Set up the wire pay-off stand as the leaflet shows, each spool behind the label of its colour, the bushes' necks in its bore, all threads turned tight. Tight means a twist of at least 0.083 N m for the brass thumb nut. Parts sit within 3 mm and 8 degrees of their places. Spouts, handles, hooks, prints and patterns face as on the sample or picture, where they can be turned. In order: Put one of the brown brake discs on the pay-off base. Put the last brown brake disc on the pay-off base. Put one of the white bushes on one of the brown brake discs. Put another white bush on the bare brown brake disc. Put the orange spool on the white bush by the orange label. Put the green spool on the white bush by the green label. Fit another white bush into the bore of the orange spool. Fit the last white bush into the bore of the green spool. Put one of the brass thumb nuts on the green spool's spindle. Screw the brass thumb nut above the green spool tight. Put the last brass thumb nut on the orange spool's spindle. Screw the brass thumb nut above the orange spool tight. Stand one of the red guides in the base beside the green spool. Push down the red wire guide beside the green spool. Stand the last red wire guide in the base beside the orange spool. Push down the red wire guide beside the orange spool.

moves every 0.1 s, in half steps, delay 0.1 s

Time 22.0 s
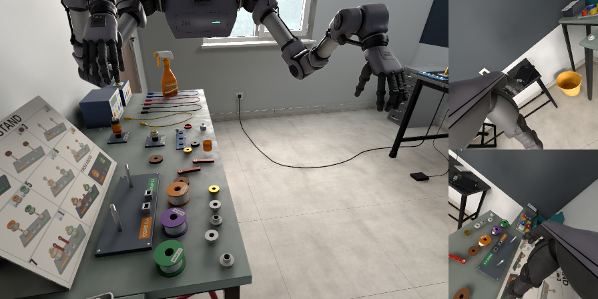C530 R428535420500600500514500401096t515488623i526605624m505606625r484606622l460602603e385547480 L600558422500600500486500599096t515512623i526395624m505394625r484394622l460398603e577553511

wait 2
Lr501511501l500502501
Lr504542494l505524507
Lr505564467l511553495
Lr504552447l512561468
Lr501525456l508541453
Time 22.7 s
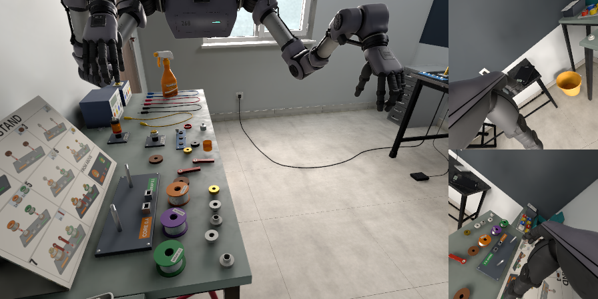C530 R428535420500600500514500401096t515488623i526605624m505606625r484606622l460602603e385547480 L600558422500600500486500599096t515512623i526395624m505394625r487435615l466423610e577553511

Lr500505477l502513464
Lr500501493l499499484
Lr500500495l500499494
R500496500 L500496500r500499496l500500496
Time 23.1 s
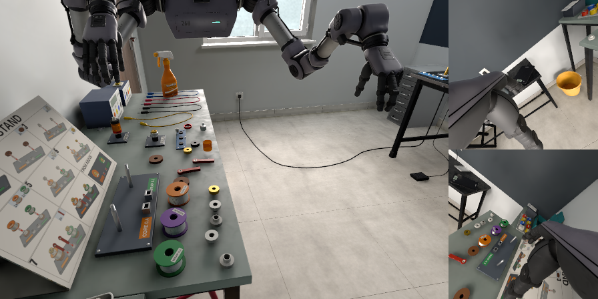C530 R428535420500600500514500401096t515488623i526605624m505606625r484606622l460602603e385547480 L600558422500600500486500599096t515512623i526395624m505394625r489461570l473463564e577553511

R500484500e500484500 L500484500e500484500
R500466500e500466500 L500466500e500466500
R500450500e501452497 L500450500e502454499
R500446500e501450495 L500446500e502452496
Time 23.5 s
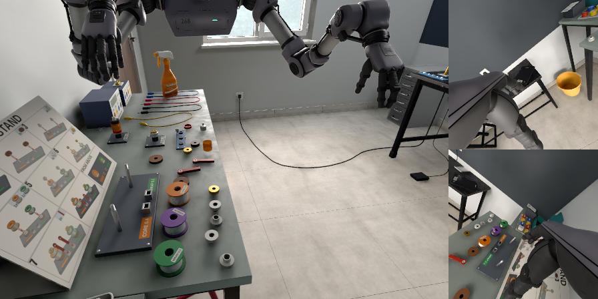C530 R428531420500600500514500401096t515488623i526605624m505606625r484606622l460602603e386544479 L600554422500600500486500599096t515512623i526395624m505394625r489460566l473463560e577550511

R500448500e501452495 L500448500e501452497
R500458500e500456500 L500456500e500456500
R500460500e501458502 L500460500e500458500
R500458500e501458502 L500460500e500458500
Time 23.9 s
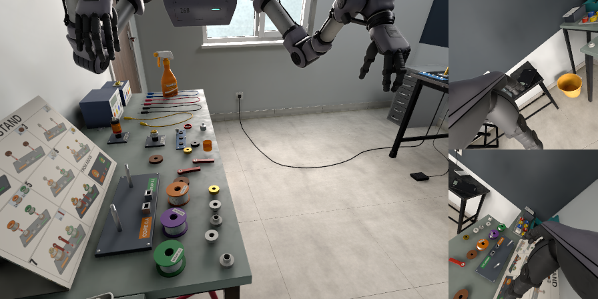C530 R428521420500600500514500401096t515488623i526605624m505606625r484606622l460602603e386534479 L600544422500600500486500599096t515512623i526395624m505394625r489460566l473463560e577540510

R500456500e500456500 L500456500e500456500
R500460500e499458503 L500460500e499458503
R500470500e498464508 L500470500e499462505
R500484500e498478508 L500484500e499476505
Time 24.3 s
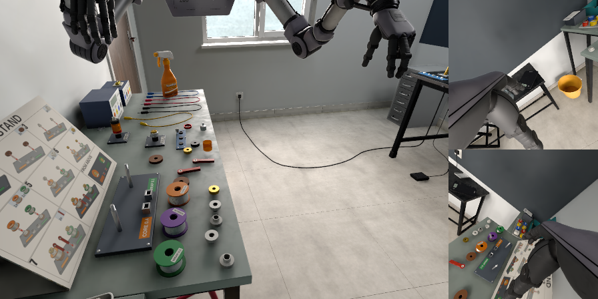C530 R428512420500600500514500401096t515488623i526605624m505606625r484606622l460602603e386525479 L600535422500600500486500599096t515512623i526395624m505394625r489460566l473463560e577531510

L500496500
hold
hold
hold
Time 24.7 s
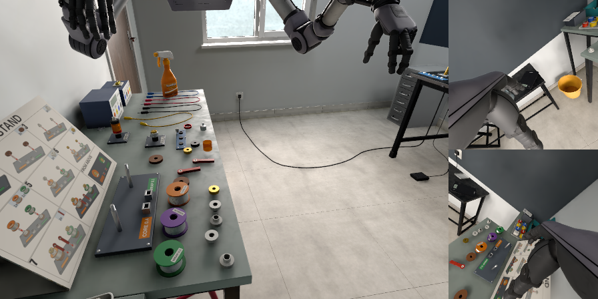C530 R428510420500600500514500401096t515488623i526605624m505606625r484606622l460602603e385523480 L600534422500600500486500599096t515512623i526395624m505394625r489460566l473463560e577528511

R514506503499498498500
R529516510499494494500
R552530520498488489500
R569538529498486485500
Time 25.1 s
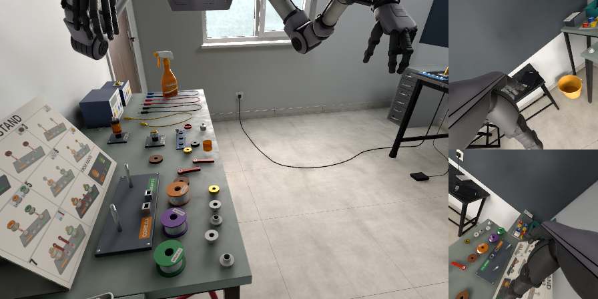C530 R430512421502600499515499401096t515488623i526605624m505606625r484606622l460602603e387524481 L600533422500600500486500599096t515512623i526395624m505394625r489460566l473463560e577528511

R580538536496484481500
R583536541497484479500
R580532545498486478500
R581528550497488476500
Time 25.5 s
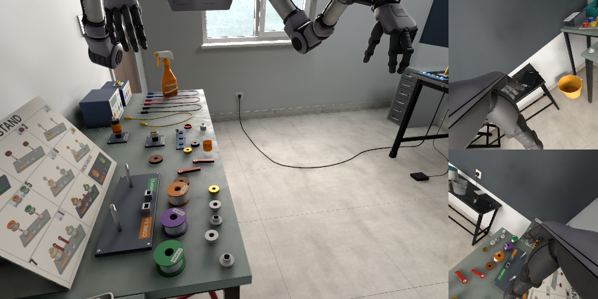C530 R446519427514599498526494404096t515488623i526605624m505606625r484606622l460602603e396535488 L600533422500600500486500599096t515512623i526395624m505394625r489460566l473463560e577528511

R581522554495488473500
R580516557496488470500
R574506558498492469500
R566500556499494470500
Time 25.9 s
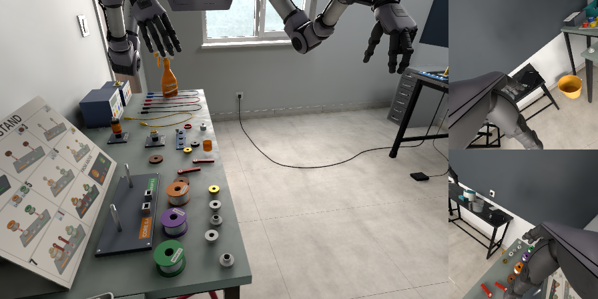C530 R463524438532595497532486406096t515488623i526605624m505606625r484606622l460602603e407545500 L600533422500600500486500599096t515512623i526395624m505394625r489460566l473463560e577528511

R549498543498496478500
R535496531499498482500
R516496516
hold
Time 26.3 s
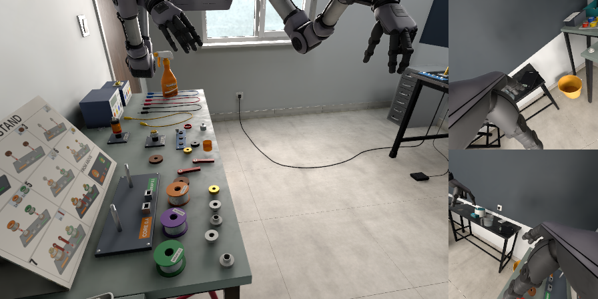C530 R475523447547588497532479408096t515488623i526605624m505606625r484606622l460602603e418550512 L600533422500600500486500599096t515512623i526395624m505394625r489460566l473463560e577528511

hold
hold
hold
B500500496
B501501488
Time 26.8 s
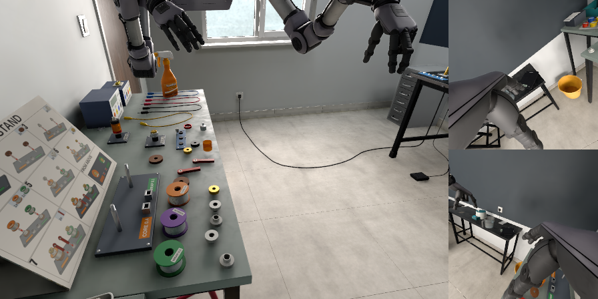C530 R476523448548587497532479407096t515488623i526605624m505606625r484606622l460602603e418551513 L600533422500600500486500599096t515512623i526395624m505394625r489460566l473463560e577528511

B502502478
B503503470
B504504461
B504505453
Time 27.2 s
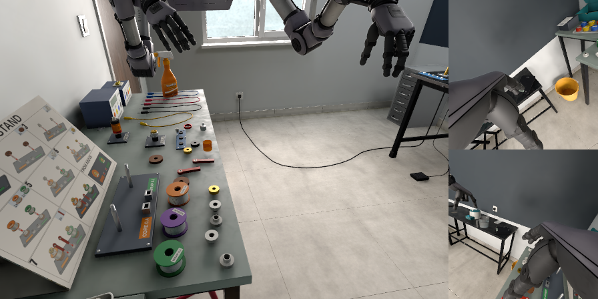C530 R469523447548587494525479406096t515488623i526605624m505606625r484606622l460602603e417551515 L592533413500600500493500600096t515512623i526395624m505394625r489460566l473463560e575528505

B505505445
B506505439
B506506432
B507507426
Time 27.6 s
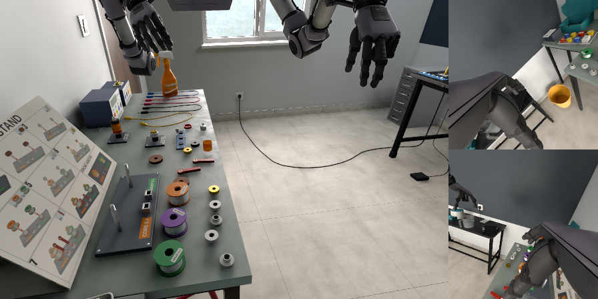C530 R457523447547587487512479403096t515488623i526605624m505606625r484606622l460602603e414551523 L574533397500600500506500600096t515512623i526395624m505394625r489460566l473463560e569528488

B507507423
B508507420
B508507416
B508508412
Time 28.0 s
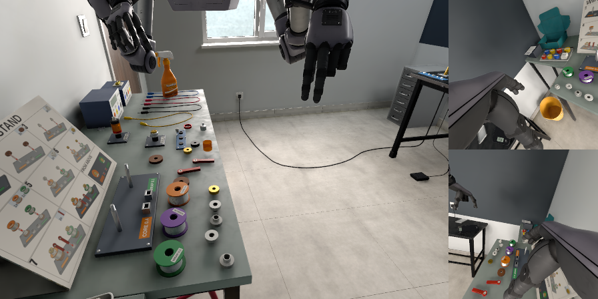C530 R435523452542587476488479403096t515488623i526605624m505606625r484606622l460602603e411551534 L535533374500600500531500595096t515512623i526395624m505394625r489460566l473463560e556528467

B508508413
B508508413
R500500500500500500500 B508507413
B508507417
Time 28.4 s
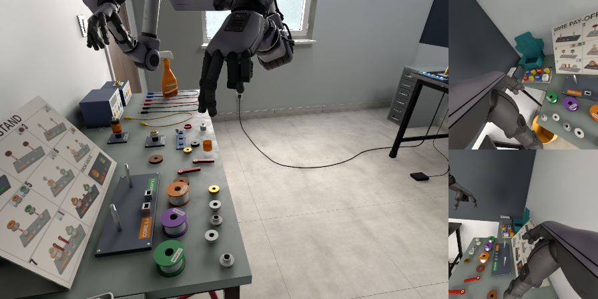C530 R414523462535587466464479409096t515488623i526605624m505606625r484606622l460602603e412551547 L492533361500600500554500584096t515512623i526395624m505394625r489460566l473463560e535528446

B508507420
B507507425
B506506429
B506506433
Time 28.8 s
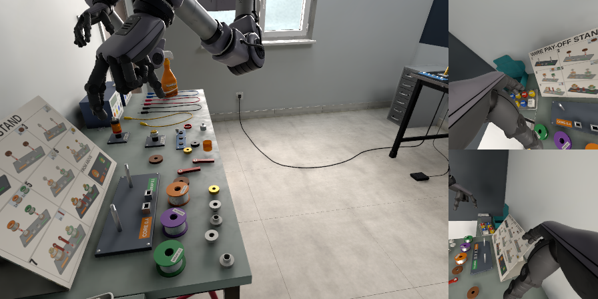C530 R398523475527587459444479420096t515488623i526605624m505606625r484606622l460602603e415551559 L451533359500600500571500570096t515512623i526395624m505394625r489460566l473463560e512528432

B506506441
B505505448
B504504454
R500500500 B503503463
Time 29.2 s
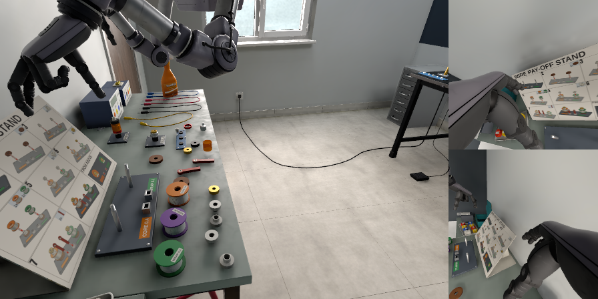C530 R389523487519587455432479430096t515488623i526605624m505606625r484606622l460602603e420551567 L422533364500600500582500557096t515512623i526395624m505394625r489460566l473463560e492528425

B502503472
B502502481
B501501490
hold
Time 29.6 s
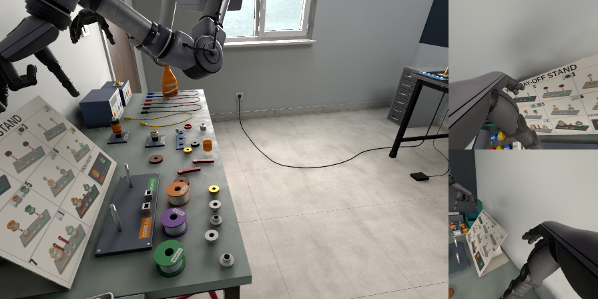C530 R385523493516587454427479435096t515488623i526605624m505606625r484606622l460602603e423551571 L409533368500600500586500551096t515512623i526395624m505394625r489460566l473463560e482528424

hold
hold
hold
L504512511500504500500t500498501i500502501m500502500
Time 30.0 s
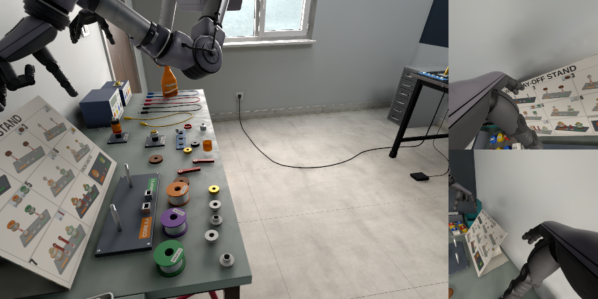C530 R385523493516587454427479435096t515488623i526605624m505606625r484606622l460602603e423551571 L409533368500600500586500551096t515512623i526395624m505394625r489460566l473463560e482528423

L510526524500510500500t500495501i499505501m500506500
L517544544500516500500t500492501i499508501m500509500
L520558558500522500500t500490501i499510500m500510500
L525570569500526500500t500489500i499510500m500511500
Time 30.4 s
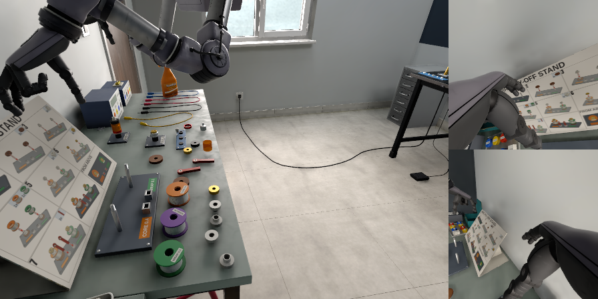C530 R385523493516587454427479435096t515488623i526605624m505606625r484606622l460602603e423551571 L411539374500600500590500544089t515506624i525402626m505401625r489460566l473463560e487531425

L526572571502526499500t500489500i499510500m500511500
L528574574502528499500t500498500i500501500m500501500
L526576575501528502500t500488500i499507500m500507499r500500499l500499499
L525574573501528502500t500498500i500501500m500502500r500500499l500499500
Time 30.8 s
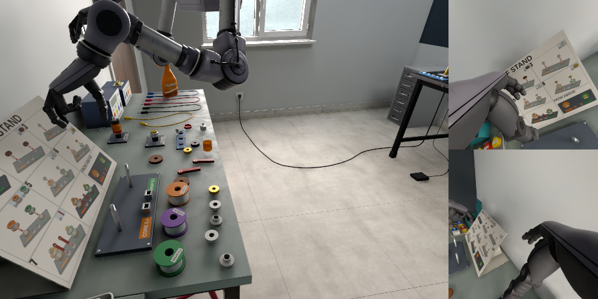C530 R385523493516587454427479435096t515488623i526605624m505606625r484606622l460602603e423551571 L416554389500600500597500525071t515496624i524410626m505410625r489460566l473463560e500539433

L527572572502528499500t500496500i500504500m500505500r500500501
L528574574502528499500t500493500i500503500m500504500r500500501
L527574572500528500500t501477497i499511499m500511498r500500498l500500498
L525576573500528500500t500501500i500501500m500501500r500500499l500501500
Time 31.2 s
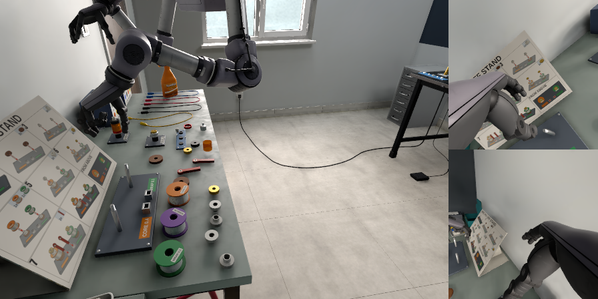C530 R385523493516587454427479435096t515488623i526605624m505606625r484606622l460602603e423551571 L422569404500600500600500506057t515488625i524415626m505416625r489460566l473462560e511544442

L525572573500528500500t500507500
L525572573503528501500r500500501
L527572572502528499500r500500501
L527574572500528500500
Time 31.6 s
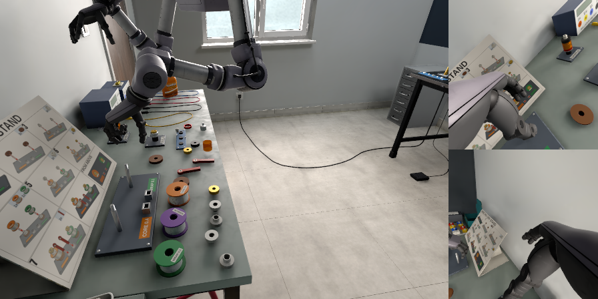C530 R385523493516587454427479435096t515488623i526605624m505606625r484606622l460602603e423551571 L427585419500600500599500486059t515490624i524416626m505416625r489460565l473463559e518548455

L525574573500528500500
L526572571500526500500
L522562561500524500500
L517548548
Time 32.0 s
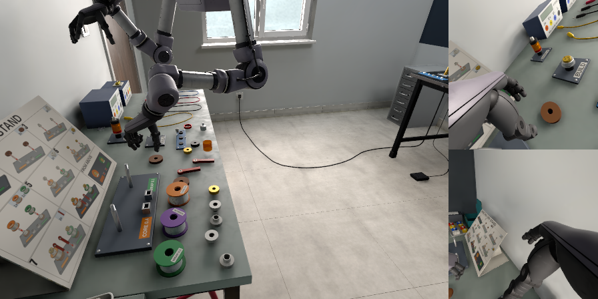C530 R385523493516587454427479435096t515488623i526605624m505606625r484606622l460602603e423551571 L433599434500600499594500467060t515491624i524416626m505416625r489460566l473463559e520551468

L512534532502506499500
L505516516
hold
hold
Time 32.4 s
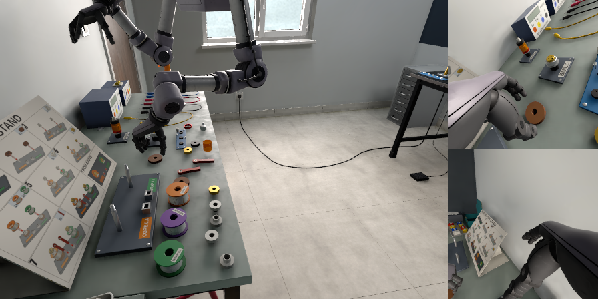C530 R385523493516587454427479435096t515488623i526605624m505606625r484606622l460602603e423551571 L435605439500600500593500463060t515491624i524416626m505416625r489460566l473463559e521551475

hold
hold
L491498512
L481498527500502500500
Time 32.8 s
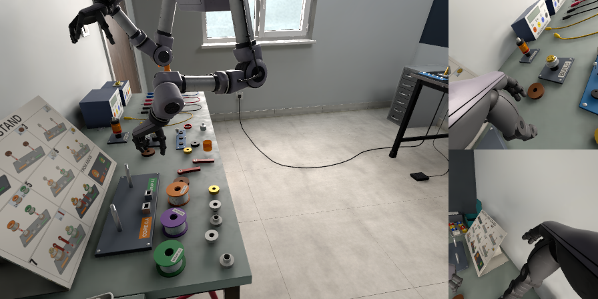C530 R385523493516587454427479435096t515488623i526605624m505606625r484606622l460602603e423551571 L435605439500600500593500463060t515491624i524416626m505416625r489460566l473463559e521551475

L470500543
L462500550
L467500546
L476498533
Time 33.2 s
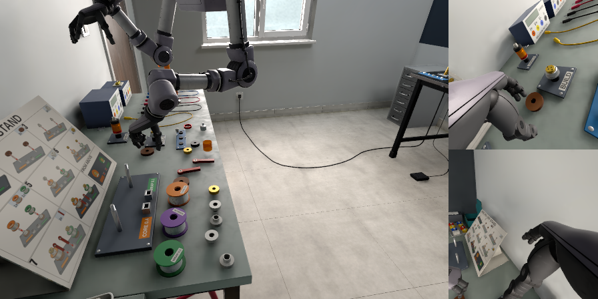C530 R385523493516587454427479435096t515488623i526605624m505606625r484606622l460602603e423551571 L429605449500600500593500462060t515491624i524416626m505416625r489460566l473463559e514553485

L489500516
hold
hold
hold
L500502500
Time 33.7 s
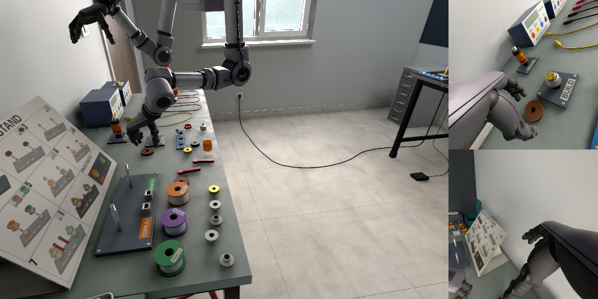C530 R385523493516587454427479435096t515488623i526605624m505606625r484606622l460602603e423551571 L426605452500600500592500462060t515491624i524416626m505416625r489460566l473463559e509553491

L498506501
L498510504
L498510504
L498510504
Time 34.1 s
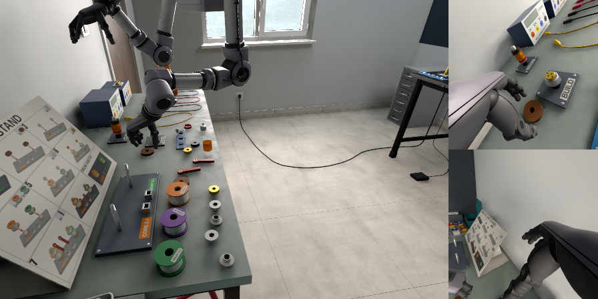C530 R385523493516587454427479435096t515488623i526605624m505606625r484606622l460602603e423551571 L426607452500600500592500462060t515491624i524416626m505416625r489460566l473463559e509553491

L497512502
L495512503
L497512502
L499512503499498503500
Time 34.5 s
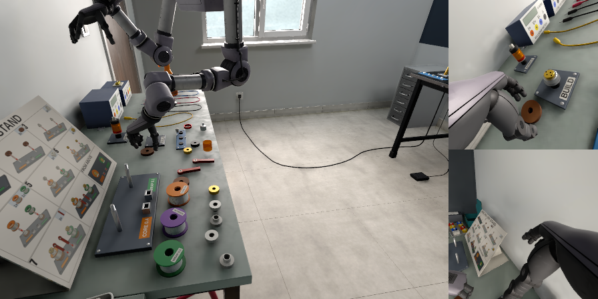C530 R385523493516587454427479435096t515488623i526605624m505606625r484606622l460602603e423551571 L426609452500600500592500462060t515491624i524416626m505416625r489460566l473463559e508553491

L499512503
L499512503
L498510501
L500512500
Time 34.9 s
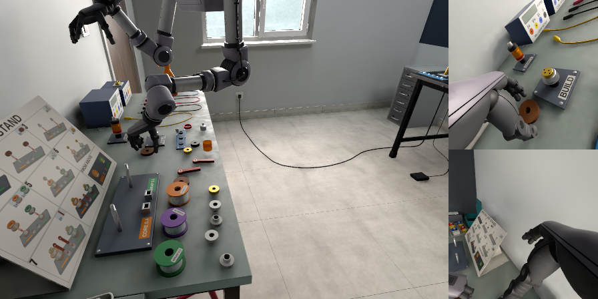C530 R385523493516587454427479435096t515488623i526605624m505606625r484606622l460602603e423551571 L425611453499600500593501463060t515491624i524416626m505416625r489460566l473463559e508553492

L500512500
L500512500
L500512500
L501500502
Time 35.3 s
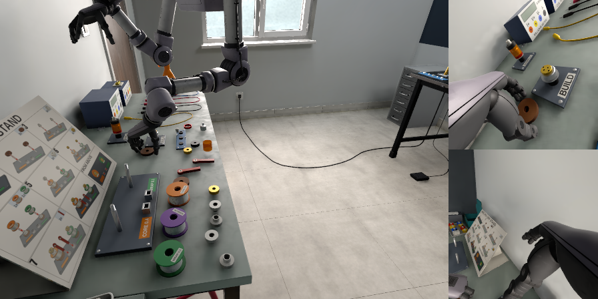C530 R385523493516587454427479435096t515488623i526605624m505606625r484606622l460602603e423551571 L425613453499600500593501463061t516491624i524416626m505416625r489460566l473463559e508553492

Lt499499500
Lt499499500
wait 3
L499500498
Lt500498500i500501500m500502500
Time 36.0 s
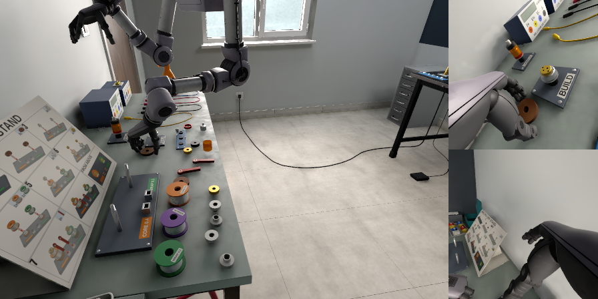C530 R385523493516587454427479435096t515488623i526605624m505606625r484606622l460602603e423551571 L425613453499600500593501463060t515491624i524415626m505416625r489460566l473463559e508553492

Lt500495500i500504500m500505500
Lt500495500
Lt500495500i500504500m500505500
Lt500496500i500505500m500505500
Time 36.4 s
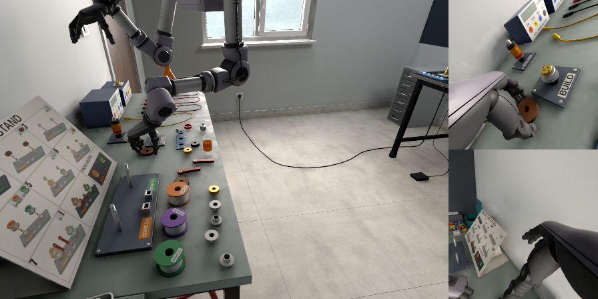C530 R385523493516587454427479435096t515488623i526605624m505606625r484606622l460602603e423551571 L425613453499600500593501463053t515487624i524419626m505420625r489460566l473463559e508553492

Lt500496500i500505500m500505500
Lt500496500i500505500m500505500
Lt500496500i499506500m500505500
Lt500501500i499506500m500505500
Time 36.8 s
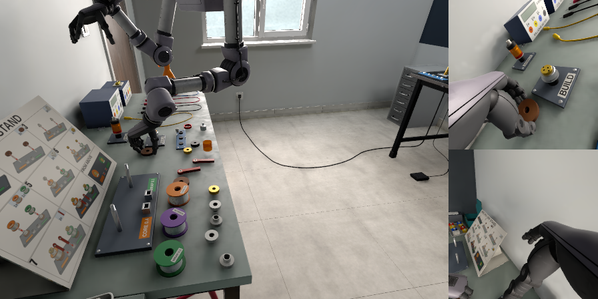C530 R385523493516587454427479435096t515488623i526605624m505606625r484606622l460602603e423551571 L425613453499600500593501463044t515485624i523424626m505426625r489460566l473463559e508553492

Lt500498500i500501500m500501500
Lt500496499r500500498l500499498
Lt500493499i500501499m500500499r500500497
Ll500500498
Lm500502500r500499498l500500498
hold
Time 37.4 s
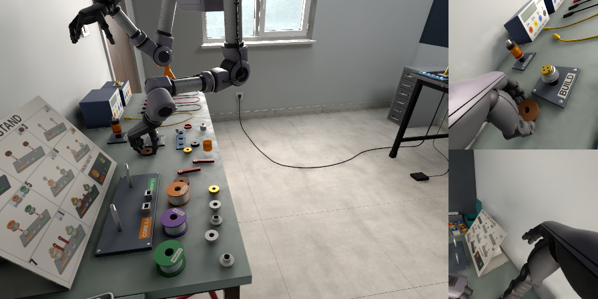C530 R385523493516587454427479435096t515488623i526605624m505606625r484606622l460602603e423551571 L425613453499600500593501463043t515484624i523425625m505426625r489460563l473462558e508553492

hold
L500488500
L500474500
L501452490
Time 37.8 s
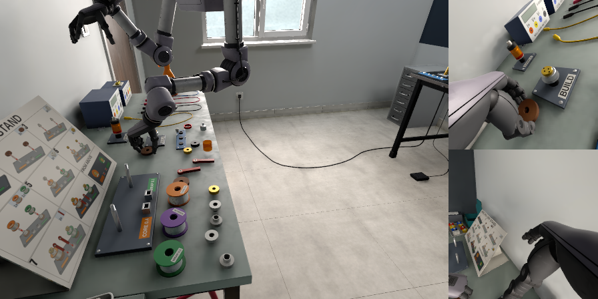C530 R385523493516587454427479435096t515488623i526605624m505606625r484606622l460602603e423551571 L425611453499600500593501463043t515484624i523425625m505426626r489459562l473462556e508553492

L500436477
L501434448
L503444424t501496500i500503500m500503499r500500499
L505454406501500497500
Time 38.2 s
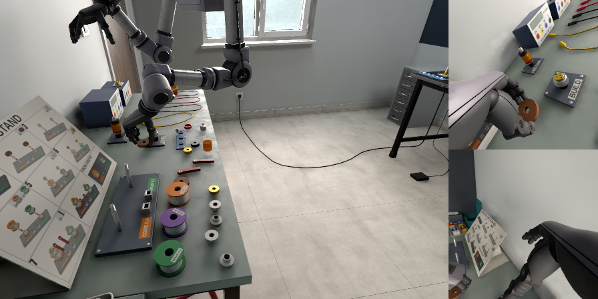C530 R385523493516587454427479435096t515488623i526605624m505606625r484606622l460602603e423551571 L425600446499600500593501463043t515484624i523425625m505426626r489459562l473462556e509553487

L505460399
L503464400
L505464399
L504464397
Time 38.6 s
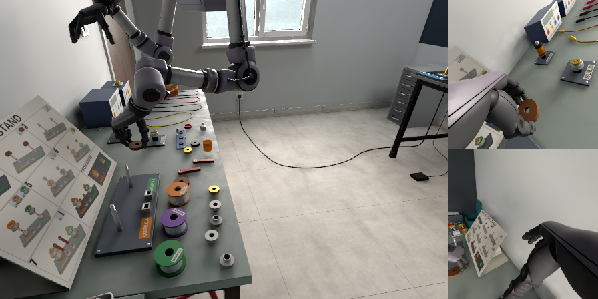C530 R385523493516587454427479435096t515488623i526605624m505606625r484606622l460602603e423551571 L426591426500600500593500463043t515485624i523425626m505427625r489459561l473462556e513551463

L503466400
L504470405
L504480414
L504500440500502500500
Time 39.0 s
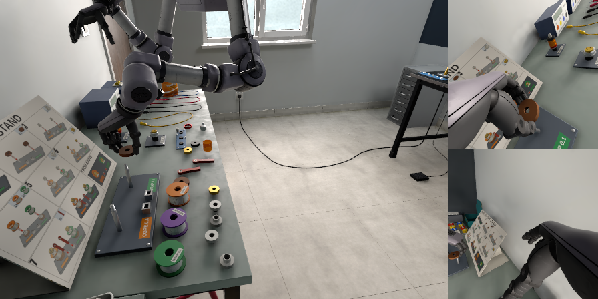C530 R385523493516587454427479435096t515488623i526605624m505606625r484606622l460602603e423551571 L427585406500600500593500463043t515485624i523425626m505427625r489459561l473462556e514543442

L501516467
L501518490
hold
hold
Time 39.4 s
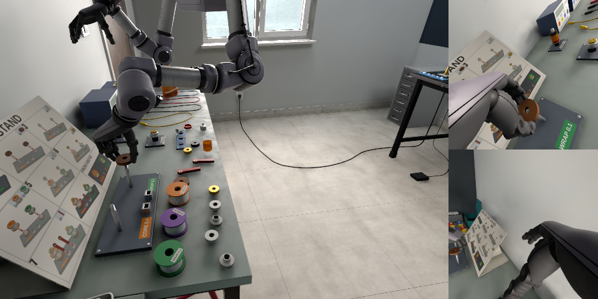C530 R385523493516587454427479435096t515488623i526605624m505606625r484606622l460602603e423551571 L427587399500600500592500462043t515485624i523425626m505427625r489459561l473462556e512541436

hold
L495508503
L492516502
L494524501
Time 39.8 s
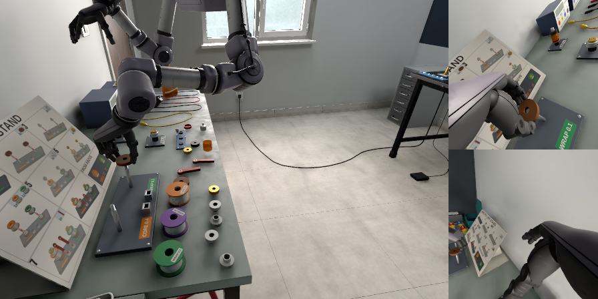C530 R385523493516587454427479435096t515488623i526605624m505606625r484606622l460602603e423551571 L427588400500600500592500462043t515485624i523425626m505427625r489459561l473462556e511541437

L498530501
L501540502
L501548502
L500552500
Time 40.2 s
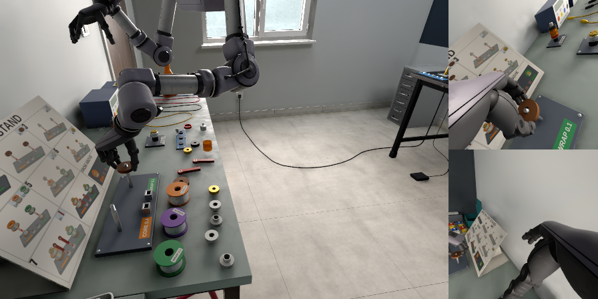C530 R385523493516587454427479435096t515488623i526605624m505606625r484606622l460602603e423551571 L426595400500600500592500462043t515485624i523425626m505427625r489459561l473462556e509542439

L500554500
L500550500
L500548500
L500536500
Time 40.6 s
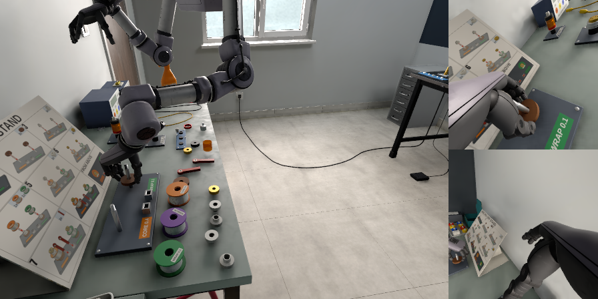C530 R385523493516587454427479435096t515488623i526605624m505606625r484606622l460602603e423551571 L426606400500600500592500462043t515485624i523425626m505427625r489459561l473462556e505544442

L500524500
L500512500
hold
hold
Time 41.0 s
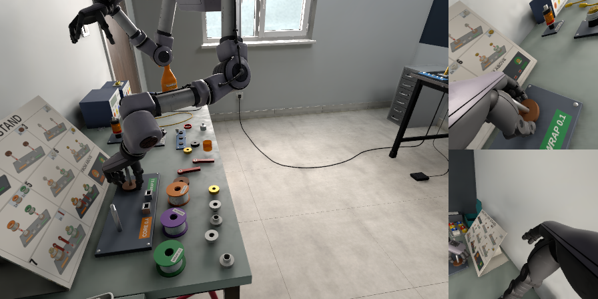C530 R385523493516587454427479435096t515488623i526605624m505606625r484606622l460602603e423551571 L426610400500600500592500462043t515485624i523425626m505427625r489459561l473462556e503545443

Lt501496500i500501500m500501500
Lt500499500
Lt500501500i500499500m500499500
hold
Lt500501500i500499500m500499500
Lt500501500i500498500m500498500
Lt500503500i500496500m500497500
Lt500505500i501492500m500492500r500500501l500500501
Lt500503500i501492500r500501503l500500502
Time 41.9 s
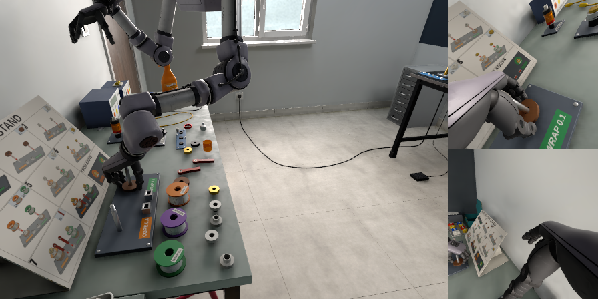C530 R385523493516587454427479435096t515488623i526605624m505606625r484606622l460602603e423551571 L426610400500600500592500462048t515487624i523423626m505425625r489459561l473462556e503545443

Lt500501500i500496500m500494500r500501504l500500503
L500498500t500499500
L500484500i500501500m500498500
L500466500i500501500r500500501
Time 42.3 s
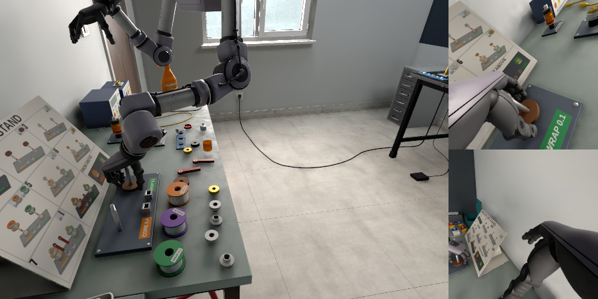C530 R385523493516587454427479435096t515488623i526605624m505606625r484606622l460602603e423551571 L426610400500600500593500462057t515490624i524416626m505418625r489460565l473462559e503545443

L500440500m500501500
L503420501t500502500i500499500m500499500
L517412501
L535418505
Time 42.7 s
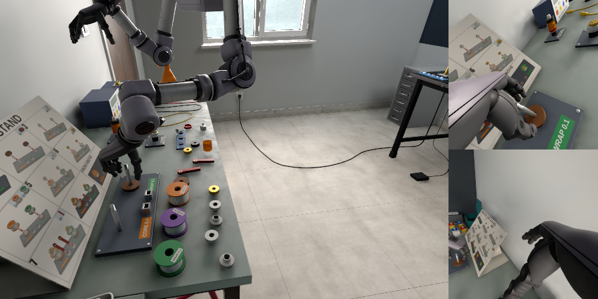C530 R385523493516587454427479435096t515488623i526605624m505606625r484606622l460602603e423551571 L426599400500600500593500462057t515489624i524417626m505417625r489460566l473462559e508543441

L567448511m500499500
L588482515
L602504518
L604510517
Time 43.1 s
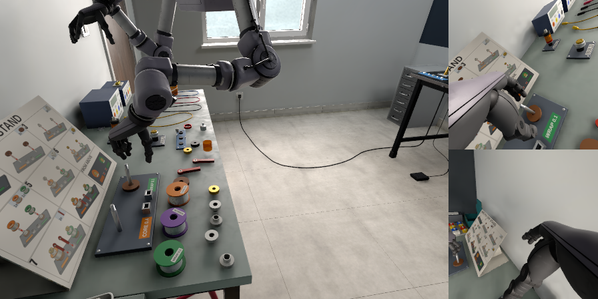C530 R385523493516587454427479435096t515488623i526605624m505606625r484606622l460602603e423551571 L438587401500600499593499462060t515491624i524416626m505416625r489460566l473462559e526536435

L598520516
L588532515
L564556510500498500500
L536570506
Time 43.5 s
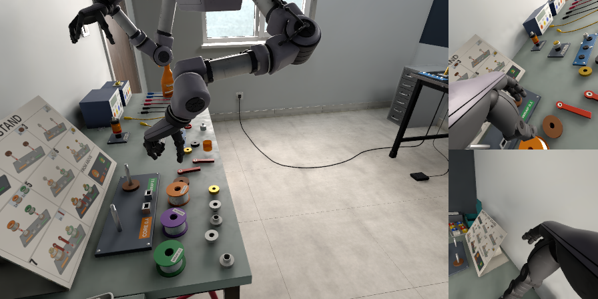C530 R385523493516587454427479435096t515488623i526605624m505606625r484606622l460602603e423551571 L458591405500600500592500462060t515491624i524416626m505416625r489460566l473462559e548518429

L512564504
L505546501
L502522499
L500508500
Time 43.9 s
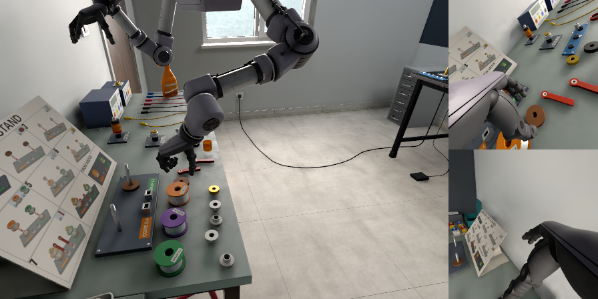C530 R385523493516587454427479435096t515488623i526605624m505606625r484606622l460602603e423551571 L463604406500600500593500463060t515491624i524416626m505416625r489460566l473462559e547525435

hold
hold
L500514500
L499528498501502502500
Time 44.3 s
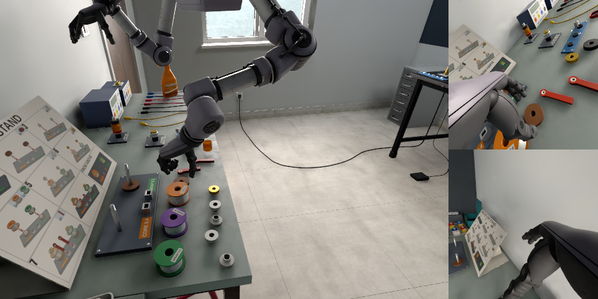C530 R385523493516587454427479435096t515488623i526605624m505606625r484606622l460602603e423551571 L463605406500600500593500463060t515491624i524416626m505416625r489460566l473462559e547526436

L498534501
L500532500
L500526500
L500518500
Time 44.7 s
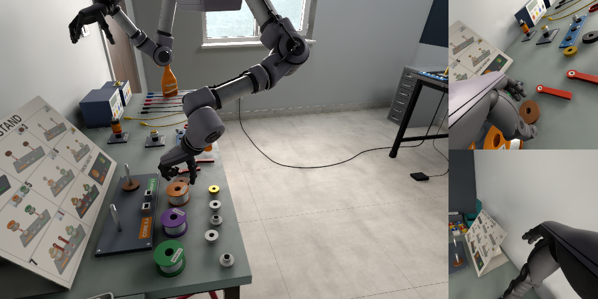C530 R385523493516587454427479435096t515488623i526605624m505606625r484606622l460602603e423551571 L463612405500600500593501462060t515491624i524416626m505416625r489460566l473462559e543530439

L500508500
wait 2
Lt500498500i500501500m500502500
Lt500495500i500504500m500505500
Li500505500
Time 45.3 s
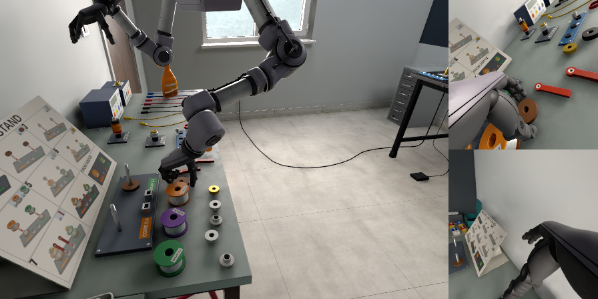C530 R385523493516587454427479435096t515488623i526605624m505606625r484606622l460602603e423551571 L463613406500600500593500462059t515491624i524416626m505416625r489460566l473462559e542532440

Lt500495500i500505500m500505500
Lt500496500i500505500m500505500
Lt500496500i500505500m500505500
L500502500t500496500i499505500m500505500
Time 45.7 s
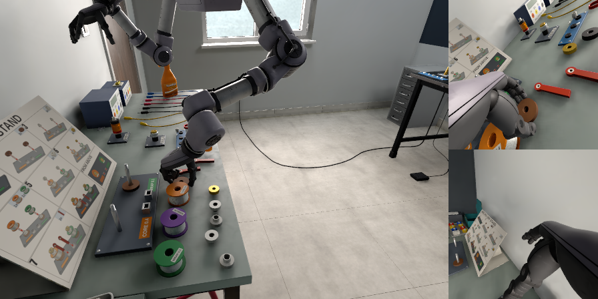C530 R385523493516587454427479435096t515488623i526605624m505606625r484606622l460602603e423551571 L463613406500600500593500462048t515486624i523423626m505423625r489460566l473462559e542532440

Lt500496500i499506500m500505500
Lt500501500i499506500m500505500
Lt500498500i500502500m500501500
Lt500496499i500501499r500500498l500500499
Lt500493499i500502499m500501499r500500497l500500498
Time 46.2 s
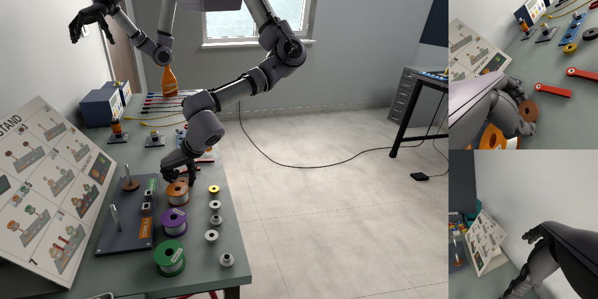C530 R385523493516587454427479435096t515488623i526605624m505606625r484606622l460602603e423551571 L463613406499600500593501462044t515486625i523427626m505427626r489460566l473462559e542532440

hold
Lr500499498l500500498
hold
L500500500
L500488500
L500474500500498500500
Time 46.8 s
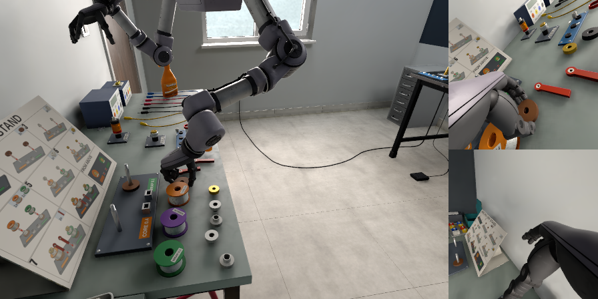C530 R385523493516587454427479435096t515488623i526605624m505606625r484606622l460602603e423551571 L463613405500600500593500462043t515485624i523426625m505427625r489459562l473462556e542532440

L498452497500488500500
L496432493500478500500
L487422478500472500500
L474428460500468500500
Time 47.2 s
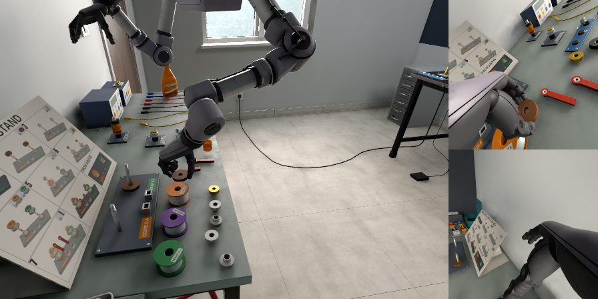C530 R385523493516587454427479435096t515488623i526605624m505606625r484606622l460602603e423551571 L463604405500600500595500470043t515485624i523426625m505427625r489459562l473462556e548525436

L460442440500464500500
L454460427500462500500
L451472422500464500500
L450476420500464500500t501495500r500500499
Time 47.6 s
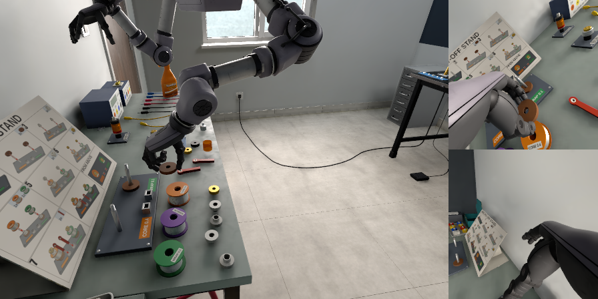C530 R385523493516587454427479435096t515488623i526605624m505606625r484606622l460602603e423551571 L456592394500600500600500493043t515485624i523426625m505427625r489459562l473462556e546520430

L447478420500464500500
L447480420498464501500
L449480419498464501500
L449480419499464498500
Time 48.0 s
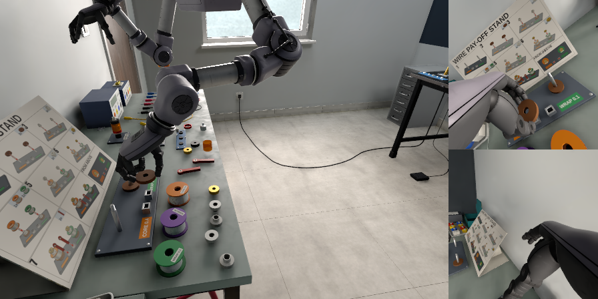C530 R385523493516587454427479435096t515488623i526605624m505606625r484606622l460602603e423551571 L445587377500600501598500519043t515485624i523426625m505427625r489459562l473462556e533529429

L451486422499464498500
L455494432497468499500
L469510451497478499500
L482520474497488499500
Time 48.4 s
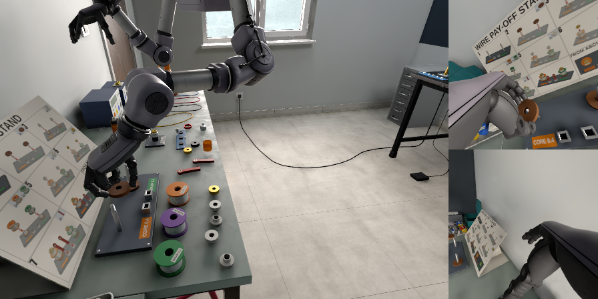C530 R385523493516587454427479435096t515488623i526605624m505606625r484606622l460602603e423551571 L435584362500600501591500542043t515485624i523426625m505427625r489459561l473462556e515534428

L495520491
hold
hold
L500500500
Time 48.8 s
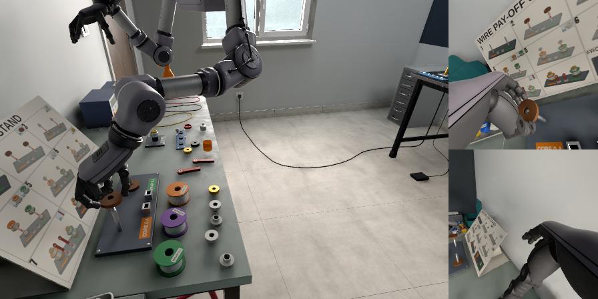C530 R385523493516587454427479435096t515488623i526605624m505606625r484606622l460602603e423551571 L433587358500600500588500547043t515485624i523426625m505427625r489459561l473462556e509535429

L500502500
L497510499
L497518499
L497524499
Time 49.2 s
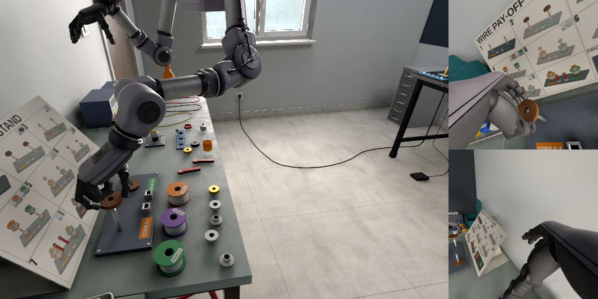C530 R385523493516587454427479435096t515488623i526605624m505606625r484606622l460602603e423551571 L432588358500600500588500547043t515485624i523426625m505427625r489459561l473462556e509536429

L497528499
L499538498
L500546500
L500552500
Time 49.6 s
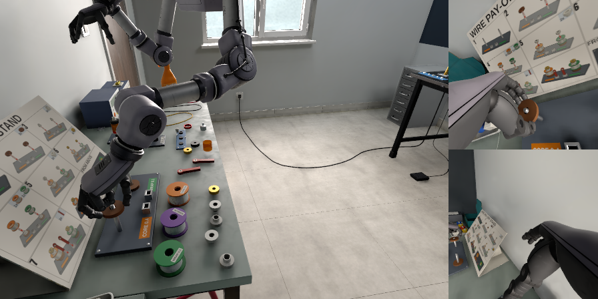C530 R385523493516587454427479435096t515488623i526605624m505606625r484606622l460602603e423551571 L432595358500600500588500547043t515485624i523426625m505427625r489459561l473462556e506537430

L500554500
L500552500
L500550500
L500538500
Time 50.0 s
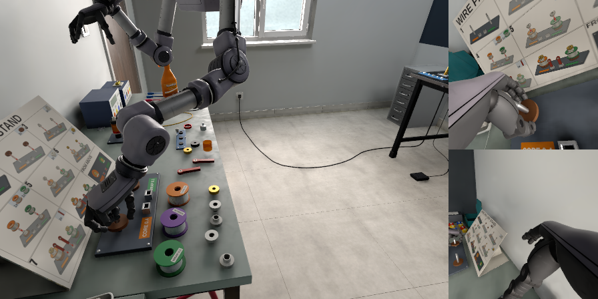C530 R385523493516587454427479435096t515488623i526605624m505606625r484606622l460602603e423551571 L432606358500600500588500547043t515485624i523426625m505427625r489459561l473462556e501538432

L500524500
L500510500500500500500
L500504500
hold
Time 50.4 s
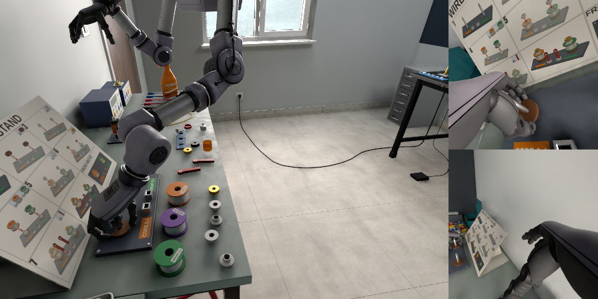C530 R385523493516587454427479435096t515488623i526605624m505606625r484606622l460602603e423551571 L432610358500600500588500547043t515485624i523426625m505427625r489459561l473462556e497538432

hold
Lt500498500i500501500m500501500
Lt501500500i500500501m500500501
Lt500501500i500499500m500499500
Lt500501500i500499500
Lt500501500i500498500m500498500
Lt500501500i500498500m500498500
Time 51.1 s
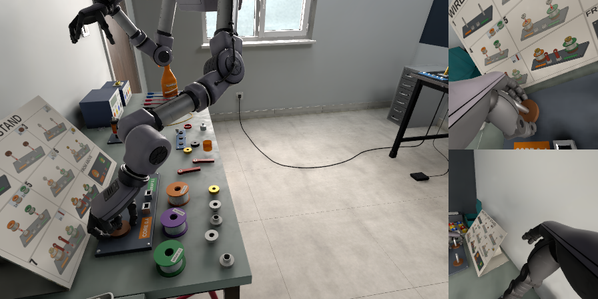C530 R385523493516587454427479435096t515488623i526605624m505606625r484606622l460602603e423551571 L432610358500600500588500547046t515486624i523425625m505425625r489459561l473462556e497538432

Lt500505500i501493500m500494500
Li501490500m500492500r500500502l500500502
Li501490500m500493500r500501503
Lt500501500m500494500r500501504l500500502
L500492500t500498500i500498500l500500502
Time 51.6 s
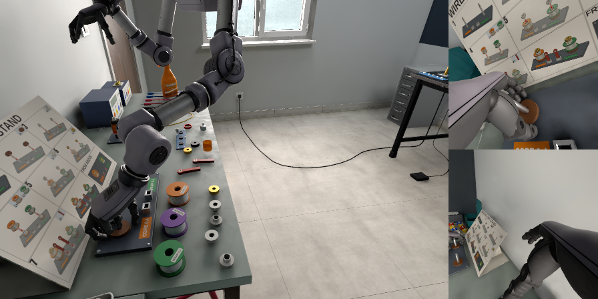C530 R385523493516587454427479435096t515488623i526605624m505606625r484606622l460602603e423551571 L432610358500600500588500547059t515491624i524415626m505418625r489460564l473462558e497538432

L500476500i500502500
L502450499t500495500i500501500m500502500
L500424500i500501500m500504500r500499498l500500498
L508412498500496500500t500498500i500502500m500503500r500500501l500501500
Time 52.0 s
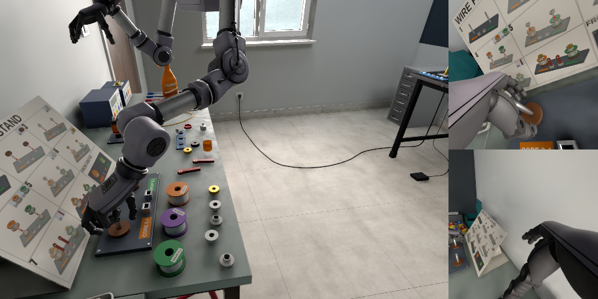C530 R385523493516587454427479435096t515488623i526605624m505606625r484606622l460602603e423551571 L432603358500600500588500547056t515488625i524416625m505417625r489460566l473462560e500538432

L523418491500486500500t500496500i499506500m500505500r500500501
L545442485502476499500t500493500i499509500m500507500l500500501
L563480481503468501500t499490500i499511500m500510500
L574506477501464502500t499495500i499510500m500505500
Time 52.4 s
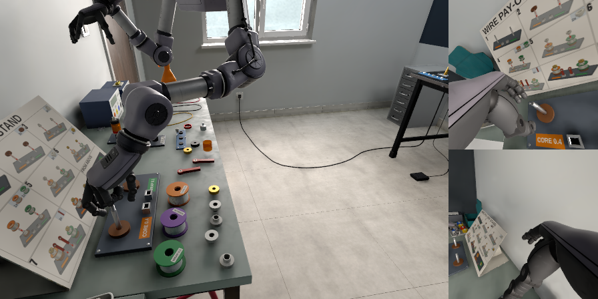C530 R385523493516587454427479435096t515488623i526605624m505606625r484606622l460602603e423551571 L438589356500600500582500557044t515482625i523422626m505423625r489460566l473463559e511536429

L581518475500462500500t500497500i500505500m500505500
L580520473500462500500t500501500i500501500m500501500
L578520474500464500500t500497499i500501499m500502499r500500498l500500499
L580522473500462500500t500499500i500502500m500501500r500500499l500500501
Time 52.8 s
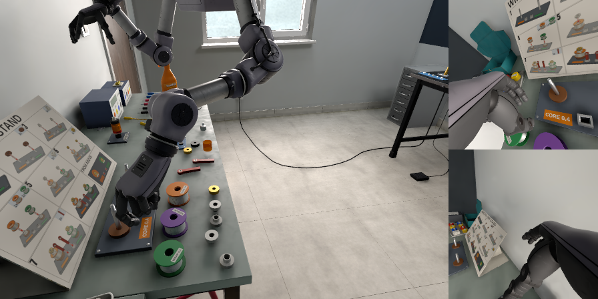C530 R385523493516587454427479435096t515488623i526605624m505606625r484606622l460602603e423551571 L454592351500600500564500577034t515478625i523429626m505429625r489460566l473462559e523533429

L578520474500462500500i500501500r500500501l500500501
L578520474500462500500t500498500i500501500m500501500r500500499l500500499
L578522474499462498500t500499500m500501500r500500501l500500499
L578522474499462498500t500497500i500502500
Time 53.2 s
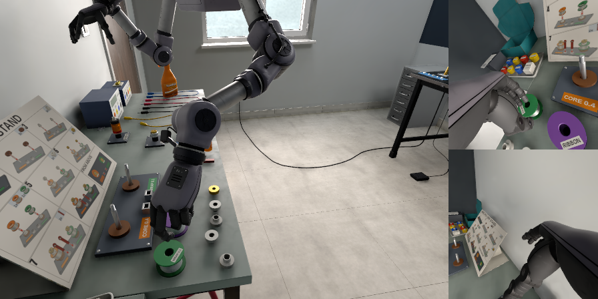C530 R385523493516587454427479435096t515488623i526605624m505606625r484606622l460602603e423551571 L471596345500600501541500591030t515476624i522431625m505430625r489460565l473462559e531530429

L578520474500462500500t500497500m500501500r500500499l500500499
L581520475500462500500t500499500i500499500r500500501l500500501
L576520475500464500500t500501500i500499500
L565518480499472498500r500500501
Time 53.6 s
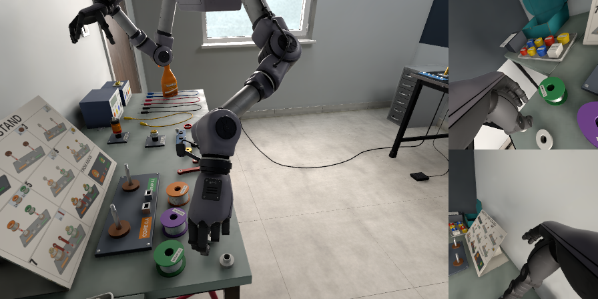C530 R385523493516587454427479435096t515488623i526605624m505606625r484606622l460602603e423551571 L487601340499600501515499599027t515474624i522432625m505431625r489460566l473462559e535528429

L551512484499482498500
L533508489
hold
hold
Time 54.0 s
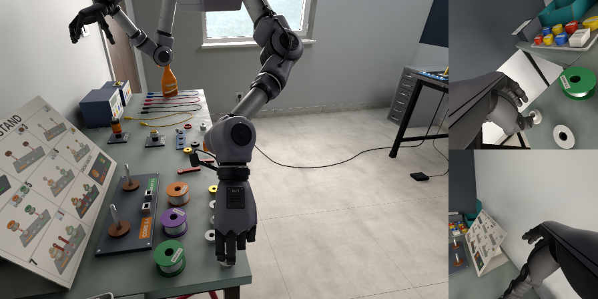C530 R385523493516587454427479435096t515488623i526605624m505606625r484606622l460602603e423551571 L497603337500600500504500600029t515475624i522431625m505431625r489460566l473462560e536527429

hold
hold
L498514501
L498526501
L498532501498500501500
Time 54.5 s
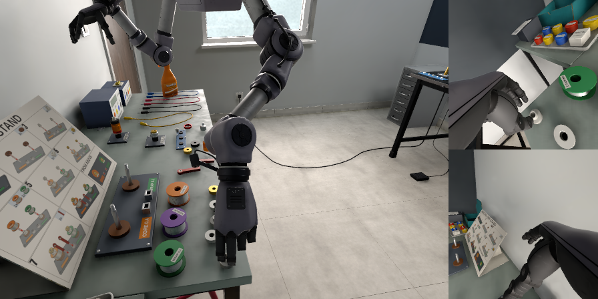C530 R385523493516587454427479435096t515488623i526605624m505606625r484606622l460602603e423551571 L496604337500600500504500600029t515475624i522431625m505431625r489460566l473462560e535528429

L500530500
L500524500
L500518500
hold
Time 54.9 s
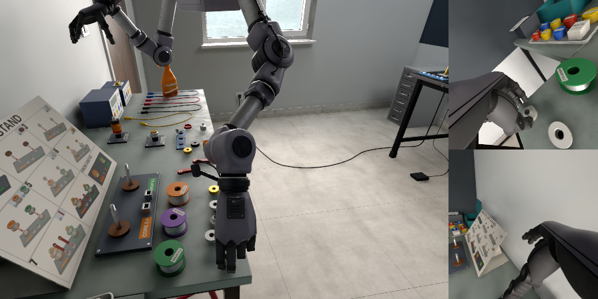C530 R385523493516587454427479435096t515488623i526605624m505606625r484606622l460602603e423551571 L496610337500600500504500600029t515475624i522431625m505431625r489460566l473462560e530531430

hold
L500500500
Lt500496500i500503500m500503500
Lt500495500i500505500m500504500
Lt500495500m500504500
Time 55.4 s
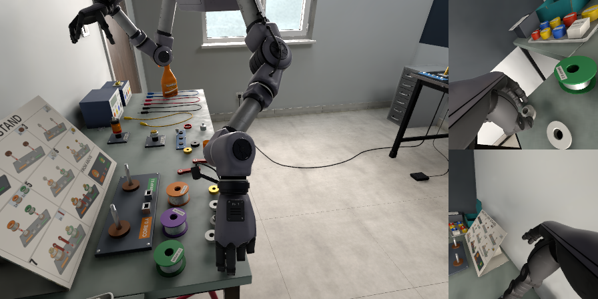C530 R385523493516587454427479435096t515488623i526605624m505606625r484606622l460602603e423551571 L496611337500600500504501600028t515475624i522431625m505432625r489460566l473462560e529532430

Lt500496500i500505500m500504500
Lt500496500i500505500m500504500
Lt500496500i500505500m500504500
Lt500496500i500505500m500500501
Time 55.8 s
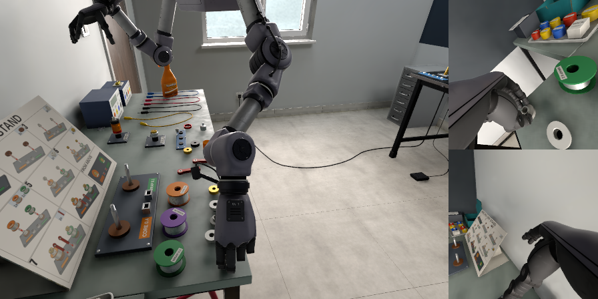C530 R385523493516587454427479435096t515488623i526605624m505606625r484606622l460602603e423551571 L496611337500600500504501600018t515470624i522437625m505436625r489460566l473462560e529532431

Lt500501500i500505500
Lt500497499i500501499m500502499
Lt501493498i500503498m500504498r500500498l500500498
Lt501493498i500501499m500503499r500500497
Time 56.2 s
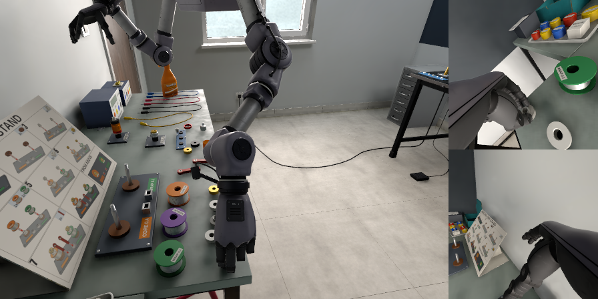C530 R385523493516587454427479435096t515488623i526605624m505606625r484606622l460602603e423551571 L496611337500600499504501600015t515469625i521441626m505437626r489460566l473462560e529532431

Li500503500m500503499l500500497
Lr500500497
Li500503499l500500498
Lr500499498l500499498
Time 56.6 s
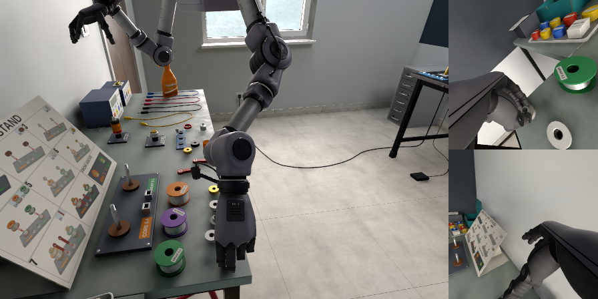C530 R385523493516587454427479435096t515488623i526605624m505606625r484606622l460602603e423551571 L496611337500600499504501600014t515468624i522440626m505437626r489460563l473462557e529532431

L500494500
L500482500
L500460500
L496434500
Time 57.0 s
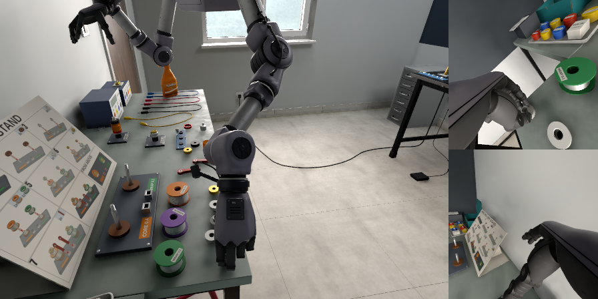C530 R385523493516587454427479435096t515488623i526605624m505606625r484606622l460602603e423551571 L496610337500600500504500600012t515467624i522440625m505439625r489459561l473461555e530531430

L478422506
L451424515
L424442525
L406462530
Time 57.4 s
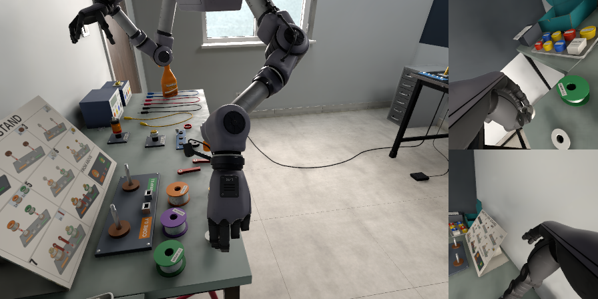C530 R385523493516587454427479435096t515488623i526605624m505606625r484606622l460602603e423551571 L492595338500600499504501600012t515467624i522440625m505439625r489459561l473461555e539524427

L398480533i500504499r500500499
L397488534502500499500l500500499
L397488534t500497500
L397488534
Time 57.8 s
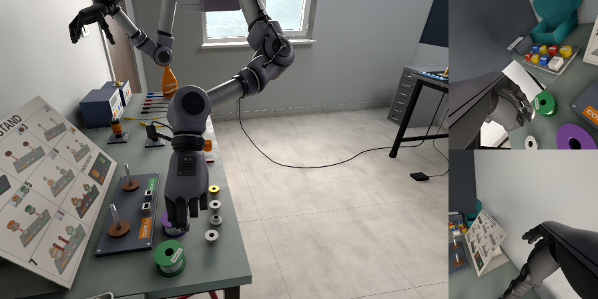C530 R385523493516587454427479435096t515488623i526605624m505606625r484606622l460602603e423551571 L472590345500600500504500600011t515467624i522440625m505439625r488459560l473461555e529532430

L397488534
L397488534t501496499i500503499l500500501
L400488532
L406488530
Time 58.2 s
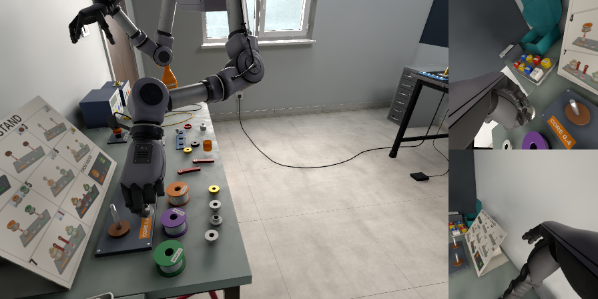C530 R385523493516587454427479435096t515488623i526605624m505606625r484606622l460602603e423551571 L451587352500600500504500600012t514467625i522441625m505440625r488459560l473461554e509540436

L418490526
L443494518
L468496510
L489498504
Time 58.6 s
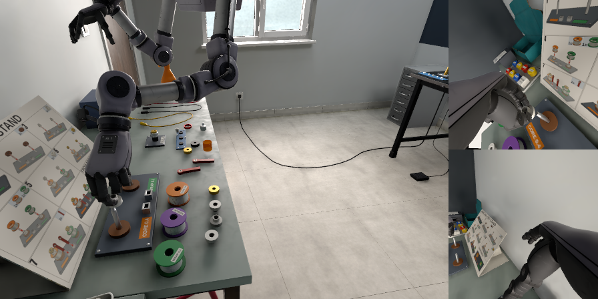C530 R385523493516587454427479435096t515488623i526605624m505606625r484606622l460602603e423551571 L434585357500600500504500600012t515467624i522441625m505440625r488459560l473461555e493543440

L497500502
hold
hold
L498510501
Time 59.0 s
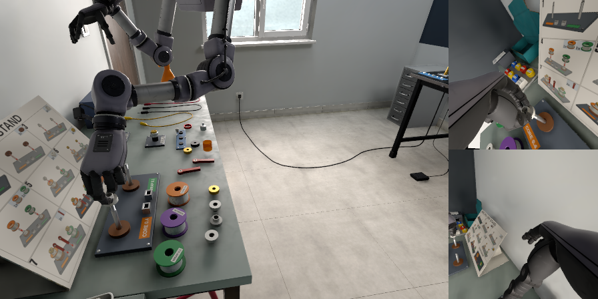C530 R385523493516587454427479435096t515488623i526605624m505606625r484606622l460602603e423551571 L432585358500600500504500600012t515467624i522441625m505440625r488459560l473461555e491543441

L498522504
L498532504
L498536501
L500546500
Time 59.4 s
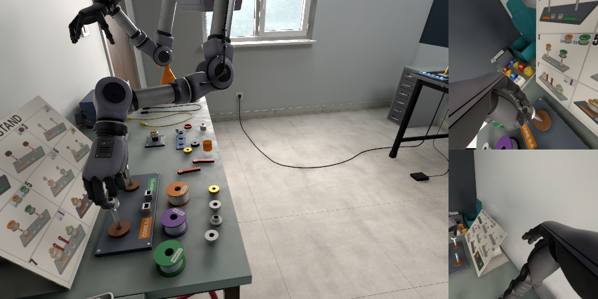C530 R385523493516587454427479435096t515488623i526605624m505606625r484606622l460602603e423551571 L432589359500600500504500600012t515467624i522441625m505440625r488459560l473461555e490543442

L500554500
L501558502
L500556500
L500544500
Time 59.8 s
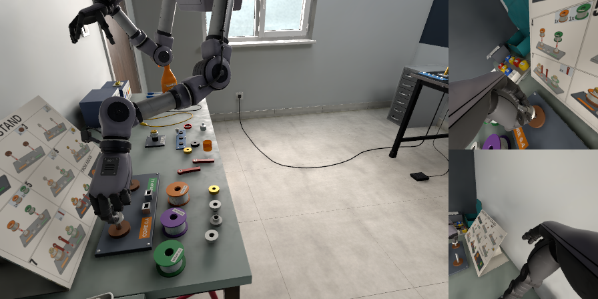C530 R385523493516587454427479435096t515488623i526605624m505606625r484606622l460602603e423551571 L432601359500600500504500600011t515467624i522441625m505440625r488459560l473461555e488544443

L500530500
L500514500
hold
hold
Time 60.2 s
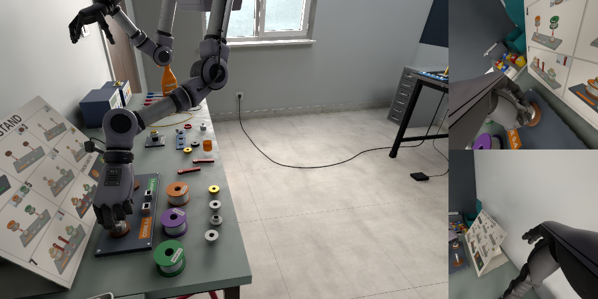C530 R385523493516587454427479435096t515488623i526605624m505606625r484606622l460602603e423551571 L432606358500600500504500600012t515467624i522441625m505440625r488459560l473461555e486544444

Lt501497499i500502499
Lt500499500i500501500
Lt500501500i500499500m500499500
hold
Lt500501500i500499500m500498500
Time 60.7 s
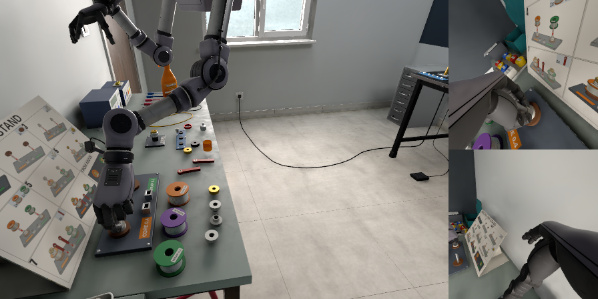C530 R385523493516587454427479435096t515488623i526605624m505606625r484606622l460602603e423551571 L432606358500600500504500600013t515468625i522441625m505440625r488459560l473461555e486544444

Lt500501500i500499500m500498500
Lt500503500i500496500m500496500
Lt500505500i501492500m500495500r500500502l500500501
Li501492500r500501504l500501503
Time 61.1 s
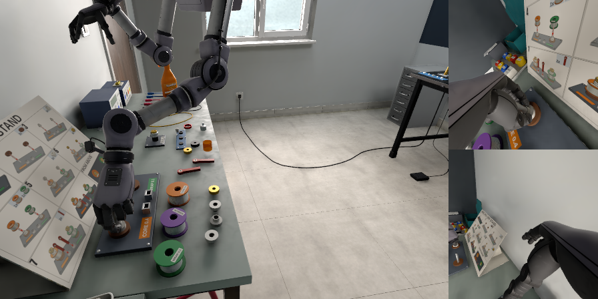C530 R385523493516587454427479435096t515488623i526605624m505606625r484606622l460602603e423551571 L432606358500600500504500600016t514469625i522439625m505437625r488459560l473461555e486544444

Li500496500r500501504l500501503
L500498500r500501503l500501503
L500482500i500501500r500500502
L500462500t501502500i500499500m500498500
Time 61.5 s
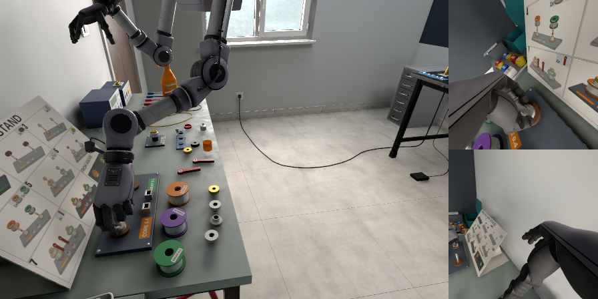C530 R385523493516587454427479435096t515488623i526605624m505606625r484606622l460602603e423551571 L432606359500600500504500600026t514473625i522432625m505433625r489460564l473462558e486544444

L502434499l500500501
L509418499500496500500r500500501
L536432502500484500500
L563466509503470501500
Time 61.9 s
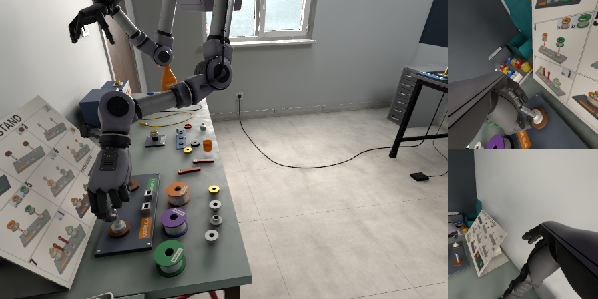C530 R385523493516587454427479435096t515488623i526605624m505606625r484606622l460602603e423551571 L433594358500600499503501600029t515475625i522431625m505431625r489460566l473463559e490544443

L584498513502462499500
L588516511502460499500
L589526509500460500500
L589526509500460500500
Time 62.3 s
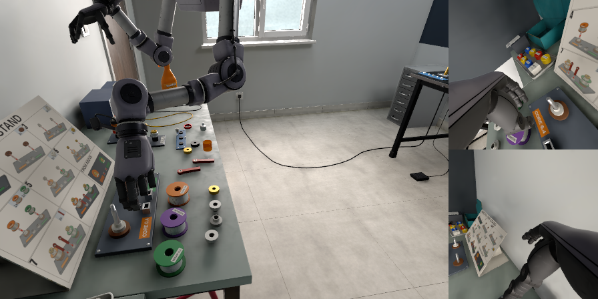C530 R385523493516587454427479435096t515488623i526605624m505606625r484606622l460602603e423551571 L445590360500600500483500598029t515475625i522431625m505431625r489460566l473463560e501545443

L591528511500460500500
L589526512500460500500
L591526511502460499500
L589526509502460499500
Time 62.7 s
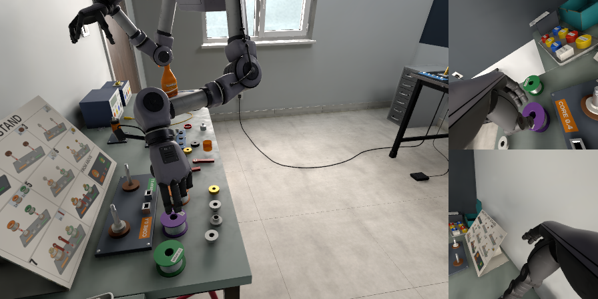C530 R385523493516587454427479435096t515488623i526605624m505606625r484606622l460602603e423551571 L466596362499600500452500588029t515475625i522431625m505431625r489460566l473463560e513544443

L587524509499462498500
L585524510499464498500
L568520508500474500500
L548514506502484499500
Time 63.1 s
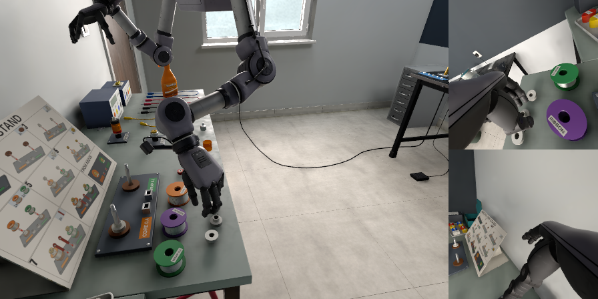C530 R385523493516587454427479435096t515488623i526605624m505606625r484606622l460602603e423551571 L484601364500600500430500572029t515475625i522431625m505431625r489460566l473463560e523542442

L523506503
hold
L500500500
hold
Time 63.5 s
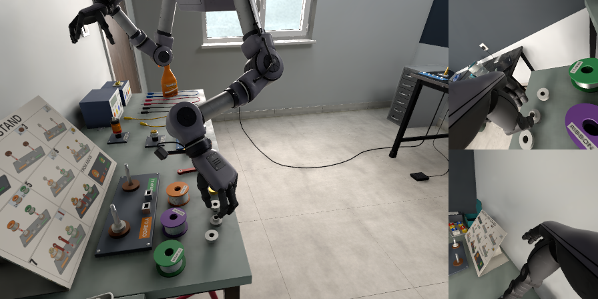C530 R385523493516587454427479435096t515488623i526605624m505606625r484606622l460602603e423551571 L490603365500600500425500567029t515475625i522431625m505431625r489460566l473463560e527540442

L500502500
L498512501
L499524503500502500500
L499532503
L500530500
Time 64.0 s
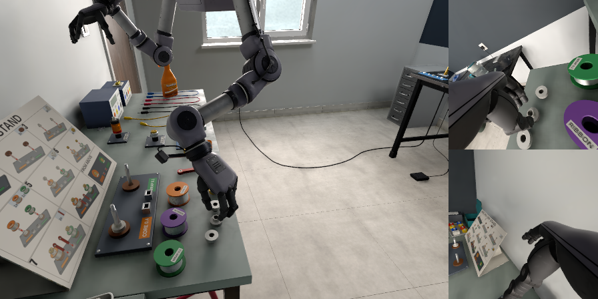C530 R385523493516587454427479435096t515488623i526605624m505606625r484606622l460602603e423551571 L490606365500600500426500567029t515475625i522431625m505431625r489460566l473463560e525541443

L499522498
L500516500
hold
hold
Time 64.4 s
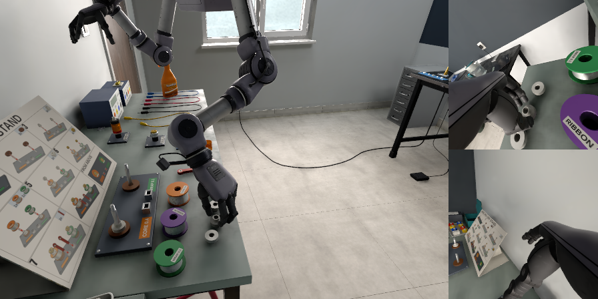C530 R385523493516587454427479435096t515488623i526605624m505606625r484606622l460602603e423551571 L490611365500600500426500567029t515475625i522431625m505431625r489460566l473463560e523542444

L500500500
Lt500496500i500503500m500502500
Lt500494500i500504500m500504500
Li500504500
Lt500495500i500504500m500504500
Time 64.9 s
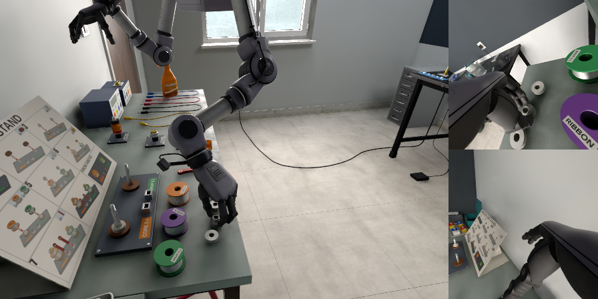C530 R385523493516587454427479435096t515488623i526605624m505606625r484606622l460602603e423551571 L490611365500600500426500567022t515471625i522434625m505434625r489460566l473463560e523543444

Lt500496500i500504500m500504500
Lt500495500i500504500m500504500
Lt500495500i500504500m500499500
Lt500500499i500504500m500499500
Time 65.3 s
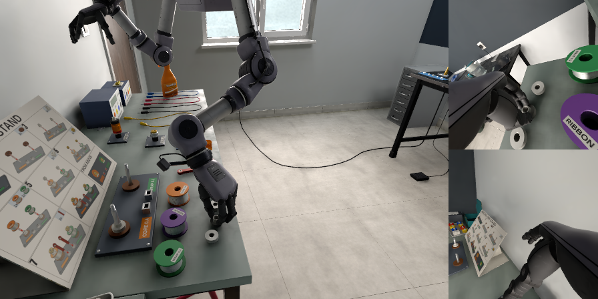C530 R385523493516587454427479435096t515488623i526605624m505606625r484606622l460602603e423551571 L490611365500600500426500567015t515468625i522439625m505437625r489460566l473463560e523543444

Lt500497499i500501500m500501500
Lt500493498i500503499m500504499r500500498l500500498
Lt500494499i500501499m500503499r500500497
Li500502499l500500497
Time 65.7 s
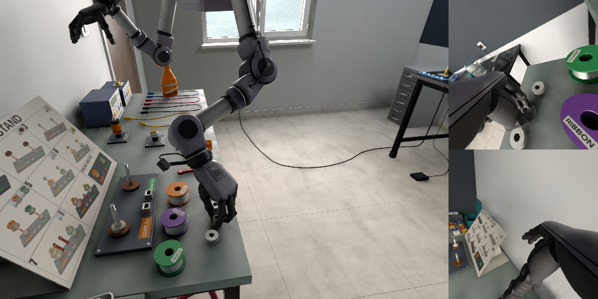C530 R385523493516587454427479435096t515488623i526605624m505606625r484606622l460602603e423551571 L490611365500600500426500567014t515467625i522439626m505436625r489460565l473463559e523543444

Lt501495499r500500497
Lm500503499l500499498
Li500503499r500499498
L500494500
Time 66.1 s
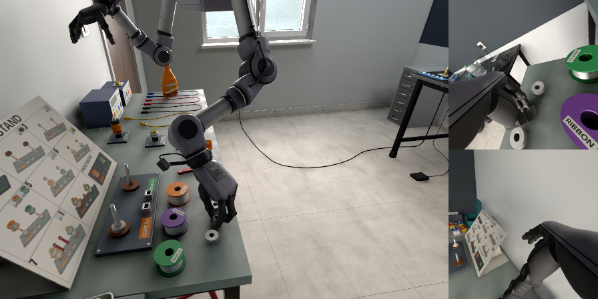C530 R385523493516587454427479435096t515488623i526605624m505606625r484606622l460602603e423551571 L490611365500600500426500567014t515467625i522438625m505436625r489460562l473462556e523543444

L500480500
L499460498500506500500r500499499l500500499
L497438499500518500500r500500499
L485428506500530500500
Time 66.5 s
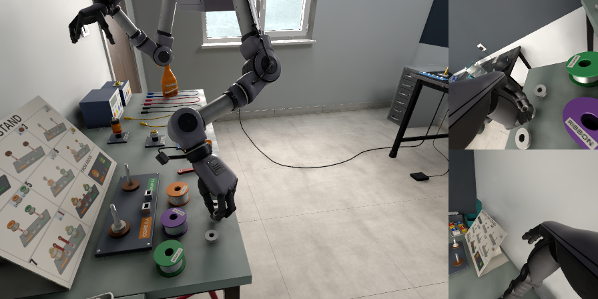C530 R385523493516587454427479435096t515488623i526605624m505606625r484606622l460602603e423551571 L490607365500600500427500568012t515466624i522439625m505439625r488459561l473462555e525541443

L469432518500536500500
L449446528500536500500
L436464533500536500500
L427480537501538502500i500504499m500501500
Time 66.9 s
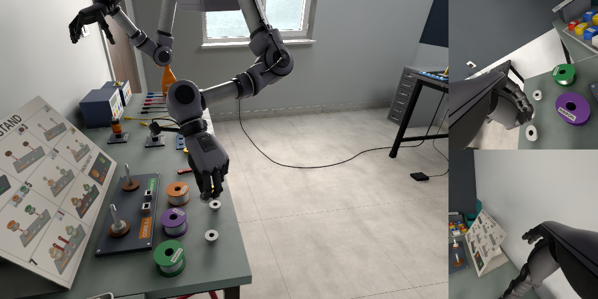C530 R385523493516587454427479435096t515488623i526605624m505606625r484606622l460602603e423551571 L483592369500600500448501585012t515466624i522439625m505439625r488459560l473462555e534538443

L426488540501538502500
L424490541500538500500i500503499
L423492539500538500500
L423492539500538500500
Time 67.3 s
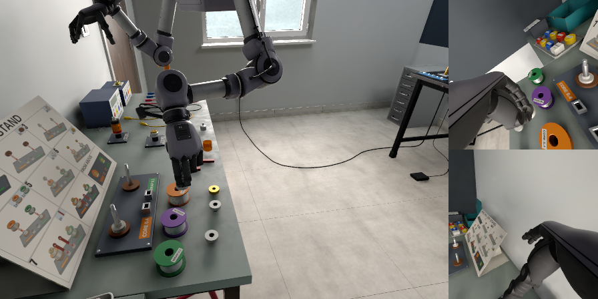C530 R385523493516587454427479435096t515488623i526605624m505606625r484606622l460602603e423551571 L467589378500600500473500596011t515466625i522439625m505439625r488459560l473462555e528544450

L426492540501538502500
L424490541501536502500
L423490539501538502500
L423490539500538500500
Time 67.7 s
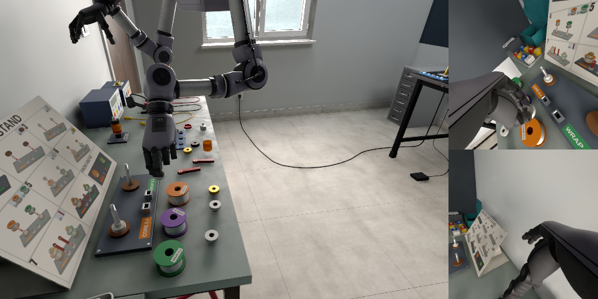C530 R385523493516587454427479435096t515488623i526605624m505606625r484606622l460602603e423551571 L452588386500600500499500600011t515466625i522439625m505439625r488459560l473462555e519549459

L426492540500538500500
L424492541501536502500
L426492540501536502500
L436492533500530500500
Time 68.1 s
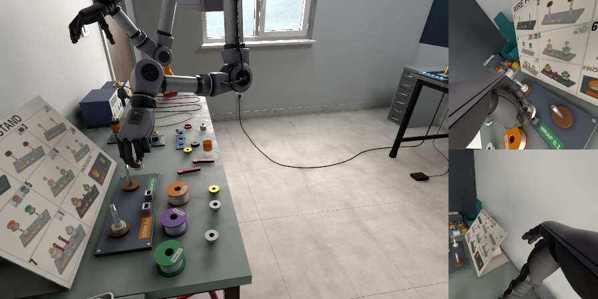C530 R385523493516587454427479435096t515488623i526605624m505606625r484606622l460602603e423551571 L436586394500600500526500597011t515466625i522439625m505439625r488459560l473462555e507552467

L448494526500520500500
L468496517
L486498508501502502500
hold
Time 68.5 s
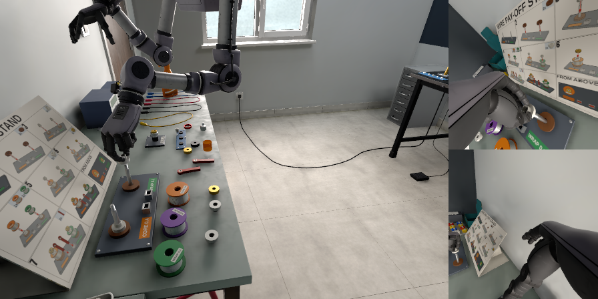C530 R385523493516587454427479435096t515488623i526605624m505606625r484606622l460602603e423551571 L427584399500600500537500593011t515466625i522439625m505439625r488459560l473462555e498553472

hold
hold
L501510502
L502522503
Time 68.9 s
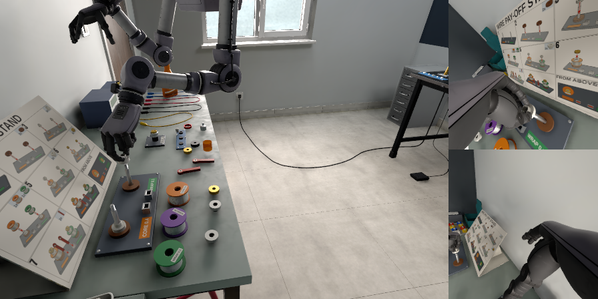C530 R385523493516587454427479435096t515488623i526605624m505606625r484606622l460602603e423551571 L427585399500600500537500593011t515466625i522439625m505439625r488459560l473462555e498553472

L502532503
L501536502
L500546500
L498554501
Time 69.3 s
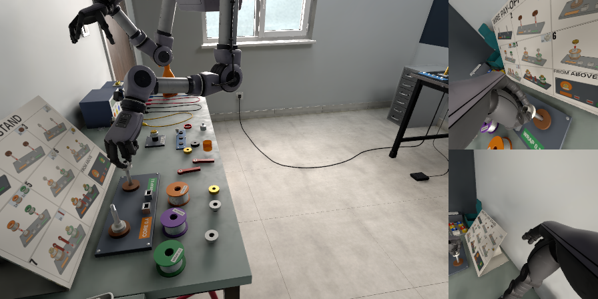C530 R385523493516587454427479435096t515488623i526605624m505606625r484606622l460602603e423551571 L427591400500600500537500593011t515466625i522439625m505439625r488459560l473462555e499553473

L500558500
L500556500
L502544499
L500530500
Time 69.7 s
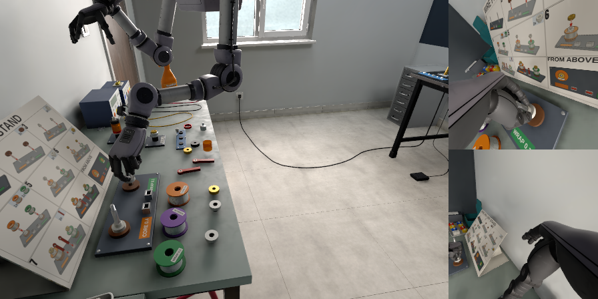C530 R385523493516587454427479435096t515488623i526605624m505606625r484606622l460602603e423551571 L427602400500600501537500593011t515466625i522439625m505439625r488459560l473462555e499553474

L500516500
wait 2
Lt501497499
Lt500499500i500501500
Lt500501500i500499500
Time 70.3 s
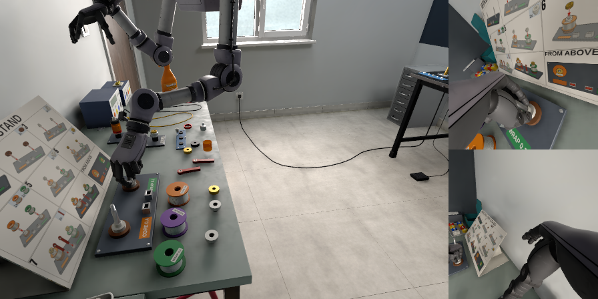C530 R385523493516587454427479435096t515488623i526605624m505606625r484606622l460602603e423551571 L427606400500600500537500593012t515466625i522439625m505439625r488459560l473462555e499553474

Lm500499500
Lt500501500i500499500m500498500
Lt500501500i500498500
Lt500503500i500496500m500496500
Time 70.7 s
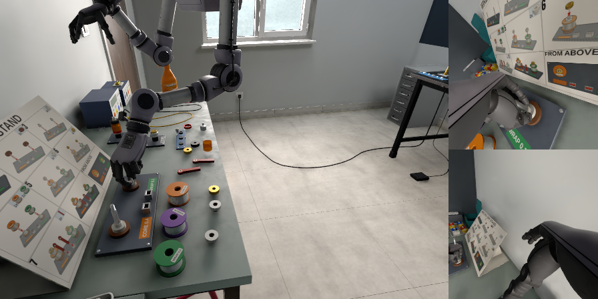C530 R385523493516587454427479435096t515488623i526605624m505606625r484606622l460602603e423551571 L427606400500600500537500593014t515467625i522438625m505439625r488459560l473462555e499553474

Lt500506500i501493500m500495500r500500502l500500501
Li501493500m500496500r500501504l500501503
Li500498501r500501504l500501504
L500496500r500501504
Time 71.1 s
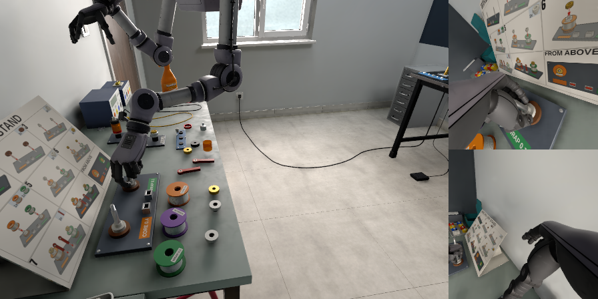C530 R385523493516587454427479435096t515488623i526605624m505606625r484606622l460602603e423551571 L427606400500600500537500593024t515472625i522432625m505434625r489459562l473462556e499553474

L500484500i500502500r500500502l500500502
L500468500m500500501
L502444499
L505428497500502500500t500501500i500499500m500499501
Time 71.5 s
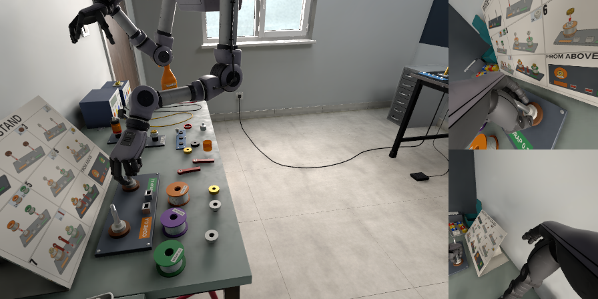C530 R385523493516587454427479435096t515488623i526605624m505606625r484606622l460602603e423551571 L427603400500600500537500593025t515473625i522433625m505433625r489460565l473463559e500553474

L526432489500508500500t500505500i500495500m500495500
L553456483499516498500t500508500i501492501m500492500r500500501
L579486476499524498500t500511499i501490500m500489499
L587514474500526500500t500511500i501489500m500489500
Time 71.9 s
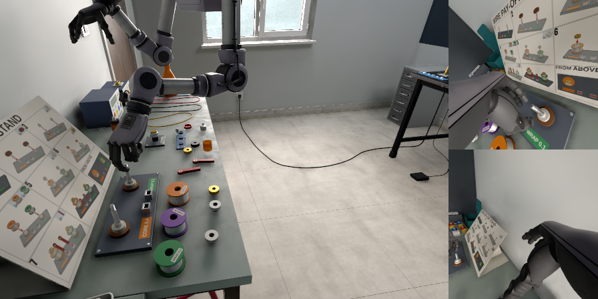C530 R385523493516587454427479435096t515488623i526605624m505606625r484606622l460602603e423551571 L432590398500600500542500591033t515477625i523429625m505429626r489460566l473462559e506553470

L592530471500526500500t500512500i501489500m500489500
L590532472500526500500t500512500i501489500m500489500
L584530473500524500500t500511500i501490500m500489500
L574526477500520500500m500493500
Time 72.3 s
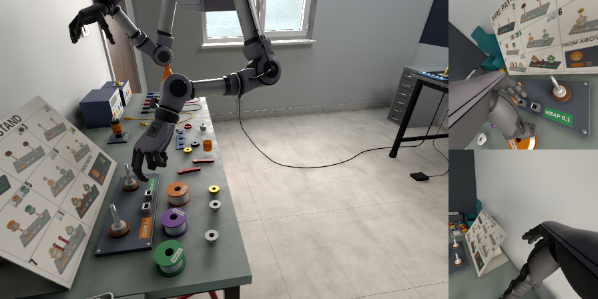C530 R385523493516587454427479435096t515488623i526605624m505606625r484606622l460602603e423551571 L450595392500600500558500581061t515491625i524415626m505415625r489460566l473462559e533545458

L557520482500514500500
L539514488500508500500
L519508493i500499500
hold
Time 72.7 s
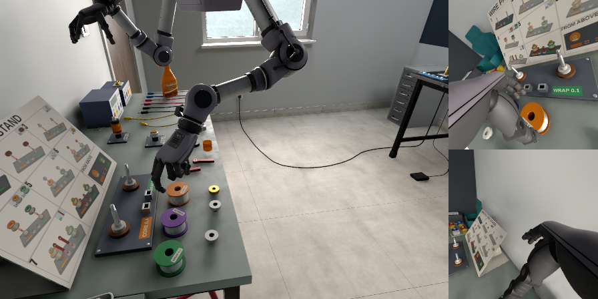C530 R385523493516587454427479435096t515488623i526605624m505606625r484606622l460602603e423551571 L463599388500600500567500574075t515498625i525409626m505408625r489460566l473462559e547534450

L500500500
hold
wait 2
L500512500
L500524500
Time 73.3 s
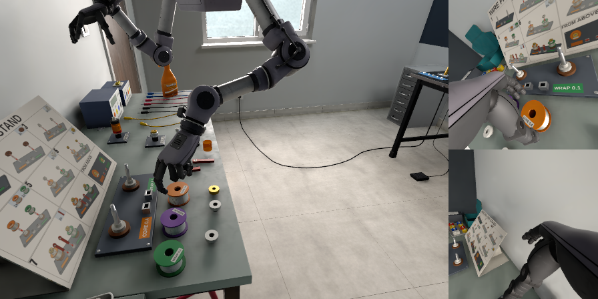C530 R385523493516587454427479435096t515488623i526605624m505606625r484606622l460602603e423551571 L463599388500600499567500574075t515498625i525408626m505408625r489460566l473462559e547534450

L498536501503500501500
L498540501t500499500i500501500m500502500
L498536501t500496500i500504500m500505500
L501530502
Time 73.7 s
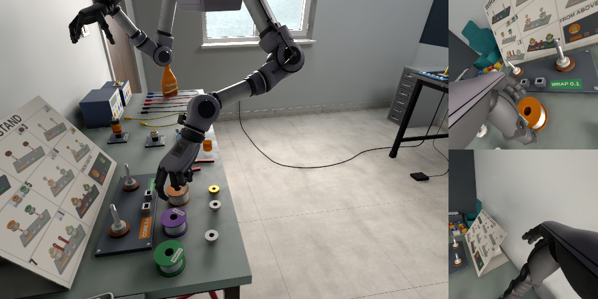C530 R385523493516587454427479435096t515488623i526605624m505606625r484606622l460602603e423551571 L463606388500600501567499574075t515498625i525408626m505409625r489460566l473462559e544537452

L500522500t500496500i500504500m500505500
L500516500t500496500i500504500m500504500
Lt500496500i500504500
L502502499t500499500i500501500m500501500
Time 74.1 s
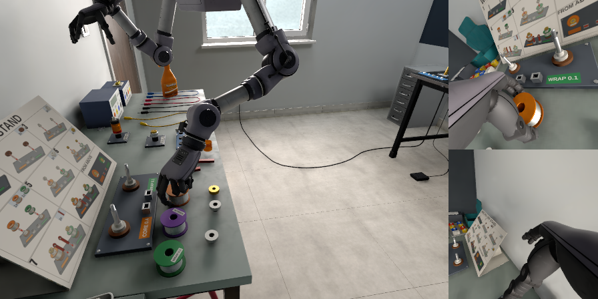C530 R385523493516587454427479435096t515488623i526605624m505606625r484606622l460602603e423551571 L463611388500600501567500574065t515494625i524413626m505415625r489460566l473462559e541540455

Lt500495500i500502500m500503500r500500498l500500499
Lt500498500i500502500m500503500r500500499l500500501
Lt500496500i500504500m500505500
Lt500496500i500504500m500505500r500500501l500500501
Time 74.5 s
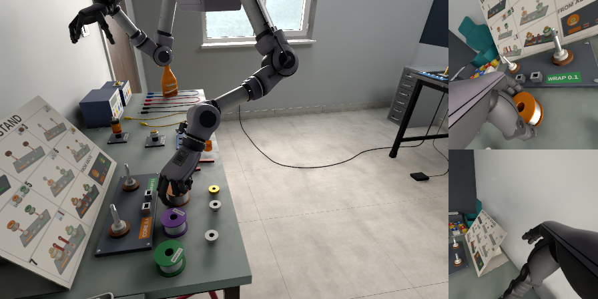C530 R385523493516587454427479435096t515488623i526605624m505606625r484606622l460602603e423551571 L463611388500600501567500574058t515490625i524416626m505418626r489460565l473462559e541540455

Lt500496500i500505500m500505500
Lt500496500i500505500m500505500
Lt500501500i500505500m500505500
Li500505500m500500499
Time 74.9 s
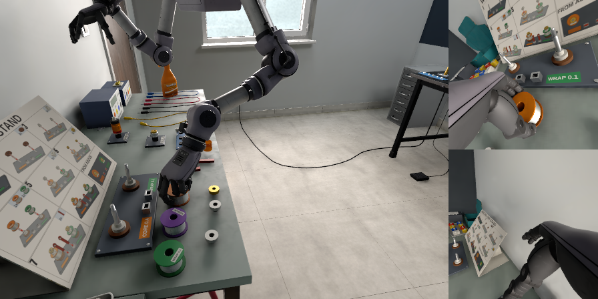C530 R385523493516587454427479435096t515488623i526605624m505606625r484606622l460602603e423551571 L463611388500600501567500574050t515487625i523421626m505423626r489460566l473462560e541540455

Lt500499500i500501500m500501500
Lt500493499i500501499m500502499r500500499l500500499
Lt501488499i500503499m500505499r500500497l500500497
Lt501488499m500506499
Li500505500r500500497
Lm500507499r500500497l500500498
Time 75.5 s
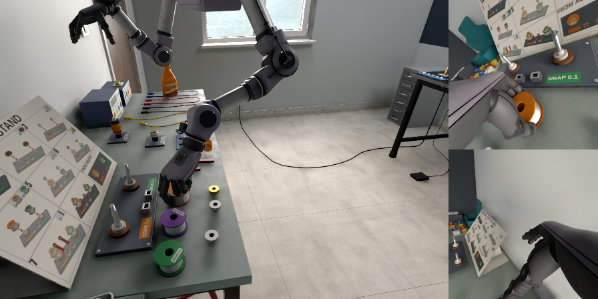C530 R385523493516587454427479435096t515488623i526605624m505606625r484606622l460602603e423551571 L463611388500600501567500574047t515486624i523423625m505424625r489460564l473462558e541540455

Ll500500498
Lr500500497l500500498
L500494500t500489499m500506498r500500497l500500498
L500482500
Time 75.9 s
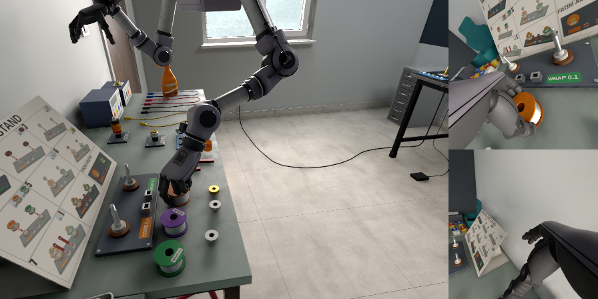C530 R385523493516587454427479435096t515488623i526605624m505606625r484606622l460602603e423551571 L463611388500600501567500574047t515486624i523424626m505424626r489460561l473462555e541540455

L495460496500496500500r500499497l500499498
L488436488498490501500
L473426474500486500500
L454430455500482500500r500499499l500499498
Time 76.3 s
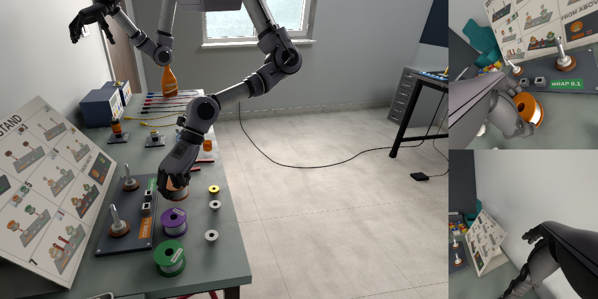C530 R385523493516587454427479435096t515488623i526605624m505606625r484606622l460602603e423551571 L463604387500600500565500576047t515486624i523424626m505424625r488459557l473462553e543537452

L435438438500480500500
L431450434500478500500
L428452431499478498500
L430454430499478498500
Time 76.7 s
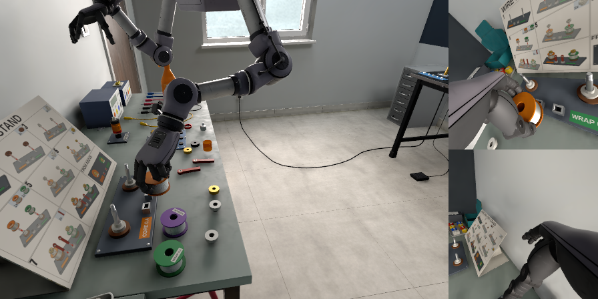C530 R385523493516587454427479435096t515488623i526605624m505606625r484606622l460602603e423551571 L451592377500600500554500584047t515486624i523424626m505424625r488458556l472461551e531540445

L431456432497480499500
L433464435498480501500
L445480447500484500500
L464502468500490500500
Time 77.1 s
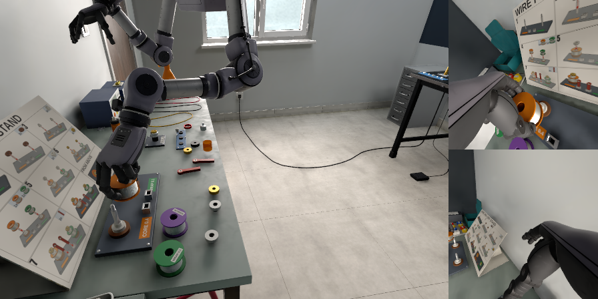C530 R385523493516587454427479435096t515488623i526605624m505606625r484606622l460602603e423551571 L439584364500600500542500591047t515486624i523424626m505424625r488458556l472461551e509543439

L485516486499494498500
hold
hold
L501496497498500501500
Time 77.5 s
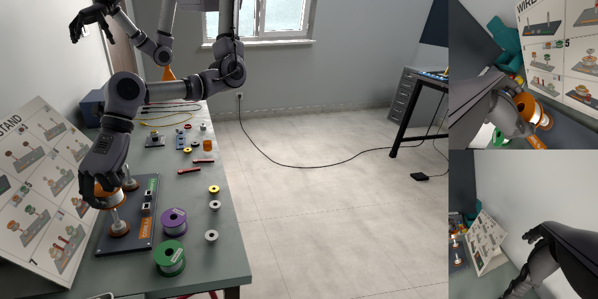C530 R385523493516587454427479435096t515488623i526605624m505606625r484606622l460602603e423551571 L432585359501600501536499593047t515486624i523424626m505424625r488458556l472461551e499542439

hold
hold
hold
L499510498
L499522498
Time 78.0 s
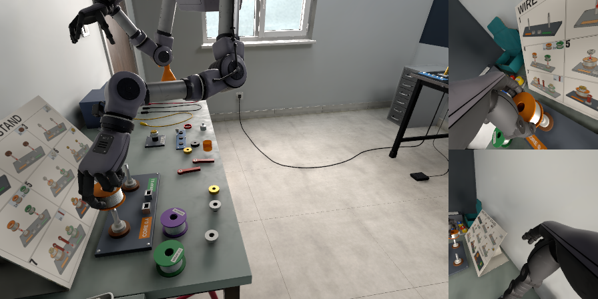C530 R385523493516587454427479435096t515488623i526605624m505606625r484606622l460602603e423551571 L432585358500600500535500593047t515486624i523424626m505424625r488458556l472461551e500542439

L499532498
L500534500
L500544500
L500554500
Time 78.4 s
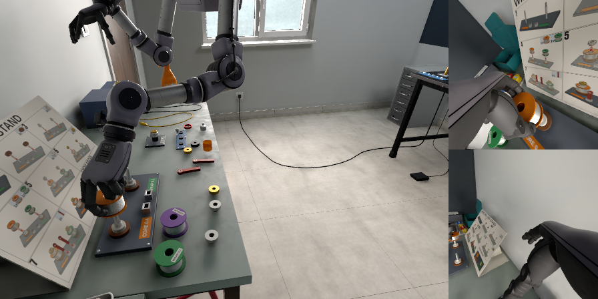C530 R385523493516587454427479435096t515488623i526605624m505606625r484606622l460602603e423551571 L432590358500600500536500593047t515486624i523424626m505424625r488458556l472461551e498543440

L500550500t502489499r500499500l500499499
L500538500
L500528500
L500522500
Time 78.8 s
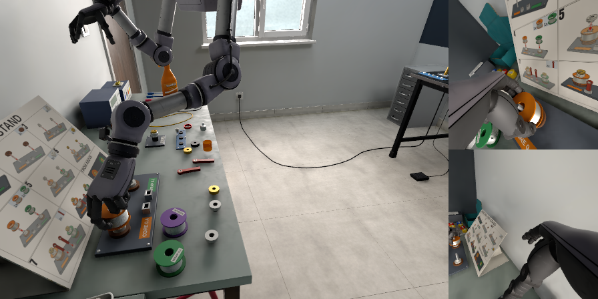C530 R385523493516587454427479435096t515488623i526605624m505606625r484606622l460602603e423551571 L432600358500600500536500593047t515486624i523424626m505424625r488457556l472460551e496544442

hold
hold
hold
hold
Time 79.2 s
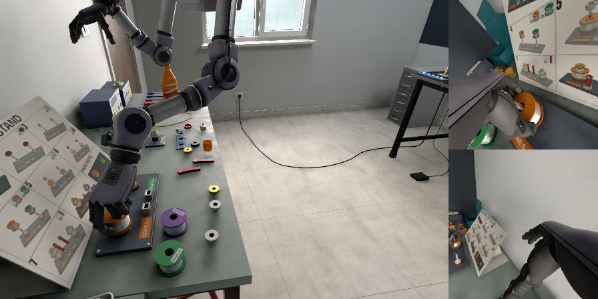C530 R385523493516587454427479435096t515488623i526605624m505606625r484606622l460602603e423551571 L432603358500600500536500593047t516486624i523424626m505424625r488457556l472460550e495544442

hold
L500500500t500495499i500503499m500503499
Lt499500500i500501500m500501500
Lt500501500i500499500m500499500
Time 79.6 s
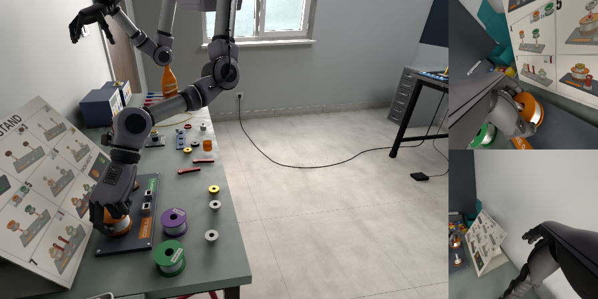C530 R385523493516587454427479435096t515488623i526605624m505606625r484606622l460602603e423551571 L432603358500600500536500593047t516486624i523424626m505424625r488457556l472460550e495544442

hold
Lt501500500i500498500m500499500
Lt500501500m500498500
Lt500505500i500495500m500495500
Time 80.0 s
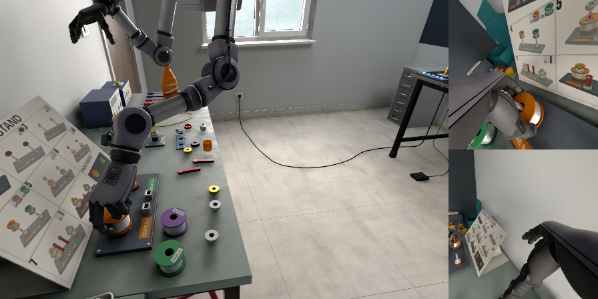C530 R385523493516587454427479435096t515488623i526605624m505606625r484606622l460602603e423551571 L432603358500600500536500593050t516488624i523422626m505423626r488457556l472460550e495544442

Lt500508500i501491500m500491500r500502504l500501504
Lt500508500i501490500m500489500r500501505l501503505
Lr500501505l501502506
Lt499501500r500501506l500501505
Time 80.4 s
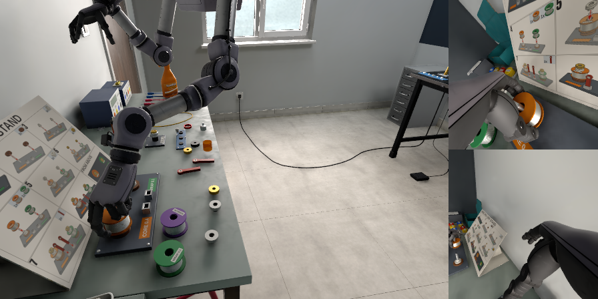C530 R385523493516587454427479435096t515488623i526605624m505606625r484606622l460602603e423551571 L432603358500600500536500593068t516495625i524413626m505413626r488459560l473462554e495544442

Ll500500504
L499492498r500501504
L499478498
L502456499t500503500i500497500m500498500l500500501
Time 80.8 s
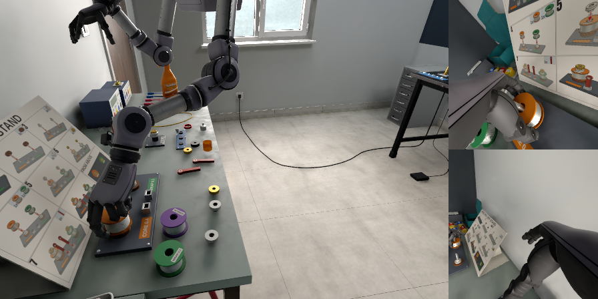C530 R385523493516587454427479435096t515488623i526605624m505606625r484606622l460602603e423551571 L432602358500600500535500593070t515496625i524411626m505410626r489460565l473462559e495544442

L503434498
L519434489500504500500t500502500
L544454472500508500500
L569488459502512499500
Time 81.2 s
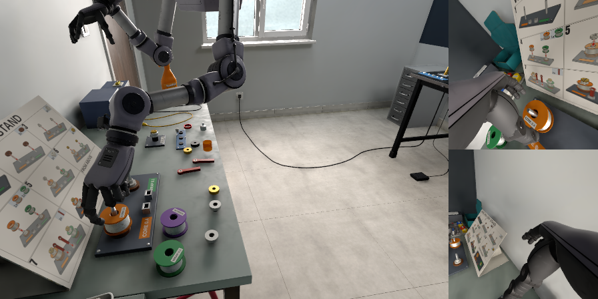C530 R385523493516587454427479435096t515488623i526605624m505606625r484606622l460602603e423551571 L434591357500600499537501593075t515498625i525408626m505409626r489460566l473462560e499543440

L581514452502514499500
L581526452500514500500
L582532451500514500500
L578530451500514500500
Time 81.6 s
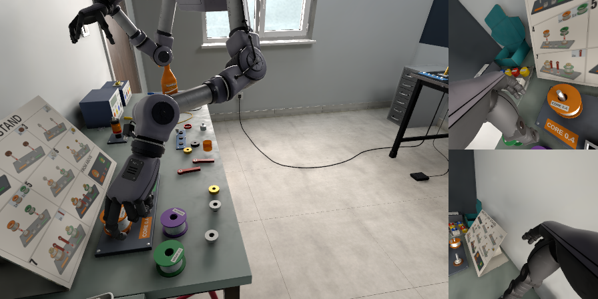C530 R385523493516587454427479435096t515488623i526605624m505606625r484606622l460602603e423551571 L451593347501600500546500589075t515498625i525408626m505409626r489460566l473462560e513537432

L575526453500512500500
L562522463498508501500
L543516474498506501500
L524510486
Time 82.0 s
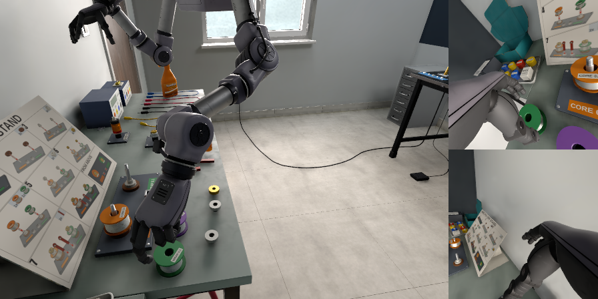C530 R385523493516587454427479435096t515488623i526605624m505606625r484606622l460602603e423551571 L464599338500600500553500585075t515498625i525408626m505409626r489460566l473462560e519532426

hold
hold
hold
hold
L500500500
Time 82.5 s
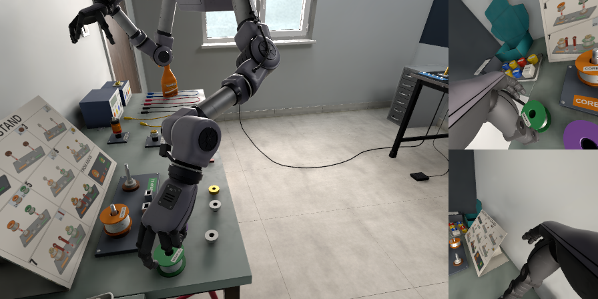C530 R385523493516587454427479435096t515488623i526605624m505606625r484606622l460602603e423551571 L467599337500600499553500585075t515498625i525408626m505409626r489460566l473462560e520531425

L500510500
L500526500503500501500
L498540501t500497500i500503500m500503500
L498546501t500496500i500504500m500505500
L498542501t500496500
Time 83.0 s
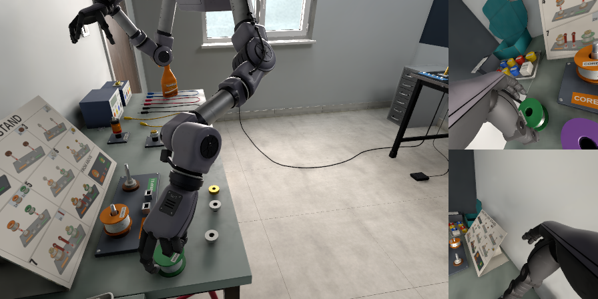C530 R385523493516587454427479435096t515488623i526605624m505606625r484606622l460602603e423551571 L467604337500600501553500585074t515498625i525409626m505409626r489460566l473462560e516532426

L500534500t500496500i500504500m500505500
L502518499t500496500i500504500
Lt500499500i500500499m500501500
Lt500494500i500502500m500503499r500500499l500500499
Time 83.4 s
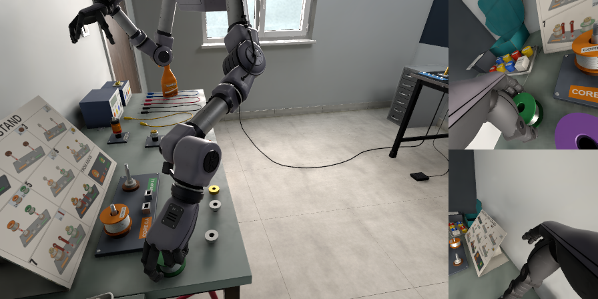C530 R385523493516587454427479435096t515488623i526605624m505606625r484606622l460602603e423551571 L466611337500600501553500585063t515493625i524414626m505415626r489460566l473462560e511533426

L500500500t500498500i500502500m500502500r500500501l500500499
Lt500496500i499506500m500505500r500500501l500501500
Lt500496500m500505500r500500501l500500501
Li500505500m500505500
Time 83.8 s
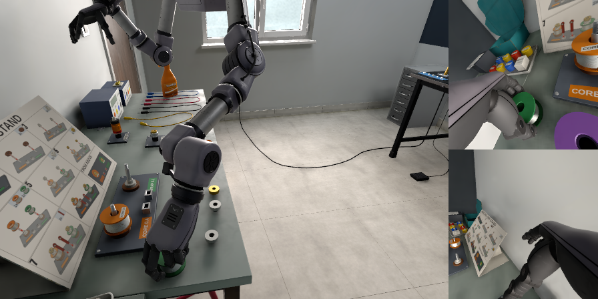C530 R385523493516587454427479435096t515488623i526605624m505606625r484606622l460602603e423551571 L466611337500600501553500585055t515489625i524418625m505419625r489460567l473463559e511533426

Lt500496500i500505500m500505500
Lt500496500i500505500m500505500
Lt500496500i500505500m500505500
Lt500501500i500505500m500505500
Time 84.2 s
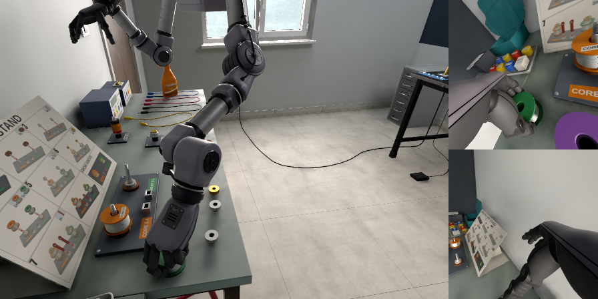C530 R385523493516587454427479435096t515488623i526605624m505606625r484606622l460602603e423551571 L466611337500600501553500585045t515484625i523424625m505425625r489460567l473462560e511533426

Li500504500m500501500
Lt500496499i500501500m500501499r500500499l500500499
Lt501489499m500502499r500500497l500500498
Lt501486498i500502499m500504498l500500497
Lt501490499m500505499r500500497
Lt500491499i500506499m500507499r500500497l500500498
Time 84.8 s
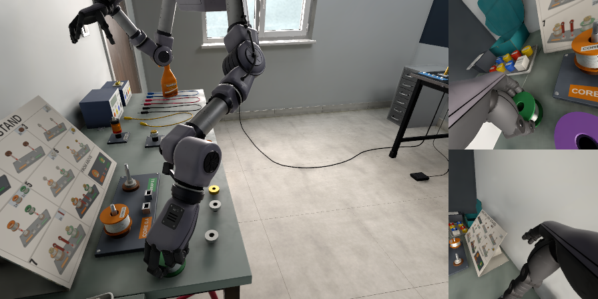C530 R385523493516587454427479435096t515488623i526605624m505606625r484606622l460602603e423551571 L466611337500600501553500585041t515482624i523425625m505426625r489460564l473462558e511533426

Lt500492499r500500497l500500498
Lr500500497l500500498
Lr500500497l500500498
L500498500
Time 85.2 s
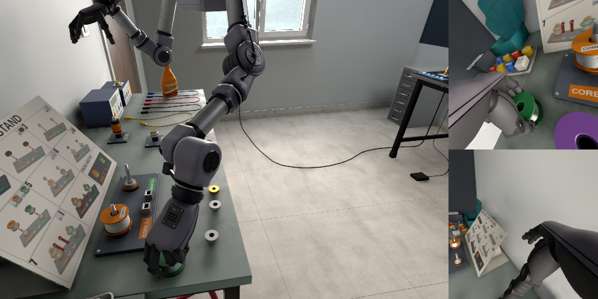C530 R385523493516587454427479435096t515488623i526605624m505606625r484606622l460602603e423551571 L466611337500600500553500585040t515482624i523426625m505427625r489460561l473462556e511533426

L500486500r500499497l500499498
L499468503500498500500
L493444511500492500500
L480428528500486500500r500499499l500499498
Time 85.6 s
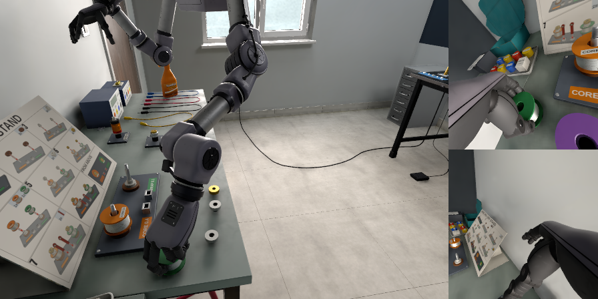C530 R385523493516587454427479435096t515488623i526605624m505606625r484606622l460602603e423551571 L466608337500600500553500585040t515482624i523426625m505427626r488459557l473462553e513533426

L463436555500482500500
L447452578500480500500
L440466594500478500500r500499499l500499499
L440468594500478500500
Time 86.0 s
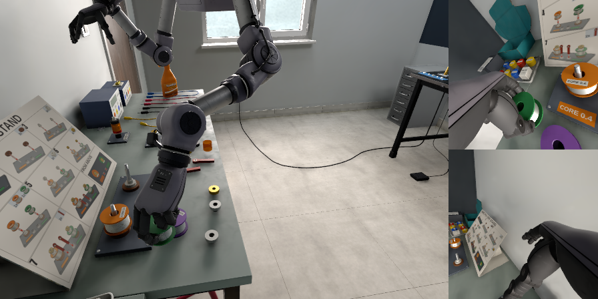C530 R385523493516587454427479435096t515488623i526605624m505606625r484606622l460602603e423551571 L460596347500600500543500590040t515482624i523426625m505427626r488458556l472461552e523535431

L437470593502478499500
L437472593503478501500
L436472592501478502500
L438470595500478500500
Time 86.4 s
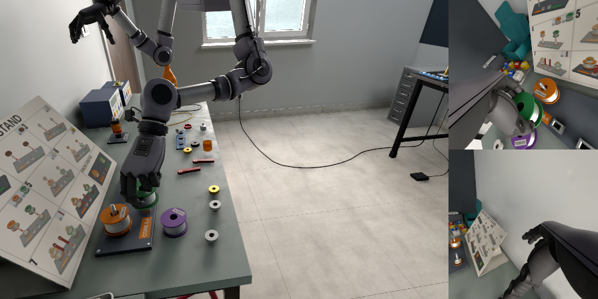C530 R385523493516587454427479435096t515488623i526605624m505606625r484606622l460602603e423551571 L448590367500600500528500596040t515482624i523426625m505427626r488457556l472460551e518543443

L436470596502478499500
L437470593502480499500
L438476591502480499500
L443486583502482499500
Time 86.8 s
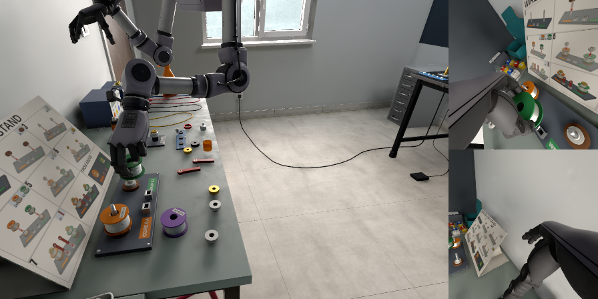C530 R385523493516587454427479435096t515488623i526605624m505606625r484606622l460602603e423551571 L436583386500600500512500599040t515482624i523426625m505427626r488457556l472460551e502551461

L459504560502488499500
L477520532502494499500
L493518511
hold
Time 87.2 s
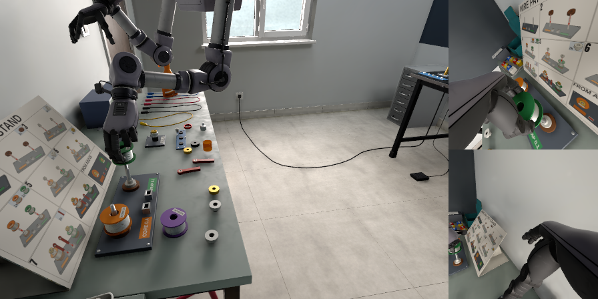C530 R385523493516587454427479435096t515488623i526605624m505606625r484606622l460602603e423551571 L427584399500600500502500600040t515482624i523426625m505427626r488457556l472460551e489553475

hold
hold
L500510500
L500522500
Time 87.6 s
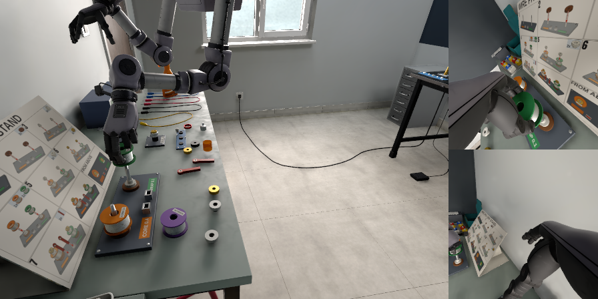C530 R385523493516587454427479435096t515488623i526605624m505606625r484606622l460602603e423551571 L427585400500600501502499600040t515482624i523426625m505427626r488457556l472460551e489553475

L500532500
L500536500
L500546500
L500556500
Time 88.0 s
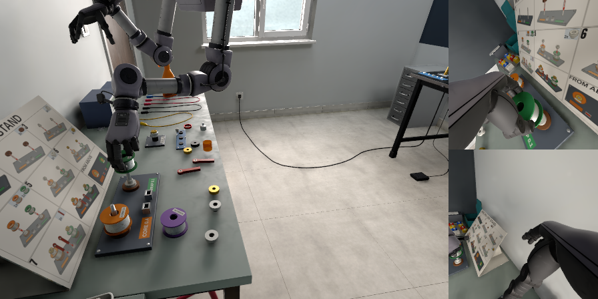C530 R385523493516587454427479435096t515488623i526605624m505606625r484606622l460602603e423551571 L427591400501600501502499600040t515482624i523426625m505427626r488457556l472460551e490553475

L500552500
L500540500
L499528498
L500520500
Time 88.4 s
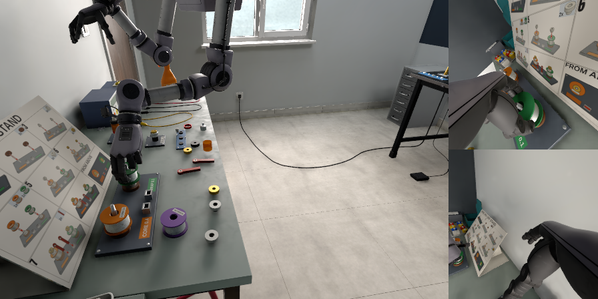C530 R385523493516587454427479435096t515488623i526605624m505606625r484606622l460602603e423551571 L427602400501600501502499600040t515482624i523426625m505427626r488457556l472460551e491553476

L500510500
hold
hold
L500500500t500493499i500504499m500505498
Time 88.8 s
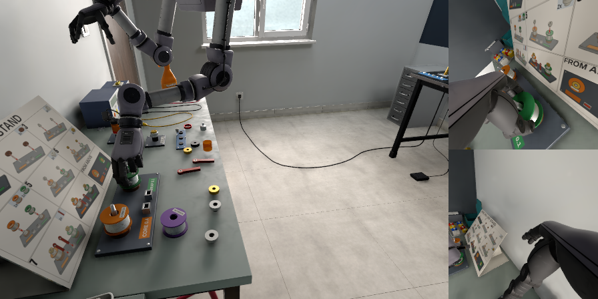C530 R385523493516587454427479435096t515488623i526605624m505606625r484606622l460602603e423551571 L427604400500600501502499600040t515482624i523426625m505427626r488457556l472460551e491553476

Lt500498500i500501500m500502500
Lt500501500i500499500m500499500
hold
Lt500501500i500499500m500499500
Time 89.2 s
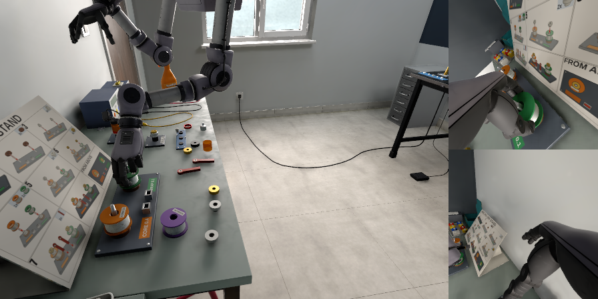C530 R385523493516587454427479435096t515488623i526605624m505606625r484606622l460602603e423551571 L427604400500600501502499600043t515483624i523425625m505426626r488457556l472460551e491553476

Li500499500m500499500
Lt500503500i500497500m500497500
Lt500507500i501493500m500492500r500501503l500501502
Lt500512500i501490500m500488499r500501505l501502505
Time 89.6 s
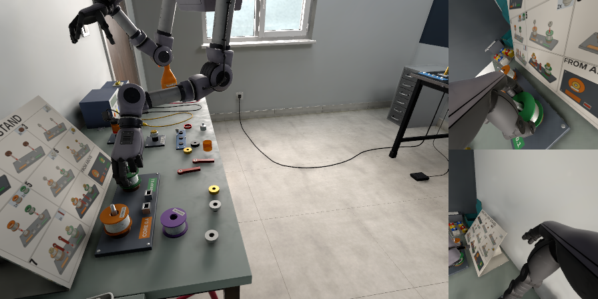C530 R385523493516587454427479435096t515488623i526605624m505606625r484606622l460602603e423551571 L427604400500600501502499600047t515485624i523423625m505424626r488457556l472460551e491553476

Lt500512500i501489500m500488499r500501505l501503506
Lt500506500r500501506l500502505
Lm500496500r500501505l500500504
Lr500501504
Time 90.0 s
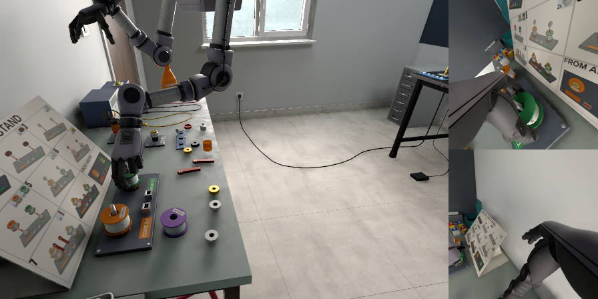C530 R385523493516587454427479435096t515488623i526605624m505606625r484606622l460602603e423551571 L427604400500600501502499600070t515497624i524411625m505411625r489459562l473463557e491553476

Lr500501503
L499496498
L499484498
L500464500t500497500i500503500m500502500
L503438498t500494500i499506500m500505500
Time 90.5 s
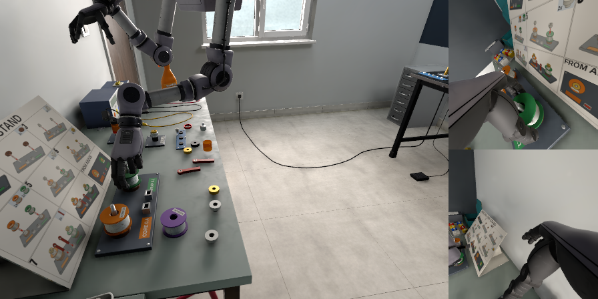C530 R385523493516587454427479435096t515488623i526605624m505606625r484606622l460602603e423551571 L427602399500600501502499600070t515496624i524411625m505410625r489460566l473462559e491553476

L510424494t500491500i499509500m500509500
L535442472500498500500t500489500i499511500m500511500
L560474452500494500500t500495500i499505500m500506500
L580502438500492500500t500496500i500505500m500505500
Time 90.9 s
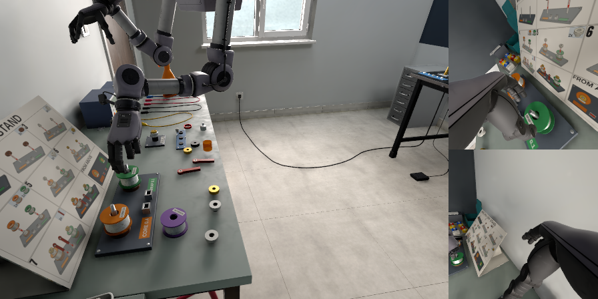C530 R385523493516587454427479435096t515488623i526605624m505606625r484606622l460602603e423551571 L429590397500600500502500600054t515488624i524420625m505419625r489460566l473462559e493553473

L583514436500494500500t500497500m500503500
L583520436500494500500t500501500i500499500m500500501
L584522434499494498500t500496500i500502500m500502500r500500499
L580522436497494499500t500499500i500501500m500501500r500499500
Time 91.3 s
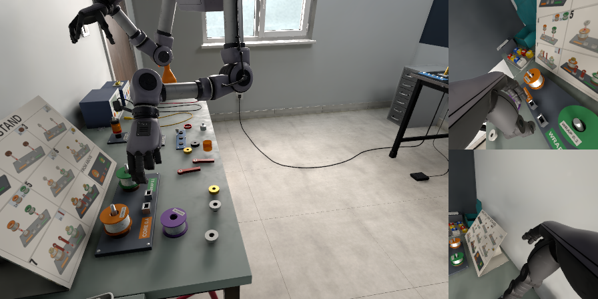C530 R385523493516587454427479435096t515488623i526605624m505606625r484606622l460602603e423551571 L446591384500600501497499600045t515484624i523424625m505423625r489460566l473462559e509551460

L585522435498494501500i500501500r500499500
L583522436500492500500t500494499i500503500m500504499r500500499l500500499
L585522435500492500500t500499500i500500501m500501500r500501500l500500501
L580522436500494500500i500500501
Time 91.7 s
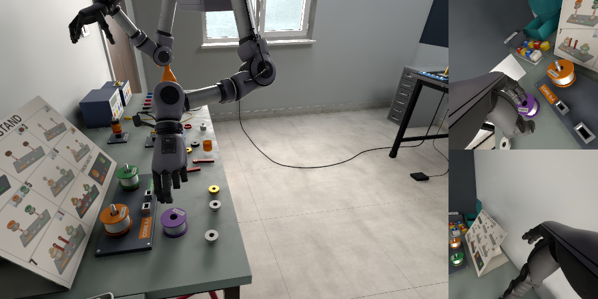C530 R385523493516587454427479435096t515488623i526605624m505606625r484606622l460602603e423551571 L463596371500600500493500600042t515482624i523425625m505425625r489459566l473462559e525544448

L583522436498494501500i500499500m500498500r500500501l500500501
L578520439498494501500m500499500
L572518445500494500500
L554514458
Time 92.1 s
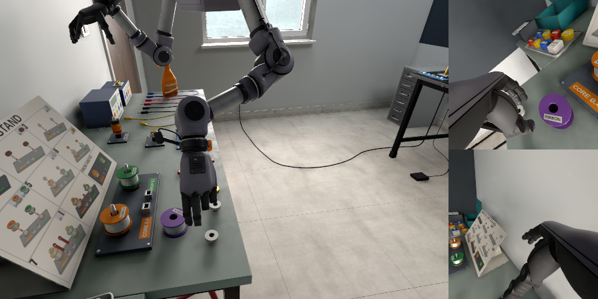C530 R385523493516587454427479435096t515488623i526605624m505606625r484606622l460602603e423551571 L479601358499600500488500599041t515481624i523425626m505425625r489460566l473462560e534536440

L536508471
L518506487
hold
L500500500
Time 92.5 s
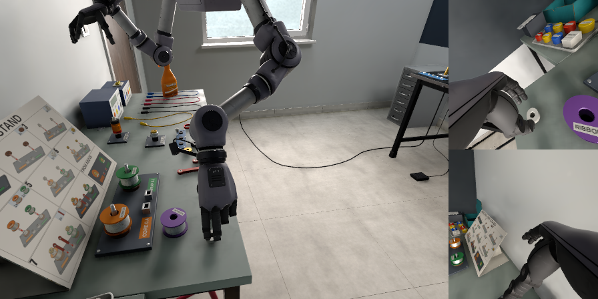C530 R385523493516587454427479435096t515488623i526605624m505606625r484606622l460602603e423551571 L488603351499600500487500599041t515481624i523425625m505425625r489460566l473462560e537532436

hold
L500502500
L498514501499498498500
L499526503
L499532503
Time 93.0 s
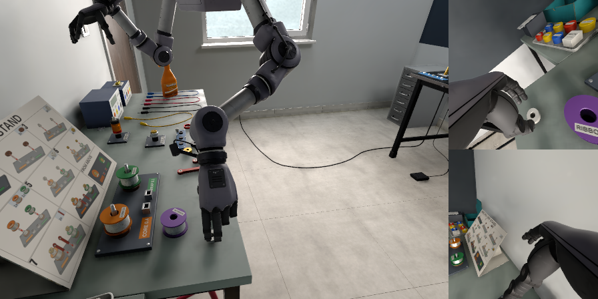C530 R385523493516587454427479435096t515488623i526605624m505606625r484606622l460602603e423551571 L488604351500600500486500599041t515481624i523425625m505425625r489460566l473462560e536533436

L501530502
L500524500
L500516500
L500508500
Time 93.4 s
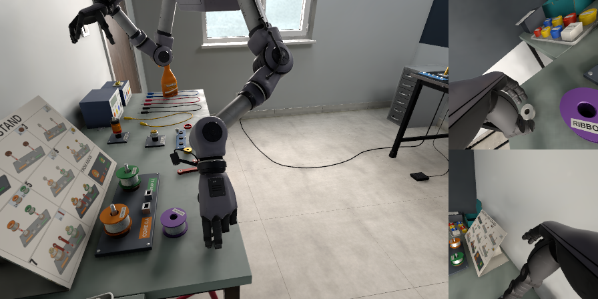C530 R385523493516587454427479435096t515488623i526605624m505606625r484606622l460602603e423551571 L488610351500600500486500599041t515481624i523425625m505425625r489460566l473462560e532536438

hold
hold
Lt500498500i500502500m500502500
Lt500495500i500505500m500505500
hold
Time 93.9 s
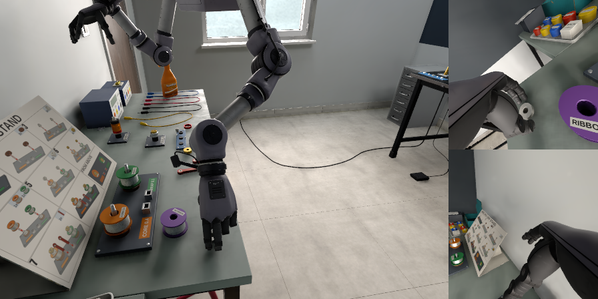C530 R385523493516587454427479435096t515488623i526605624m505606625r484606622l460602603e423551571 L488611351500600500486500599041t515481624i523425625m505425625r489460566l473462560e531537439

Lt500496500i500505500m500505500
Lt500496500i500505500m500505500
Li500505500m500505500
Lt500496500i500505500m500505500
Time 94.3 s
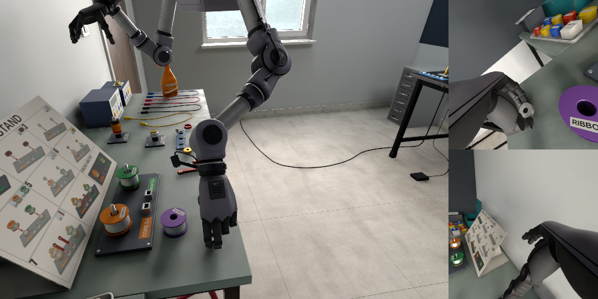C530 R385523493516587454427479435096t515488623i526605624m505606625r484606622l460602603e423551571 L488611351500600500486500599029t515476624i522431625m505431625r489460566l473462560e531537439

Lt500501500i500503500m500505500
Lt500498500i500501500m500501500
Lt501493499i500503499m500501499r500500498l500500498
Lt501490498m500501499r500500497
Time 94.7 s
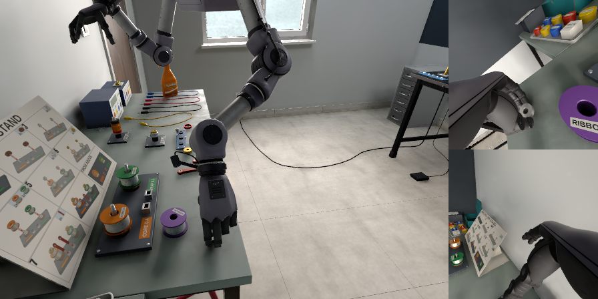C530 R385523493516587454427479435096t515488623i526605624m505606625r484606622l460602603e423551571 L488611351500600500486500599026t515476625i522434626m505435626r489460566l473462560e531537439

Lt501490498i500504499m500504499l500500497
Lt500492498i500505499r500500497
Lr500500497l500500498
Ll500500498
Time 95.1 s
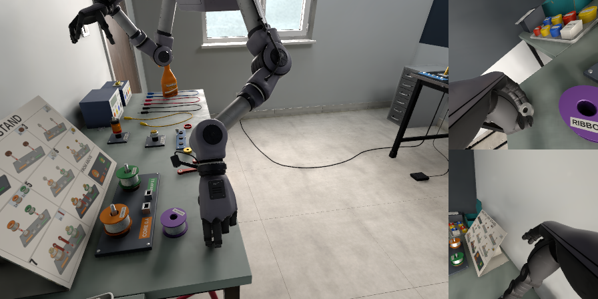C530 R385523493516587454427479435096t515488623i526605624m505606625r484606622l460602603e423551571 L488611351500600500486500599024t515474624i522434626m505434626r489460563l473462557e531537439

L500498500m500504498r500500497l500500498
L500488500
L500472500r500499497l500499498
L497446499
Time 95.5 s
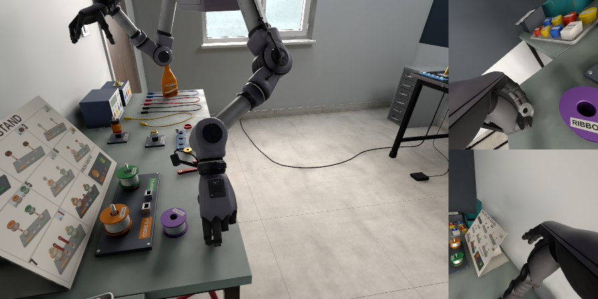C530 R385523493516587454427479435096t515488623i526605624m505606625r484606622l460602603e423551571 L488610351500600500486500599024t514474624i522435625m505435625r489460560l473462555e532536439

L488428500
L464422503t502492499r500499499l500499498
L437428507
L410448509
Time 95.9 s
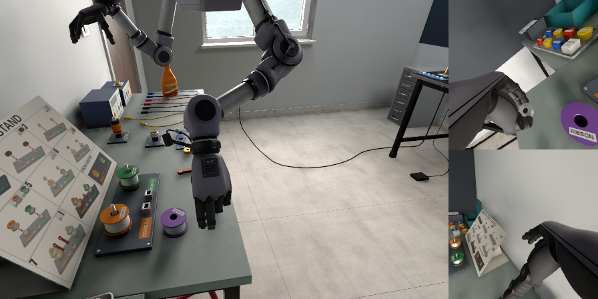C530 R385523493516587454427479435096t515488623i526605624m505606625r484606622l460602603e423551571 L483595352500600499486501599024t515474624i522435625m505435625r488458557l472461552e538531435

L397470510
L392484513
L393486512
L393484512
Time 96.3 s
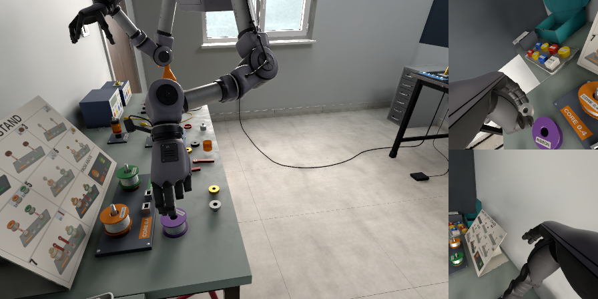C530 R385523493516587454427479435096t515488623i526605624m505606625r484606622l460602603e423551571 L463589354500600500486500599024t515474625i522435626m505435625r488458557l472460552e521538436

L393484512
L398486512
L408488510
L428490508
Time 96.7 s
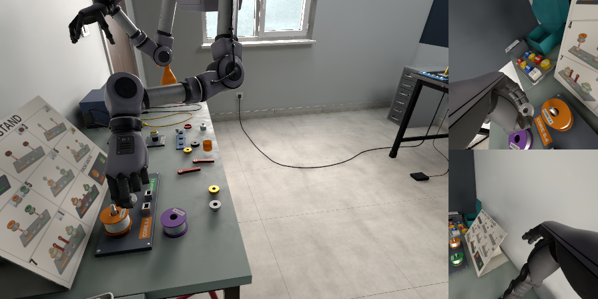C530 R385523493516587454427479435096t515488623i526605624m505606625r484606622l460602603e423551571 L441586357500600500486500599024t515474625i522435626m505435625r488458557l472460552e498543440

L450494506t500492498m500503499
L476498503
hold
hold
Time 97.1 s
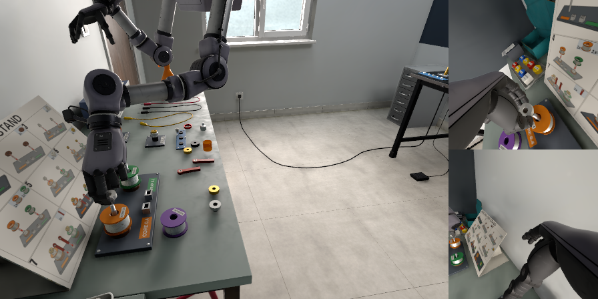C530 R385523493516587454427479435096t515488623i526605624m505606625r484606622l460602603e423551571 L432584358500600500486500599024t515474625i522435626m505435625r488458557l472460552e486542441

hold
L500508500
L501518502
L501526502
L500528500
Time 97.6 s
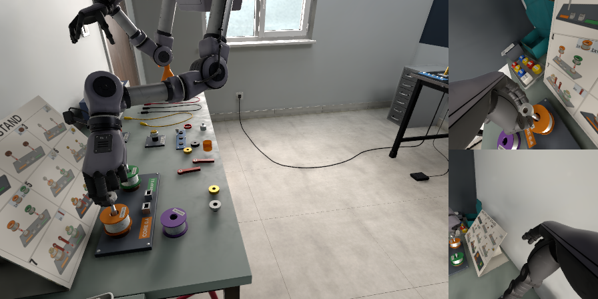C530 R385523493516587454427479435096t515488623i526605624m505606625r484606622l460602603e423551571 L432586358500600500486500599024t515474624i522435626m505435625r488458557l472460552e486543442

L500534500
L500538500
L501534502
L500524500
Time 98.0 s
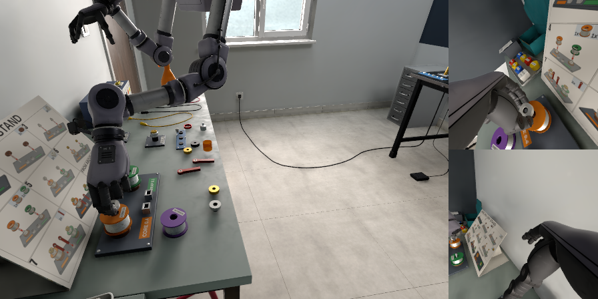C530 R385523493516587454427479435096t515488623i526605624m505606625r484606622l460602603e423551571 L433593358500600500486500599024t515474624i522435626m505435625r488458557l472460552e485543443

L500512500
hold
hold
Lt501494499i500503500m500502500
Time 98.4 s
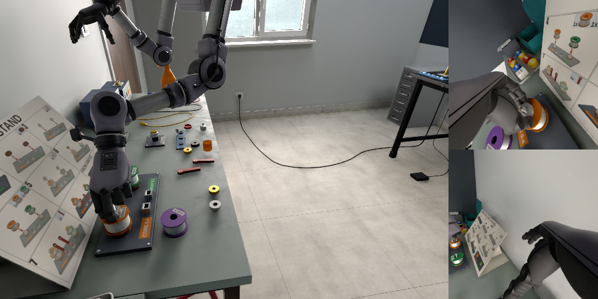C530 R385523493516587454427479435096t515488623i526605624m505606625r484606622l460602603e423551571 L432596358500600500486500599024t515474624i522435625m505435625r488458557l472460552e485543443

Lt500498500i500501500m500501500
Lt500501500i500499500m500500499
Lm500500499
Lt500501500i500499500m500499500
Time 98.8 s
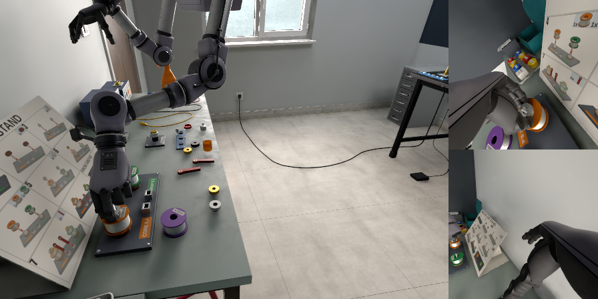C530 R385523493516587454427479435096t515488623i526605624m505606625r484606622l460602603e423551571 L432596358500600500486500599026t514475625i522434626m505434625r488458557l472460552e485543443

Lt500501500i500499500m500498500
Lt500503500i500496500m500496500
Lt500506500i501492500m500494500r500501503l500501502
Lt501507499i501492499r500501505l500501504
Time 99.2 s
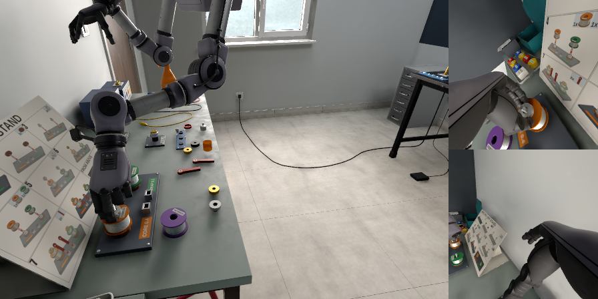C530 R385523493516587454427479435096t515488623i526605624m505606625r484606622l460602603e423551571 L432596358500600500486500599029t514476625i522433626m505432625r488458557l472460552e485543443

Li501493499r500502506l500501505
L500498500t501503500i500498500r500501505l500501505
L500484500t500498500i500501500r500501504l500501504
L504468500t500499501i500500501m500497500
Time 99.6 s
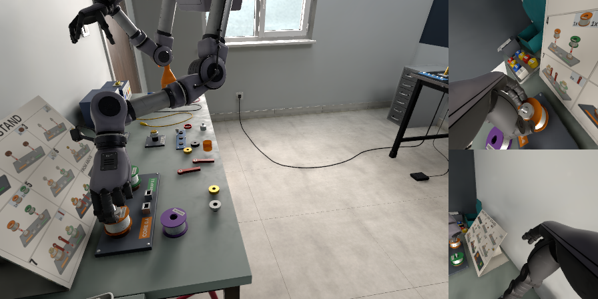C530 R385523493516587454427479435096t515488623i526605624m505606625r484606622l460602603e423551571 L433596358500600500486500599042t515483624i523424625m505427625r489460563l473462557e485543443

L522460506
L543466514i500499500
L570490523
L587514529
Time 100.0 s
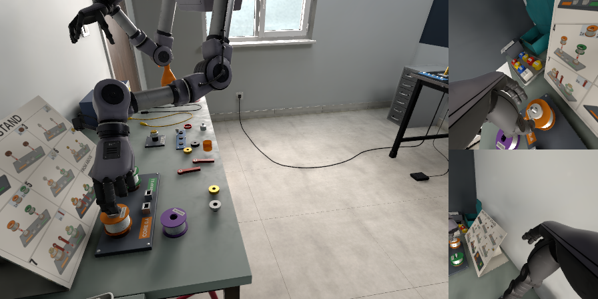C530 R385523493516587454427479435096t515488623i526605624m505606625r484606622l460602603e423551571 L437589359500600499486501599042t515482625i523424626m505425625r489460566l473462559e491544443

L598528532
L596528531
L597528530
L593528531
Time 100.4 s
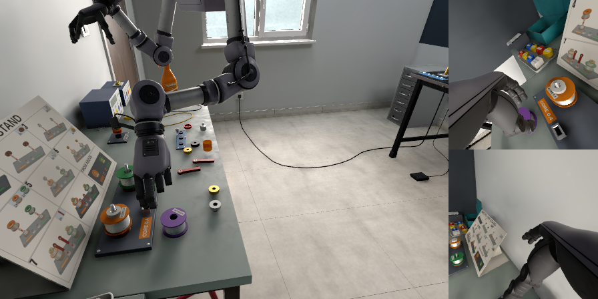C530 R385523493516587454427479435096t515488623i526605624m505606625r484606622l460602603e423551571 L456593366500600499486501599042t515482625i523424625m505424625r489460566l473462559e513545446

L598530532
L596528531501502502500
L590526530
L582524528
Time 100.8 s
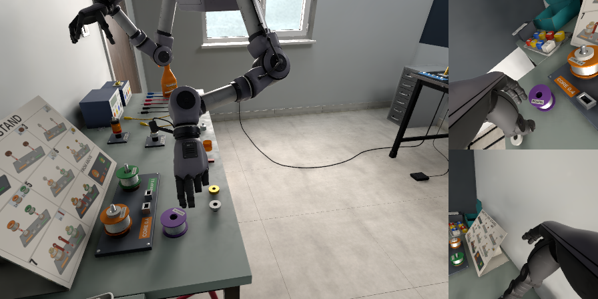C530 R385523493516587454427479435096t515488623i526605624m505606625r484606622l460602603e423551571 L475599372500600500486500599042t515482625i523424625m505424625r489460566l473462559e536540448

L559518521
L540512513
L522506506
hold
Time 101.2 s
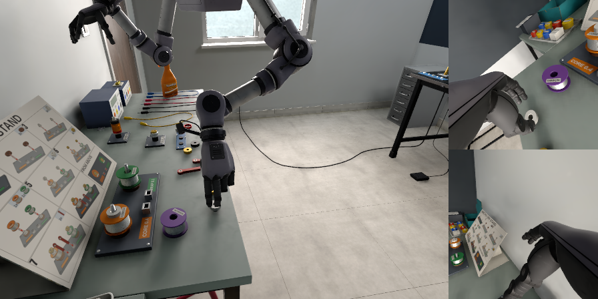C530 R385523493516587454427479435096t515488623i526605624m505606625r484606622l460602603e423551571 L488603376499600500487500599042t515482625i523424625m505424625r489460566l473462559e549532449

hold
hold
L498512501
L498526501502498499500
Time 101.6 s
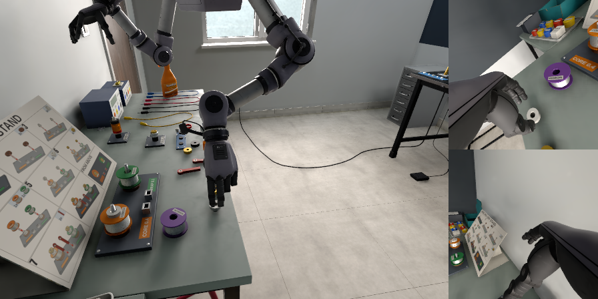C530 R385523493516587454427479435096t515488623i526605624m505606625r484606622l460602603e423551571 L490603377500600500487500599042t515482625i523424625m505424625r489460566l473462559e550531449

L498532501
L500528500
L500522500
L500518500
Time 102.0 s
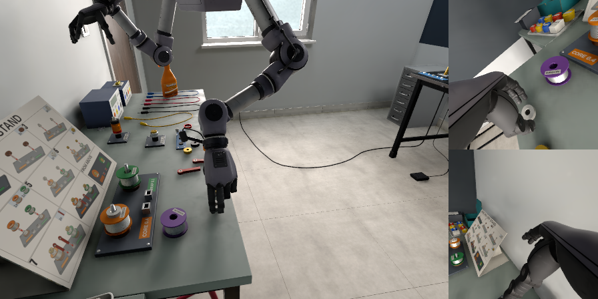C530 R385523493516587454427479435096t515488623i526605624m505606625r484606622l460602603e423551571 L489608377500600501486499599042t515482625i523424625m505424625r489460566l473462559e547535451

hold
L500504500
hold
Lt500495500i500503500m500504500
Lt500494500i500505500m500505500
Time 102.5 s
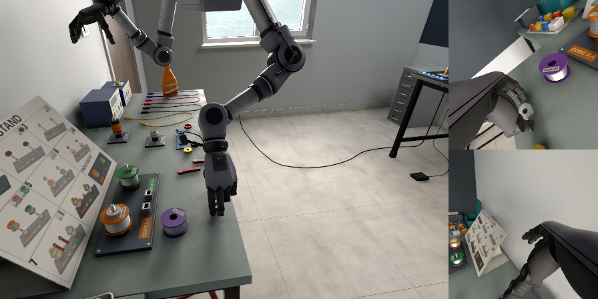C530 R385523493516587454427479435096t515488623i526605624m505606625r484606622l460602603e423551571 L489611377500600501486499599042t515482625i523424625m505424625r489460566l473462559e545536452

Lt500494500m500505500
Lt500495500i500505500m500505500
Lt500495500i500505500m500505500
Lt500495500i500505500m500505500
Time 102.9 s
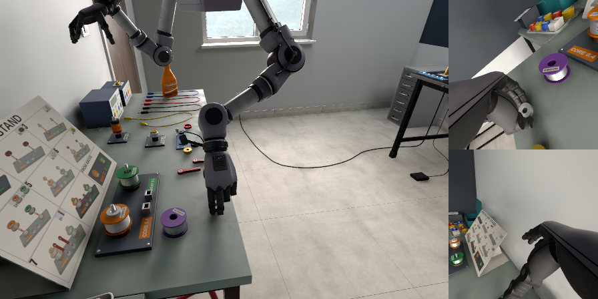C530 R385523493516587454427479435096t515488623i526605624m505606625r484606622l460602603e423551571 L489611377500600501486499599031t515475625i523429625m505430625r489460566l473462559e545536452

Lt500498500i500505500m500502500
Lt500498499i500501500
Lt500493498i500502499m500503499r500499499l500500499
Lt500490497r500500497l500500497
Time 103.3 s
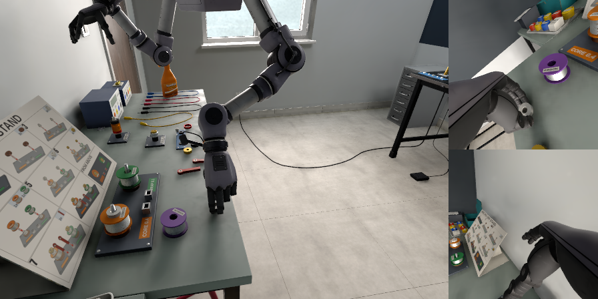C530 R385523493516587454427479435096t515488623i526605624m505606625r484606622l460602603e423551571 L489611377500600501486499599026t515474625i522433626m505433626r489460566l473462559e545536452

Li500503499m500504498
Lt501492498r500500497
Lt501493499i500504499m500505498r500500497l500500498
Ll500500498
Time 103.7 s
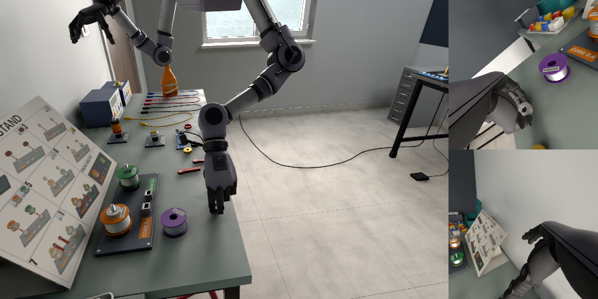C530 R385523493516587454427479435096t515488623i526605624m505606625r484606622l460602603e423551571 L489611377500600501486499599025t515472624i522433625m505432625r489460563l473462556e545536452

Lr500500497l500500498
L500492500
L500480500r500499498l500499498
L499460498499506498500
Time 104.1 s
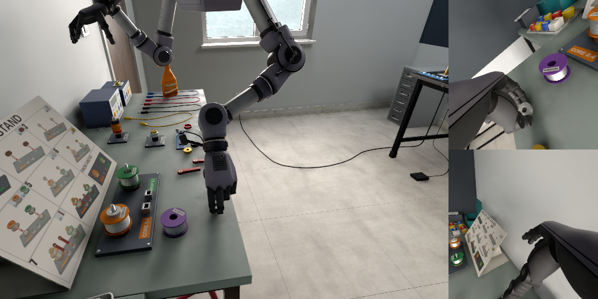C530 R385523493516587454427479435096t515488623i526605624m505606625r484606622l460602603e423551571 L489610377500600501486499599025t515473625i522433625m505433625r489460559l473462554e545536452

L497440499499518498500
L484426505500528500500r500499499l500499499
L466426513500534500500
L442442523501536502500
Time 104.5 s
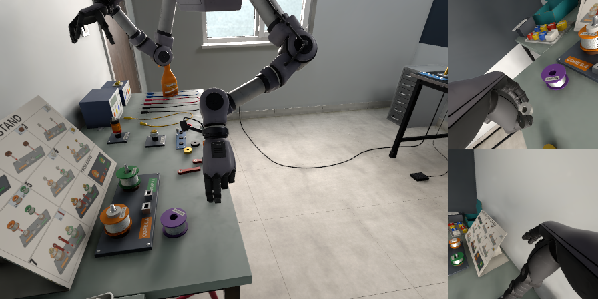C530 R385523493516587454427479435096t515488623i526605624m505606625r484606622l460602603e423551571 L488599377501600500497500600025t515473625i522433625m505433625r488459558l473461552e553528446

L426464528501538502500
L417480529500538500500
L411486530500538500500
L413488531500536500500
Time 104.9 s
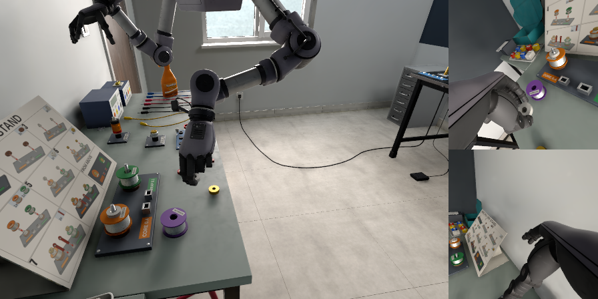C530 R385523493516587454427479435096t515488623i526605624m505606625r484606622l460602603e423551571 L474591382500600500523500597025t515473625i522433625m505433625r488458557l472461552e551529446

L415490530500536500500
L412490532501538502500
L413488531501538502500
L415488530500538500500
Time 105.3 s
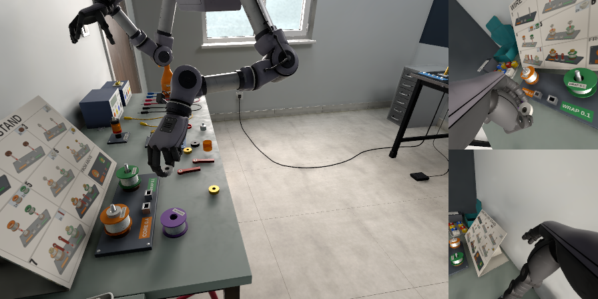C530 R385523493516587454427479435096t515488623i526605624m505606625r484606622l460602603e423551571 L456588389500600500548500588025t515473625i522433625m505433625r488458557l472461552e538540453

L415490530500536500500
L413490531500536500500
L416488531500536500500
L428490527500530500500
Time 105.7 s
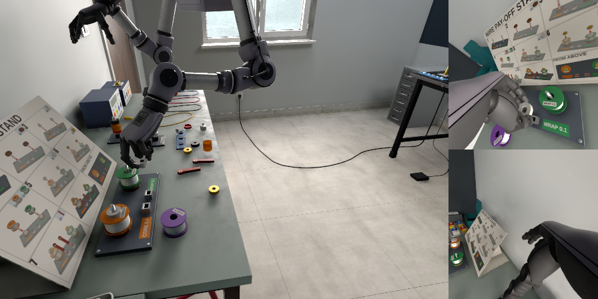C530 R385523493516587454427479435096t515488623i526605624m505606625r484606622l460602603e423551571 L439586395500600500569500573025t515473625i522433625m505433625r488458557l472461552e523548458

L449494519501518502500
L468496512501508502500
hold
L497500499
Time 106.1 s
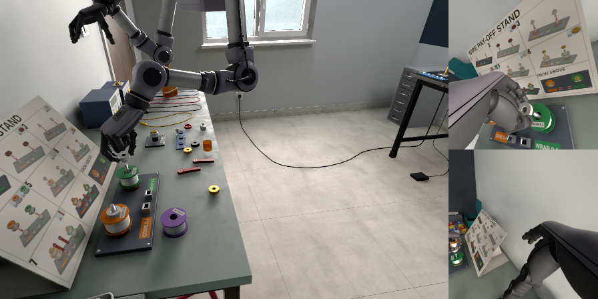C530 R385523493516587454427479435096t515488623i526605624m505606625r484606622l460602603e423551571 L427584400500600500579500562025t515473625i522433625m505433625r488458557l472461552e511551461

L502500499500500500500
L500500500
L501506502
L502514503
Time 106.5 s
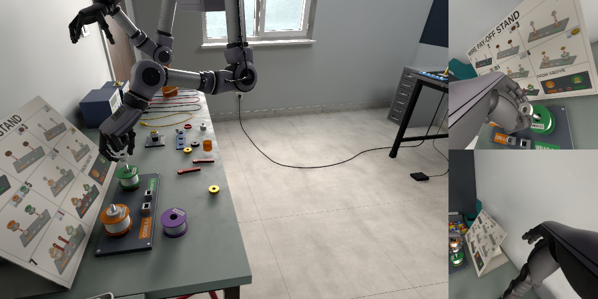C530 R385523493516587454427479435096t515488623i526605624m505606625r484606622l460602603e423551571 L427584400500600500579500561025t515473625i522433625m505433625r488458557l472461552e510551461

L502520503
L501524502
L500532500
L502540499
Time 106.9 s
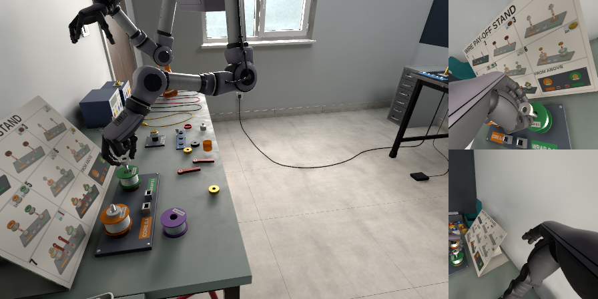C530 R385523493516587454427479435096t515488623i526605624m505606625r484606622l460602603e423551571 L427589400500600500579500561025t515473625i522433625m505433625r488458557l472461552e511551463

L502538499
L500528500
L500518500
L500508500
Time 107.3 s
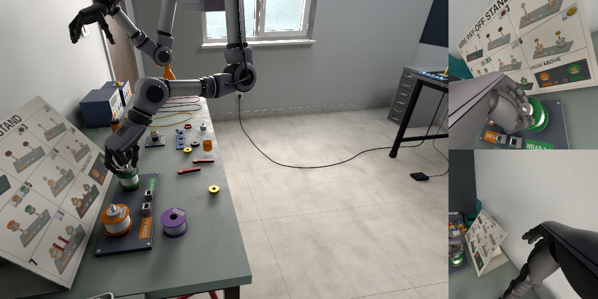C530 R385523493516587454427479435096t515488623i526605624m505606625r484606622l460602603e423551571 L427595400500600500579500561025t515473625i522433625m505433625r488458557l472461552e510552464

hold
hold
Lt501496499i500502500m500502499
Lt501500500i500500501m500501500
Lt500501500i500499500m500499500
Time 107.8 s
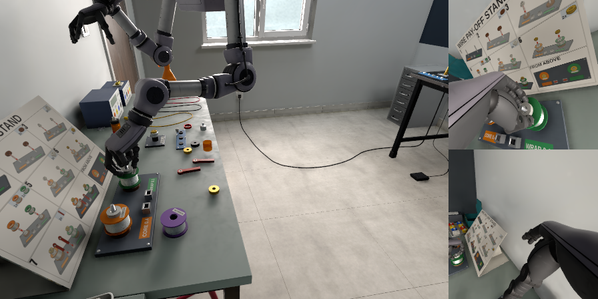C530 R385523493516587454427479435096t515488623i526605624m505606625r484606622l460602603e423551571 L427596400500600500579500561025t515473625i522433625m505433625r488458557l472461552e510552465

Lm500499500
Lt499501500i500499499m500499500
Lt500502500i500498500m500498500
Lt500506500i500495500m500495500
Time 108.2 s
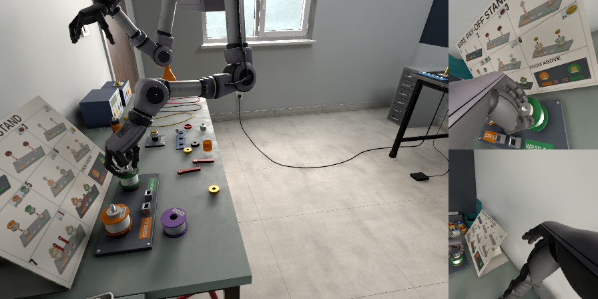C530 R385523493516587454427479435096t515488623i526605624m505606625r484606622l460602603e423551571 L427596400500600500579500562027t516474625i522432625m505431625r488458557l472461552e510552465

Lt500508500m500494500r500501504l500501504
Lt499508500m500496500r500501505l500501505
Lm500499500r500502506l500502505
L500492500r500501505l500501504
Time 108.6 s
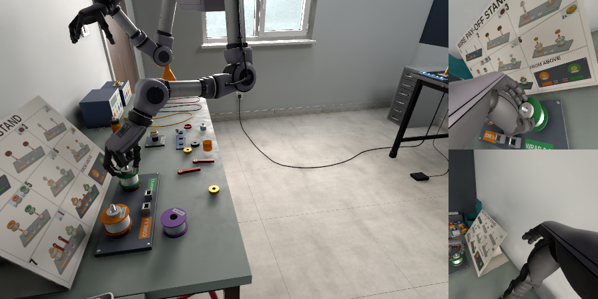C530 R385523493516587454427479435096t515488623i526605624m505606625r484606622l460602603e423551571 L427596400500600500579500562038t515480624i523427625m505426625r489459561l473462555e510552465

L500474500t500498500
L505454509500502500500t500499500i500498500m500499500l500500502
L517440525500508500500
L533458548500512500500r500500501
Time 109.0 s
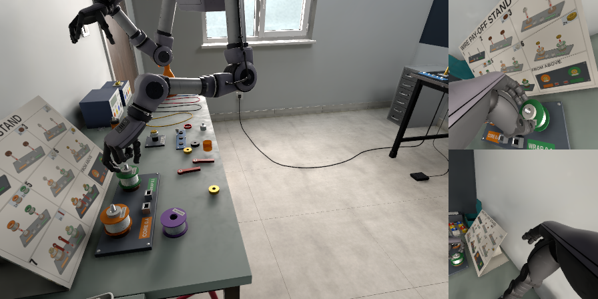C530 R385523493516587454427479435096t515488623i526605624m505606625r484606622l460602603e423551571 L427591401500600500579500561040t515481624i523426625m505426625r489460565l473463559e511552464

L548496569500514500500
L558528586502516499500
L562540591502518499500
L558538586500518500500
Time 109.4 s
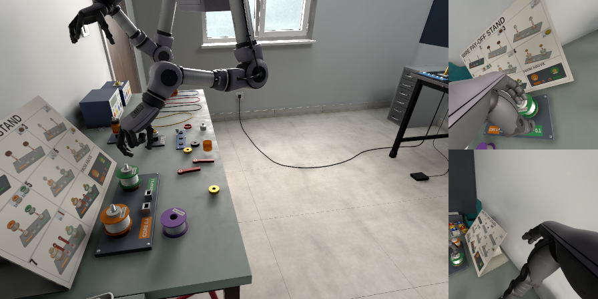C530 R385523493516587454427479435096t515488623i526605624m505606625r484606622l460602603e423551571 L436588414500600500585500553041t515481624i523425625m505425625r489460566l473463559e523551472

L558538586500518500500
L559538588502516499500
L562538589502516499500
L557536585500516500500
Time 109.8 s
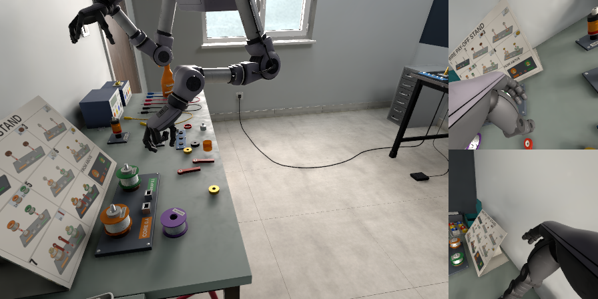C530 R385523493516587454427479435096t515488623i526605624m505606625r484606622l460602603e423551571 L449596431500600499591500542041t515481624i523425625m505425625r489460566l473463559e536547489

L555536581500516500500
L546530570500514500500
L534520549
L518512526503504501500
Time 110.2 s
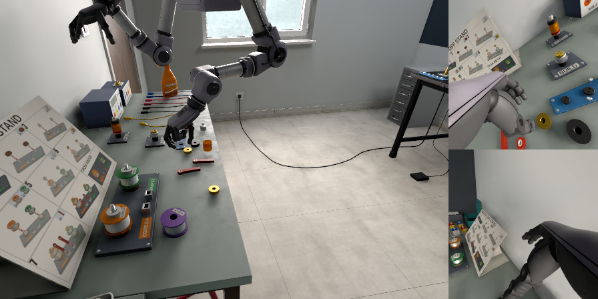C530 R385523493516587454427479435096t515488623i526605624m505606625r484606622l460602603e423551571 L460603448500600499595500532041t515481624i523425625m505425625r489460566l473463559e544539505

L507506512
hold
hold
hold
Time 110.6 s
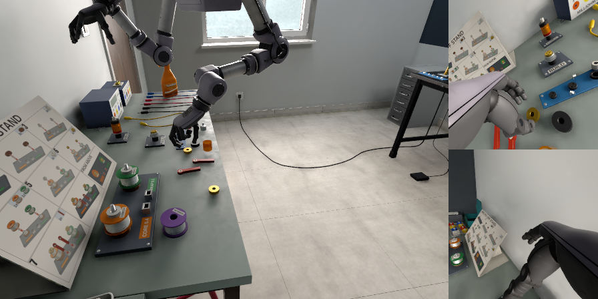C530 R385523493516587454427479435096t515488623i526605624m505606625r484606622l460602603e423551571 L462605451500600500595500531041t515481624i523425625m505425625r489460566l473463559e546537507

L502512499
L502526499
L500532500
L500530500
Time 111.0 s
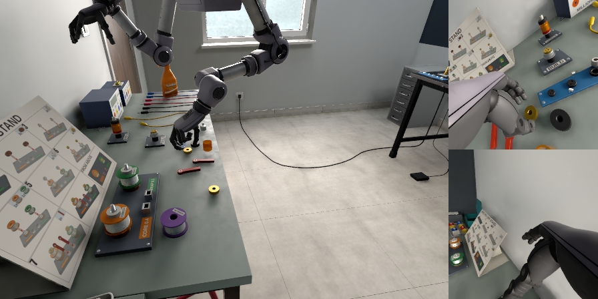C530 R385523493516587454427479435096t515488623i526605624m505606625r484606622l460602603e423551571 L463608451500600500595500531041t515481624i523425625m505425625r489460566l473463559e546538507

L500524500
L500516500
hold
hold
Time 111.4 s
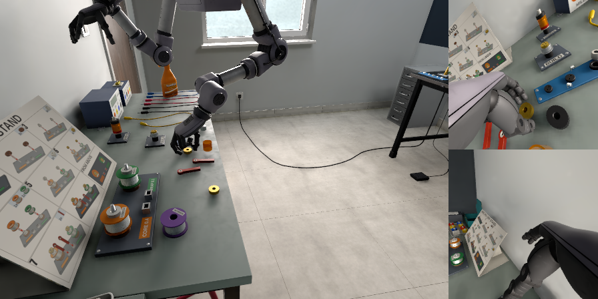C530 R385523493516587454427479435096t515488623i526605624m505606625r484606622l460602603e423551571 L463612451500600500595500531041t515481624i523425625m505425625r489460566l473463559e545538506

L500500500
Lt500496500i500503500m500503500
Lt500494500i500504500m500505500
Li500504500m500505500
Lt500495500i500504500m500505500
Lt500496500i500504500m500505500
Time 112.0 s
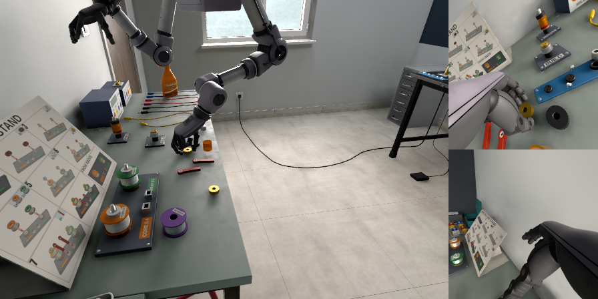C530 R385523493516587454427479435096t515488623i526605624m505606625r484606622l460602603e423551571 L463612451500600500595500531032t515476624i523428625m505429625r489460566l473463559e544538506

Lt500496500i500504500m500505500
Lt500495500i500504500m500505500
Lt500500499i500504500m500499500
Lt500495499i500501500m500502499r500500499
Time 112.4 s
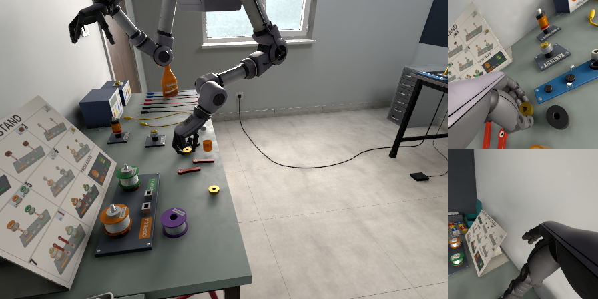C530 R385523493516587454427479435096t515488623i526605624m505606625r484606622l460602603e423551571 L463612451500600500595500531026t515474625i522432625m505434626r489460566l473463559e544538506

Lt501491497i500502499m500504498r500500497l500500498
Lt501491498
Lt501493499r500500497l500500497
Lr500500497
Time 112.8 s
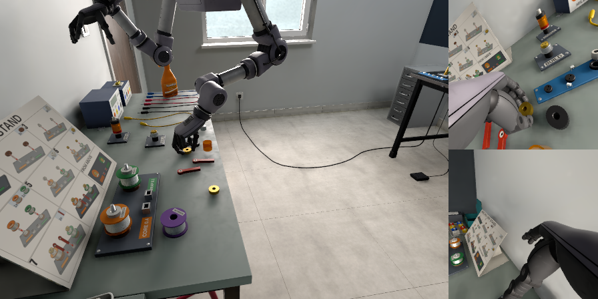C530 R385523493516587454427479435096t515488623i526605624m505606625r484606622l460602603e423551571 L463612451500600500595500531025t515473624i522432625m505434625r489460564l473463558e544538506

Lt500494499r500500497l500500498
Lr500500497l500500498
L500494500r500499498l500500498
L500482500t500493498r500499498l500499498
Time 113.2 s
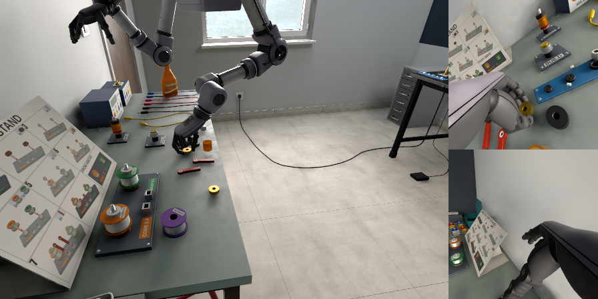C530 R385523493516587454427479435096t515488623i526605624m505606625r484606622l460602603e423551571 L463612451500600500595500531025t515473624i522432625m505434625r489460560l473463556e544538506

L499462498
L498440497i500503499r500499499l500499499
L488426484r500499499l500499499
L476424463t500492499i500504500r500499499
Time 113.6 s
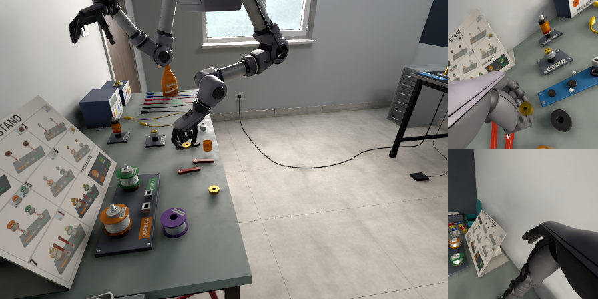C530 R385523493516587454427479435096t515488623i526605624m505606625r484606622l460602603e423551571 L462605451500600500595500531025t515473624i522432625m505434625r488459558l473462554e546537507

L461436442m500505499r500499498l500499498
L449456426t501491498
L444476417i500504499
L441486412r500499499l500499499
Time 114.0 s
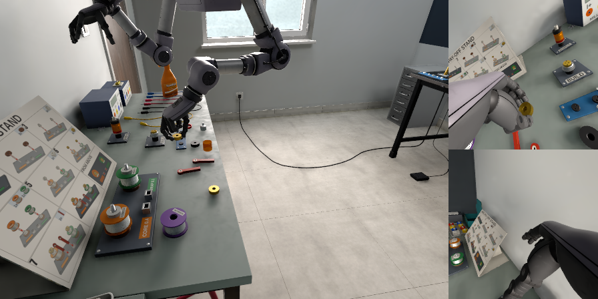C530 R385523493516587454427479435096t515488623i526605624m505606625r484606622l460602603e423551571 L455593441500600500595500531025t515473625i522432626m505434626r488458557l472461552e544542494

L441486412
L441486417
L443486415
L442486414
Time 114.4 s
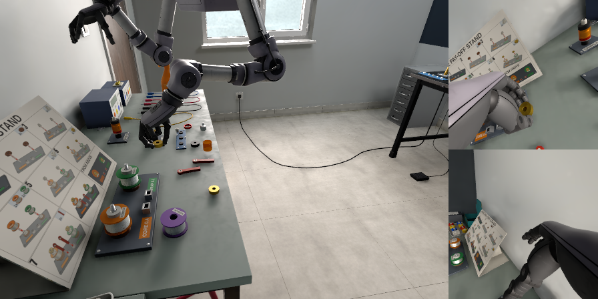C530 R385523493516587454427479435096t515488623i526605624m505606625r484606622l460602603e423551571 L443590423500600500595500531024t515473624i522432625m505434626r488457556l472460551e535547472

L443486415497498499500
L447488422
L455490436
L469492456
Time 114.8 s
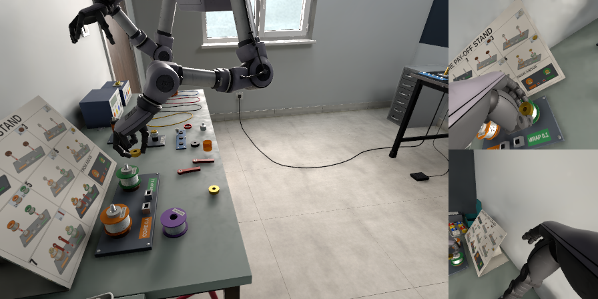C530 R385523493516587454427479435096t515488623i526605624m505606625r484606622l460602603e423551571 L431587406500600500595500531024t515473624i522432625m505434626r488457556l472460551e521548457

L482496474
L493500488
hold
hold
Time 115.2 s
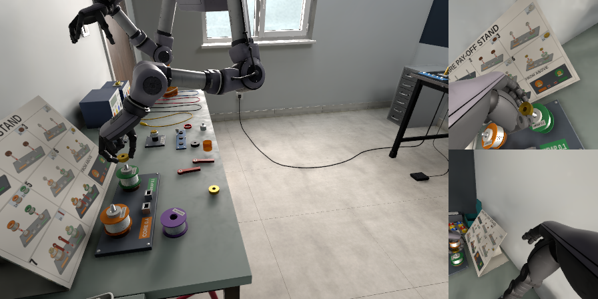C530 R385523493516587454427479435096t515488623i526605624m505606625r484606622l460602603e423551571 L427586400500600499595500531024t515473624i522432625m505434626r488457556l472460551e515548452

hold
L501502502
L502506503
L502510503
L502512503
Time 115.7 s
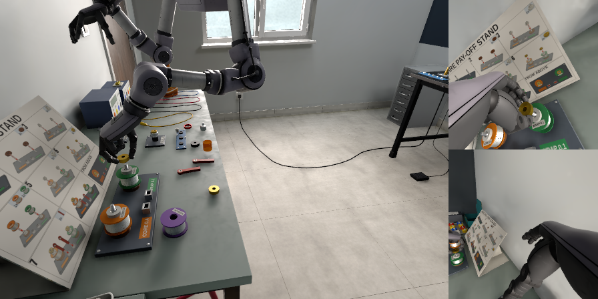C530 R385523493516587454427479435096t515488623i526605624m505606625r484606622l460602603e423551571 L427587400500600499595500531024t515473624i522432625m505434626r488457556l472460551e516548453

L501512502
L501512502
L500512500
L500510500
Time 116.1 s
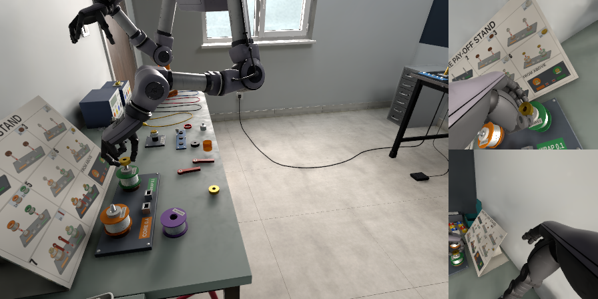C530 R385523493516587454427479435096t515488623i526605624m505606625r484606622l460602603e423551571 L427589400500600499595500531024t515473624i522432625m505434626r488457556l472460551e516548454

L500512500
L500512500
L500512500
L500500500
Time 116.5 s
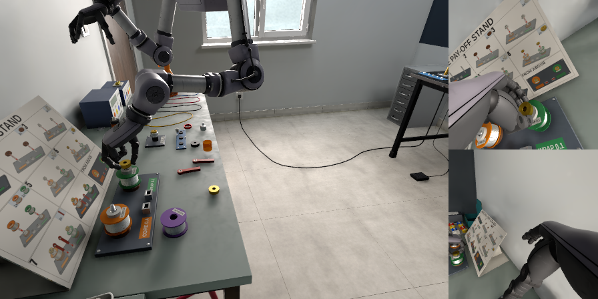C530 R385523493516587454427479435096t515488623i526605624m505606625r484606622l460602603e423551571 L427592400500600499595500531024t515473624i522432625m505434626r488457556l472460551e515548455

L501498502
hold
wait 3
L501500502500506500500
L501500502500536500500
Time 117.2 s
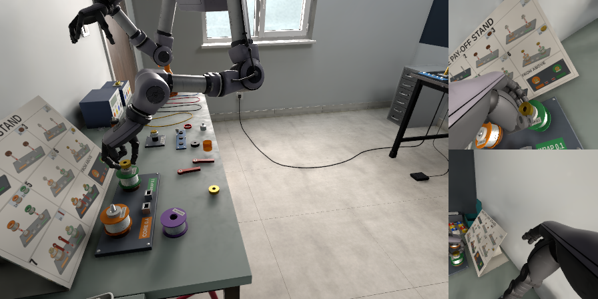C530 R385523493516587454427479435096t515488623i526605624m505606625r484606622l460602603e423551571 L427591400500600499595500531024t515473624i522432625m505434626r488457556l472460551e515548455

L501502502502568499500
L502500499502584499500
L502500499502590499500
L502502499500590500500
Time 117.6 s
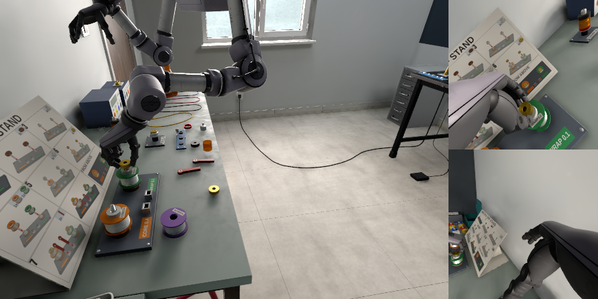C530 R385523493516587454427479435096t515488623i526605624m505606625r484606622l460602603e423551571 L427591400500600499599499486024t515473624i522432625m505434626r488457556l472460551e515545445

L502500499501590502500
L502500499502588499500t500492499m500505498
L500500500502584499500t500494499i500503499m500504498
L500500500502554499500t500498500i500501500m500502500
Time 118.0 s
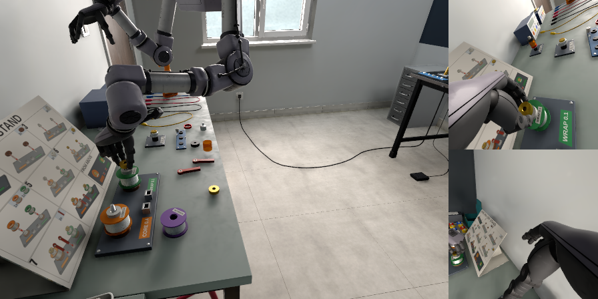C530 R385523493516587454427479435096t515488623i526605624m505606625r484606622l460602603e423551571 L427592400500600499572500430024t515473624i522432625m505434626r488457556l472460551e504540435

L501502502t500500499i500499500m500499500
L501502502t500500499
Lt500501500i500499500m500499500
Li500498500m500499500
L500500500t501503500i500497500m500497500
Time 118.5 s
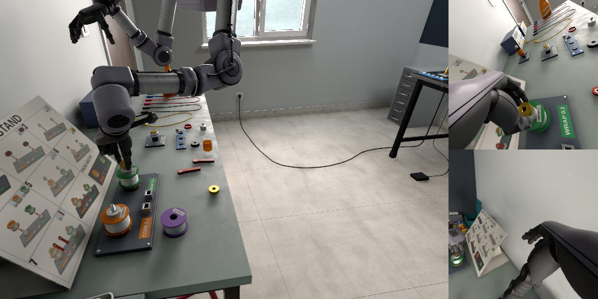C530 R385523493516587454427479435096t515488623i526605624m505606625r484606622l460602603e423551571 L427592400500600500559500419028t515475624i522431625m505432626r488457556l472460551e496539434

Lt501507500i501494500m500492500r500501503l500501502
Lm500493500r500502506l501502505
Lt500504500i500497500m500496500r500503507l501503506
Lr500502506l500502506
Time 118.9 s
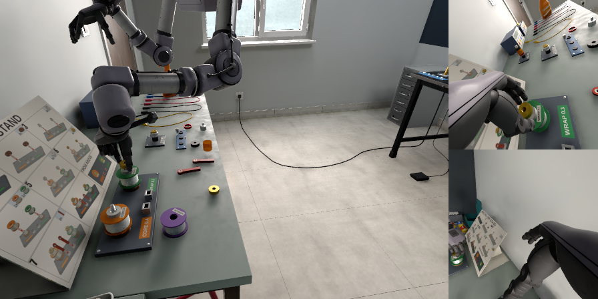C530 R385523493516587454427479435096t515488623i526605624m505606625r484606622l460602603e423551571 L427592400500600500559500419040t515481624i523425625m505425626r488458560l473461554e496539434

Lr500501504
Lr500500503
L498500501l500500501
L498500504
L494500506
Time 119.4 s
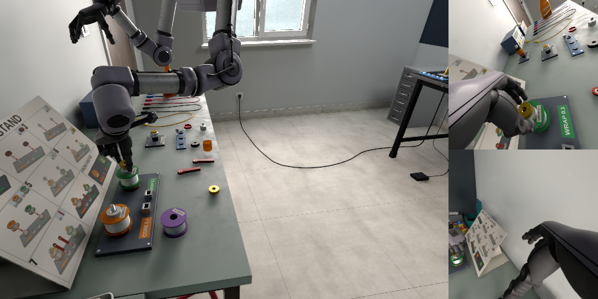C530 R385523493516587454427479435096t515488623i526605624m505606625r484606622l460602603e423551571 L427592400500600500559500419041t515481624i523425625m505425626r489460565l473463559e496539434

L494502506
L492502507
L491500508
L480500502500494500500
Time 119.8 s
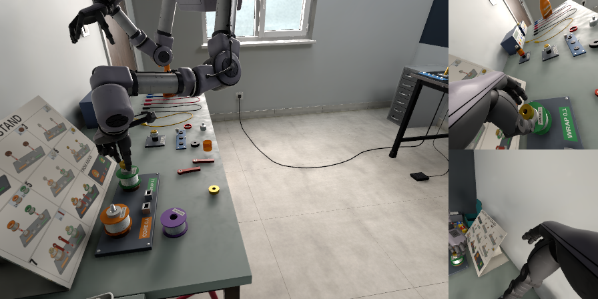C530 R385523493516587454427479435096t515488623i526605624m505606625r484606622l460602603e423551571 L426592401500600500559500419041t515481624i523425625m505425626r489460566l473463559e495540435

L470500497500486500500
L463500501500482500500t499496500
L465500512500480500500t499494500
L474502523500480500500t500493500
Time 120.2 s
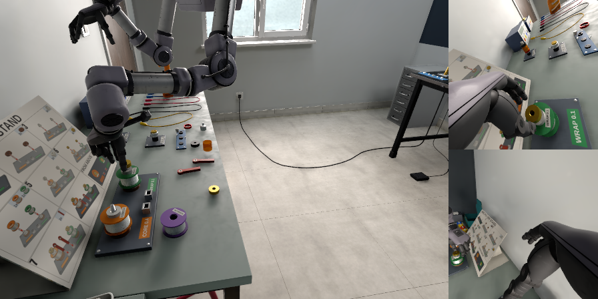C530 R385523493516587454427479435096t515488623i526605624m505606625r484606622l460602603e423551571 L422592401500600500564500423045t515485625i523425625m505425626r489460566l473463559e492540436

L486502527500480500500t503492499
L499502529502480499500t505493499
L512504528502480499500
L523504519500480500500t505500500
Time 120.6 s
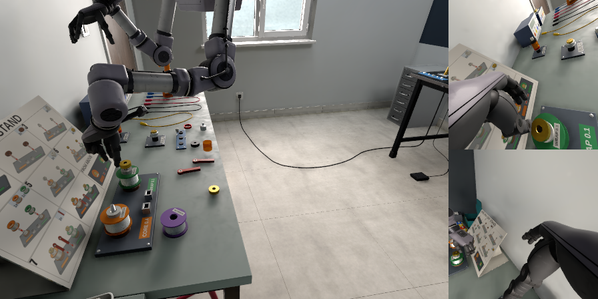C530 R385523493516587454427479435096t515488623i526605624m505606625r484606622l460602603e423551571 L417592405500600500575500434037t512477624i523425625m505425626r489460566l473463559e493543440

L530504508500480500500t504503501
L532502495500478500500t502506501
L530502484500480500500t501508502
L523502472500480500500t498509501
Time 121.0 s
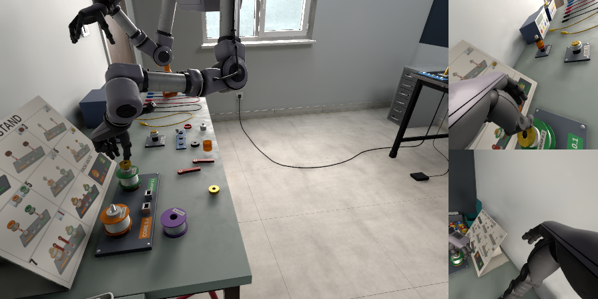C530 R385523493516587454427479435096t515488623i526605624m505606625r484606622l460602603e423551571 L422592408500600500583500445033t519474623i523425625m505425626r489460566l473463559e502545443

L512500465500480500500t497508501
L498500462500480500500t496507500
L485500463498480501500t495504500
L476500472498482501500t495501500
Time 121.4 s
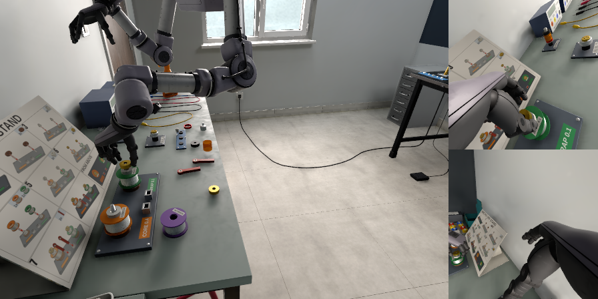C530 R385523493516587454427479435096t515488623i526605624m505606625r484606622l460602603e423551571 L425592402501600501590499457044t518484625i523425625m505425626r489460566l473463559e507543440

L469500483500482500500t496497500
L467500496500480500500t497495500
L469500507500480500500t499494500
L476500519500480500500t501493500
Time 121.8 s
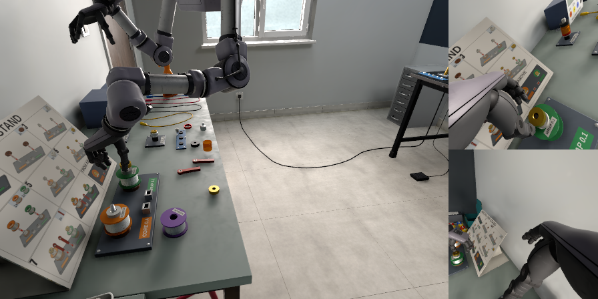C530 R385523493516587454427479435096t515488623i526605624m505606625r484606622l460602603e423551571 L419592398501600500595499470046t512487625i523425625m505425626r489460566l473463559e502543440

L485500525500482500500t504493500
L499504529500480500500t506495500
L511504531500480500500t508498500
L525504522500480500500t507502500
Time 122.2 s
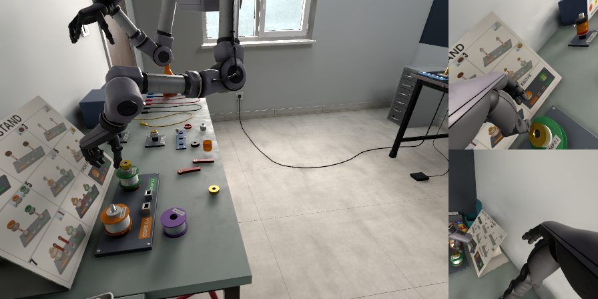C530 R385523493516587454427479435096t515488623i526605624m505606625r484606622l460602603e423551571 L415592401500600500598500483036t511476624i523425625m505425626r489460566l473463559e500546446

L532504511500480500500t504505501
L536504497500480500500t502507501
L534504487500480500500t499509501
L527502475500480500500t497508501
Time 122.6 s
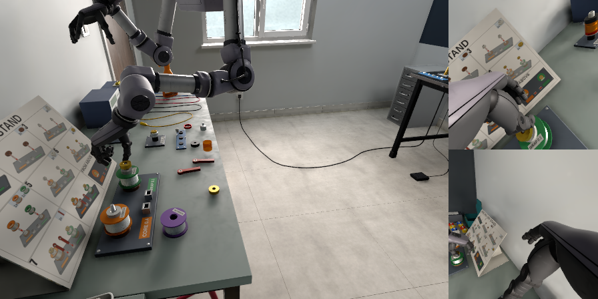C530 R385523493516587454427479435096t515488623i526605624m505606625r484606622l460602603e423551571 L420592404500600501600500497035t520476624i523425625m505425626r489460566l473463559e508548450

L516500465500482500500t496506500
L502500461500482500500t495503500
L491500466499482498500t495499500
L480500475500482500500t496497500
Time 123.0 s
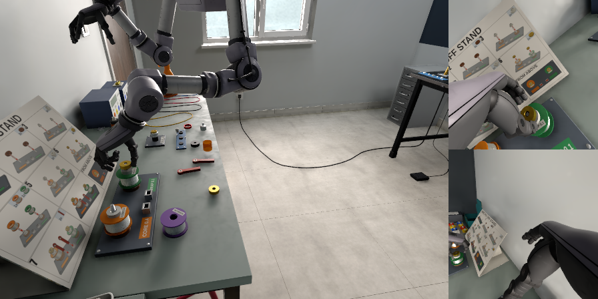C530 R385523493516587454427479435096t515488623i526605624m505606625r484606622l460602603e423551571 L424593398500600501599500511046t517486625i523425625m505425626r489460566l473463559e512546448

L473500481498480501500t497495500
L470500492498480501500t499493499
L469500507500480500500t501493499
L476502519500480500500t504493499
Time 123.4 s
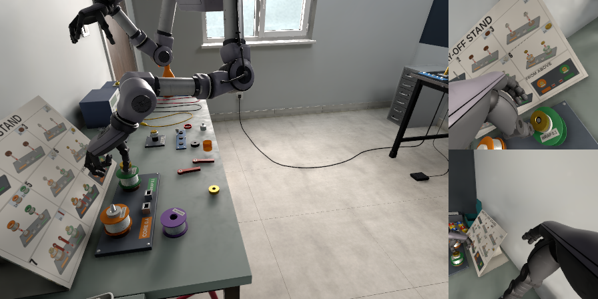C530 R385523493516587454427479435096t515488623i526605624m505606625r484606622l460602603e423551571 L419593394500600500597500524045t510485625i523425625m505425626r489460566l473463559e505547449

L486502527500480500500t505496500
L499502533502480499500t507500501
L514504531502480499500t506504501
L525504522499480498500t504506501
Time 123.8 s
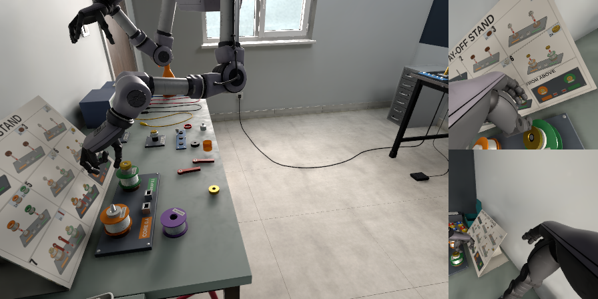C530 R385523493516587454427479435096t515488623i526605624m505606625r484606622l460602603e423551571 L416592398499600500593500537034t514474623i523425625m505425626r489460566l473463559e501550456

L533504513499480498500t501508501
L537504499500482500500t498509501
L535502488500482500500t497508501
L530502475500482500500t495505501
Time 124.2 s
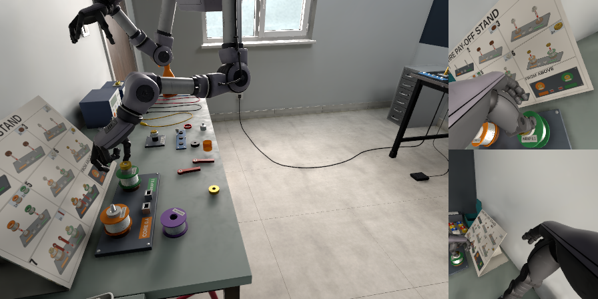C530 R385523493516587454427479435096t515488623i526605624m505606625r484606622l460602603e423551571 L421593400499600501587500550039t520479624i523425625m505425626r489460566l473463559e506551461

L520500467500482500500t495502500
L507500465500482500500t496499500
L497500467499480498500t497497500
L501500471499480498500t498495500
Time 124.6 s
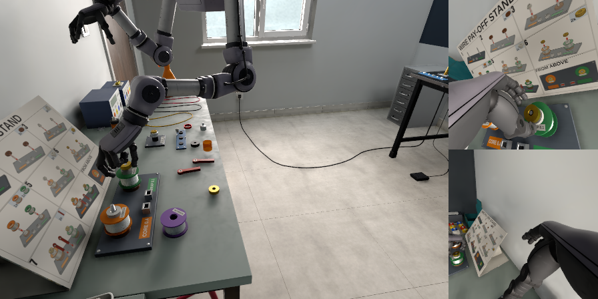C530 R385523493516587454427479435096t515488623i526605624m505606625r484606622l460602603e423551571 L426593395499600501579500561046t515487625i523425625m505425626r489460566l473463559e509550459

L514498480500480500500t500494500
L524500505500480500500t501494499
L520502534500482500500t502498499
L502502550500482500500
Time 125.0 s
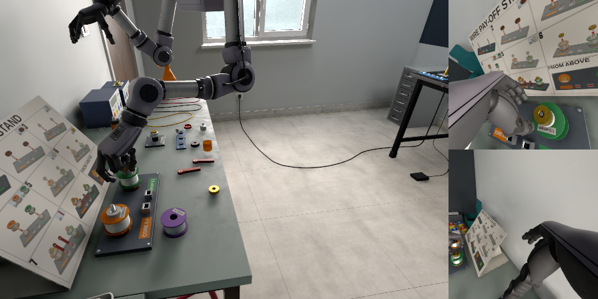C530 R385523493516587454427479435096t515488623i526605624m505606625r484606622l460602603e423551571 L427593390500600501571500570042t513482625i523425625m505425626r489460566l473463559e509550458

L487500548500482500500t501501500
L484498528500488500500
L493500511
L500500500
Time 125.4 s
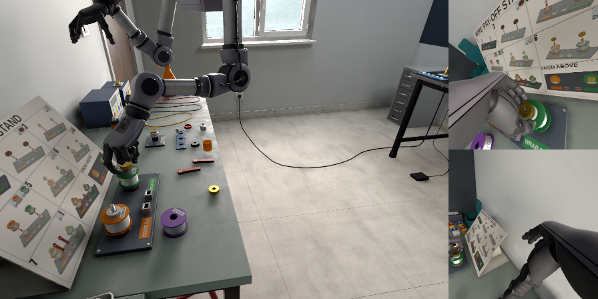C530 R385523493516587454427479435096t515488623i526605624m505606625r484606622l460602603e423551571 L427593400499600501561500579041t515481624i523425625m505425626r489460566l473463559e506553469

hold
Lt500499500i500502500m500503499
Lt500495500i500505500m500506499
hold
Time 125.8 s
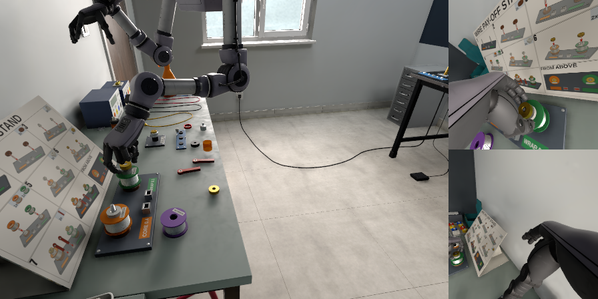C530 R385523493516587454427479435096t515488623i526605624m505606625r484606622l460602603e423551571 L427593400500600501561500579040t515481624i523425625m505426626r489460566l473463559e505553469

Li500505500m500505500
Lt500496500i500505500m500504500
Li500505500m500504500
Lt500496500i500505500m500504500
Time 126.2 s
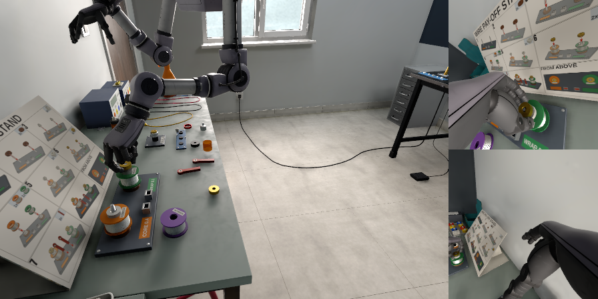C530 R385523493516587454427479435096t515488623i526605624m505606625r484606622l460602603e423551571 L427593400500600501561500579028t515476624i522432625m505433625r489460566l473463559e505553469

Lt500499500i500501500m500500501
Lt501489497i500505498m500504498r500500499l500500499
Lt502479494i499510497m500509496r500500497l500500498
L500500500500502500500t503472490i499514495m500513494l500500497
L500500500500514500500r500500497
L500500500500526500500i499514496m500513495r500500497l500500498
L500500500500532500500t502477493i499512497m500512496l500500498
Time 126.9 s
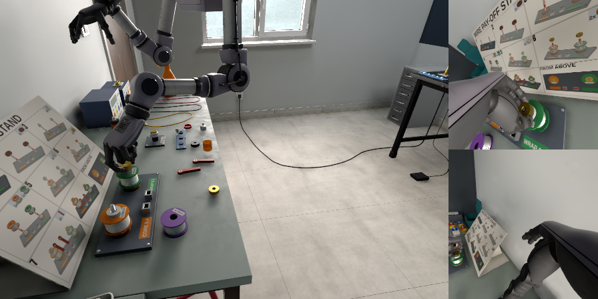C530 R385523493516587454427479435096t515488623i526605624m505606625r484606622l460602603e423551571 L427593400500600501564500577023t515473624i522435625m505434625r489460563l473463556e506553468

L500500500500532500500t502475491i499513496m500513495r500500497l500500498
L500500500500522500500t502474491i499514496r500499497l500500498
Lt502481494i499510497m500509496l500499498
Lt502479494i499511497m500510496r500499498l500499498
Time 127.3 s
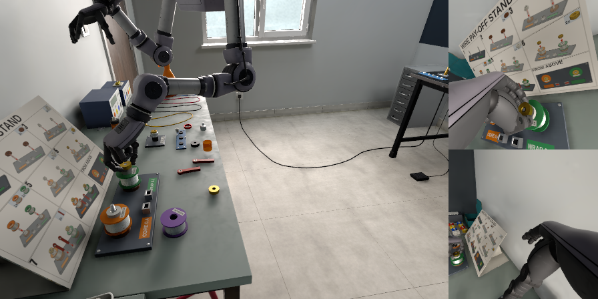C530 R385523493516587454427479435096t515488623i526605624m505606625r484606622l460602603e423551571 L427593400500600500578500562023t515473624i522435625m505435625r489459559l473463554e510552464

Lt502482495i499509498m500509497r500499498l500499498
L502500499500502500500
L502500499500520500500i499509497r500499499l500499499
L502500499500542500500
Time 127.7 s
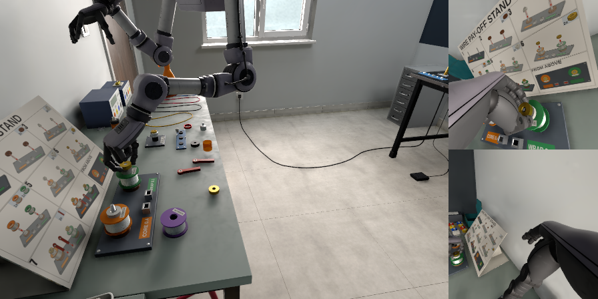C530 R385523493516587454427479435096t515488623i526605624m505606625r484606622l460602603e423551571 L427593400500600500580500560023t515473624i522435626m505434625r488458556l473462552e510552464

L502500499500552500500t502480494i499510497m500510496l500499499
L502500499500550500500t502477493i499512497m500511496l500499499
L502500499500534500500t502474491i499513496m500513495
Lt502473491i499514496
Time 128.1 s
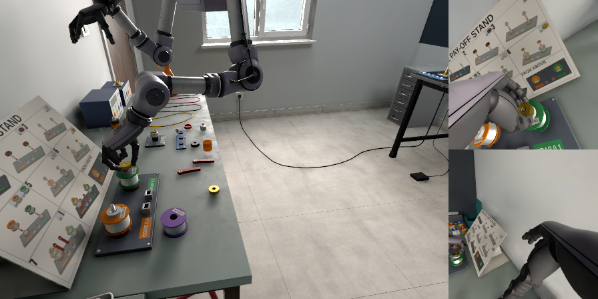C530 R385523493516587454427479435096t515488623i526605624m505606625r484606622l460602603e423551571 L427593400500600500595500531023t515473624i522435625m505435625r488458556l472460551e514549456

hold
Lt502474491
L501500497500502500500t502481494i499510497m500510496r500499499
L502500499500520500500t502478492i499512496m500511495
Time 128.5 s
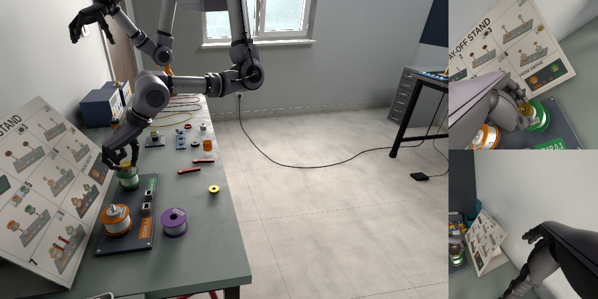C530 R385523493516587454427479435096t515488623i526605624m505606625r484606622l460602603e423551571 L427593400500600500596500528023t515473624i522435625m505434625r488457556l472460550e515548454

L502500499500542500500t502475492i499513496m500513495
L502500499500554500500t502474490i499514495m500513494
L502500499500552500500t502474491
L501500497500534500500
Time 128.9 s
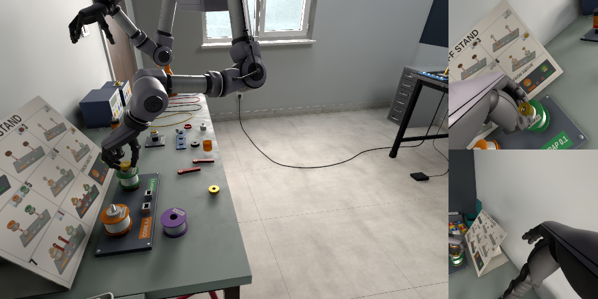C530 R385523493516587454427479435096t515488623i526605624m505606625r484606622l460602603e423551571 L427593400500600500600500500023t515473624i522435625m505434625r488457555l472460550e516546448

hold
hold
hold
L502500499500522500500
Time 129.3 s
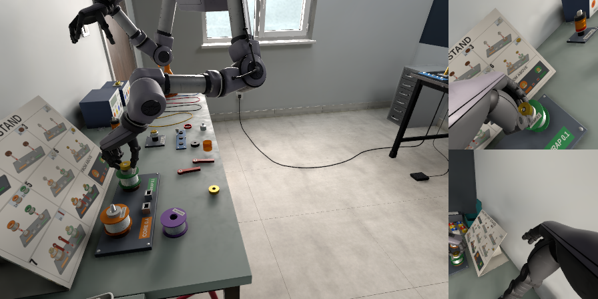C530 R385523493516587454427479435096t515488623i526605624m505606625r484606622l460602603e423551571 L427593400500600500599500490023t515473624i522435625m505435625r488457555l472460550e515544444

L502500499500542500500
L502500496502554499500
L502498496502550499500
L501498497500534500500
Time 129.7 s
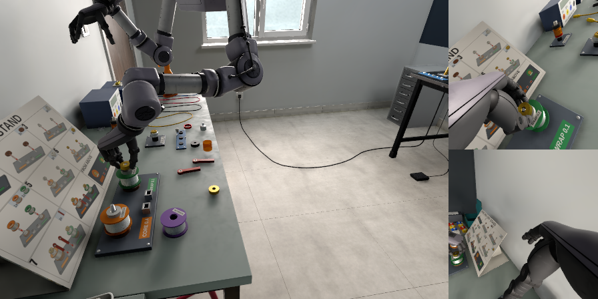C530 R385523493516587454427479435096t515488623i526605624m505606625r484606622l460602603e423551571 L427593400500600501593500463023t514472624i522435625m505434625r488457555l472460550e512543440

hold
L501498497500504500500
hold
hold
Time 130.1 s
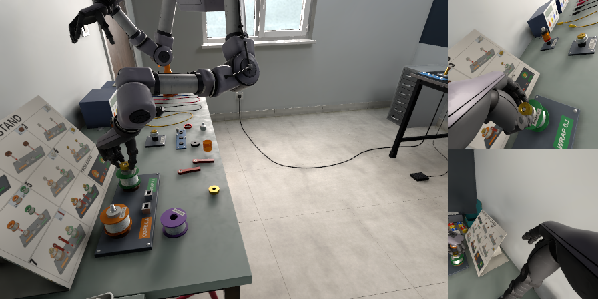C530 R385523493516587454427479435096t515488623i526605624m505606625r484606622l460602603e423551571 L427593400500600501588500453023t514472624i522435625m505434625r488457555l472460550e509542438

L501500497499520498500
L501500497499542498500
L502500496500554500500
L502498496500552500500
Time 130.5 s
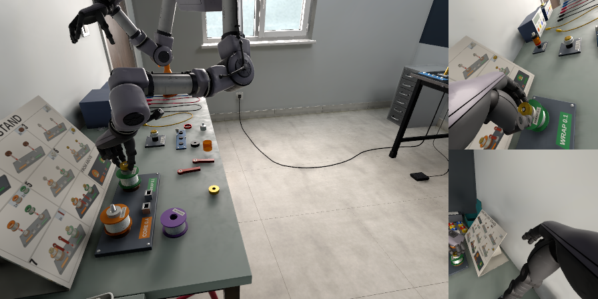C530 R385523493516587454427479435096t515488623i526605624m505606625r484606622l460602603e423551571 L427593400501600500581500442023t514472624i522435625m505434625r488457555l472460550e505541436

L501498497500534500500
hold
hold
hold
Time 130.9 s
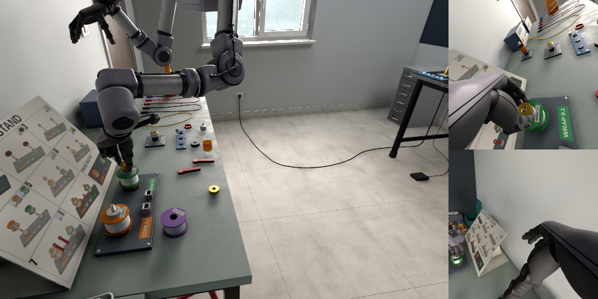C530 R385523493516587454427479435096t515488623i526605624m505606625r484606622l460602603e423551571 L427593400500600501565500424023t514472624i522435625m505434625r488457555l472460550e498540434

L501500497500522500500t504475491m500514494
L501500497500542500500
L501498497499552498500
L501498497499550498500
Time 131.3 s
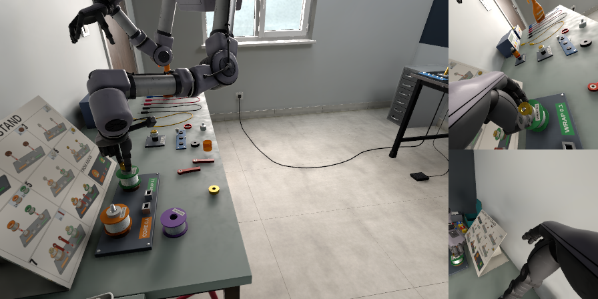C530 R385523493516587454427479435096t515488623i526605624m505606625r484606622l460602603e423551571 L427593400500600501550501413023t515472624i522434625m505434625r488457555l472460550e493539434

L501498497500534500500
L501498497500514500500t503478492i499513496m500513495
Lt503479494i499512497m500512496
Lt503478493i499513496m500513495
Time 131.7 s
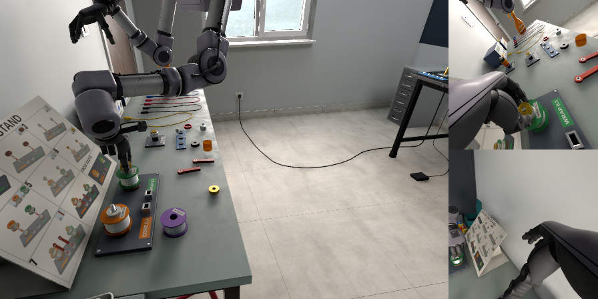C530 R385523493516587454427479435096t515488623i526605624m505606625r484606622l460602603e423551571 L427593400500600500531500405023t515472624i522434625m505434625r488457555l472460550e485537433

Lt502482494i499510497m500511496
Lt500494499i500504499m500504499
Lt500501500i500500499m500500499
Li500499500m500499500
L502500499t500501500
Lm500499500
Lt500503500i500498500m500498500
Lt500505500i500495500m500495500r500501503l500501503
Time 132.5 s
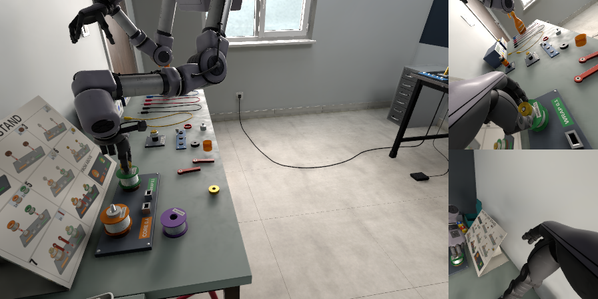C530 R385523493516587454427479435096t515488623i526605624m505606625r484606622l460602603e423551571 L427593399500600500532500405027t515474624i522432625m505431625r488457555l472460550e485537433

Li501494500r500501505l500501504
Li500497500r500501505l500501505
Lm500500499r500501505l500501505
Li500501500m500501500r500501505l500501504
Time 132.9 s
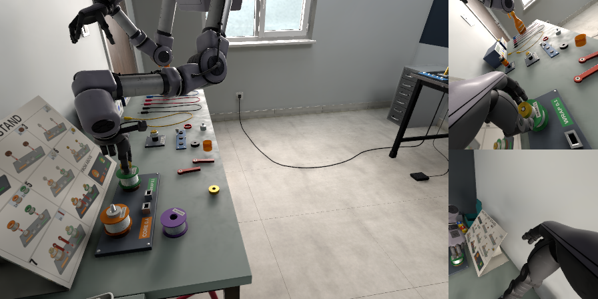C530 R385523493516587454427479435096t515488623i526605624m505606625r484606622l460602603e423551571 L428593399500600500532500405037t515479624i523426626m505427625r488458559l473461554e485537433

Lr500501504l500501504
Lr500501504
Lr500501502
hold
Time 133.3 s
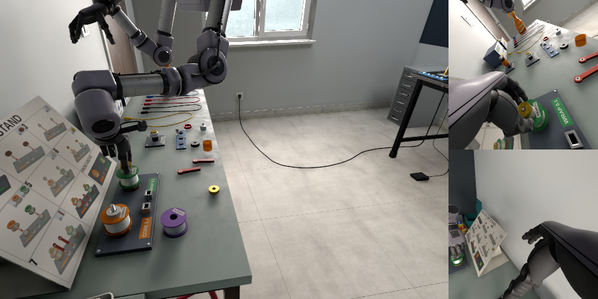C530 R385523493516587454427479435096t515488623i526605624m505606625r484606622l460602603e423551571 L428593399500600500532500405036t515479624i523427625m505427625r489459565l473462559e485537433

L498500501
L496500500500494500500
L496500500498462501500
L498500501498426501500
L504502502500406500500
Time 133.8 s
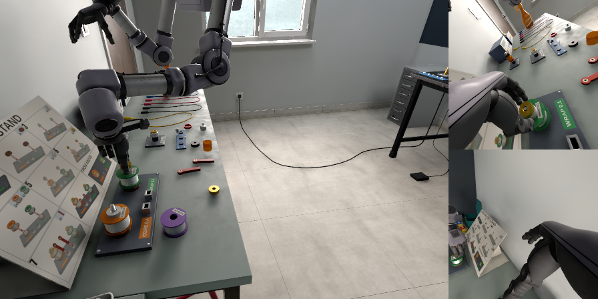C530 R385523493516587454427479435096t515488623i526605624m505606625r484606622l460602603e423551571 L427593399500600499547499412036t515479624i523427626m505428625r489460566l473462560e488538434

L501500502500400500500
L498500501501400502500
L497500502499402503500
L498500501499400503500
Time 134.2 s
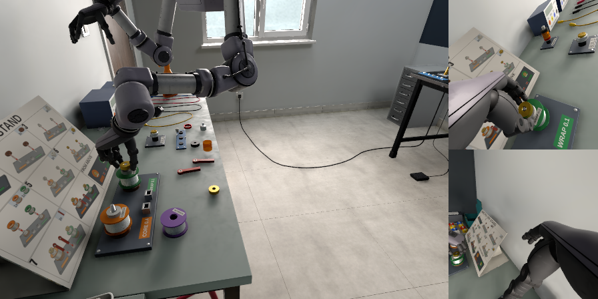C530 R385523493516587454427479435096t515488623i526605624m505606625r484606622l460602603e423551571 L427593400501600500589499454036t515479624i523427626m505428625r489460566l473462560e508542438

L498498501499400503500
L497498499499400503500
L497498499498408501500
L498500501498440501500
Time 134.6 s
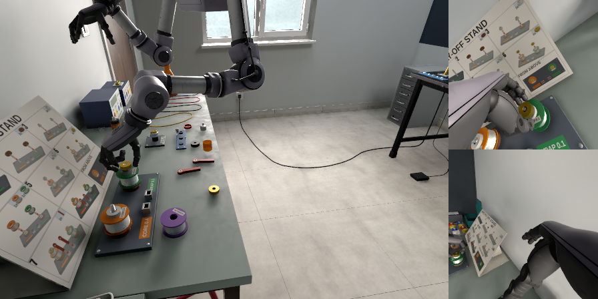C530 R385523493516587454427479435096t515488623i526605624m505606625r484606622l460602603e423551571 L427593399500600501595499530036t515479624i523427626m505428625r489460566l473462560e515547451

L498500501498474501500
hold
hold
Lt500499500i500502500m500502500
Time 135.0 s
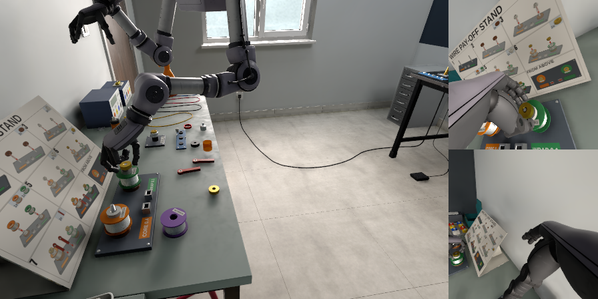C530 R385523493516587454427479435096t515488623i526605624m505606625r484606622l460602603e423551571 L426593400500600500588500548036t515479624i523427626m505428625r489460566l473462560e513550459

Lt500496500i499506500m500505500
Lm500505500
Lt500496500i499506500m500505500
Lt500501500i499506500m500505500
Li499506500m500505500
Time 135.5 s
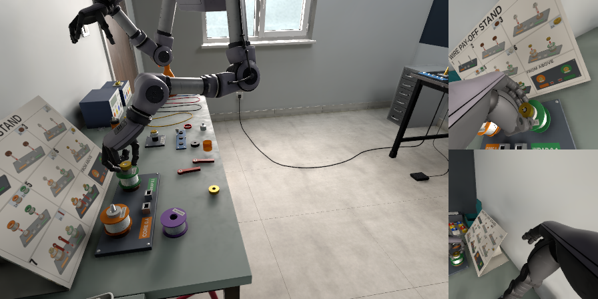C530 R385523493516587454427479435096t515488623i526605624m505606625r484606622l460602603e423551571 L426593400500600500588500548028t515476624i522433626m505433625r489460566l473462560e512550459

Li500501500m500505500
Lt500499500i500503499m500501499
Lt501488498i499507498m500505498r500500499l500500499
Lt502479495i499512496m500509496r500500497l500500497
L503500501500502500500t502480495i499512496
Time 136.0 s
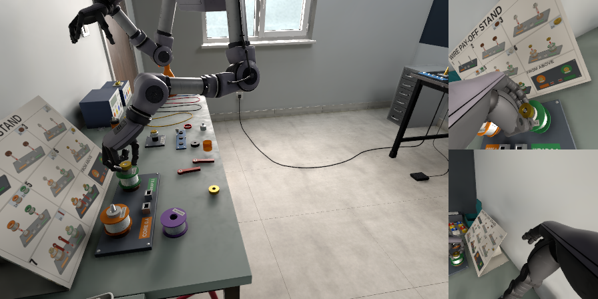C530 R385523493516587454427479435096t515488623i526605624m505606625r484606622l460602603e423551571 L426593399500600500588500548025t515477624i522436626m505436625r489460566l473462559e512550459

L501500502500514500500t502480495i499513496m500510496r500500497
L500500500500526500500r500500497l500500498
L502500499500534500500t502478493i499514495m500511495l500500498
L503500501500532500500t502479494i499513496m500510496r500500497l500500498
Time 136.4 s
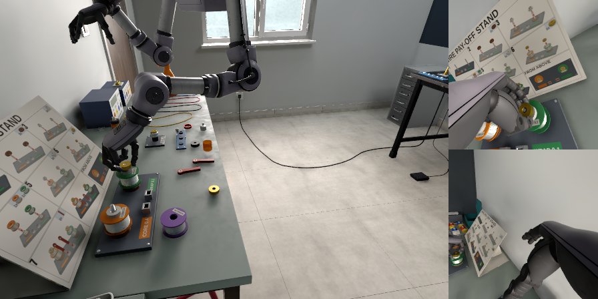C530 R385523493516587454427479435096t515488623i526605624m505606625r484606622l460602603e423551571 L426593400500600500592500539023t515475624i522437626m505437625r489460562l473462556e513549457

L502500499500522500500t502476493i499515495m500511495r500499497l500500498
Lt503474492i499516495m500513495l500499498
Lt503473491i499517494m500513494r500499497l500499498
Lr500499498l500499498
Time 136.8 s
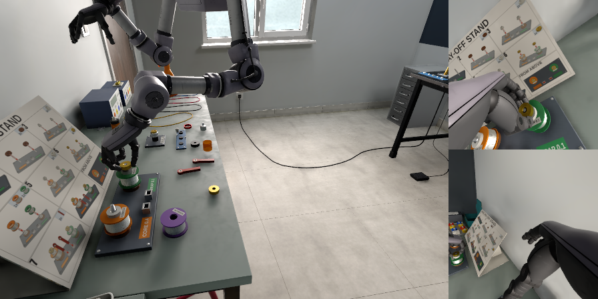C530 R385523493516587454427479435096t515488623i526605624m505606625r484606622l460602603e423551571 L426593400500600500597500525022t515475624i522437626m505437625r488459559l473462554e515548453

L500500500500504500500r500499498l500499498
L501500502500522500500
L503500501499540498500t502476492i499515495m500511495r500499499l500499499
L502500499500550500500t502480494i499513496m500510496l500499499
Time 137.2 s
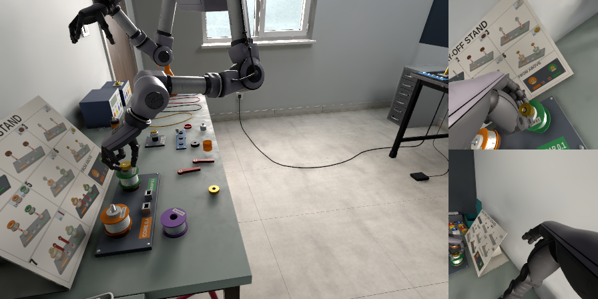C530 R385523493516587454427479435096t515488623i526605624m505606625r484606622l460602603e423551571 L426593400500600500598500519022t515474624i522437626m505437625r488458556l472461551e515547451

L502500499502550499500t502477493i499515495m500511495
L502498499502534499500t503474492i499516495m500513495
L502500499500514500500t503473491i499517494m500513494
L502500499
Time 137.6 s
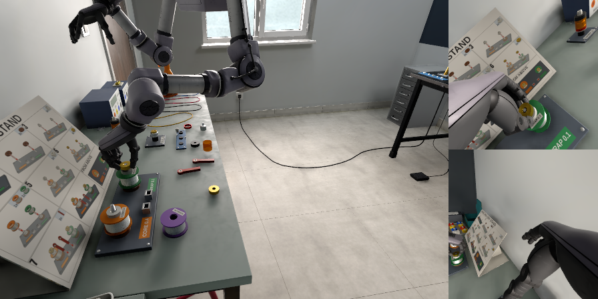C530 R385523493516587454427479435096t515488623i526605624m505606625r484606622l460602603e423551571 L426593400500600500599500488022t515475624i522437626m505437625r488457556l472460550e514544444

hold
L502500499500504500500
L502500499500522500500
L502500499499540498500
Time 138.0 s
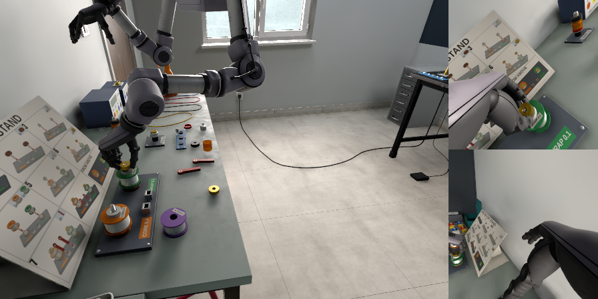C530 R385523493516587454427479435096t515488623i526605624m505606625r484606622l460602603e423551571 L426593400500600500599500486022t515474624i522437626m505437625r488457556l472460550e514544443

L503500501499550498500
L502500499500552500500
L502500499502534499500
hold
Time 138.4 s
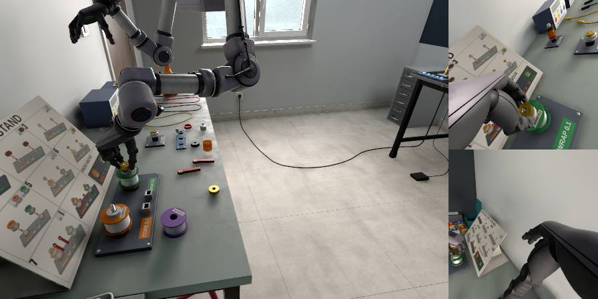C530 R385523493516587454427479435096t515488623i526605624m505606625r484606622l460602603e423551571 L426593400500600499592500460022t515474624i522437626m505437625r488457556l472460550e509542438

hold
L502498499500500500500t502476492i499515494m500511495
Lt503474492i499516495m500512495
L502500499500504500500t503473491i499517494m500513495
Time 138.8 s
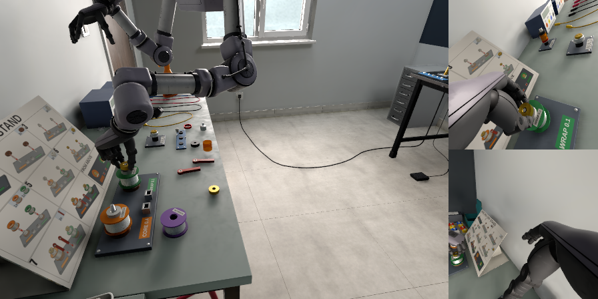C530 R385523493516587454427479435096t515488623i526605624m505606625r484606622l460602603e423551571 L426593400500600500587500450022t515474624i522437626m505437625r488457556l472460550e507542438

L502500499500522500500m500513494
L502500499500540500500
L502500499499552498500
L502500499499552498500
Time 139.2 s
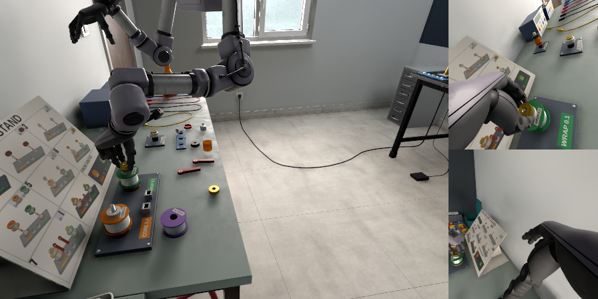C530 R385523493516587454427479435096t515488623i526605624m505606625r484606622l460602603e423551571 L427593400500600500579500439022t514474624i522437626m505437625r488457556l472460550e504541436

L502498499500534500500
hold
hold
hold
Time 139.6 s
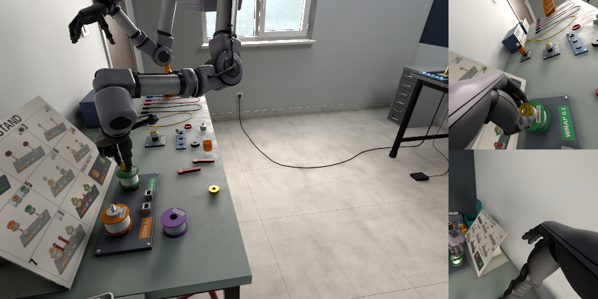C530 R385523493516587454427479435096t515488623i526605624m505606625r484606622l460602603e423551571 L427593400500600500562500421022t514474624i522437626m505437625r488457556l472460550e496540434

L502500499499520498500
L502500499499542498500
L502500499500554500500
L503498498500550500500
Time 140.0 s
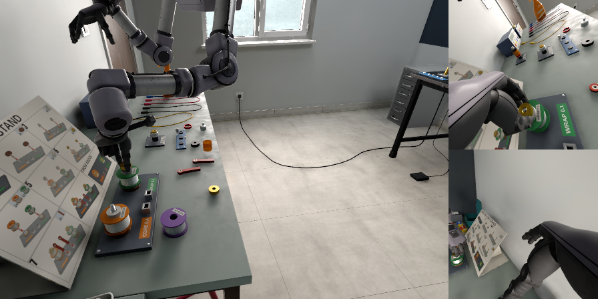C530 R385523493516587454427479435096t515488623i526605624m505606625r484606622l460602603e423551571 L427593400500600500550500413022t514474624i522437626m505437625r488457555l472460550e492539434

L502498499500532500500t504476492i499516494m500512495
L502498499499514498500t503481495i499513496m500509497
hold
Lt503478493i499514495m500511495
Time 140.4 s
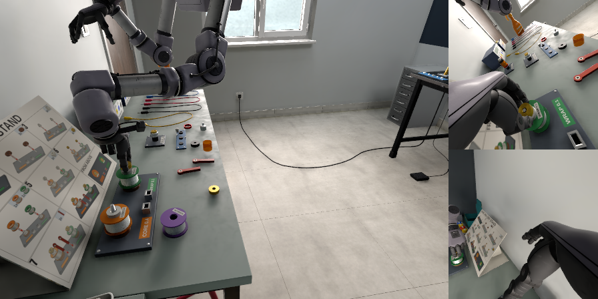C530 R385523493516587454427479435096t515488623i526605624m505606625r484606622l460602603e423551571 L427593400500600500528500404022t514474624i522437626m505437625r488457555l472460550e484537434

Lt503482495i499512496m500509496
Lt501494499i500504499m500503499
Lt500501500i500499500m500499500
hold
L502500499t500501500i500499500m500499500
Lt500501500
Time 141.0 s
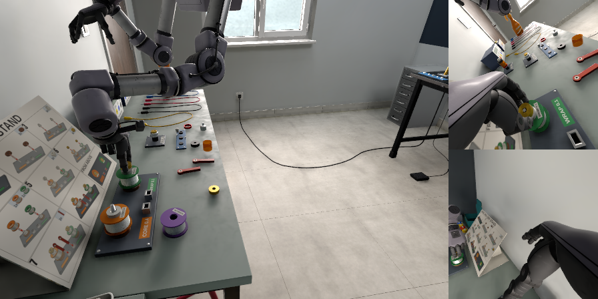C530 R385523493516587454427479435096t515488623i526605624m505606625r484606622l460602603e423551571 L427593400500600500528500404026t514476624i522435626m505435626r488457555l472460550e484537434

Lt500503500i500498500m500498500
Lt501505500i501492499m500493499r500501503l500501502
Li501491499m500491499r500502506l501502505
Lt501501500i501495499m500493499r500502507l501502506
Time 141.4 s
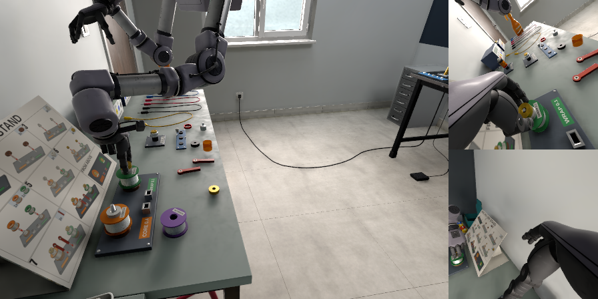C530 R385523493516587454427479435096t515488623i526605624m505606625r484606622l460602603e423551571 L427593400500600500528500404031t514478624i522432626m505432626r488457556l472460551e484537434

Li500499500m500498500r500502507l500502505
Lm500501500l500501504
Lt500499500l500500503
Lr500500502
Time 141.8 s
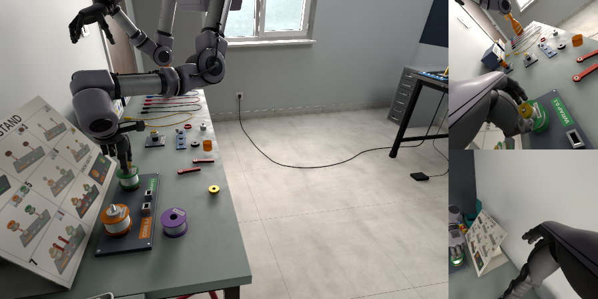C530 R385523493516587454427479435096t515488623i526605624m505606625r484606622l460602603e423551571 L427593400500600500528500404038t515480624i523427625m505426625r489460564l473463557e484537434

Lr500500501
hold
L499500498
L498500497501494502500
L498500497501462502500
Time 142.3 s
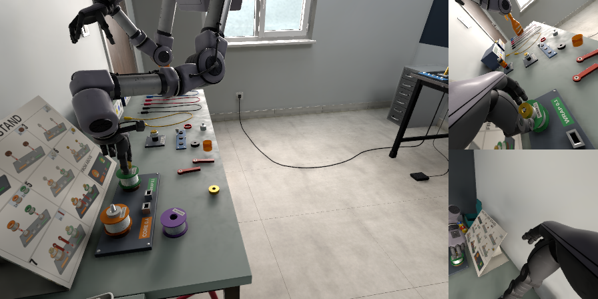C530 R385523493516587454427479435096t515488623i526605624m505606625r484606622l460602603e423551571 L427593400500600500528500404037t515479624i523427625m505427625r489460566l473462559e484537434

L500500500500426500500
L504502502500404500500
L501500502500400500500
L498500501501402502500
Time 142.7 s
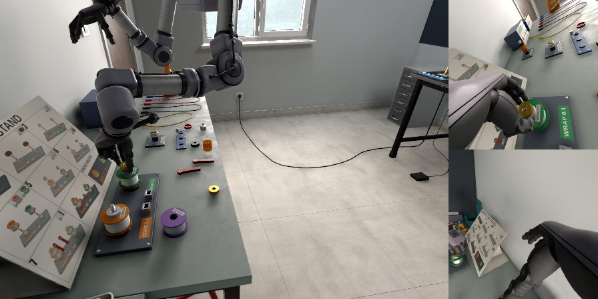C530 R385523493516587454427479435096t515488623i526605624m505606625r484606622l460602603e423551571 L427593400501600500572499430037t515479624i523427625m505427625r489460566l473462559e497540435

L498500501499402503500
L498500501499400503500
L498500501499398503500
L498500501498402501500
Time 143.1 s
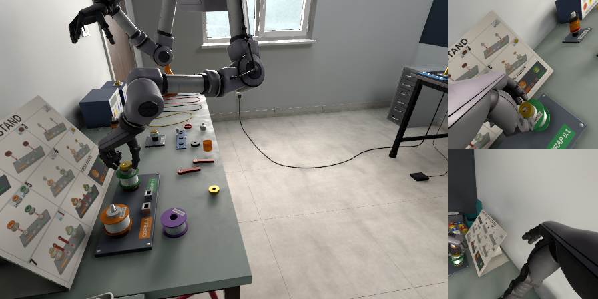C530 R385523493516587454427479435096t515488623i526605624m505606625r484606622l460602603e423551571 L427593400500600500600500493037t515479624i523427625m505427625r489460566l473462559e513544443

L500500500498408501500
L500498500498440501500
hold
hold
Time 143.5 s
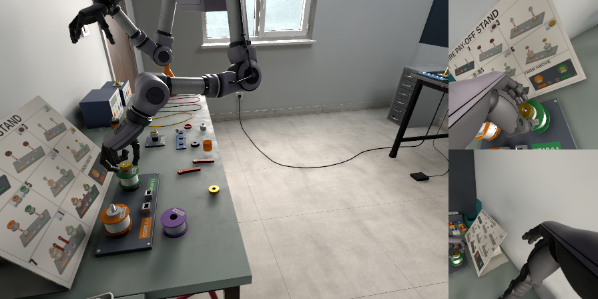C530 R385523493516587454427479435096t515488623i526605624m505606625r484606622l460602603e423551571 L426593400499600500590500544037t515479624i523427625m505427625r489460566l473462559e513550458

hold
Lt500499500i500502500m500501500
Lt500495500i500505500m500504500
Lm500504500
Lt500496500i500505500m500505500
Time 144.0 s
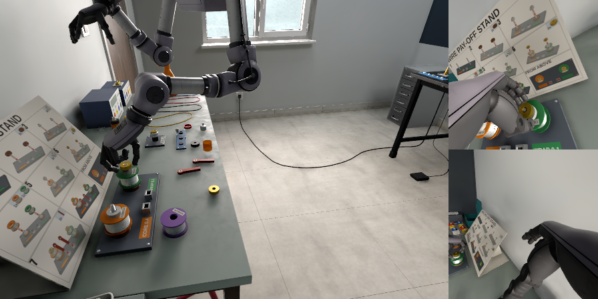C530 R385523493516587454427479435096t515488623i526605624m505606625r484606622l460602603e423551571 L427593400500600500590500544036t515479624i523428625m505427625r489460566l473462559e513550458

Lt500501500i500505500m500505500
Li500505500
Li500501500m500505500
Lm500505500
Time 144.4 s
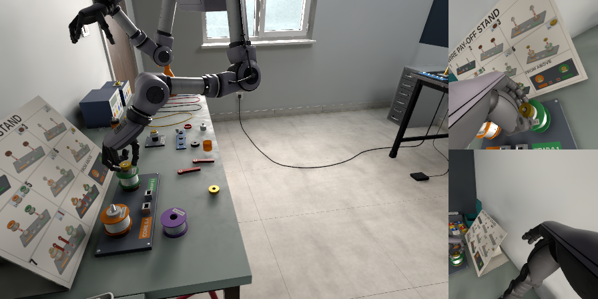C530 R385523493516587454427479435096t515488623i526605624m505606625r484606622l460602603e423551571 L426593400500600500590500544028t515477624i522434626m505434625r489460566l473462559e513550458

Lm500505500
Lt501490498i499506498m500503498r500500499l500500499
Lt502481495i499511497m500507496r500500497l500500497
Lt502474492i499514496m500511494
L500500500500502500500t502479494i499512497m500510496r500500497
L500500500500512500500t502482496i499511497m500509497r500500497l500500498
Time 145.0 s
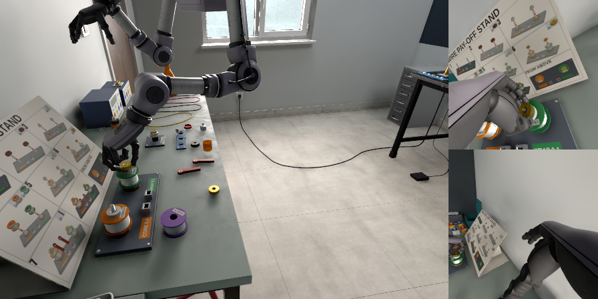C530 R385523493516587454427479435096t515488623i526605624m505606625r484606622l460602603e423551571 L426593400500600500590500544023t515474624i522435625m505436625r489460564l473462557e513550458

L500500500500526500500l500500498
L500500500500532500500t502482495m500508497r500500497l500500498
L500500500500532500500r500499497l500499498
L500500500500522500500
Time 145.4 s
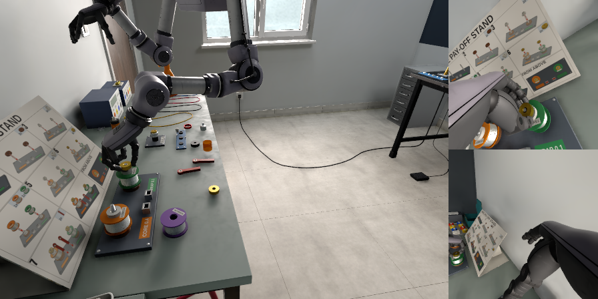C530 R385523493516587454427479435096t515488623i526605624m505606625r484606622l460602603e423551571 L426593400500600500595500530023t515475624i522436625m505437625r489460560l473462555e514549454

Lr500499497l500499498
hold
hold
L500500500500520500500r500499499l500499499
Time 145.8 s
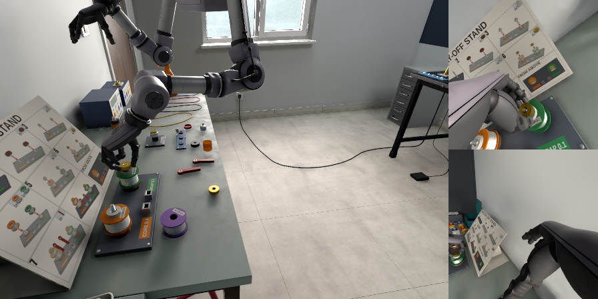C530 R385523493516587454427479435096t515488623i526605624m505606625r484606622l460602603e423551571 L426593400500600500598500521023t515475624i522436625m505437625r488459557l473461552e515548452

L501500502500542500500
L502500499502554499500
L500500500502550499500t502480494i499512496r500499500l500499499
L500500500500534500500t502478493i499513496m500510496
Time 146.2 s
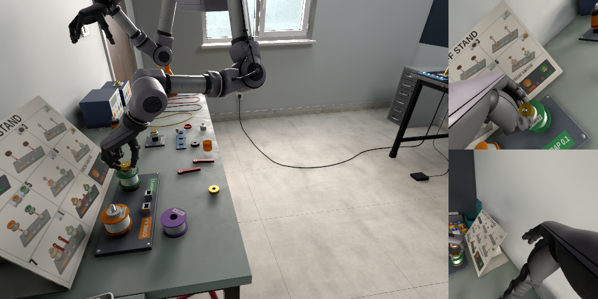C530 R385523493516587454427479435096t515488623i526605624m505606625r484606622l460602603e423551571 L426593400500600499600500503023t515475624i522435625m505437625r488458556l472460552e515545446

Lt502475491i499514495m500511495
Lt502482495i499511497m500507497
hold
L500500500500502500500
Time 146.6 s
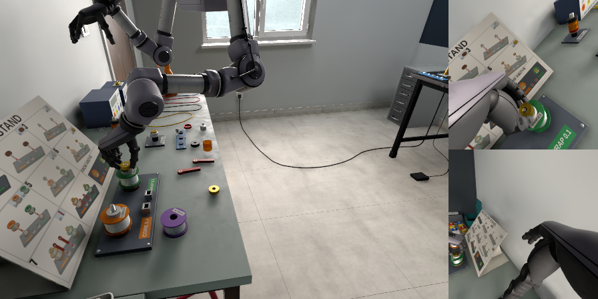C530 R385523493516587454427479435096t515488623i526605624m505606625r484606622l460602603e423551571 L426593400500600500599500483023t515475624i522436625m505437625r488457556l472459551e514544443

L500500500500520500500
L503500501500542500500
L502500499500554500500
L500500500502552499500
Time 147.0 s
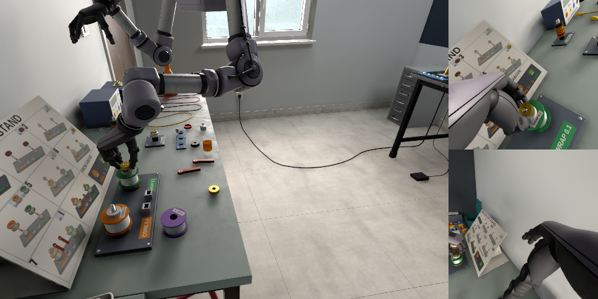C530 R385523493516587454427479435096t515488623i526605624m505606625r484606622l460602603e423551571 L427593400499600500594500465023t515474624i522435625m505437625r488457556l472459551e512543441

L500500500502532499500
Lt502479494i499513496m500509497
Lt501482495i499511496m500507497
hold
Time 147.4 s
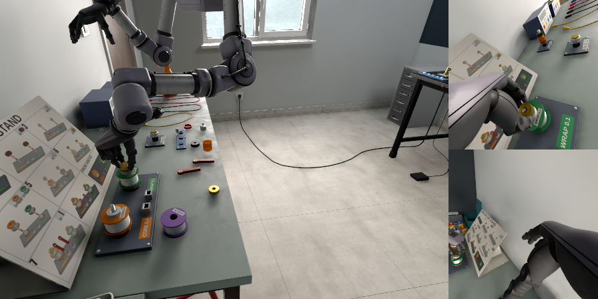C530 R385523493516587454427479435096t515488623i526605624m505606625r484606622l460602603e423551571 L427593400500600500585501447023t515474624i522435625m505437625r488457556l472459551e506541437

L502500499500504500500
L502500499500522500500
L502500499499540498500
L500500500499552498500t502481495i499512497m500508497
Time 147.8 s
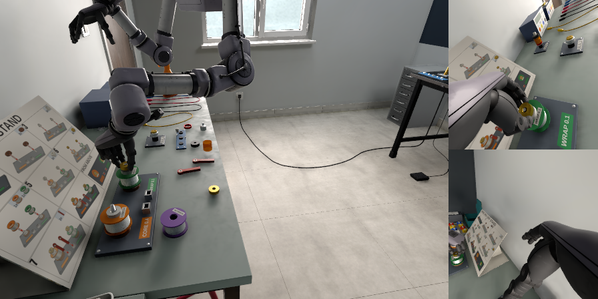C530 R385523493516587454427479435096t515488623i526605624m505606625r484606622l460602603e423551571 L427593400500600500579501439023t515474624i522435625m505436625r488457556l472459551e505541436

L501500502500550500500
L502500499500532500500t502482495
L502500499500514500500
hold
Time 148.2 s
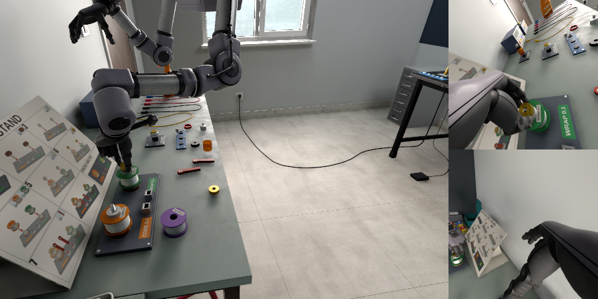C530 R385523493516587454427479435096t515488623i526605624m505606625r484606622l460602603e423551571 L427593400500600500559500419023t515474624i522435626m505436625r488457556l472459551e496539434

hold
L502500499500520500500t502479494i499513496m500509497
L502500499500542500500t502482495i499512496m500507497
L500500500499552498500t502481495m500508497
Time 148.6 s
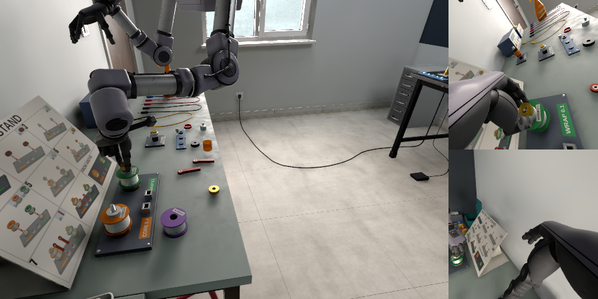C530 R385523493516587454427479435096t515488623i526605624m505606625r484606622l460602603e423551571 L427593400499600500551501414023t514474624i522435626m505436625r488457556l472459551e494539434

L502500499499550498500t502483495
L500500500500532500500
L500500500500512500500
Lt502482495
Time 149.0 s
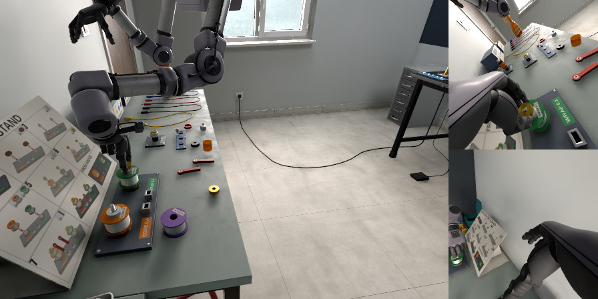C530 R385523493516587454427479435096t515488623i526605624m505606625r484606622l460602603e423551571 L427593400499600500526501403023t514474624i522435625m505436625r488457556l472459551e483537434

hold
Lt502486497i499509498m500505498
Lt501495499i500503499m500502499
Lt500501500i500499500m500499500
L502500499
Lt500501500i500499500m500499500
Lm500499500
Lt500503500i500497500m500497500
Lt500505500i501493500m500492500r500501503l500501502
Lt500504500i501494500r500501505l501502505
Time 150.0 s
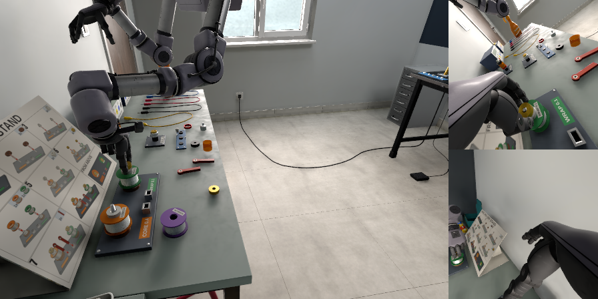C530 R385523493516587454427479435096t515488623i526605624m505606625r484606622l460602603e423551571 L427593400500600500525500403028t515477624i522433626m505434625r488457556l472459551e483537434

Lt500501500i500497500m500496500r500501505l501503505
Lr500501505l501502506
Lr500501505
Lr500501504l500500503
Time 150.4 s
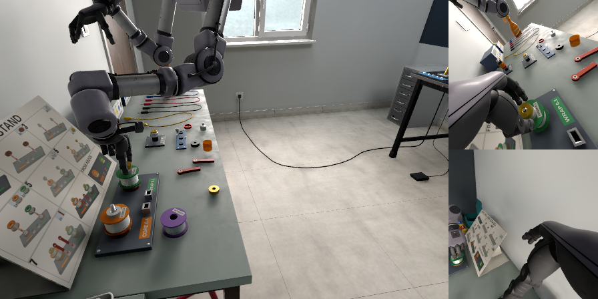C530 R385523493516587454427479435096t515488623i526605624m505606625r484606622l460602603e423551571 L427593400500600500525500403037t515480624i523427626m505427625r488458561l473462556e483537434

Lr500501503
hold
L500500500500494500500
L500500500500462500500
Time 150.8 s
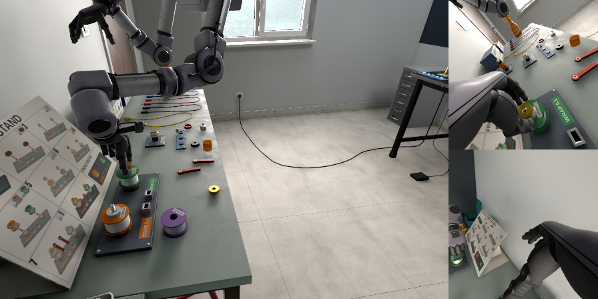C530 R385523493516587454427479435096t515488623i526605624m505606625r484606622l460602603e423551571 L427593400500600500525500403037t515479624i523427626m505427625r489460566l473462559e483537434

L500500500499426498500
L501502502500406500500
L499500503501402502500
L498500501501400502500
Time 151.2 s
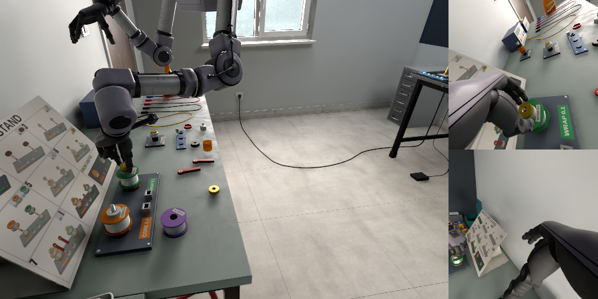C530 R385523493516587454427479435096t515488623i526605624m505606625r484606622l460602603e423551571 L427593400501600500569499428037t515479624i523427626m505427625r489460566l473462559e496540435

L498500501501402502500
L498500501499400503500
L498500501498402501500
L497500499498402501500
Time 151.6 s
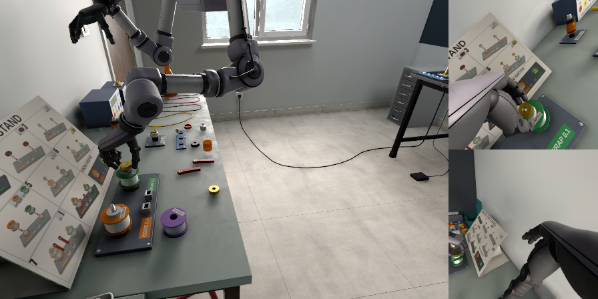C530 R385523493516587454427479435096t515488623i526605624m505606625r484606622l460602603e423551571 L427593400501600500599499489037t515479624i523428626m505427625r489460566l473462559e513544442

L497500499498406501500
L500498500498438501500
hold
L501500497
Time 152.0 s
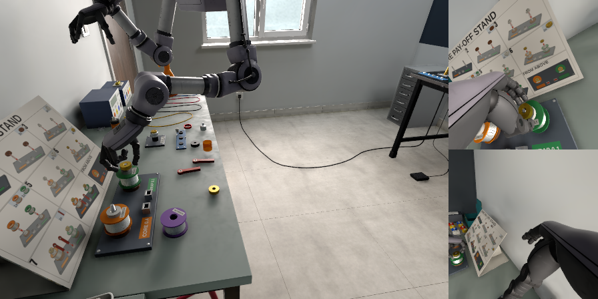C530 R385523493516587454427479435096t515488623i526605624m505606625r484606622l460602603e423551571 L426593400500600501592500539037t515479624i523428626m505427625r489460566l473462559e513549457

hold
Lt500499500i500502500m500502500
Lt500496500i499506500m500505500
Lm500505500
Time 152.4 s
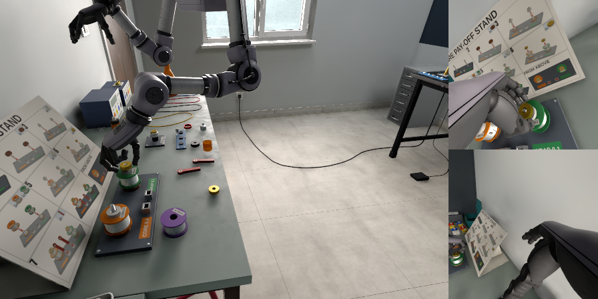C530 R385523493516587454427479435096t515488623i526605624m505606625r484606622l460602603e423551571 L426593400500600500591500541035t515479624i523428626m505428625r489460566l473462559e513550457

Lt500496500i499506500m500505500
Lt500501500i499506500m500505500
Li499506500m500505500
Li500501500m500505500
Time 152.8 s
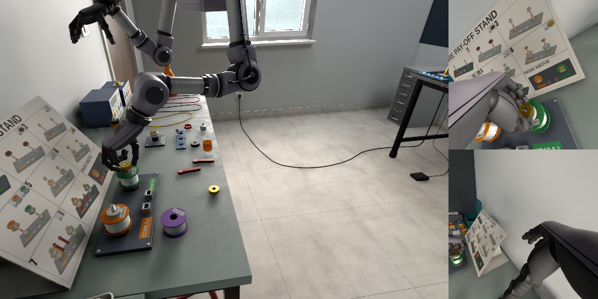C530 R385523493516587454427479435096t515488623i526605624m505606625r484606622l460602603e423551571 L426593400500600500591500541027t515477624i522435626m505434626r489460566l473462559e513550457

Lt501494499i500504498m500502498
Lt502482497i499509497m500506497r500500497l500500498
Lt502474493i499514496m500511495
Lt502481495i499511497m500509497r500500497l500500497
L500500500500512500500t501480494i499513496m500511496r500500497
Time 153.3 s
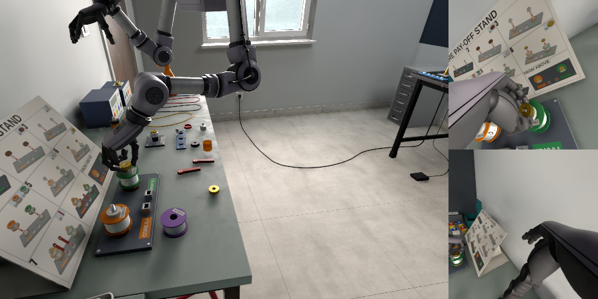C530 R385523493516587454427479435096t515488623i526605624m505606625r484606622l460602603e423551571 L426593400500600500591500541024t515475624i522436626m505436625r489460564l473462558e513550457

L500500500500526500500r500500497l500500498
L500500500500534500500t502479494i499513496l500500498
L502500499500532500500r500500497l500500498
L502500499500520500500t503475492i499515495m500512495l500499498
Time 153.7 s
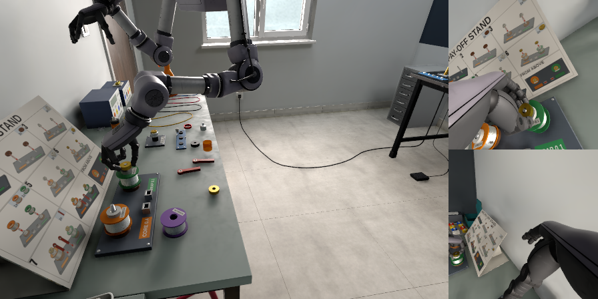C530 R385523493516587454427479435096t515488623i526605624m505606625r484606622l460602603e423551571 L426593400500600500596500527023t514475624i522437626m505436625r489460561l473462555e514548454

L502500499500510500500t503474492m500513495r500499497l500499498
Lt503473491i499516494m500513494l500499498
Lr500499498l500499498
L500500500500502500500r500499499
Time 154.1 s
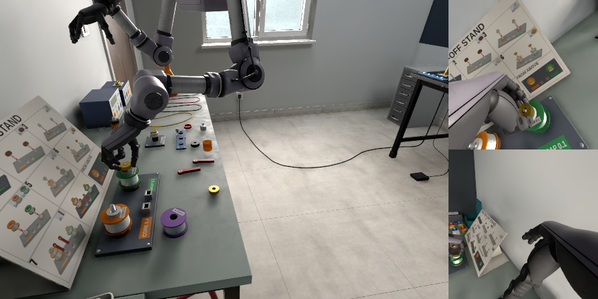C530 R385523493516587454427479435096t515488623i526605624m505606625r484606622l460602603e423551571 L426593400500600500598500517023t515475624i522437626m505436625r488459557l473461552e515547451

L500500500500512500500r500499499l500499499
L502500499500526500500
L502500499500532500500
L502500499500532500500
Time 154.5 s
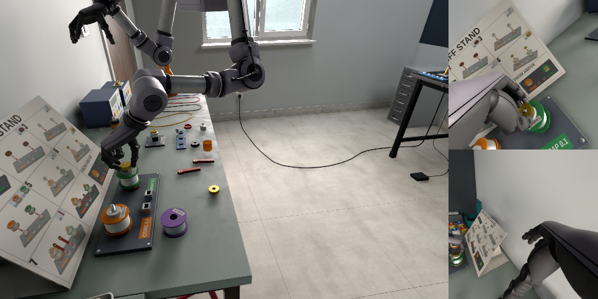C530 R385523493516587454427479435096t515488623i526605624m505606625r484606622l460602603e423551571 L426593400500600500600500509023t515475624i522437625m505437625r488458556l472460551e515546449

L502498499500520500500
hold
L502500499500502500500
hold
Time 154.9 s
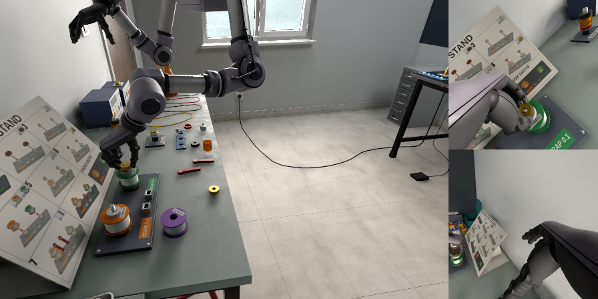C530 R385523493516587454427479435096t515488623i526605624m505606625r484606622l460602603e423551571 L426593400500600500600500494023t515475624i522437625m505437625r488458556l472460551e514545445

hold
L502500499500512500500
L502500499500526500500
L502500499500534500500
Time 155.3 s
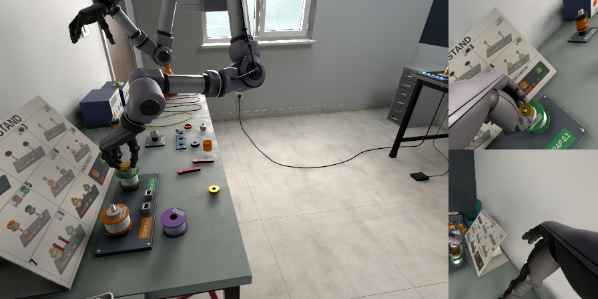C530 R385523493516587454427479435096t515488623i526605624m505606625r484606622l460602603e423551571 L426593400500600500600500490023t515475624i522437625m505437625r488458556l472460551e514545445

L502500499500534500500
L502498499500522500500
hold
hold
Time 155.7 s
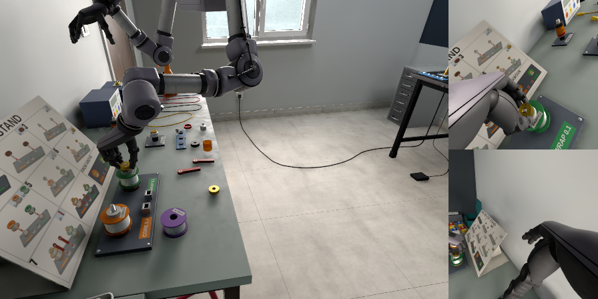C530 R385523493516587454427479435096t515488623i526605624m505606625r484606622l460602603e423551571 L426593400500600500595500470023t515475624i522437625m505437625r488458556l472460551e512543441

L502500499500514500500
L502500499500528500500
L502500499500534500500
L502500499500532500500
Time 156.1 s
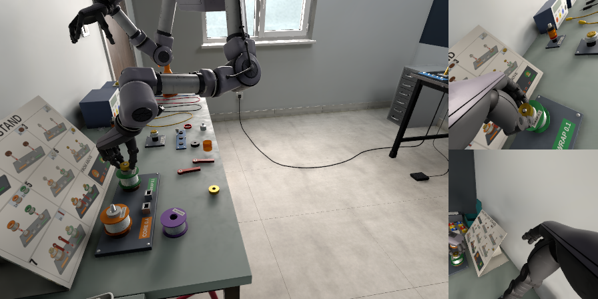C530 R385523493516587454427479435096t515488623i526605624m505606625r484606622l460602603e423551571 L427593400500600500591500458023t515475624i522437625m505436625r488458556l472460551e510542439

L502500499500520500500
hold
Lt502473490m500513495r500499499
hold
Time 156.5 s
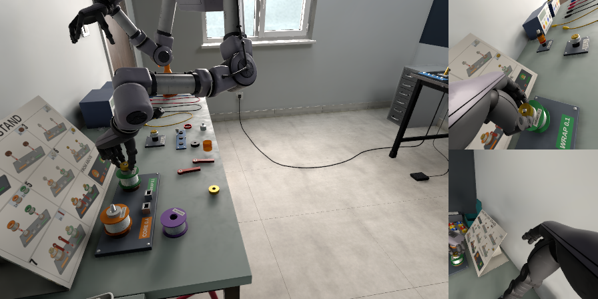C530 R385523493516587454427479435096t515488623i526605624m505606625r484606622l460602603e423551571 L427593400499600500585500447023t515475624i522437625m505436625r488458556l472460551e507541437

L502498499500502500500
L502500499500514500500
L502500499500526500500
L502498499499532498500
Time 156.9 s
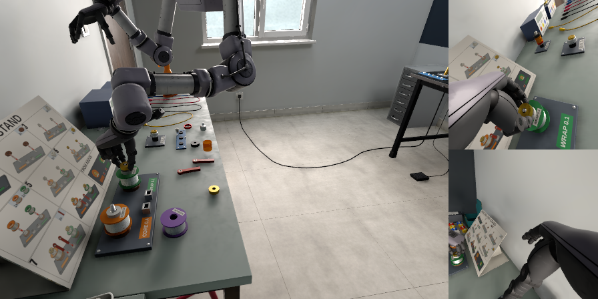C530 R385523493516587454427479435096t515488623i526605624m505606625r484606622l460602603e423551571 L427593400499600500582501442023t514474624i522437625m505436625r488457555l472460551e506541437

L502498499499532498500
L501500497500520500500
L501500497500508500500
hold
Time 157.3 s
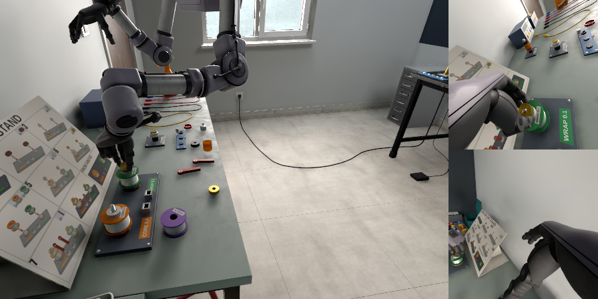C530 R385523493516587454427479435096t515488623i526605624m505606625r484606622l460602603e423551571 L427593400499600500570501429023t514474624i522437625m505436625r488457555l472460551e500540435

hold
L502500499500510500500
L502500499500520500500
L501500497499524498500
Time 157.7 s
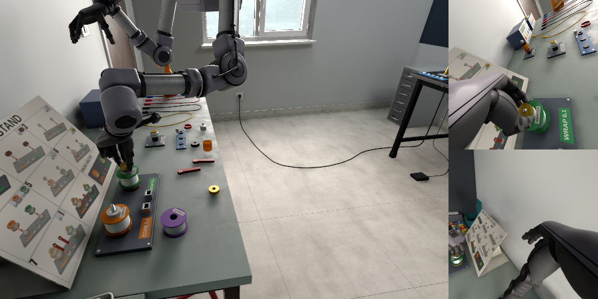C530 R385523493516587454427479435096t515488623i526605624m505606625r484606622l460602603e423551571 L427593400499600500566501425023t514474624i522437625m505436625r488457555l472460551e500540435

L502500499499522498500
L502498499500516500500
hold
hold
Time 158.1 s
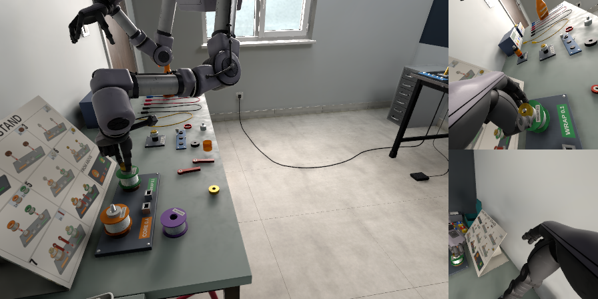C530 R385523493516587454427479435096t515488623i526605624m505606625r484606622l460602603e423551571 L427593400499600500556501417023t514474624i522437626m505436625r488457555l472460551e495539434

L501500497499510498500t504473491
L501500497499518498500
L501498497499524498500
L502500499500524500500
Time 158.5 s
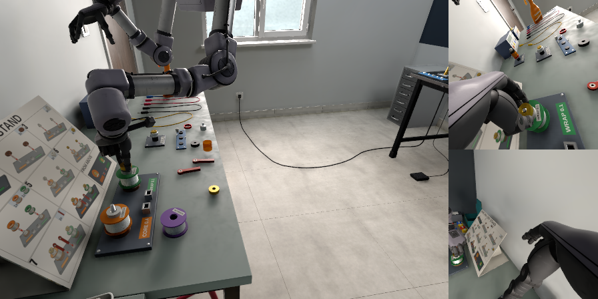C530 R385523493516587454427479435096t515488623i526605624m505606625r484606622l460602603e423551571 L427593400499600500549500413023t516474624i522436626m505436625r488457555l472460551e492539434

L502500499500516500500
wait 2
Lt501479494i499513496m500510496
Lt500493499i500504499m500503499
Lt500501500i500499500m500499500
hold
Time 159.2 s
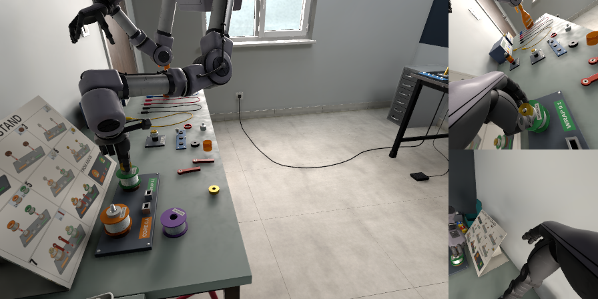C530 R385523493516587454427479435096t515488623i526605624m505606625r484606622l460602603e423551571 L427593400499600500541500409023t516475624i522436626m505436625r488457555l472460551e489538434

Lt500501500
Li500500499m500500499
Lt500503500i500498500m500498500
Lt500505500i501492500m500492500r500501503l500501502
Li501492500m500491500r500503506l500501504
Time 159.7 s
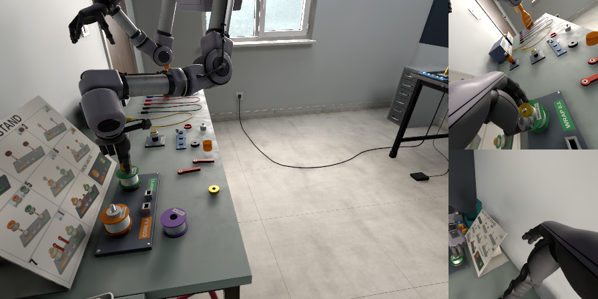C530 R385523493516587454427479435096t515488623i526605624m505606625r484606622l460602603e423551571 L427593400500600500541500409029t516477624i522433626m505433625r488457555l472460551e489538434

Lt499501500i500495499m500495499r500503507l501502505
Lr500502506l500501505
Li500501500m500501500r500500505l500501504
Ll500500503
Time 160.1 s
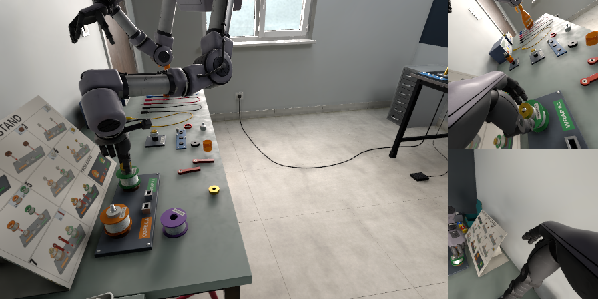C530 R385523493516587454427479435096t515488623i526605624m505606625r484606622l460602603e423551571 L427593400500600500541500409038t515480624i523427625m505426625r489460563l473462557e489538434

hold
Lm500501500r500500501
hold
L499500498
L499500498499496498500
L497500499499470498500
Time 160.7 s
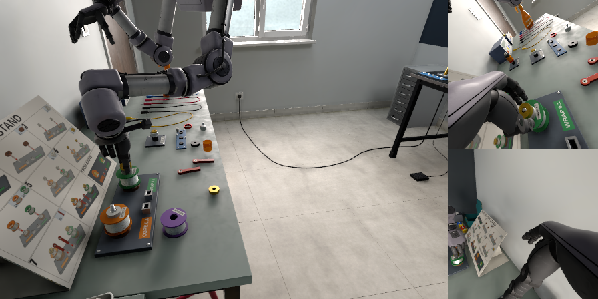C530 R385523493516587454427479435096t515488623i526605624m505606625r484606622l460602603e423551571 L427593400500600500541500409037t515480624i523427625m505427625r489460566l473462559e489538434

L498500501500444500500
L503500501500430500500
L502500499500426500500
L500500500501426502500
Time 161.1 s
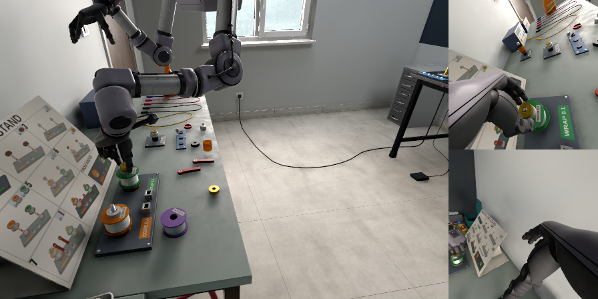C530 R385523493516587454427479435096t515488623i526605624m505606625r484606622l460602603e423551571 L427593400501600500563499422037t515479624i523427625m505427625r489460566l473462559e498540435

L500500500501430502500
L500500500501454502500
hold
L499500498498498501500
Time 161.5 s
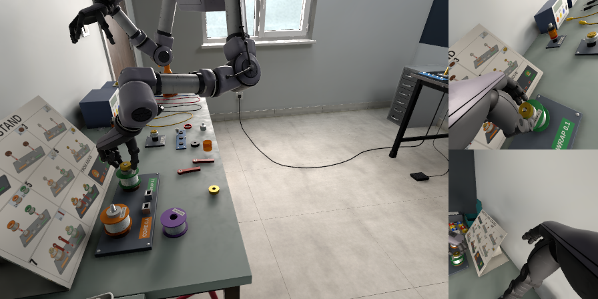C530 R385523493516587454427479435096t515488623i526605624m505606625r484606622l460602603e423551571 L427593400501600501593500464037t515479624i523427625m505427625r489460566l473462559e510542439

hold
hold
Lt500499500i500502500m500502500
Lt500496500i500505500m500505500
hold
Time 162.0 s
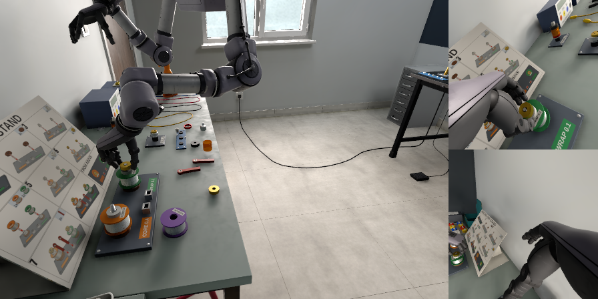C530 R385523493516587454427479435096t515488623i526605624m505606625r484606622l460602603e423551571 L427593400500600500593500464036t515479624i523428625m505428625r489460566l473462559e511542439

Lt500496500i500505500m500505500
Lt500496500i500505500m500505500
Li500505500m500505500
Lt500501500i500501500m500505500
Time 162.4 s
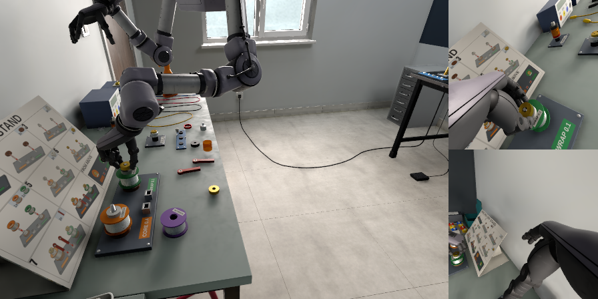C530 R385523493516587454427479435096t515488623i526605624m505606625r484606622l460602603e423551571 L427593400500600500593500464027t515475624i522433626m505434625r489460566l473462559e511542439

Lt501489497i500506498m500505498r500500499l500500499
Lt502476492i499512496m500510495r500500497l500500498
Lt502474492i499513496m500510495
L500498500500502500500t502477493i499511496r500500497l500500498
L500498500500514500500i499512496r500500497l500500498
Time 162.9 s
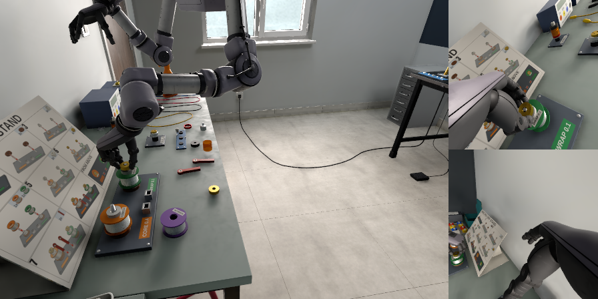C530 R385523493516587454427479435096t515488623i526605624m505606625r484606622l460602603e423551571 L427593400500600500593500464022t515473624i522435625m505436625r489460563l473462557e510542439

L500500500500526500500m500511495l500500498
L500500500500532500500t503476492i499513496r500500497l500500498
L500498500500532500500t502472490i499515495m500513494r500499497l500500498
L500498500500522500500t502469489i499517495m500514494l500499498
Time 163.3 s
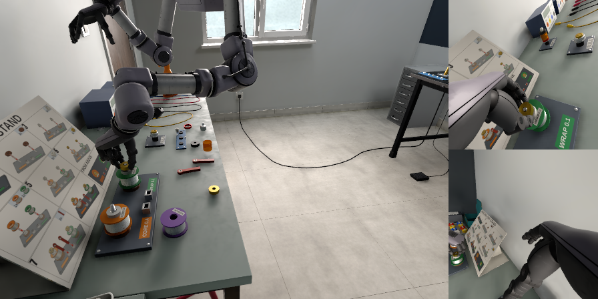C530 R385523493516587454427479435096t515488623i526605624m505606625r484606622l460602603e423551571 L427593400500600500587500451022t516473624i522435625m505436625r489460560l473462555e507542438

Lt502468488r500499498l500499498
Li499518494r500499498l500499498
Ll500499498
L501500502t500476492i499514496m500511496
Lt500492498i500505499m500504499r500500501l500500501
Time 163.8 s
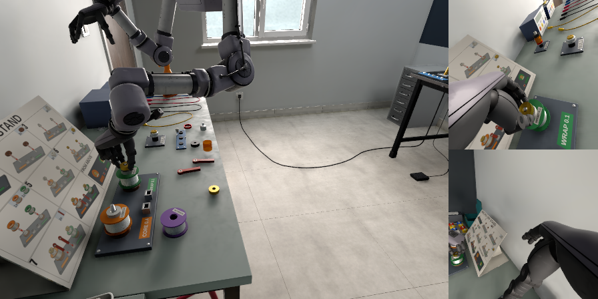C530 R385523493516587454427479435096t515488623i526605624m505606625r484606622l460602603e423551571 L427593400500600500582500443022t517473624i522434626m505436625r488458556l472461552e505541436

Lt500501500i500499500m500499500
hold
Li500499500
Lt500500499i500499500m500499500
Lt500502500i500497500m500497500
Lt499506500i501494500m500492500r500501503l500501502
Lm500492499r500501505l500501504
Lt498503500i500497500m500495500r500501506l500501505
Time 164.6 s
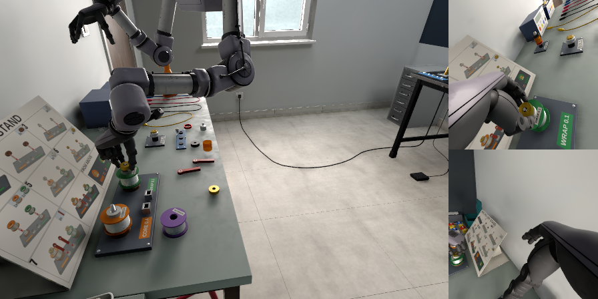C530 R385523493516587454427479435096t515488623i526605624m505606625r484606622l460602603e423551571 L427593400500600500582500443031t517477624i523430626m505431625r488458558l473461553e505541436

Lt499500500m500499500r500501505
Lt499499500l500500503
Lm500501500r500500502
hold
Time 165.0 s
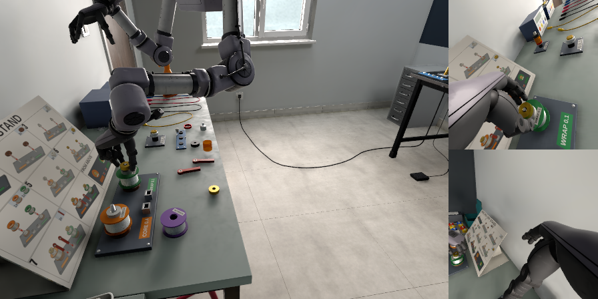C530 R385523493516587454427479435096t515488623i526605624m505606625r484606622l460602603e423551571 L427593400500600500582500443037t515479624i523427626m505427625r489460565l473462559e505541436

Lr500500501
L500498500
L500488500
L500476500
L500464500
L500456500
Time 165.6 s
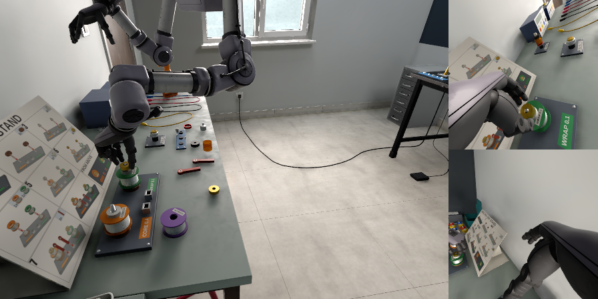C530 R385523493516587454427479435096t515488623i526605624m505606625r484606622l460602603e423551571 L427591400500600500582500443037t515479624i523427626m505427625r489460566l473462559e506541436

L500460500
L500470500
L500486500
L500494500
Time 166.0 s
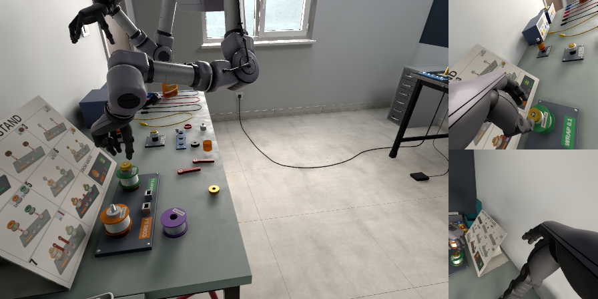C530 R385523493516587454427479435096t515488623i526605624m505606625r484606622l460602603e423551571 L427583400500600500582500443037t515479624i523427626m505427625r489460566l473462559e508539433

hold
hold
B500501499
B498508493
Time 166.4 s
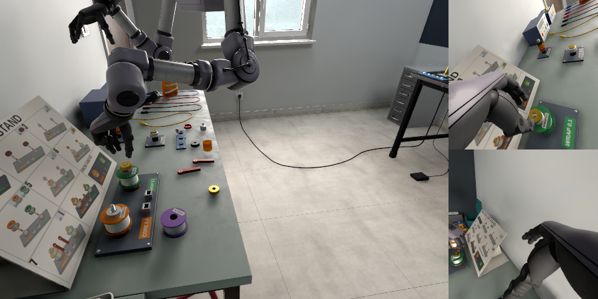C530 R385523493516587454427479435096t515488623i526605624m505606625r484606622l460602603e423551571 L427582400500600500582500443037t515479624i523427626m505427625r489460566l473462559e508539433

B496521480
B493537466
B491550455
B490558447
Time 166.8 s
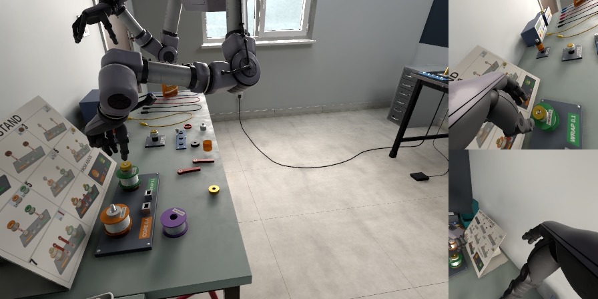C530 R389523492513587453423479440096t515488623i526605624m505606625r484606622l460602603e430551568 L425582396500600500578500438037t515479624i523427626m505427625r489460566l473462559e508539426

B490562443
B490558446
B491552451
B492542461
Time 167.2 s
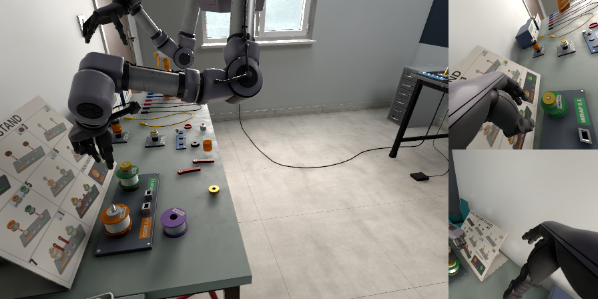C530 R398523488506587452415479451096t515488623i526605624m505606625r484606622l460602603e451551557 L420582388500600500569500427037t515479624i523427626m505427625r489460566l473462559e506539404

B495528474
hold
hold
hold
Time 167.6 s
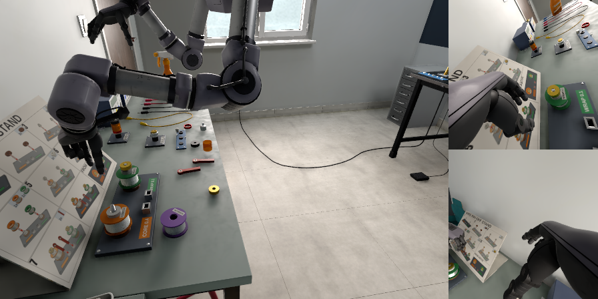C530 R403523485502587451411479459096t515488623i526605624m505606625r484606622l460602603e461551549 L417582383500600500563500422037t515479624i523427626m505427625r489460566l473462559e504539393

hold
hold
hold
hold
L518506503500508500500t500502500i500498499m500498500
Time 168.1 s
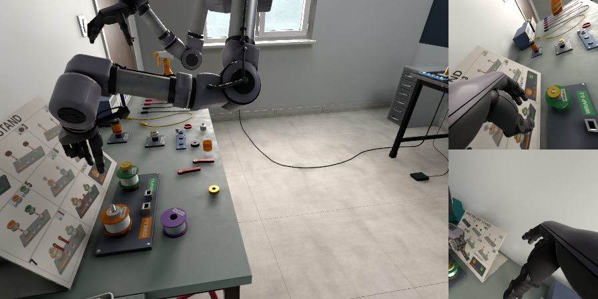C530 R403523485502587451412479458096t515488623i526605624m505606625r484606622l460602603e461551550 L417582384500600500563500422037t515479624i523427626m505427625r489460566l473462559e504539393

L536512506500518500500
L559518509500530500500i500498500m500498500
L569520510500536500500
L576522510500538500500
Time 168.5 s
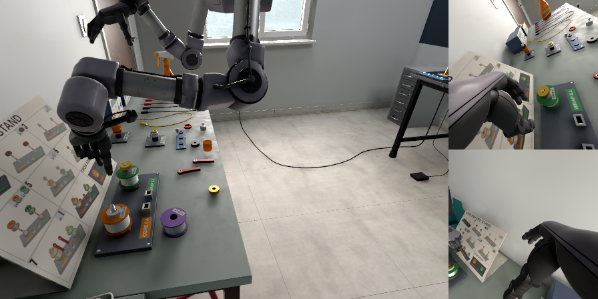C530 R403523485502587451412479458096t515488623i526605624m505606625r484606622l460602603e461551550 L423584385500600500553500415040t515481624i523425625m505425625r489460566l473462559e509538392

L576524510502540499500
L576524510502540499500
L574524512500538500500
L579524511500540500500
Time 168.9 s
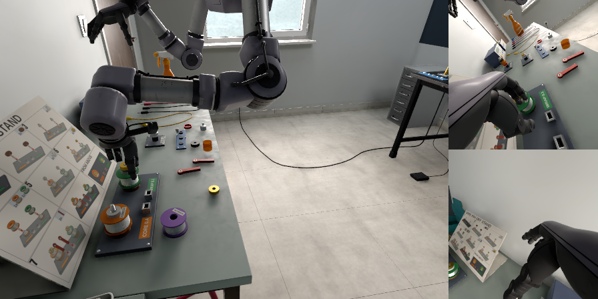C530 R403523485502587451412479458096t515488623i526605624m505606625r484606622l460602603e461551550 L439589387500600500528500404041t515481624i523425626m505425625r489460566l473462559e518536389

L579524511502540499500
L576524510501538497500
L575524513499538498500
L574524512500538500500
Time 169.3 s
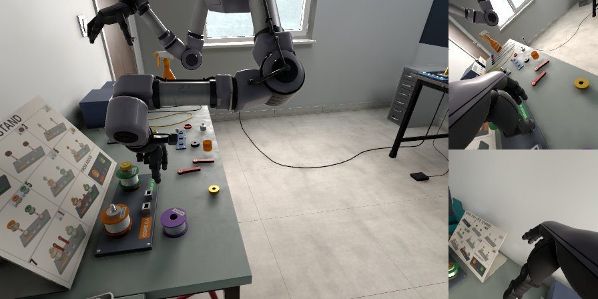C530 R403523485502587451412479458096t515488623i526605624m505606625r484606622l460602603e461551550 L455594390500600500500500400041t515481624i523425626m505425625r489460566l473462559e527533388

L576524510500540500500
L576522510500540500500
L577524512499540498500
L579524511499540498500
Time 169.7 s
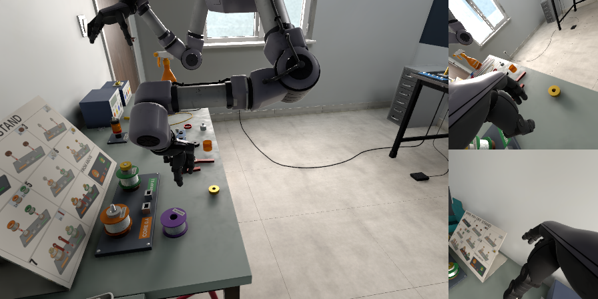C530 R403523485502587451412479458096t515488623i526605624m505606625r484606622l460602603e461551550 L468598391499600500476500403041t515481624i523425626m505425625r489460566l473462559e535532389

L572522511501536497500
L559518509502526499500
L545514508500514500500
L525508503500506500500
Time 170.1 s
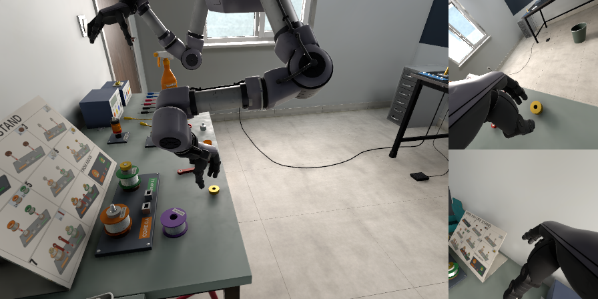C530 R403523485502587451412479458096t515488623i526605624m505606625r484606622l460602603e461551550 L485603394500600500449500414041t515481624i523425626m505425625r489460566l473462559e543531393

hold
hold
hold
L501512502
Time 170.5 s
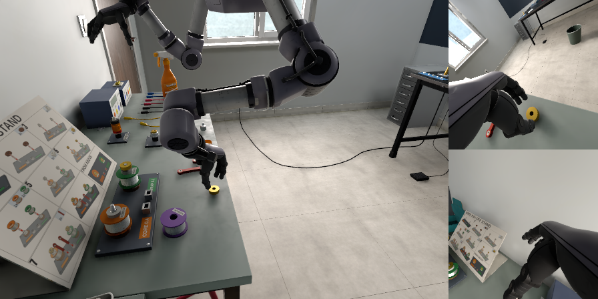C530 R403523485502587451412479458096t515488623i526605624m505606625r484606622l460602603e461551550 L488604394500600500447500415041t515481624i523425626m505425625r489460566l473462559e545530393

L501526502
L499532503499500498500
L498530501
L498524501
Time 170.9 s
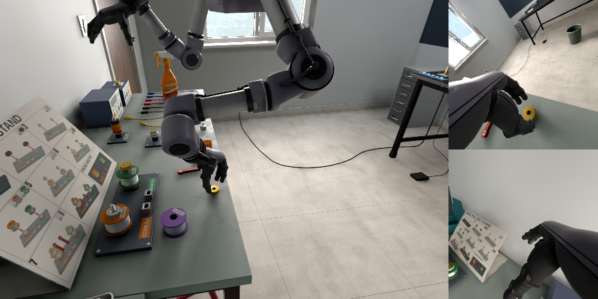C530 R403523485502587451412479458096t515488623i526605624m505606625r484606622l460602603e461551550 L489609395500600500447501415041t515481624i523425626m505425625r489460566l473462559e544534397

L502518499
L500510500
hold
L500500500
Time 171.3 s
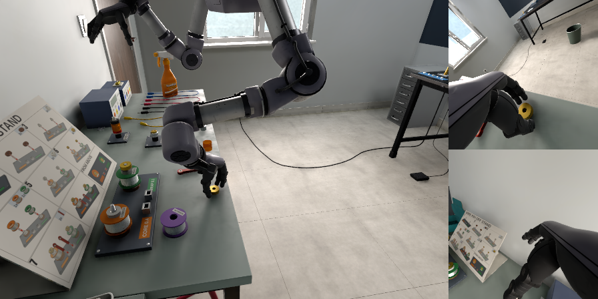C530 R403523485502587451412479458096t515488623i526605624m505606625r484606622l460602603e461551550 L489612395501600500447500415041t515481624i523425626m505425625r489460566l473462559e542537400

Lt500498500i500502500m500502500
Lt500495500i499506500m500505500
hold
Lt500496500i499506500m500505500
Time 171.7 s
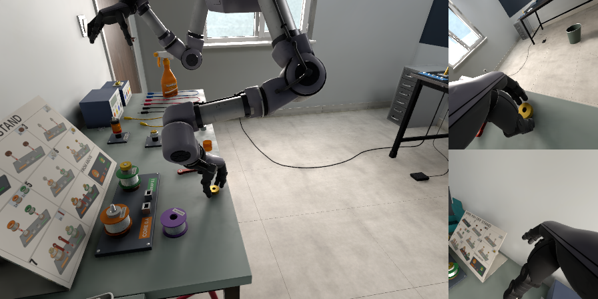C530 R403523485502587451412479458096t515488623i526605624m505606625r484606622l460602603e461551550 L489613395501600500447500415035t515478624i523428626m505428625r489460566l473462559e542537400

Lt500496500i499506500m500505500
Li499506500m500505500
Lt500496500i499506500m500505500
Lt500501500i500501499m500505500
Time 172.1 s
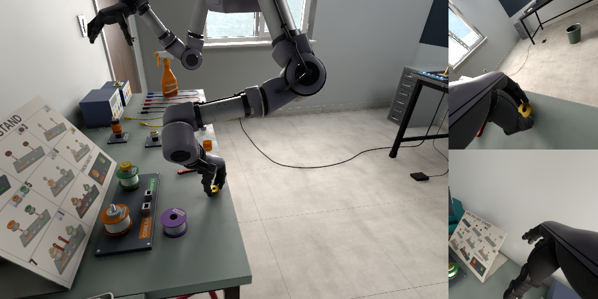C530 R403523485502587451412479458096t515488623i526605624m505606625r484606622l460602603e461551550 L489613395501600500447500415026t515475624i522434626m505434625r489460566l473462559e542537400

Lt500498499i500503499m500501499
Lt501492499i500504499m500501499r500500499l500500499
Lt501490498i500505499m500501499r500500497l500500497
Lt501492498i500504499
Lt500494499r500500497
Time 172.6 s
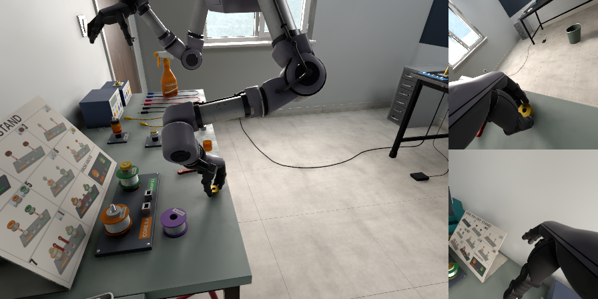C530 R403523485502587451412479458096t515488623i526605624m505606625r484606622l460602603e461551550 L489613395501600500447500415025t515475624i522435626m505435625r489460565l473462558e542537400

Lt500494499r500500497l500500498
Lm500503499l500500498
L500498500t501493499r500500497l500500498
L500486500i500505499r500499498l500500498
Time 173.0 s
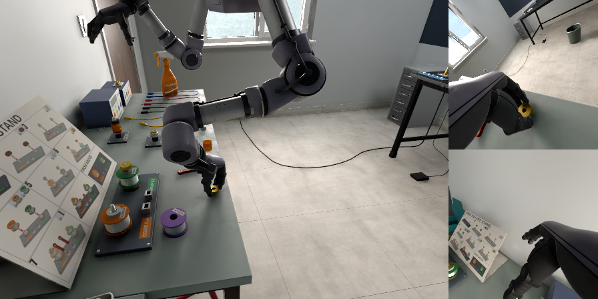C530 R403523485502587451412479458096t515488623i526605624m505606625r484606622l460602603e461551550 L489613395501600500447500415025t515475624i522435626m505435625r489460561l473462555e542537400

L499472498500498500500t501492498r500499498l500499498
L498450497498488501500r500499498
L493432492499478503500r500499498l500499499
L478424483501470502500m500503499l500499499
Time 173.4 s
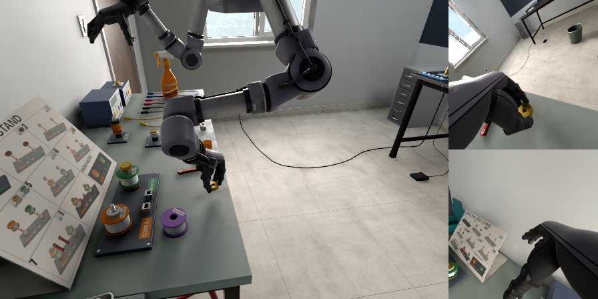C530 R403523485502587451412479458096t515488623i526605624m505606625r484606622l460602603e461551550 L488607394500600499450499414024t515474624i522435626m505435625r488459559l473461553e545532395

L459432473503464501500t501491499i500506499r500499499l500499498
L439450464502462499500r500499499
L428468454502462499500t501491498
L422482451501462502500
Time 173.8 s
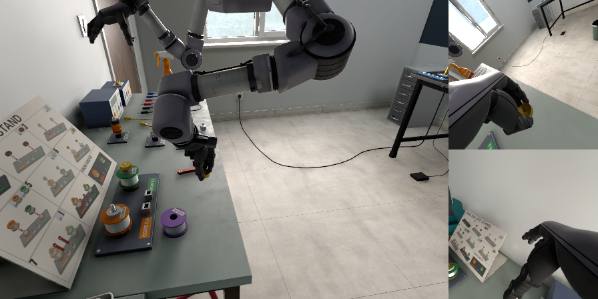C530 R403523485502587451412479458096t515488623i526605624m505606625r484606622l460602603e461551550 L481594389500600499471499404024t515474625i522435626m505435625r488458557l472460551e544516378

L423486448501462502500
L424490450501462502500
L424490450500462500500
L424490450498462501500
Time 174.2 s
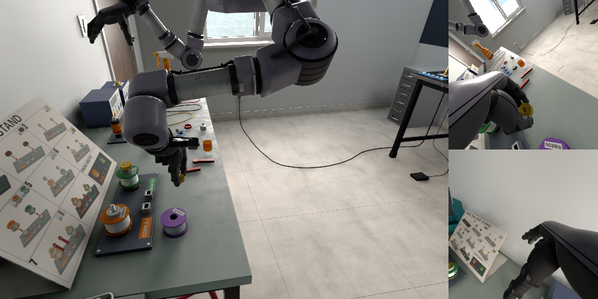C530 R403523485502587451412479458096t515488623i526605624m505606625r484606622l460602603e461551550 L465591379500600500497500400024t515474624i522435626m505435625r488457556l472460551e534519376

L423488448498462501500
L423488448498462501500
L425490452498464501500
L425490452498464501500
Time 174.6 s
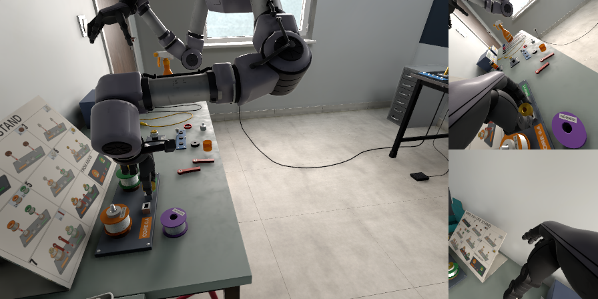C530 R403523485502587451412479458096t515488623i526605624m505606625r484606622l460602603e461551550 L449588369500600500524500403024t515474624i522435626m505435625r488457556l472460551e523524377

L428490454498466501500
L442492462498476501500
L461494474498488501500
L481498488
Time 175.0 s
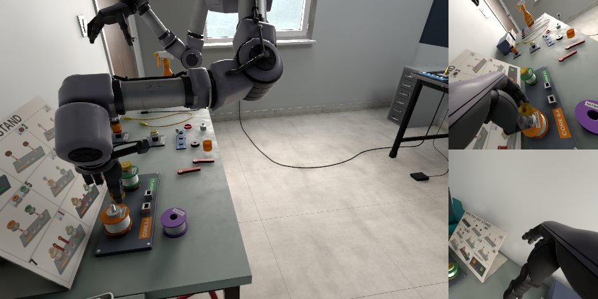C530 R403523485502587451412479458096t515488623i526605624m505606625r484606622l460602603e461551550 L435586360500600500545500411024t515474624i522435626m505435625r488457556l472460551e511527379

hold
hold
hold
hold
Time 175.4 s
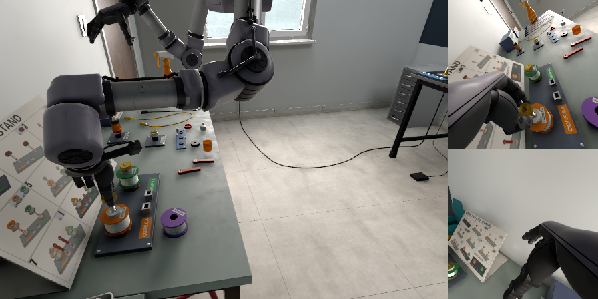C530 R403523485502587451412479458096t515488623i526605624m505606625r484606622l460602603e461551550 L433586359500600500547500412024t515474624i522435626m505435625r488457556l472460551e508527379

L500504500
L500508500
L501512502
L503512501
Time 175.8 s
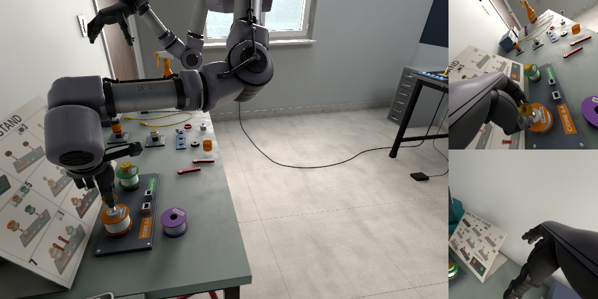C530 R403523485502587451412479458096t515488623i526605624m505606625r484606622l460602603e461551550 L433587359500600500547500412024t515474624i522435626m505435625r488457556l472460551e507527379

L502512499
L500512500
L500512500
L500512500
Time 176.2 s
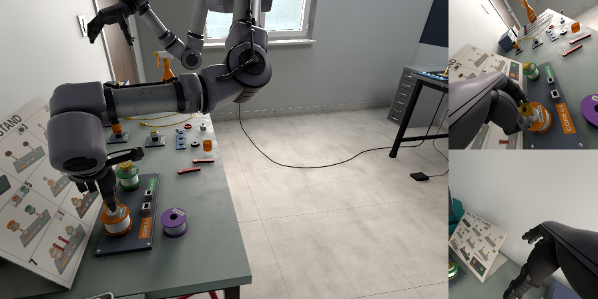C530 R403523485502587451412479458096t515488623i526605624m505606625r484606622l460602603e461551550 L433590359500600500547500412024t515474624i522435626m505435625r488457556l472460551e507528380

L499512498
L500512500
L500510500
L500498500
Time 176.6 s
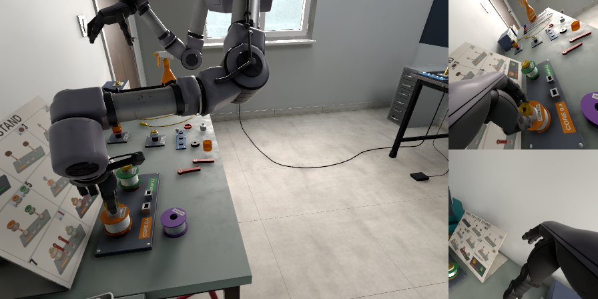C530 R403523485502587451412479458096t515488623i526605624m505606625r484606622l460602603e461551550 L433592359500600500547500412024t515474624i522435626m505435625r488457556l472460551e506529381

hold
hold
L500500500
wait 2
L502500499500524500500
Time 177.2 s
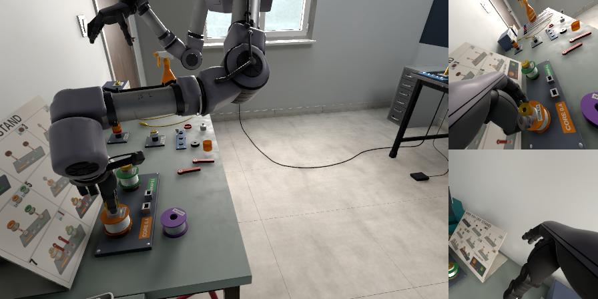C530 R403523485502587451412479458096t515488623i526605624m505606625r484606622l460602603e461551550 L433592359500600500547500412024t515474624i522435626m505435625r488457556l472460551e506529381

L502502499500546500500
L502502499500558500500
L502502499499556498500t501494499i500505498m500503499
L501500502499536498500t500498500i500502500m500501500
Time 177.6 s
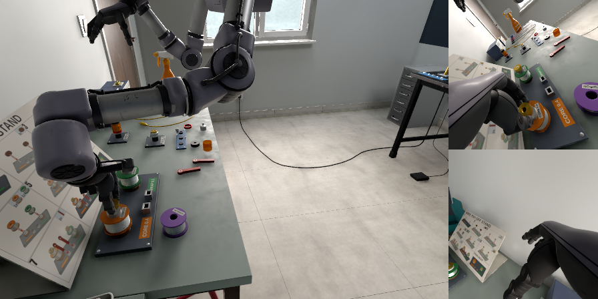C530 R403523485502587451412479458096t515488623i526605624m505606625r484606622l460602603e461551550 L433592359499600500523500403024t515474624i522435626m505434625r488457556l472460551e497529383

L501500502499514498500t500501500i500499500m500499500
hold
Li500499500m500498500
Lt500501500i500498500
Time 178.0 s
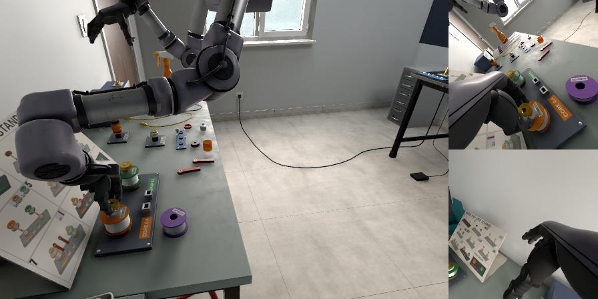C530 R403523485502587451412479458096t515488623i526605624m505606625r484606622l460602603e461551550 L433592359500600499507499400026t515476624i522434626m505434625r488457556l472460551e491529385

Lt500503500i500497500m500497500
Lt500507500i501492500m500494500r500501503l500501502
Li501492499m500493500r500501505l500501504
Lt500504500m500495500r500501505l500501504
Lt501500500i500498499r500501505l500501505
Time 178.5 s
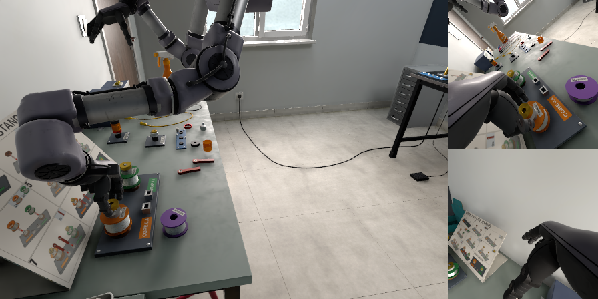C530 R403523485502587451412479458096t515488623i526605624m505606625r484606622l460602603e461551550 L433592359500600499507499400039t515481624i523427626m505428625r488458559l473461553e491529385

Lt500499500r500501505l500501504
Lr500501504l500501504
L498500501
L499500503
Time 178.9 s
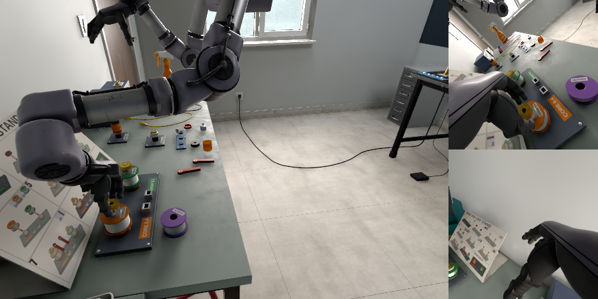C530 R403523485502587451412479458096t515488623i526605624m505606625r484606622l460602603e461551550 L433592359500600499507499400041t515481624i523425625m505425625r489460565l473462558e491529385

L499500505
L500498507
L498498508
L496498509
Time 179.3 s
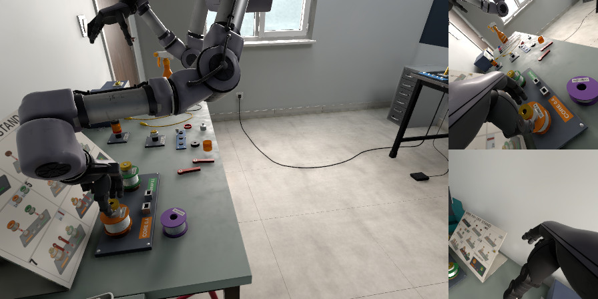C530 R403523485502587451412479458096t515488623i526605624m505606625r484606622l460602603e461551550 L433592359500600499507499400041t515481624i523425625m505425625r489460566l473462559e492530385

L486500511502498499500
L475500513502494499500
L472500519501492502500t500496500
L480502528500494500500
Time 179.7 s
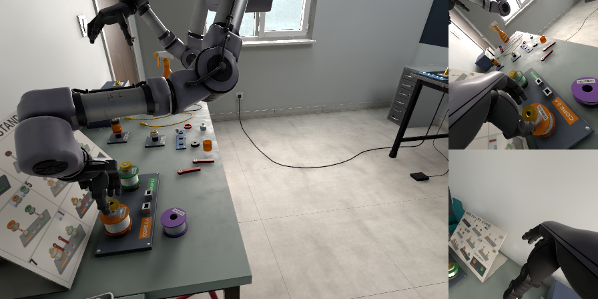C530 R403523485502587451412479458096t515488623i526605624m505606625r484606622l460602603e461551550 L430591361500600500509500400045t515485625i523425625m505425625r489460566l473462559e490530386

L492502533500494500500t501493500
L503502533500492500500t503492500
L520502525500492500500t504492499
L527502519502492499500t505495499
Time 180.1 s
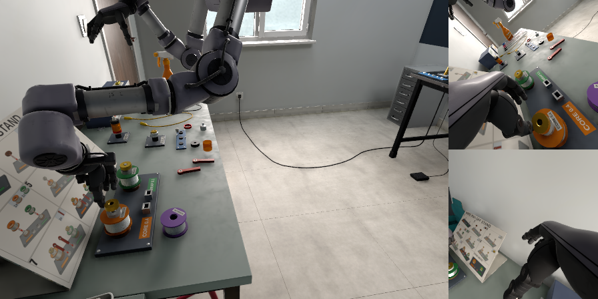C530 R402523485502587451412479458096t515488623i526605624m505606625r484606622l460602603e461551550 L428591367500600500513500401041t512482625i523425625m505425625r489460566l473462559e492533388

L534502503502492499500t507498500
L533502492500492500500t505503501
L525502480500492500500t503505501
L516502472500492500500t501507501
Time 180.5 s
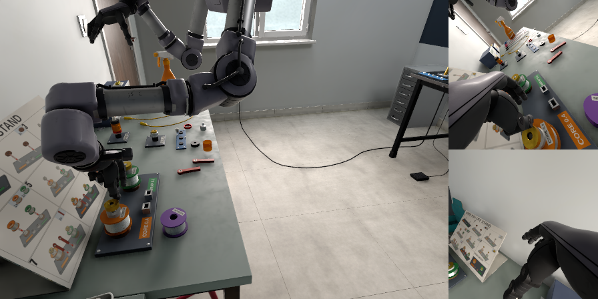C530 R403523485502587451412479458096t515488623i526605624m505606625r484606622l460602603e461551550 L433592369500600500518500402033t517473623i523425625m505425625r489460566l473462559e501533386

L504500467500492500500t499508501
L492500467500492500500t497508501
L480500475500492500500t496507501
L471500482500492500500t495504500
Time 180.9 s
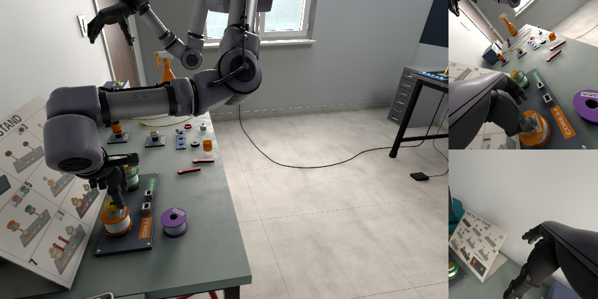C530 R403523485502587451412479458096t515488623i526605624m505606625r484606622l460602603e461551550 L435592363500600500524500403040t519480624i523425625m505425625r489460566l473462559e502531384

L466500494500494500500
L466500506500494500500t496499500
L473500516498494501500t497497500
L480500526498492501500t499495500
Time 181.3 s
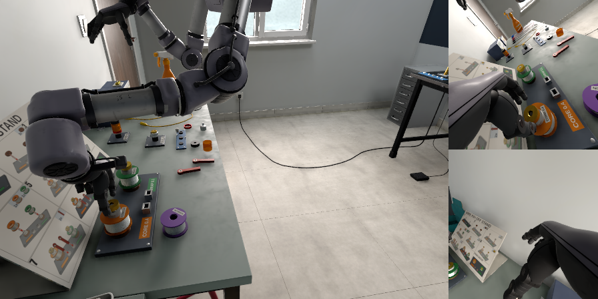C530 R403523485502587451412479458096t515488623i526605624m505606625r484606622l460602603e461551550 L429592361500600500529500404046t515486625i523425625m505425625r489460566l473462559e494530385

L495502531500492500500t500494499
L505502532502492499500t502493499
L519502528502492499500t504493499
L527502519500492500500t506496500
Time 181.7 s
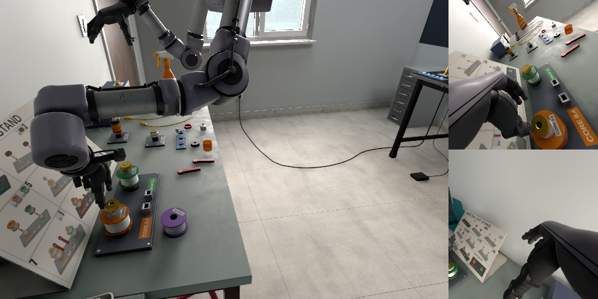C530 R402523485502587451412479458096t515488623i526605624m505606625r484606622l460602603e461551550 L426592367500600500534500406042t510483624i523425625m505425625r489460566l473462559e497533387

L534502503500492500500t507499501
L534502491500492500500t505504501
L529502478500492500500t503507501
L519502470500494500500t501509501
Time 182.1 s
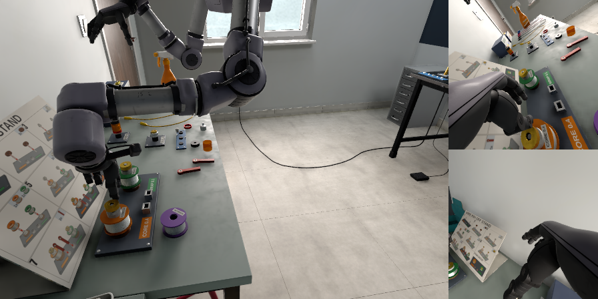C530 R403523485502587451412479458096t515488623i526605624m505606625r484606622l460602603e461551550 L431592369500600500539500408032t517473623i523425625m505425625r489460566l473462559e506533385

L505502465500492500500t499509501
L491500466500492500500t497508501
L481500472500494500500
L473500481500494500500t495502500
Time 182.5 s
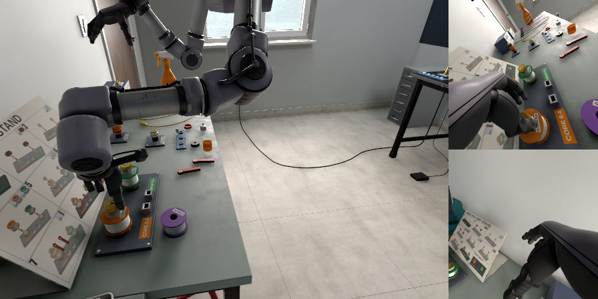C530 R403523485502587451412479458096t515488623i526605624m505606625r484606622l460602603e461551550 L433592363500600500544500410042t519483625i523425625m505425625r489460566l473462559e507530382

L469500495500494500500
L469500507500492500500t497498500
L474500515500492500500t498496500
L480500526500492500500t499494500
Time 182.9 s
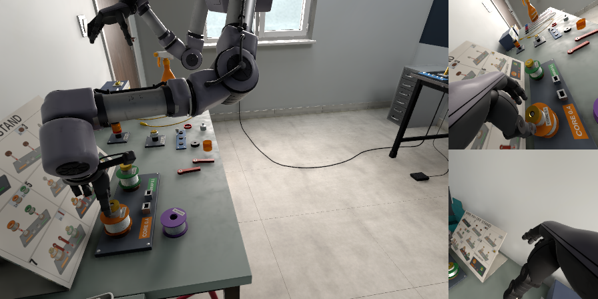C530 R403523485502587451412479458096t515488623i526605624m505606625r484606622l460602603e461551550 L428592361500600500548500412047t514487625i523425625m505425625r489460566l473462559e500531384

L492500530500494500500t501492499
L503502533500494500500t503491499
L518502526500492500500t505493499
L530504519500492500500t506497500
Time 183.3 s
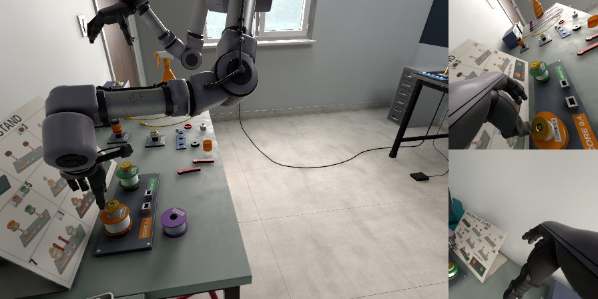C530 R402523485502587451412479458096t515488623i526605624m505606625r484606622l460602603e461551550 L425592366500600500552500414040t510480624i523425625m505425625r489460566l473462559e502533386

L535502505499492498500t506501501
L533502492499492498500t504504501
L527502479500492500500t502507501
L522502471500492500500t500509502
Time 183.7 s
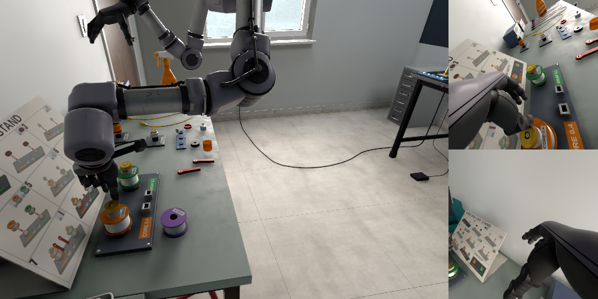C530 R403523485502587451412479458096t515488623i526605624m505606625r484606622l460602603e461551550 L430592368500600500556500417032t517473623i523425625m505425625r489460566l473462559e511532384

L507502465500492500500t498510502
L494502466500494500500t496509501
L481500472501494502500t495506500
L473500481500494500500
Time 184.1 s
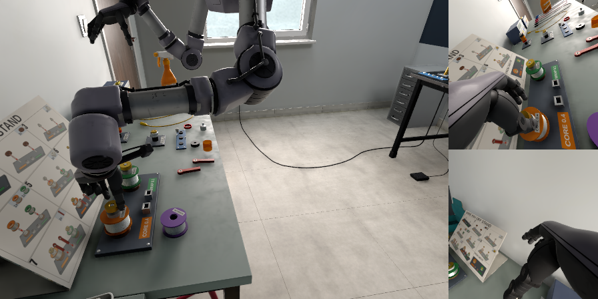C530 R403523485502587451412479458096t515488623i526605624m505606625r484606622l460602603e461551550 L432593362500600500561500421043t519483625i523425625m505425625r489460566l473462559e512530382

L468500493500492500500t496499500
L467500503500492500500t498497500
L474500515500492500500t499495499
L482500525500494500500t500494499
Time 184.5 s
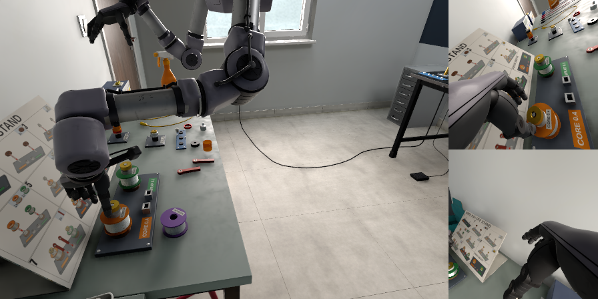C530 R403523485502587451412479458096t515488623i526605624m505606625r484606622l460602603e461551550 L427593360500600500564500423047t514487625i523425625m505425625r489460566l473462559e505531383

L493502532500494500500t502493499
L505502532500492500500t504493500
L519502528500492500500t505495500
L531502521500492500500t508498501
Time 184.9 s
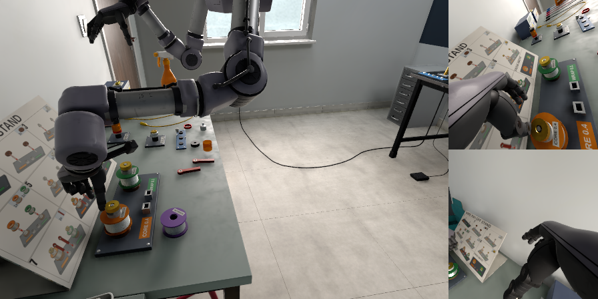C530 R402523485502587451412479458096t515488623i526605624m505606625r484606622l460602603e461551550 L423592365500600500568500427040t509481624i523425625m505425625r489460566l473462559e506533386

L535504505500492500500t506503501
L534504491500492500500t504505501
L527502479499492498500t502508501
L522502471499492498500t499509501
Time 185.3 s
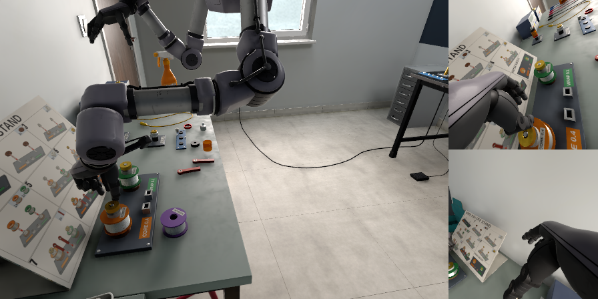C530 R403523485502587451412479458096t515488623i526605624m505606625r484606622l460602603e461551550 L429593367499600500572500431033t519474624i523425625m505425625r489460566l473462559e516532384

L506502466500492500500t497509501
L496500465500494500500t495507500
L481498472501494502500t495504500
L475500478500494500500t496500500
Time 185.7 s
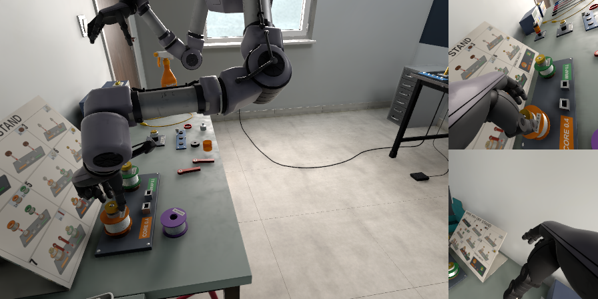C530 R403523485502587451412479458096t515488623i526605624m505606625r484606622l460602603e461551550 L431593361500600500576500435044t518484625i523425625m505425625r489460566l473462559e516529382

L483500480500492500500t497498500
L498500478500492500500t498497500
L521500492500492500500t500496500
L534500514500494500500
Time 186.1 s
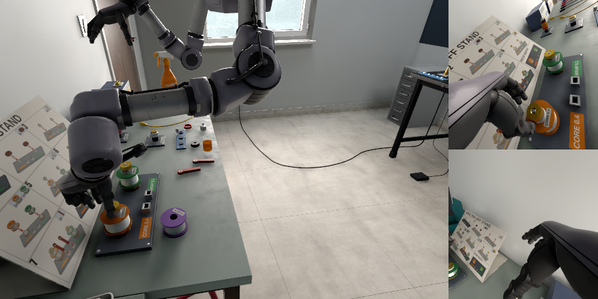C530 R403523485502587451412479458096t515488623i526605624m505606625r484606622l460602603e461551550 L428593357500600500579500439044t514484625i523425625m505425625r489460566l473462559e512529381

L528502520
Lt501499500
Lt501499500
hold
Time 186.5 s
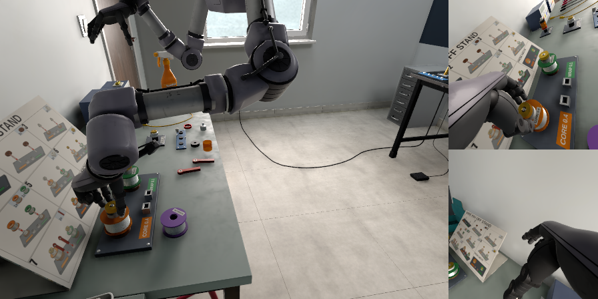C530 R403523485502587451412479458096t515488623i526605624m505606625r484606622l460602603e461551550 L433593359500600500581500441041t514482625i523425625m505425625r489460566l473462559e520528380

Lt500498500i500501500m500502500
Lt500494500i500504500m500505500
Lm500505500
Lt500494500i500504500m500505500
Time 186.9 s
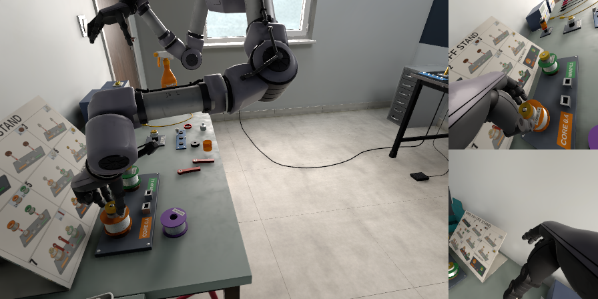C530 R403523485502587451412479458096t515488623i526605624m505606625r484606622l460602603e461551550 L433593359500600500581500441038t515480625i523426625m505427625r489460566l473462559e519528380

Lt500495500i500504500m500505500
Lt500495500m500505500
Lt500500499i500504501m500505500
Li500504500m500500499
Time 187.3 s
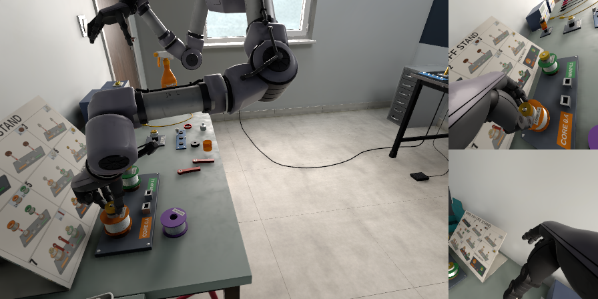C530 R403523485502587451412479458096t515488623i526605624m505606625r484606622l460602603e461551550 L433593359500600500581500441027t515474625i522432625m505433626r489460566l473462559e519528380

Li500505500m500500499
hold
Lt501487497i500506498m500507498r500500499l500500499
Lt502477493i499511496m500512496r500500497l500500497
L502500499500502500500t501484497i499508498m500508498
L502498499500512500500t502482495i499509497m500509497r500500497
L502498499500526500500t502479494i499511497m500511496r500500497l500500498
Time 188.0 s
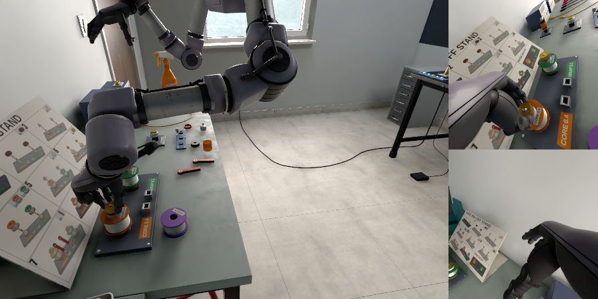C530 R403523485502587451412479458096t515488623i526605624m505606625r484606622l460602603e461551550 L433593359500600500580500441023t515474624i522435625m505435625r489460563l473462557e519528380

L500500500500534500500t502478493i499512496m500512495l500500498
L500500500500532500500t502477493m500513495r500500497l500500498
L500498500500520500500i499513496r500499497l500500498
Lt503476492l500499498
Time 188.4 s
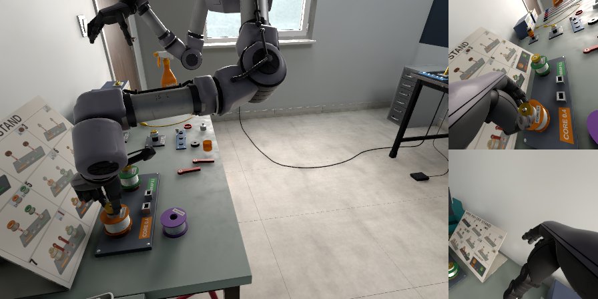C530 R403523485502587451412479458096t515488623i526605624m505606625r484606622l460602603e461551550 L433593359500600500569501427023t515473624i522435625m505435625r489460561l473462555e513528380

Lt503475492r500499497l500499498
Lt503474491m500513495r500499498l500499498
L500500500499504498500t503473491i499514496
L500500500499522498500t503473490m500514494r500499499l500499499
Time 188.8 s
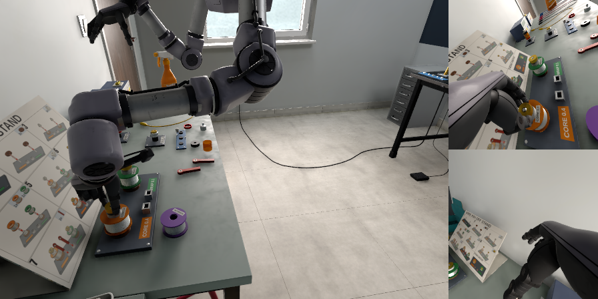C530 R403523485502587451412479458096t515488623i526605624m505606625r484606622l460602603e461551550 L433593359500600500564501423023t514473624i522435625m505435625r488459557l473461553e512529380

L502500499500540500500t504472490i499514495m500515494l500499499
L502500499500552500500i499514495
L502498499500550500500t504470489i499516495m500516493l500499499
L500498500500532500500t503469488
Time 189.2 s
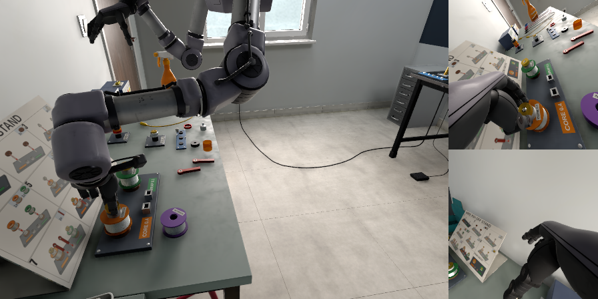C530 R403523485502587451412479458096t515488623i526605624m505606625r484606622l460602603e461551550 L433593359500600500544500410022t515473624i522435625m505435625r488457556l472460551e504529382

hold
Lt503468487i499516494m500516493
hold
L502500499499502498500
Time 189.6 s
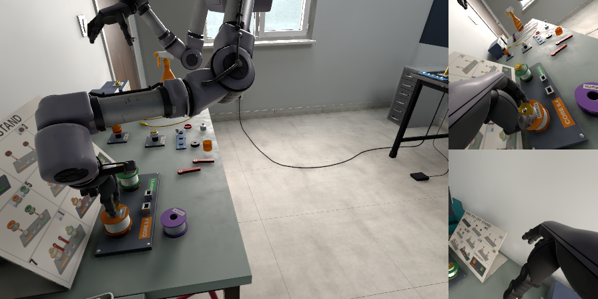C530 R403523485502587451412479458096t515488623i526605624m505606625r484606622l460602603e461551550 L433593359499600500531500405022t516473624i522435625m505435625r488457556l472460550e499530383

L502500499499510498500
L502500499500520500500
L502500499500524500500
L502498499500524500500
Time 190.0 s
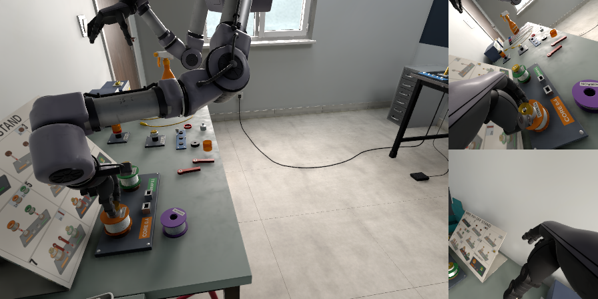C530 R403523485502587451412479458096t515488623i526605624m505606625r484606622l460602603e461551550 L433593358500600500522500403022t516473624i522435625m505435625r488457556l472460550e496529383

hold
L500500500499506498500
Lt502469487
hold
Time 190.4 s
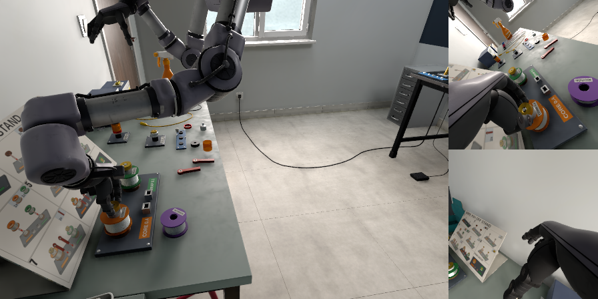C530 R403523485502587451412479458096t515488623i526605624m505606625r484606622l460602603e461551550 L433593358500600500514500401022t516473624i522435625m505435625r488457556l472460550e492529384

L502498499500502500500
L502498499500510500500
L502500499500520500500
L502498499500524500500
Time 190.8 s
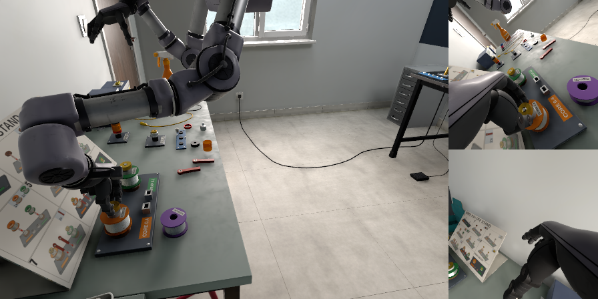C530 R403523485502587451412479458096t515488623i526605624m505606625r484606622l460602603e461551550 L433593358500600500510500400022t516473624i522435625m505435625r488457556l472460550e491529385

L502498499500524500500
L502500499500516500500t500470488i499517494m500516492
hold
hold
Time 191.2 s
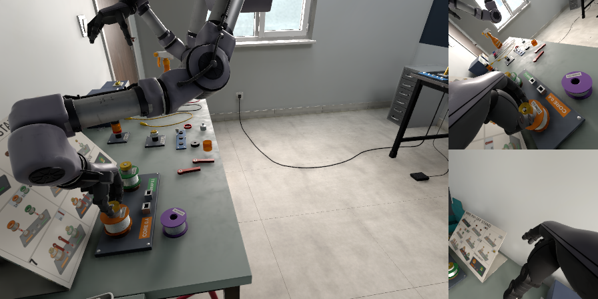C530 R403523485502587451412479458096t515488623i526605624m505606625r484606622l460602603e461551550 L433593358500600500497500400022t518472624i522435625m505436625r488457556l472460550e486529386

Lt498477492i499513496m500512495
Lt499492498i500504499m500504499
Lt500501500i500499500m500499500
hold
Li500499500
Lt500501500m500500499
Lt500503500i500497500m500498500
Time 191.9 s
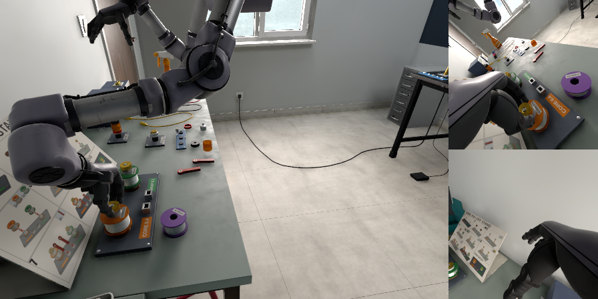C530 R403523485502587451412479458096t515488623i526605624m505606625r484606622l460602603e461551550 L433593358500600500496500400026t518474624i522433626m505433625r488457556l472460550e486529386

Lt499506500i501494500m500494500r500501503l500501502
Lt498505500i500495500m500493500r500502506l501502505
Lt498503500m500495500r500502508l501502506
Lt498500500m500499500l501502506
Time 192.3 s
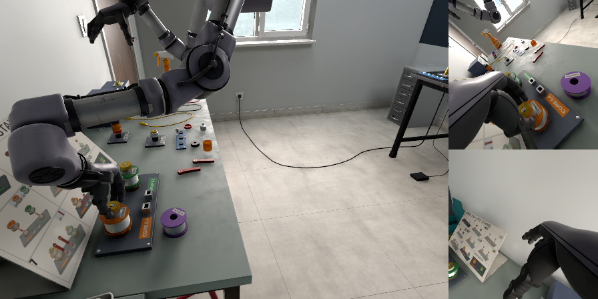C530 R403523485502587451412479458096t515488623i526605624m505606625r484606622l460602603e461551550 L433593358500600500496500400037t517479624i523427626m505427625r488459560l473461554e486529386

Lr500501504l500501504
Ll500500503
Lr500500502
hold
L500498500
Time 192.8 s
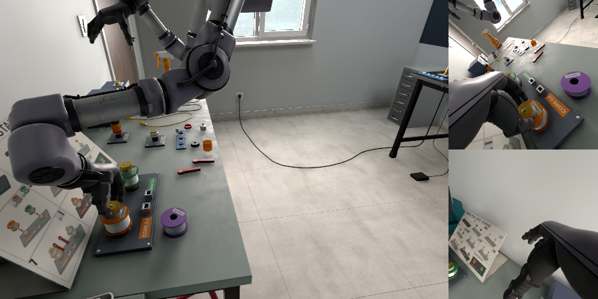C530 R403523485502587451412479458096t515488623i526605624m505606625r484606622l460602603e461551550 L433593358500600500496500400037t515479624i523427626m505427625r489460565l473462559e486529386

L500488500
L501476502
L500462500
L500456500
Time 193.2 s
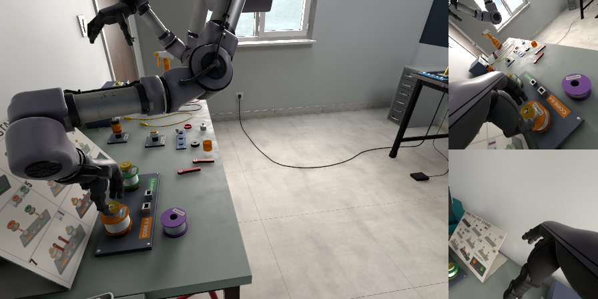C530 R403523485502587451412479458096t515488623i526605624m505606625r484606622l460602603e461551550 L433590358500600500496500400037t515479624i523427626m505427625r489460566l473462559e487529385

L500460500
L500472500
L501486502
L500494500
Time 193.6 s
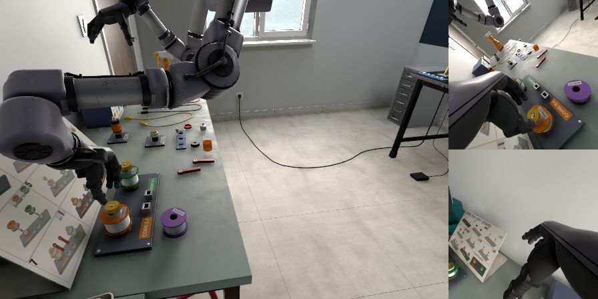C530 R403523485502587451412479458096t515488623i526605624m505606625r484606622l460602603e461551550 L433583358500600500496500400037t515479624i523427626m505427625r489460566l473462559e491528383

hold
hold
hold
Lt499503501i500495501m500504498
Lt499513502i501485502m500517487
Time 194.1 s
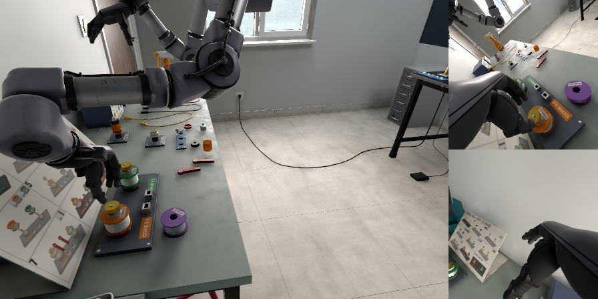C530 R403523485502587451412479458096t515488623i526605624m505606625r484606622l460602603e461551550 L433582358500600500496500400037t515479624i523427626m505427625r489460566l473462559e491527383

Lt500525501i503475501m500528467
Lt501528498i503474498m500524458
Lt501521497m500512464
hold
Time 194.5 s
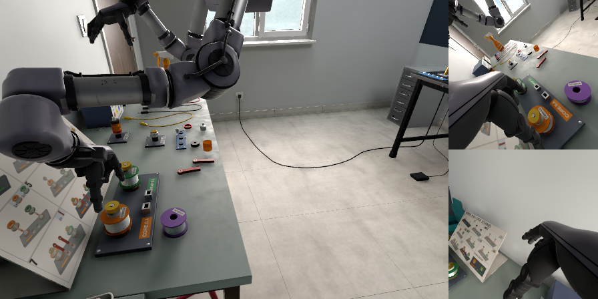C530 R403523485502587451412479458096t515488623i526605624m505606625r484606622l460602603e461551550 L433582358500600500496500400062t515505625i525400626m505456587r489460566l473462559e491527383

Lm500500492
hold
L501502502t500495501i500502500
L506506515500496496500t500491501i500505501
L512514532499492494500t500488501i499508501
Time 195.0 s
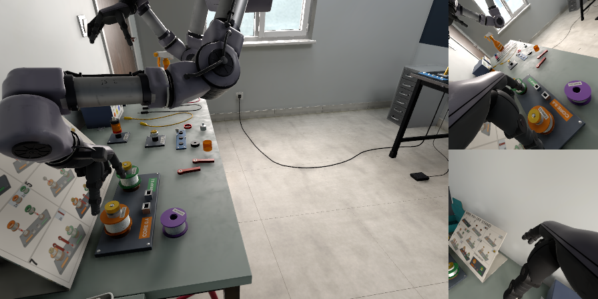C530 R403523485502587451412479458096t515488623i526605624m505606625r484606622l460602603e461551550 L433582358500600500496500400069t515511623i526396625m505457574r489460566l473462559e491527383

L522524557498486489500t499489499i499508499
L530532573498480485500t500489494
L536538588499476482500t500489490i500502498
L538538591499476482500t501489486i500503497
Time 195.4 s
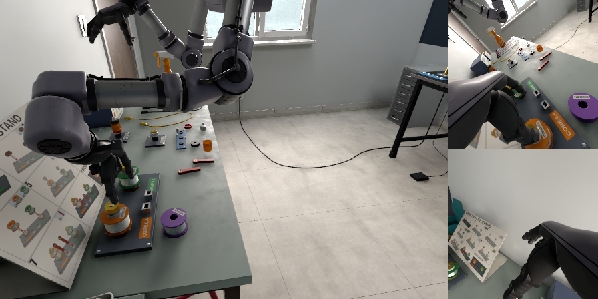C530 R403523485502587451412479458096t515488623i526605624m505606625r484606622l460602603e461551550 L438587369507600499506498400048t515496623i524409627m505457574r489460566l473462559e500532386

L539540593499474479500t500490489i499507493
L539540593499474479500t500490493i499510489
L538540591500474481500t500489497i500510486
L538540591501476483500t500493499i500509490
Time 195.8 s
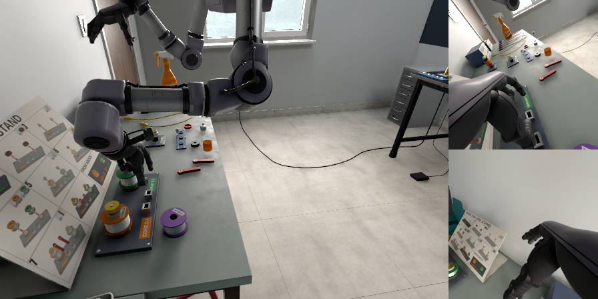C530 R403523485502587451412479458096t515488623i526605624m505606625r484606622l460602603e461551550 L446595388522598500523495403031t516483609i524417619m505457574r489460566l473462559e511540394

L540540590502476480500t500495500i499509495
L538540591502476480500i499510499
L535538586501476483500t500497499i500503499m500500499r500500499l500500499
L534536580502478485500t500504500i500501500m500499500r500501500l500501500
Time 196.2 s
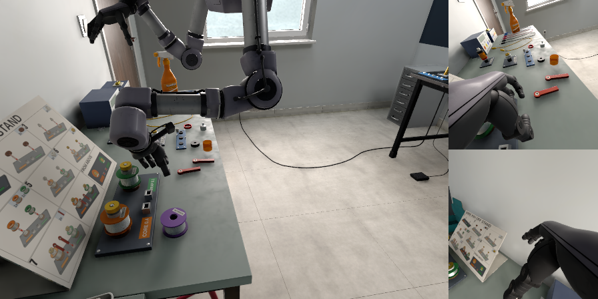C530 R403523485502587451412479458096t515488623i526605624m505606625r484606622l460602603e461551550 L455603406534594505539491408017t516475608i523429610m505457574r489460566l473462559e520546407

L527526561503486489500t500501500i500502500m500500501r500501500
L518516538501494495500i500504499m500501500r500500501
L509508518499498498500t501491497i499511495m500500497r500499498l500499498
Lt500499500i500501500m500500499r500499500l500499500
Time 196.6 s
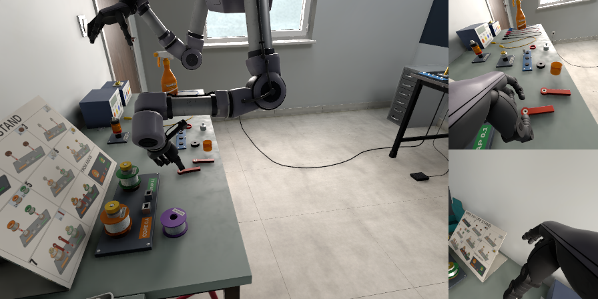C530 R403523485502587451412479458096t515488623i526605624m505606625r484606622l460602603e461551550 L461608419541591510548489413016t516476608i523432609m505456575r489461566l473463559e525550418

Lt500496499i500503500r500500499
Lt499503502i500495503m500500502r500500501
hold
Lr500500501
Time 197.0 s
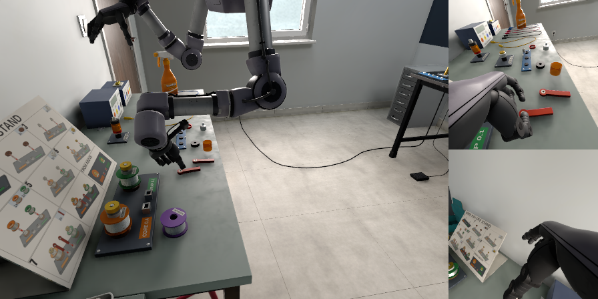C530 R403523485502587451412479458096t515488623i526605624m505606625r484606622l460602603e461551550 L462609420541591510548488413010t516472607i522436608m505457573r489460565l473462559e525550419

hold
L500504500
L503510501
L504512502
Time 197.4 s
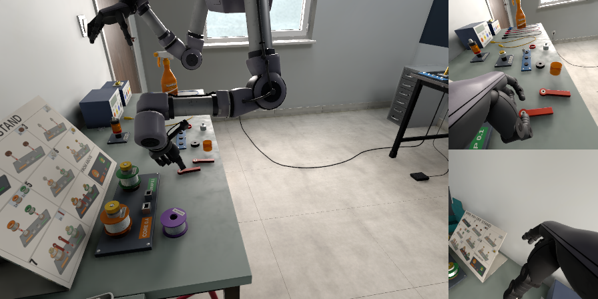C530 R403523485502587451412479458096t515488623i526605624m505606625r484606622l460602603e461551550 L462609420541591510548488413014t515474609i523433610m505456574r489460566l473462559e525550419

L505512501
L505512501
L505512501
L504510502
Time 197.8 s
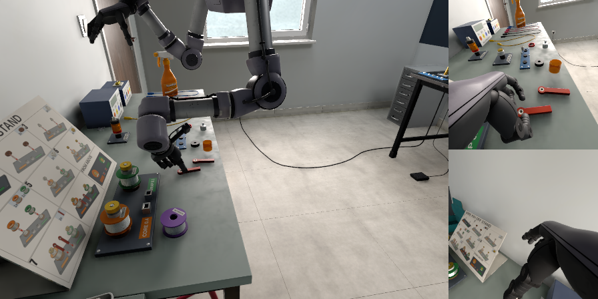C530 R403523485502587451412479458096t515488623i526605624m505606625r484606622l460602603e461551550 L463612421541591510548488413014t515474609i523433610m505456574r489460566l473462559e525550420

L503510501
L503510501
L504512500
L504512500
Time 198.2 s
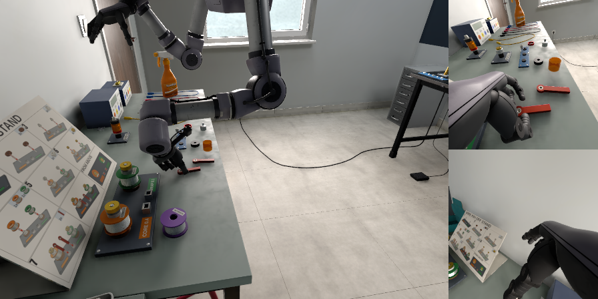C530 R403523485502587451412479458096t515488623i526605624m505606625r484606622l460602603e461551550 L463614421541591510548488413014t515474609i523433610m505456574r489460566l473462559e525550421

L503512501
L501512502
L501512502
L502512499
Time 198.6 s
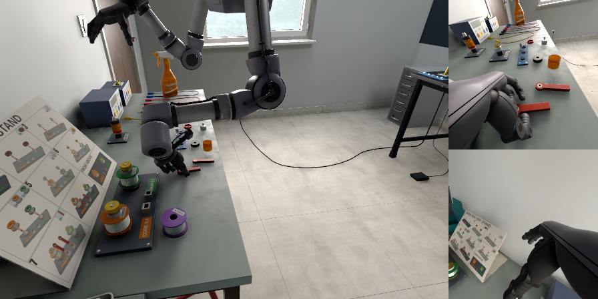C530 R403523485502587451412479458096t515488623i526605624m505606625r484606622l460602603e461551550 L464617421541591510548488413014t515474609i523433610m505456574r489460566l473462559e525550422

L500510500
L500498500
hold
Li500499501
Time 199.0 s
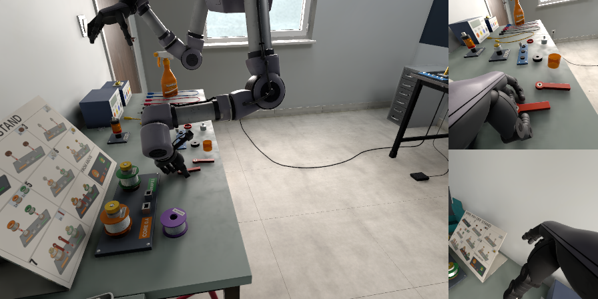C530 R403523485502587451412479458096t515488623i526605624m505606625r484606622l460602603e461551550 L464617421541591510548488413014t515474609i523433609m505456574r489460566l473462559e525550422

hold
L500500500
hold
Lt500497500i500502500
Lt500495500i499505500
hold
Li499505500
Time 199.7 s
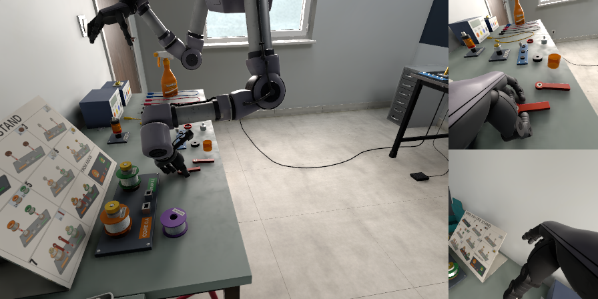C530 R403523485502587451412479458096t515488623i526605624m505606625r484606622l460602603e461551550 L464617421541591510548488413010t515471609i522436610m505456574r489460566l473462559e525551422

Li499505500
Lt500499500i499505500
Lt500498500i499505500
Lt500497500i499505500
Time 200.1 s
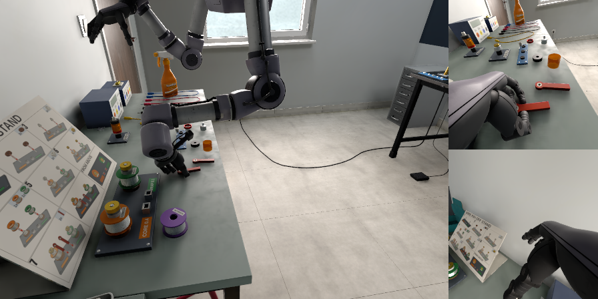C530 R403523485502587451412479458096t515488623i526605624m505606625r484606622l460602603e461551550 L464617421541591510548488413005t515469609i522442610m505456574r489460566l473462559e525551422

Lt500496500i499505500
Lt500498498i500502498m500500499r500500499
Lt501496497i500503497m500500497r500500497l500500498
hold
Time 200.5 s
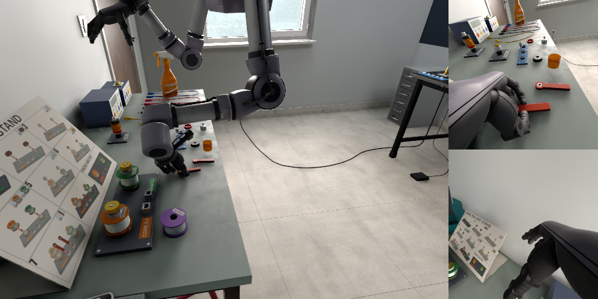C530 R403523485502587451412479458096t515488623i526605624m505606625r484606622l460602603e461551550 L464617421541591510548488413003t515468609i522444610m505456574r489460566l473462559e525550422

Lt501495498i500505498m500500497r500500497l500500497
Lm500500497r500500497
hold
Lm500500497r500500497l500500498
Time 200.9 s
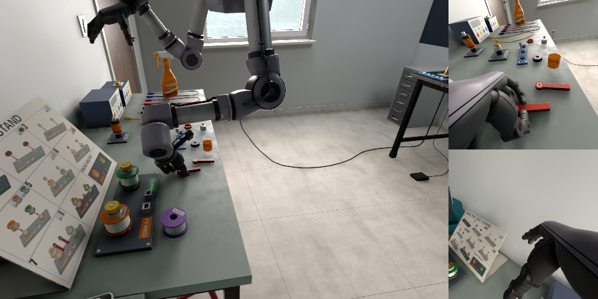C530 R403523485502587451412479458096t515488623i526605624m505606625r484606622l460602603e461551550 L464617421541591510548488413002t515468608i522444610m505456570r489460562l473462556e525551422

hold
L500496500m500500497r500499497l500500498
L500484500
L500474500499498503500t501495499m500500497l500499498
L502472499490494511500
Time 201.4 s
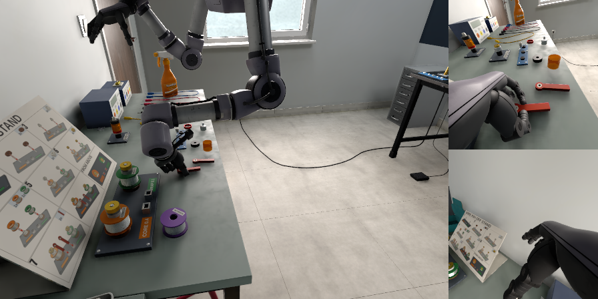C530 R403523485502587451412479458096t515488623i526605624m505606625r484606622l460602603e461551550 L464616421541591510548488413002t515468608i522444610m505456567r488459559l473462554e526550422

L504474500482488520500
L505474501478484525500
L502472499479482527500
L499472498480480528500
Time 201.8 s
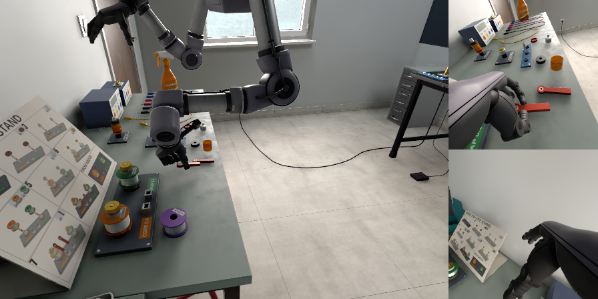C530 R403523485502587451412479458096t515488623i526605624m505606625r484606622l460602603e461551550 L464610421529596503556486418002t515467608i522444610m505456564r488459558l473461553e536548422

L500474496481478527500
L500474493483478526500
L497474490484476528500
L495476487484474528500
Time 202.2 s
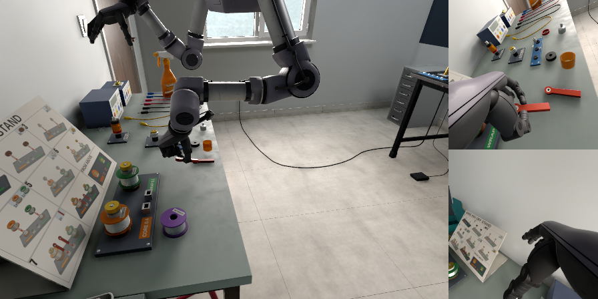C530 R403523485502587451412479458096t515488623i526605624m505606625r484606622l460602603e461551550 L463605420511599493570488430002t515467609i522444610m505456564r488459558l473461553e550543425

L495478487484474528500
L491480485486474527500
L490482483489474528500
L489484481489472528500
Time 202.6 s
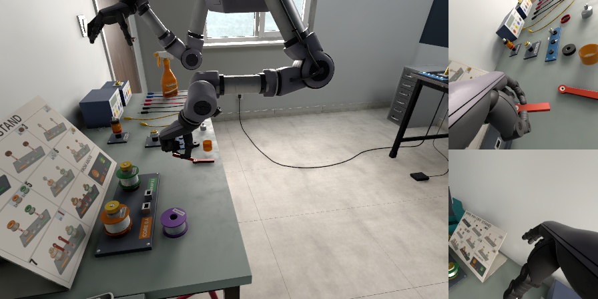C530 R403523485502587451412479458096t515488623i526605624m505606625r484606622l460602603e461551550 L461600417493598483583496445002t515467609i522444610m505456564r488459558l473461553e559539430

L488484479487474529500
L486486480487474529500
L486488476488476530500
L486490476486478532500
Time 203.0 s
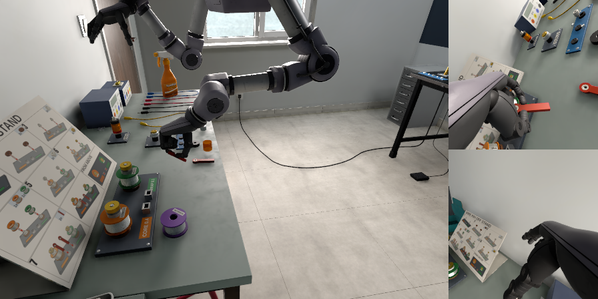C530 R403523485502587451412479458096t515488623i526605624m505606625r484606622l460602603e461551550 L458596412478594473592510461002t515467609i522444610m505456564r488459558l473461553e564536438

L484490473483482531500
L482490474480488533500
L481488472477494532500
L484488473475504529500
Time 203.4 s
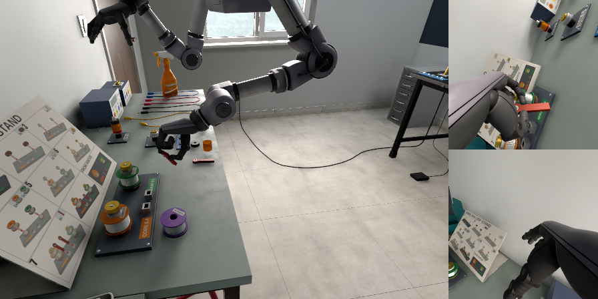C530 R403523485502587451412479458096t515488623i526605624m505606625r484606622l460602603e461551550 L454594406462583459592527471002t515467609i522444610m505456564r488459558l473461553e565535444

L485488471473512525500
L487492475475518520500
L489494481479520515500
L488494484479524512500
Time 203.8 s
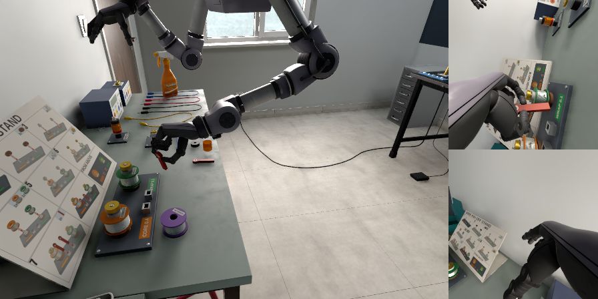C530 R403523485502587451412479458096t515488623i526605624m505606625r484606622l460602603e461551550 L450591400445567449583537459002t515467609i522444610m505456564r488459558l473461553e565535439

L488492479479526512500
L488492477478530511500
L489494478478532511500
L489494478479534508500
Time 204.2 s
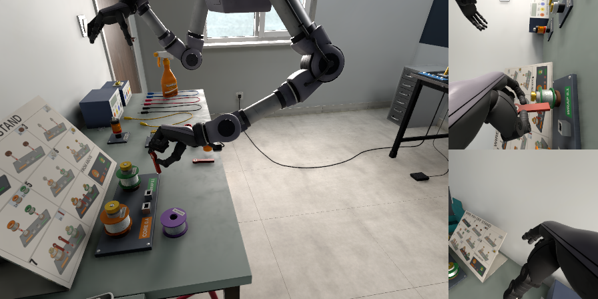C530 R403523485502587451412479458096t515488623i526605624m505606625r484606622l460602603e461551550 L447589396431555452571537440002t515467609i522444610m505456564r488459558l473461553e564535428

L489496478481534507500t501496499i500506497m500499500r500499499l500499499
L487498475481536504500
L486502473483536503500
L486510473488536503500
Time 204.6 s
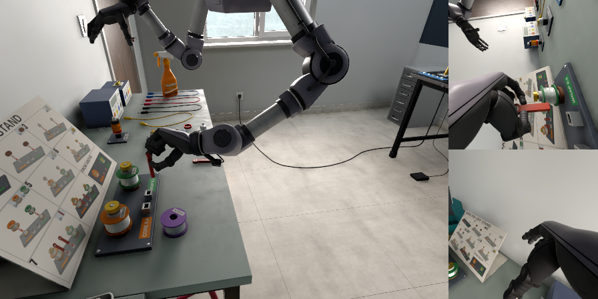C530 R403523485502587451412479458096t515488623i526605624m505606625r484606622l460602603e461551550 L445588393419545462554531422002t515468609i522444610m505456564r488458557l472461552e560533414

L489522474492538502500
L490530480496532500500
L494534490501522497500
L496526498
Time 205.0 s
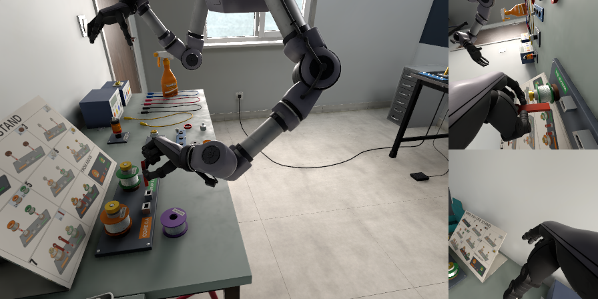C530 R403523485502587451412479458096t515488623i526605624m505606625r484606622l460602603e461551550 L442591388410541483529524407003t515468609i522445610m505455564r488458557l472460552e550535404

L500512500503504498500
hold
hold
hold
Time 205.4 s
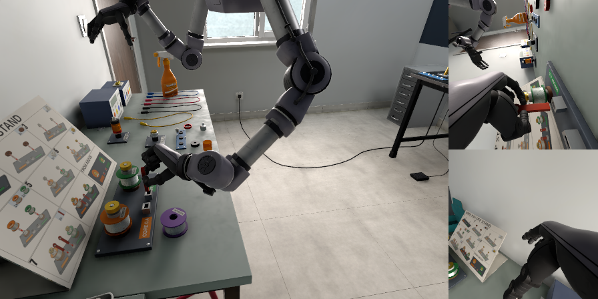C530 R403523485502587451412479458096t515488623i526605624m505606625r484606622l460602603e461551550 L441595388410542488524526406003t515468609i522445610m505455564r488458557l472460552e546537403

L500504500501502497500
L500508500502504496500
L498508501
L499510503
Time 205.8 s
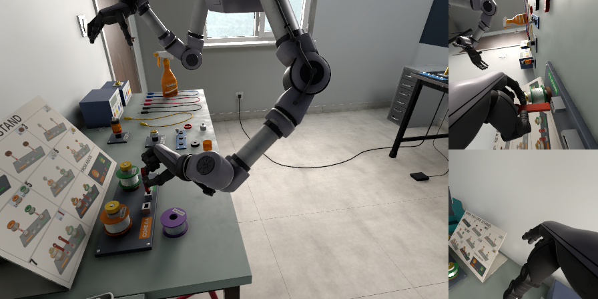C530 R403523485502587451412479458096t515488623i526605624m505606625r484606622l460602603e461551550 L441595388411544490524526406003t515468609i522445610m505455564r488458557l472460552e546537403

L501510502
L500508500
L499508498
L500510500
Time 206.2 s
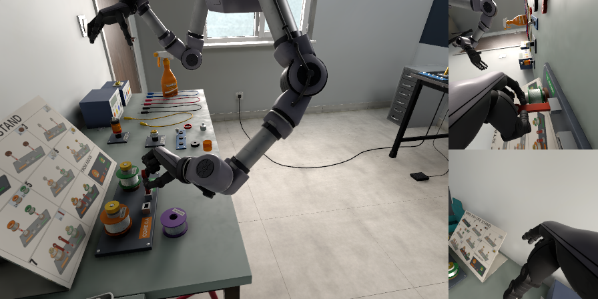C530 R403523485502587451412479458096t515488623i526605624m505606625r484606622l460602603e461551550 L441597388411544490523526406003t515468609i522445610m505455564r488458557l472460552e544538404

hold
hold
hold
L500500500
hold
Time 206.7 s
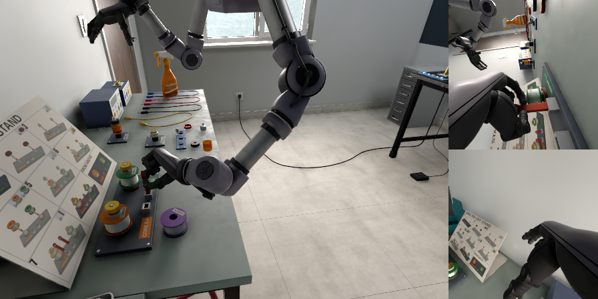C530 R403523485502587451412479458096t515488623i526605624m505606625r484606622l460602603e461551550 L441598388411544490523526406002t514468609i522445610m505455564r488458557l472460552e544538404

hold
hold
L500500500
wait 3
Lt501497499i500504497
Lt500499500i500501499
Lt500501500i500499500
hold
Lt500501500i500499500
Lt500501500i500499500
Lt500504500i500496500
Lt501506500i501493500m500501503r500501503l500501503
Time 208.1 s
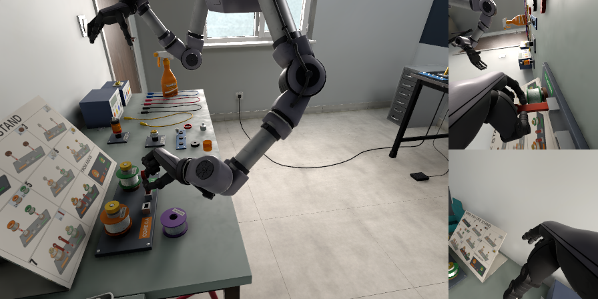C530 R403523485502587451412479458096t515488623i526605624m505606625r484606622l460602603e461551550 L441598388411544490523526406005t514469609i522443610m505455564r488458557l472460552e544538404

Lt501504500m500501506r500501505l500501504
Lt501500500m500501507r500501505l500501505
L503498501t500498500i500499500m500500506r500501505l500501504
L511490503t500497500m500500504r500501504l500501504
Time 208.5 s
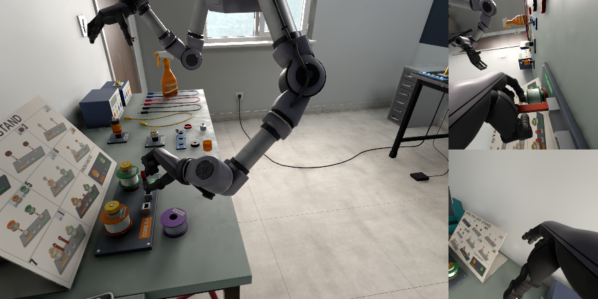C530 R403523485502587451412479458096t515488623i526605624m505606625r484606622l460602603e461551550 L441598388411544490523526406012t515474609i522436610m505457570r489459561l473461555e544538404

L517478501r500501503
L512462493r500500502
L500456481m500500501
L494468474
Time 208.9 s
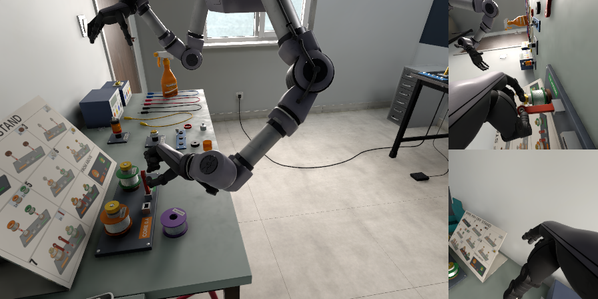C530 R403523485502587451412479458096t515488623i526605624m505606625r484606622l460602603e461551550 L444594388411544490523526406009t515471609i522436610m505457574r489460565l473462559e548535402

L491484473501500502500
L492496484
hold
hold
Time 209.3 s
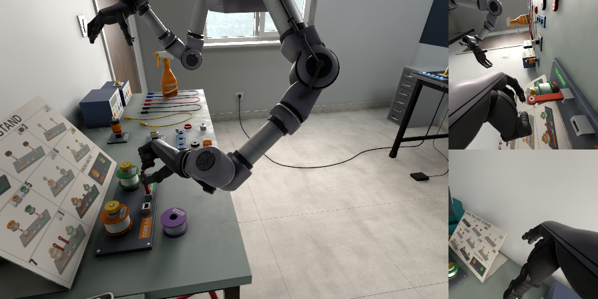C530 R403523485502587451412479458096t515488623i526605624m505606625r484606622l460602603e461551550 L442589383411544490523527406009t515471609i522436610m505457574r489460566l473462559e548533398

L500500500
L497502499
L495504499
L495506499
L497506499
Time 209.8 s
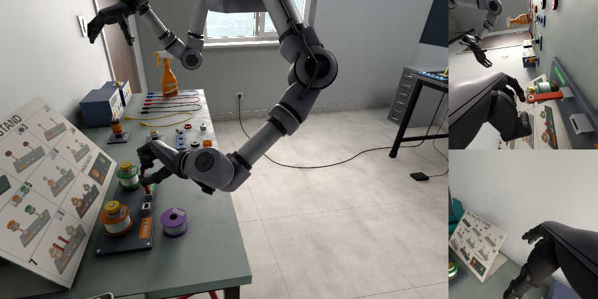C530 R403523485502587451412479458096t515488623i526605624m505606625r484606622l460602603e461551550 L441590383411544490523527406009t515471609i522436610m505457574r489460566l473462559e547533398

L503508501
L507512500
L508518502i500501500
L507522500
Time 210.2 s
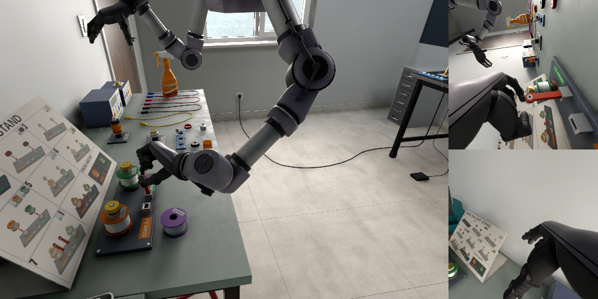C530 R403523485502587451412479458096t515488623i526605624m505606625r484606622l460602603e461551550 L441590383410543491523527406009t515471609i522435610m505457574r489460566l473462559e546534398

L505524501
L505528501
L507530503i500502500
L508530502
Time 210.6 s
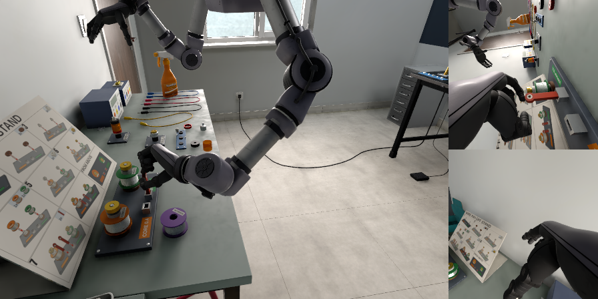C530 R402523485502587451412479458096t515488623i526605624m505606625r484606622l460602603e461551550 L441592383410543491523528407009t515471609i523435609m505457574r489460566l473462559e545535400

L507524500
hold
Li500502501
Li500501502
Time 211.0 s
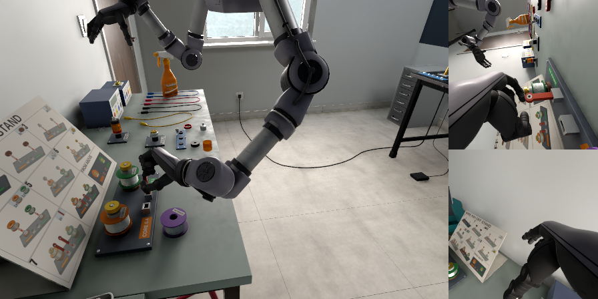C530 R403523485502587451412479458096t515488623i526605624m505606625r484606622l460602603e461551550 L442594382410543491523528407009t515471609i522437608m505457574r489460566l473462559e544536400

Li500500502
L505516504i500498503
L505520504
L505522504i500497503
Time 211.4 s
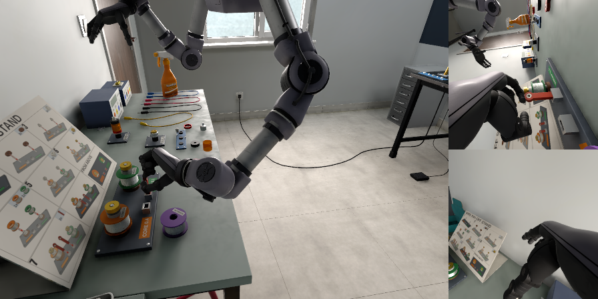C530 R403523485502587451412479458096t515488623i526605624m505606625r484606622l460602603e461551550 L442594382410543491523528407008t515471609i522439608m505457574r489460566l473462559e544536400

Li500496503
hold
L506522506i500496504
Li500496504
Li500495504
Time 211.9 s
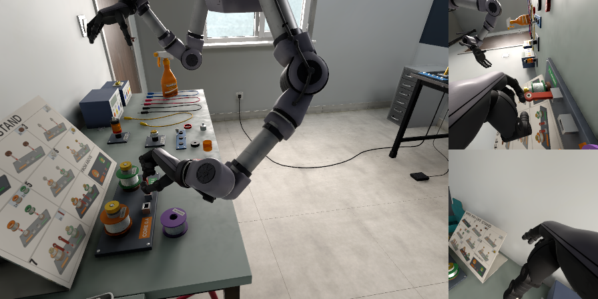C530 R402523485502587451412479458096t515488623i526605624m505606625r484606622l460602603e461551550 L442594382410543492522529407008t515471609i522438609m505457574r489460566l473462559e544536400

L506524506
L506528506i500495504
L507530508
Li500495505
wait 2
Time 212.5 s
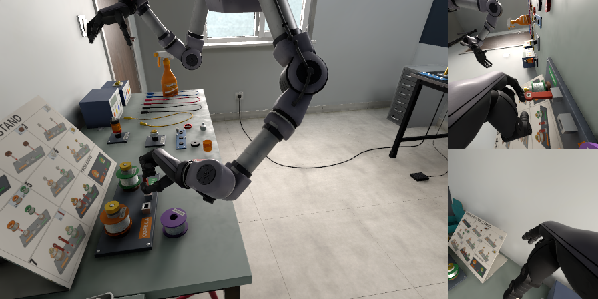C530 R402523485502587451412479458096t515488623i526605624m505606625r484606622l460602603e461551550 L442594382410543492522529407009t515471609i522437609m505457574r489460566l473462559e543536400

L504520507
L502508508
L500494507
L497480507
L493472504
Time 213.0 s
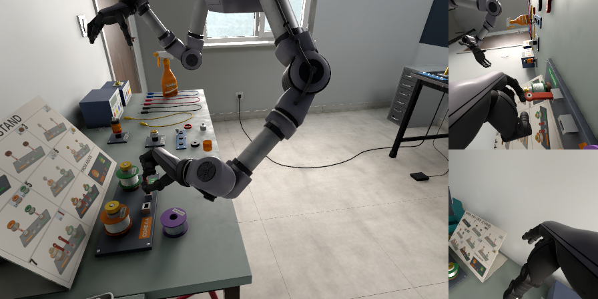C530 R403523485502587451412479458096t515488623i526605624m505606625r484606622l460602603e461551550 L442594382411544491523528407010t515471609i522435612m505457574r489460566l473462559e545535400

L496472500i500502498
L498484501i500504497
Li500504497
Li500502498
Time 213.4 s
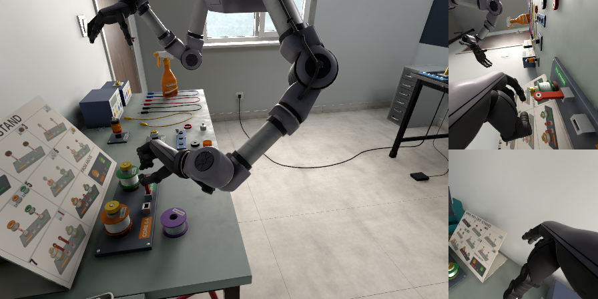C530 R403523485502587451412479458096t515488623i526605624m505606625r484606622l460602603e461551550 L441589383411544490523527406010t515471609i523434612m505457574r489460566l473462559e548533398

hold
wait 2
L499508503
L499516505
L499520505
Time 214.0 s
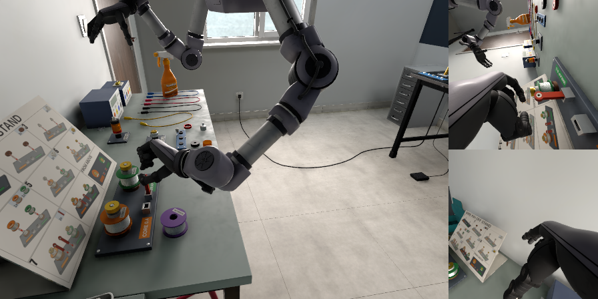C530 R403523485502587451412479458096t515488623i526605624m505606625r484606622l460602603e461551550 L441589383411544490523526406009t515471609i522436610m505457574r489460566l473462559e547533398

L499520503
L500516500
L502512499
L502510496
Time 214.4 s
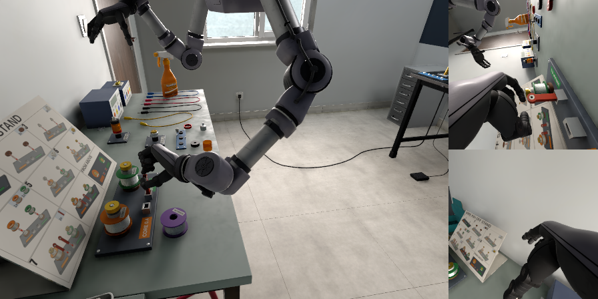C530 R403523485502587451412479458096t515488623i526605624m505606625r484606622l460602603e461551550 L441593384411544490523527406009t515471609i522436610m505457574r489460566l473462559e545535400

L502510496
L504512495
L505516497
L506516499
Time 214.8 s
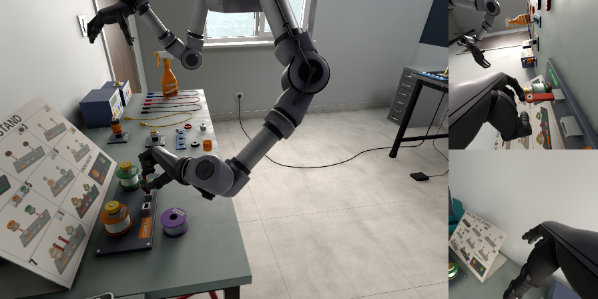C530 R403523485502587451412479458096t515488623i526605624m505606625r484606622l460602603e461551550 L441594383410543491523527407010t515471609i523435609m505457574r489460566l473462559e544536400

Li500502500
Li500503501
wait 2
L507520500i499503501
L507524500
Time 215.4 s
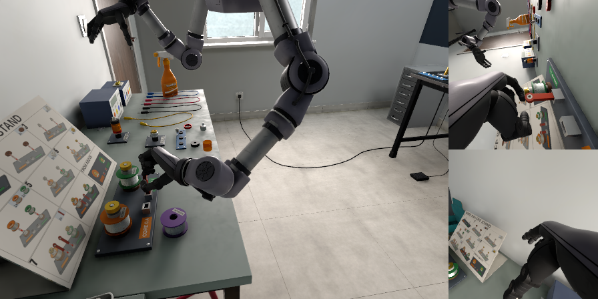C530 R402523485502587451412479458096t515488623i526605624m505606625r484606622l460602603e461551550 L442594383410543491523528407010t515471609i523435610m505457574r489460566l473462559e544536400

Li499504500
L508524502
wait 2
L508526502
L510528501i499505501
hold
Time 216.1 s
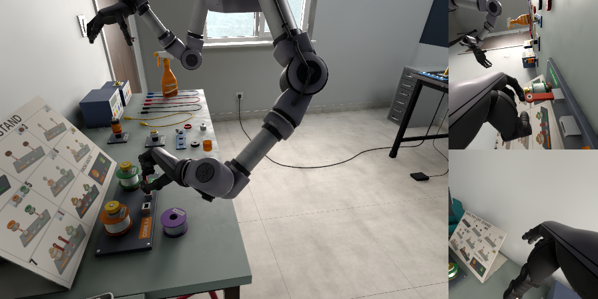C530 R402523485502587451412479458096t515488623i526605624m505606625r484606622l460602603e461551550 L441594383410543492522529407009t515471609i523435609m505457574r489460566l473462559e544536401

L511528503
hold
hold
L507512503
L504494502
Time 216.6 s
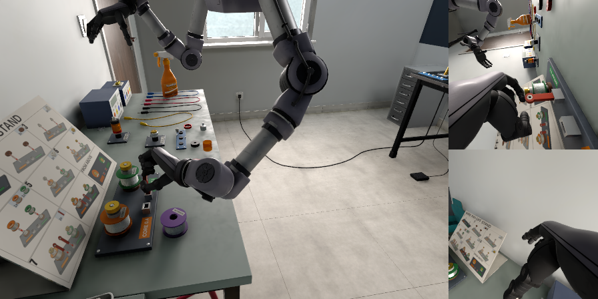C530 R402523485502587451412479458096t515488623i526605624m505606625r484606622l460602603e461551550 L441594383410543492522529407009t515471609i522437609m505457574r489460566l473462559e544536401

L502478499i500503501
L498466497
L498474497i500497500
hold
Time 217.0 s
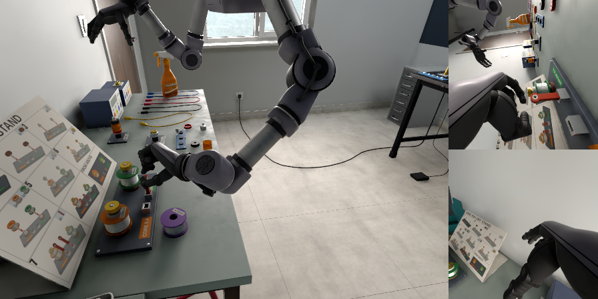C530 R403523485502587451412479458096t515488623i526605624m505606625r484606622l460602603e461551550 L442590383411544490523527407007t515471609i522440610m505457574r489460566l473462559e547533398

Li500497499
hold
L501500502500498500500
L506502515500488500500t500504500i500496500
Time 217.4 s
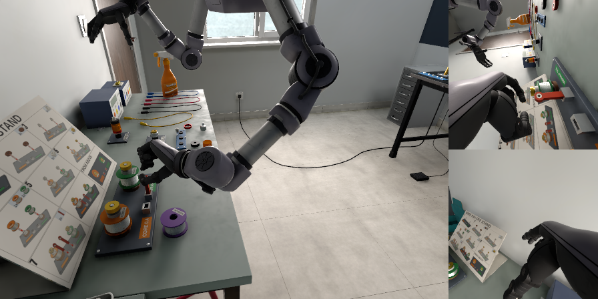C530 R403523485502587451412479458096t515488623i526605624m505606625r484606622l460602603e461551550 L442589383411544490523527406009t515471609i522437610m505457574r489460566l473462559e548533397

L513504530500476500500
L517506541503468498500
L518504543505464497500
L516502539509462495500
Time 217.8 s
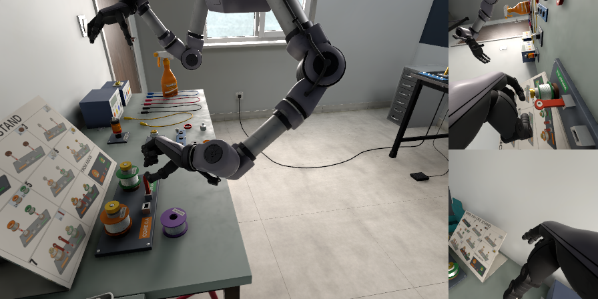C530 R403523485502587451412479458096t515488623i526605624m505606625r484606622l460602603e461551550 L444590387413545478536527411014t515474609i523433610m505457574r489460566l473462559e555532404

L515502537510462494500
L511502533513464495500
L510502532513464495500
L511502531515464494500
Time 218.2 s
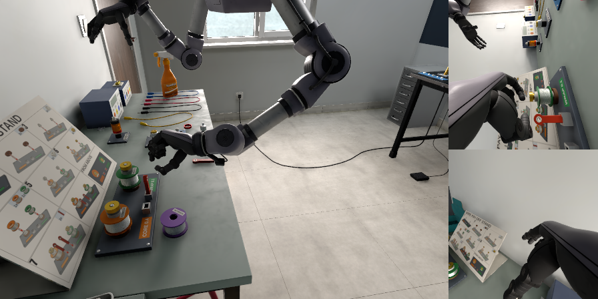C530 R403523485502587451412479458096t515488623i526605624m505606625r484606622l460602603e461551550 L447590394424550460560531426014t515474609i523433610m505457574r489460566l473462559e563533418

L511500531516466492500
L510500529519468489500
L510500529519470489500
L511500531521470488500
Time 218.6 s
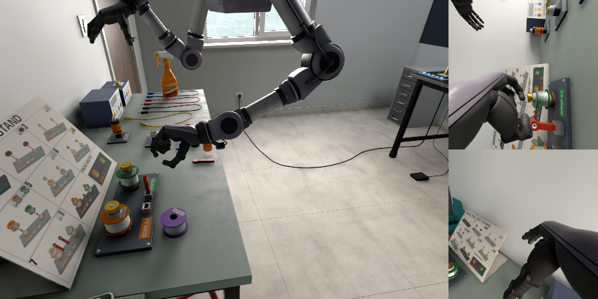C530 R403523485502587451412479458096t515488623i526605624m505606625r484606622l460602603e461551550 L450591400438560449577534446014t515474609i523433610m505457574r489460566l473462559e566534435

L511500531521470485500
L511500531522474482500
L514500536524480478500
L516502539525490476500
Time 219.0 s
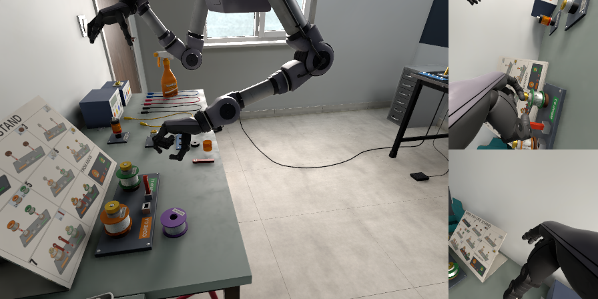C530 R403523485502587451412479458096t515488623i526605624m505606625r484606622l460602603e461551550 L453591406457573448590531469014t515474609i523433610m505457574r489460566l473462559e565535452

L517502541525496471500
L517502541524504470500
L517502541521514469500
L518502538518522471500
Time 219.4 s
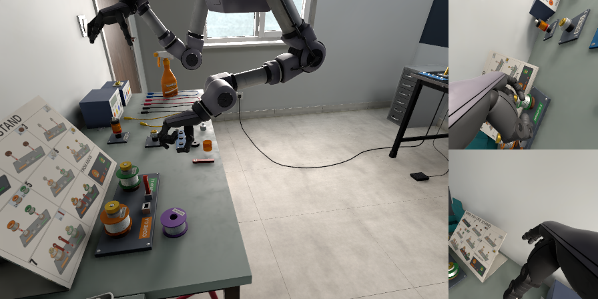C530 R403523485502587451412479458096t515488623i526605624m505606625r484606622l460602603e461551550 L458592415474588460596518477014t515474609i523433610m505457574r489460566l473462559e563534461

L518502534514526473500
L515502533512528474500
L514502531513528476500
L513504530512530477500
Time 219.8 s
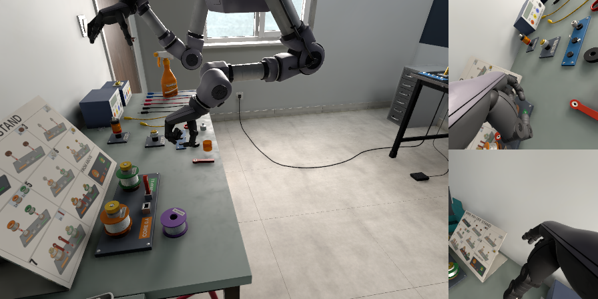C530 R403523485502587451412479458096t515488623i526605624m505606625r484606622l460602603e461551550 L462593423486595473593503462014t515474609i523433610m505457574r489460566l473462559e561536459

L514506527512532477500
L514508527510532478500
L514508524511532479500
L513512522511532479500
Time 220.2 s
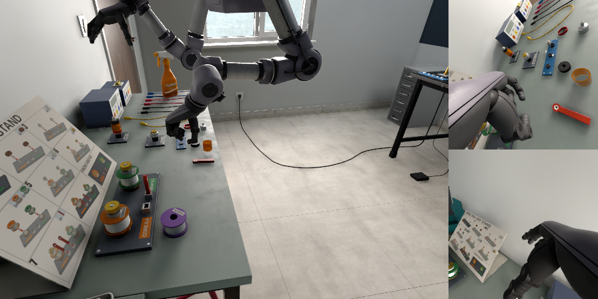C530 R403523485502587451412479458096t515488623i526605624m505606625r484606622l460602603e461551550 L465594429497598482582492443014t515474609i523433610m505457574r489460566l473462559e558539454

L513516518513532478500
L510520517512530477500
L510522513512530477500
L508524509513530478500
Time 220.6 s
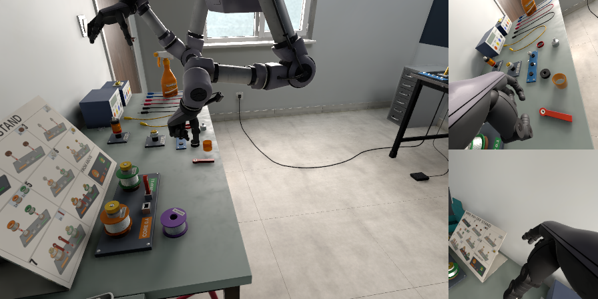C530 R403523485502587451412479458096t515488623i526605624m505606625r484606622l460602603e461551550 L468597434508599489565486425014t515474609i523433610m505457574r489460566l473462559e552544449

L508524505512530477500
L507524503513528476500
L505526504515528475500
L504526500515526475500
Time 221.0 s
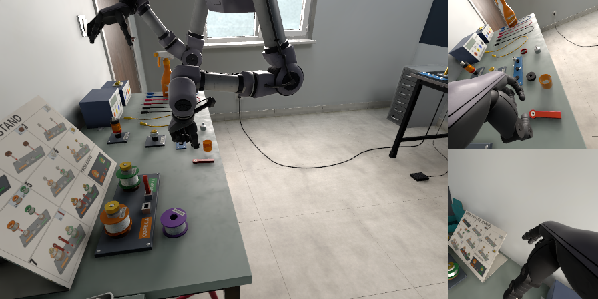C530 R403523485502587451412479458096t515488623i526605624m505606625r484606622l460602603e461551550 L470602436523597494545484412014t515474609i523433610m505457574r489460566l473462559e542548444

L502524499516522476500
L502526499513516478500
L504524500509508483500
L505516501506504490500
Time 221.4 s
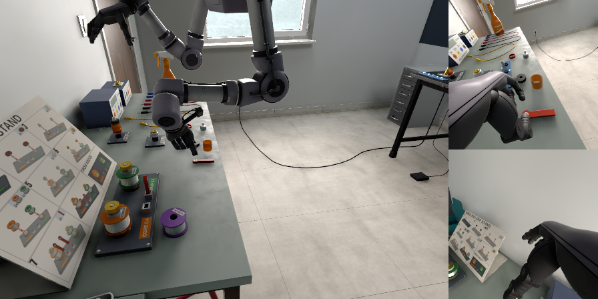C530 R403523485502587451412479458096t515488623i526605624m505606625r484606622l460602603e461551550 L472607435538592499528488405014t515474609i523433610m505457574r489460566l473462559e531552440

hold
hold
hold
hold
L500504500
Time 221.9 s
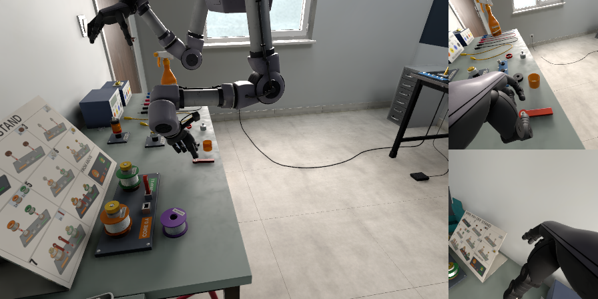C530 R403523485502587451412479458096t515488623i526605624m505606625r484606622l460602603e461551550 L473609436542591501526489404014t515474609i523433610m505457574r489460566l473462559e529552440

L503510501
L504512500
L505512501
L504510500
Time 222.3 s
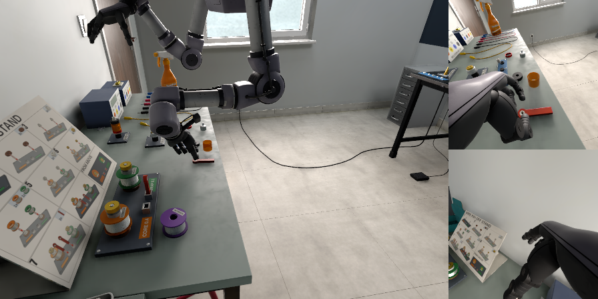C530 R403523485502587451412479458096t515488623i526605624m505606625r484606622l460602603e461551550 L473610436542591501526489404014t515474609i523433610m505457574r489460566l473462559e529552440

L503512501
L504512500
L503512501
L503510501498498501500
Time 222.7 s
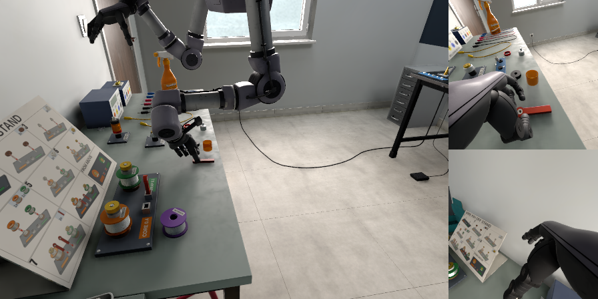C530 R403523485502587451412479458096t515488623i526605624m505606625r484606622l460602603e461551550 L474613436542591501526489404014t515474609i523433610m505457574r489460566l473462559e529552440

L503510501
L504512500
L504512500
L502512499
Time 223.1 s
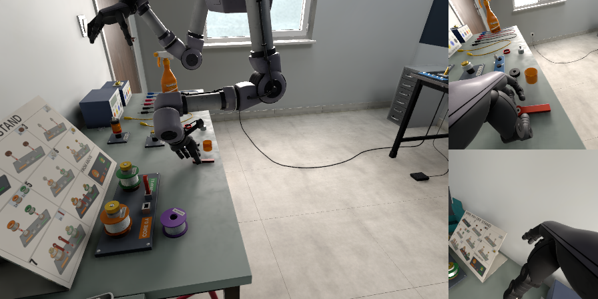C530 R403523485502587451412479458096t515488623i526605624m505606625r484606622l460602603e461551550 L475615436542591501527488404014t515474609i523433610m505457574r489460566l473462559e530552440

L500512500
L500512500
L500510500
L500498500
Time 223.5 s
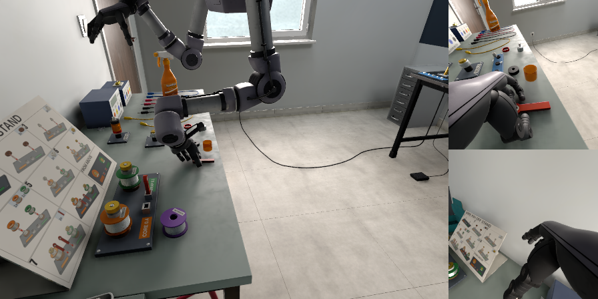C530 R403523485502587451412479458096t515488623i526605624m505606625r484606622l460602603e461551550 L475617436542591501527488404014t515474609i523433609m505457574r489460566l473462559e529552440

hold
Li500499501
hold
L500500500
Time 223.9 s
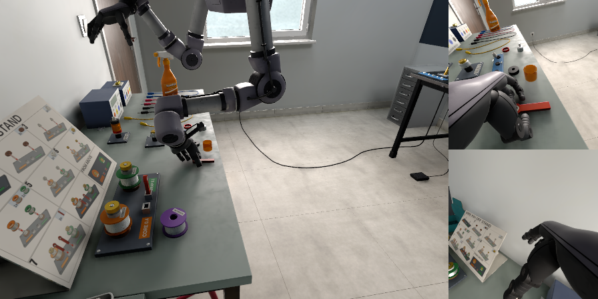C530 R403523485502587451412479458096t515488623i526605624m505606625r484606622l460602603e461551550 L475617436542591501527488404015t515475609i523433610m505457574r489460566l473462559e529552440

hold
Lt500497500i500502500
Lt500495500i499505500
hold
Li499505500
Lt500498500i499505500
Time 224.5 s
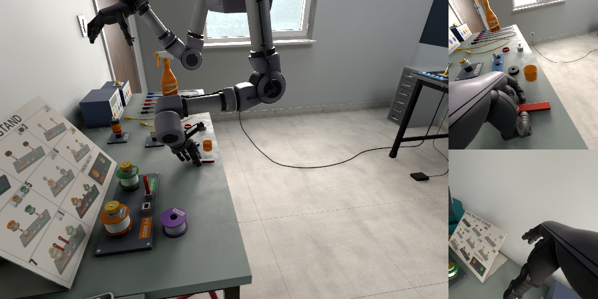C530 R403523485502587451412479458096t515488623i526605624m505606625r484606622l460602603e461551550 L475617436542591500527488404008t515470609i522437610m505457574r489460566l473462559e529552440

Li499505500
Lt500498500i499505500
Lt500497500i499505500
Lt500499500i500501500
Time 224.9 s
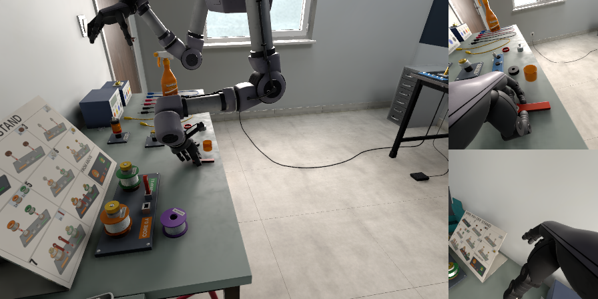C530 R403523485502587451412479458096t515488623i526605624m505606625r484606622l460602603e461551550 L475617436542591500527488404004t515469609i522443610m505457574r489460566l473462559e529552440

Lt501498498i500502498m500500499
Lt501496497i500504497m500500497r500500497l500500497
hold
Lt500496499m500500497r500500497
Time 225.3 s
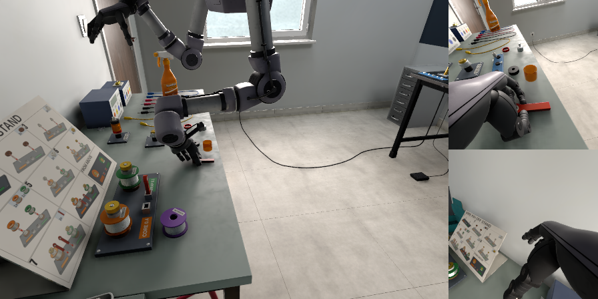C530 R403523485502587451412479458096t515488623i526605624m505606625r484606622l460602603e461551550 L475617436542591500527488404002t516468608i522444609m505457572r489460564l473462558e529552440

Lm500500497r500500497l500500498
Li500505498m500500497l500500498
Lt501496499m500500497r500500497l500500498
hold
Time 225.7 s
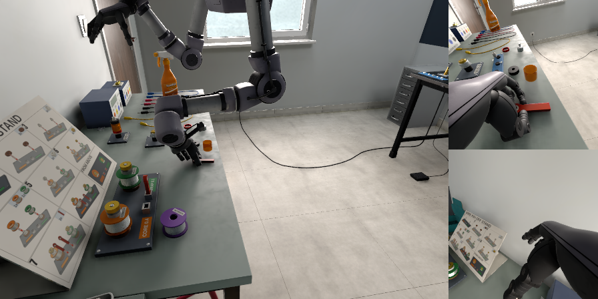C530 R403523485502587451412479458096t515488623i526605624m505606625r484606622l460602603e461551550 L475617436542591501527488404002t515468608i522444610m505456569r489460561l473462555e529552440

L500498500m500500497r500499497l500499498
L500486500
L500472500498500501500
L502466499492492510500m500499498r500499499l500499499
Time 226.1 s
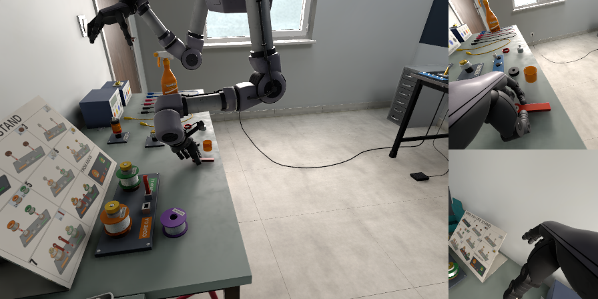C530 R403523485502587451412479458096t515488623i526605624m505606625r484606622l460602603e461551550 L475615436542591500527488404002t515468608i522444610m505456566r488459558l473461553e530552440

L504468502486484520500
L508468502484480524500
L505466501483476526500
L503464501485474525500
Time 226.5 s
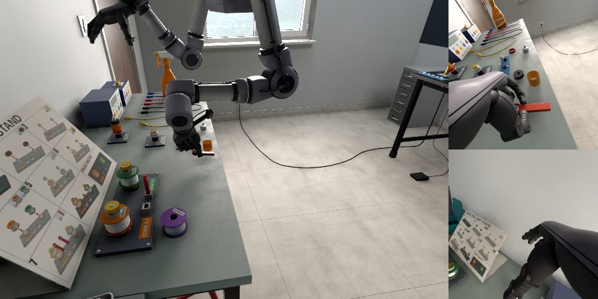C530 R403523485502587451412479458096t515488623i526605624m505606625r484606622l460602603e461551550 L475608436529595495539484409003t515468608i522444610m505455564r488458557l472460552e539549443

L504464502487472524500
L503464501487472524500
L503462501488470523500
L503464501490470522500
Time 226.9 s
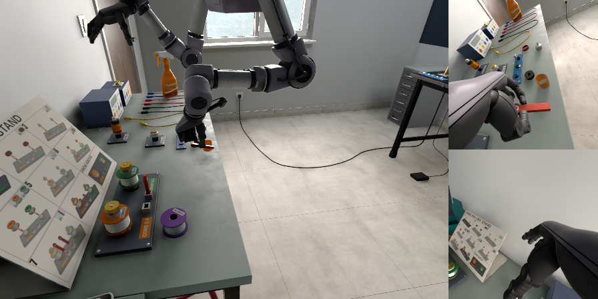C530 R403523485502587451412479458096t515488623i526605624m505606625r484606622l460602603e461551550 L475601436514599490559484421003t515468608i522444610m505455564r488458557l472460552e553543448

L502464499491468524500
L501466495492468521500
L498464489492466521500
L494468485492466521500
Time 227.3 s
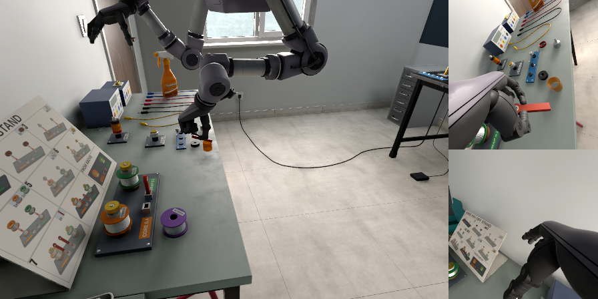C530 R403523485502587451412479458096t515488623i526605624m505606625r484606622l460602603e461551550 L475593435501599486578490438003t515468608i522444610m505455564r488458557l472460552e563535456

L490472480492468521500
L487480475490470522500
L485484467487468522500
L482492462486468523500
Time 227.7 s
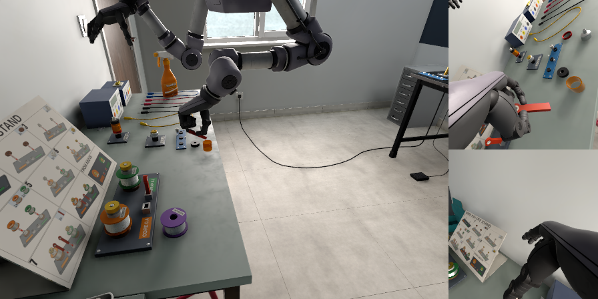C530 R403523485502587451412479458096t515488623i526605624m505606625r484606622l460602603e461551550 L472588430489597479591500458003t515468608i522444610m505455564r488458557l472460552e568529463

L478498459484472524500
L478502455480476526500
L476504452479480527500
L474506448475488529500
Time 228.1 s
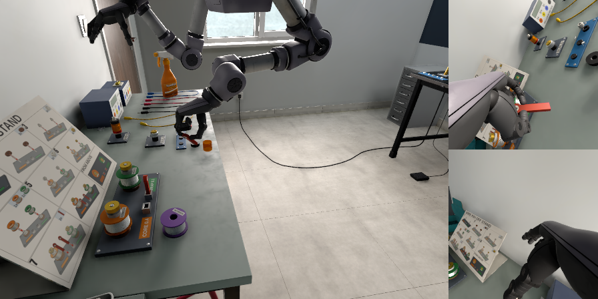C530 R403523485502587451412479458096t515488623i526605624m505606625r484606622l460602603e461551550 L467587421479591465596513475003t515468608i522444610m505455564r488458557l472460552e569527467

L474506448472498528500
L477506451470510525500
L480508454471518522500
L482506457472524519500
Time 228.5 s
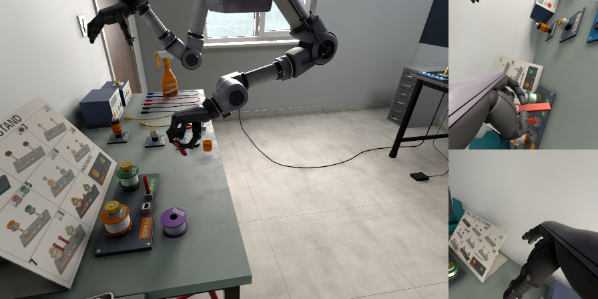C530 R403523485502587451412479458096t515488623i526605624m505606625r484606622l460602603e461551550 L462588410462578450592526471003t515468608i522444610m505455564r488458557l472460552e570528459

L483506459473526516500
L485504463475528513500
L484504465478530511500
L485506467480532510500
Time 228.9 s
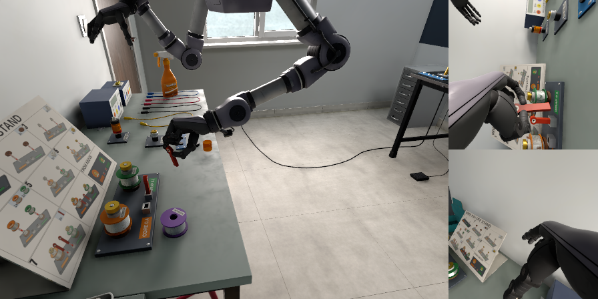C530 R403523485502587451412479458096t515488623i526605624m505606625r484606622l460602603e461551550 L457588402444563446581528449003t515468608i522444610m505455564r488458557l472460552e572529441

L486504464480534510500
L485504463480534510500
L485504460482536509500
L483504459484536508500
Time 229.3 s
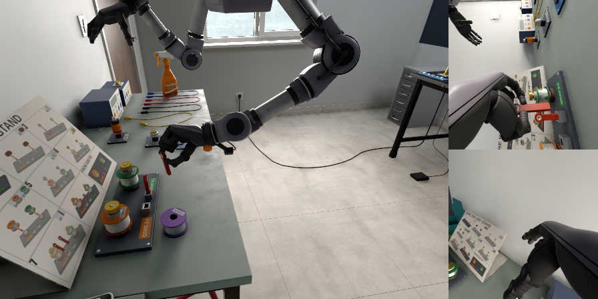C530 R403523485502587451412479458096t515488623i526605624m505606625r484606622l460602603e461551550 L454589395428552453564525428003t515468608i522444610m505455564r488458557l472460552e570528422

L482504455488538507500
L479504450491538508500
L475506443492538507500
L468508435497536507500
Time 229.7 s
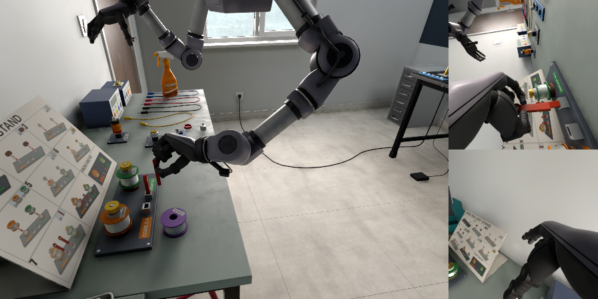C530 R403523485502587451412479458096t515488623i526605624m505606625r484606622l460602603e461551550 L449589386415544471541521411003t515468608i522444610m505455564r488458557l472460552e562528405

L467516433503532505500
L476524452508518502500
L486528473509504499500
L496522493
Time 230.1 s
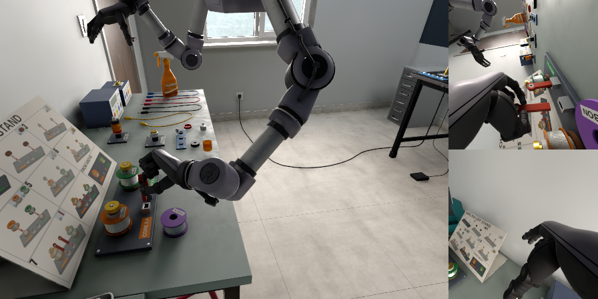C530 R403523485502587451412479458096t515488623i526605624m505606625r484606622l460602603e461551550 L443593375410541488524524406003t515468608i522444610m505455564r488458557l472460552e545533396

hold
hold
hold
L502502499504502500500
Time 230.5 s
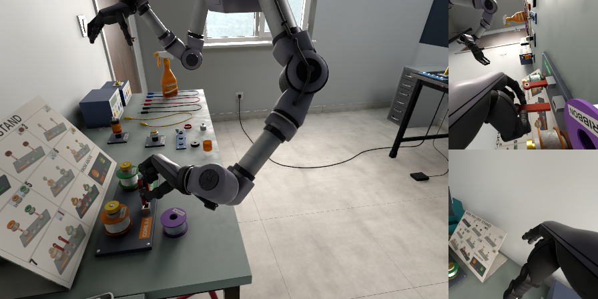C530 R403523485502587451412479458096t515488623i526605624m505606625r484606622l460602603e461551550 L443595375410542487525525406003t515468608i522444610m505455564r488458557l472460552e542535397

L502506499508504498500
L500510500506504499500
L501510502
L501510502
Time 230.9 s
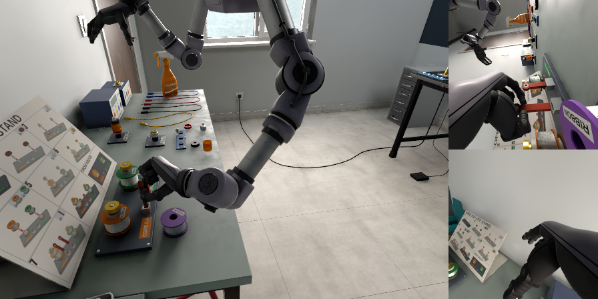C530 R403523485502587451412479458096t515488623i526605624m505606625r484606622l460602603e461551550 L443596375410543491523528407003t515468608i522444610m505455564r488458557l472460552e540536397

L500510500
L500510500
L500508500
L500506500
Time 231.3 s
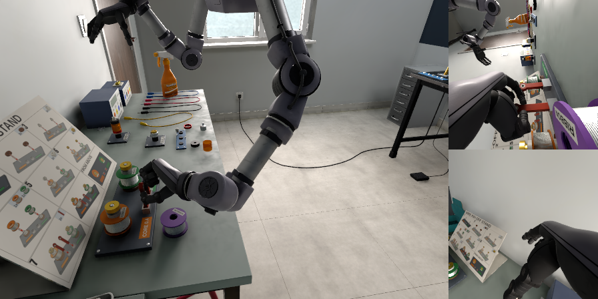C530 R403523485502587451412479458096t515488623i526605624m505606625r484606622l460602603e461551550 L443598375410543491523528407003t515468608i522444610m505455564r488458557l472460552e539537398

hold
hold
hold
L500500500
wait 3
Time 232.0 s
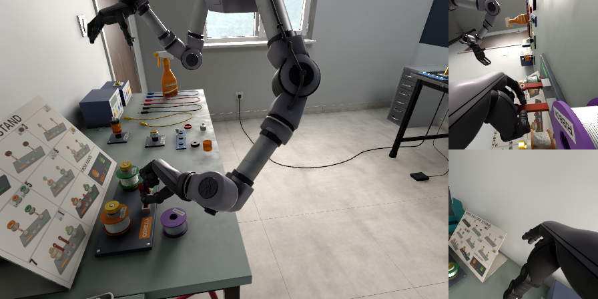C530 R403523485502587451412479458096t515488623i526605624m505606625r484606622l460602603e461551550 L443598375410543491523528407002t514467608i522444610m505455564r488458557l472460552e538537398

L500500500
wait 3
Lt502498500i500504498
Lt500499500i500501499
Lt500501500i500499500
hold
Lt500501500i500499500
Lt500501500i500499500
Lt500504500i500496500
Lt501505500i501493500m500501503r500501503l500501502
Lt501503500i501494500m500500506r500501505l500501504
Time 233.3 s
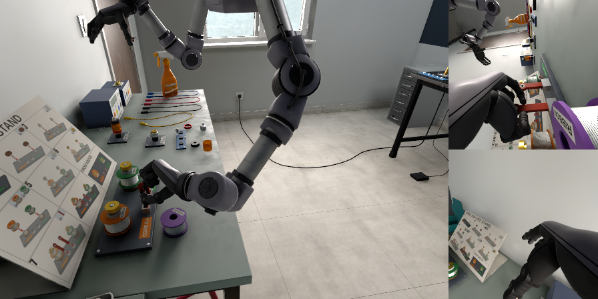C530 R403523485502587451412479458096t515488623i526605624m505606625r484606622l460602603e461551550 L443598375410543491523528407007t514471608i522441610m505455564r488458557l472460552e538537398

Lt501500500i500497500m500501507r500502506l500501505
L503498501t500498500m500500506r500501505l500501505
L511490503t500498500m500500504r500501504
L517478501m500500503
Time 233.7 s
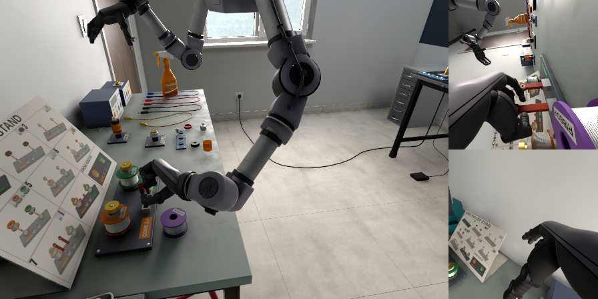C530 R403523485502587451412479458096t515488623i526605624m505606625r484606622l460602603e461551550 L443597375410543491523528407010t515472608i522436610m505456572r489460564l473462558e539537398

L512464493l500500501
L500456481r500500501
L492466475
L489484474
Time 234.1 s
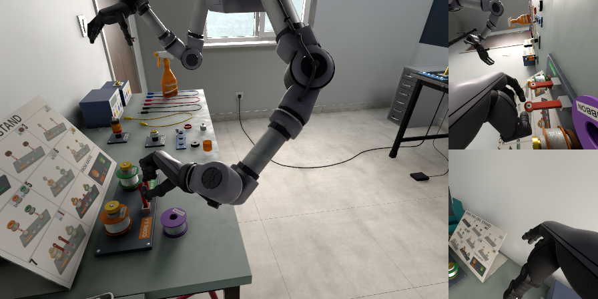C530 R403523485502587451412479458096t515488623i526605624m505606625r484606622l460602603e461551550 L445591373410543491523528407009t515471608i522436610m505457574r489460566l473462559e544532395

L492496484
hold
hold
L500500500
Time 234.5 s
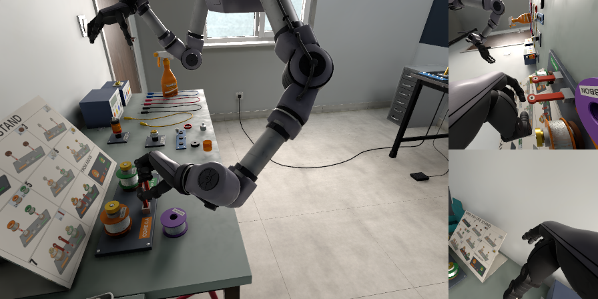C530 R403523485502587451412479458096t515488623i526605624m505606625r484606622l460602603e461551550 L444589370410543491523528407009t515471608i522436610m505457574r489460566l473462559e543531392

hold
L495502499
L492506498
L493508500
L498508501
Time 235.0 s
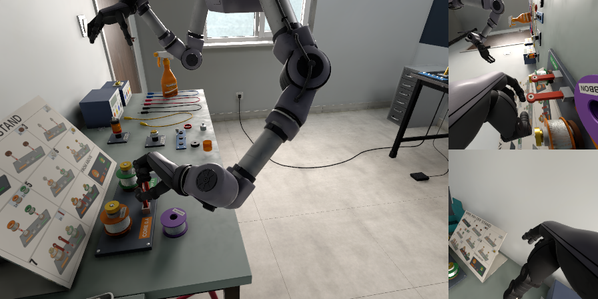C530 R403523485502587451412479458096t515488623i526605624m505606625r484606622l460602603e461551550 L443590369410543491523528407009t515471608i522436610m505457574r489460566l473462559e541532393

L504510500
L507512500
L505516501
L504520502
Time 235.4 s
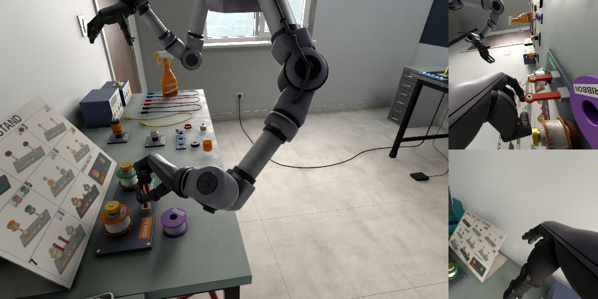C530 R403523485502587451412479458096t515488623i526605624m505606625r484606622l460602603e461551550 L443591369410543491523529407009t515471608i522436609m505457574r489460566l473462559e540533393

L503522501
L505524501
L507526503
L505526504
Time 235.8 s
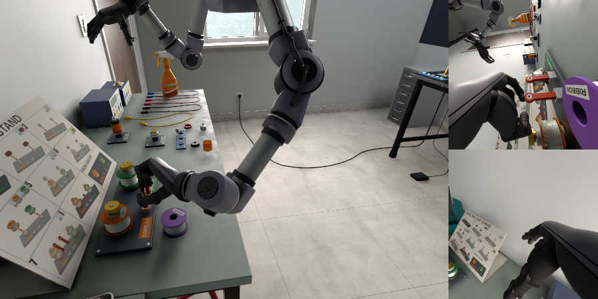C530 R403523485502587451412479458096t515488623i526605624m505606625r484606622l460602603e461551550 L443593369410543491523529407009t515471608i522436609m505457574r489460566l473462559e539534394

hold
Li500501501
hold
Li500502501
L504512502
L503498501
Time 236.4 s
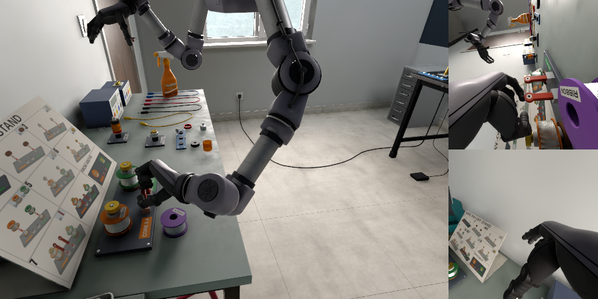C530 R403523485502587451412479458096t515488623i526605624m505606625r484606622l460602603e461551550 L443594369410543492523530407010t515471608i523435609m505457574r489460566l473462559e538535395

L501482502
L502470499i500502501
L501468497
L502480499i500499500
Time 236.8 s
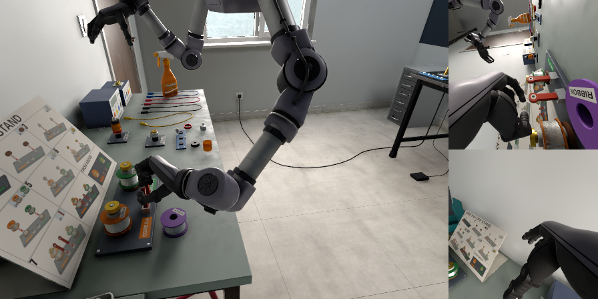C530 R403523485502587451412479458096t515488623i526605624m505606625r484606622l460602603e461551550 L444591370410543491523528407009t515471608i522437610m505457574r489460566l473462559e541533393

Li500499499
hold
hold
L505486501t500502500i500498500
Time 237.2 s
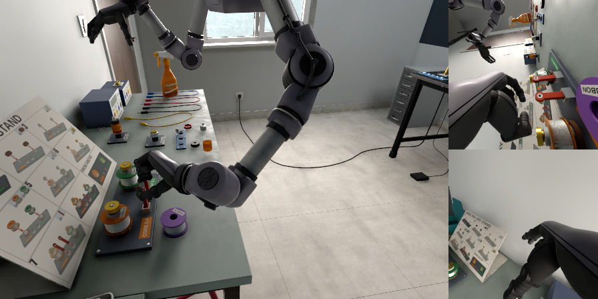C530 R403523485502587451412479458096t515488623i526605624m505606625r484606622l460602603e461551550 L444589369410543491523528407009t515471608i522436610m505457574r489460566l473462559e543531392

L514472501t500506500i500495500
L536460502t500509500i501491500
L552454506t500510500i501489500
L564454510t500510501i501490501
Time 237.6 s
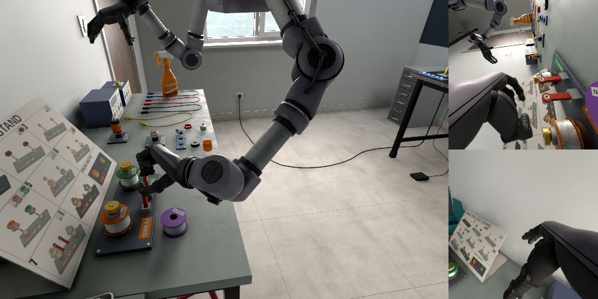C530 R403523485502587451412479458096t515488623i526605624m505606625r484606622l460602603e461551550 L446585369410543491523528407014t515474608i523433610m505457574r489460566l473462559e548526389

L563456511
L547466509t500504501i500497501
L532476507
L515488502
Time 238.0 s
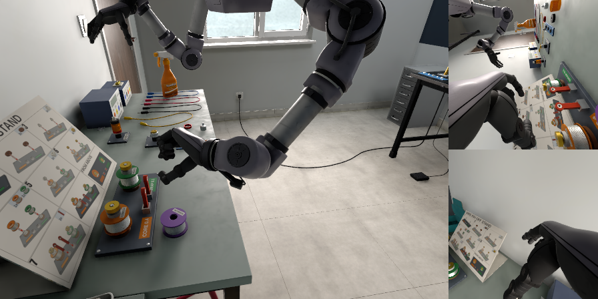C530 R403523485502587451412479458096t515488623i526605624m505606625r484606622l460602603e461551550 L459575371410543491523528407030t515485609i524422611m505457574r489460566l473462559e559507381

L507496500
hold
hold
hold
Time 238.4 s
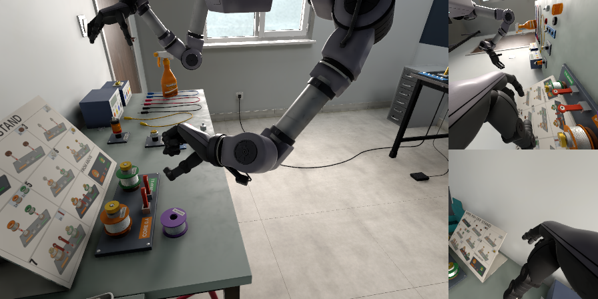C530 R403523485502587451412479458096t515488623i526605624m505606625r484606622l460602603e461551550 L461574372410543491523528407031t515485609i524422611m505457574r489460566l473462559e560502379

hold
hold
hold
hold
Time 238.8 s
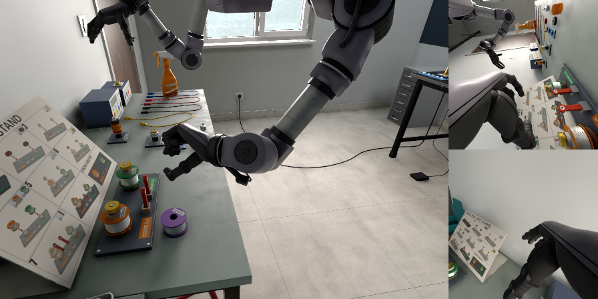C530 R403523485502587451412479458096t515488623i526605624m505606625r484606622l460602603e461551550 L461574372410543491523528407031t515485609i524422611m505457574r489460566l473462559e560503379

hold
hold
hold
hold
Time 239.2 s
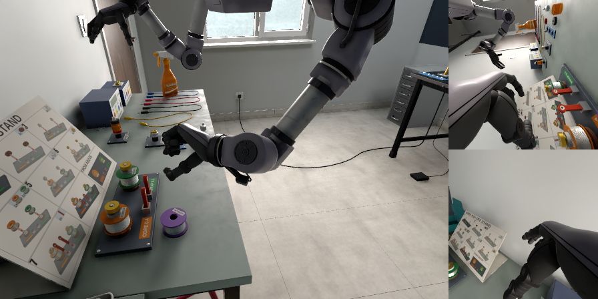C530 R403523485502587451412479458096t515488623i526605624m505606625r484606622l460602603e461551550 L461574372410543491523528407031t515485609i524422611m505457574r489460566l473462559e560503379

done
